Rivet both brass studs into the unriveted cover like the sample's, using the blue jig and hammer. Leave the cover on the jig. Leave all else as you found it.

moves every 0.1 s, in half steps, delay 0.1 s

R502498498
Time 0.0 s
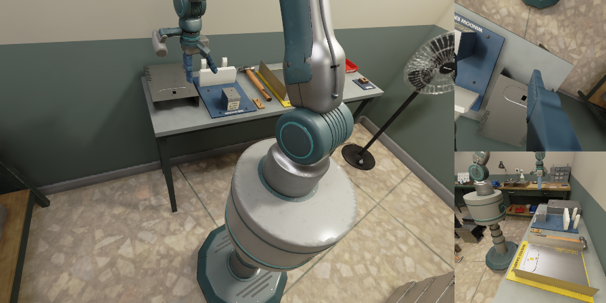C549 R480619441500600499415500448090e525492384

B500498500
B500492500
B501484500
B501475500
B501467500
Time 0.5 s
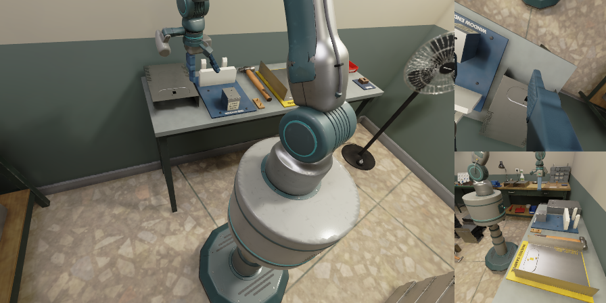C549 R483619443501600500415500448090e527492386

B501460499
B501454499
B501448499
B502443500
B502438500
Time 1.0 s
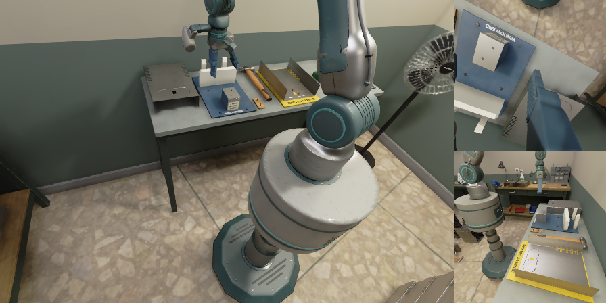C549 R507619458501600499415500448090e552492402

B502435499
B502432499
B502430499
B502429499
B502429499
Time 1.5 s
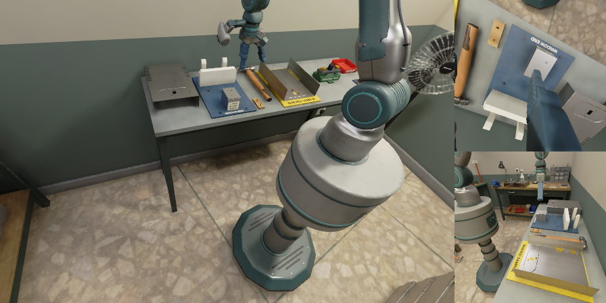C549 R535619477501600499414500448090e577492418

B502431499
B502433499
B502436500
B502440500
B502445499
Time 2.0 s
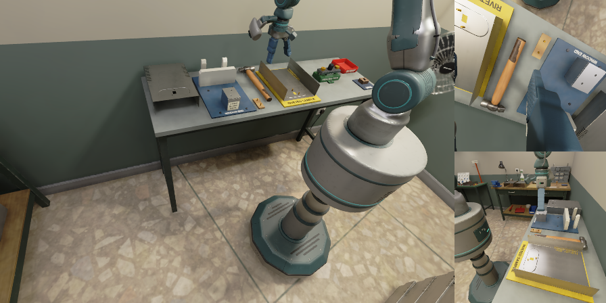C549 R570619499500600499414500448090e614492441

B501450499
B501456500
B501464500
B501471500
B500479500
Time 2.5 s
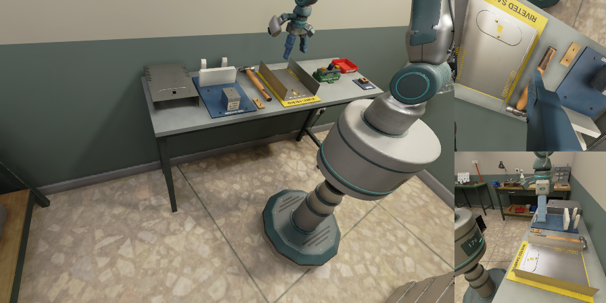C549 R589619511500600499414500449090e633492453

B500487500
hold
hold
hold
R502498494504476484460 B500500500
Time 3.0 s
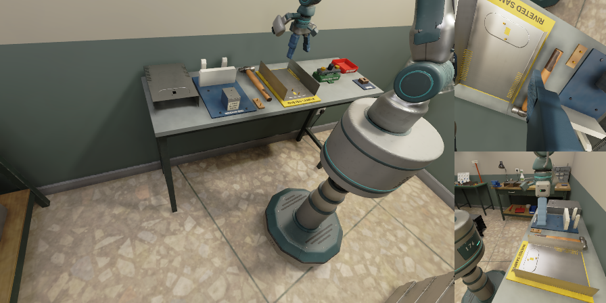C549 R591619512500600499414500449090e636492455

R502500490508452466460
R494502482512442460460
R490502476512444460460
R488502468512444458466
R484504466512444458500
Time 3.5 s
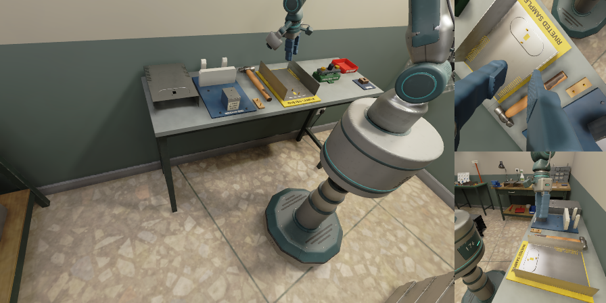C549 R590620508529595514449528418022e626495452

R482506464512444458500
R480510462512446458500
R478510460514446458500
R476512460514446460500
R476514460514446460500
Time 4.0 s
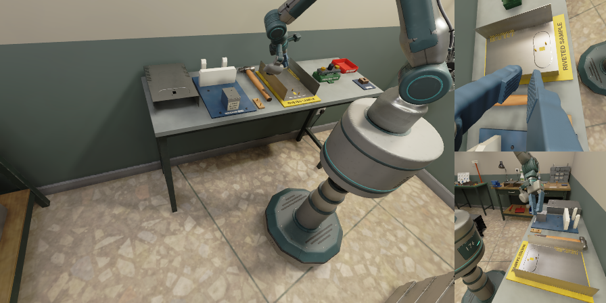C549 R583622498548575546512547412014e610501442

R476514460516446460500
R474518460518446460500
R472520460518446460500
R472524462518446460500
R472526462518446462500
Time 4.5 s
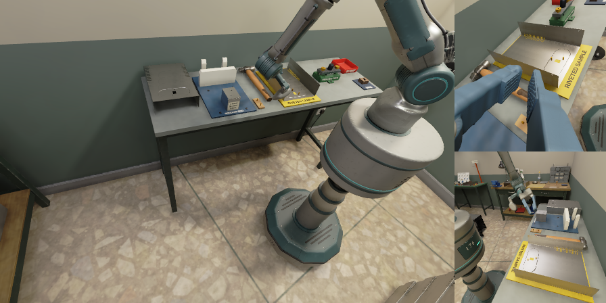C549 R575628488538547579569542441014e594511429

R472530464518446462500
R474534466520444462500
R474542468520444462500
R476550470518446464500
R480564476514452468500
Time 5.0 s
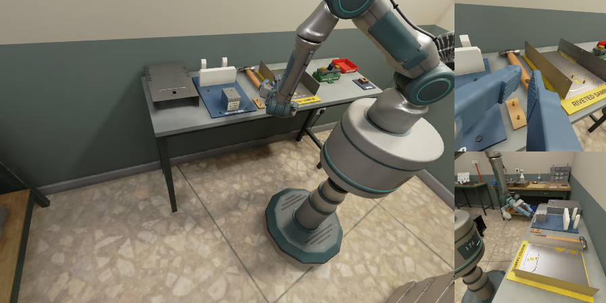C549 R567638478504522597598516493014e581527415

R488572482510460472500
R494546490506478484500
R500514496
hold
R504498500498500500500
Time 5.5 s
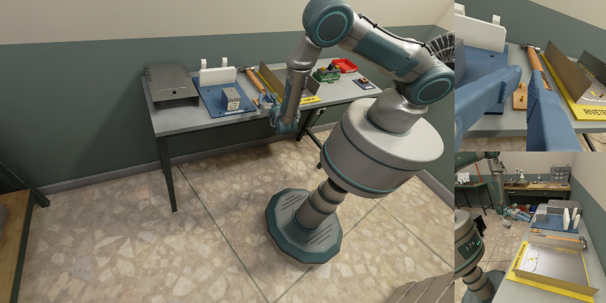C549 R564650475484517597599500516014e573544412

hold
R502500502
R504520504
R506542506
R506552508
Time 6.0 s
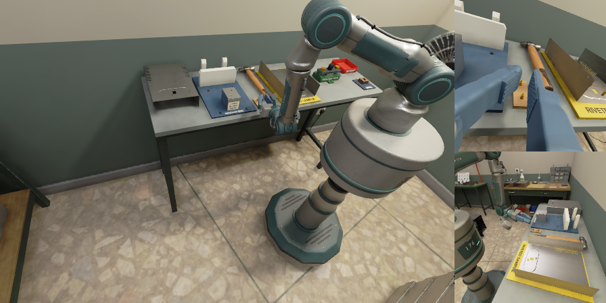C549 R564654476484517597599500516014e573546412

R506550508500498502500
R506530504
hold
hold
hold
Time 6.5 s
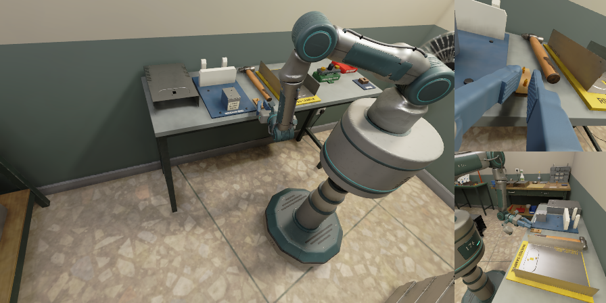C549 R565662477483517597598500517014e570556414

hold
R504496500
R506494500
hold
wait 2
R496502526
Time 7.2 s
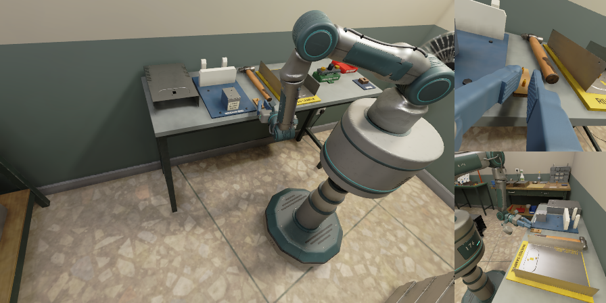C549 R565662477483517597598500517014e570556414

R492508548
R494514544498502500500
R496514522
R500506506
R502500502
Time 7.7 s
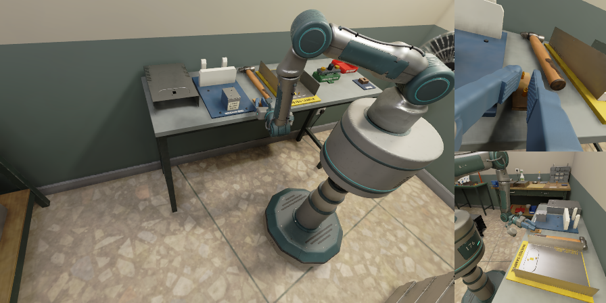C549 R563665485484518597599500516014e570558422

hold
hold
R502498498500500500493
hold
hold
hold
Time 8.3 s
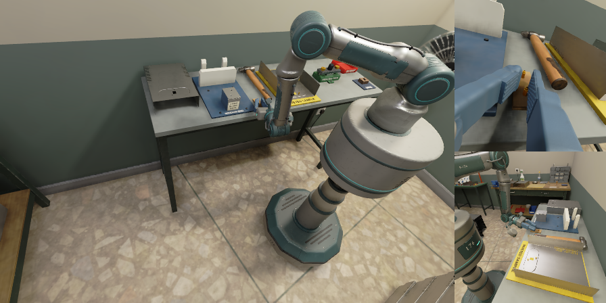C549 R563665485484518597599500517014e570559423

hold
R504496500
hold
hold
hold
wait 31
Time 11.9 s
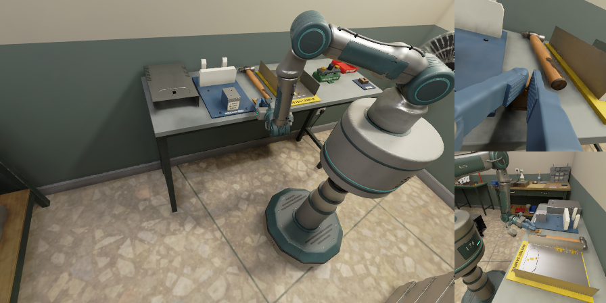C549 R563665485484518597599500517005e570558423

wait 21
R502486500
R500472500
R492448498
R482430496
R464424498
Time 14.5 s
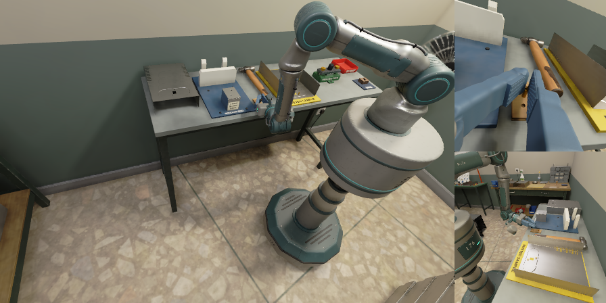C549 R562657485484518597599500517005e571553423

R446430504
R432438510
R426448512
R422460508
R424472502
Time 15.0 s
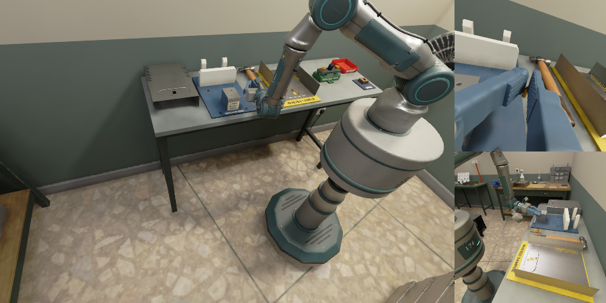C549 R544641487484518597599500516005e577537422

R430490494
R436504488
R442514484
R450516482
R472510488
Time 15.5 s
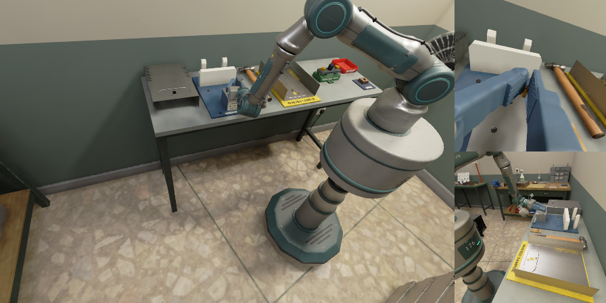C549 R524642484484518597599500516005e574543418

hold
R504496500500498500500
hold
R502498500
R502504500
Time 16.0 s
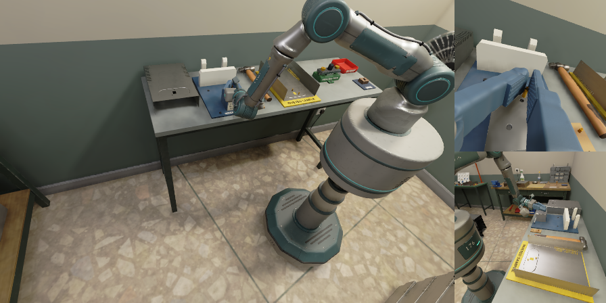C549 R523643484484518597599500517005e574544418

R502510500
R502510500
R502506500
hold
hold
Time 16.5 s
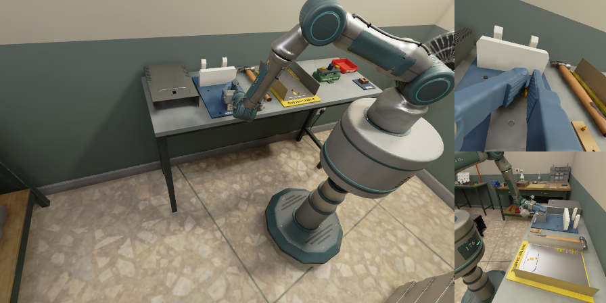C549 R523645484484518597599500517005e573547418

hold
R504500500
R504504500
hold
hold
hold
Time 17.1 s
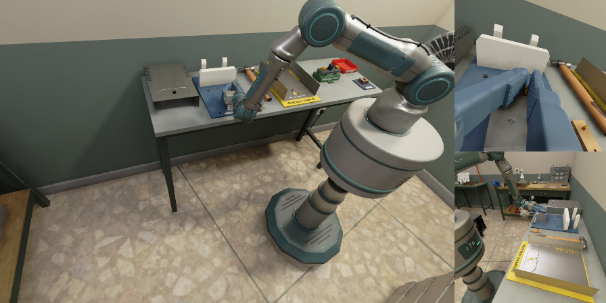C549 R523646484484518597599500517005e573547418

R502496498500500500508
hold
hold
hold
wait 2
R506484500
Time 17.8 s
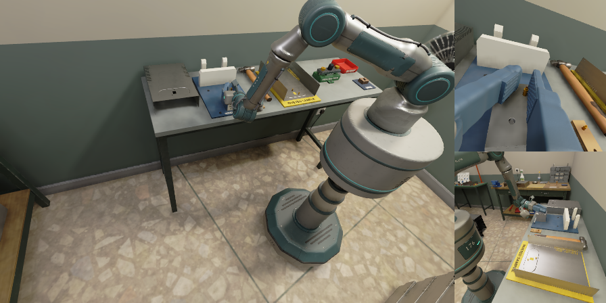C549 R523646484484518597599500517014e573547418

R512472502
R536468506
R564474510
R586486512
R596500512
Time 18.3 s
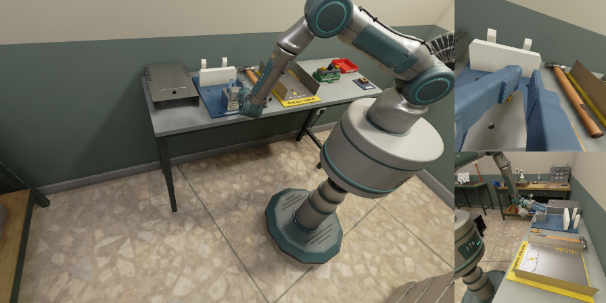C549 R530641485483518597599500517014e575540420

R596520508500498500500
R590540504500496500500
R580558500500496500500
R570570496500496500500
R550572496500496500500
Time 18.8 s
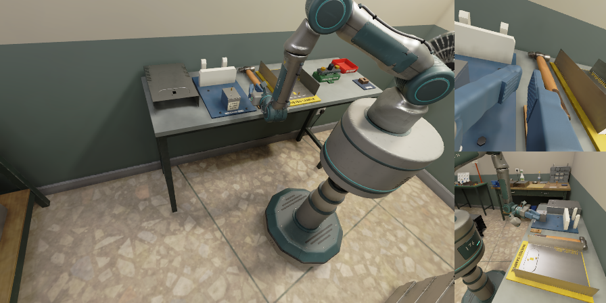C549 R554649487480519596598500521014e575542424

R530564498
R516536498
R506510498
hold
hold
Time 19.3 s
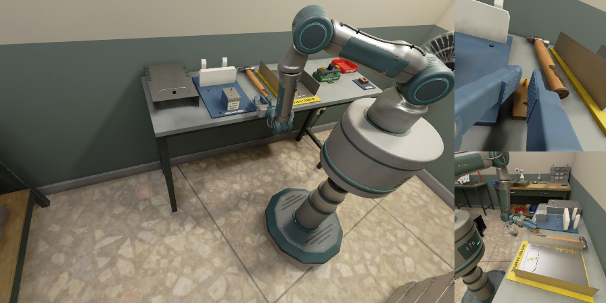C549 R561662487478518596597500522014e571556425

R496502526498500500500
R492506548496500500500
R494512542
R496512520
R498508506
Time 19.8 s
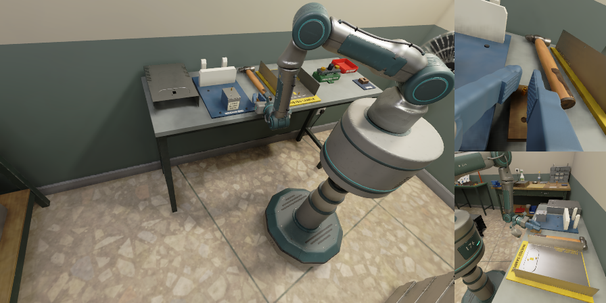C549 R560664494478520596598500522014e572556432

hold
hold
R502498500500500500493
hold
hold
hold
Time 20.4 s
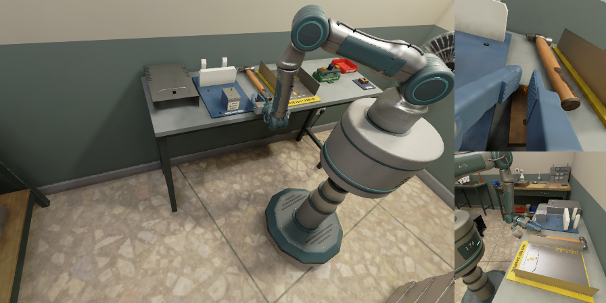C549 R559665495478520596598500522011e572557433

hold
hold
hold
hold
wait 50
R502486498
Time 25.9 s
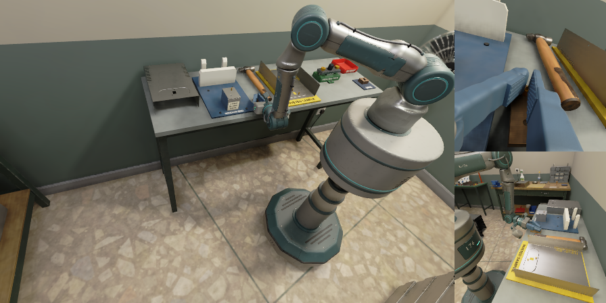C549 R559665495478520596597500522005e572557433

R502472498
R492446494
R480426486
R466422474
R454430464
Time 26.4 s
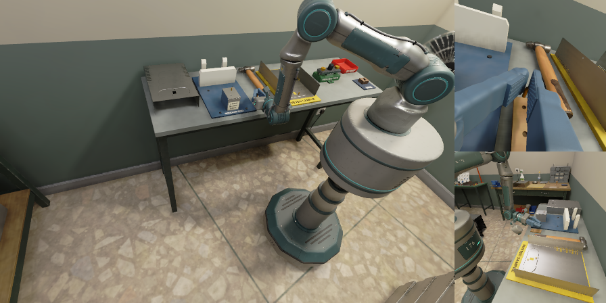C549 R556653493478520595597500522005e575543429

R442442454
R436452448
R434462450
R434472454
R436490464
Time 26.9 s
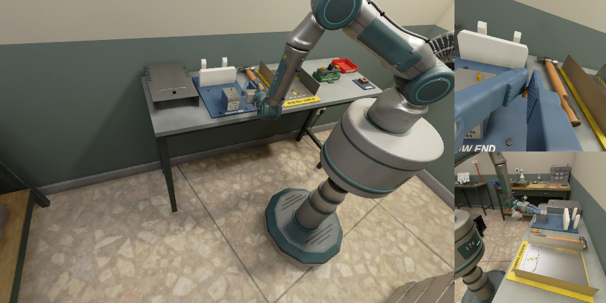C549 R541641481479520596598500522005e577535418

R438504472
R442514480
R448516482
R470510490
R492500496
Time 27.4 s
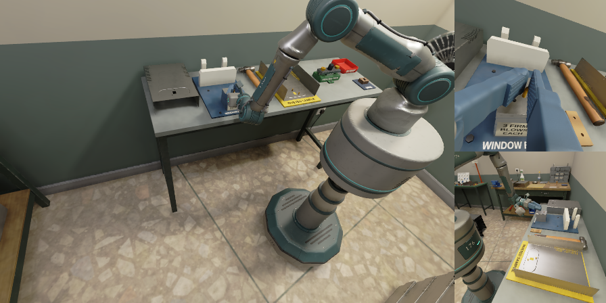C549 R524643474479520596598500521005e574542412

hold
hold
R502504500
R502510500
R504510500
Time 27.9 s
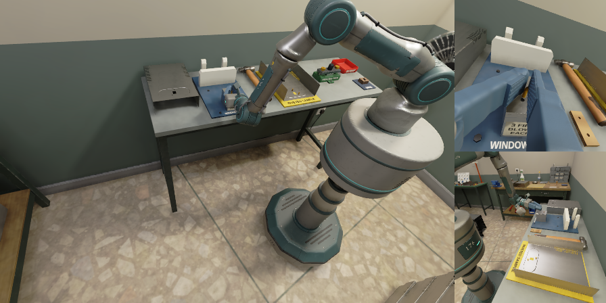C549 R522644474478520596598500522005e573544411

R504506500
hold
hold
hold
R504500500
R504502500
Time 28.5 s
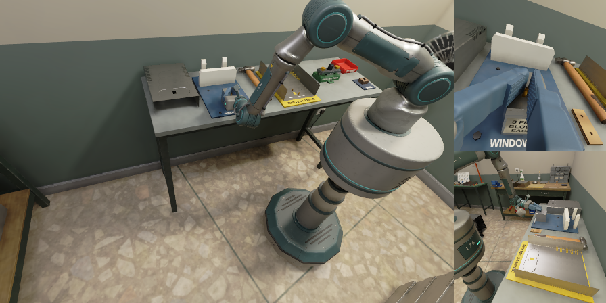C549 R522646474478520596598500522005e573545412

R502502500
hold
hold
R502498500500500500508
hold
hold
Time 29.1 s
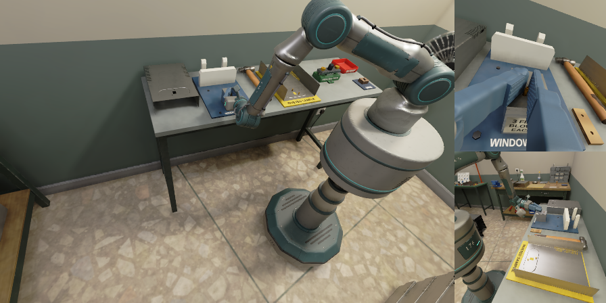C549 R522646474478520596598500522005e573545412

hold
hold
hold
hold
hold
R506486500
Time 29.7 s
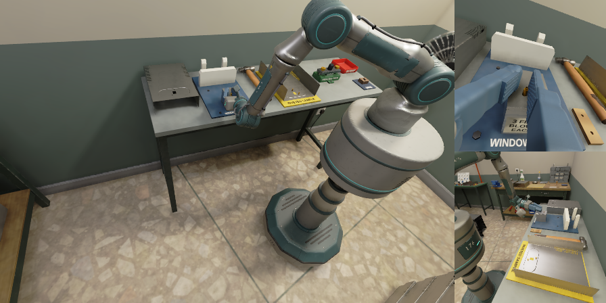C549 R522646474478520596598500522014e573545412

R508472498500500500508
R508458486502498496500
R504456474504496492500
R494470472512494484500
R484486476518490476500
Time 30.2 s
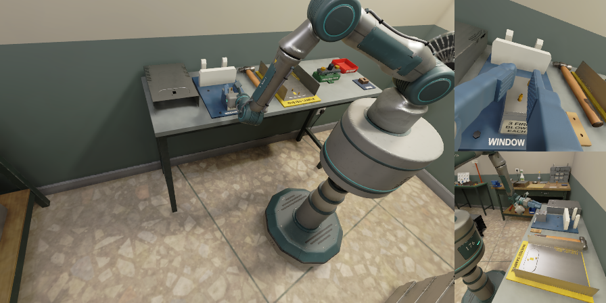C549 R523640471477520595597496524022e575539410

R478496480518488472500
R476494480518488472500
R478494478520488472500
R478496478520488472500
R478496478520488474500
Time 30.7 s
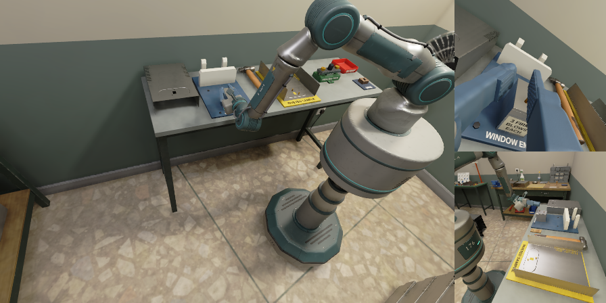C549 R517638465471510595590468530022e574544405

R478496478520488474500
R478496480518488472500
R476498482518488472500
R474502488518488472500
R472506492520488472500
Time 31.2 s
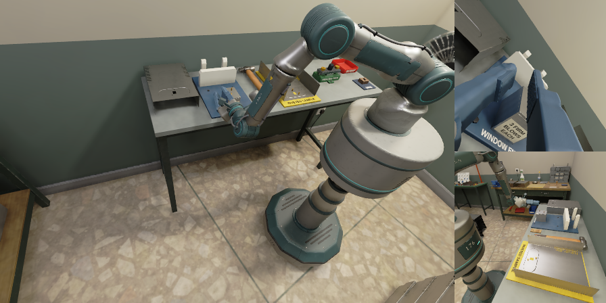C549 R510638460463502593574440531022e572549403

R472510498520486472500
R470514500518486472500
R468514502518488474500
R468514502518488474500
R468514502518488472500
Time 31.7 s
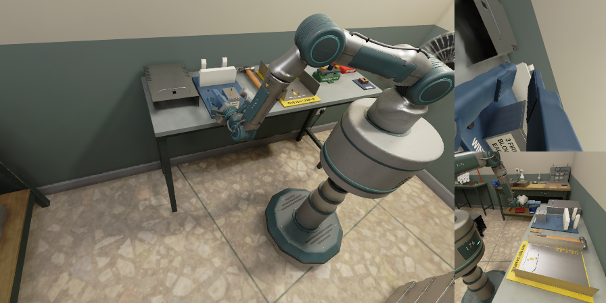C549 R501642459452498588551418525022e570556405

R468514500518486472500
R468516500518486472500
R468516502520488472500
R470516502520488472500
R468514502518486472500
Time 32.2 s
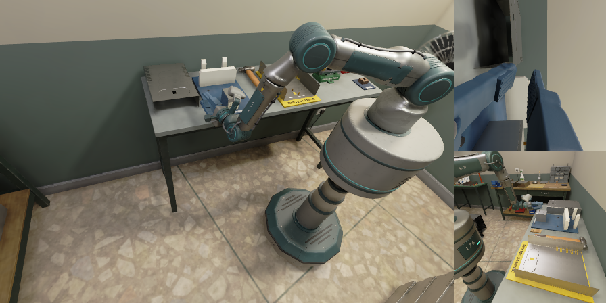C549 R491647460442497581524404513022e569562408

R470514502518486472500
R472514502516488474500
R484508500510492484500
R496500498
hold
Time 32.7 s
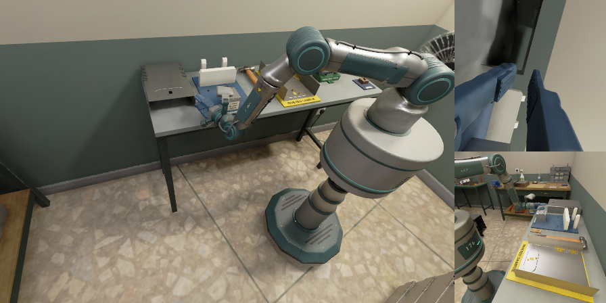C549 R483651460433500575500400500022e568565412

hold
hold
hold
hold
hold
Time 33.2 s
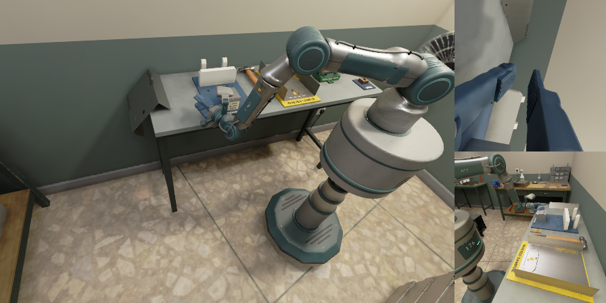C549 R483651460433500574500400500022e568565412

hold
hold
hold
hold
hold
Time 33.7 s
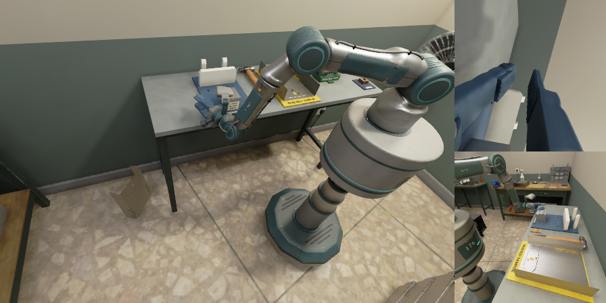C549 R483651460433500574500400500022e568565412

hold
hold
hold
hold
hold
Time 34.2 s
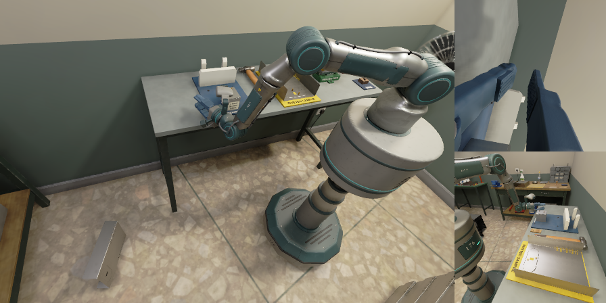C549 R483651460433500574500400500022e568565412

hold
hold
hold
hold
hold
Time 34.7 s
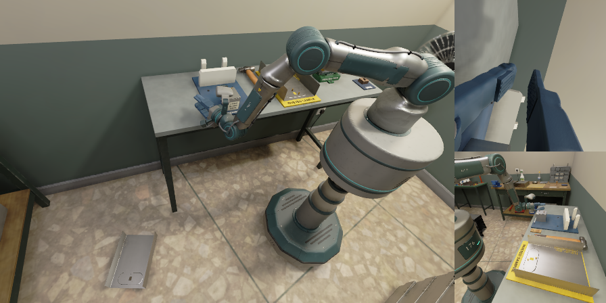C549 R483651460433500574500400500022e568565412

hold
R502456500500500500524
R504416502498502500500
R516404518492508504500
R530418538486516508500
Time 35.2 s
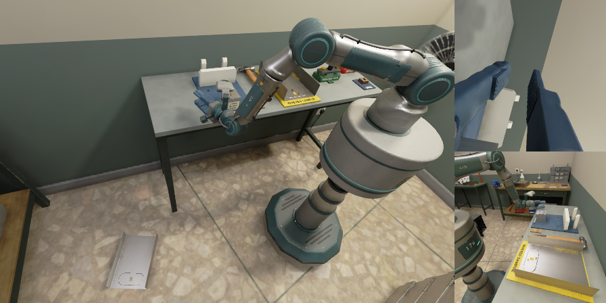C549 R483643460433500575500400500040e570557412

R546440566476526514500
R562458584468534518500
R574470586464540522500
R584474582464544526500
R590478576464546528500
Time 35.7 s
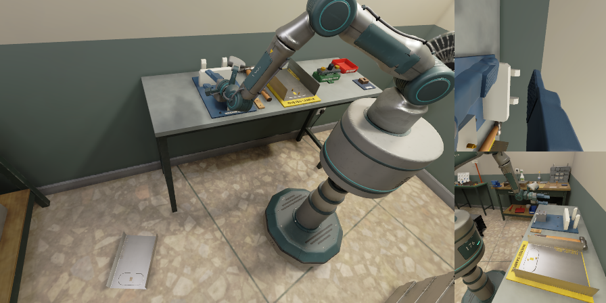C549 R496628478453512587517404522046e576538418

R594482574464548532500
R598486566466552534500
R600492556468556536500
R600494546470558538500
R598496538472558540500
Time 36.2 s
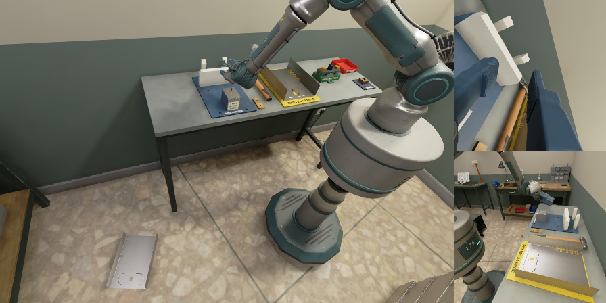C549 R521624497488533594557425534046e584525426

R594498528474558540500
R588498518476558540500
R584500510480560540500
R578500504482562540500
R572502500484562538500
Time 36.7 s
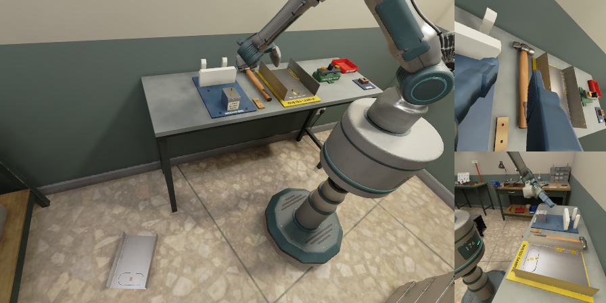C549 R545624504519555581592460506046e592515434

R566502494486562538500
R560502490488562538500
R554500486490562538500
R546500484492562536500
R540500482492564536500
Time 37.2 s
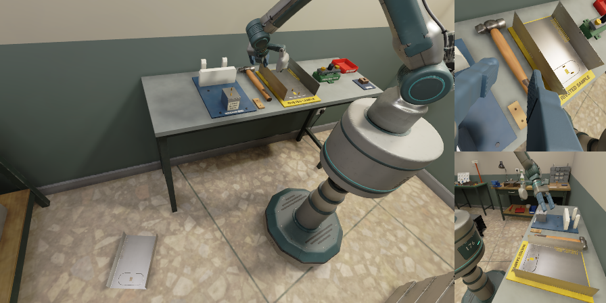C549 R562625502535574557589493454046e600508440

R532500482494564534500
R528500484494564532500
R522500484496566532500
R518502484498566532500
R512502486498566530500
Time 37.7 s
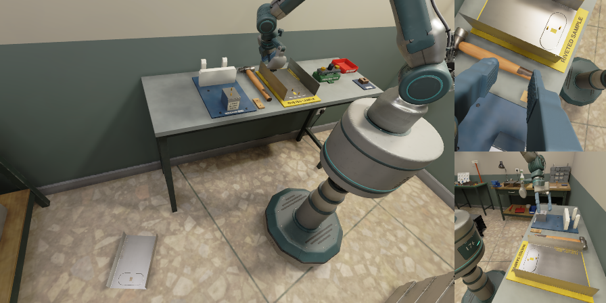C549 R570626497535589528538514409046e609503445

R508502490498566528500
R502506494498566528500
R500508496498568526500
R498508500498568526500
R496512504498568526500
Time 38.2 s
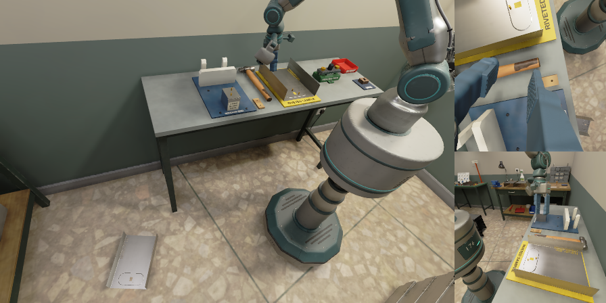C549 R571628495524597510478515404046e614501449

R494516508498568524500
R492520510500568522500
R492526516500568522500
R494534520498566522500
R496550520498554518500
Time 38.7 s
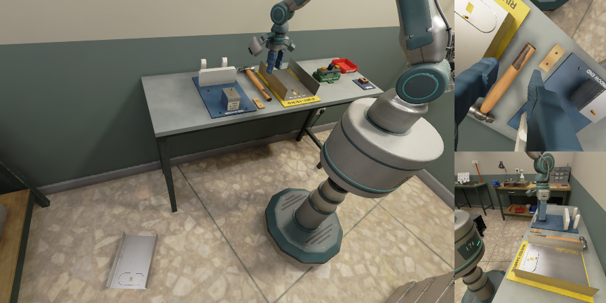C549 R568634498505600499422503438046e617502455

R498570514500538512500
R498590506500520506500
R502596502
R502562500
hold
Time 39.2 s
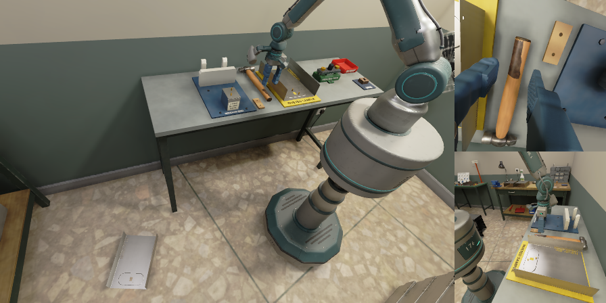C549 R567657501496600498406495465046e611514465

hold
hold
R506526502500498500500
R508554504
R508560502500498500500
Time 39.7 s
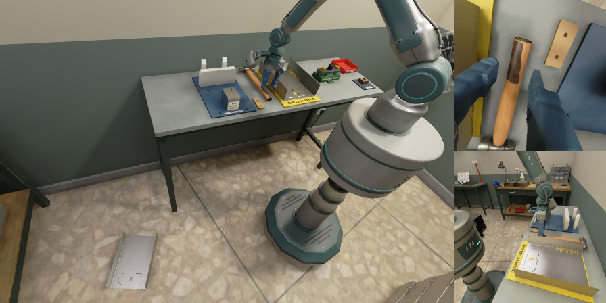C549 R567659501495600498407495464046e610516466

R506546500
R506532500
R506520500
hold
hold
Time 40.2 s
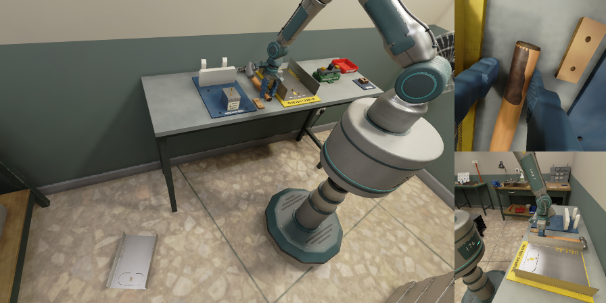C549 R569672502495600498407495463046e607524471

R504500500500500500460
R502500500500500500460
R502500500502500500460
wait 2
R502500500500500500464
hold
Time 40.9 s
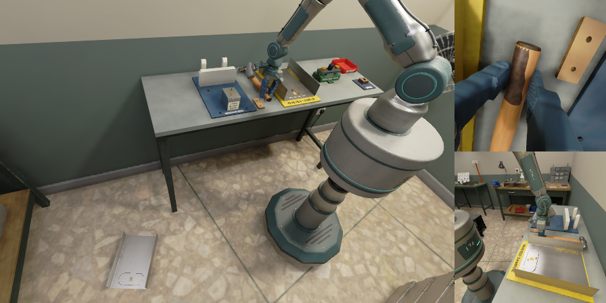C549 R569672502496600498407495463029e606524470

hold
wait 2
R504490500
R504480498
R506472498
R506466498
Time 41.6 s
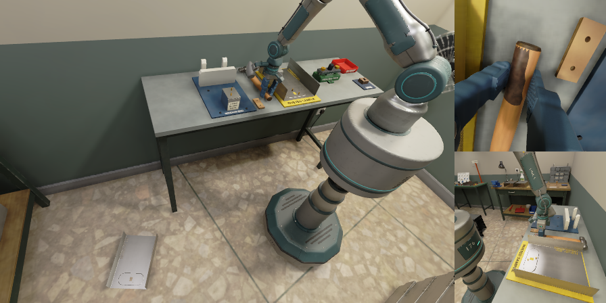C549 R569670502496600498407495463029e607523470

R506460498
R504454498
R502450500
R500450502502500498500
R500448504
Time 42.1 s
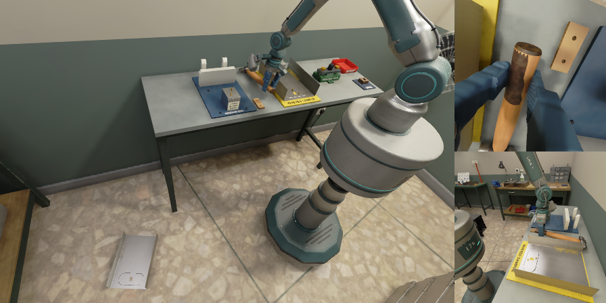C549 R569660502496600498407495463029e611515467

R500444506
R498442510500500500500
R498444512
R496444512502500498500
R498448510
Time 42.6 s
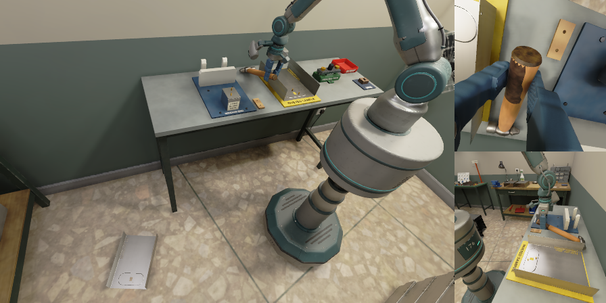C549 R568646504497600499407497463029e616508463

R500466506
hold
hold
hold
R496472514
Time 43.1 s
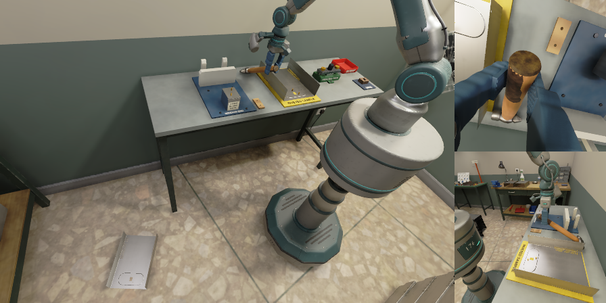C549 R568639506498600499407498463029e618505461

R490448528
R488436534502500498500
R490440534
R488442536
R486446542
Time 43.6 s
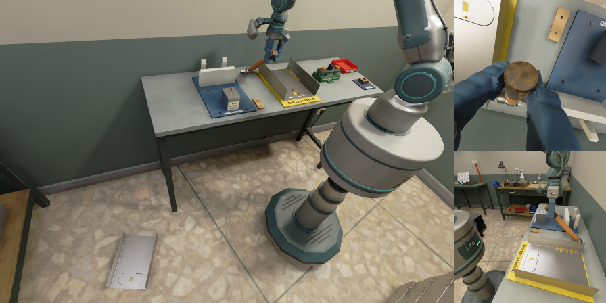C549 R565626514499600500407499463029e619503460

R484448544502500500500
R484452546502500498500
R484456548
R482460552
R480464554
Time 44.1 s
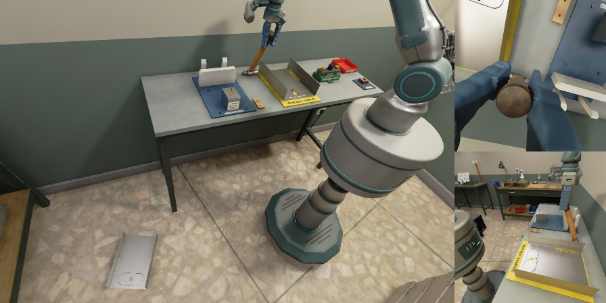C549 R559613528501600500407501463028e619508465

R480468554
R480474554
R482482550
R490490530
hold
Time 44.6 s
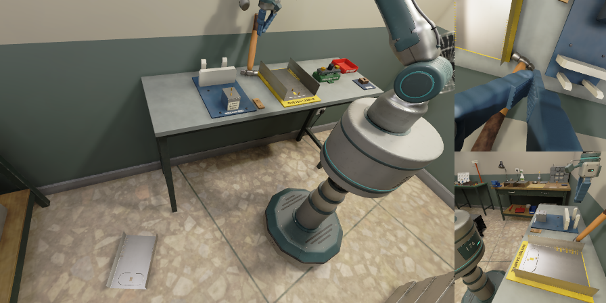C549 R554607541500600500407500463000e615516472

hold
R504496498500500500500
hold
R502500500
hold
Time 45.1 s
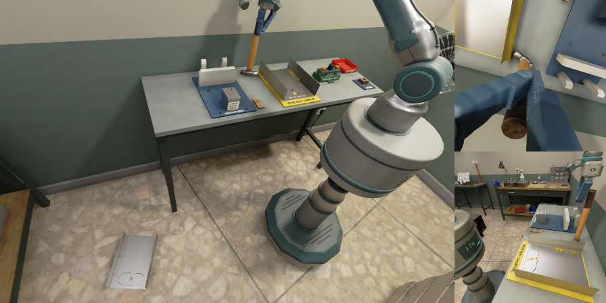C549 R554608542501600500407501463000e615517473

hold
hold
hold
hold
hold
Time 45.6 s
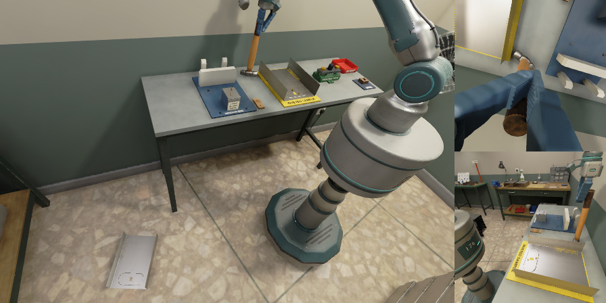C549 R554607542501600500407501463000e615517473

R508486486500500500540
R512472478500500500540
R510446480500500500540
R506428488500498500540
R504424496500490500521
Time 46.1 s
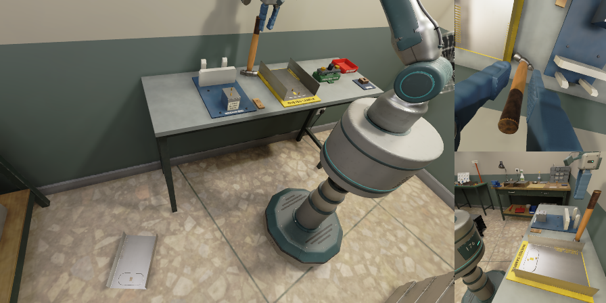C549 R555597538501600500407501463045e617511469

R502434502500480500500
R502462506500464500500
R500486510500448498500
R498496512500442498500
R496498512500442500500
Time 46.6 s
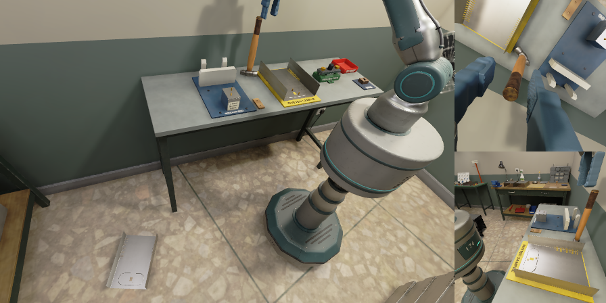C549 R554589540501600501428501431050e617512469

R498498512500442500500
R498498512500442498500
R498498512500442498500
R498498510502442500500
R498496512502442500500
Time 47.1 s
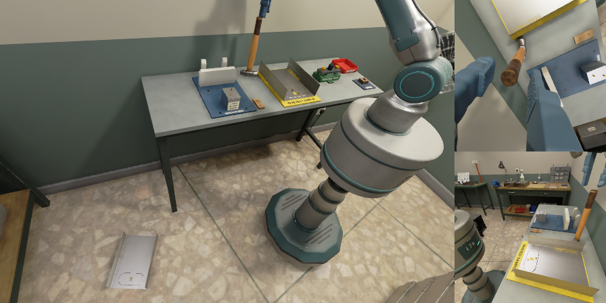C549 R553589544501600501469501405050e616516472

R500498510500446500500
R500500506500466500500
hold
hold
hold
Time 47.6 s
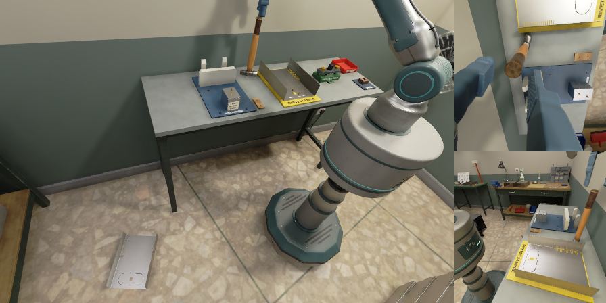C549 R552589546501600502501502400050e615518473

R502496498500500500500
hold
R504500500
R504516506498506500500
R504532512498510502500
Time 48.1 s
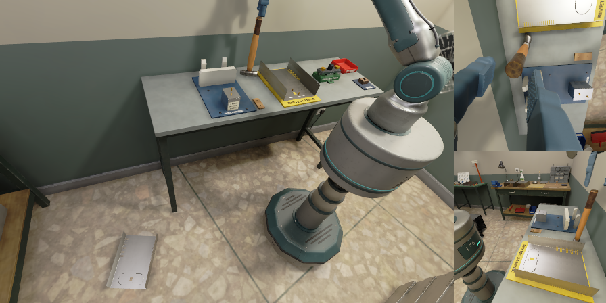C549 R552589546501600501500501400050e615518473

R502548510498508502500
R504554504
R504556500
R504556500
R502546504
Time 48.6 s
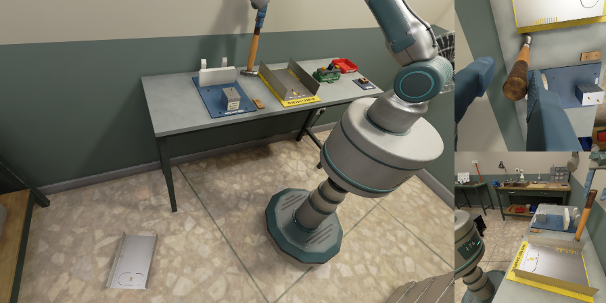C549 R552604548500600500496500400050e614522476

R502534506
R504516504
R504504500
hold
hold
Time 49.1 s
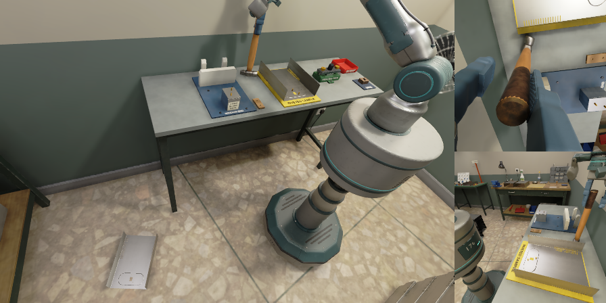C549 R552610549500600500496500400050e613525478

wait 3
R502496496
hold
hold
R504498498
hold
R504498500
R504498502500500500460
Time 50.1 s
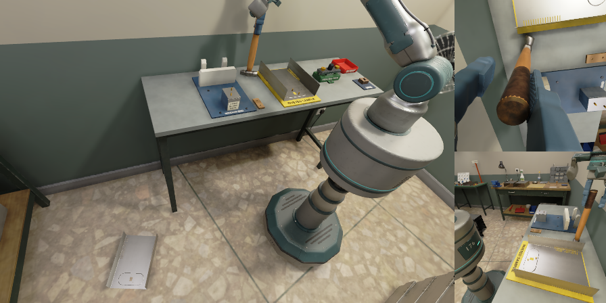C549 R552610549500600500496500400050e613525478

R504498500500500500460
R502496498500500500460
R502496498500500500460
R502496498500500500473
hold
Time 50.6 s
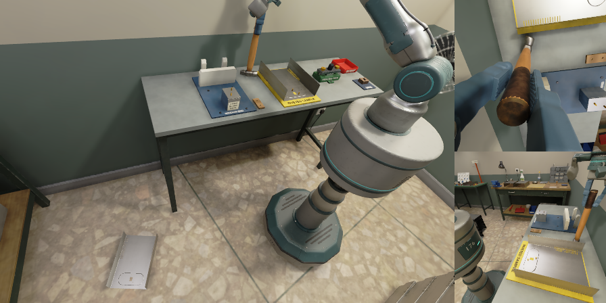C549 R552610549501600500496500400027e613526478

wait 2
R502480496
R502464494
R502450492
R504448490
R502464494
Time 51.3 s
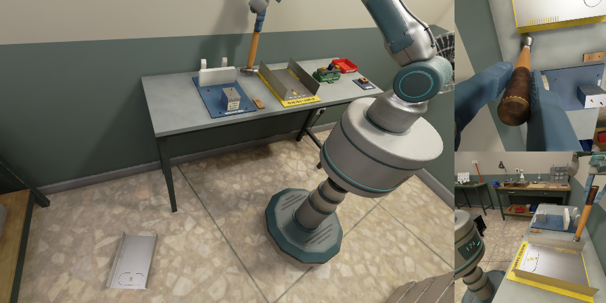C549 R552605548501600499496500400027e613523477

R502484498
hold
hold
hold
hold
R504492472500500496500
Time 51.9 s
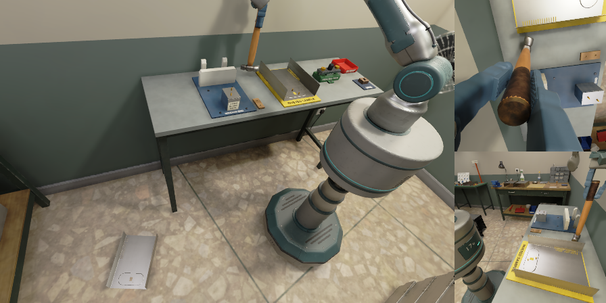C549 R552601548501600499496500400027e614522476

R504492444500498492500
R502490428500496488500
R502490432498498488500
R498494436498498486500
R496498438498498484500
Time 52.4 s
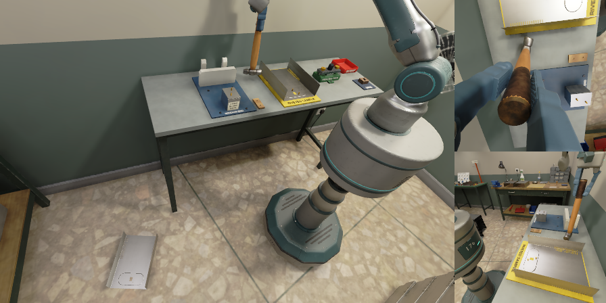C549 R552601535508600499497500400027e613516469

R490498436500498482500
R486500438500500480500
R484502440500500478500
R482504442498500478500
R482504442498500478500
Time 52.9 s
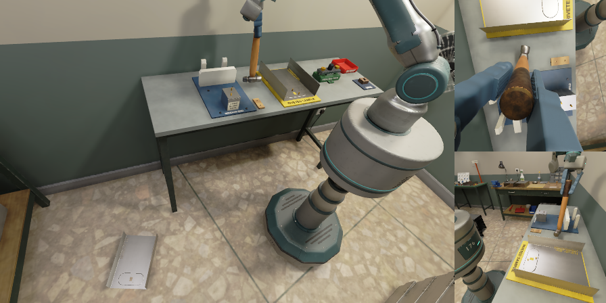C549 R548602518525597499498499400027e605517462

R486502446500500478500
R492500466
R498496488500500498500
R506492500
hold
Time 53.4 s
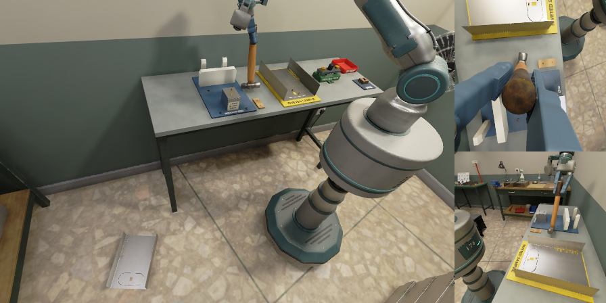C549 R544604508538592498498499400026e598522458

R508492494
R528488474502500504500
R552482452502500510500
R568474438500500514500
R568476438500500514500
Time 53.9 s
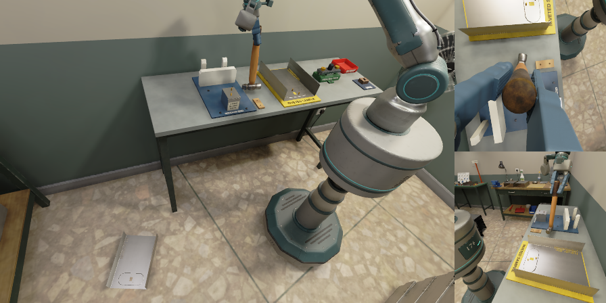C549 R549603503534594499498500400026e604511453

R564480442500500512500
R560480442500500510500
R560478438500500510500
R558480434500500512500
R546484424500500510500
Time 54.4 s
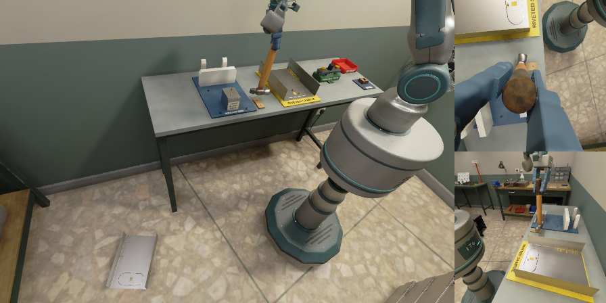C549 R566599486521598500499500400026e624491440

R532488416500500506500
R514494408500500504500
R500498404498500504500
R494500402
R492500404500500502500
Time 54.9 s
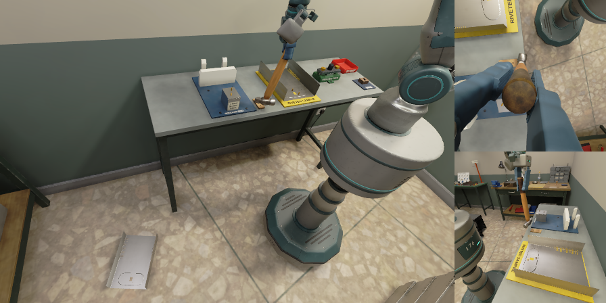C549 R573598463514599500499500400026e636482427

R492502404500500504500
R490504404
R486512406
R482520410500500502500
R476532416
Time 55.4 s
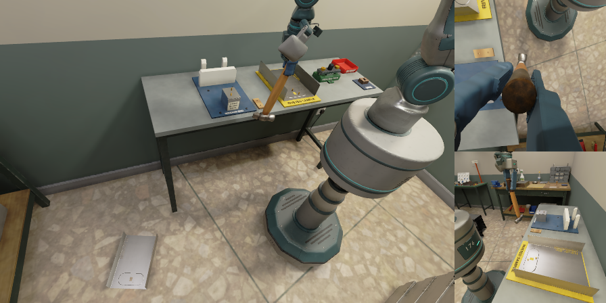C549 R570601437513599500499500400026e637481419

R472542422
R468554432
R464562440
R462566448
R462568452
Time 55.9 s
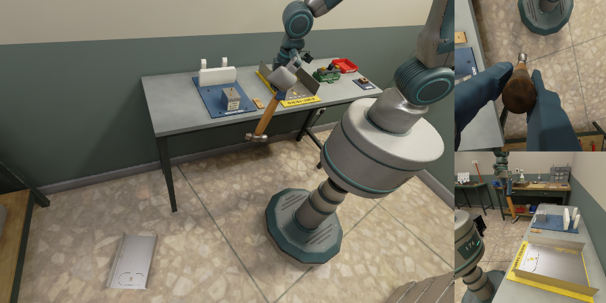C549 R562615417512599500499500400026e624486413

R464570456
R464574458
R470578464
R474582468500500502500
R480586476
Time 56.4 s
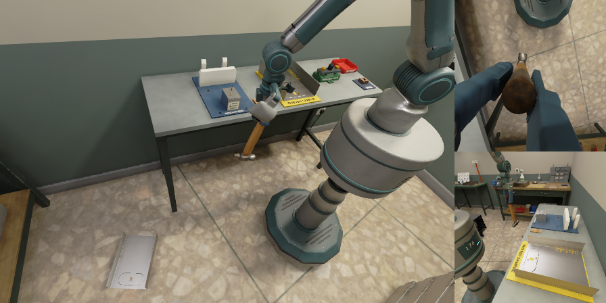C549 R551639404512599500499500400026e602502407

R486588484
R492590490
R498590496
R502590500
R502590500
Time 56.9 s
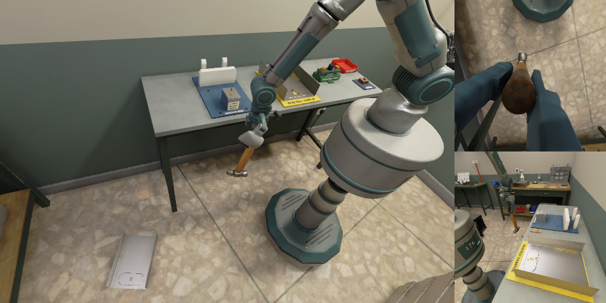C549 R548663401511599500499500400026e589516405

R502590500
R500588500
R502588500
R502590500
R502590500
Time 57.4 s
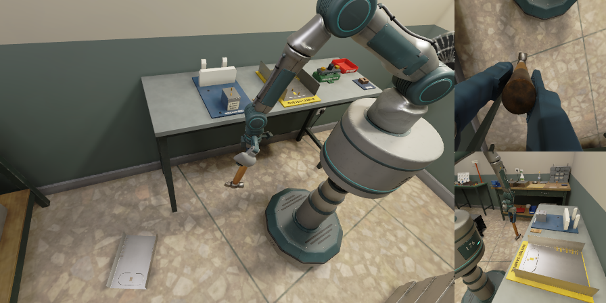C549 R548689401511599500499500400026e577536404

R502588500
R502588500
R502582500
R502548500
hold
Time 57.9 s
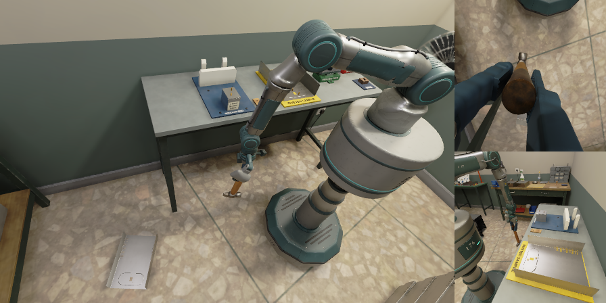C549 R548715401512599500499500400026e569560403

R500490500
hold
hold
hold
hold
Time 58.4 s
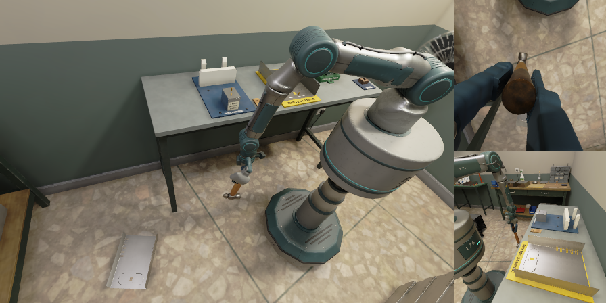C549 R548717401512599500499500400026e569562403

R500494500500500502500
hold
hold
R502492502502500502500
R502492500
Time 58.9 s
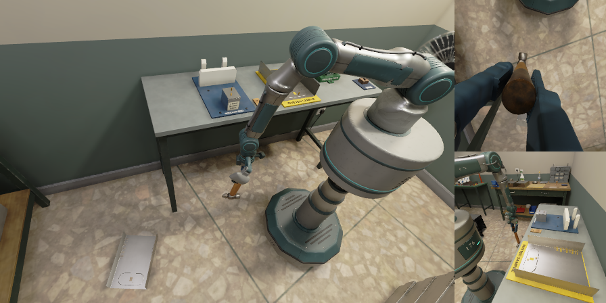C549 R548718401511599500499500400026e569562403

B500502500
B500507500
B501514500
B501521500
B502528500
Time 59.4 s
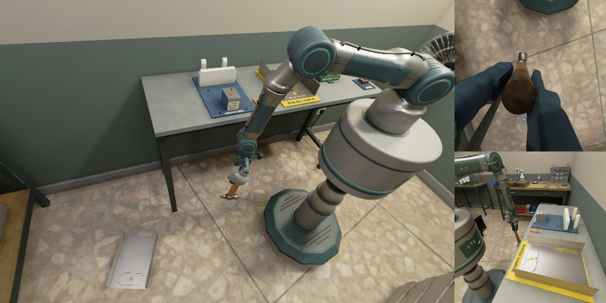C549 R544717399511599500499500400026e567562402

B502535500
B502542500
B502547500
B503552500
B503557500
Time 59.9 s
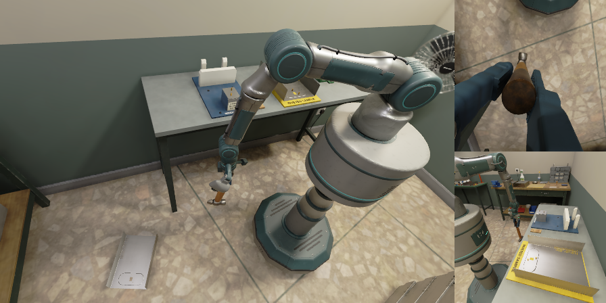C549 R525717389511599500499500400026e549562393

B503561500
B503563500
B504566500
B504567500
B503568500
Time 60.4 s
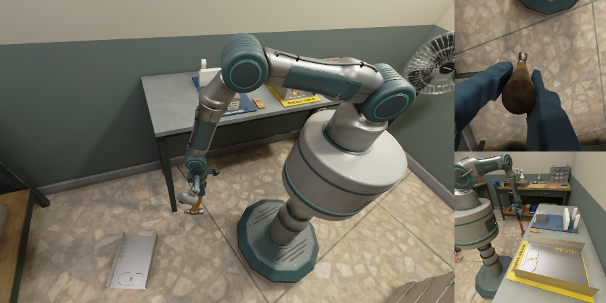C549 R494717373511599500499500400026e519562377

B503568500
B504567500
B504564500
B503562500
B503559500
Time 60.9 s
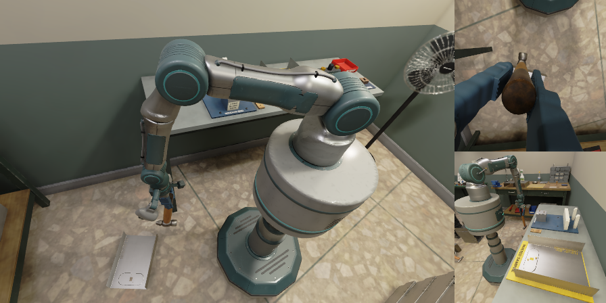C549 R462718356511599500499500400026e487562360

B503554500
B503549500
B502544500
B502539500
B502532500
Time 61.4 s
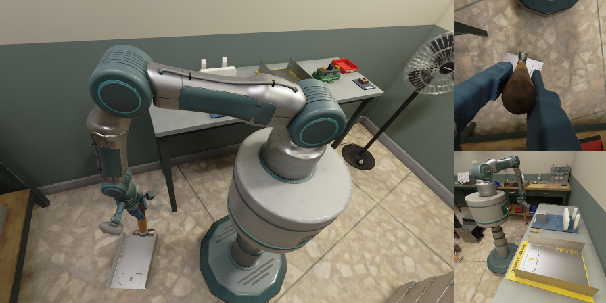C549 R438717343511599500499500400026e461562347

B501525500
B500518500
B500510500
hold
hold
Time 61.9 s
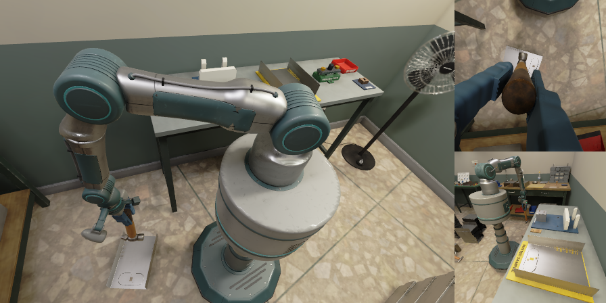C549 R429717338511599500499500400026e450562341

hold
hold
hold
R502496500
R502502500e500510500
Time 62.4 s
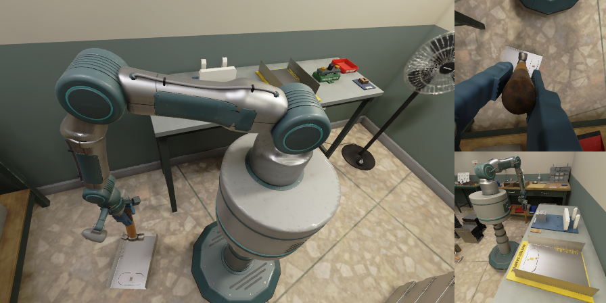C549 R429717338511599500499500400026e450562341

R502512500e500518500
R502520500e500528500
R502526500e500534500
R502536500e500542500
R500540500e500548500
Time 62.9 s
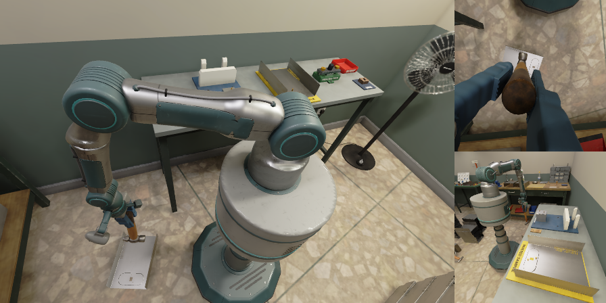C549 R429725339511599500499500400026e450568341

R502548500e498554500
R502542500e498548500
R502528500e500536500
R500530500e500536500
R502530500e500536500
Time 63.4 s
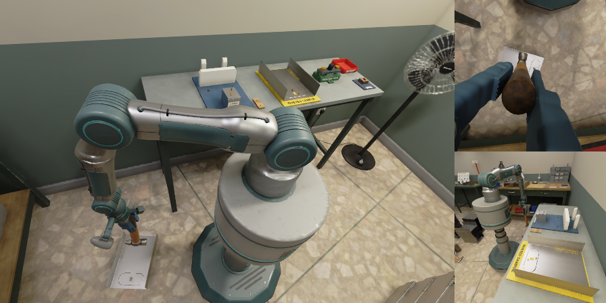C549 R429738339511599500499500400026e450582341

R502528498e500534500
R502526498e500534500
R502530500e500536500
R502530500e500538500
R500534500e500540500
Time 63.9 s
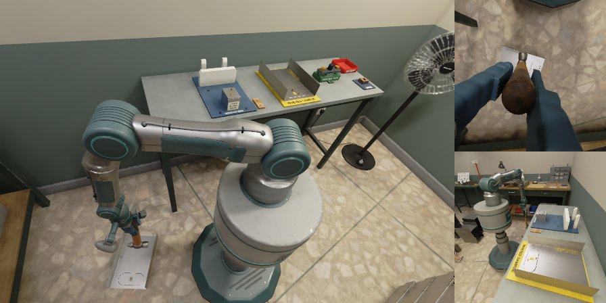C549 R429748338511599500499500400026e450592341

R502534500e500540500
R502532500e500540500
R500534500e500540500
R500530500e500538500
R502532500e500538500
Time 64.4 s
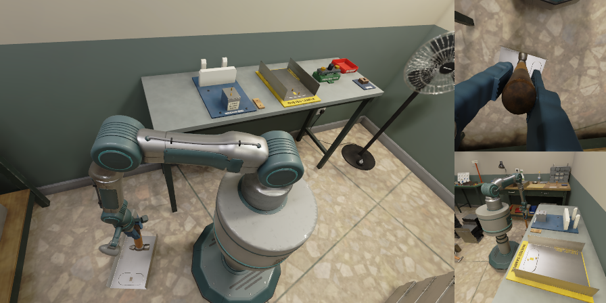C549 R429758338511599500499500400026e450601341

R502532500e500538500
R502534500e500540500
R500534500e500542500
R502538500e500544500
R500534500e500542500
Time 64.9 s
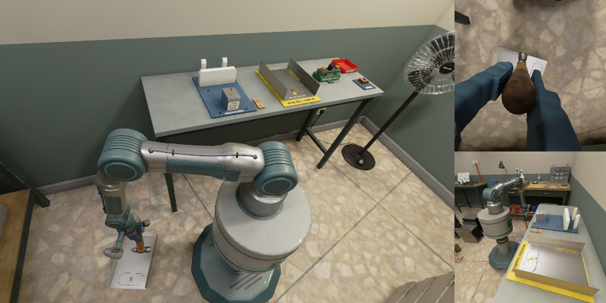C549 R429770339511599500499500400026e450615341

R500536498e500544500
R500538498e500544500
R502538500e500544500
R502536500e500542500
R500534500e500540500
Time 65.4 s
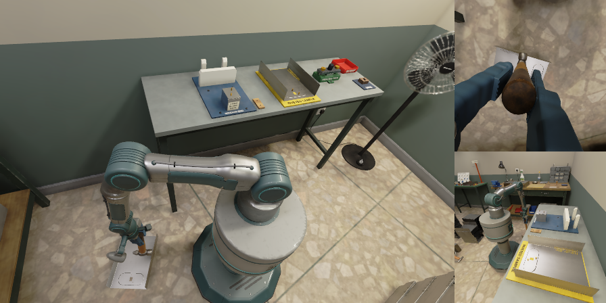C549 R429781338511599500499500400026e450624341

R500528500e500534500
R500518500e502526500
R502510500e502516500
R502502500
hold
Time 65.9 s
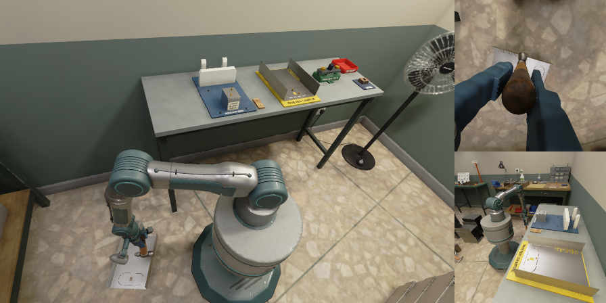C549 R430788338511599500499500400026e450633341

hold
hold
hold
R512514502
R522532504
R530540504
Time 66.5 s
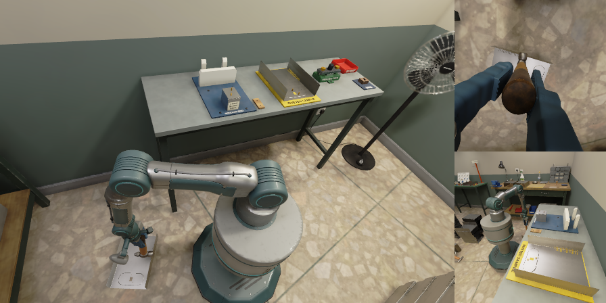C549 R430790339510599500499500400026e450634341

R528538504
R528538506
R526536506
R516528502
R504518500
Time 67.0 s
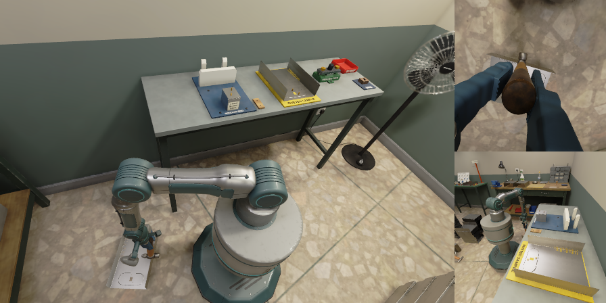C549 R437802340511599500499500400026e449644342

R500512500
R498508500
R498510500
R500510500
hold
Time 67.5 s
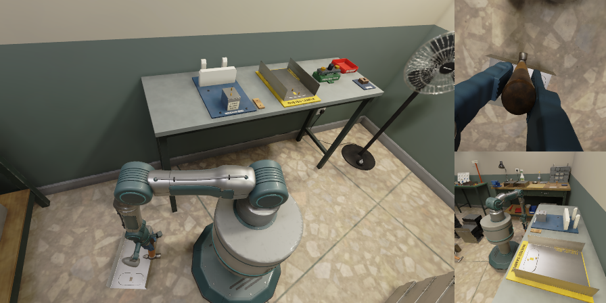C549 R438805340511599500499500400026e449647341

hold
R486506500500500500500
R468502500500500498500
R460500500500500496500
R462502500500500496500
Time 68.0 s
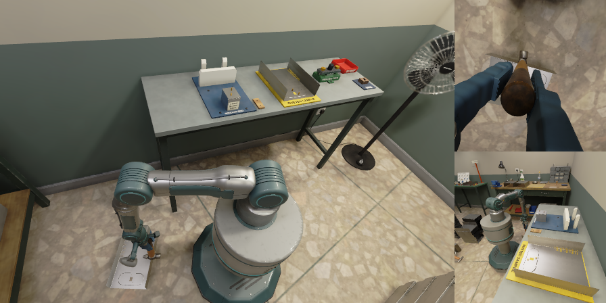C549 R434804340513599500499500400026e449648342

R462504500500500498500
R462504502500500498500
R462506502500500498500
R460506500500500498500
R462508500500500496500
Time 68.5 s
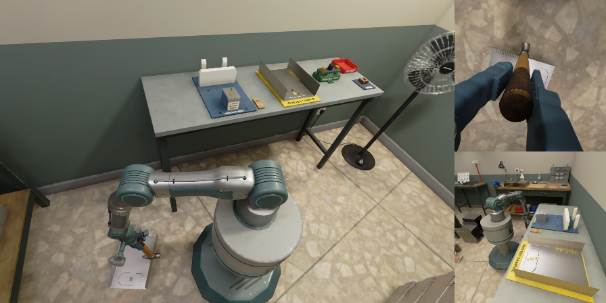C549 R423804340518598500499500400026e449653343

R462510500500500496500
R464510500500500498500
R464512500500500498500
R464514500500500498500
R464514500500500498500
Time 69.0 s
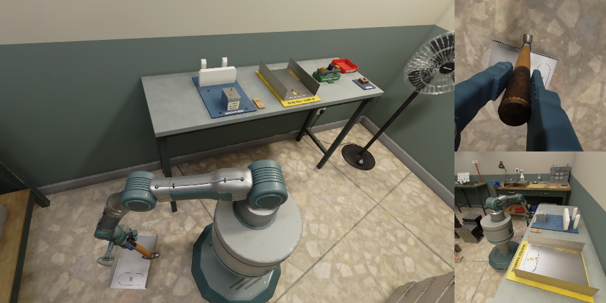C549 R412806340523597500499500400026e450663343

R476514500500500498500
R492514500500500498500
R520512502
R536516502
R538516500
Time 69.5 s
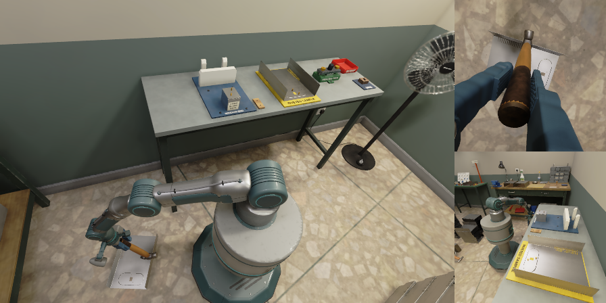C549 R406808340525597500499500400026e452672344

hold
hold
R514516502
hold
hold
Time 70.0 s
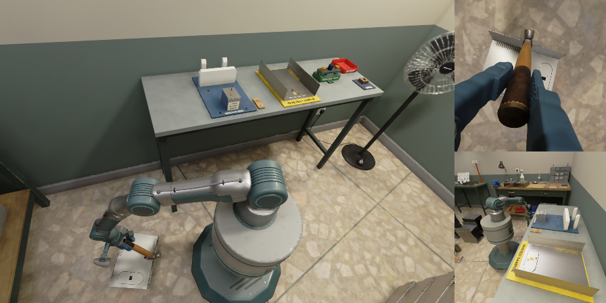C549 R410809340526597500499500400026e452671343

hold
hold
hold
R522508500
R538508500500500502500
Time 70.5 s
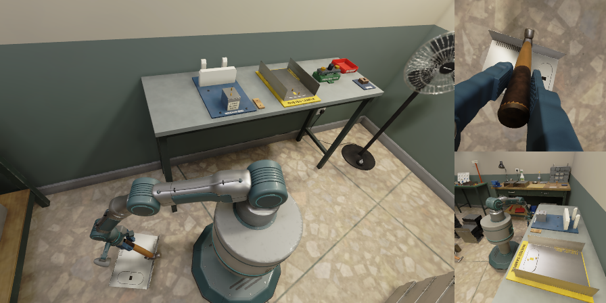C549 R410809340526597500499500400026e452670343

R546508500500500502500
R544502500500500502500
R542498500
R542496500500500500500
R540498498500500500500
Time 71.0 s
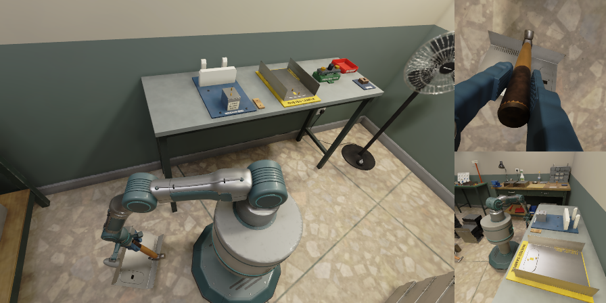C549 R420811340522598500499500400026e450663343

R538500498502500502500
R538502500
R538502500500500500500
R538502500500500502500
R536502500
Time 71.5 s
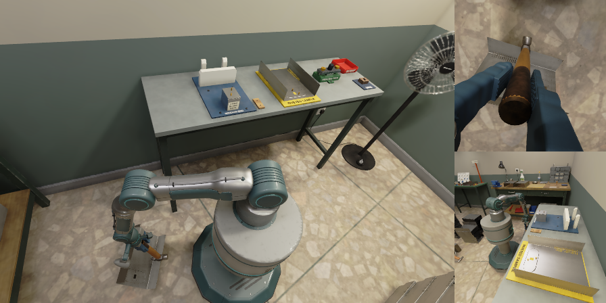C549 R431812340519598500499500400026e450658342

R536506500
R534506500
R522502500502500500500
R508496500
hold
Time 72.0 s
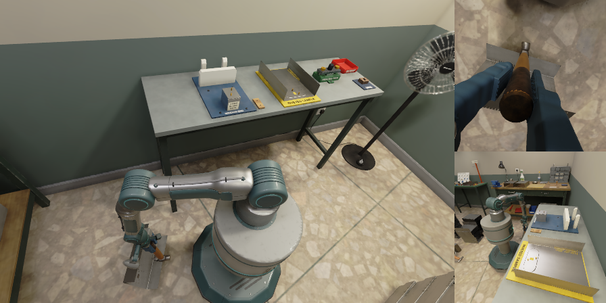C549 R438814340517598500499500400026e450658342

hold
hold
R508498500
R516500500500500500500
R520502500
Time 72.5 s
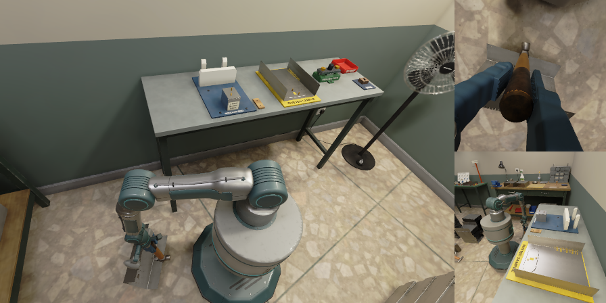C549 R439814340517599500499500400026e450658342

R518502500500500500500
R516502500502502502500
R518502498
R518502498500500500500
R518500500
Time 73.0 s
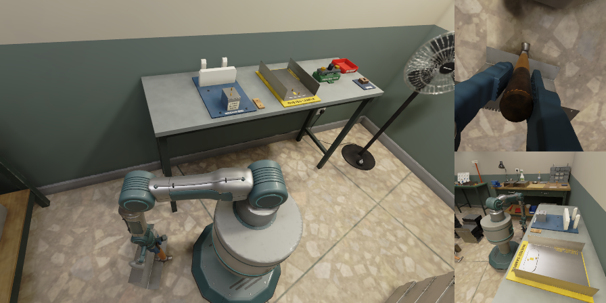C549 R444816340515599500499500400026e450658341

R516500502500500500500
R516502500502500502500
R516504498
R516504500500500502500
R516504500500500502500
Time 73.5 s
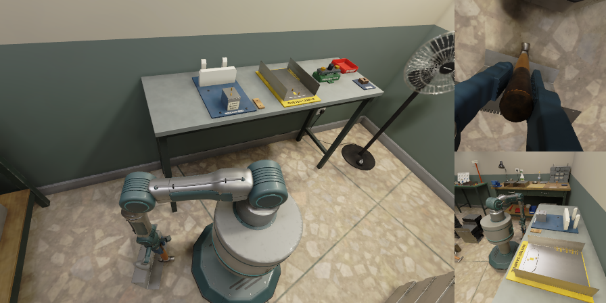C549 R448819340513599500499500400026e450659341

R516504500
R516500498
R516496500500500500500
R512488500
R512482500
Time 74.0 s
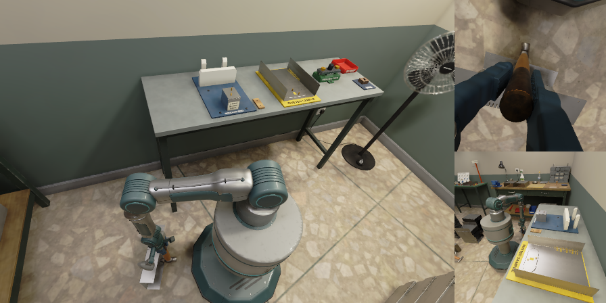C549 R452820340511599500499500400026e450661341

R512478498
R514480498
R510484498
R506490500
hold
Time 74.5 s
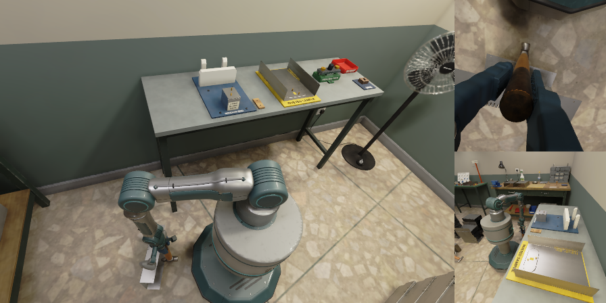C549 R454817340512599500499500400026e450658340

hold
R504494498502500502500
hold
R508490498500500498500
R516486498500500492500
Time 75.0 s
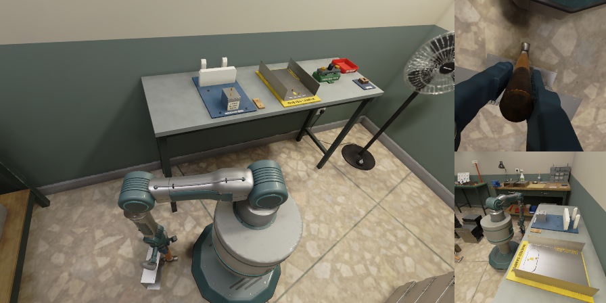C549 R454817340512599500499500400026e450657340

R524482500500500490500
R526482500500500490500
R524482500500500490500
R524480500502500490500
R518482502502500492500
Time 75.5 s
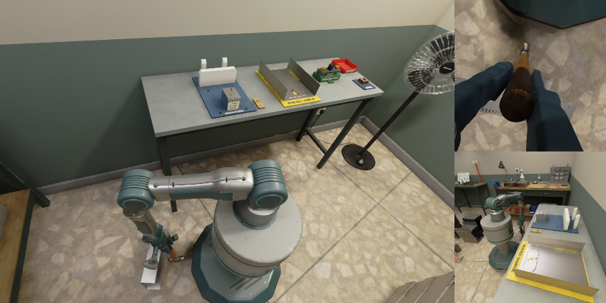C549 R460814340521598500499500400026e450656341

hold
R500494500
hold
hold
R502494500500500498500
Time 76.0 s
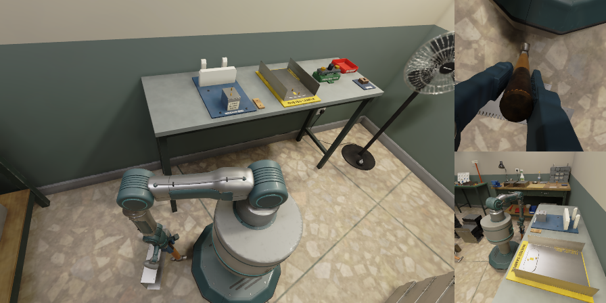C549 R461813340523597500499501400026e449655340

R502494500
R500490500
R500482498e500486498
R502472498e500476500
R502464500e500468500
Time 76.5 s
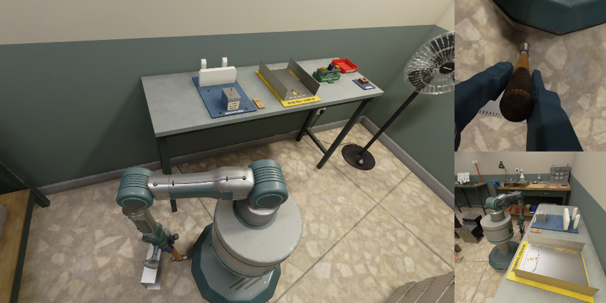C549 R461810340523597500499500400026e449652341

R502456500e500462500
R500450500e500454500
R500442500e500448500
R502442500e500448500
R502446498e500452498
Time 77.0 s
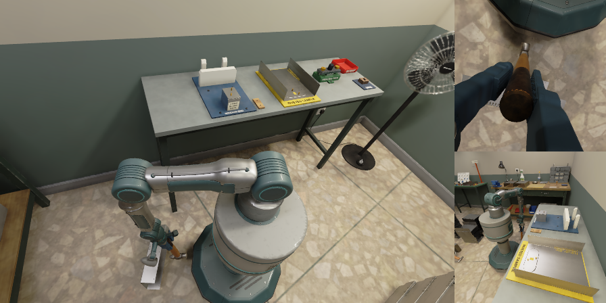C549 R461799340523597500499500400026e449642341

R502448498e500454498
R502454500e500458500
R502454500e500460500
R502452500e500458500
R500450498e500454500
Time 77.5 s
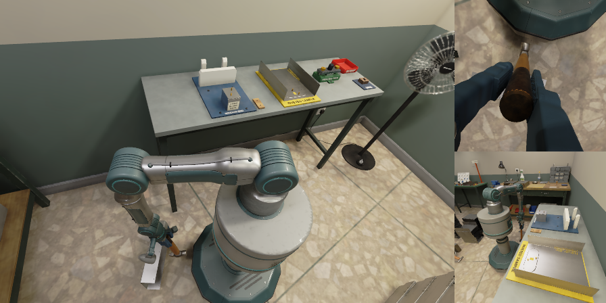C549 R461787340523597500499500400026e449630341

R502454498e500458500
R502456500e500460500
R502456500e500460500
R502456500e500460500
R502456498e500462500
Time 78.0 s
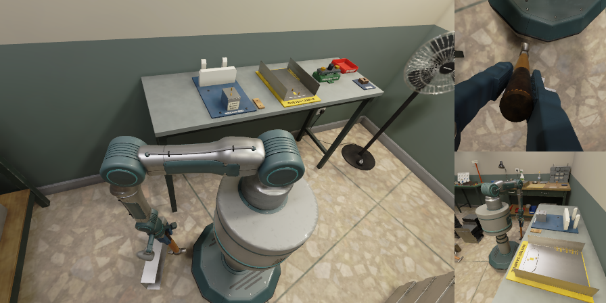C549 R461775340523597500499500400026e449616341

R502454500e500458500
R500454500e500460500
R502454500e500458500
R502452498e500458500
R502452498e500458498
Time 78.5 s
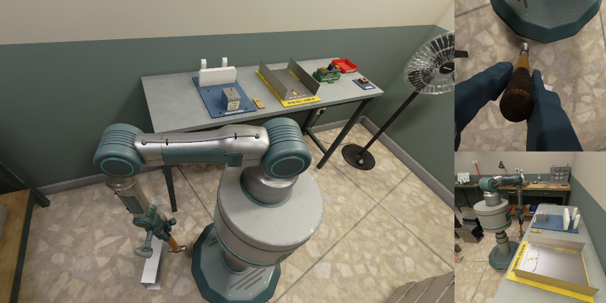C549 R461765340523597500499500400026e449608341

R502454498e500460498
R502456500e500462500
R502454500e500460500
R500454500e500458500
R502454498e500460500
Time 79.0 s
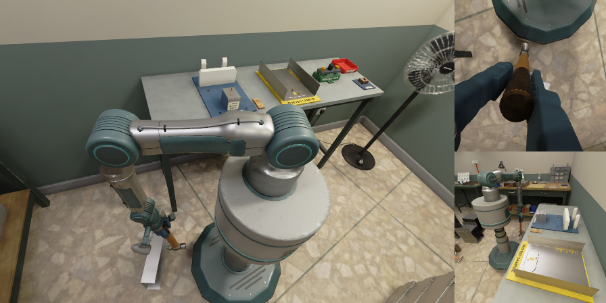C549 R461753340523597500499500400026e449594341

R502454498e500460500
R502458500e500462500
R502464500e500470500
R502472500e502476498
R502482498
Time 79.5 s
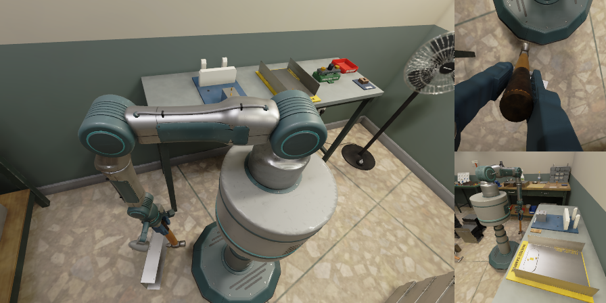C549 R461744340523597500499500400026e449587341

hold
hold
R502490500
hold
hold
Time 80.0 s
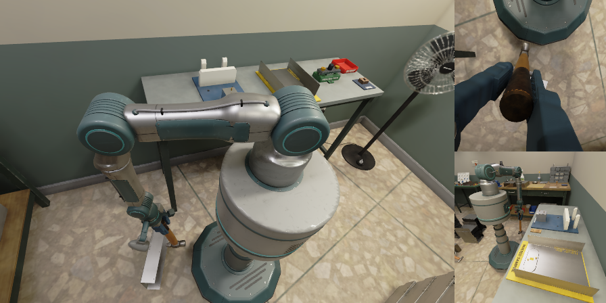C549 R461744340523597500499500400026e449585340

R492452502500502500500
R484410502500506502500
R480392502500506502500
R484396502500504502500
R482398502500506502500
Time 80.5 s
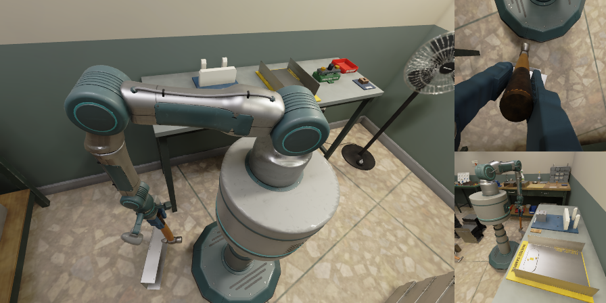C549 R457724341521598499495500400026e450565342

R482398502500506504500
R484398504500506504500
R482396504500504504500
R484396504500504502500
R484396504500504502500
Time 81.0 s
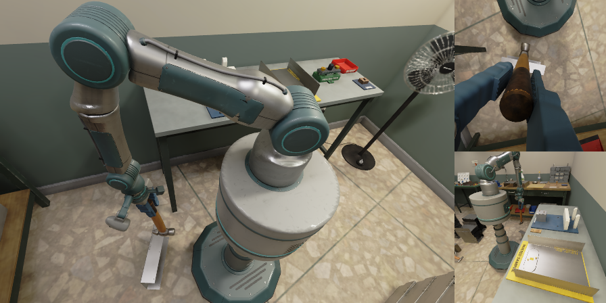C549 R452700342518598498491499400026e455544344

R486396508500504504500
R488394510500504504500
R492392512500504502500
R494392514500502502500
R498392520
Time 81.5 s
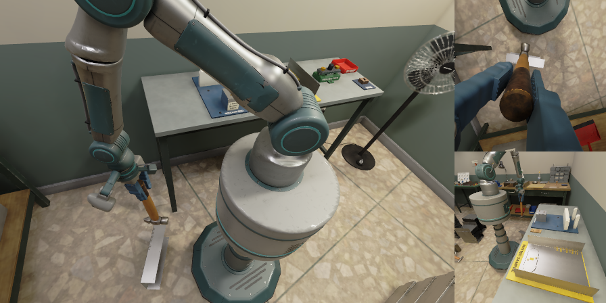C549 R449669345515599497487499401026e471515348

R500392522500502502500
R504392522500502502500
R504390524
R504390526
R504390526
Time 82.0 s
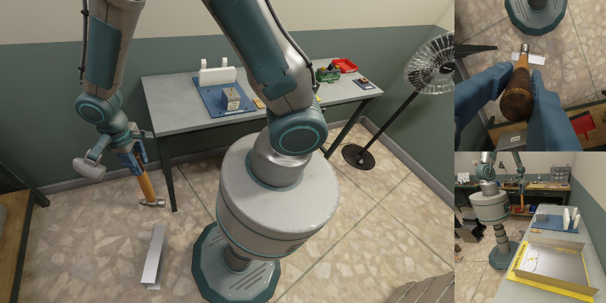C549 R449643351515599497486499401026e487499351

R504390526
R506392526
R510394528
R514396534
R524402544502498502500
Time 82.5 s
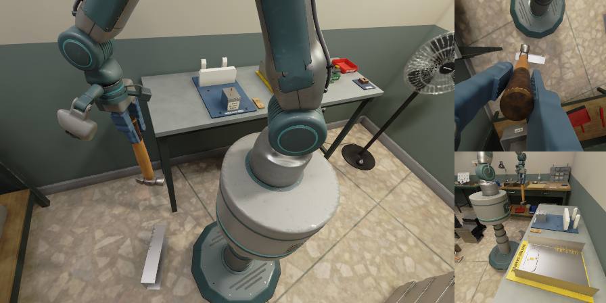C549 R450615359515599496486499401026e508486353

R534410556
R546424566
R554440572502498500500
R562456578
R566466582502498500500
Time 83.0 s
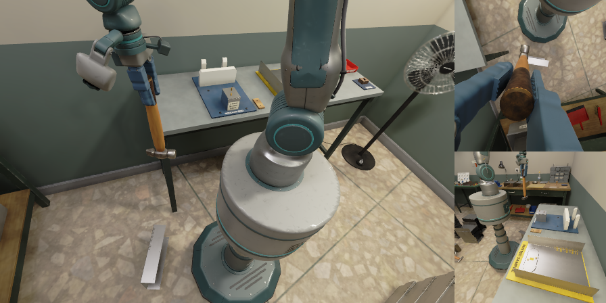C549 R461595376514599497488499401026e528480355

R570474582502496500500
R570478582
R572480582502498498500
R566480578502496498500
R542486548
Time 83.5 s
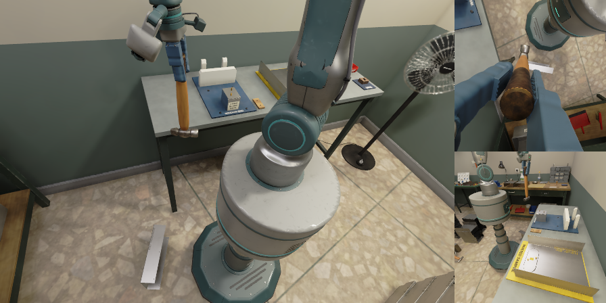C549 R480589398514599497490498401026e539478355

R514492516
hold
hold
hold
hold
hold
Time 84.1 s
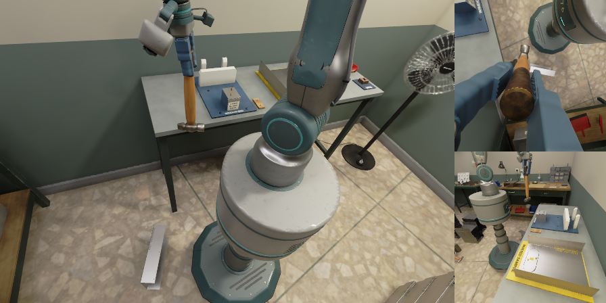C549 R483589402515599498491499400026e541478355

hold
R504496498
R504496500500500502500
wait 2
R532486532502500498500
R560480566
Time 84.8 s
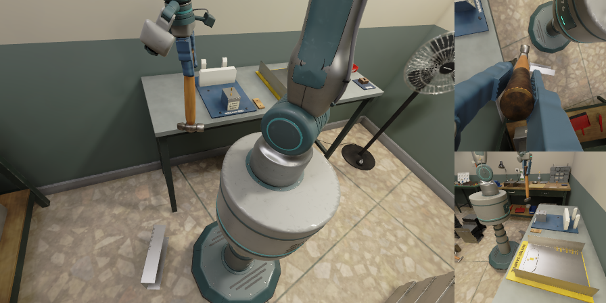C549 R484589403514599497491499400026e542478355

R580480580502498500500
R584482576502496498500
R588484566502496498500
R592488558504496498500
R600494548
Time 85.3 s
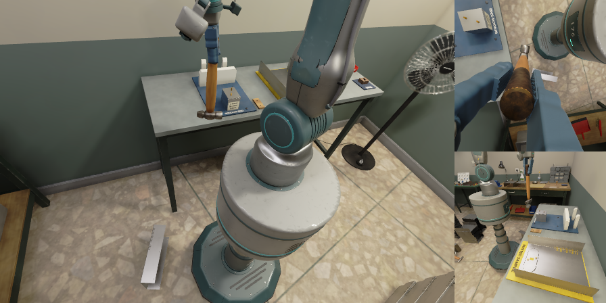C549 R503586421514599497493498400026e545478356

R604498542502496498500
R604500536
R604500536
R604500534502496496500
R604502532
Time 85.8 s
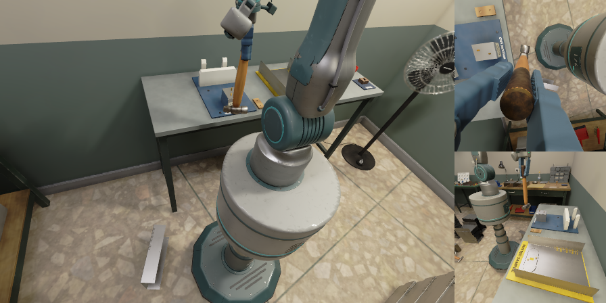C549 R530587433513599498496499400026e549477355

R604502534502496498500
R600502540
R592502552500498498500
R582504564
R568508574502498498500
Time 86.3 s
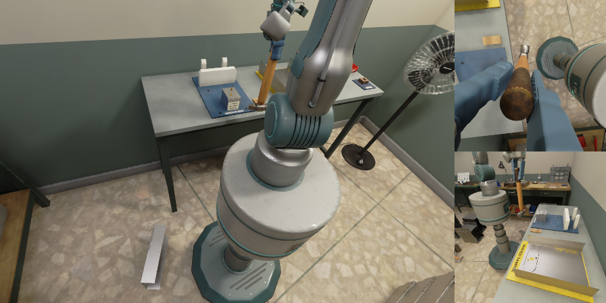C549 R557589444513599498499498400026e550478363

R554508582
R540506588
R530506592
R524508594
R518508592
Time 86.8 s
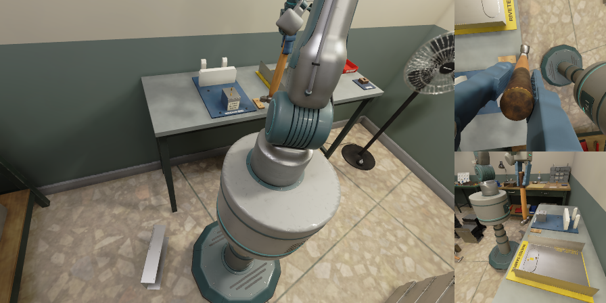C549 R571593467514599498500498400026e554484385

R508508588
R498508584
R488508576
R482508572
R478506566
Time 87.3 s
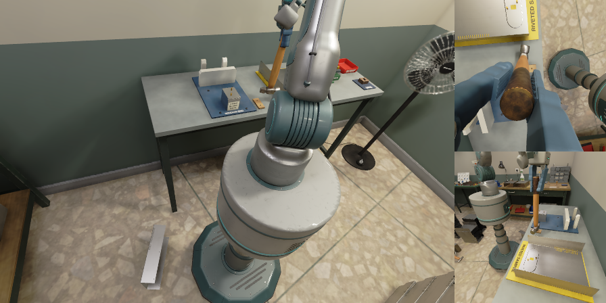C549 R572597493514599498500498400026e556497408

R476506566
R474506564
R474508564
R474508564
R478506558
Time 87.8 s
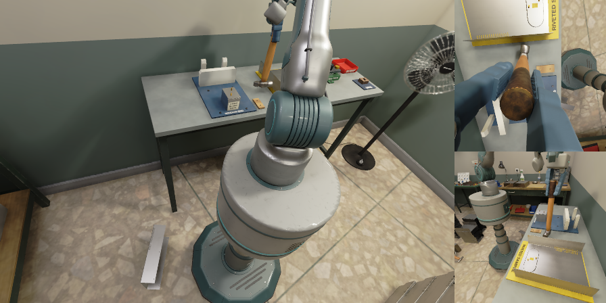C549 R566601510514599498500498400026e554507420

R486502534
R494496508
hold
hold
hold
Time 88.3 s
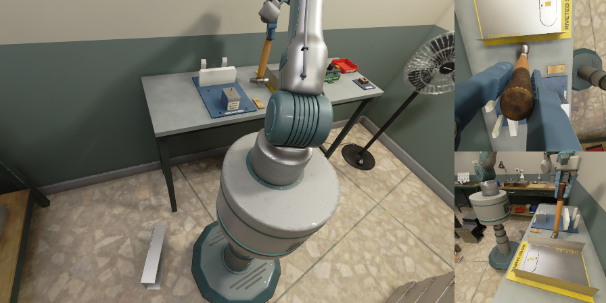C549 R563603519514599499500499400026e553513426

hold
R498492496
hold
hold
hold
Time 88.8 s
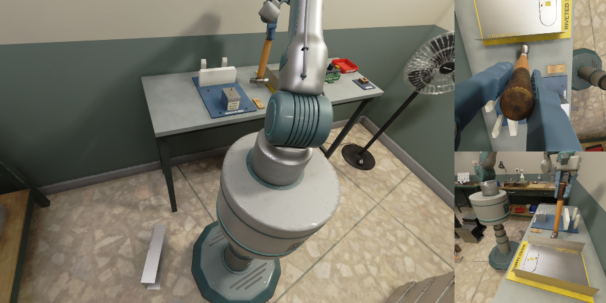C549 R563603519514599499500499400026e552513427

R498508496500496498500
R498522496502492496500
R498524496502492496500
R498514496500496498500
R500510496
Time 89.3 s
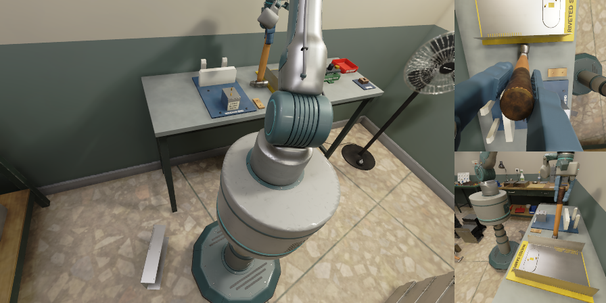C549 R563608519516599500505499400026e552514427

R500508496
R500502496
hold
hold
R502496478510500500500
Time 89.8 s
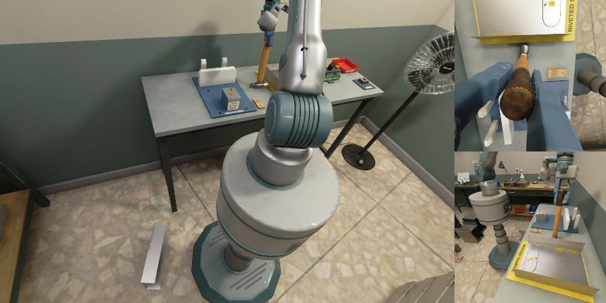C549 R563610519516599500505499400026e552515428

R506498460520500502500
R508500450524500504500
R508502452522500504500
R506502456522500504500
R506504456522500504500
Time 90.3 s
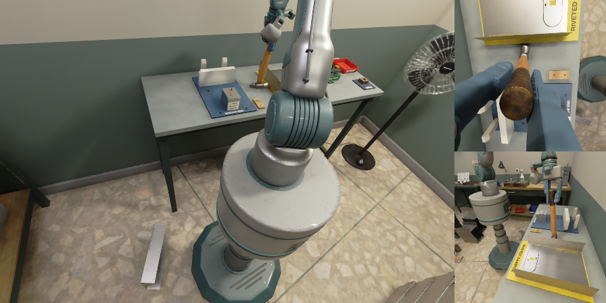C549 R565611508513597518505517402026e553502415

R506506456522500504500
R508510454522500504500
R508514456522500504500
R506516458522500504500
R506518460520500504500
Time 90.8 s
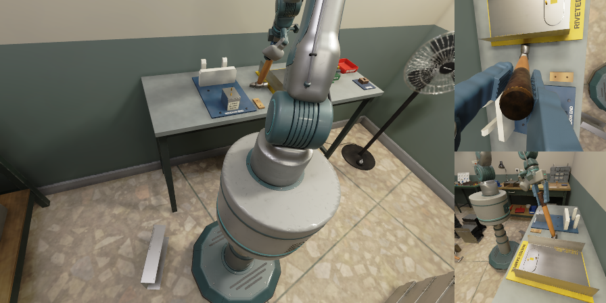C549 R567616496509591541504541409026e555491400

R506518460520500504500
R506522462520500504500
R506524462522500504500
R506526464522500504500
R506528466522500504500
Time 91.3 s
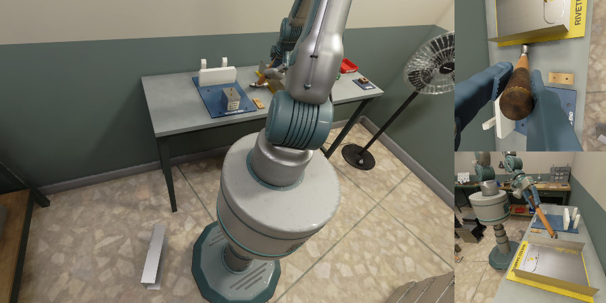C549 R569622486506582557502557418026e558489397

R506528468522500504500
R506530470522500504500
R510532472520498504500
R512534474520494504500
R516534478520492504500
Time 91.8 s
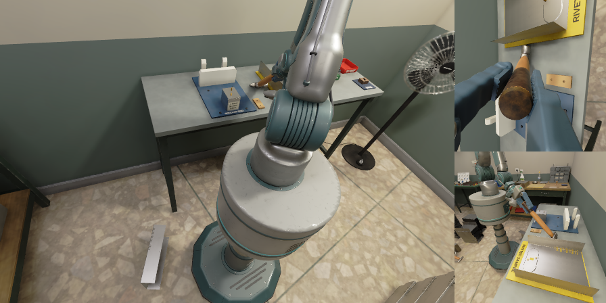C549 R571630478502568573500573432026e563494403

R516536480520492504500
R516536480520492504500
R516536482520492506500
R518536484520492506500
R518538486522492506500
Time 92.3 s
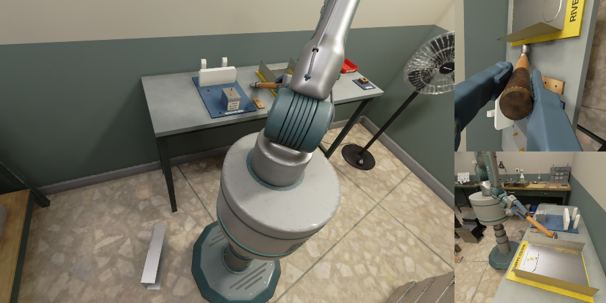C549 R576640473494553585500585447026e579509417

R518540488522492506500
R518540488520492506500
R516538490520492506500
R516540492520494506500
R516540494520494508500
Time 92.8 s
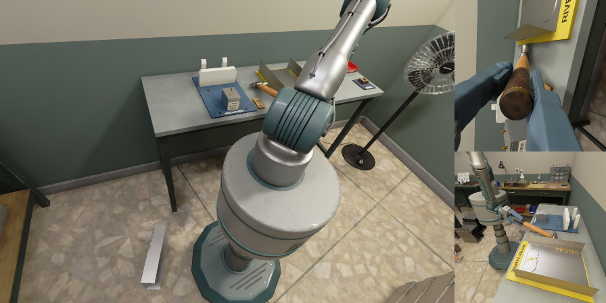C549 R581653470484532593498594467026e604539426

R516540496520492508500
R512542496520496508500
R504540494518500506500
R500524494512500504500
hold
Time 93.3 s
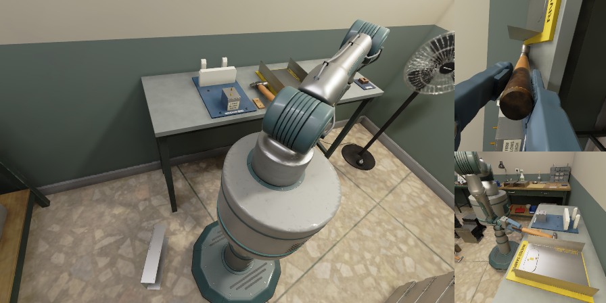C549 R584664469479515597493598484026e614563427

hold
R498496498
hold
hold
R496512498506500504500
R494524496512500506500
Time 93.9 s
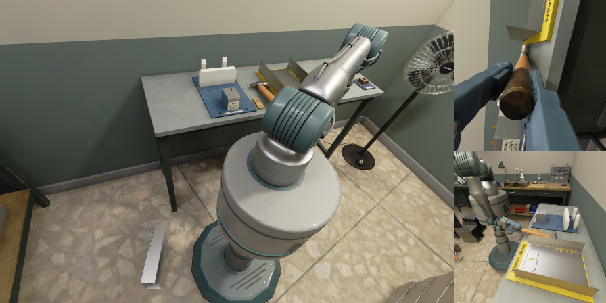C549 R584664469479515597492598484026e614565427

R494524498512500506500
R496518498510500504500
R498514498508500504500
R498512498508500504500
R498506498
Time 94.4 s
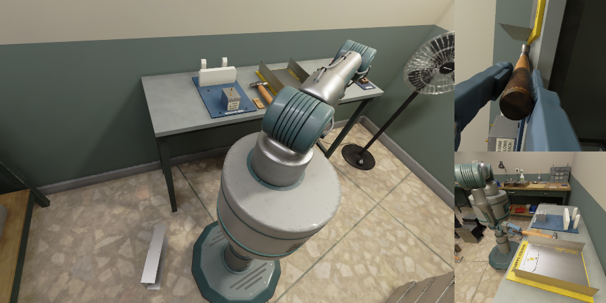C549 R583670469480504598488599493026e615577428

hold
hold
R500498498500500500520
hold
hold
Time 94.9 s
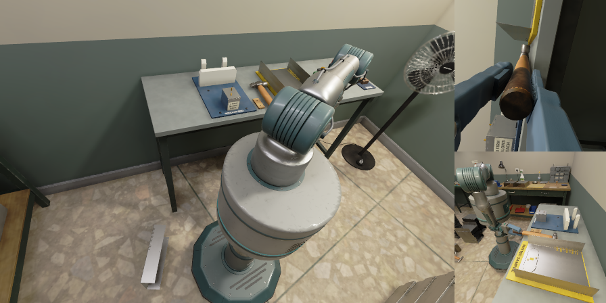C549 R583671469480502598488599495028e614580428

hold
hold
hold
R484498494
R468498492
R452490488
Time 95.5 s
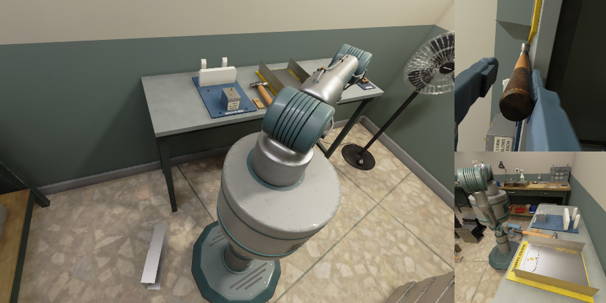C549 R581671468480503598487599495046e614580429

R446476486
R462448490
R484424496500498500540
R494412504500496500540
R490416516498494500540
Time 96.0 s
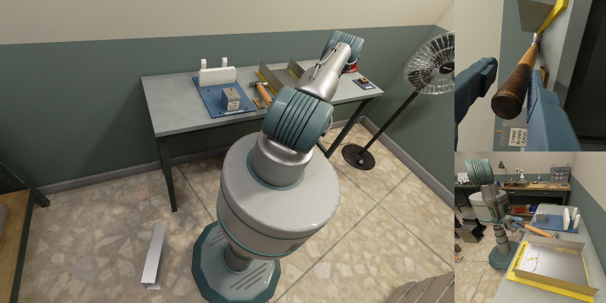C549 R572657467479503598488599494065e605567434

R470430544492488496525
R454444570484482492500
R442450578478482492500
R438450572474486496500
R434458558470492498500
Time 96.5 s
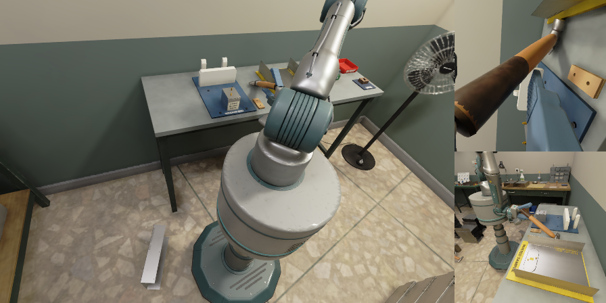C549 R561643483467518593494597479090e590541434

R432468546466496502500
R434478530464502506500
R440488520464508506500
R446492510464512508500
R452490504466514510500
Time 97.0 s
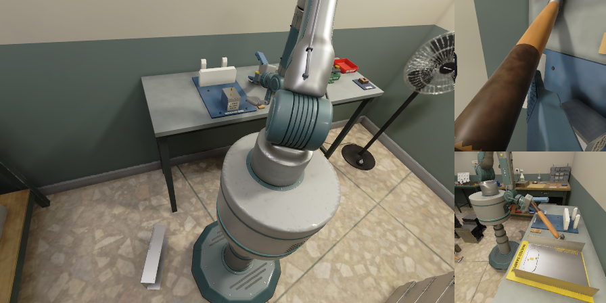C549 R542637493468548582487583446090e562512425

R456488496468518510500
R456488492470520512500
R454490486472520512500
R454492482472520512500
R450492476472522512500
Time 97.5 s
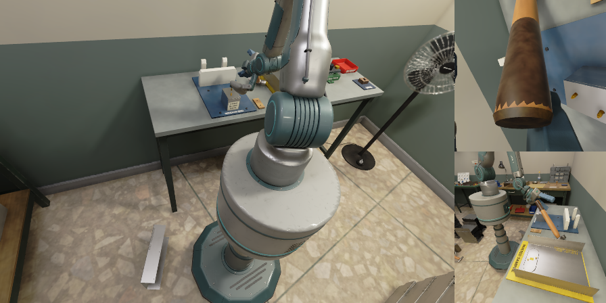C549 R531635492475565572469565431090e550503417

R448494472472522514500
R444498466474522514500
R444504460472522512500
R438508452472520512500
R436510446472520512500
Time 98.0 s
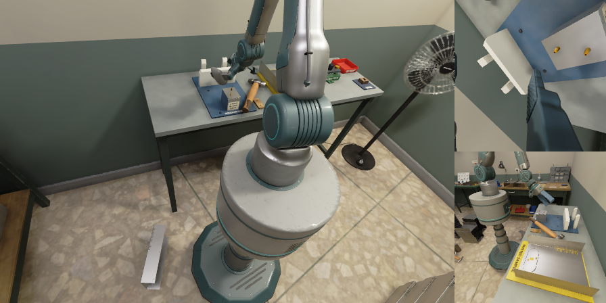C549 R517635483480579558446540426090e539497408

R434514438470520510500
R434516432468520508500
R434516428468520506500
R436514424470520504500
R436512418470520502500
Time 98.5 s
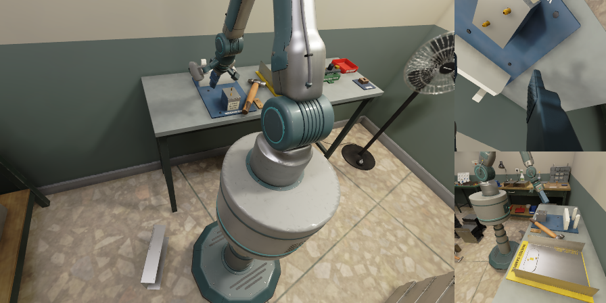C549 R497640464484592535428513432090e527495401

R432510412470522500500
R424504410472522500500
R420500412476522500500
R418494418480522502500
R414490428486520504500
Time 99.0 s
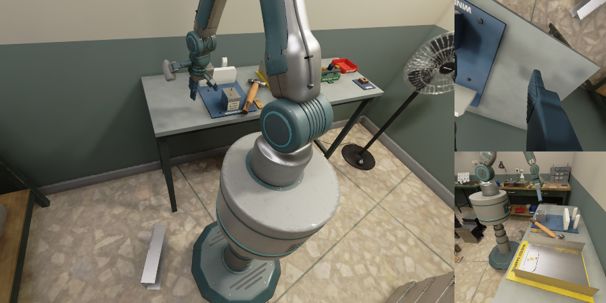C549 R480641443489598517416500446090e517495395

R408488436490516506500
R406494440494514508500
R406506440494514508500
R412518436494512506500
R418532434492510504500
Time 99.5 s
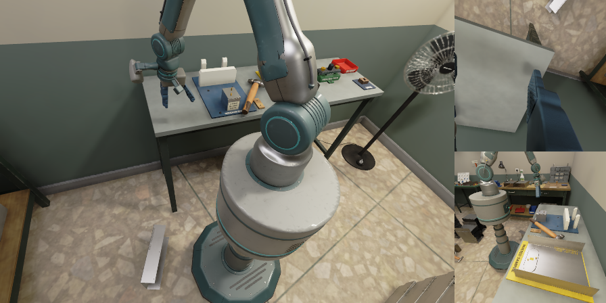C549 R455641426487599511408493461090e505496387

R424540432492510504500
R432548430492510502500
R440554428492508500500
R444560426492508498500
R452558430494508498500
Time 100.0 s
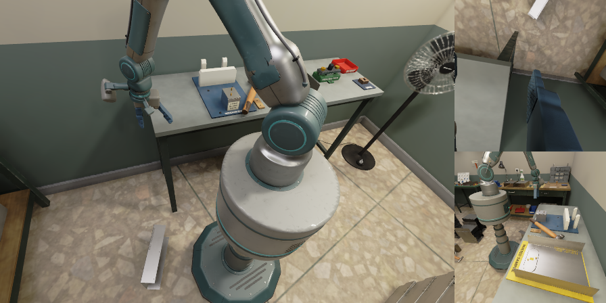C549 R434656405490599505404491472090e484509381

R474536456496504500500
R494510486
hold
hold
hold
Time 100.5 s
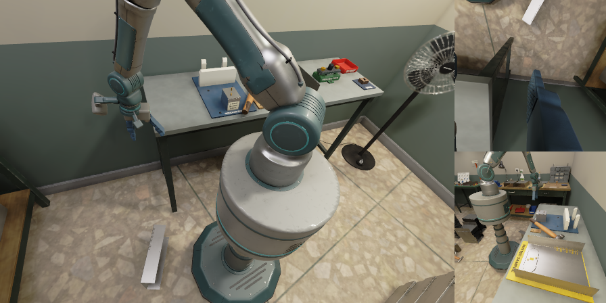C549 R430661400490599503404491474090e480513379

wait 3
R504496500
hold
hold
R502498500
R492514482498502498500
R476542452496506496500
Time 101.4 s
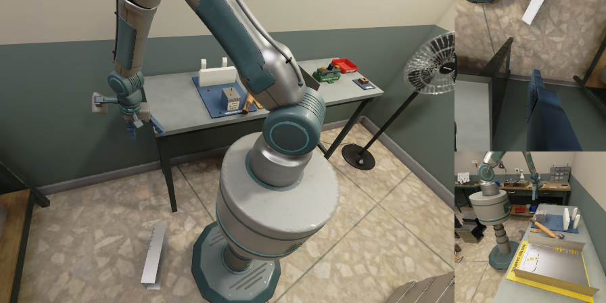C549 R430661400490599503404491474090e480513379

R464564430496508496500
R464570424496510496500
R468572428496510496500
R472576430496510498500
R476580432498510498500
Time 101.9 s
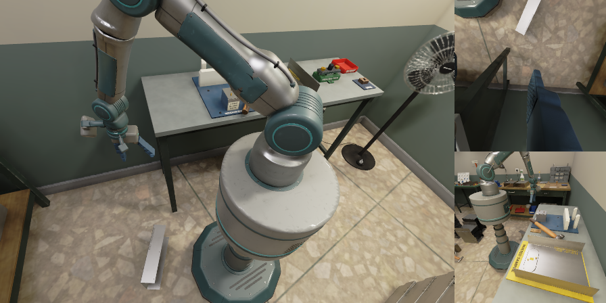C549 R422677383495600500402495481090e466527372

R480582434498508498500
R486584436498508498500
R492588440498508500500
R498590442498508500500
R502592444498508500500
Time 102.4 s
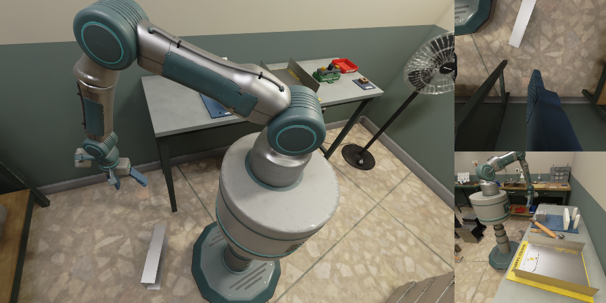C549 R416701365498600499401498490090e455548361

R506592448500508500500
R512594450500506500500
R518594454498506500500
R524596458498506500500
R528596460500506500500
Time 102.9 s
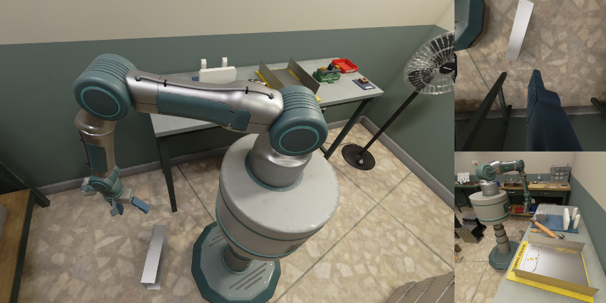C549 R419731350500600499400500498090e449578350

R534594462500506500500
R530572472500506500500
R514532488
hold
hold
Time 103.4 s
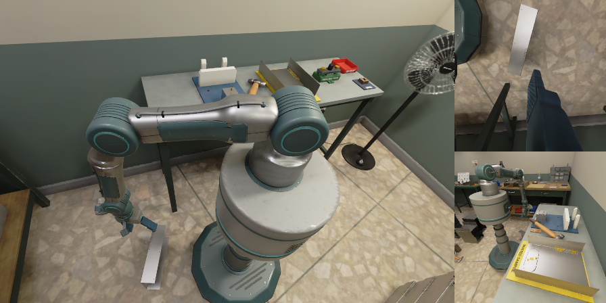C549 R425749343501600499400501502090e450592345

R502496500
hold
hold
R502502500
R502510500e500516500
R502518500e500524500
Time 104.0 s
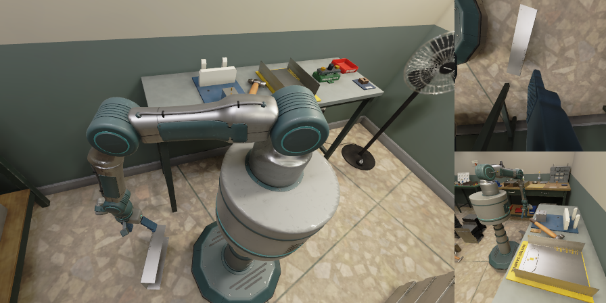C549 R425749343500600499400500502090e450593345

R502526500e500532500
R502532500e500538500
R504542500e500548500
R502548498e502554500
R500546498e502552500
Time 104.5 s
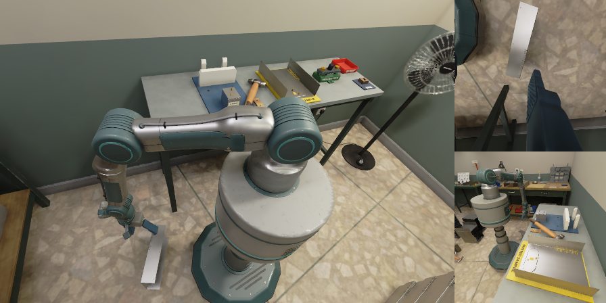C549 R425758344500600499400500502090e450601345

R500542500e502548500
R502536500e500542500
R502536500e500540500
R502538500e500544500
R502540500e500546500
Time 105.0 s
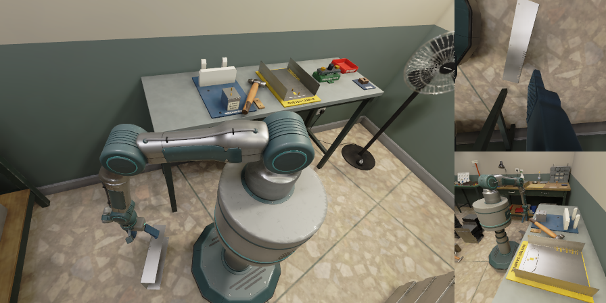C549 R425771343500600499400500502090e450616345

R502540500e500546500
R502542500e500548500
R502542500e500548500
R502542500e500548500
R502542500e500548500
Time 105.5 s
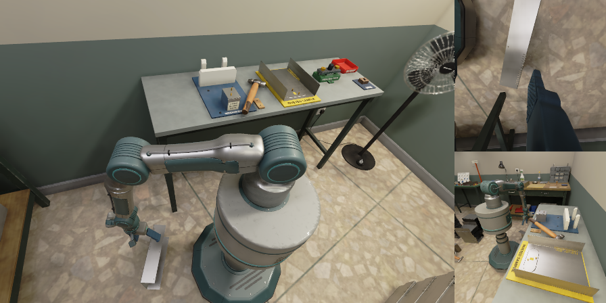C549 R425782344500600499400500502090e450626345

R500542500e500548500
R500540498e500546500
R502540498e500546500
R502542500e500548500
R502542500e500548500
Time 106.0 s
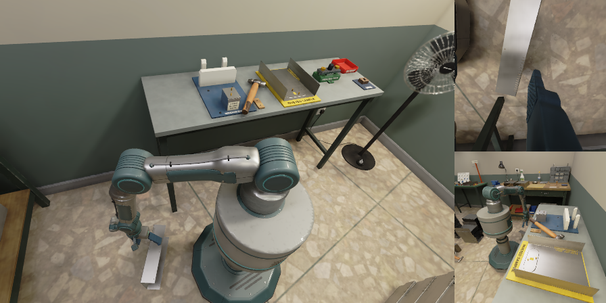C549 R425795343500600499400500502090e450638345

R500540500e500546500
R500542500e500548500
R500544500e500550500
R502544500e500548500
R502540500e500546500
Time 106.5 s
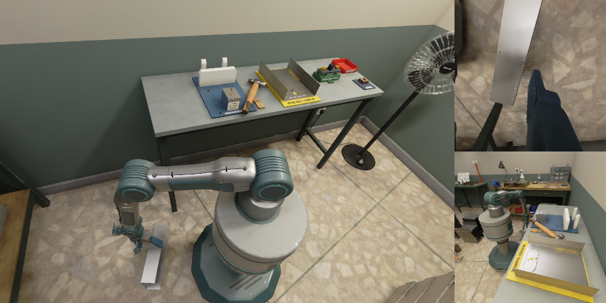C549 R425807343500600499400500502090e450650345

R502536500e500542500
R500530500e500536500
R500522500e498528500
R500514500
hold
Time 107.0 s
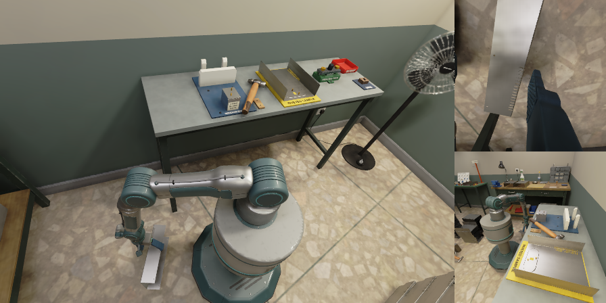C549 R425818343500600499400500502090e450661345

hold
hold
hold
hold
R506524502
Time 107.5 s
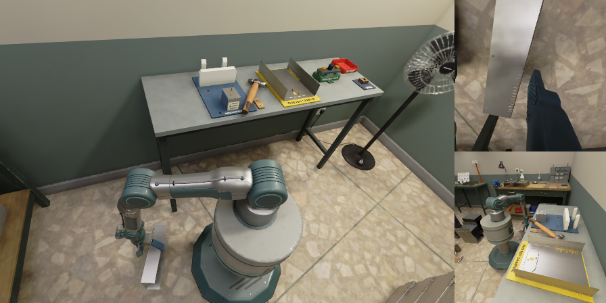C549 R425818343500600499400500502090e450661345

R508550504
R510560506500498502500
R506556504
R506548502
R504542500
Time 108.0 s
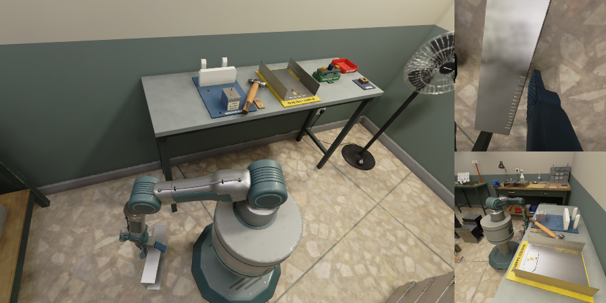C549 R427832344500600499400500501090e453676346

R502538500
R502536500
R502520500
hold
hold
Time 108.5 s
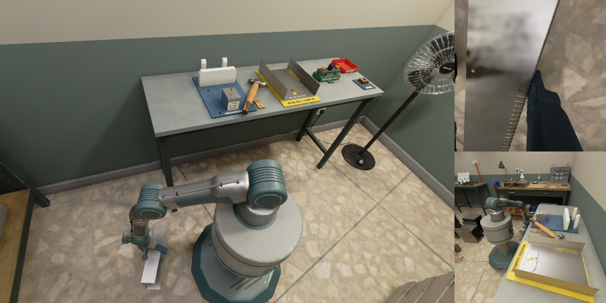C549 R427840345500600499400500501090e456684346

hold
R502500498
R504500496500500500460
R504498498500500500460
R502498500500500500460
R502498500500500500460
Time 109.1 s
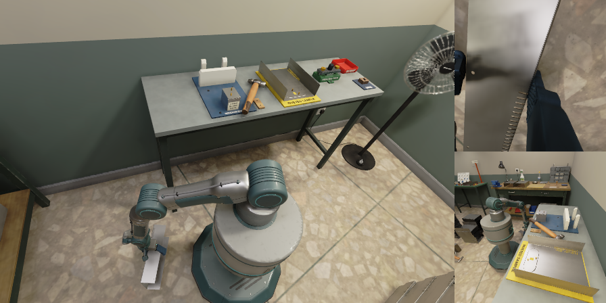C549 R427840344500600499400500501078e456684346

R502498500500500500490
R502498500500500500490
R502498500500500500490
hold
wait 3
R500484500
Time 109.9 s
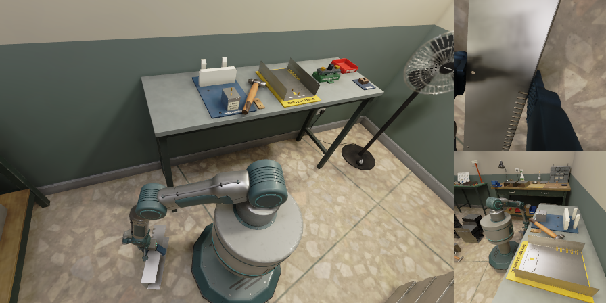C549 R428840344500600499400500501078e456684346

R500468500
R498448498
R498440498
R500458500
R500482500
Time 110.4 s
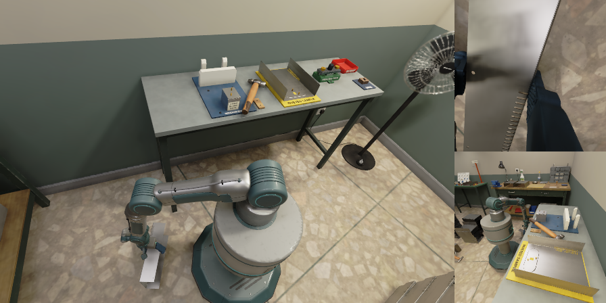C549 R427830344499600499400499501078e453675346

hold
R500494500
hold
R500488500
R500480500e500486500
R500472500e500478500
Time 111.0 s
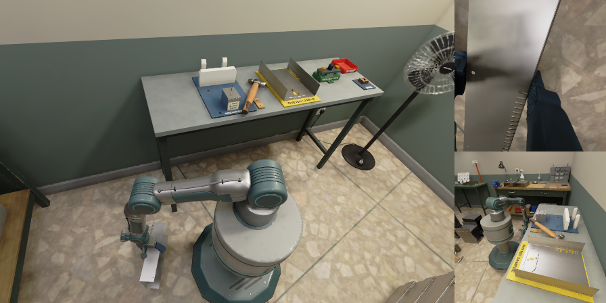C549 R427830344500600499400500501078e452673346

R502466500e500472500
R502458500e500464500
R500450500e500456500
R500442500e498448500
R502446500e498452500
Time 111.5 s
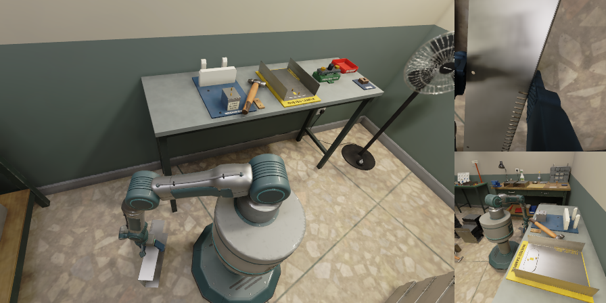C549 R427821344500600499400500501078e452664346

R500452500e500458500
R502454500e500460500
R500454500e500460500
R500454500e500460500
R502456500e500462500
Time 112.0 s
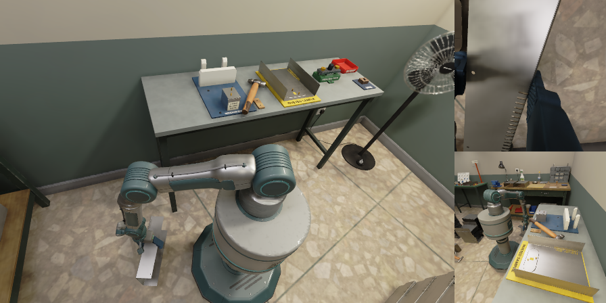C549 R427807344500600499400500501078e452649346

R502456500e500462500
R502456500e500464500
R500454498e500460500
R500458498e500464500
R502462500e500468500
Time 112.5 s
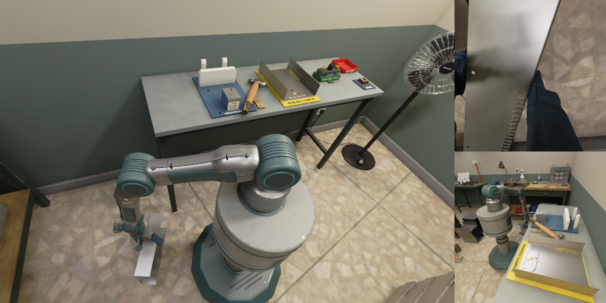C549 R427797344500600499400500501078e452639346

R502460500e500466500
R502456500e500462500
R500456500e500462500
R502462500e502468500
R500456500e500462500
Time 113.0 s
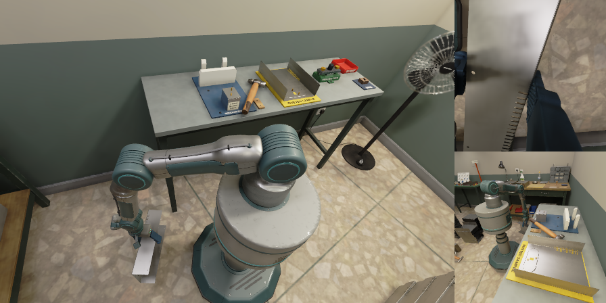C549 R427787344500600499400500501078e452629346

R500456500e500462500
R502458500e500466500
R502458500e502464500
R500450500e500458500
R502450500e500456500
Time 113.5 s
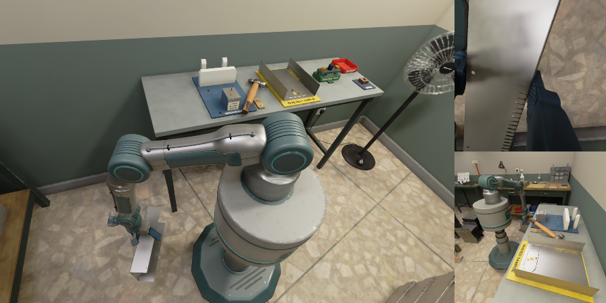C549 R427777344500600499400500501078e452618346

R502454500e500460500
R502456498e500462500
R502456498e500462500
R502456500e500464500
R502462500e502468500
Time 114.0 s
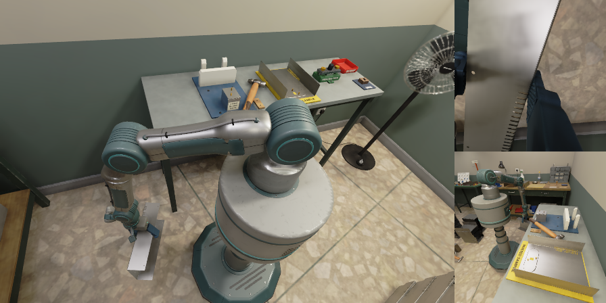C549 R427766344500600499400500501078e452608346

R502470500e504476500
R502478500e502488500
hold
hold
hold
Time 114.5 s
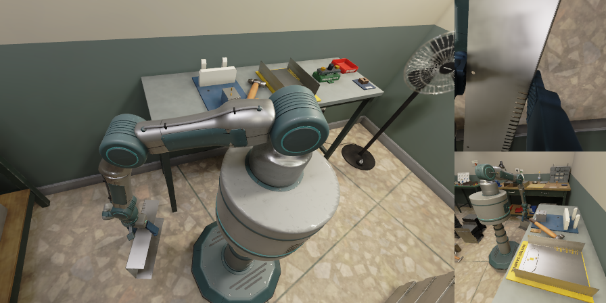C549 R427761344500600499400500501078e452604346

hold
hold
R502446500
R502400502500498500500
R500380502
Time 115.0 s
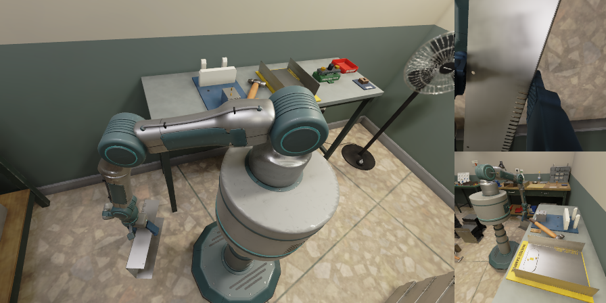C549 R428758344500600499400500501078e451600346

R504386502500498498500
R502386502500498498500
R502386502500498498500
R502388502500498500500
R502388502500498500500
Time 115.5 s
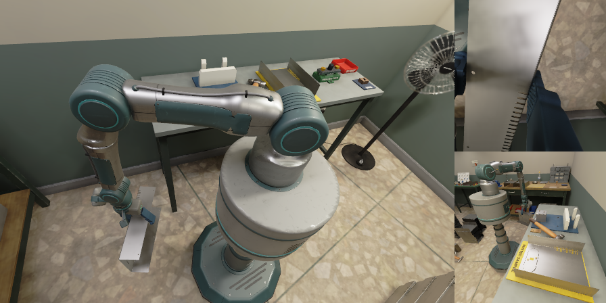C549 R427725345500600499400500499078e450564346

R502386502
R502386502500498498500
R502388502
R502388502500498500500
R502388502
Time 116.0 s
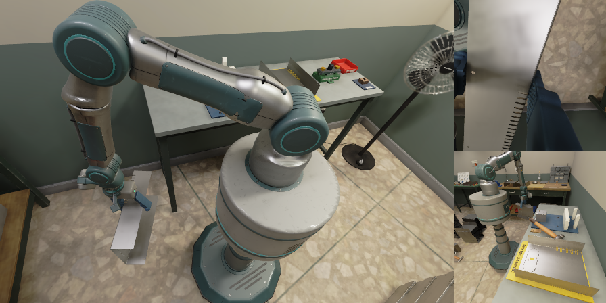C549 R428698345500600499400500497078e456542347

R502388502500498500500
R502388502500498500500
R502388500500498500500
R502388500500498500500
R502388502500498500500
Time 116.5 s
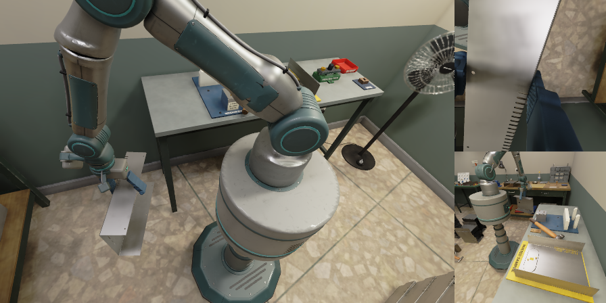C549 R428669346500600499400500495078e470518347

R502388504498498500500
R504388506498496500500
R504390514500496502500
R504392522
R504398536500496500500
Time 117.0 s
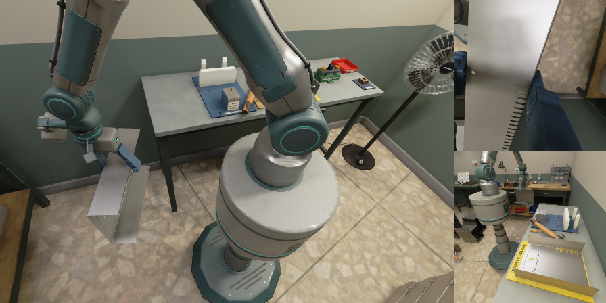C549 R428639348500600498400500492078e487499349

R504404552500494500500
R506418570500494502500
R510432582502494502500
R510448592502494500500
R510462600502494500500
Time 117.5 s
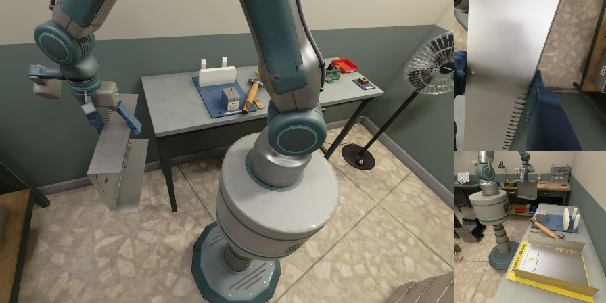C549 R430615366500600498401499486078e503489357

R510478606500494500500
R510488606500492500500
R512496606502492500500
R512498606502494500500
R512498606502494500500
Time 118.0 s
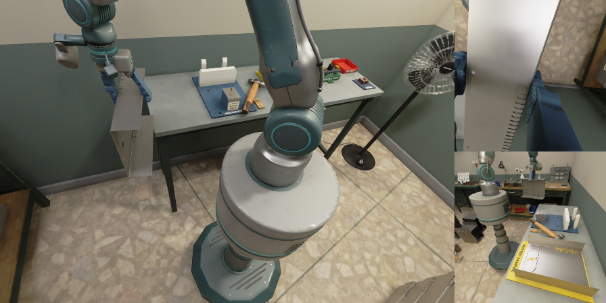C549 R432612395500600498402499479078e504491369

R510500608502494500500
R510500608502494500500
R512500606502494500500
R512498606502494500500
R510498606502492500500
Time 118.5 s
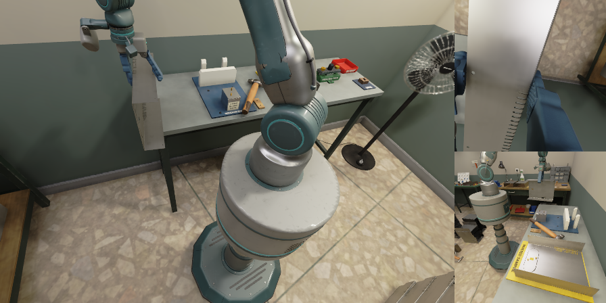C549 R434613424500600498404499473078e501497383

R512498606502492500500
R512498606502494500500
R512498606502494502500
R510500604502494502500
R510508594502494500500
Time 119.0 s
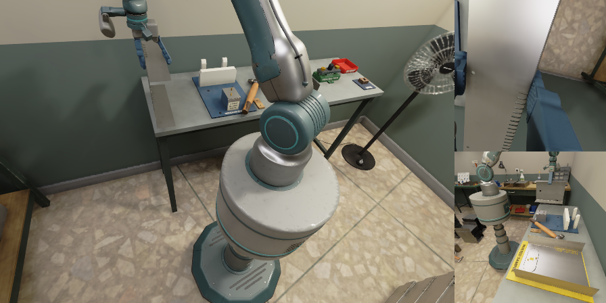C549 R436614451500600498406499467078e500504395

R508518578
R508528556
R506532536
R504520514
hold
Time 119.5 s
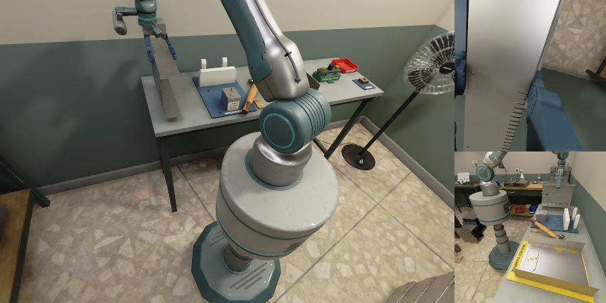C549 R438621470500600498407499464078e497515407

hold
hold
R502494500
R504504500
R506520500
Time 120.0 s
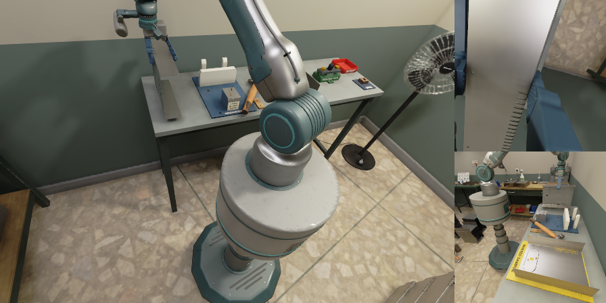C549 R438622471500600498407499464078e497516408

R508526500
R506518500
R504506500
hold
R502496498
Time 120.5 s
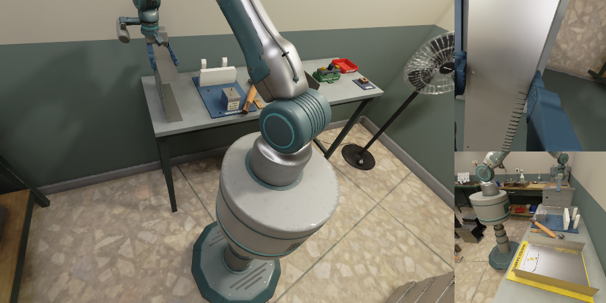C549 R439628471500600498407499464078e496518409

hold
hold
R504498500500500502512
hold
hold
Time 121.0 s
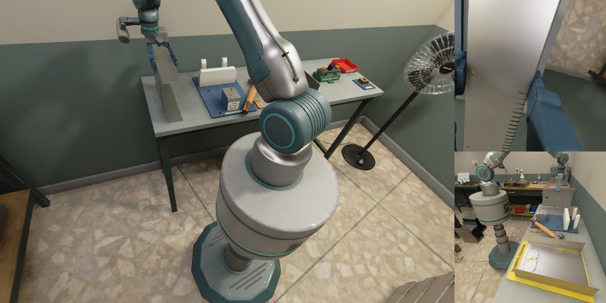C549 R439628471500600498407499464084e496518409

hold
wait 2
R498482496
R496460496
R496436496
R506428498502500500468
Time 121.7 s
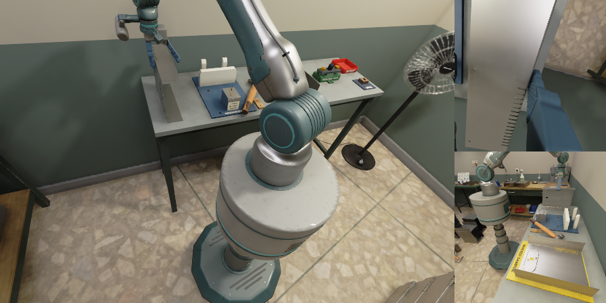C549 R438624471500600498407499464090e496517408

R540442508502506500500
R574466518502512500500
R596488526502516500500
R604500526504518500500
R606504526504518500500
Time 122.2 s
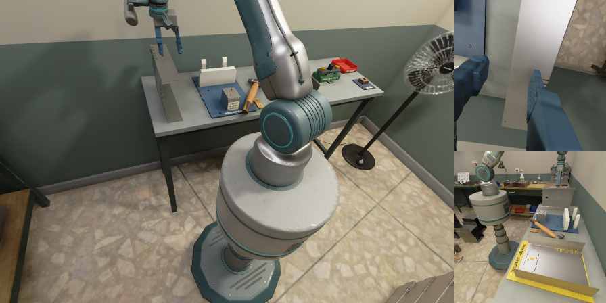C549 R451612474499600500404500471058e506508406

R606504526504518500500
R606506526504518498500
R606506526504516498500
R606504526504516498500
R606504526504518498500
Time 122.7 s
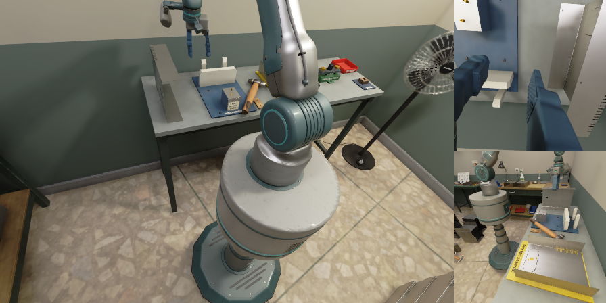C549 R479615482499600504401500488058e519501406

R606504526504518498500
R606506526504518500500
R604510526504518500500
R600516524504518498500
R594526522504516498500
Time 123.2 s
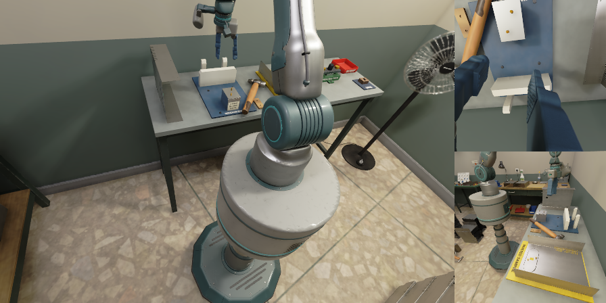C549 R508617490500600507400500505058e532499409

R586538520504514498500
R578550518504514498500
R568556516504512498500
R558564514502510498500
R550568510502508498500
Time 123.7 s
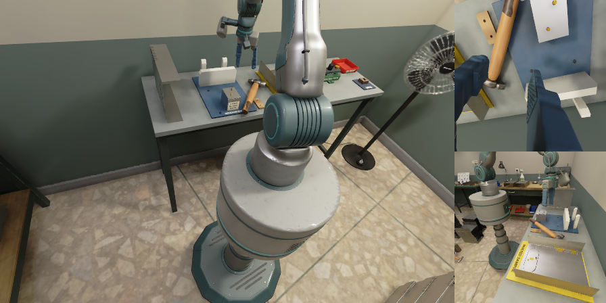C549 R531629496502600510402500518058e541504416

R544570510504508500500
R544570508504508500500
R544570508502508498500
R540566508502506498500
R524540504502504500500
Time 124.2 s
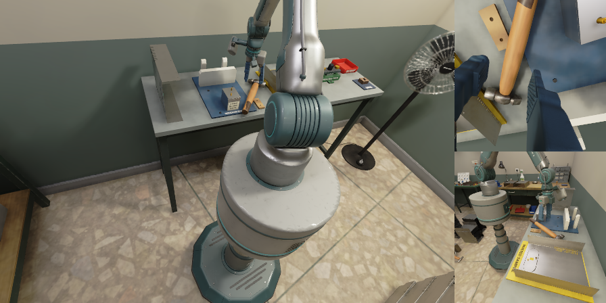C549 R544649499503599511403500526058e546514427

hold
hold
hold
hold
hold
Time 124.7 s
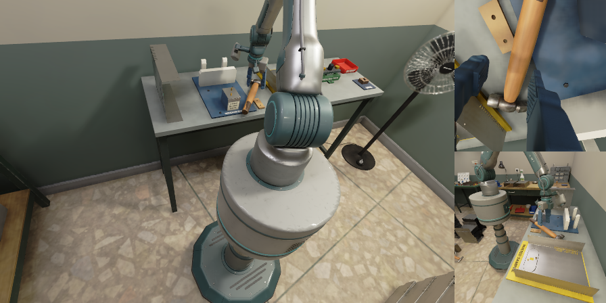C549 R547654500503599512404500528058e548518430

hold
R498496496
hold
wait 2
R500520496502500500500
R500544496
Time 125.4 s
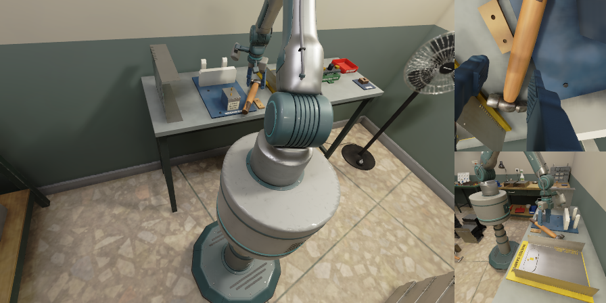C549 R547654500503599512404500528058e548517430

R500554494502500500500
R502546496
R504534494502502500500
R504520494
R502508496
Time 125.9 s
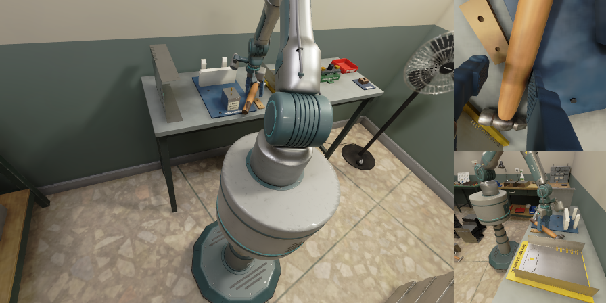C549 R548667499503599513404499528058e548525435

hold
hold
R498498498500500500460
R498498498500500500460
R500496498500500500460
R500496496
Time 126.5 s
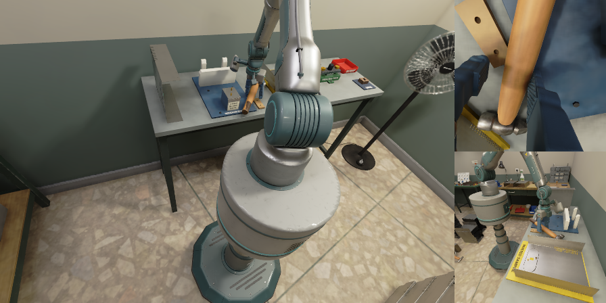C549 R548668499503599513404499528052e548526435

R500496496500500500460
R498496496500500498490
R498496496500500498490
R500496496500500500490
R500496498
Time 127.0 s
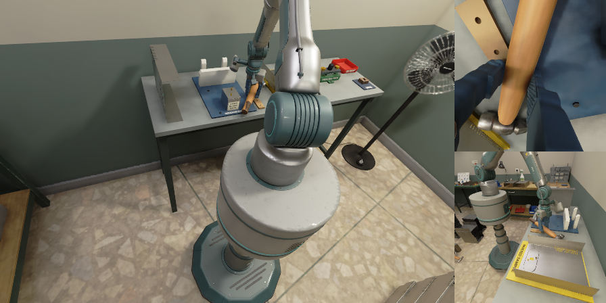C549 R548668499504599513404500529037e548526435

hold
hold
hold
hold
R504490502500492500500
R510484506500486500500
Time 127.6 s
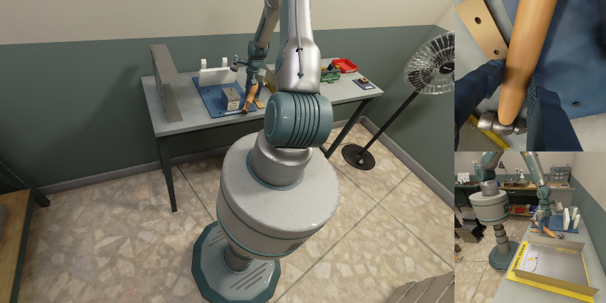C549 R548668499503599513404499528037e548526435

R518486514502476498500
R524492518502470498500
R528494520502468498500
R528494520502466498500
R524496526504466498500
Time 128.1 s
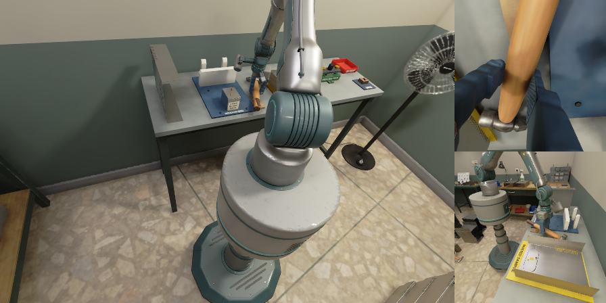C549 R555667504499599513400499498037e554527436

R522496536504468498500
R518496546502470498500
R516498554502470498500
R510500556504474498500
R502502556504480498500
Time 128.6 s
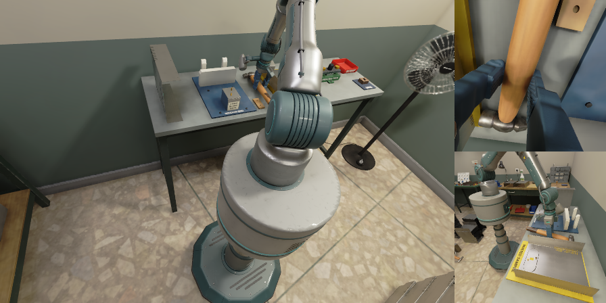C549 R559667516495599513404499471037e557534440

R492502554502488498500
R484506550
R484508538
R488510524
R494504512
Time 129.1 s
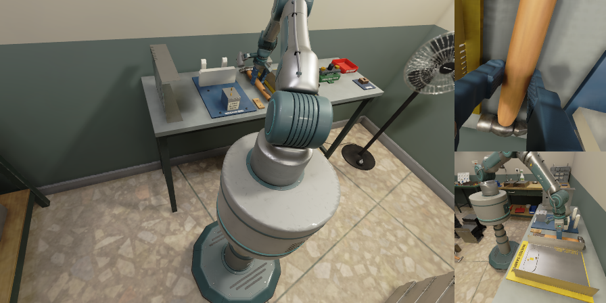C549 R556670529495599513407500464037e556546445

hold
hold
R500500498498498500510
hold
hold
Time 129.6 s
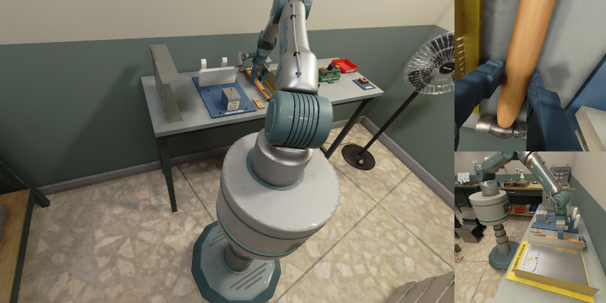C549 R556670530495599513407500463044e556548445

hold
hold
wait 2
R498478494
R496456490
R498430488
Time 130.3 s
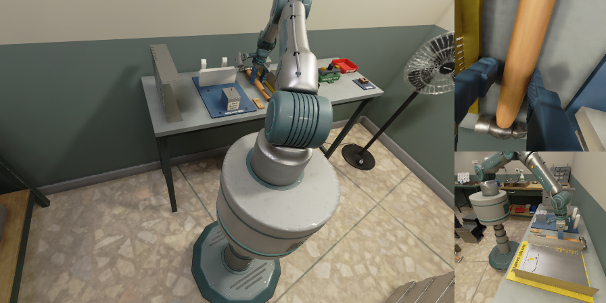C549 R556668530495599513407500463047e556545444

R500418486502500502477
R492406486506504504500
R478400484510508506500
R460402478516512508500
R448408470518516510500
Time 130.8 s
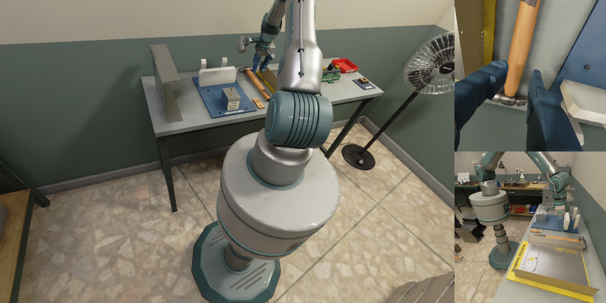C549 R554647527493598518406499466023e555529437

R438416462518514510500
R432424458518510508500
R426434454518506506500
R422440450516502504500
R422446446516496504500
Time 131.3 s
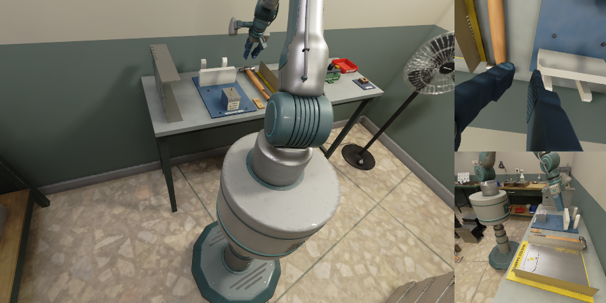C549 R537626518488593536403497476024e548506419

R420450444516494502500
R420454442516494502500
R416456440516492502500
R418462438514490502500
R416466436514488504500
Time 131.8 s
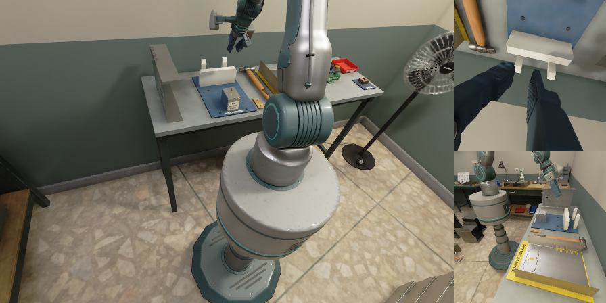C549 R513612501484585550404500470024e538491399

R416468434514488504500
R416470432516488504500
R416472432516486504500
R416476430514486506500
R416480426514486508500
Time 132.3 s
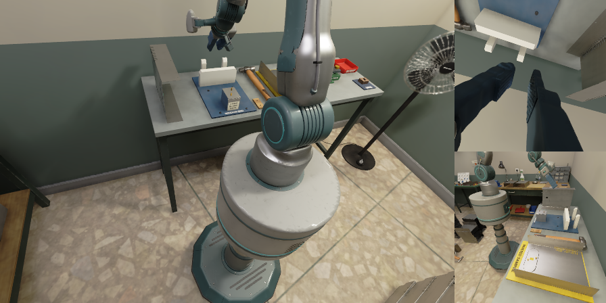C549 R491605484475576560409502460024e534485384

R416482424514484508500
R418486422514484508500
R422490420512484510500
R426496418512486512500
R428500416510488514500
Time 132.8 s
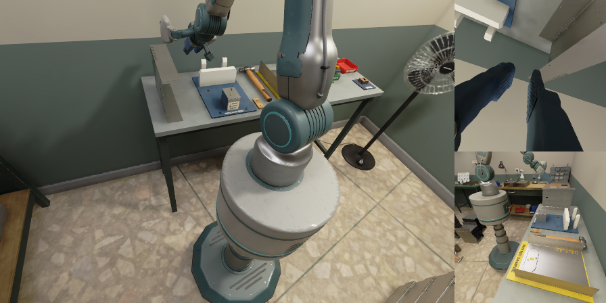C549 R471602465463567565414502449024e530483376

R432506414510492516500
R438514412508496518500
R448526410508504518500
R460538414510510516500
R478554426514516512500
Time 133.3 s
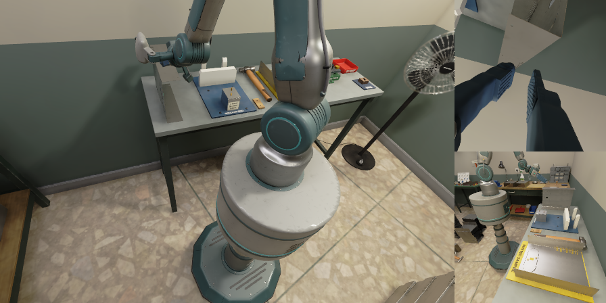C549 R453605442452554569416495446024e519485372

R496566442520522508500
R512568468524524504500
R520560490526522502500
R518534500516514500500
R508508500506506500500
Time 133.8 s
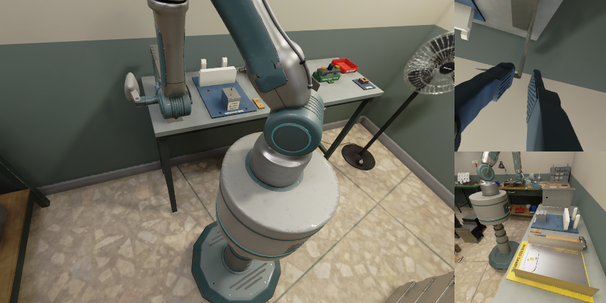C549 R452622429464537586408498462024e486504370

R506496500
hold
hold
hold
hold
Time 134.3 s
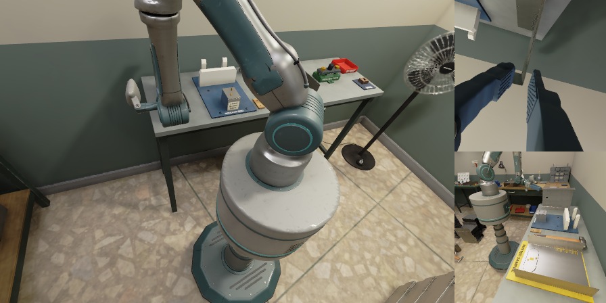C549 R453624429466535588407499464024e482507370

R504498500
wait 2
R504496500
hold
R500500508
R494508522
R490512534
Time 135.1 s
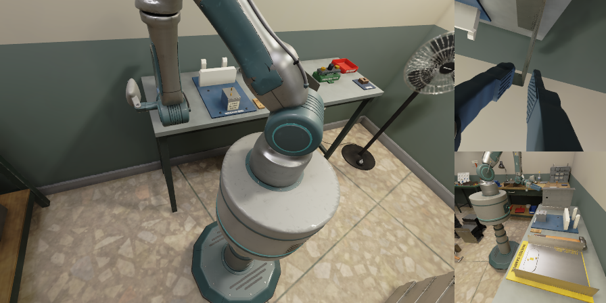C549 R452625432466535588407499464024e482508372

R488514542
R488516544
R484516548500500500500
R482518552
R484518552
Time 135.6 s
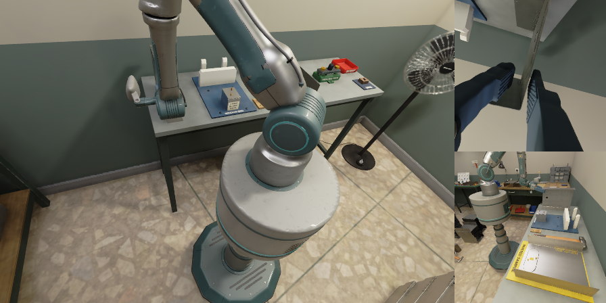C549 R448629443467535588407499465024e481512380

R490514546
R498508534
R504504520
R502500508
hold
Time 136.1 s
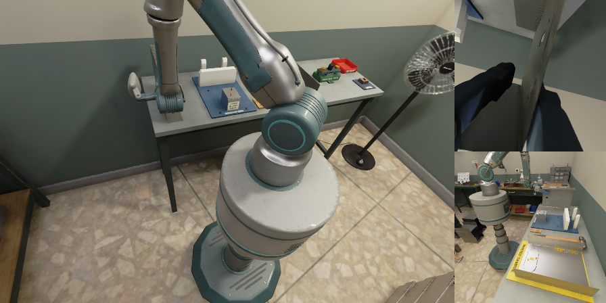C549 R446633453466535588407499464024e481516388

hold
R504498498500500500476
hold
hold
hold
R504496500
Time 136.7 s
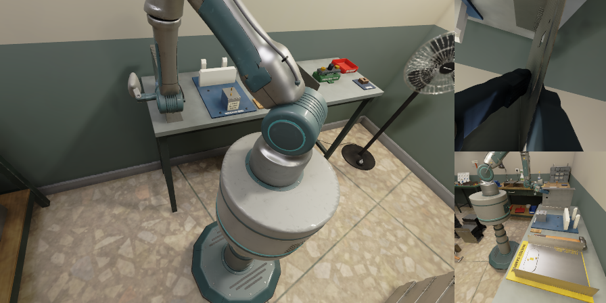C549 R446633453466535588407500464002e481517389

hold
hold
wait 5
R514486508494498514500
R524478518490498528500
R528476522488498534500
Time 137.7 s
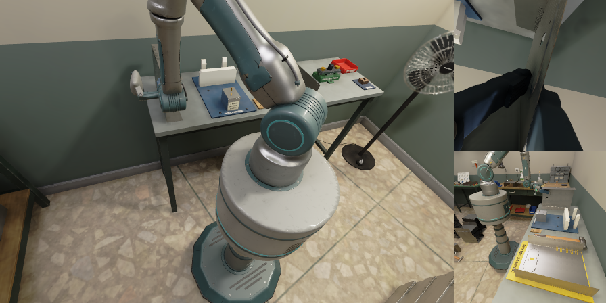C549 R447632454463535586407492464002e483516390

R526480520488500532500
R526486520490500532500
R526492520490500532500
R530494522490502532500
R528492522490502532500
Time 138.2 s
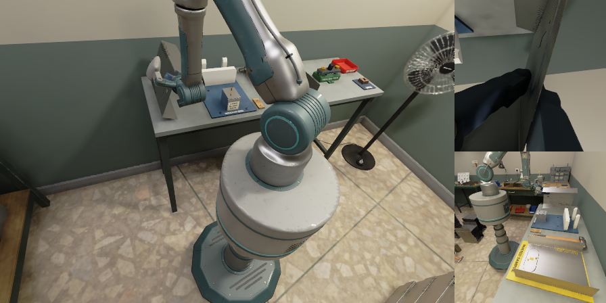C549 R454629460452533582415460466002e492513399

R528496522490502532500
R528502520490502532500
R528506520492502532500
R526508520492502532500
R524512520490502532500
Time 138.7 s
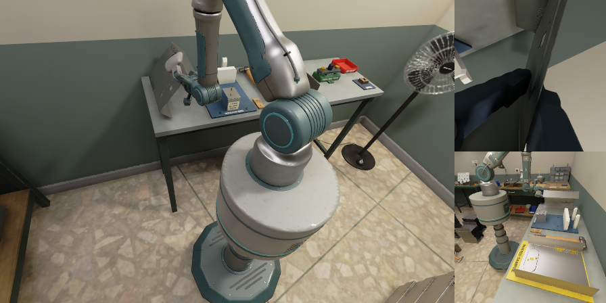C549 R462631467443526578433430474002e501519414

R524516520492502532500
R522518520492502532500
R522520518490502532500
R520522516490502532500
R518524516492502532500
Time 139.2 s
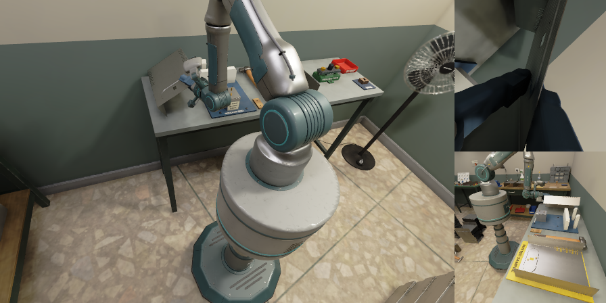C549 R467637472437517576457411484002e506532427

R514526516492500532500
R514524514490500532500
R516508512490502532500
R518486512490502534500
R522468510490500534500
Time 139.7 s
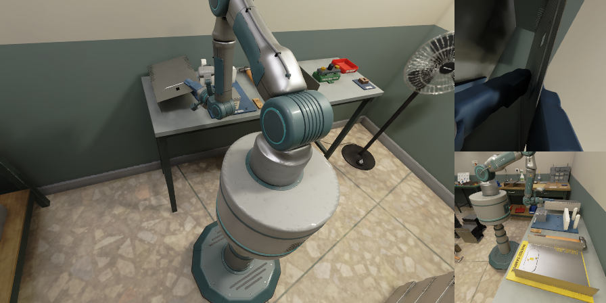C549 R471642476435507575482402494002e509543434

R526462508492500532500
R518470504496502520500
hold
hold
R498494498504498504500
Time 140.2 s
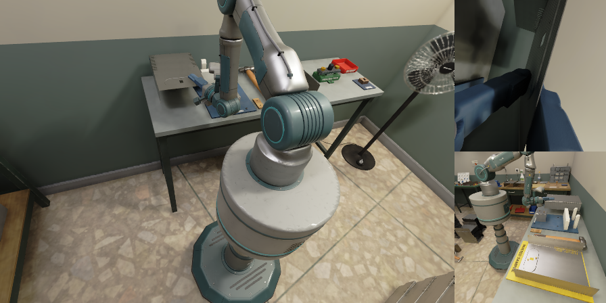C549 R475637478434502575499400501002e515541436

hold
hold
hold
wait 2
R498494498
hold
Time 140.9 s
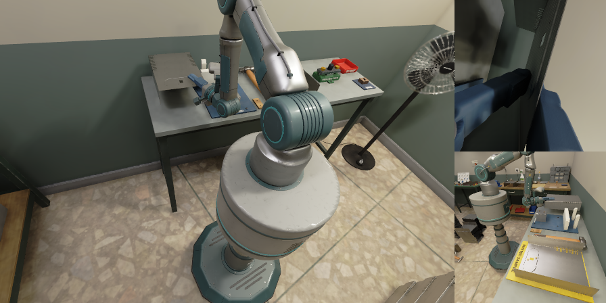C549 R474637478434501575499400500002e515542436

R498494498504500506500
hold
hold
R504456496
R508418496
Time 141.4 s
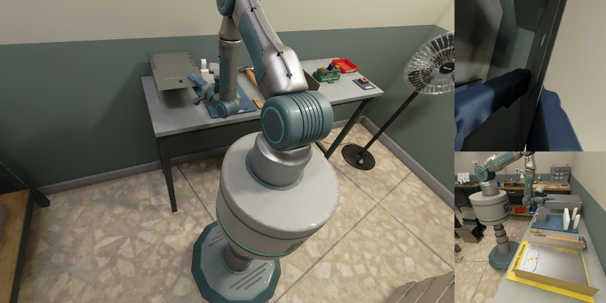C549 R474636478434500575500400500002e515539435

R524406500504498504500
R544422506
R570452516504500506500
R588478520
R598494522
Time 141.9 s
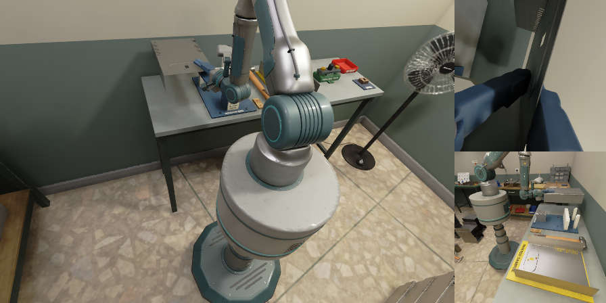C549 R486619480432500573501400500002e533524432

R600498518
R600500510
R600498506
R600498500
R598500496
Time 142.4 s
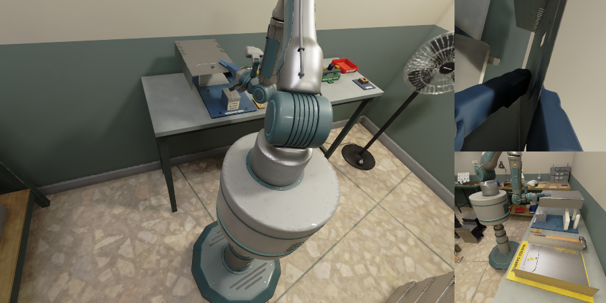C549 R510619483432499573501400500002e555525435

R598502494
R592500494
R556498496
R516496498
hold
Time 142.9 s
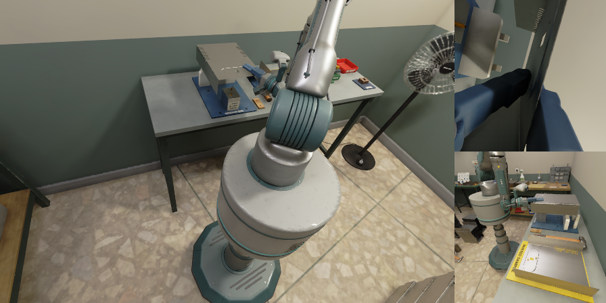C549 R535621483433499574501400500002e578526431

hold
R498526498502500502500
R496556498500500500500
R494566500
R494558500500500502500
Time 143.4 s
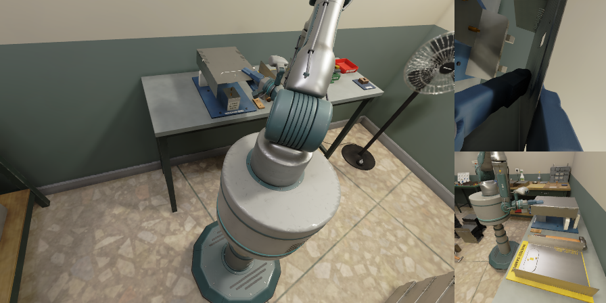C549 R534627483433501574500400501002e578532435

R496552498
R498546498
R498536500500498502500
R498528500
R498514498
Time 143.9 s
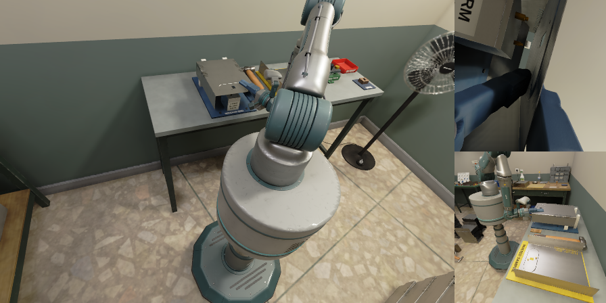C549 R533642484433502574499400502001e579546441

hold
hold
hold
R500498500
R500504502500498504500
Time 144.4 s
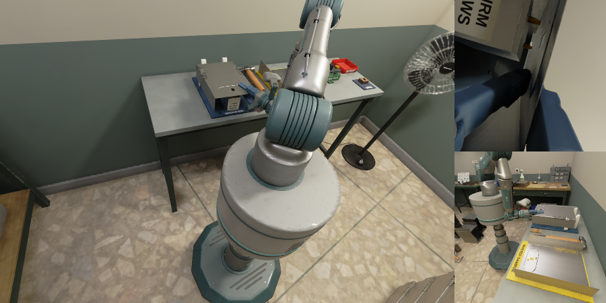C549 R533645484433502574499400502002e579548442

R500504504
R498500502
R498500500504500504500
R500502498
R500504498
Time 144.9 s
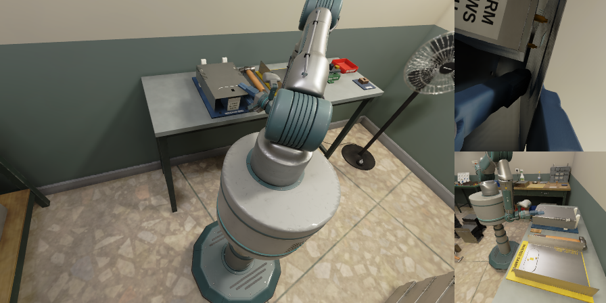C549 R533647485432502574500400502002e579550442

R500504498502500502500
hold
hold
R498502496498500498510
hold
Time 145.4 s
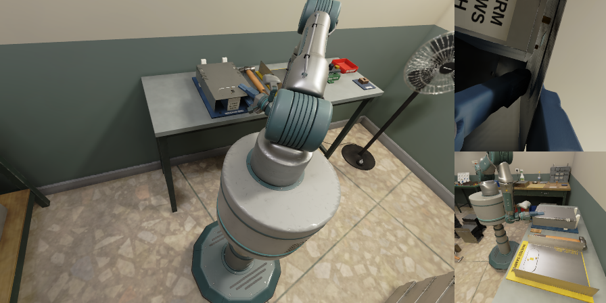C549 R533648485432500573501400500002e579553443

hold
hold
hold
hold
R516496478
R536492456
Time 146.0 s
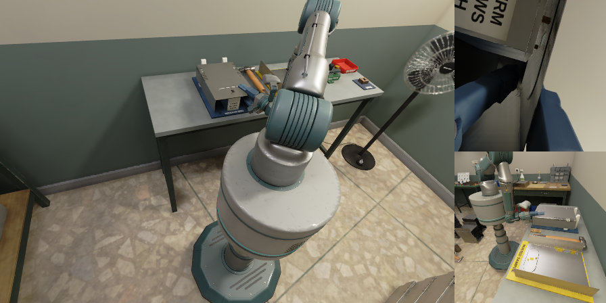C549 R533648485432500573500400501016e581552442

R556492436
R562490430
R556476436500500500500
R546456448
R524426468
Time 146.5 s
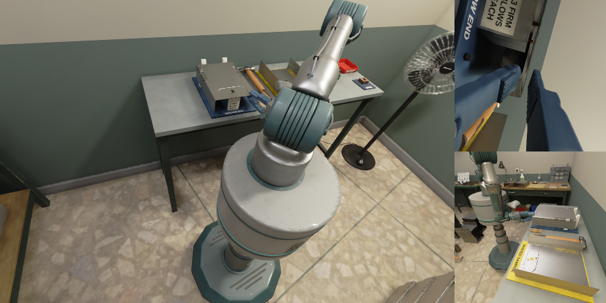C549 R547645470433501574500400501016e597550435

R504404490502498500534
R488398510506494496500
R476406524512490492500
R458428534514490486500
R444452538514490478500
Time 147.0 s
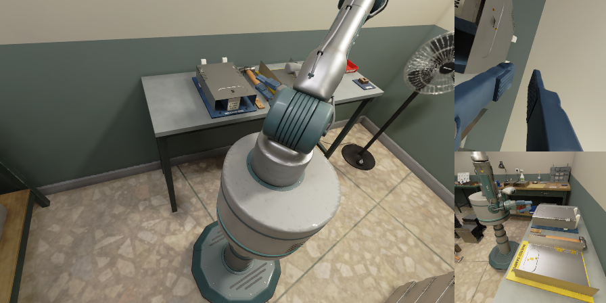C549 R546620470429501571495400496047e590523424

R444470534508498466500
R452482526502508456500
R450486518500510452500
R444490518500510452500
R436492520498508452500
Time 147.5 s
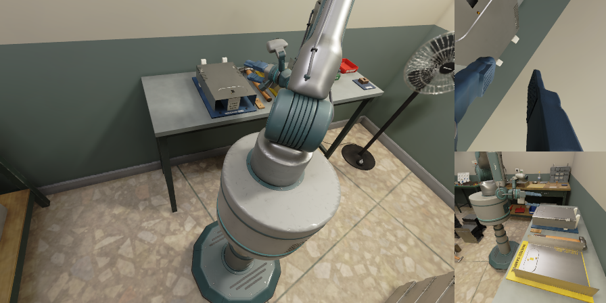C549 R533614479433520571464407492050e572507418

R428494522496506452500
R416494520496504452500
R406496520494502454500
R400500516490502458500
R398504512486498462500
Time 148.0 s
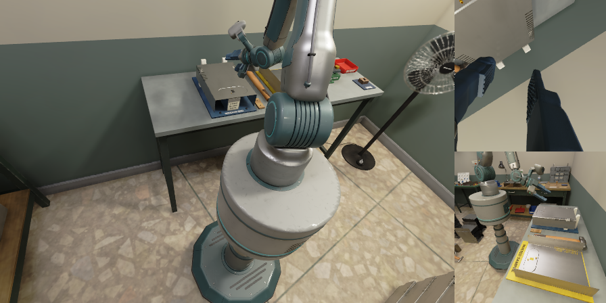C549 R509614486454552572424435498050e542492401

R396510508484490464500
R396512506486482464500
R402514502486476464500
R410516498486472464500
R416518496488470464500
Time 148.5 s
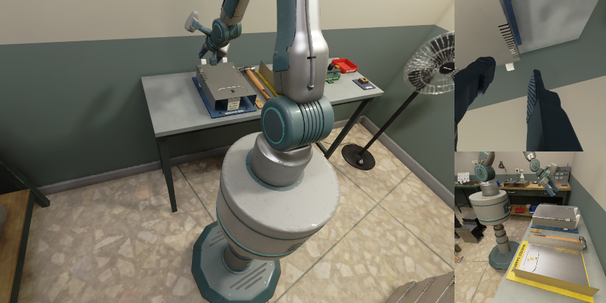C549 R481617488467574558407465492050e526494398

R418522496488470464500
R420526492486470464500
R420530488484470466500
R420534484478474468500
R422538480470482472500
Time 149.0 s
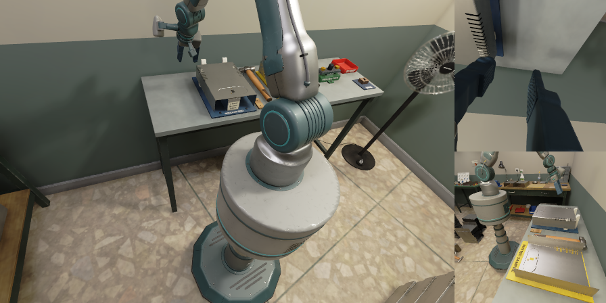C549 R461624487480589541405492470050e514501403

R430540476460492484500
R442538474458502494500
R468520482472504500500
R492504492
hold
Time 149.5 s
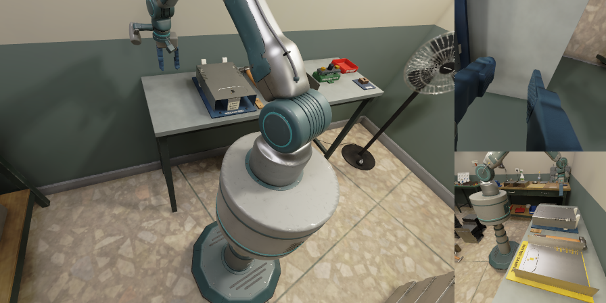C549 R443634482491599510406495465050e500518412

hold
hold
hold
R504498500
R506500502
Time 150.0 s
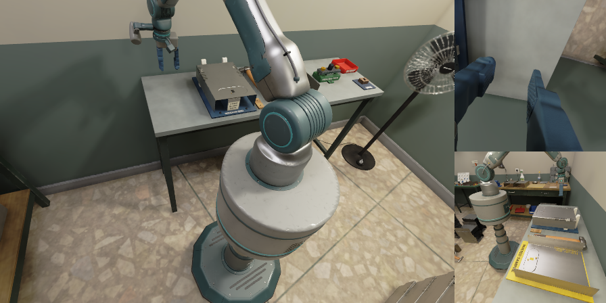C549 R444634482490599510406494465050e500518412

hold
hold
hold
hold
B500497500
B500490500
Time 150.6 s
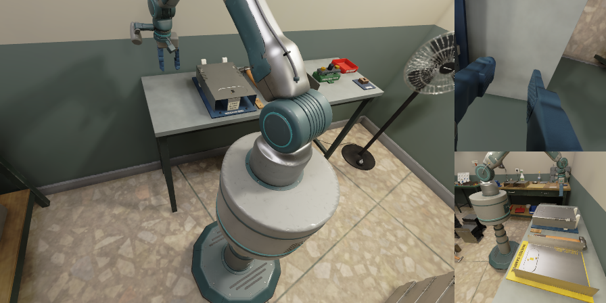C549 R444634482490599510406494465050e501518413

B499481500
B499473500
B499466500
B498459500
B498453500
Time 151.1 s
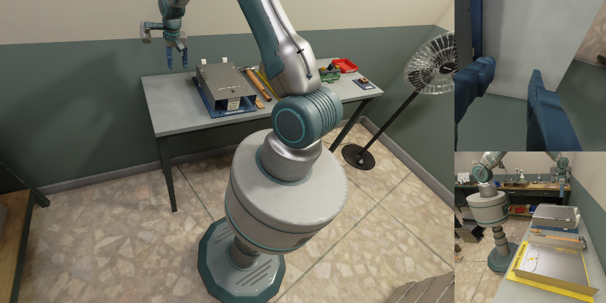C549 R456634489490599510406494465050e515518420

B498447501
B498442501
B498437500
B498434500
B497432500
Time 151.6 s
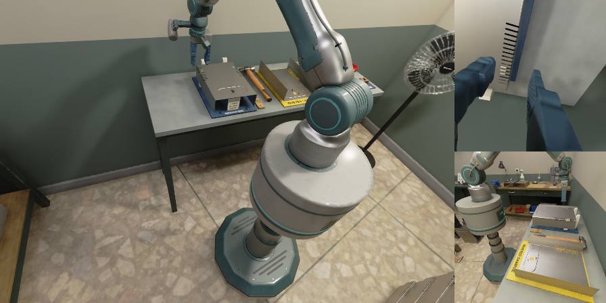C549 R480634502490599510406495465050e536518432

B497430500
B497429500
B498429500
B498430500
B498433500
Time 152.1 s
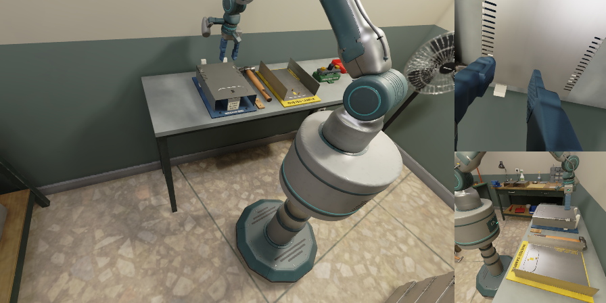C549 R513634520490599510406494465050e570518451

B497436501
R500496496 B498440501
B498444500
B498450500
B498456500
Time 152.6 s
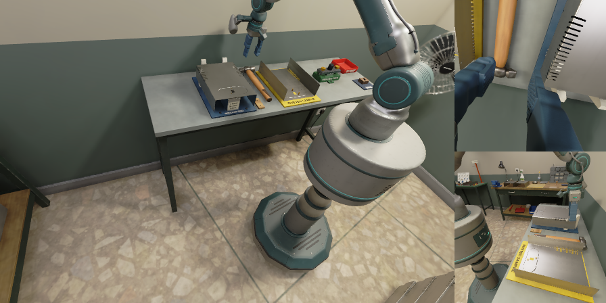C549 R543634537490599510407494465050e600518467

B499463500
B499470500
B499477500
B499485500
hold
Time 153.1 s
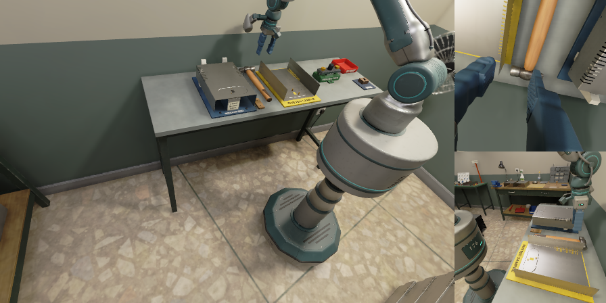C549 R560634546490599510407494465050e617518476

hold
hold
hold
hold
R484520506
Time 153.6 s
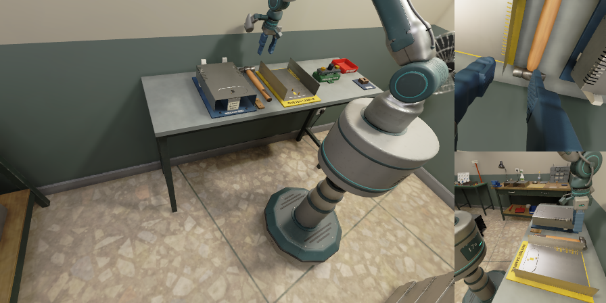C549 R561634546490599510406494465050e618518477

R464542512
R454554514502500500500
R458552514
R468552510
R478556508
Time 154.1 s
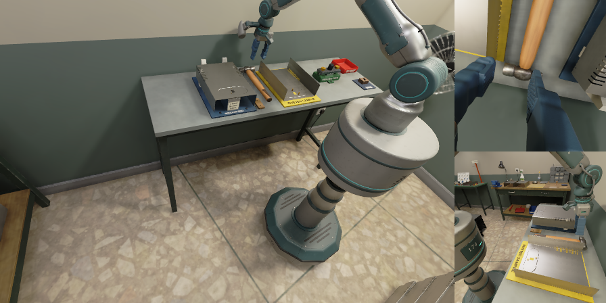C549 R552645550491599510406495465050e611529481

R486560508502502502500
R492556506
R498534502
hold
hold
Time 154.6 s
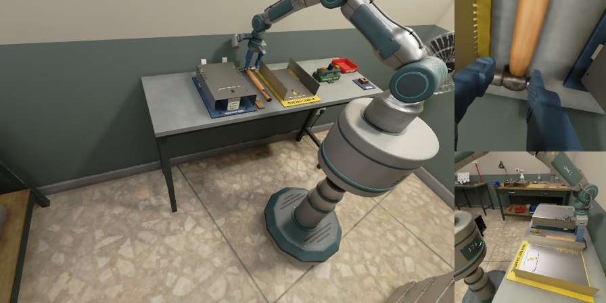C549 R548660552490599511406495466050e606541484

R504496498500500500500
hold
R502502498
R504520498
R506542496500498498500
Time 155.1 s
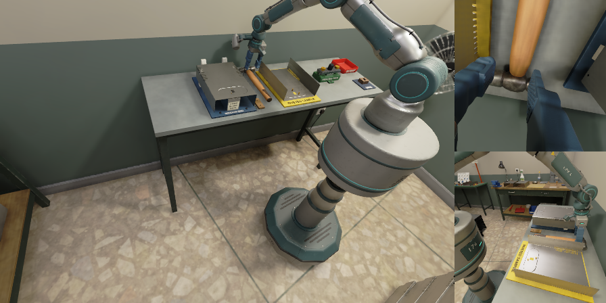C549 R548660551490599511406495466050e606541485

R504548500
R502542502
R502528504
R502516506
R500508508
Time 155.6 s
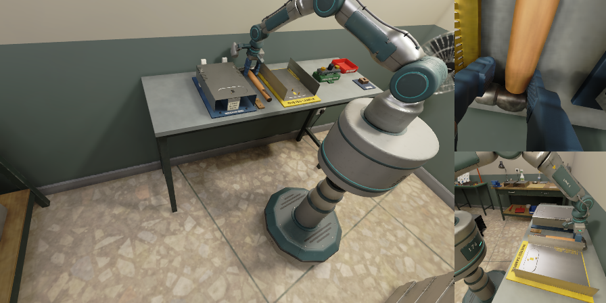C549 R548671552491599511406496465050e605549487

R500506514
R498506520
R496506522
R498506518
hold
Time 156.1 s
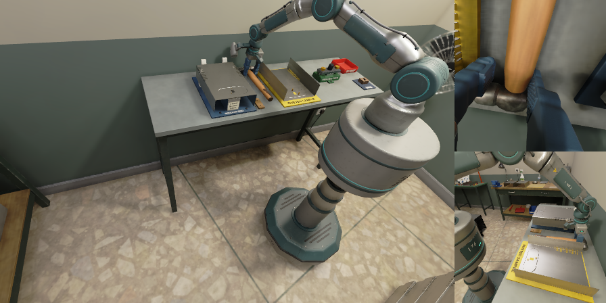C549 R548671554492599509406496465050e604553488

hold
hold
R500506508504500502460
R500506508504500502460
R502506508504500500460
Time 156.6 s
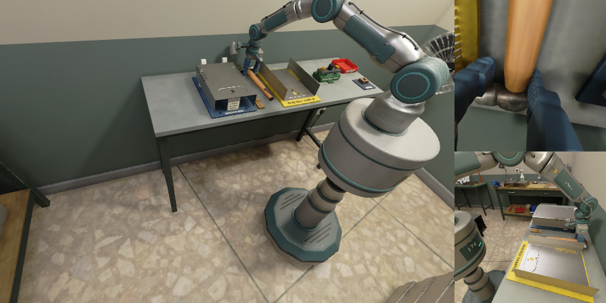C549 R548671554492599509406495466049e604554488

R502506508504498500460
R502506506504498500490
R502506504504500502490
R502506502504500500490
hold
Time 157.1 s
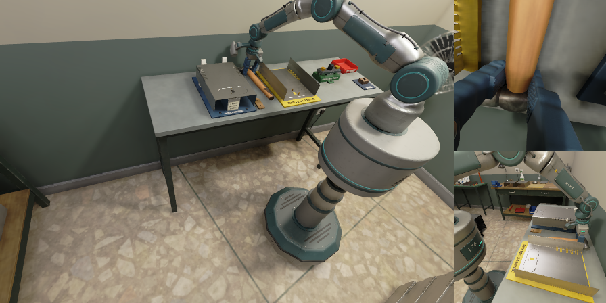C549 R547671555491599510406495465033e605554488

R502506502502500500500
hold
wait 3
R502500502
R502490502
R502478502
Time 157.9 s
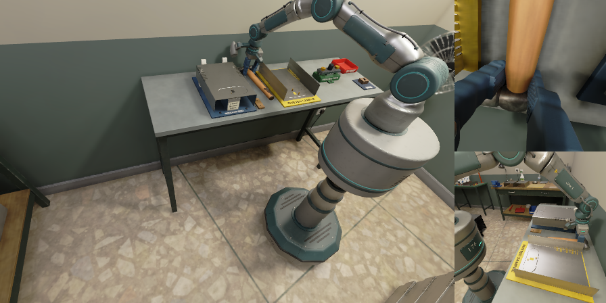C549 R547671555491599510406495465033e605554488

R502462500
R504442496
R504430496
R502450498
R502478500
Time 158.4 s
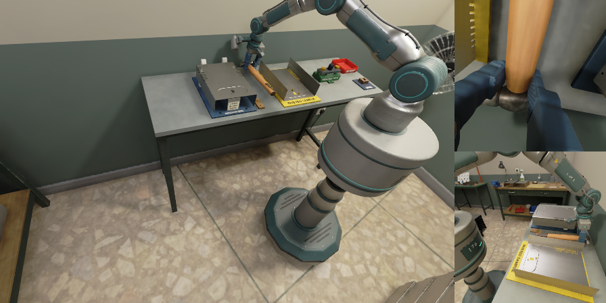C549 R548662555491599511406495465033e606546487

hold
hold
hold
hold
R502492496
R502490496
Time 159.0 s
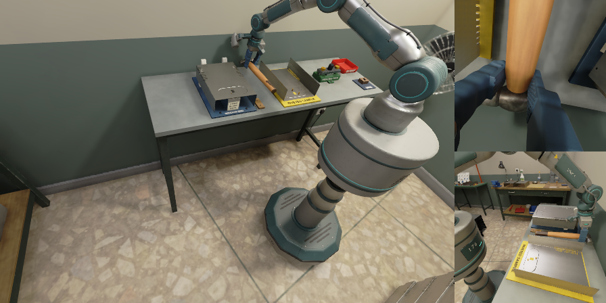C549 R548660556491599511406495465033e606545486

hold
hold
hold
R504450490504500500500
R504408482504500502500
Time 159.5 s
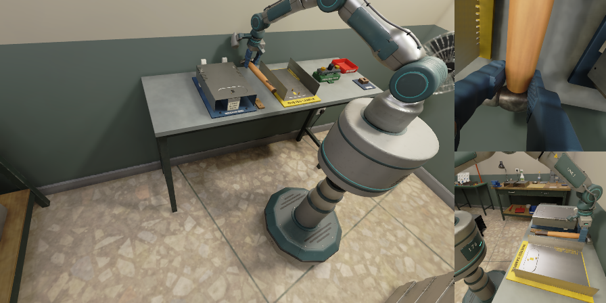C549 R548659555491599511406496465033e606545486

R500394476506506510500
R498416474504512516500
R492430476506518520500
R490436476506524524500
R488436472508524526500
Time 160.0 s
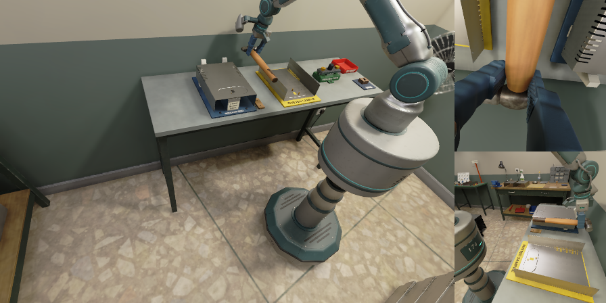C549 R546637549479596518404484475033e612524478

R486434466510522526500
R482434460514520526500
R480434456516518526500
R476436450516514526500
R472440444514512528500
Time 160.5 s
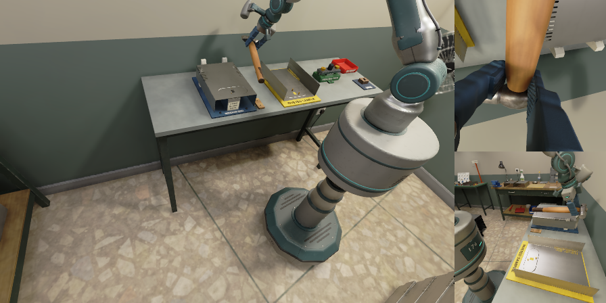C549 R540621539460585536408461491033e618507465

R470444440514512530500
R470448438514510532500
R468452434512508534500
R466456432510506534500
R468462432506506536500
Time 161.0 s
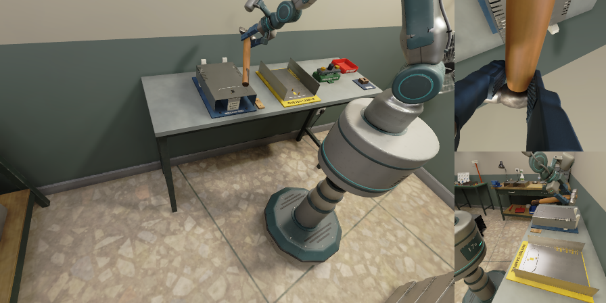C549 R531608523442564550424436493033e621497451

R472468434504508536500
R474474436500510534500
R476476438498510534500
R478478440498512534500
R480482442498514534500
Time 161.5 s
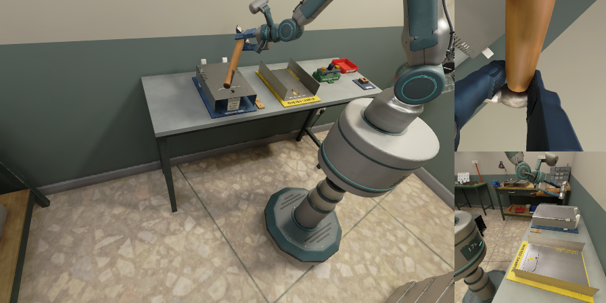C549 R523601505429541557448414498033e617496442

R482484442498514534500
R484486440498512534500
R486488442500512536500
R490490442502512536500
R492494442504512534500
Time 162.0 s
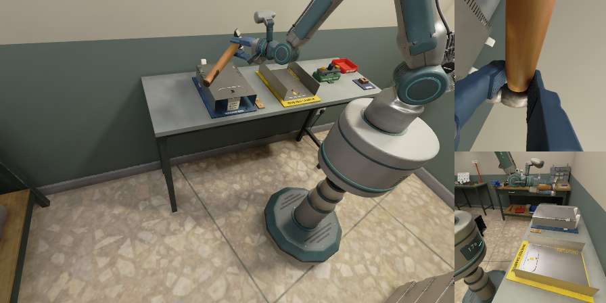C549 R518599489428518567479402504033e607501434

R496494444506512534500
R500496448508512534500
R504498454508510532500
R504496472506506522500
hold
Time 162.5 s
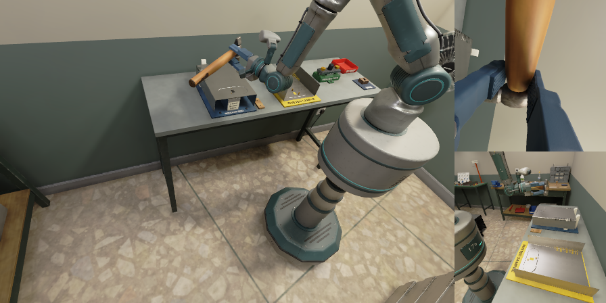C549 R516599475434492575511401499033e590514423

hold
hold
hold
R502504498e498514500
R502520498e498530500
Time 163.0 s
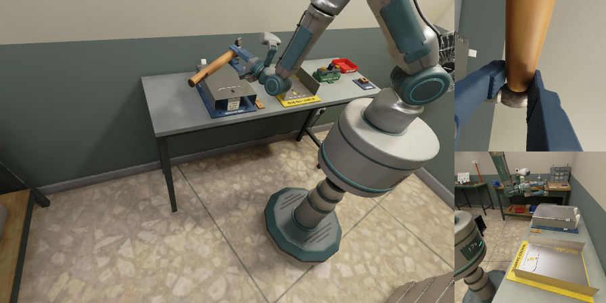C549 R517599476434492575511401499033e590514423

R502536500e496544502
R504544500e492552502
R504542500e492550502
R504536498e496544500
R502532498e500540500
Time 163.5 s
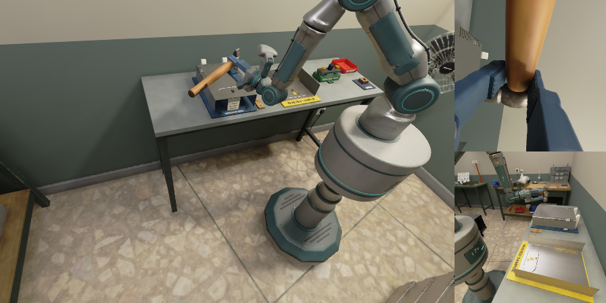C549 R516611476434491575511401499033e589525423

R504528500e504538500
R504514500500500502500e506526500
hold
hold
hold
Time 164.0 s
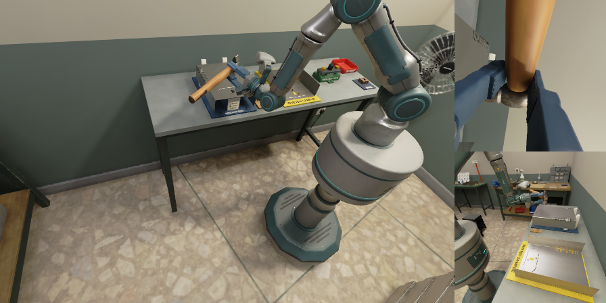C549 R517616476434491575512401499033e590532423

hold
R502496500
R504514498500500502500
R504546494500500504500
R504562494500500506500
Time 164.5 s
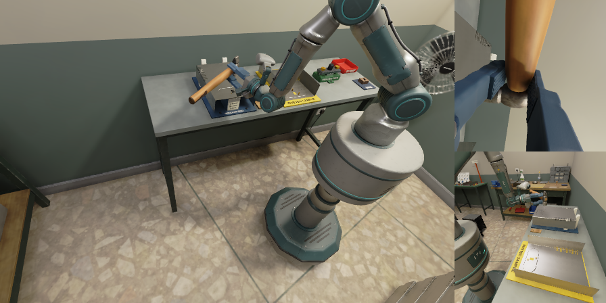C549 R517619475434491575513401499033e589533423

R504550496
R504532498498500502500
R504520498
R504512498
hold
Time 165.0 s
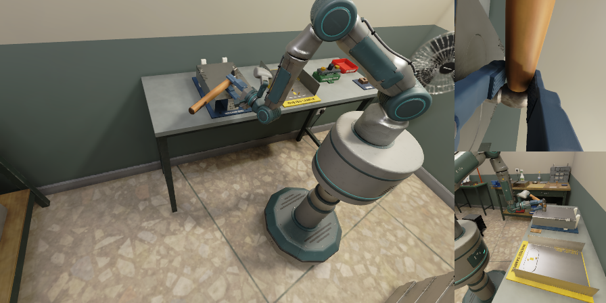C549 R517631474435489575515401499033e581545423

hold
hold
R496466500510500496500
R490426496520500490500
R488400494526500490500
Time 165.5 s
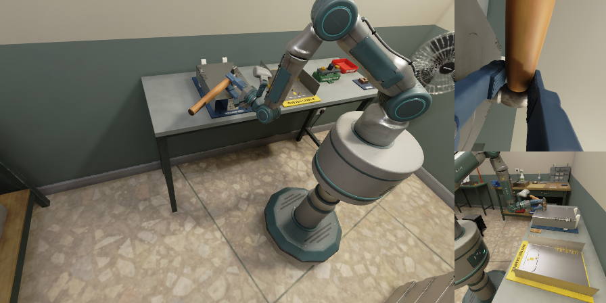C549 R516627474434487574512401493033e582544423

R490400492528500490500
R486402494530500492500
R490432498520500496500
R518582506472498512500
R542712512432498528500
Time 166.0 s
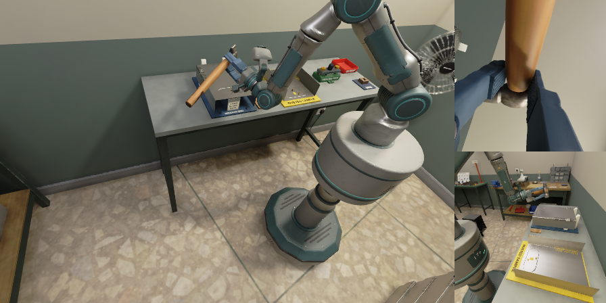C549 R513607473433478571506403476033e590532423

R514572502482500508500
R474338490552502478500
R494406494522500492500
R536638508452500522500
R516610506472500514500
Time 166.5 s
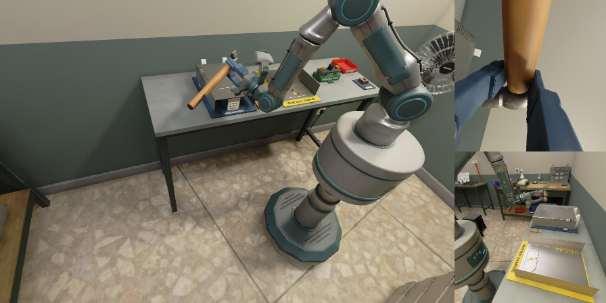C549 R516618474433485573510401488032e588534423

R472370492544502482500
R486368494536500488500
R532600506462500518500
R524640506460498518500
R480418494530500488500
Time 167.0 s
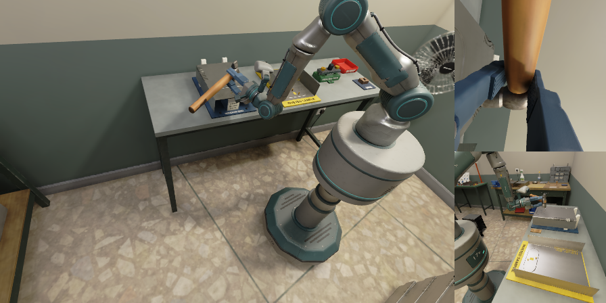C549 R517630474434490574514401499033e584540423

R480344494542504480500
R522542504480502510500
R530654508454498522500
R488476498514500496500
R474330490550502478500
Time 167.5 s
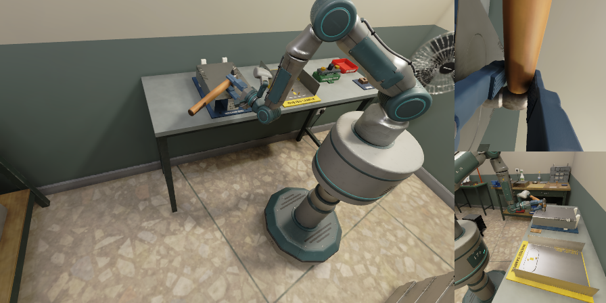C549 R516630475434489574513401497033e581545424

R512490498496500504500
R536660508450498524500
R498526502500500502500
R470328492552502478500
R502444498510500498500
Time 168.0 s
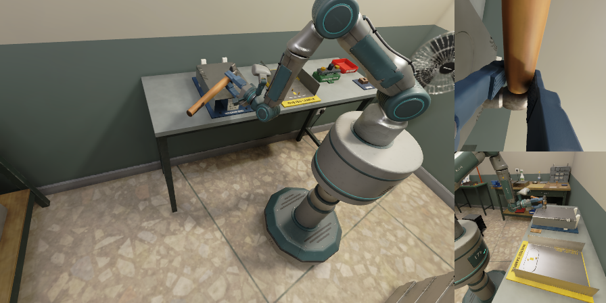C549 R513619474433483573509401485033e583543423

R538656508448500522500
R508570502484500508500
R470340490552502480500
R494404496524500494500
R538638508452498522500
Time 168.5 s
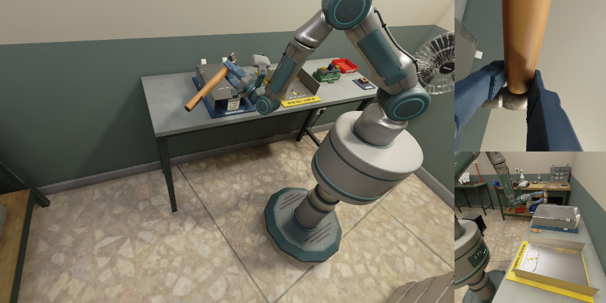C549 R514612474433482573507402483032e588534423

R518608504472498514500
R474370494544502482500
R484368494538502488500
R530598506464500516500
R524636506460498518500
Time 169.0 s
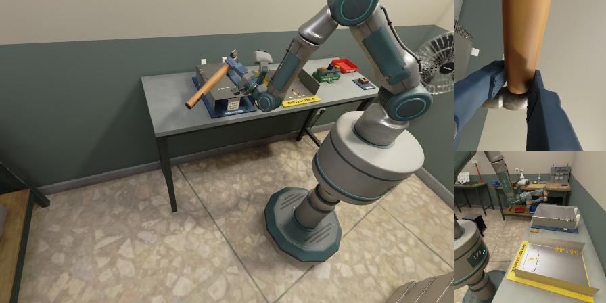C549 R516623474434487574513401494032e584540423

R482418496530502488500
R468282488562504472500
R488346490540502486500
R500454496
hold
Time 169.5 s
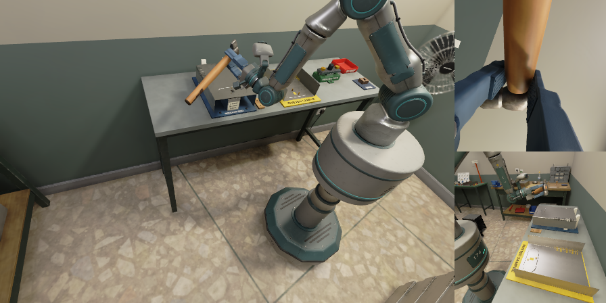C549 R512602473432476570502405470032e592530423

R498494500502500500500
hold
R506492498
hold
hold
R502494502500498508500
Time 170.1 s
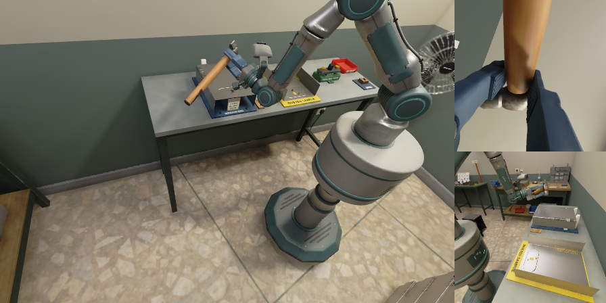C549 R512602473432476569502405469032e592530423

R502510506496494516500
R520622514462496526500
R542732518426498532500
R520596502472500512500
R480348490548502480500
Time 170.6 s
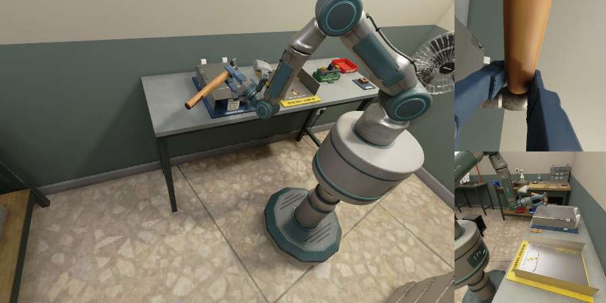C549 R516630475434483573524403499033e580547425

R490386494530504488500
R530618508456500518500
R518624504466498516500
R478390494540502486500
R482354494542502488500
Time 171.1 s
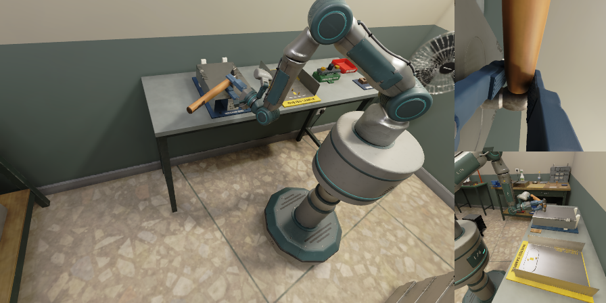C549 R516631475434486574519402499033e580547425

R524568506472500514500
R528642506458498520500
R486444496522500492500
R474336490546502482500
R514516502488502508500
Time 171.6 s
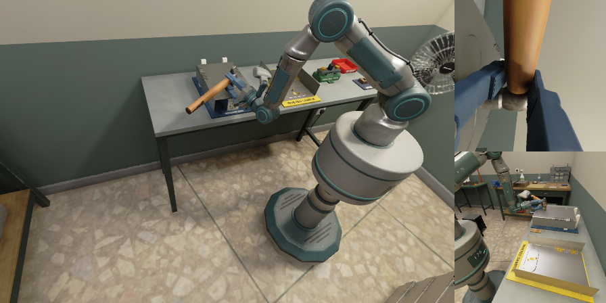C549 R513615475433478571514402483032e587537424

R532654508452500522500
R496494498508500500500
R472326490552502478500
R504468500504502504500
R536658508448498524500
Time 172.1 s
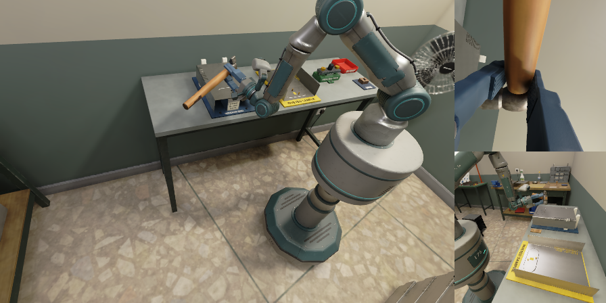C549 R512613475433477571512403480032e586537424

R504546500492498506500
R472330490554502478500
R496426498518502498500
R536648508450500524500
R514590502478498512500
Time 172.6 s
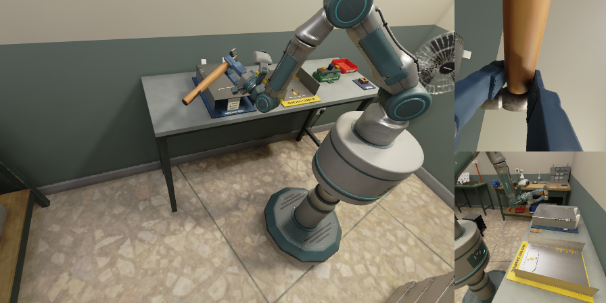C549 R514613475434478572514402484032e586537424

R472352490548502480500
R488388496530500492500
R532618508458500520500
R522622504466498516500
R478390492538502486500
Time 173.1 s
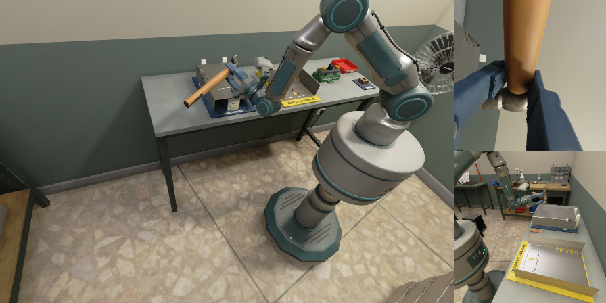C549 R516625475434484573520402496032e582544424

R482354494540502488500
R524570506472500514500
R528644506458498520500
R486446496522500492500
R466286486562502474500
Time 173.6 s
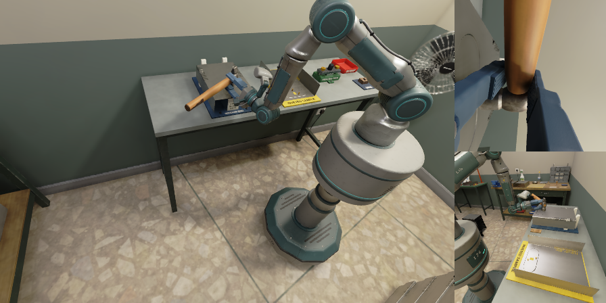C549 R515629475433486573517402496032e583542425

R484336490546502486500
R500444496
hold
R498494500
hold
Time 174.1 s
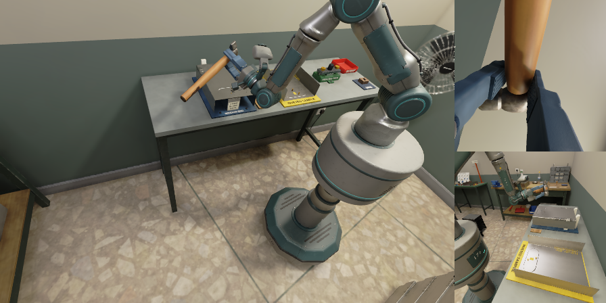C549 R511603474432472568509405469032e590532425

hold
R506490498
hold
hold
hold
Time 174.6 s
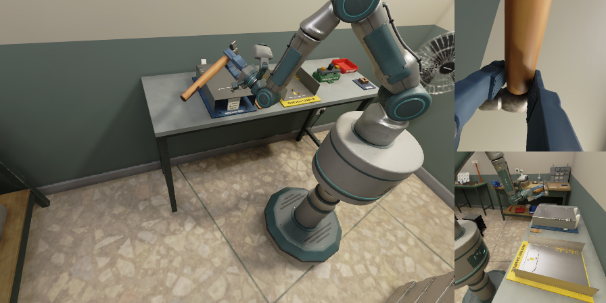C549 R511602474432472568509405469032e591532424

R498494462504500500500
R498518430498502504500
R518634450458500518500
R540730494428498530500
R516572508480500508500
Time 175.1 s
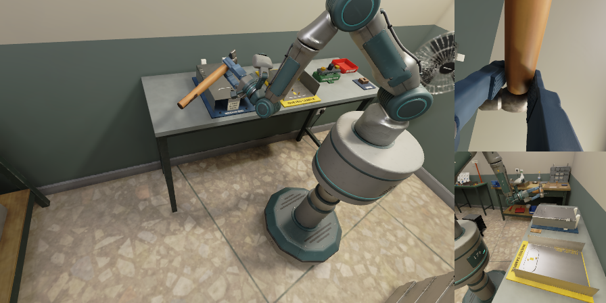C549 R512613464434476571515403482032e585539417

R476334494550502478500
R492404496522502492500
R534636508452500522500
R514608502472498514500
R474368492544502482500
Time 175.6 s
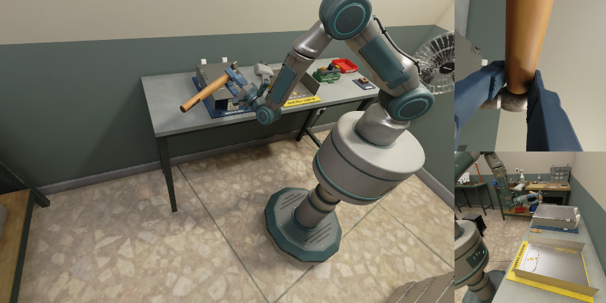C549 R515626465435483574520402495032e580545416

R488372494534500486500
R532598506462498516500
R524638504462498518500
R480416494532502488500
R480342494542502482500
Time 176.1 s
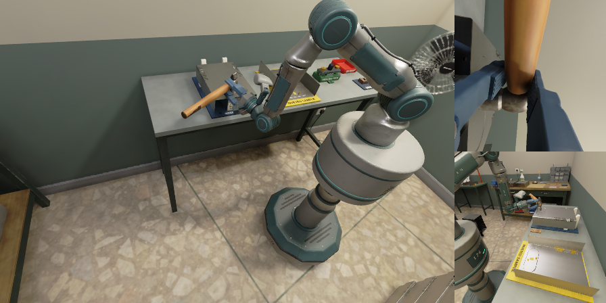C549 R515630465435482574521402496032e579549416

R524540504478500510500
R530652506454498520500
R488472496516500496500
R474328492550502480500
R514490502494502502500
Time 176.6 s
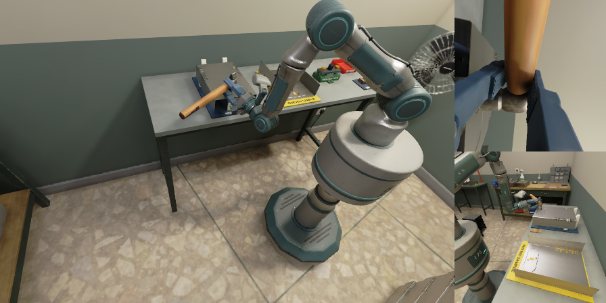C549 R511616465434476571515403481032e585537417

R536660508448500522500
R498524498498500502500
R470328490554502478500
R504444498508500498500
R538656508448498524500
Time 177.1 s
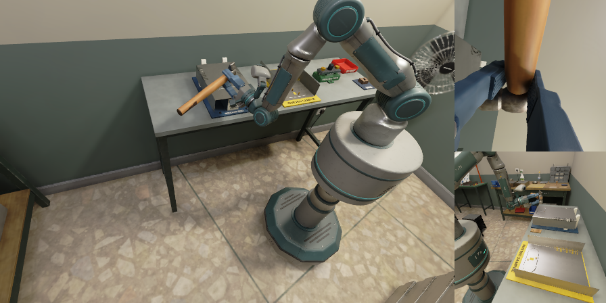C549 R511613464434475571512403478032e585538417

R506572500486500508500
R470344492552502478500
R496404498520500492500
R540636510450498522500
R516610502472498514500
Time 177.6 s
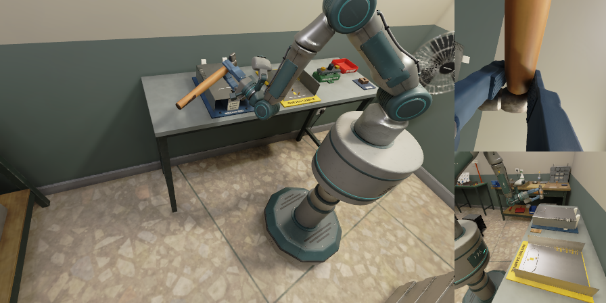C549 R513612465434476571514403481032e586537417

R472372490544502482500
R488370494534502486500
R534596508462500516500
R524638504462498518500
R480418494530502488500
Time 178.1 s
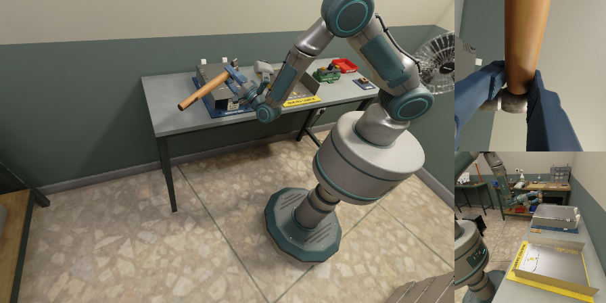C549 R515623465435481573519402493032e581543417

R470282490562504470500
R492346492538502484500
R498456496
R492498496504498502500
hold
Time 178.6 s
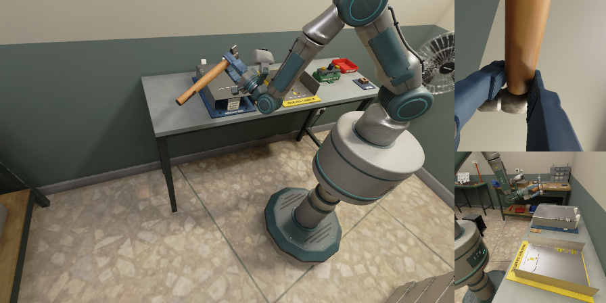C549 R510602464433471568509406468032e589533418

hold
R506492502
R504516506494500502500
R522634512458500518500
R540730516428500530500
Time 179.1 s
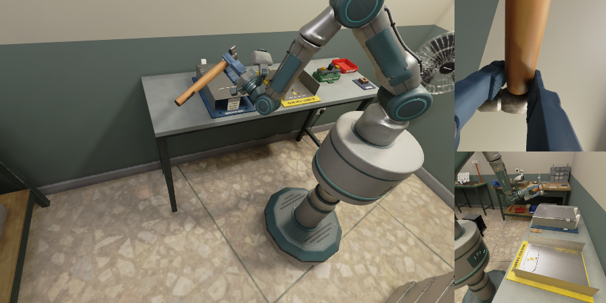C549 R510603464432471568510405469032e589533418

R514574502480500508500
R478336490550502478500
R494404498520500492500
R534638510452500522500
R514610502472498514500
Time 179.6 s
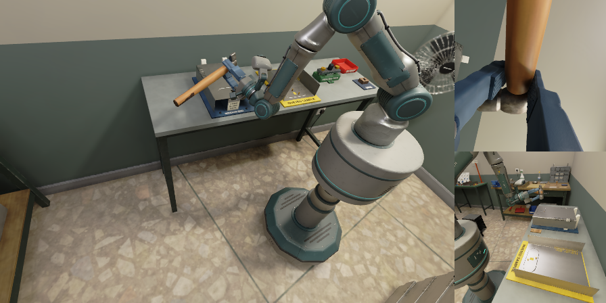C549 R512612466434477571514403481032e586537418

R474372490544502482500
R488370494534502486500
R532598508462500516500
R522640504462498518500
R480420492530500488500
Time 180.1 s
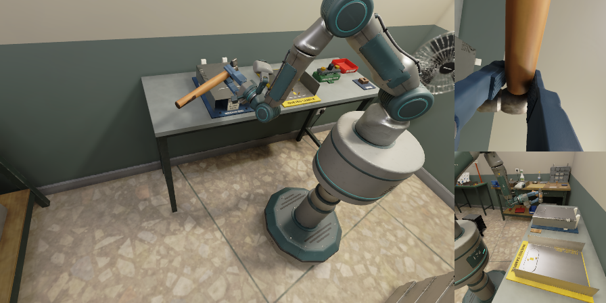C549 R514623466435481573519402492032e581544417

R482344492542502482500
R526542506478500510500
R530654508454498520500
R488474496516500494500
R474330490550502480500
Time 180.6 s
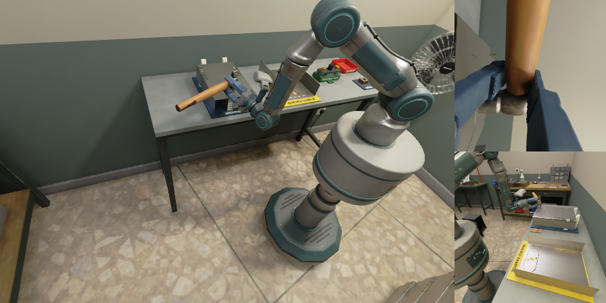C549 R515630466435483574522402496032e579549417

R512486502492502504500
R534658508448498522500
R498524498500500502500
R472332490552502478500
R504446500508500496500
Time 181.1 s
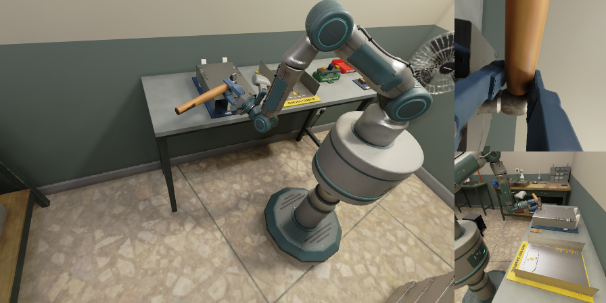C549 R512626465434480573518402489032e580546417

R538658510448498524500
R506572500484500508500
R470346488550502478500
R496408496522500492500
R538638510452498522500
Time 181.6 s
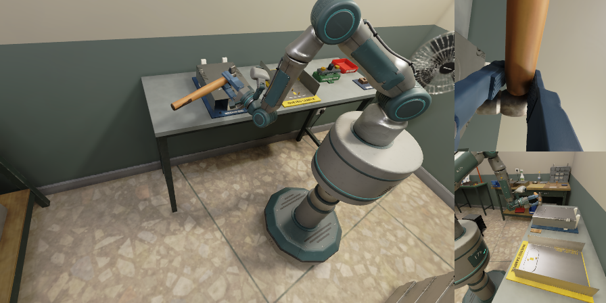C549 R510614465434475571513403478032e584539417

R516610504472498514500
R474372492544502482500
R488370496530506482500
R534596506460500516500
R522640504462498518500
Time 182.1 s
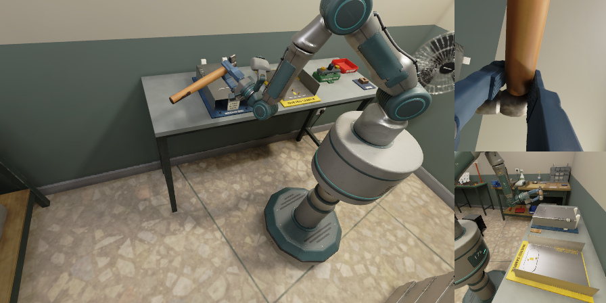C549 R511611466434475571513403479032e586537418

R480422494530500488500
R470282488562502474500
R492348490540502484500
R498458494
hold
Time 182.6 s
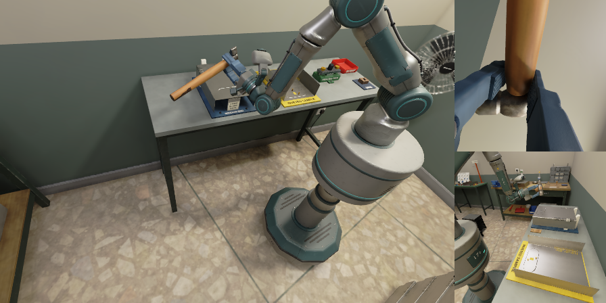C549 R510601464433471568508406468032e589532418

hold
hold
hold
R506496500
hold
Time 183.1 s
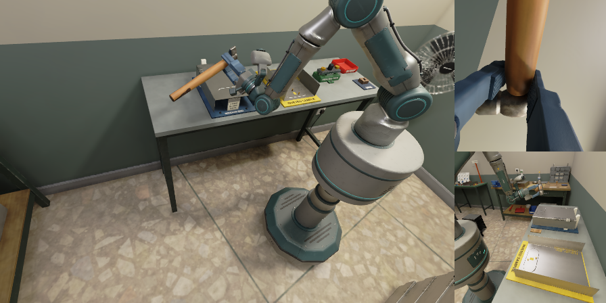C549 R509602464433470567509406467032e589533418

hold
hold
R516520524486496498500
R530548548470492494500
R538558558466492492500
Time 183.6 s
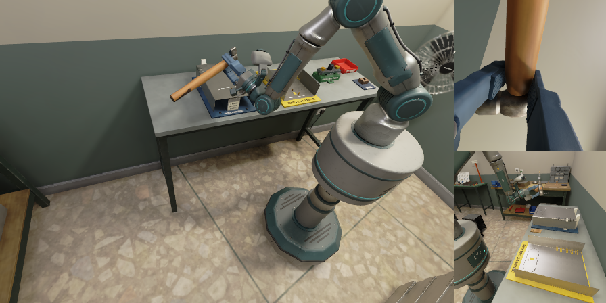C549 R511606468431476568508404474032e590532422

R538556556466494492500
R536558552466492490500
R536558550466492490500
R532558544472494492500
R524554534478496494500
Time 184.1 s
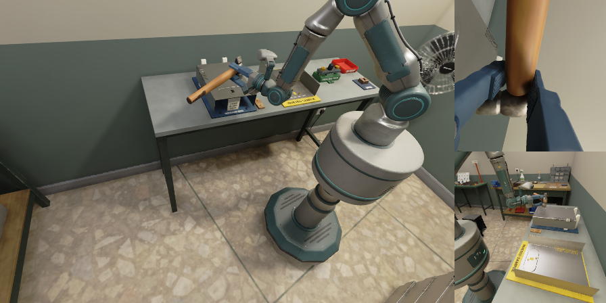C549 R520622481425501566502400504032e594529432

R514534518
hold
hold
R504492498498500500500
hold
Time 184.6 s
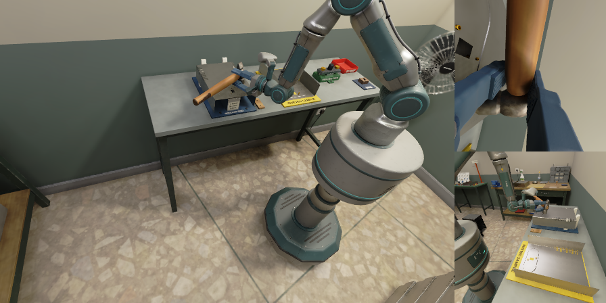C549 R523630486424510564499401514032e594531437

hold
hold
hold
R500496498
R498498498
hold
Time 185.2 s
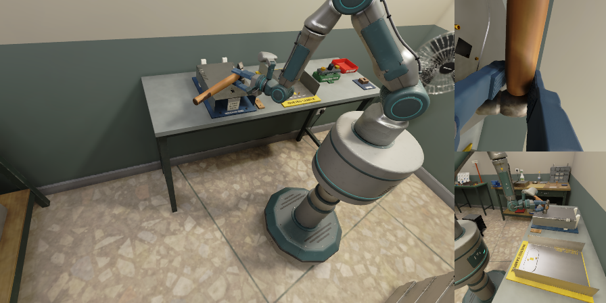C549 R522630486424510564499401514032e594531437

hold
hold
R486460474518504506500
R466426448536508510500
R458412432542510510500
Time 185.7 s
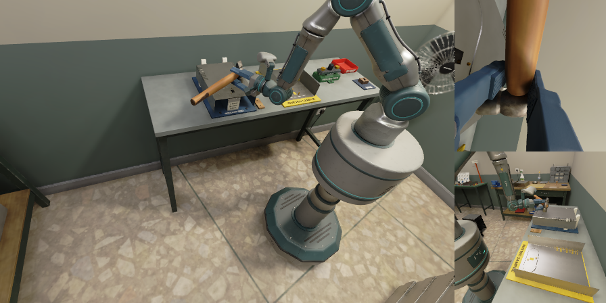C549 R518623481426499567502400501032e592532431

R460412434540510510500
R462414438540508512500
R470442444530508514500
R502588472480506524500
R534714502436500532500
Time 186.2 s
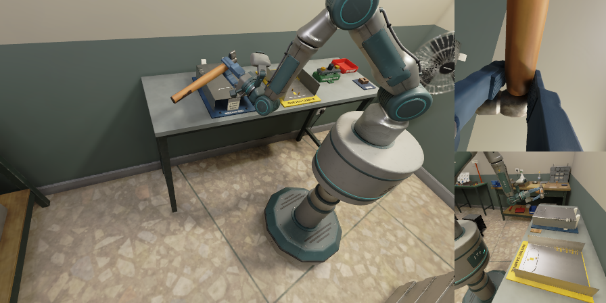C549 R510609466433474570511404475032e588535420

R514572504482498508500
R478336492550502476500
R492412498516502492500
R534636510450500522500
R516608504472498514500
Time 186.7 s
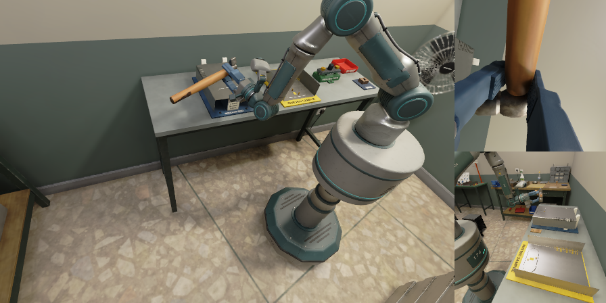C549 R512620467434480573516402488032e584539418

R474368490546500482500
R488382494532500490500
R530596508464500516500
R524634506462498518500
R482414492530502488500
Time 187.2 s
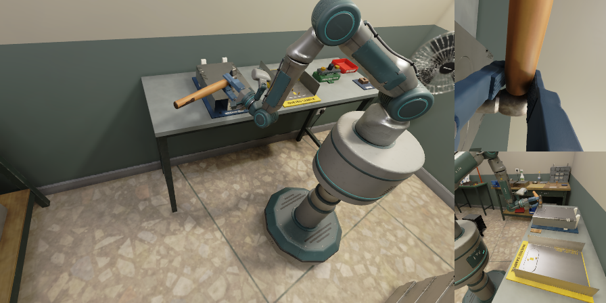C549 R513631467435483574520402495033e578549418

R482358492540500484500
R520540506480500512500
R530646508456498522500
R490468494516500494500
R474344490544502476500
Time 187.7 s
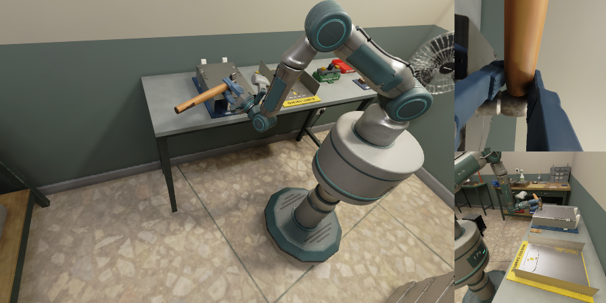C549 R513630467434483573518402493032e578550418

R508492504492500506500
R536654510450500524500
R500518498500500502500
R470334488550502476500
R498450500508500502500
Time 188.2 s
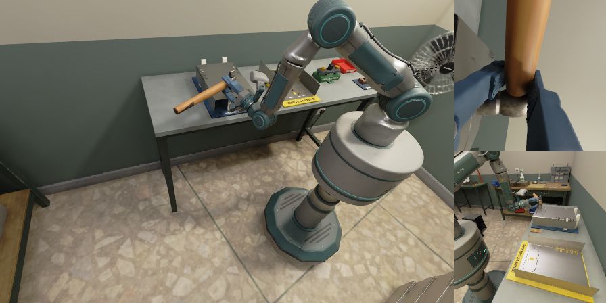C549 R509615466433477571512403479032e584540418

R538652510450500524500
R510566500486500508500
R472340488550502478500
R492410496518502492500
R536632510452500522500
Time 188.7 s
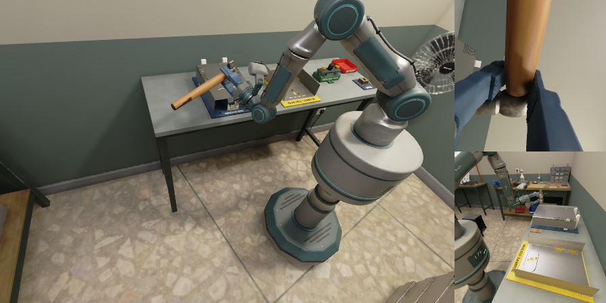C549 R509612466434475570512403477032e583541418

R516604504472498514500
R474366490544500482500
R486380496532500490500
R530594510464500518500
R526630504462498518500
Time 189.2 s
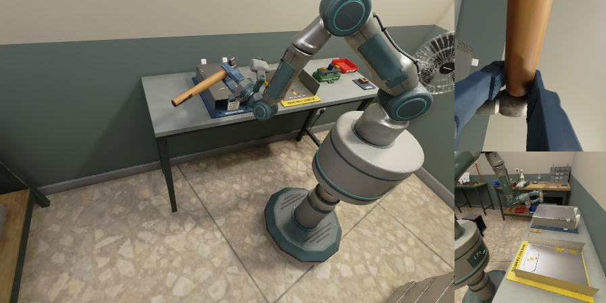C549 R511618467434478572515402485032e584539418

R482412492532502488500
R470296488560502476490
R486344492540500488490
R500450496512500498490
R498490498
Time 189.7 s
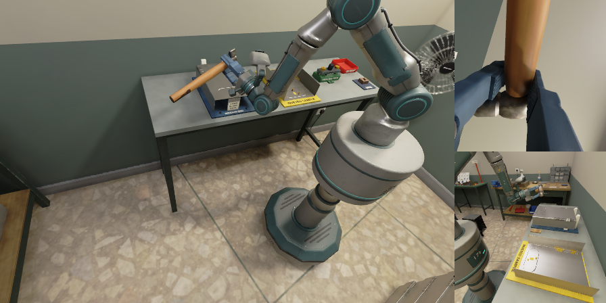C549 R509604466432471567508406468032e588535419

hold
R504490498500500500500
hold
R504492500
hold
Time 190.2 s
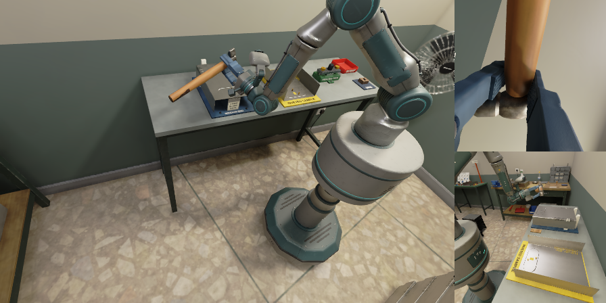C549 R508604465432471568509406468032e588535419

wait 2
R518520522486496496500
R532546544472492494500
R540554554466492492500
R540554552466494492500
R540554550466494492500
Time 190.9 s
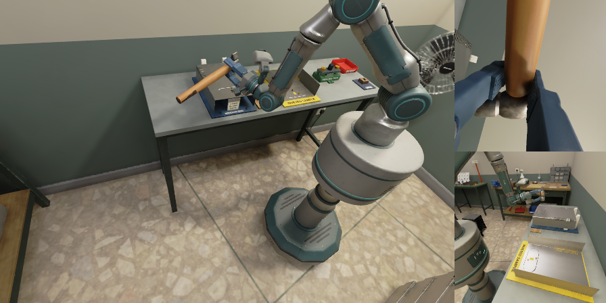C549 R513613473428485568506401485032e590532424

R538554548468494492500
R532556542472494492500
R526552532480496494500
R516532516490498496500
R506508504496500498500
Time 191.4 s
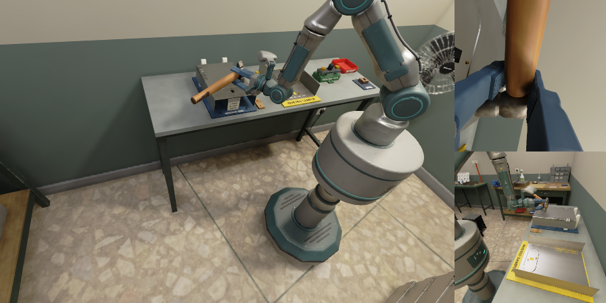C549 R522629485424508565500401512032e594531436

hold
hold
R486458488518504504500
R468424476536508508500
R458412468542510510500
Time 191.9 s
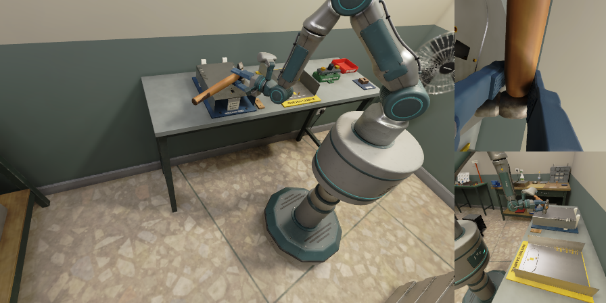C549 R520625484425503566501400505032e592532433

R460414470542508512500
R462412472542508512500
R470442476532508512500
R504594494478506524500
R534710510436500532500
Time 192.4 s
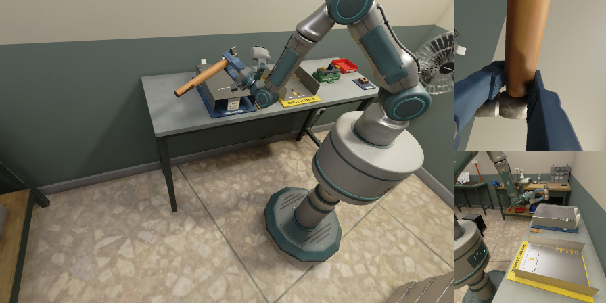C549 R510607477432474569508404472032e588535427

R512550502488500506500
R478342490548502478500
R500460496512500502500
R532648510452500522500
R506544500492500504500
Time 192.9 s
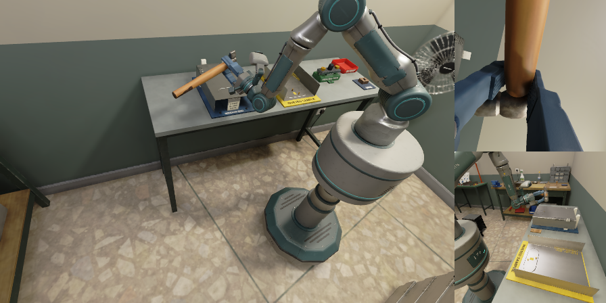C549 R511616478434477572514403482032e584541427

R474342488548502478500
R500460496512500504500
R534650510450498524500
R506546502492498506500
R474342490550502478500
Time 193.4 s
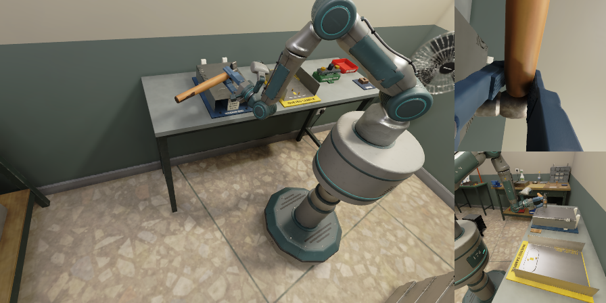C549 R513630478435482574520402494032e579549427

R500460498512502504500
R536648510450500524500
R506546500490498506500
R474344488548502478500
R500460496512502502500
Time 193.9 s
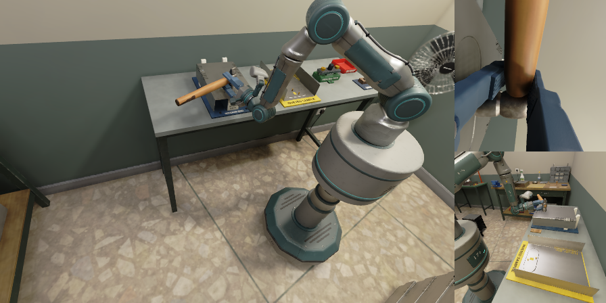C549 R512627478434483573515402491032e581546427

R534648510450498524500
R506544500492498506500
R474344490550502478500
R500460498512502504500
R536650510450500524500
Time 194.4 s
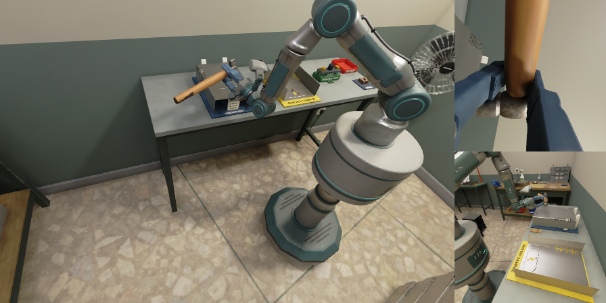C549 R510615478433476570511403477032e584541427

R508544500490498504500
R474342488548500478500
R506498500502500508500
hold
hold
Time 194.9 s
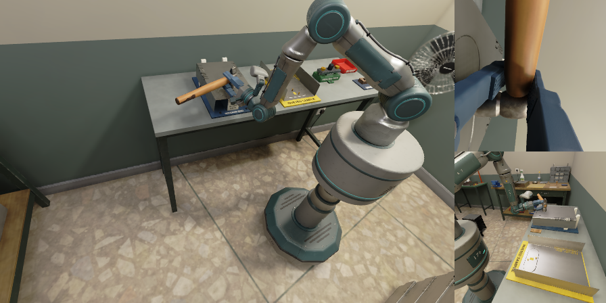C549 R513630479435484574519402496032e580548427

R504500498
hold
R502484496508500504500
R498452492518502498500
R494424490526502494500
R494410490528500492500
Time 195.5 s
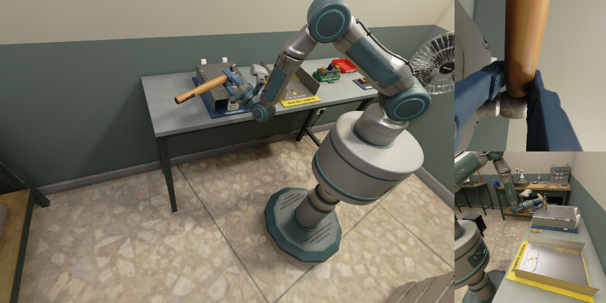C549 R512624478435479573518402487032e580547427

R494410490526500492500
R492410490526500492500
R494426492522502494500
R498460496512500498500
hold
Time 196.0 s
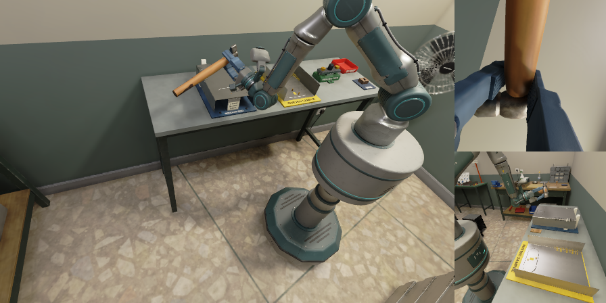C549 R510603475433468567510407465032e588536426

hold
hold
R502492502
R504514506490500502500
R522636516452500516500
R536724520428498528500
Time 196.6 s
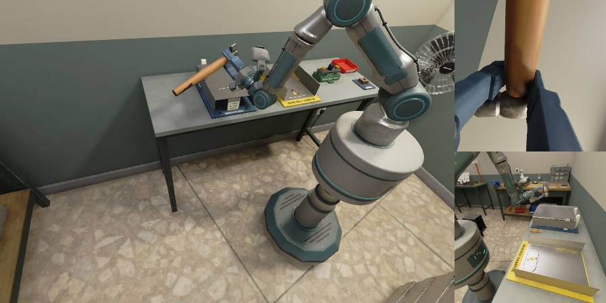C549 R510605476433469568511406468032e588536427

R508550502488500506500
R476316484556504474500
R478312482558502484500
R496416492524500496500
hold
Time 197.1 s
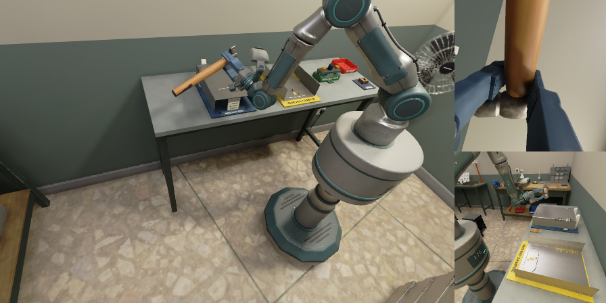C549 R510603476433470568509406467032e589535426

hold
R502494500
R506518502492500504500
R522642514454498518500
R534728520428496528500
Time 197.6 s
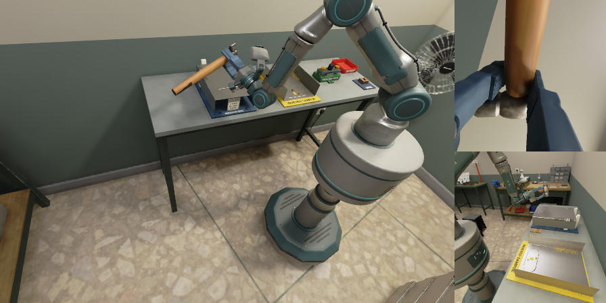C549 R509605476433469568511406468032e587536427

R508550504488500504500
R480340486548504478500
R504502498504500508500
hold
hold
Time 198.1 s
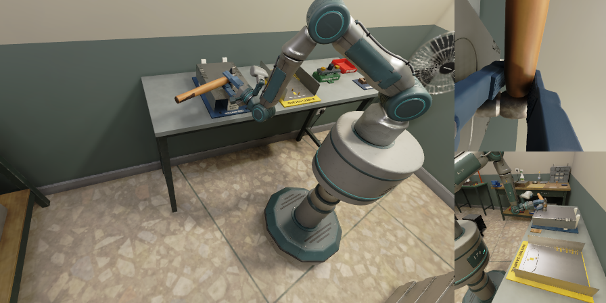C549 R513629479435484574521402497032e580548427

R502498498504500506500
hold
R502496498
R502486498508500504500
R496456494518500498500
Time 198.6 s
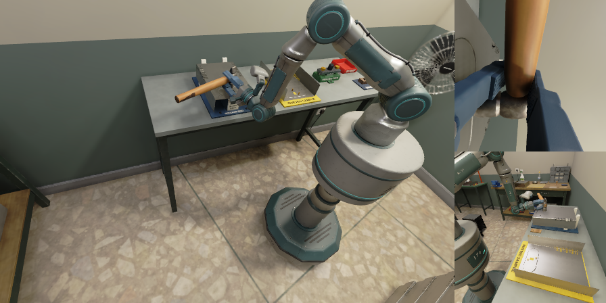C549 R513629479435483574521402497032e580548427

R492424492528500494500
R492408492530502492500
R492408490528502490500
R490410490526502488500
R492422492524502490500
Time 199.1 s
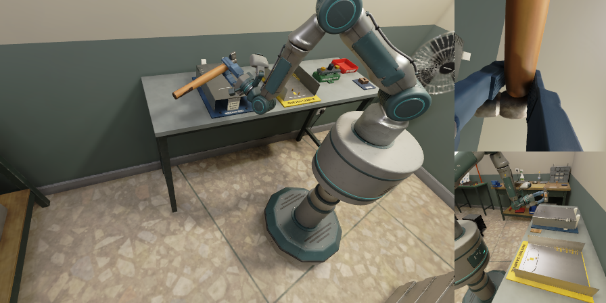C549 R509608477433470568512405471032e586538427

R496454496514500496500
hold
R502494500
hold
hold
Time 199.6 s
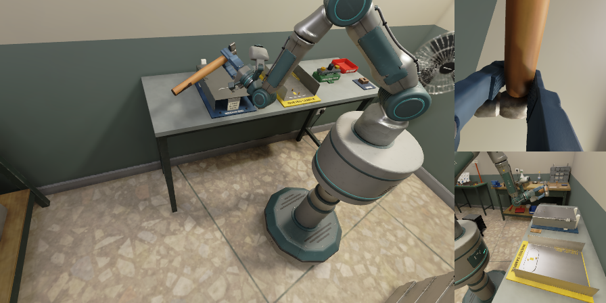C549 R508603476433468566510407465032e588535427

R506494498
R512536502486500506500
R530668516446498522500
R534706518436498526500
R500494498504502498500
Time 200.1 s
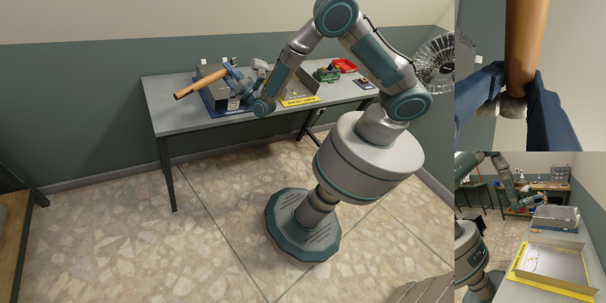C549 R513626478435479573520403490032e583543427

R480342484548504480500
R508504496498502508500
R528648510454498522500
R496494498508500498500
R478342488546502480500
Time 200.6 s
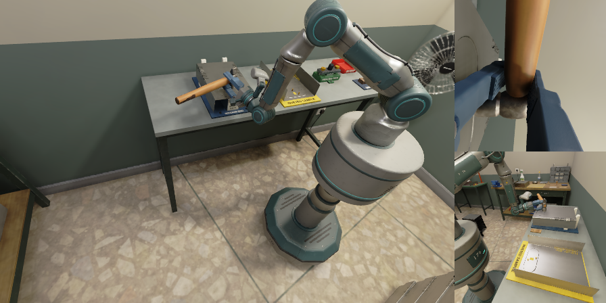C549 R513630478434484574517402495032e579550427

R508502500496500510500
R528646512454498524500
R496494498508500498500
R478344486548502480500
R510504500496500510500
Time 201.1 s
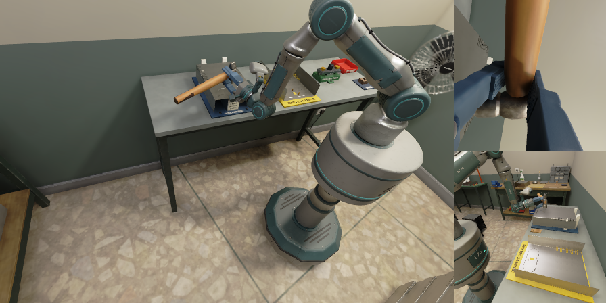C549 R511617477434476571515403480032e582545427

R528650512454498522500
R496494498508500498500
R478344486546504480500
R510504500496502510500
R528648512454498524500
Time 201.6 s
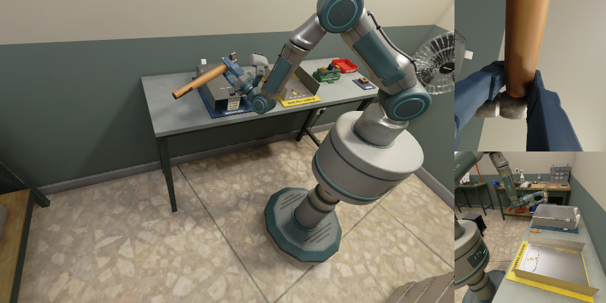C549 R512618477435477572517403484032e583543426

R496496498508498498500
R472302484560502474500
R484328486550502488500
R498436494
R498494498504500502500
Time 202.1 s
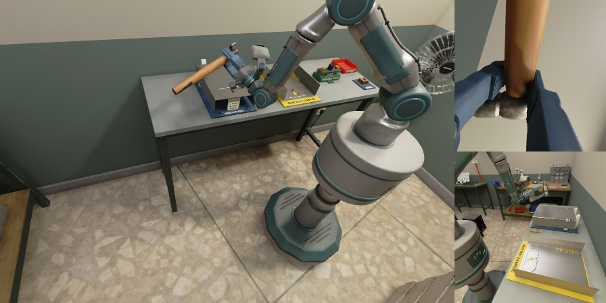C549 R509602476433468567510407465032e589535426

hold
R504494500500500500500
R506494488
R500498452
R500542432486498504500
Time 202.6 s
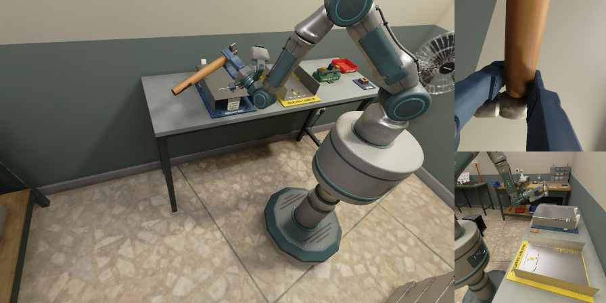C549 R509603474433468567510407465032e588535426

R520664464446496520500
R534714506432498528500
R506522506496502502500
R480334488550504476500
R500450498508498500500
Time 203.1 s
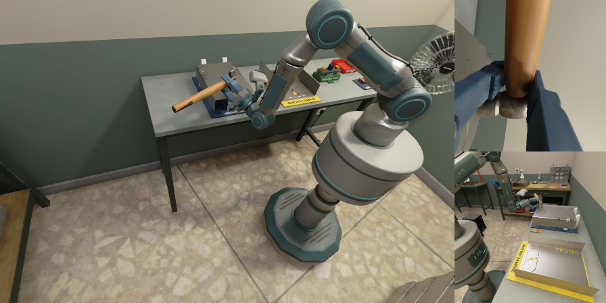C549 R510621467434476571516403482032e579548419

R530654514448498524500
R508566502486500508500
R474338484552502478500
R506496500496498508500
hold
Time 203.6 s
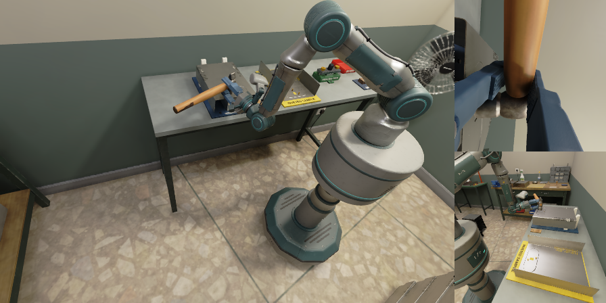C549 R512630468435481574522403494032e578550419

hold
hold
hold
R496462498510500496500
R492428496520500490500
R490404494524502488500
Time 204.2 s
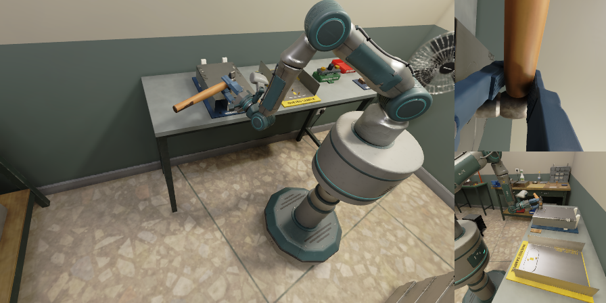C549 R511624468434477572520403487031e580547419

R492404492524502488500
R490408494524502488500
R490416496522502488500
R494446498514500492500
hold
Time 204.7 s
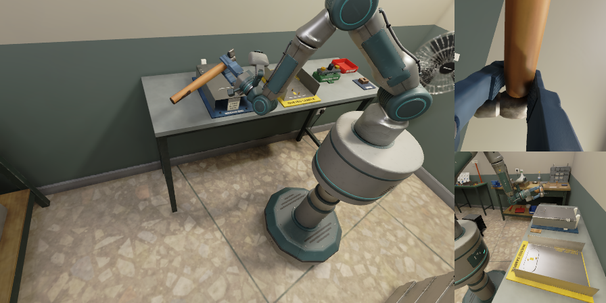C549 R508604466433471568508405469031e587535419

hold
hold
R506490496504498504500
R514510494500496510500
R530630504462498522500
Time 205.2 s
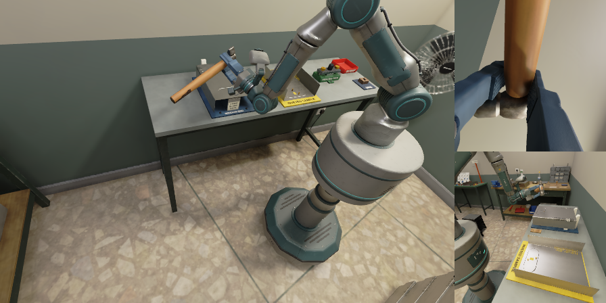C549 R508603466432469567511406467031e588534420

R542730514430498532500
R514574504480500508500
R478338490550502478500
R494412498522500494500
R532636510452500522500
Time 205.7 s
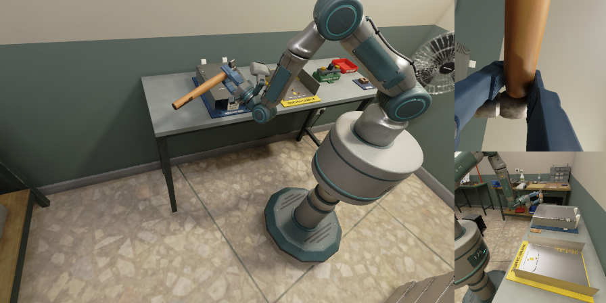C549 R510610466433470568516405474031e583542419

R514604500472500514500
R474366488546502482500
R488376494534500488500
R530596510462500516500
R524632504462498518500
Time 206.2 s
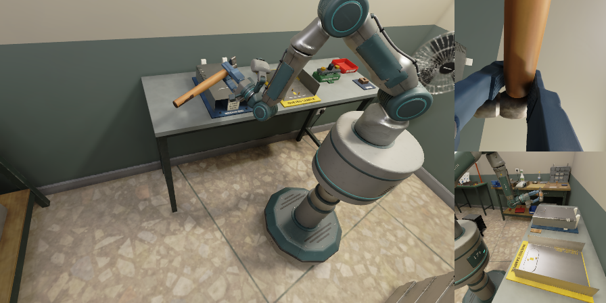C549 R512616467434475571518403482031e584540419

R482414492532500488500
R470288490560502474500
R488346492540502486500
R500450494514500498500
hold
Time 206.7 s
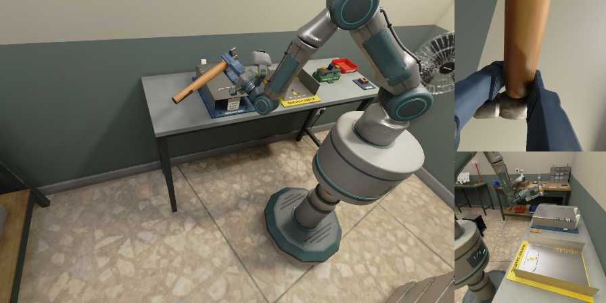C549 R509603466432468566511407466031e587535420

hold
hold
hold
R504490500
R504490500
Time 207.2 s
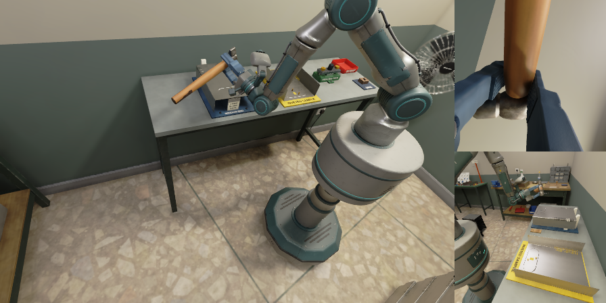C549 R509603465432467565512407465031e587535420

hold
hold
hold
R518520522486496496500
R532546544470494492500
R540558554464494490500
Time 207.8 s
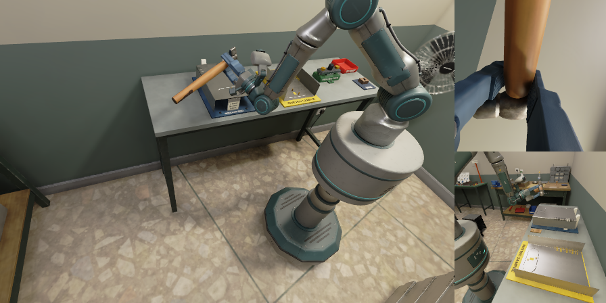C549 R510604467431470566511406469031e588534421

R538558550464494490500
R538558548464494490500
R536556548466494490500
R532558542470494490500
R526556532476496492500
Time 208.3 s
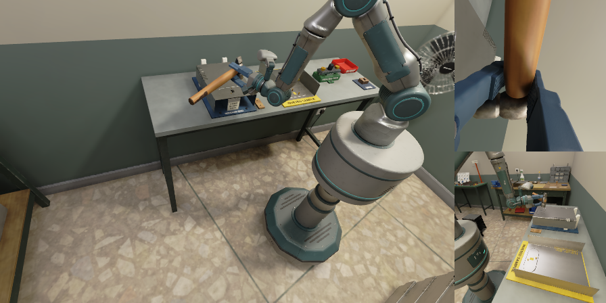C549 R520623482425502566503400506031e594530434

R516534516486498496500
hold
hold
hold
hold
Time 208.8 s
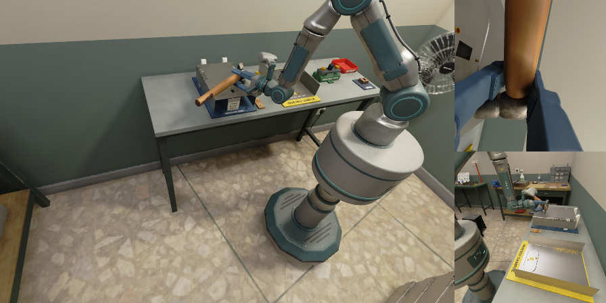C549 R523630485424509564500401514031e594531437

hold
R502498500
R500500500
R500498500
hold
hold
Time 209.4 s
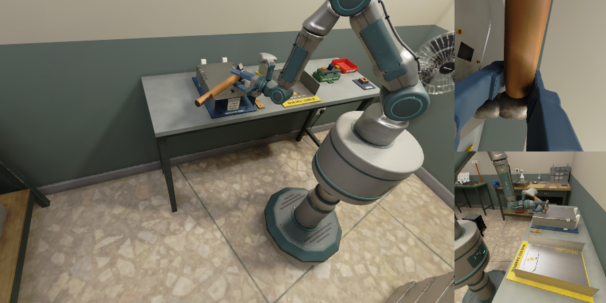C549 R522631485424509564500401514031e593532437

R506468516498496484500
R510444534498492470500
R520436546498492464500
R524446548500492464500
R520454550502490466500
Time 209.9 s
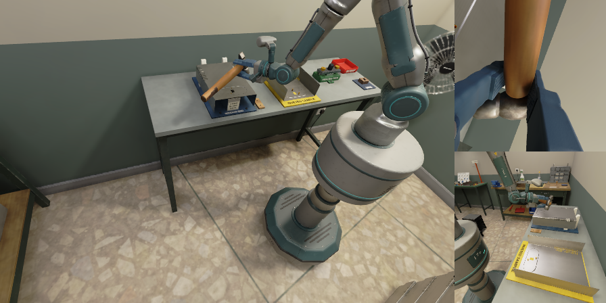C549 R525620494425529559474404514031e612516439

R522464552504490466500
R526472554504492466500
R528478556502492466500
R528484558500492466500
R530490560498494466500
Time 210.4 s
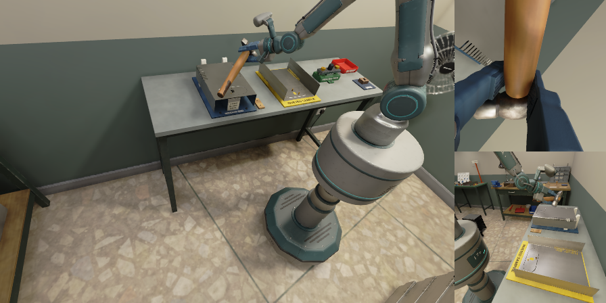C549 R530614508431550553446416509031e625509440

R530500562494494466500
R530506562492494466500
R530514560492492466500
R530520556490490468500
R530526556486488470500
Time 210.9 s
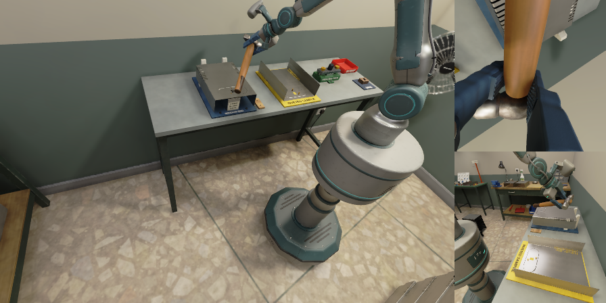C549 R537617524448573544421439508031e628509447

R530532554486488470500
R526536550486486470500
R524538544488484472500
R520540538488482474500
R520542534488480474500
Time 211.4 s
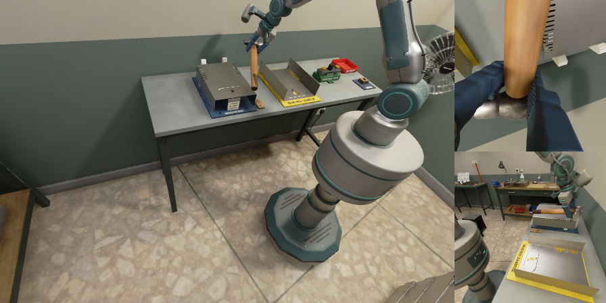C549 R543630539467591525406466501031e621521463

R516544532488478474500
R514548530490478474500
R514550524490478474500
R512554522490478476500
R510562522490482480500
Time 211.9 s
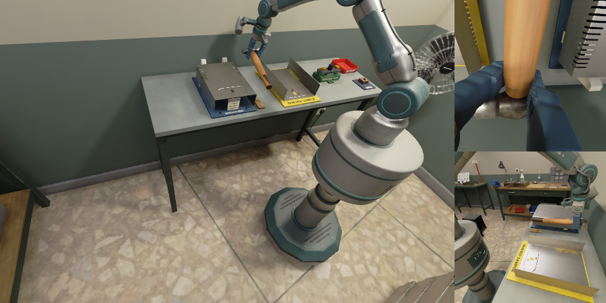C549 R547645547487599508402489482031e613540477

R508572522492486484500
R504582520494494488500
R500584516
R500568508500500498500
R502542500
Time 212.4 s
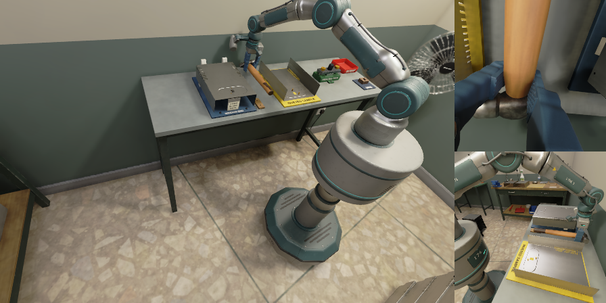C549 R547666552496600502403496477031e607558484

R504524498
R504516498
hold
R502500498
hold
hold
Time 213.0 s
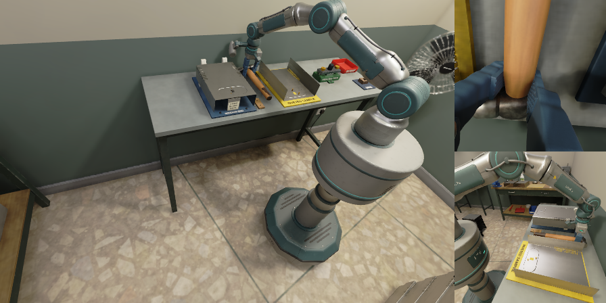C549 R547672552496600502403496476031e606563486

R502504498500500500519
hold
hold
hold
hold
hold
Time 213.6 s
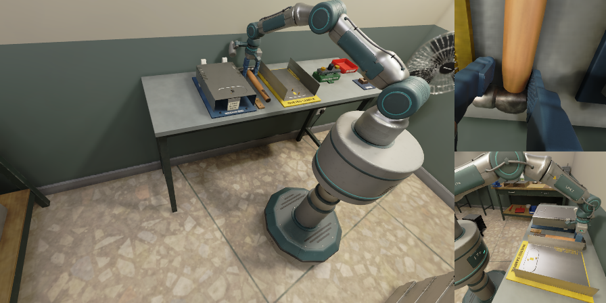C549 R547672552496600502403496476050e606563486

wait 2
R504484492502498500500
R504462488506494502500
R506438484512486506500
R510434482516480508500
R508456488512486504500
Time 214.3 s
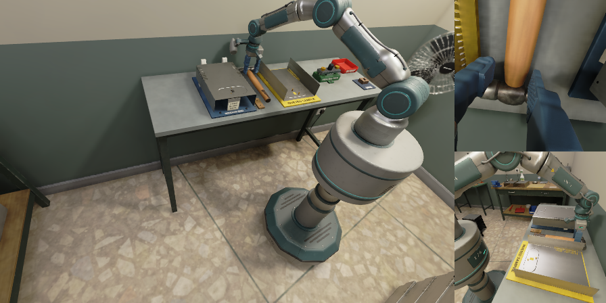C549 R548663550493599508405495469050e609549481

hold
hold
hold
R502520502498502500500
R502542506498506500500
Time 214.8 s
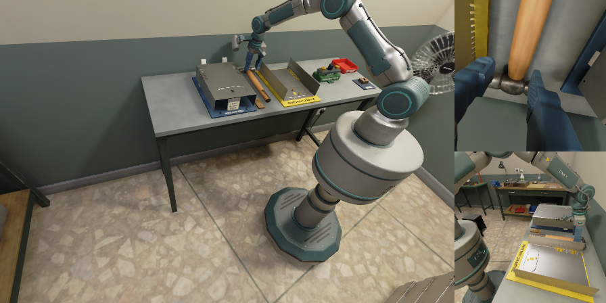C549 R548660549491599511406496465050e609548480

R500550508
R500540506
R502528504
R502516504
R500508508
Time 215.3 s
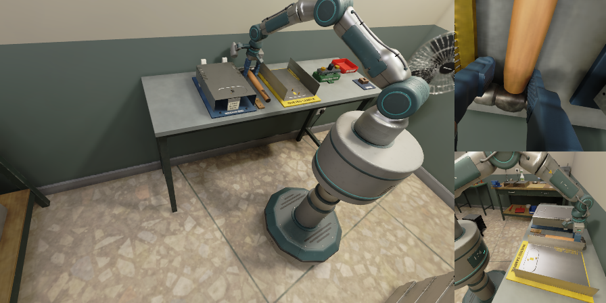C549 R548671551492599510406496467050e607556483

R498508514
R496508520
R496508522
hold
hold
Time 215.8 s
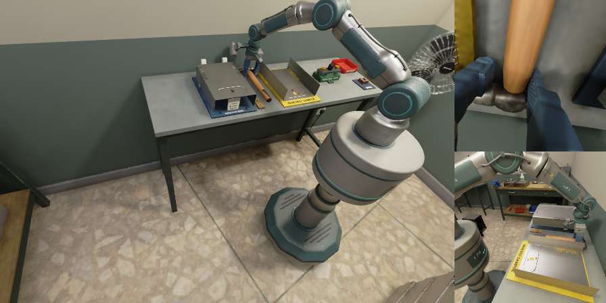C549 R547671552493599508406496468050e606560485

R500508512
hold
hold
R502508508504500502460
R502508508504500500460
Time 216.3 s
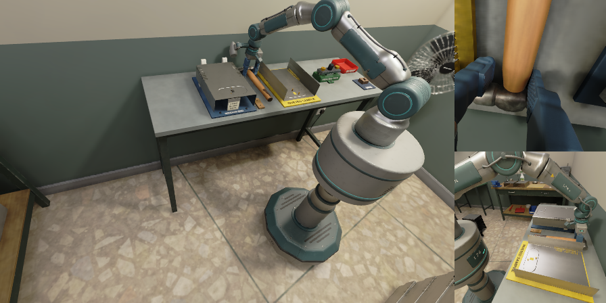C549 R547671553492599508405495468050e606560485

R502508508504498500460
R502508508504498502464
hold
hold
hold
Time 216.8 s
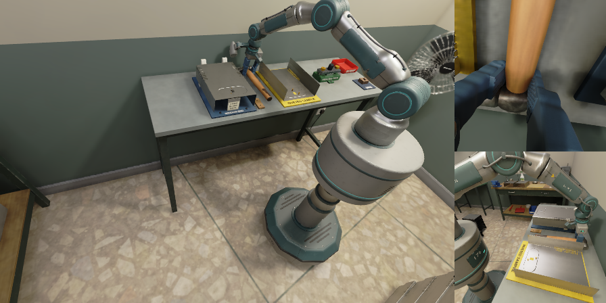C549 R547671554491599509406495467033e607560485

hold
R504500504
R504492504
R504480502
R504464500
R502440498
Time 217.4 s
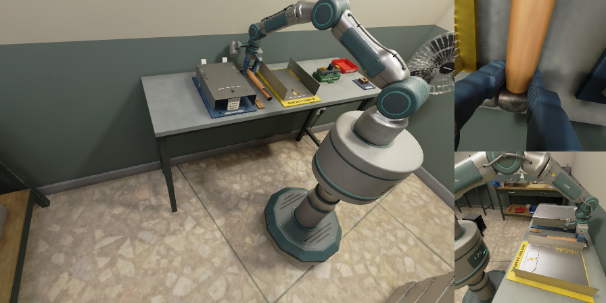C549 R547670555491599510406495467033e607559485

R504430496
R504450498
R504480498500500498500
R502496500
hold
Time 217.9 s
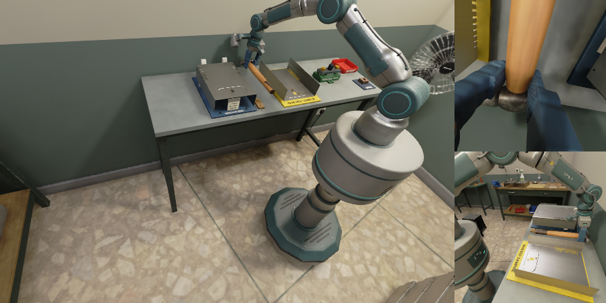C549 R547660555492599510406495467033e608553483

R502484496502500500500
R504448490504500502500
R504412484506500504500
R500402478506506510500
R496418476506512516500
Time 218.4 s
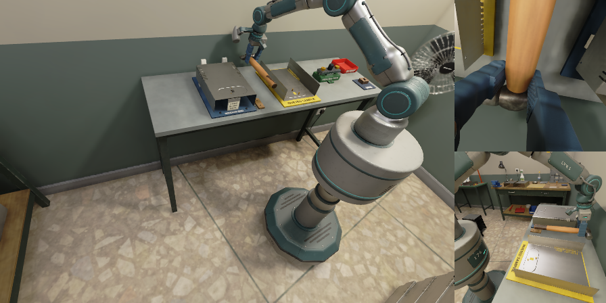C549 R547649552489599513406494468033e611545479

R492434478506518522500
R490440478506522526500
R490442474506522526500
R488442470508522526500
R484442466510522526500
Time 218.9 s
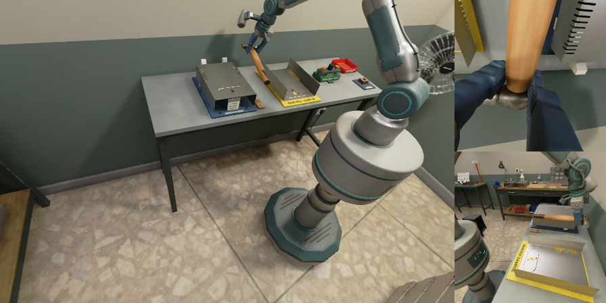C549 R543631545468592524405471487033e620525467

R482442462512520526500
R480444456514516528500
R476446450516514528500
R474448446516512528500
R470450442514510530500
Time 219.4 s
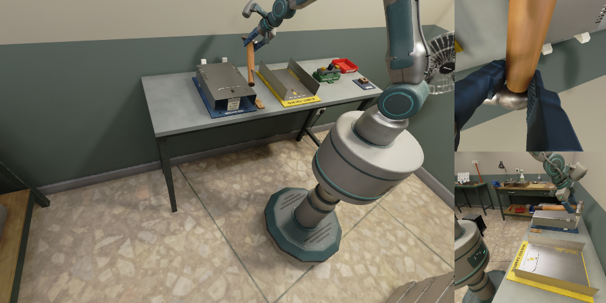C549 R537619535452578541414450495033e625515455

R468456438514508532500
R468460434514506532500
R468466430510506534500
R468470430508504534500
R470474432504506534500
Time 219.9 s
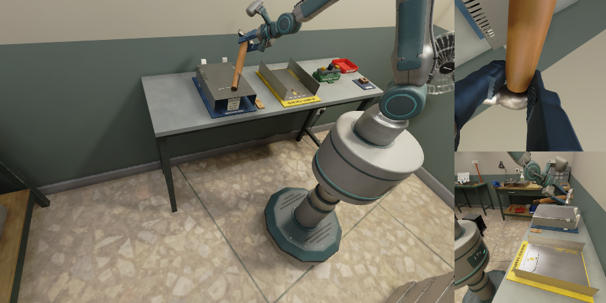C549 R527609515434552554436424494033e626508442

R472478434502508534500
R476484438500510536500
R480488440498510534500
R482488442498510534500
R484488442498512534500
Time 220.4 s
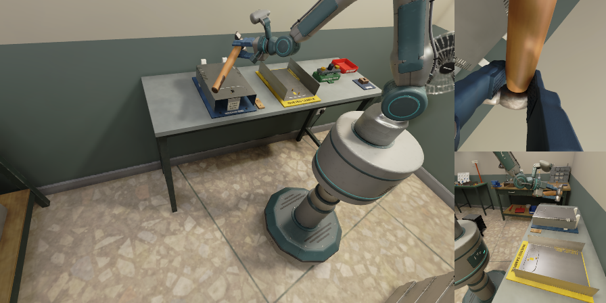C549 R520606500427531560460408499033e621510437

R486492440498512534500
R488494440500512534500
R492496444502512534500
R494496446504514534500
R498496448506514534500
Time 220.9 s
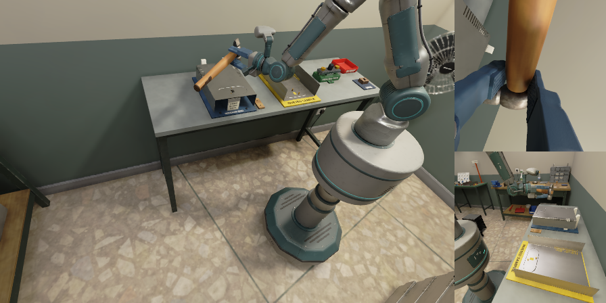C549 R516606484428507570492400502033e608516429

R504498452508512532500
R506496470506506520500
hold
hold
hold
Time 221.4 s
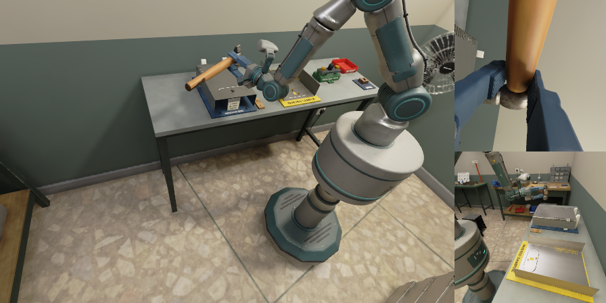C549 R516606476434492574510401498033e598524423

R492490494514500494500
R482484490528500486500
R478482488534502484500
R484506490524500488500
R512628502476498508500
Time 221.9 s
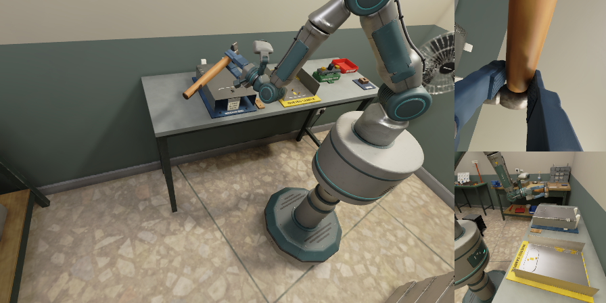C549 R512605474433484572499403478033e593528423

R538726512434498526500
R516572504480500508500
R478334490550502478500
R494404494520502492500
R532636506452500522500
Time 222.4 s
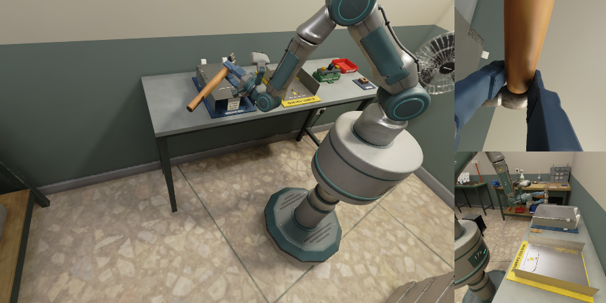C549 R512610475433486573501402482032e589534423

R514610506472498514500
R474370496544502482500
R490370494534502486500
R532596502462500516500
R524638504460498518500
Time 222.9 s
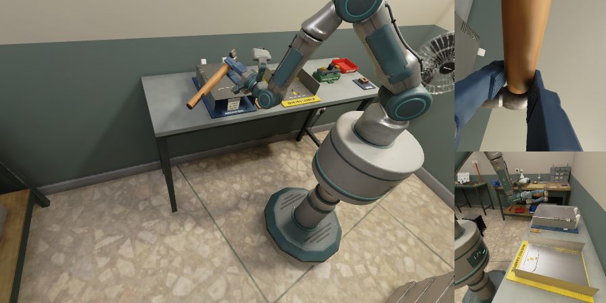C549 R516624475433494574508400499032e586537424

R480420496532500488500
R482346492544502482500
R522542502478500510500
R530652506452498520500
R490474500514500496500
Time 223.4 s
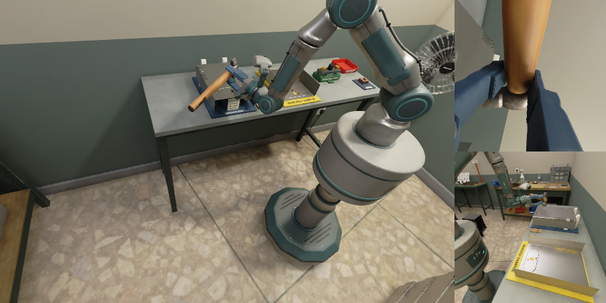C549 R516631476433495574510401503032e583542424

R468292490562504474500
R484320488546504482500
R500436494
R496494500504498500500
hold
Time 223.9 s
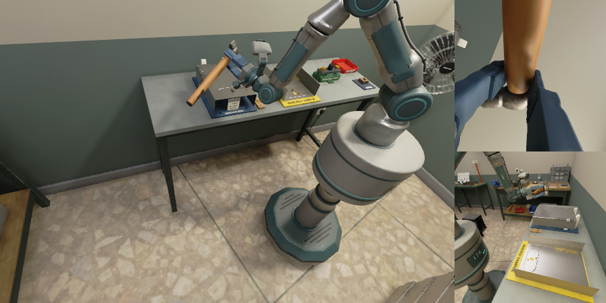C549 R511603474432482571497404473032e594528423

hold
hold
R506496498494500508500
R508522500482498516500
R526638508448498528500
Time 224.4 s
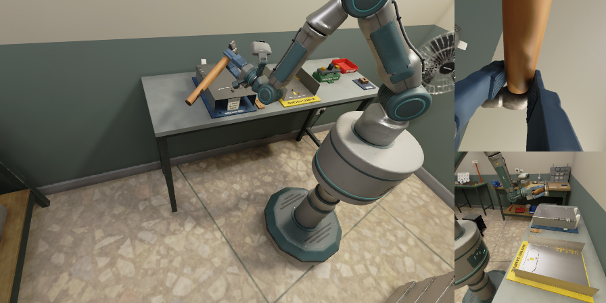C549 R512604474433482572501403477032e594528423

R542732512426498532500
R514572504480500508500
R478334492550502478500
R492406498518502490500
R532634506452500522500
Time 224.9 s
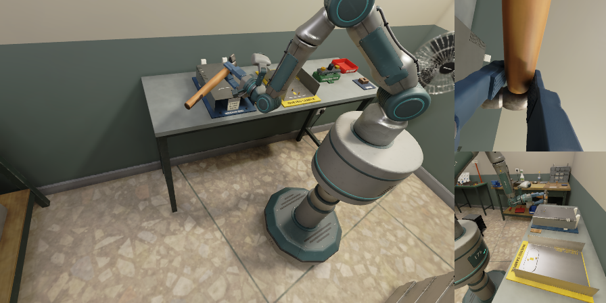C549 R513611475433486573508401488033e588535423

R514606504472500514500
R476366494546502482500
R488376494532500488500
R530594504462500518500
R524634504462498518500
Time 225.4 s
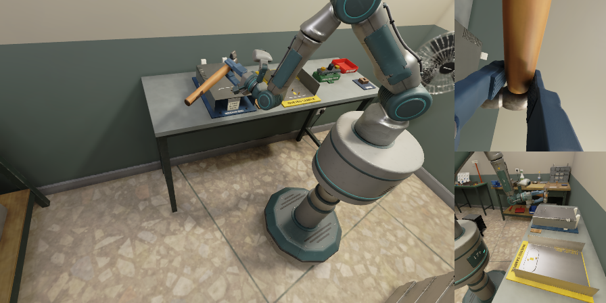C549 R515617475434490574511401496032e590532423

R482416496532500488500
R482354492540502482500
R520538502478500510500
R530648504454498520500
R490470500516500496500
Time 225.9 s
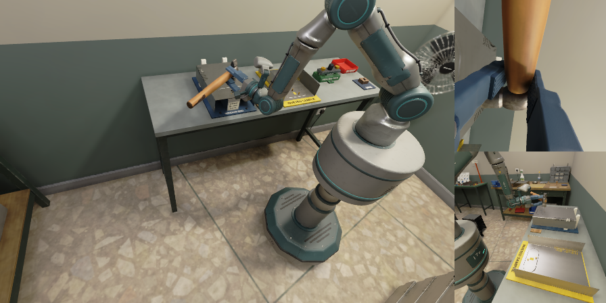C549 R517631475434493574517402507032e583543424

R474340492546502478500
R508490500492500504500
R534656506450500522500
R500520500500500502500
R474332492552502478500
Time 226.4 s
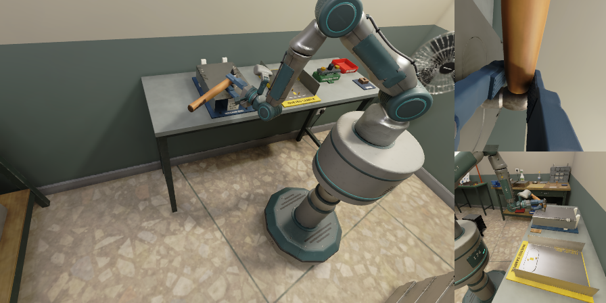C549 R516631476434494575516401506033e583542424

R502446496508500500500
R536654506448500524500
R508568502484500508500
R472338494552502478500
R492408496520500494500
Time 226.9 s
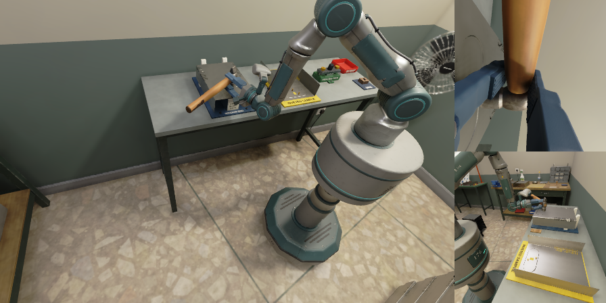C549 R514624475434491574511401498033e583542424

R536634506452498522500
R516606502472498514500
R474366494546502482500
R486376494532502488500
R530594504462500518500
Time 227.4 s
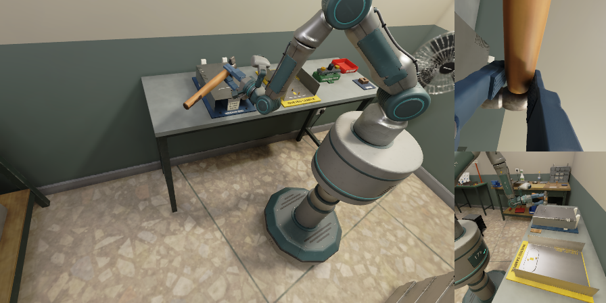C549 R512613475434486573508401488033e587536423

R524634504462498518500
R482416496532500488500
R472292488562502474500
R490344490540502486500
R500450496
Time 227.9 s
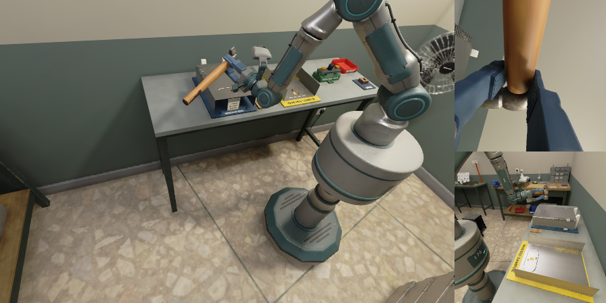C549 R512605474433483572504402480032e591530423

hold
hold
hold
hold
R506492498
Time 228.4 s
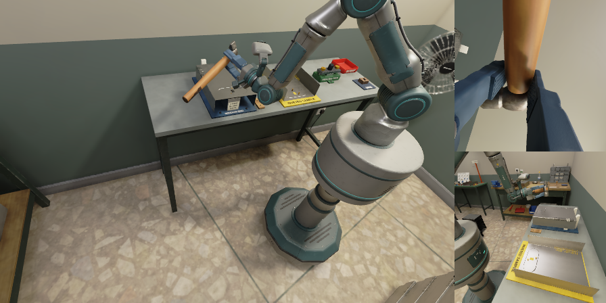C549 R512603474433482572504402478032e594528423

R506492498
hold
hold
hold
R518530516486494500500
R534566532470488498500
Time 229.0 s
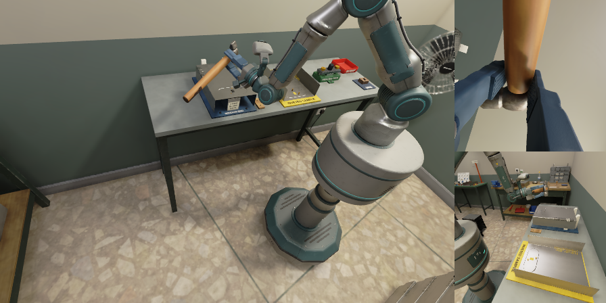C549 R512603474433482572504402478032e594528423

R544580542466486496500
R542580540468488496500
R534578532472492496500
R526568524478494496500
R516538512488496498500
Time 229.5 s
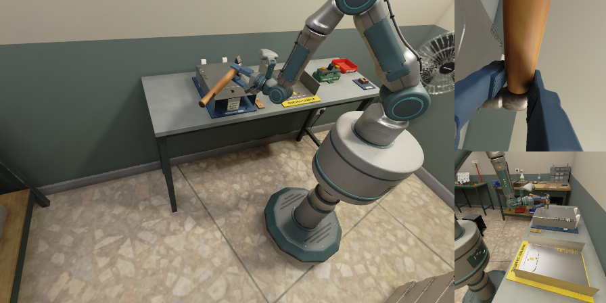C549 R521624483425503566502400507032e594530434

R508510502
hold
hold
hold
hold
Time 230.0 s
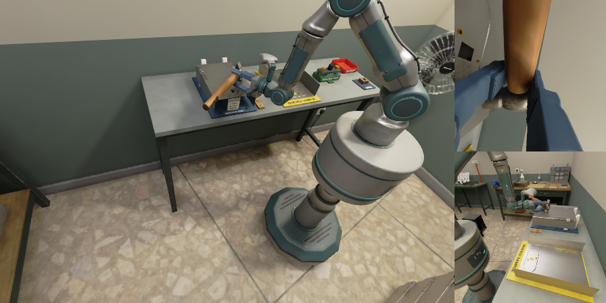C549 R523630485424508564501401513032e593532437

R502496502
R500496502
hold
hold
R488462486512506502500
R474428472526510502500
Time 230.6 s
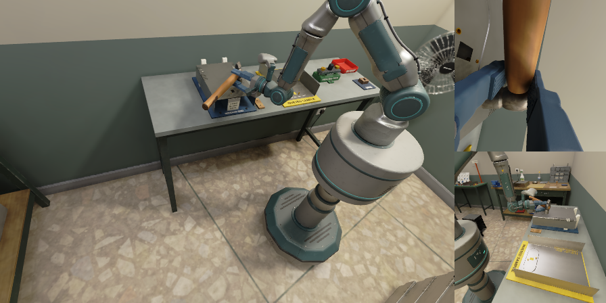C549 R522630485424508564501401513032e593533437

R466412462532512504500
R468412464530510504500
R468414466530510504500
R474442470522510508500
R504588486474506520500
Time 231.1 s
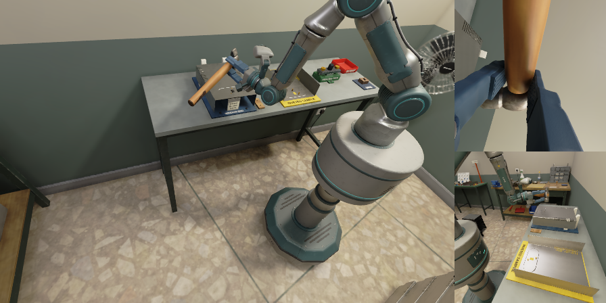C549 R513610477431488571503401486032e593529425

R534714504434500530500
R516572504480500508500
R478336494550502478500
R492412496522500494500
R532636506452500522500
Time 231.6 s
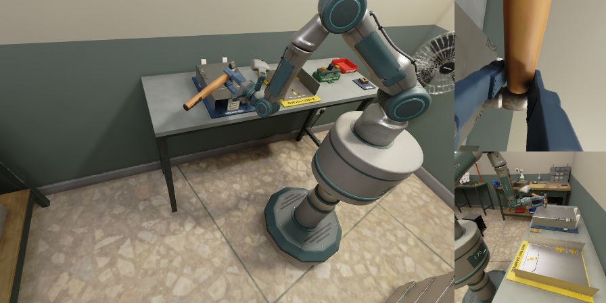C549 R512617475434488574507401490033e588535423

R516606502472498514500
R476366494546500482500
R488378494530500488500
R530594504462500516500
R524634504462498518500
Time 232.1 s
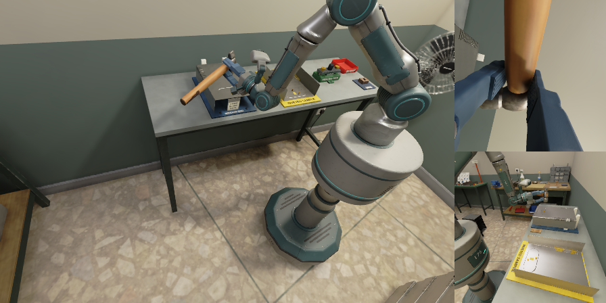C549 R512614475434488574508401490032e589533423

R482414498532502488500
R480356496538504478500
R520538500478500510500
R530648504454498522500
R490470500514500496500
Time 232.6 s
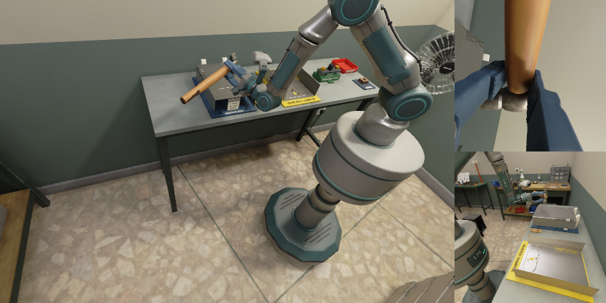C549 R516629475434495575514401506032e582543424

R476342494546502478500
R508490500494500504500
R534656504450498522500
R500520500500500502500
R474334494550504476500
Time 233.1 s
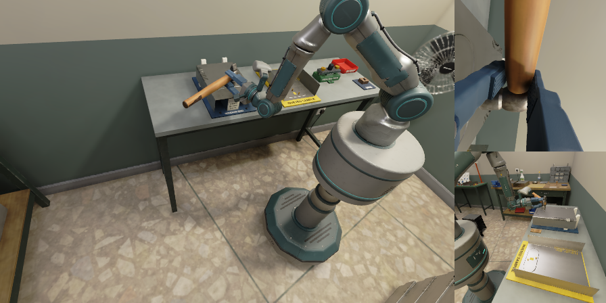C549 R516631475433494574517402506033e582543424

R498444500504502498500
R536652506448498524500
R508568502486498508500
R472340494552502478500
R492410496520500494500
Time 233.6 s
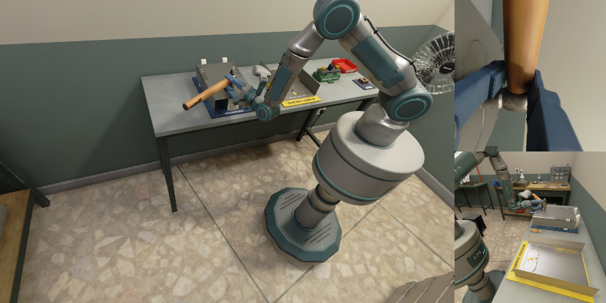C549 R513624475434491574510401497033e588535423

R536632504452500522500
R518604502472498514500
R476366496544502482500
R486378496532500488500
R530594504464500516500
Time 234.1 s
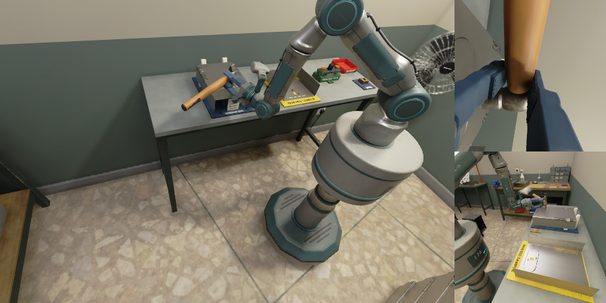C549 R512619475433488574508401492032e587536423

R524634504462498518500
R482416496530502488500
R482354492540502482500
R520540500478500510500
R530650506454498522500
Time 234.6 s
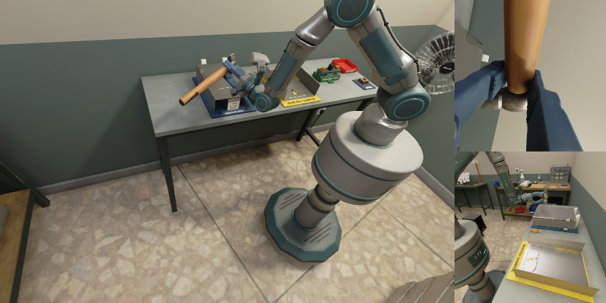C549 R512614475434487574507401489032e589533423

R490470500516500496500
R504498502496502498500
hold
hold
hold
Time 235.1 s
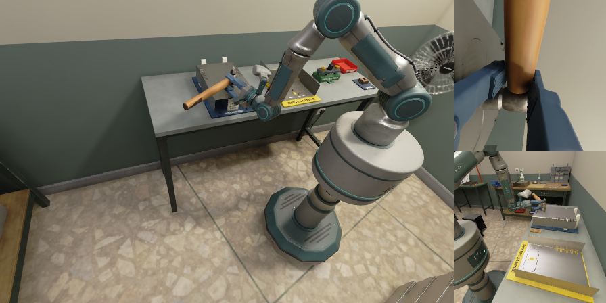C549 R516631476434494575516401506032e583542424

hold
R498460496510500496500
R492424494522500492500
R490410494526500490500
R488412496526500490500
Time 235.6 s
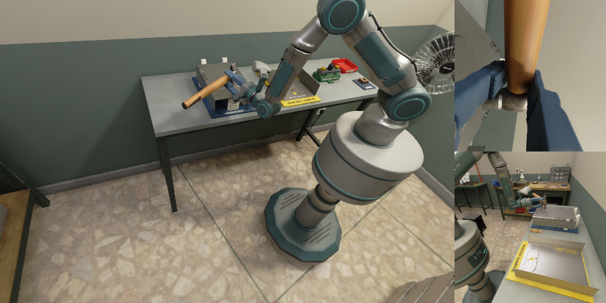C549 R514623475434491574512401498032e585538423

R486412496526502490500
R488418496524502492500
R496448496516500496500
R502480498
hold
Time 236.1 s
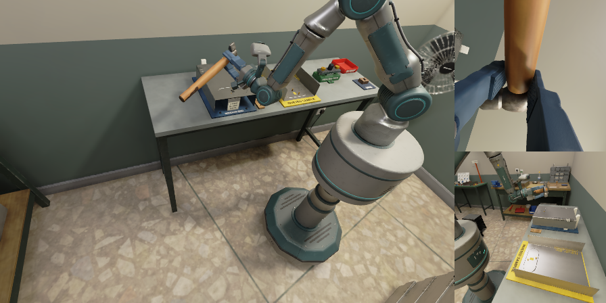C549 R511604474433481572503403477032e593529423

hold
hold
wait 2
R504494498
hold
hold
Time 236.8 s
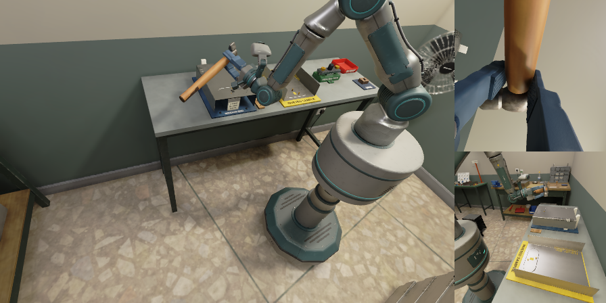C549 R511604474433481572503403477032e593529423

hold
R516520512488496498500
R528546526478492498500
R536556532474490498500
R534556532474490498500
R534556530472492498500
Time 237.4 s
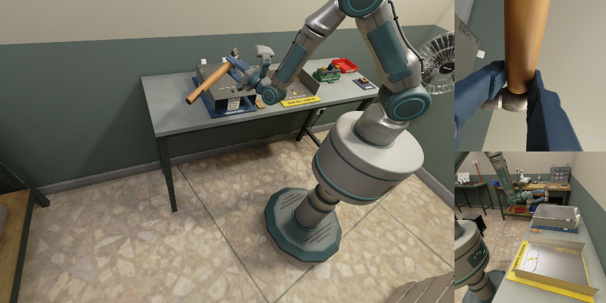C549 R515613478429491570503400490032e594529427

R534556528474492496500
R528554522480494496500
R520548516486496498500
R510528508492498500500
R506506502
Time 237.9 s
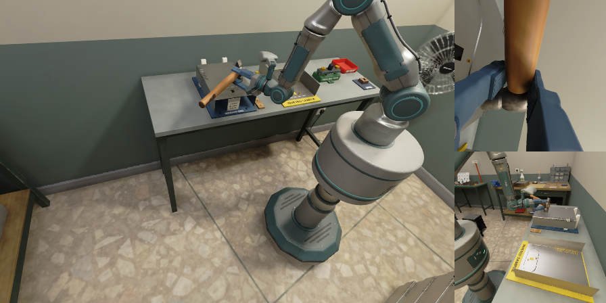C549 R522629485424507565501401512032e593532436

hold
hold
R488460486514504500500
R472426472526510502500
R464410462530512504500
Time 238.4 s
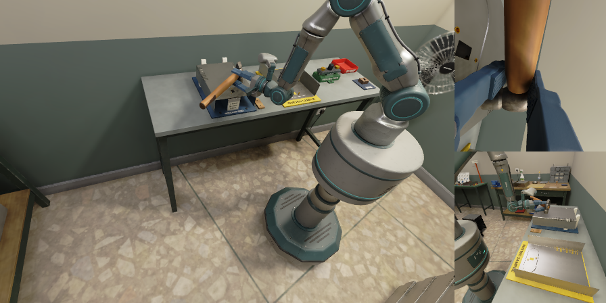C549 R521625484425504566500400506032e593530432

R464412464532510504500
R466414468532510504500
R474442472522510506500
R506588488474506520500
R534714506434502532500
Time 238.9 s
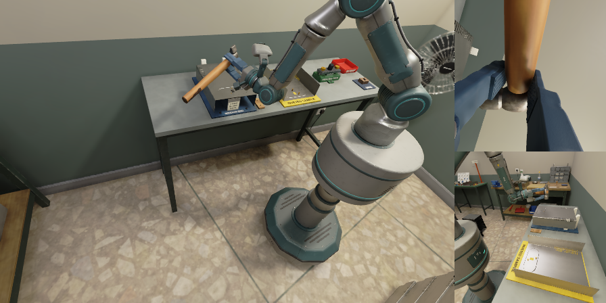C549 R512607476432485572503402482032e593529424

R514572504480500508500
R478336492550502476500
R492410496522500492500
R532636506452498522500
R516608504472498514500
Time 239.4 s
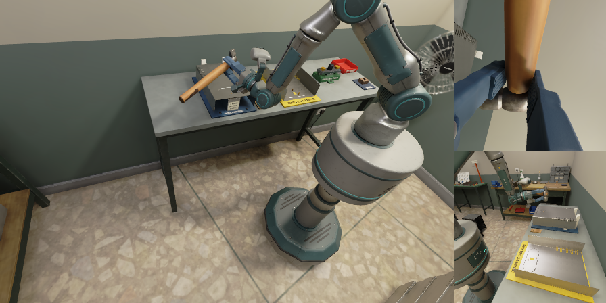C549 R513614476434489575507401491032e590533423

R476368494546502482500
R486376494532500488500
R530594504462500516500
R526634506462498518500
R482416496532500488500
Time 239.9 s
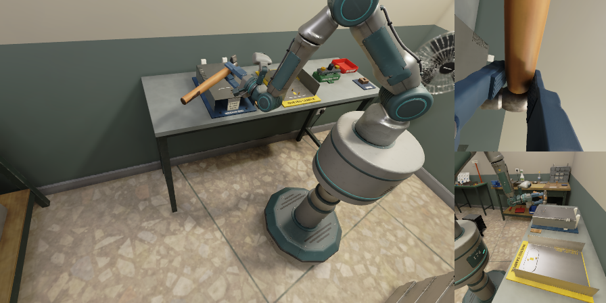C549 R516631476434495575514401507033e583543424

R480354492540500482500
R520540502478502510500
R532648506454500522500
R490470498516500496500
R468298490558502470500
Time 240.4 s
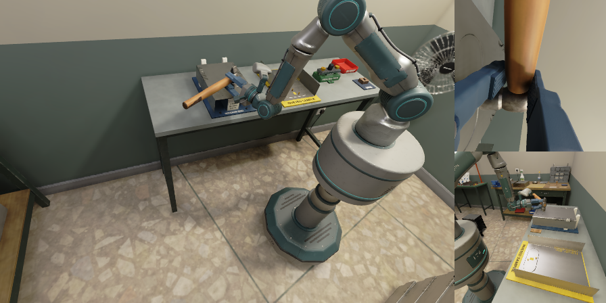C549 R516631476434493575516402505032e582543424

R482322490544502482500
R500434494
hold
R498494500502500502500
R504490486504498504500
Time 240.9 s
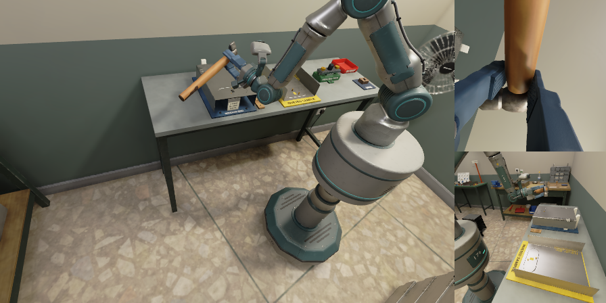C549 R510604475433482572502402478032e593529423

R500490448512494510500
R502534428502494520500
R524660460458498532500
R538714498438498530500
R506520504496500502500
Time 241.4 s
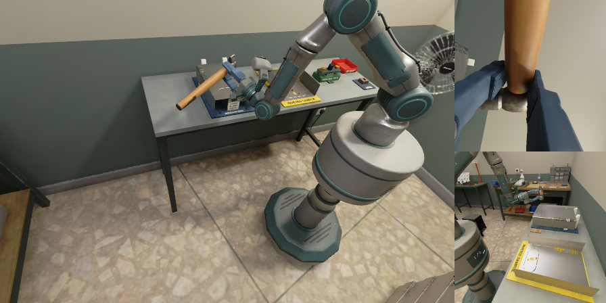C549 R512618464434479572517402488032e583541416

R478330494548504474500
R500448498506502498500
R534654508448498524500
R506566502486498508500
R472338492552502478500
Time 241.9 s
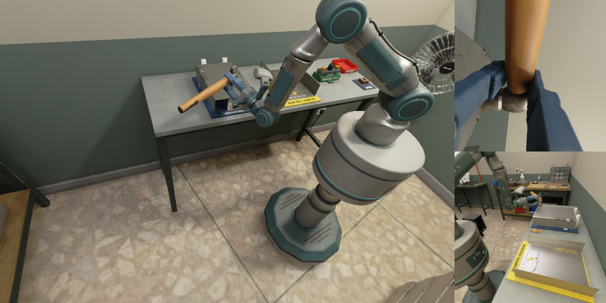C549 R515630465434485574522403500032e579548416

R492410498522500494500
R536634508452500522500
R518604502472498514500
R474366492546502482500
R486376496532500490500
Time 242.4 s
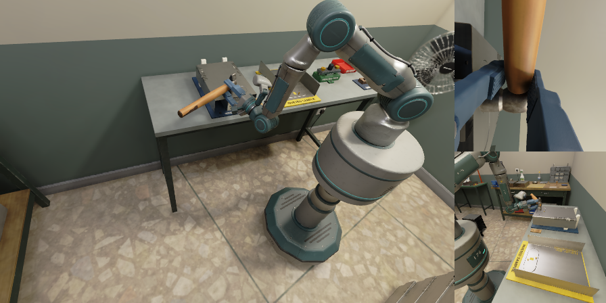C549 R513627465434482573517402492033e583542417

R530594506462500518500
R526632504462498518500
R482416494532502488500
R470290490560502476500
R488346492538500486500
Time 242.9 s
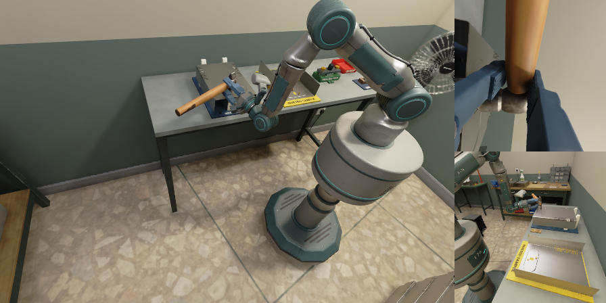C549 R510614464434476571514403480032e587536417

R498450494
R496494498504500502500
hold
hold
R506490498
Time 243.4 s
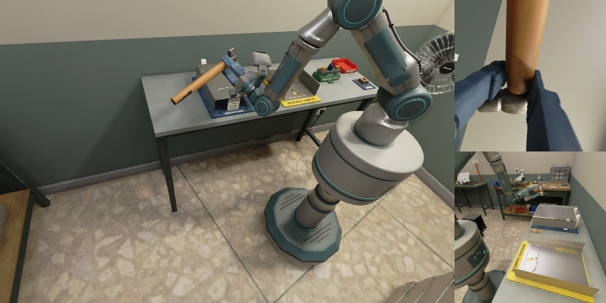C549 R509604464432471568510405470032e588534418

hold
R502492498
hold
hold
hold
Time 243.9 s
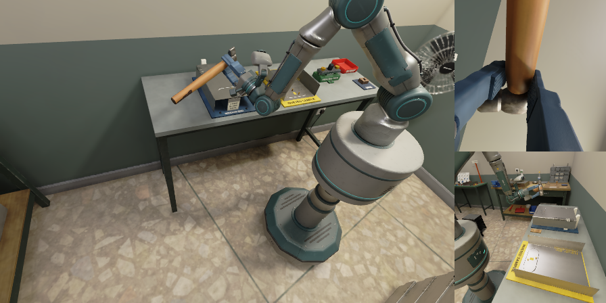C549 R509603464432471568510405470032e589533417

R518520524488496496500
R532546548474492494500
R538556560468492492500
R536556558468494492500
R536556554470494492500
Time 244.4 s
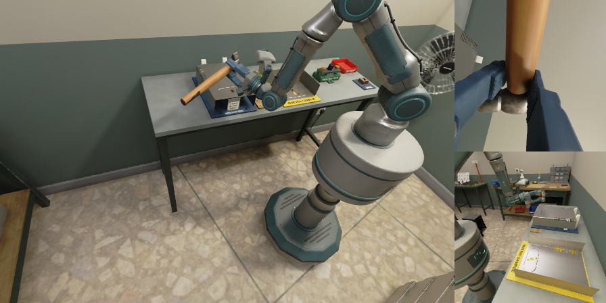C549 R515614473428488568507401489032e591531424

R536558552470492492500
R530556544474494492500
R524552532482496494500
R514530516490498498500
R506508504
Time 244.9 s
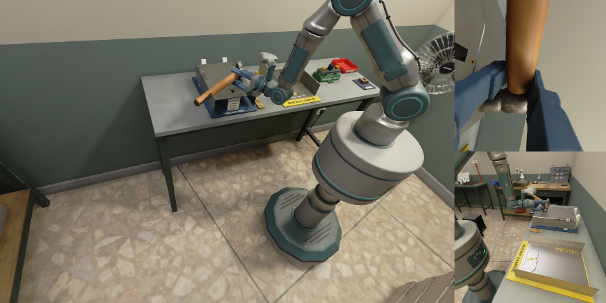C549 R522630485424508564500401512032e593532436

hold
hold
hold
R504494500500500500500
R506480508500498492500
R508454524498494478500
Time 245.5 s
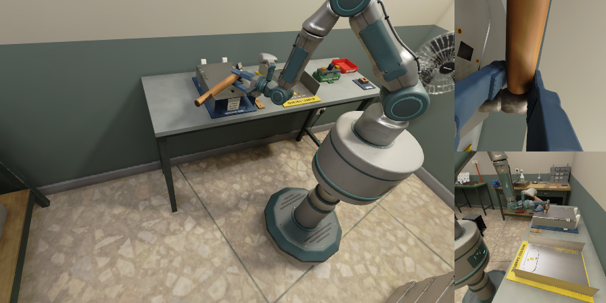C549 R523630485424508564500401513032e593532437

R516438536496492468500
R522440542498492466500
R522450542502490466500
R522460544502490466500
R526466548502490466500
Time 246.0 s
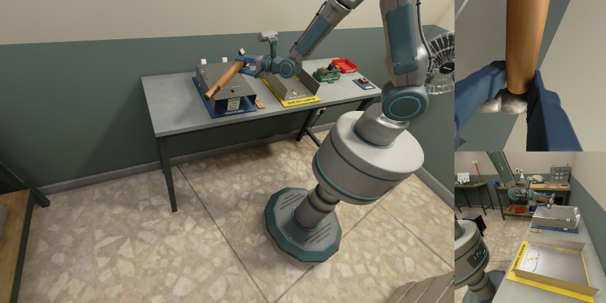C549 R526617496425533557469406512032e619511438

R528472548502490466500
R530480550502492466500
R530488552500494466500
R530494554498494466500
R532502556494494466500
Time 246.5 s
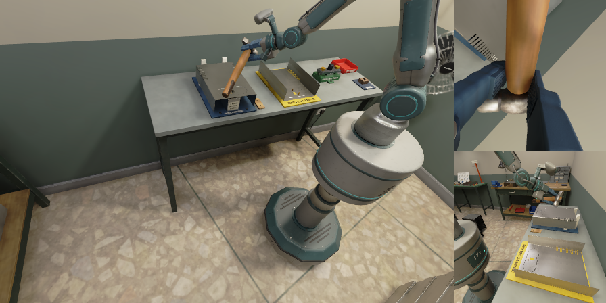C549 R533613508433554552441420508032e628507440

R532510554492492466500
R532516554490492468500
R530520554488492468500
R530526552486490470500
R530532550486488470500
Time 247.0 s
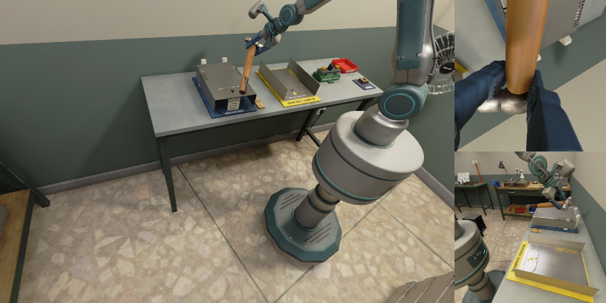C549 R540618523451577541418443508032e629509447

R526536546486486472500
R522538542486484472500
R518542538486482472500
R516544536488480472500
R516546534490478474500
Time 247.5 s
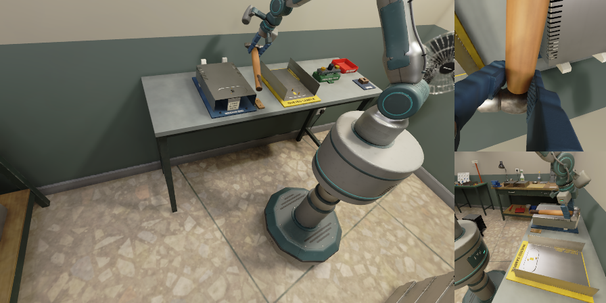C549 R546629536470593522405469501032e622520462

R514548532490478474500
R512550532490478474500
R508558532492480476500
R504568532494486482500
R500576530494492488500
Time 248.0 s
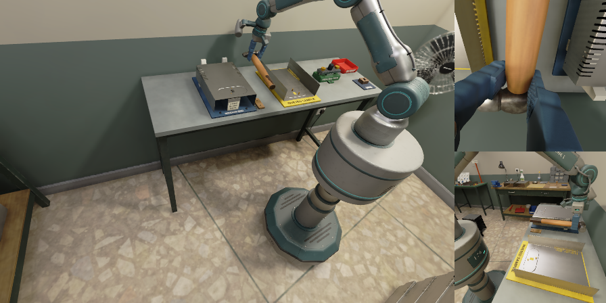C549 R548647546492599507402494481032e611544478

R498582530
R498576524500502498500
R500554510
R502532500
R502520498
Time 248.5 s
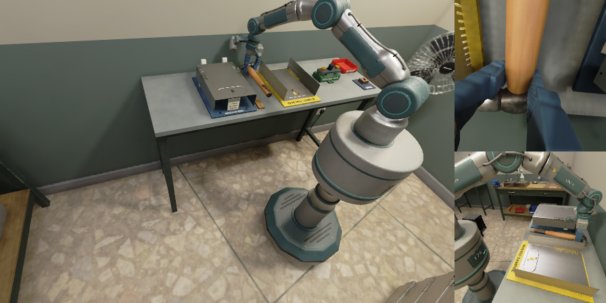C549 R548667552496600504402497480032e607559485

R502510498
hold
R504494498
hold
hold
R502494498500498498500
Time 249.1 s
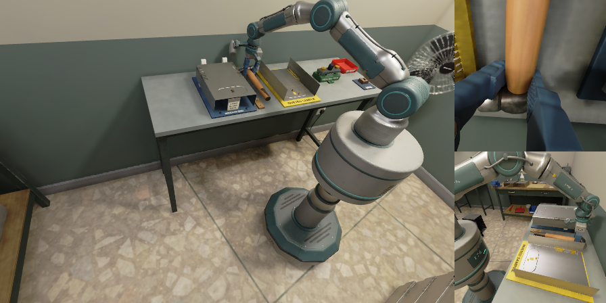C549 R548671552496600505402497480032e606561485

R502498498500498500516
R502496498500500500500
hold
hold
hold
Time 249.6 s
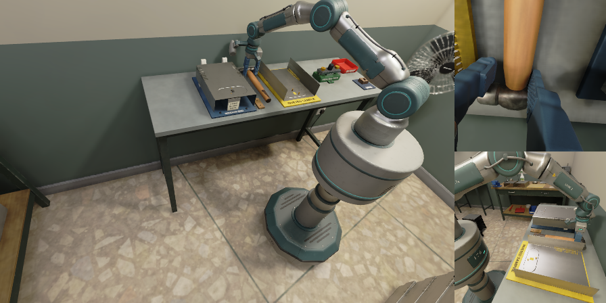C549 R548670552496600505402497480048e606561485

hold
hold
hold
hold
R502500500
R500500500
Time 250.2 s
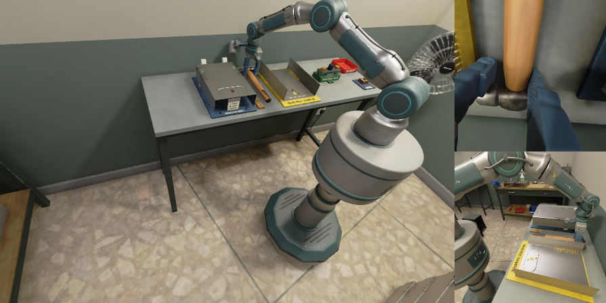C549 R548671552497600504402497480048e606562485

hold
hold
R502480494
R502460492
R502436490
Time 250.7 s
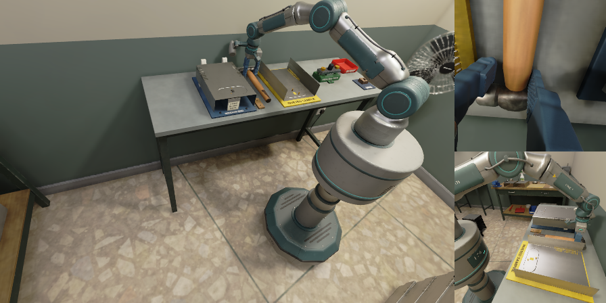C549 R547670552497600504402498480048e606561485

R506424488
R508418486
R510416480
R514416470
R520414460
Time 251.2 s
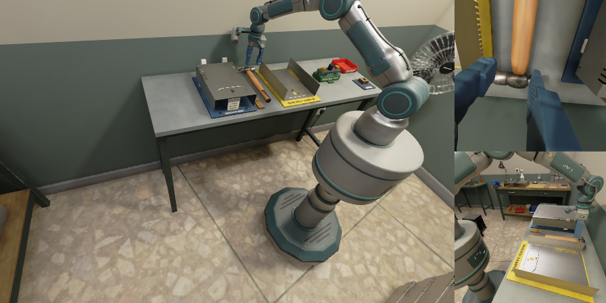C549 R548650549496600505402497480048e609547480

R524416452
R524422452
R516452470
hold
hold
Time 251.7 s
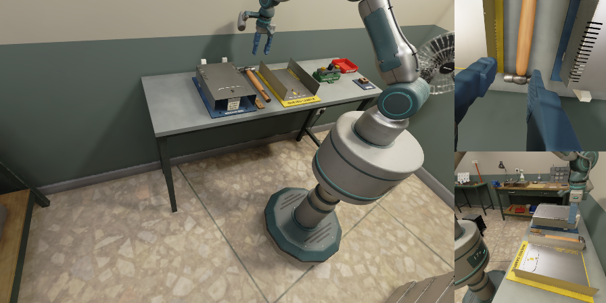C549 R553631538496600505402497480048e616530470

hold
hold
hold
hold
hold
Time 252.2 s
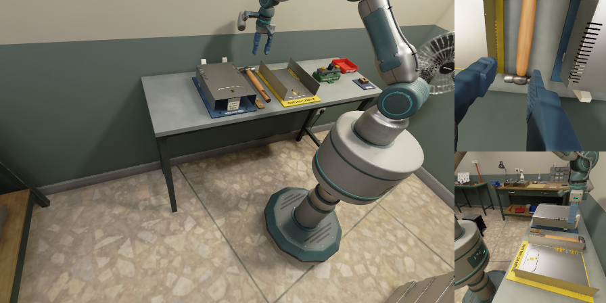C549 R553631538496600505402497480048e616531470

hold
hold
hold
hold
hold
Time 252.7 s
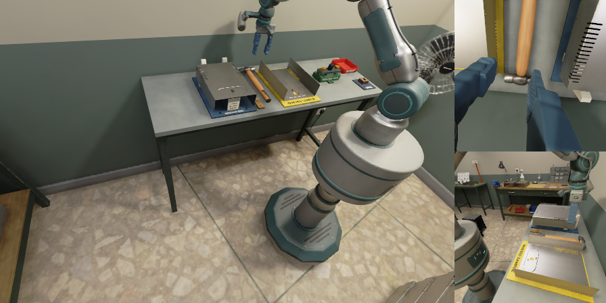C549 R553631538497600504402498480048e616531470

hold
hold
hold
hold
hold
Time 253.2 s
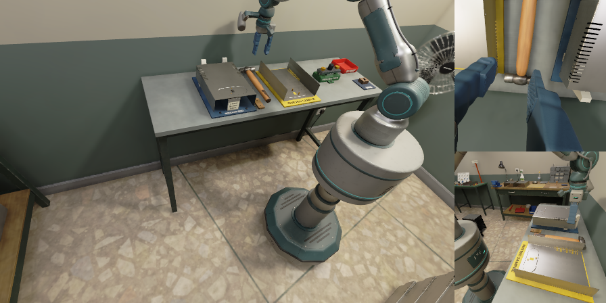C549 R553631538497600504402498480048e616531470

done
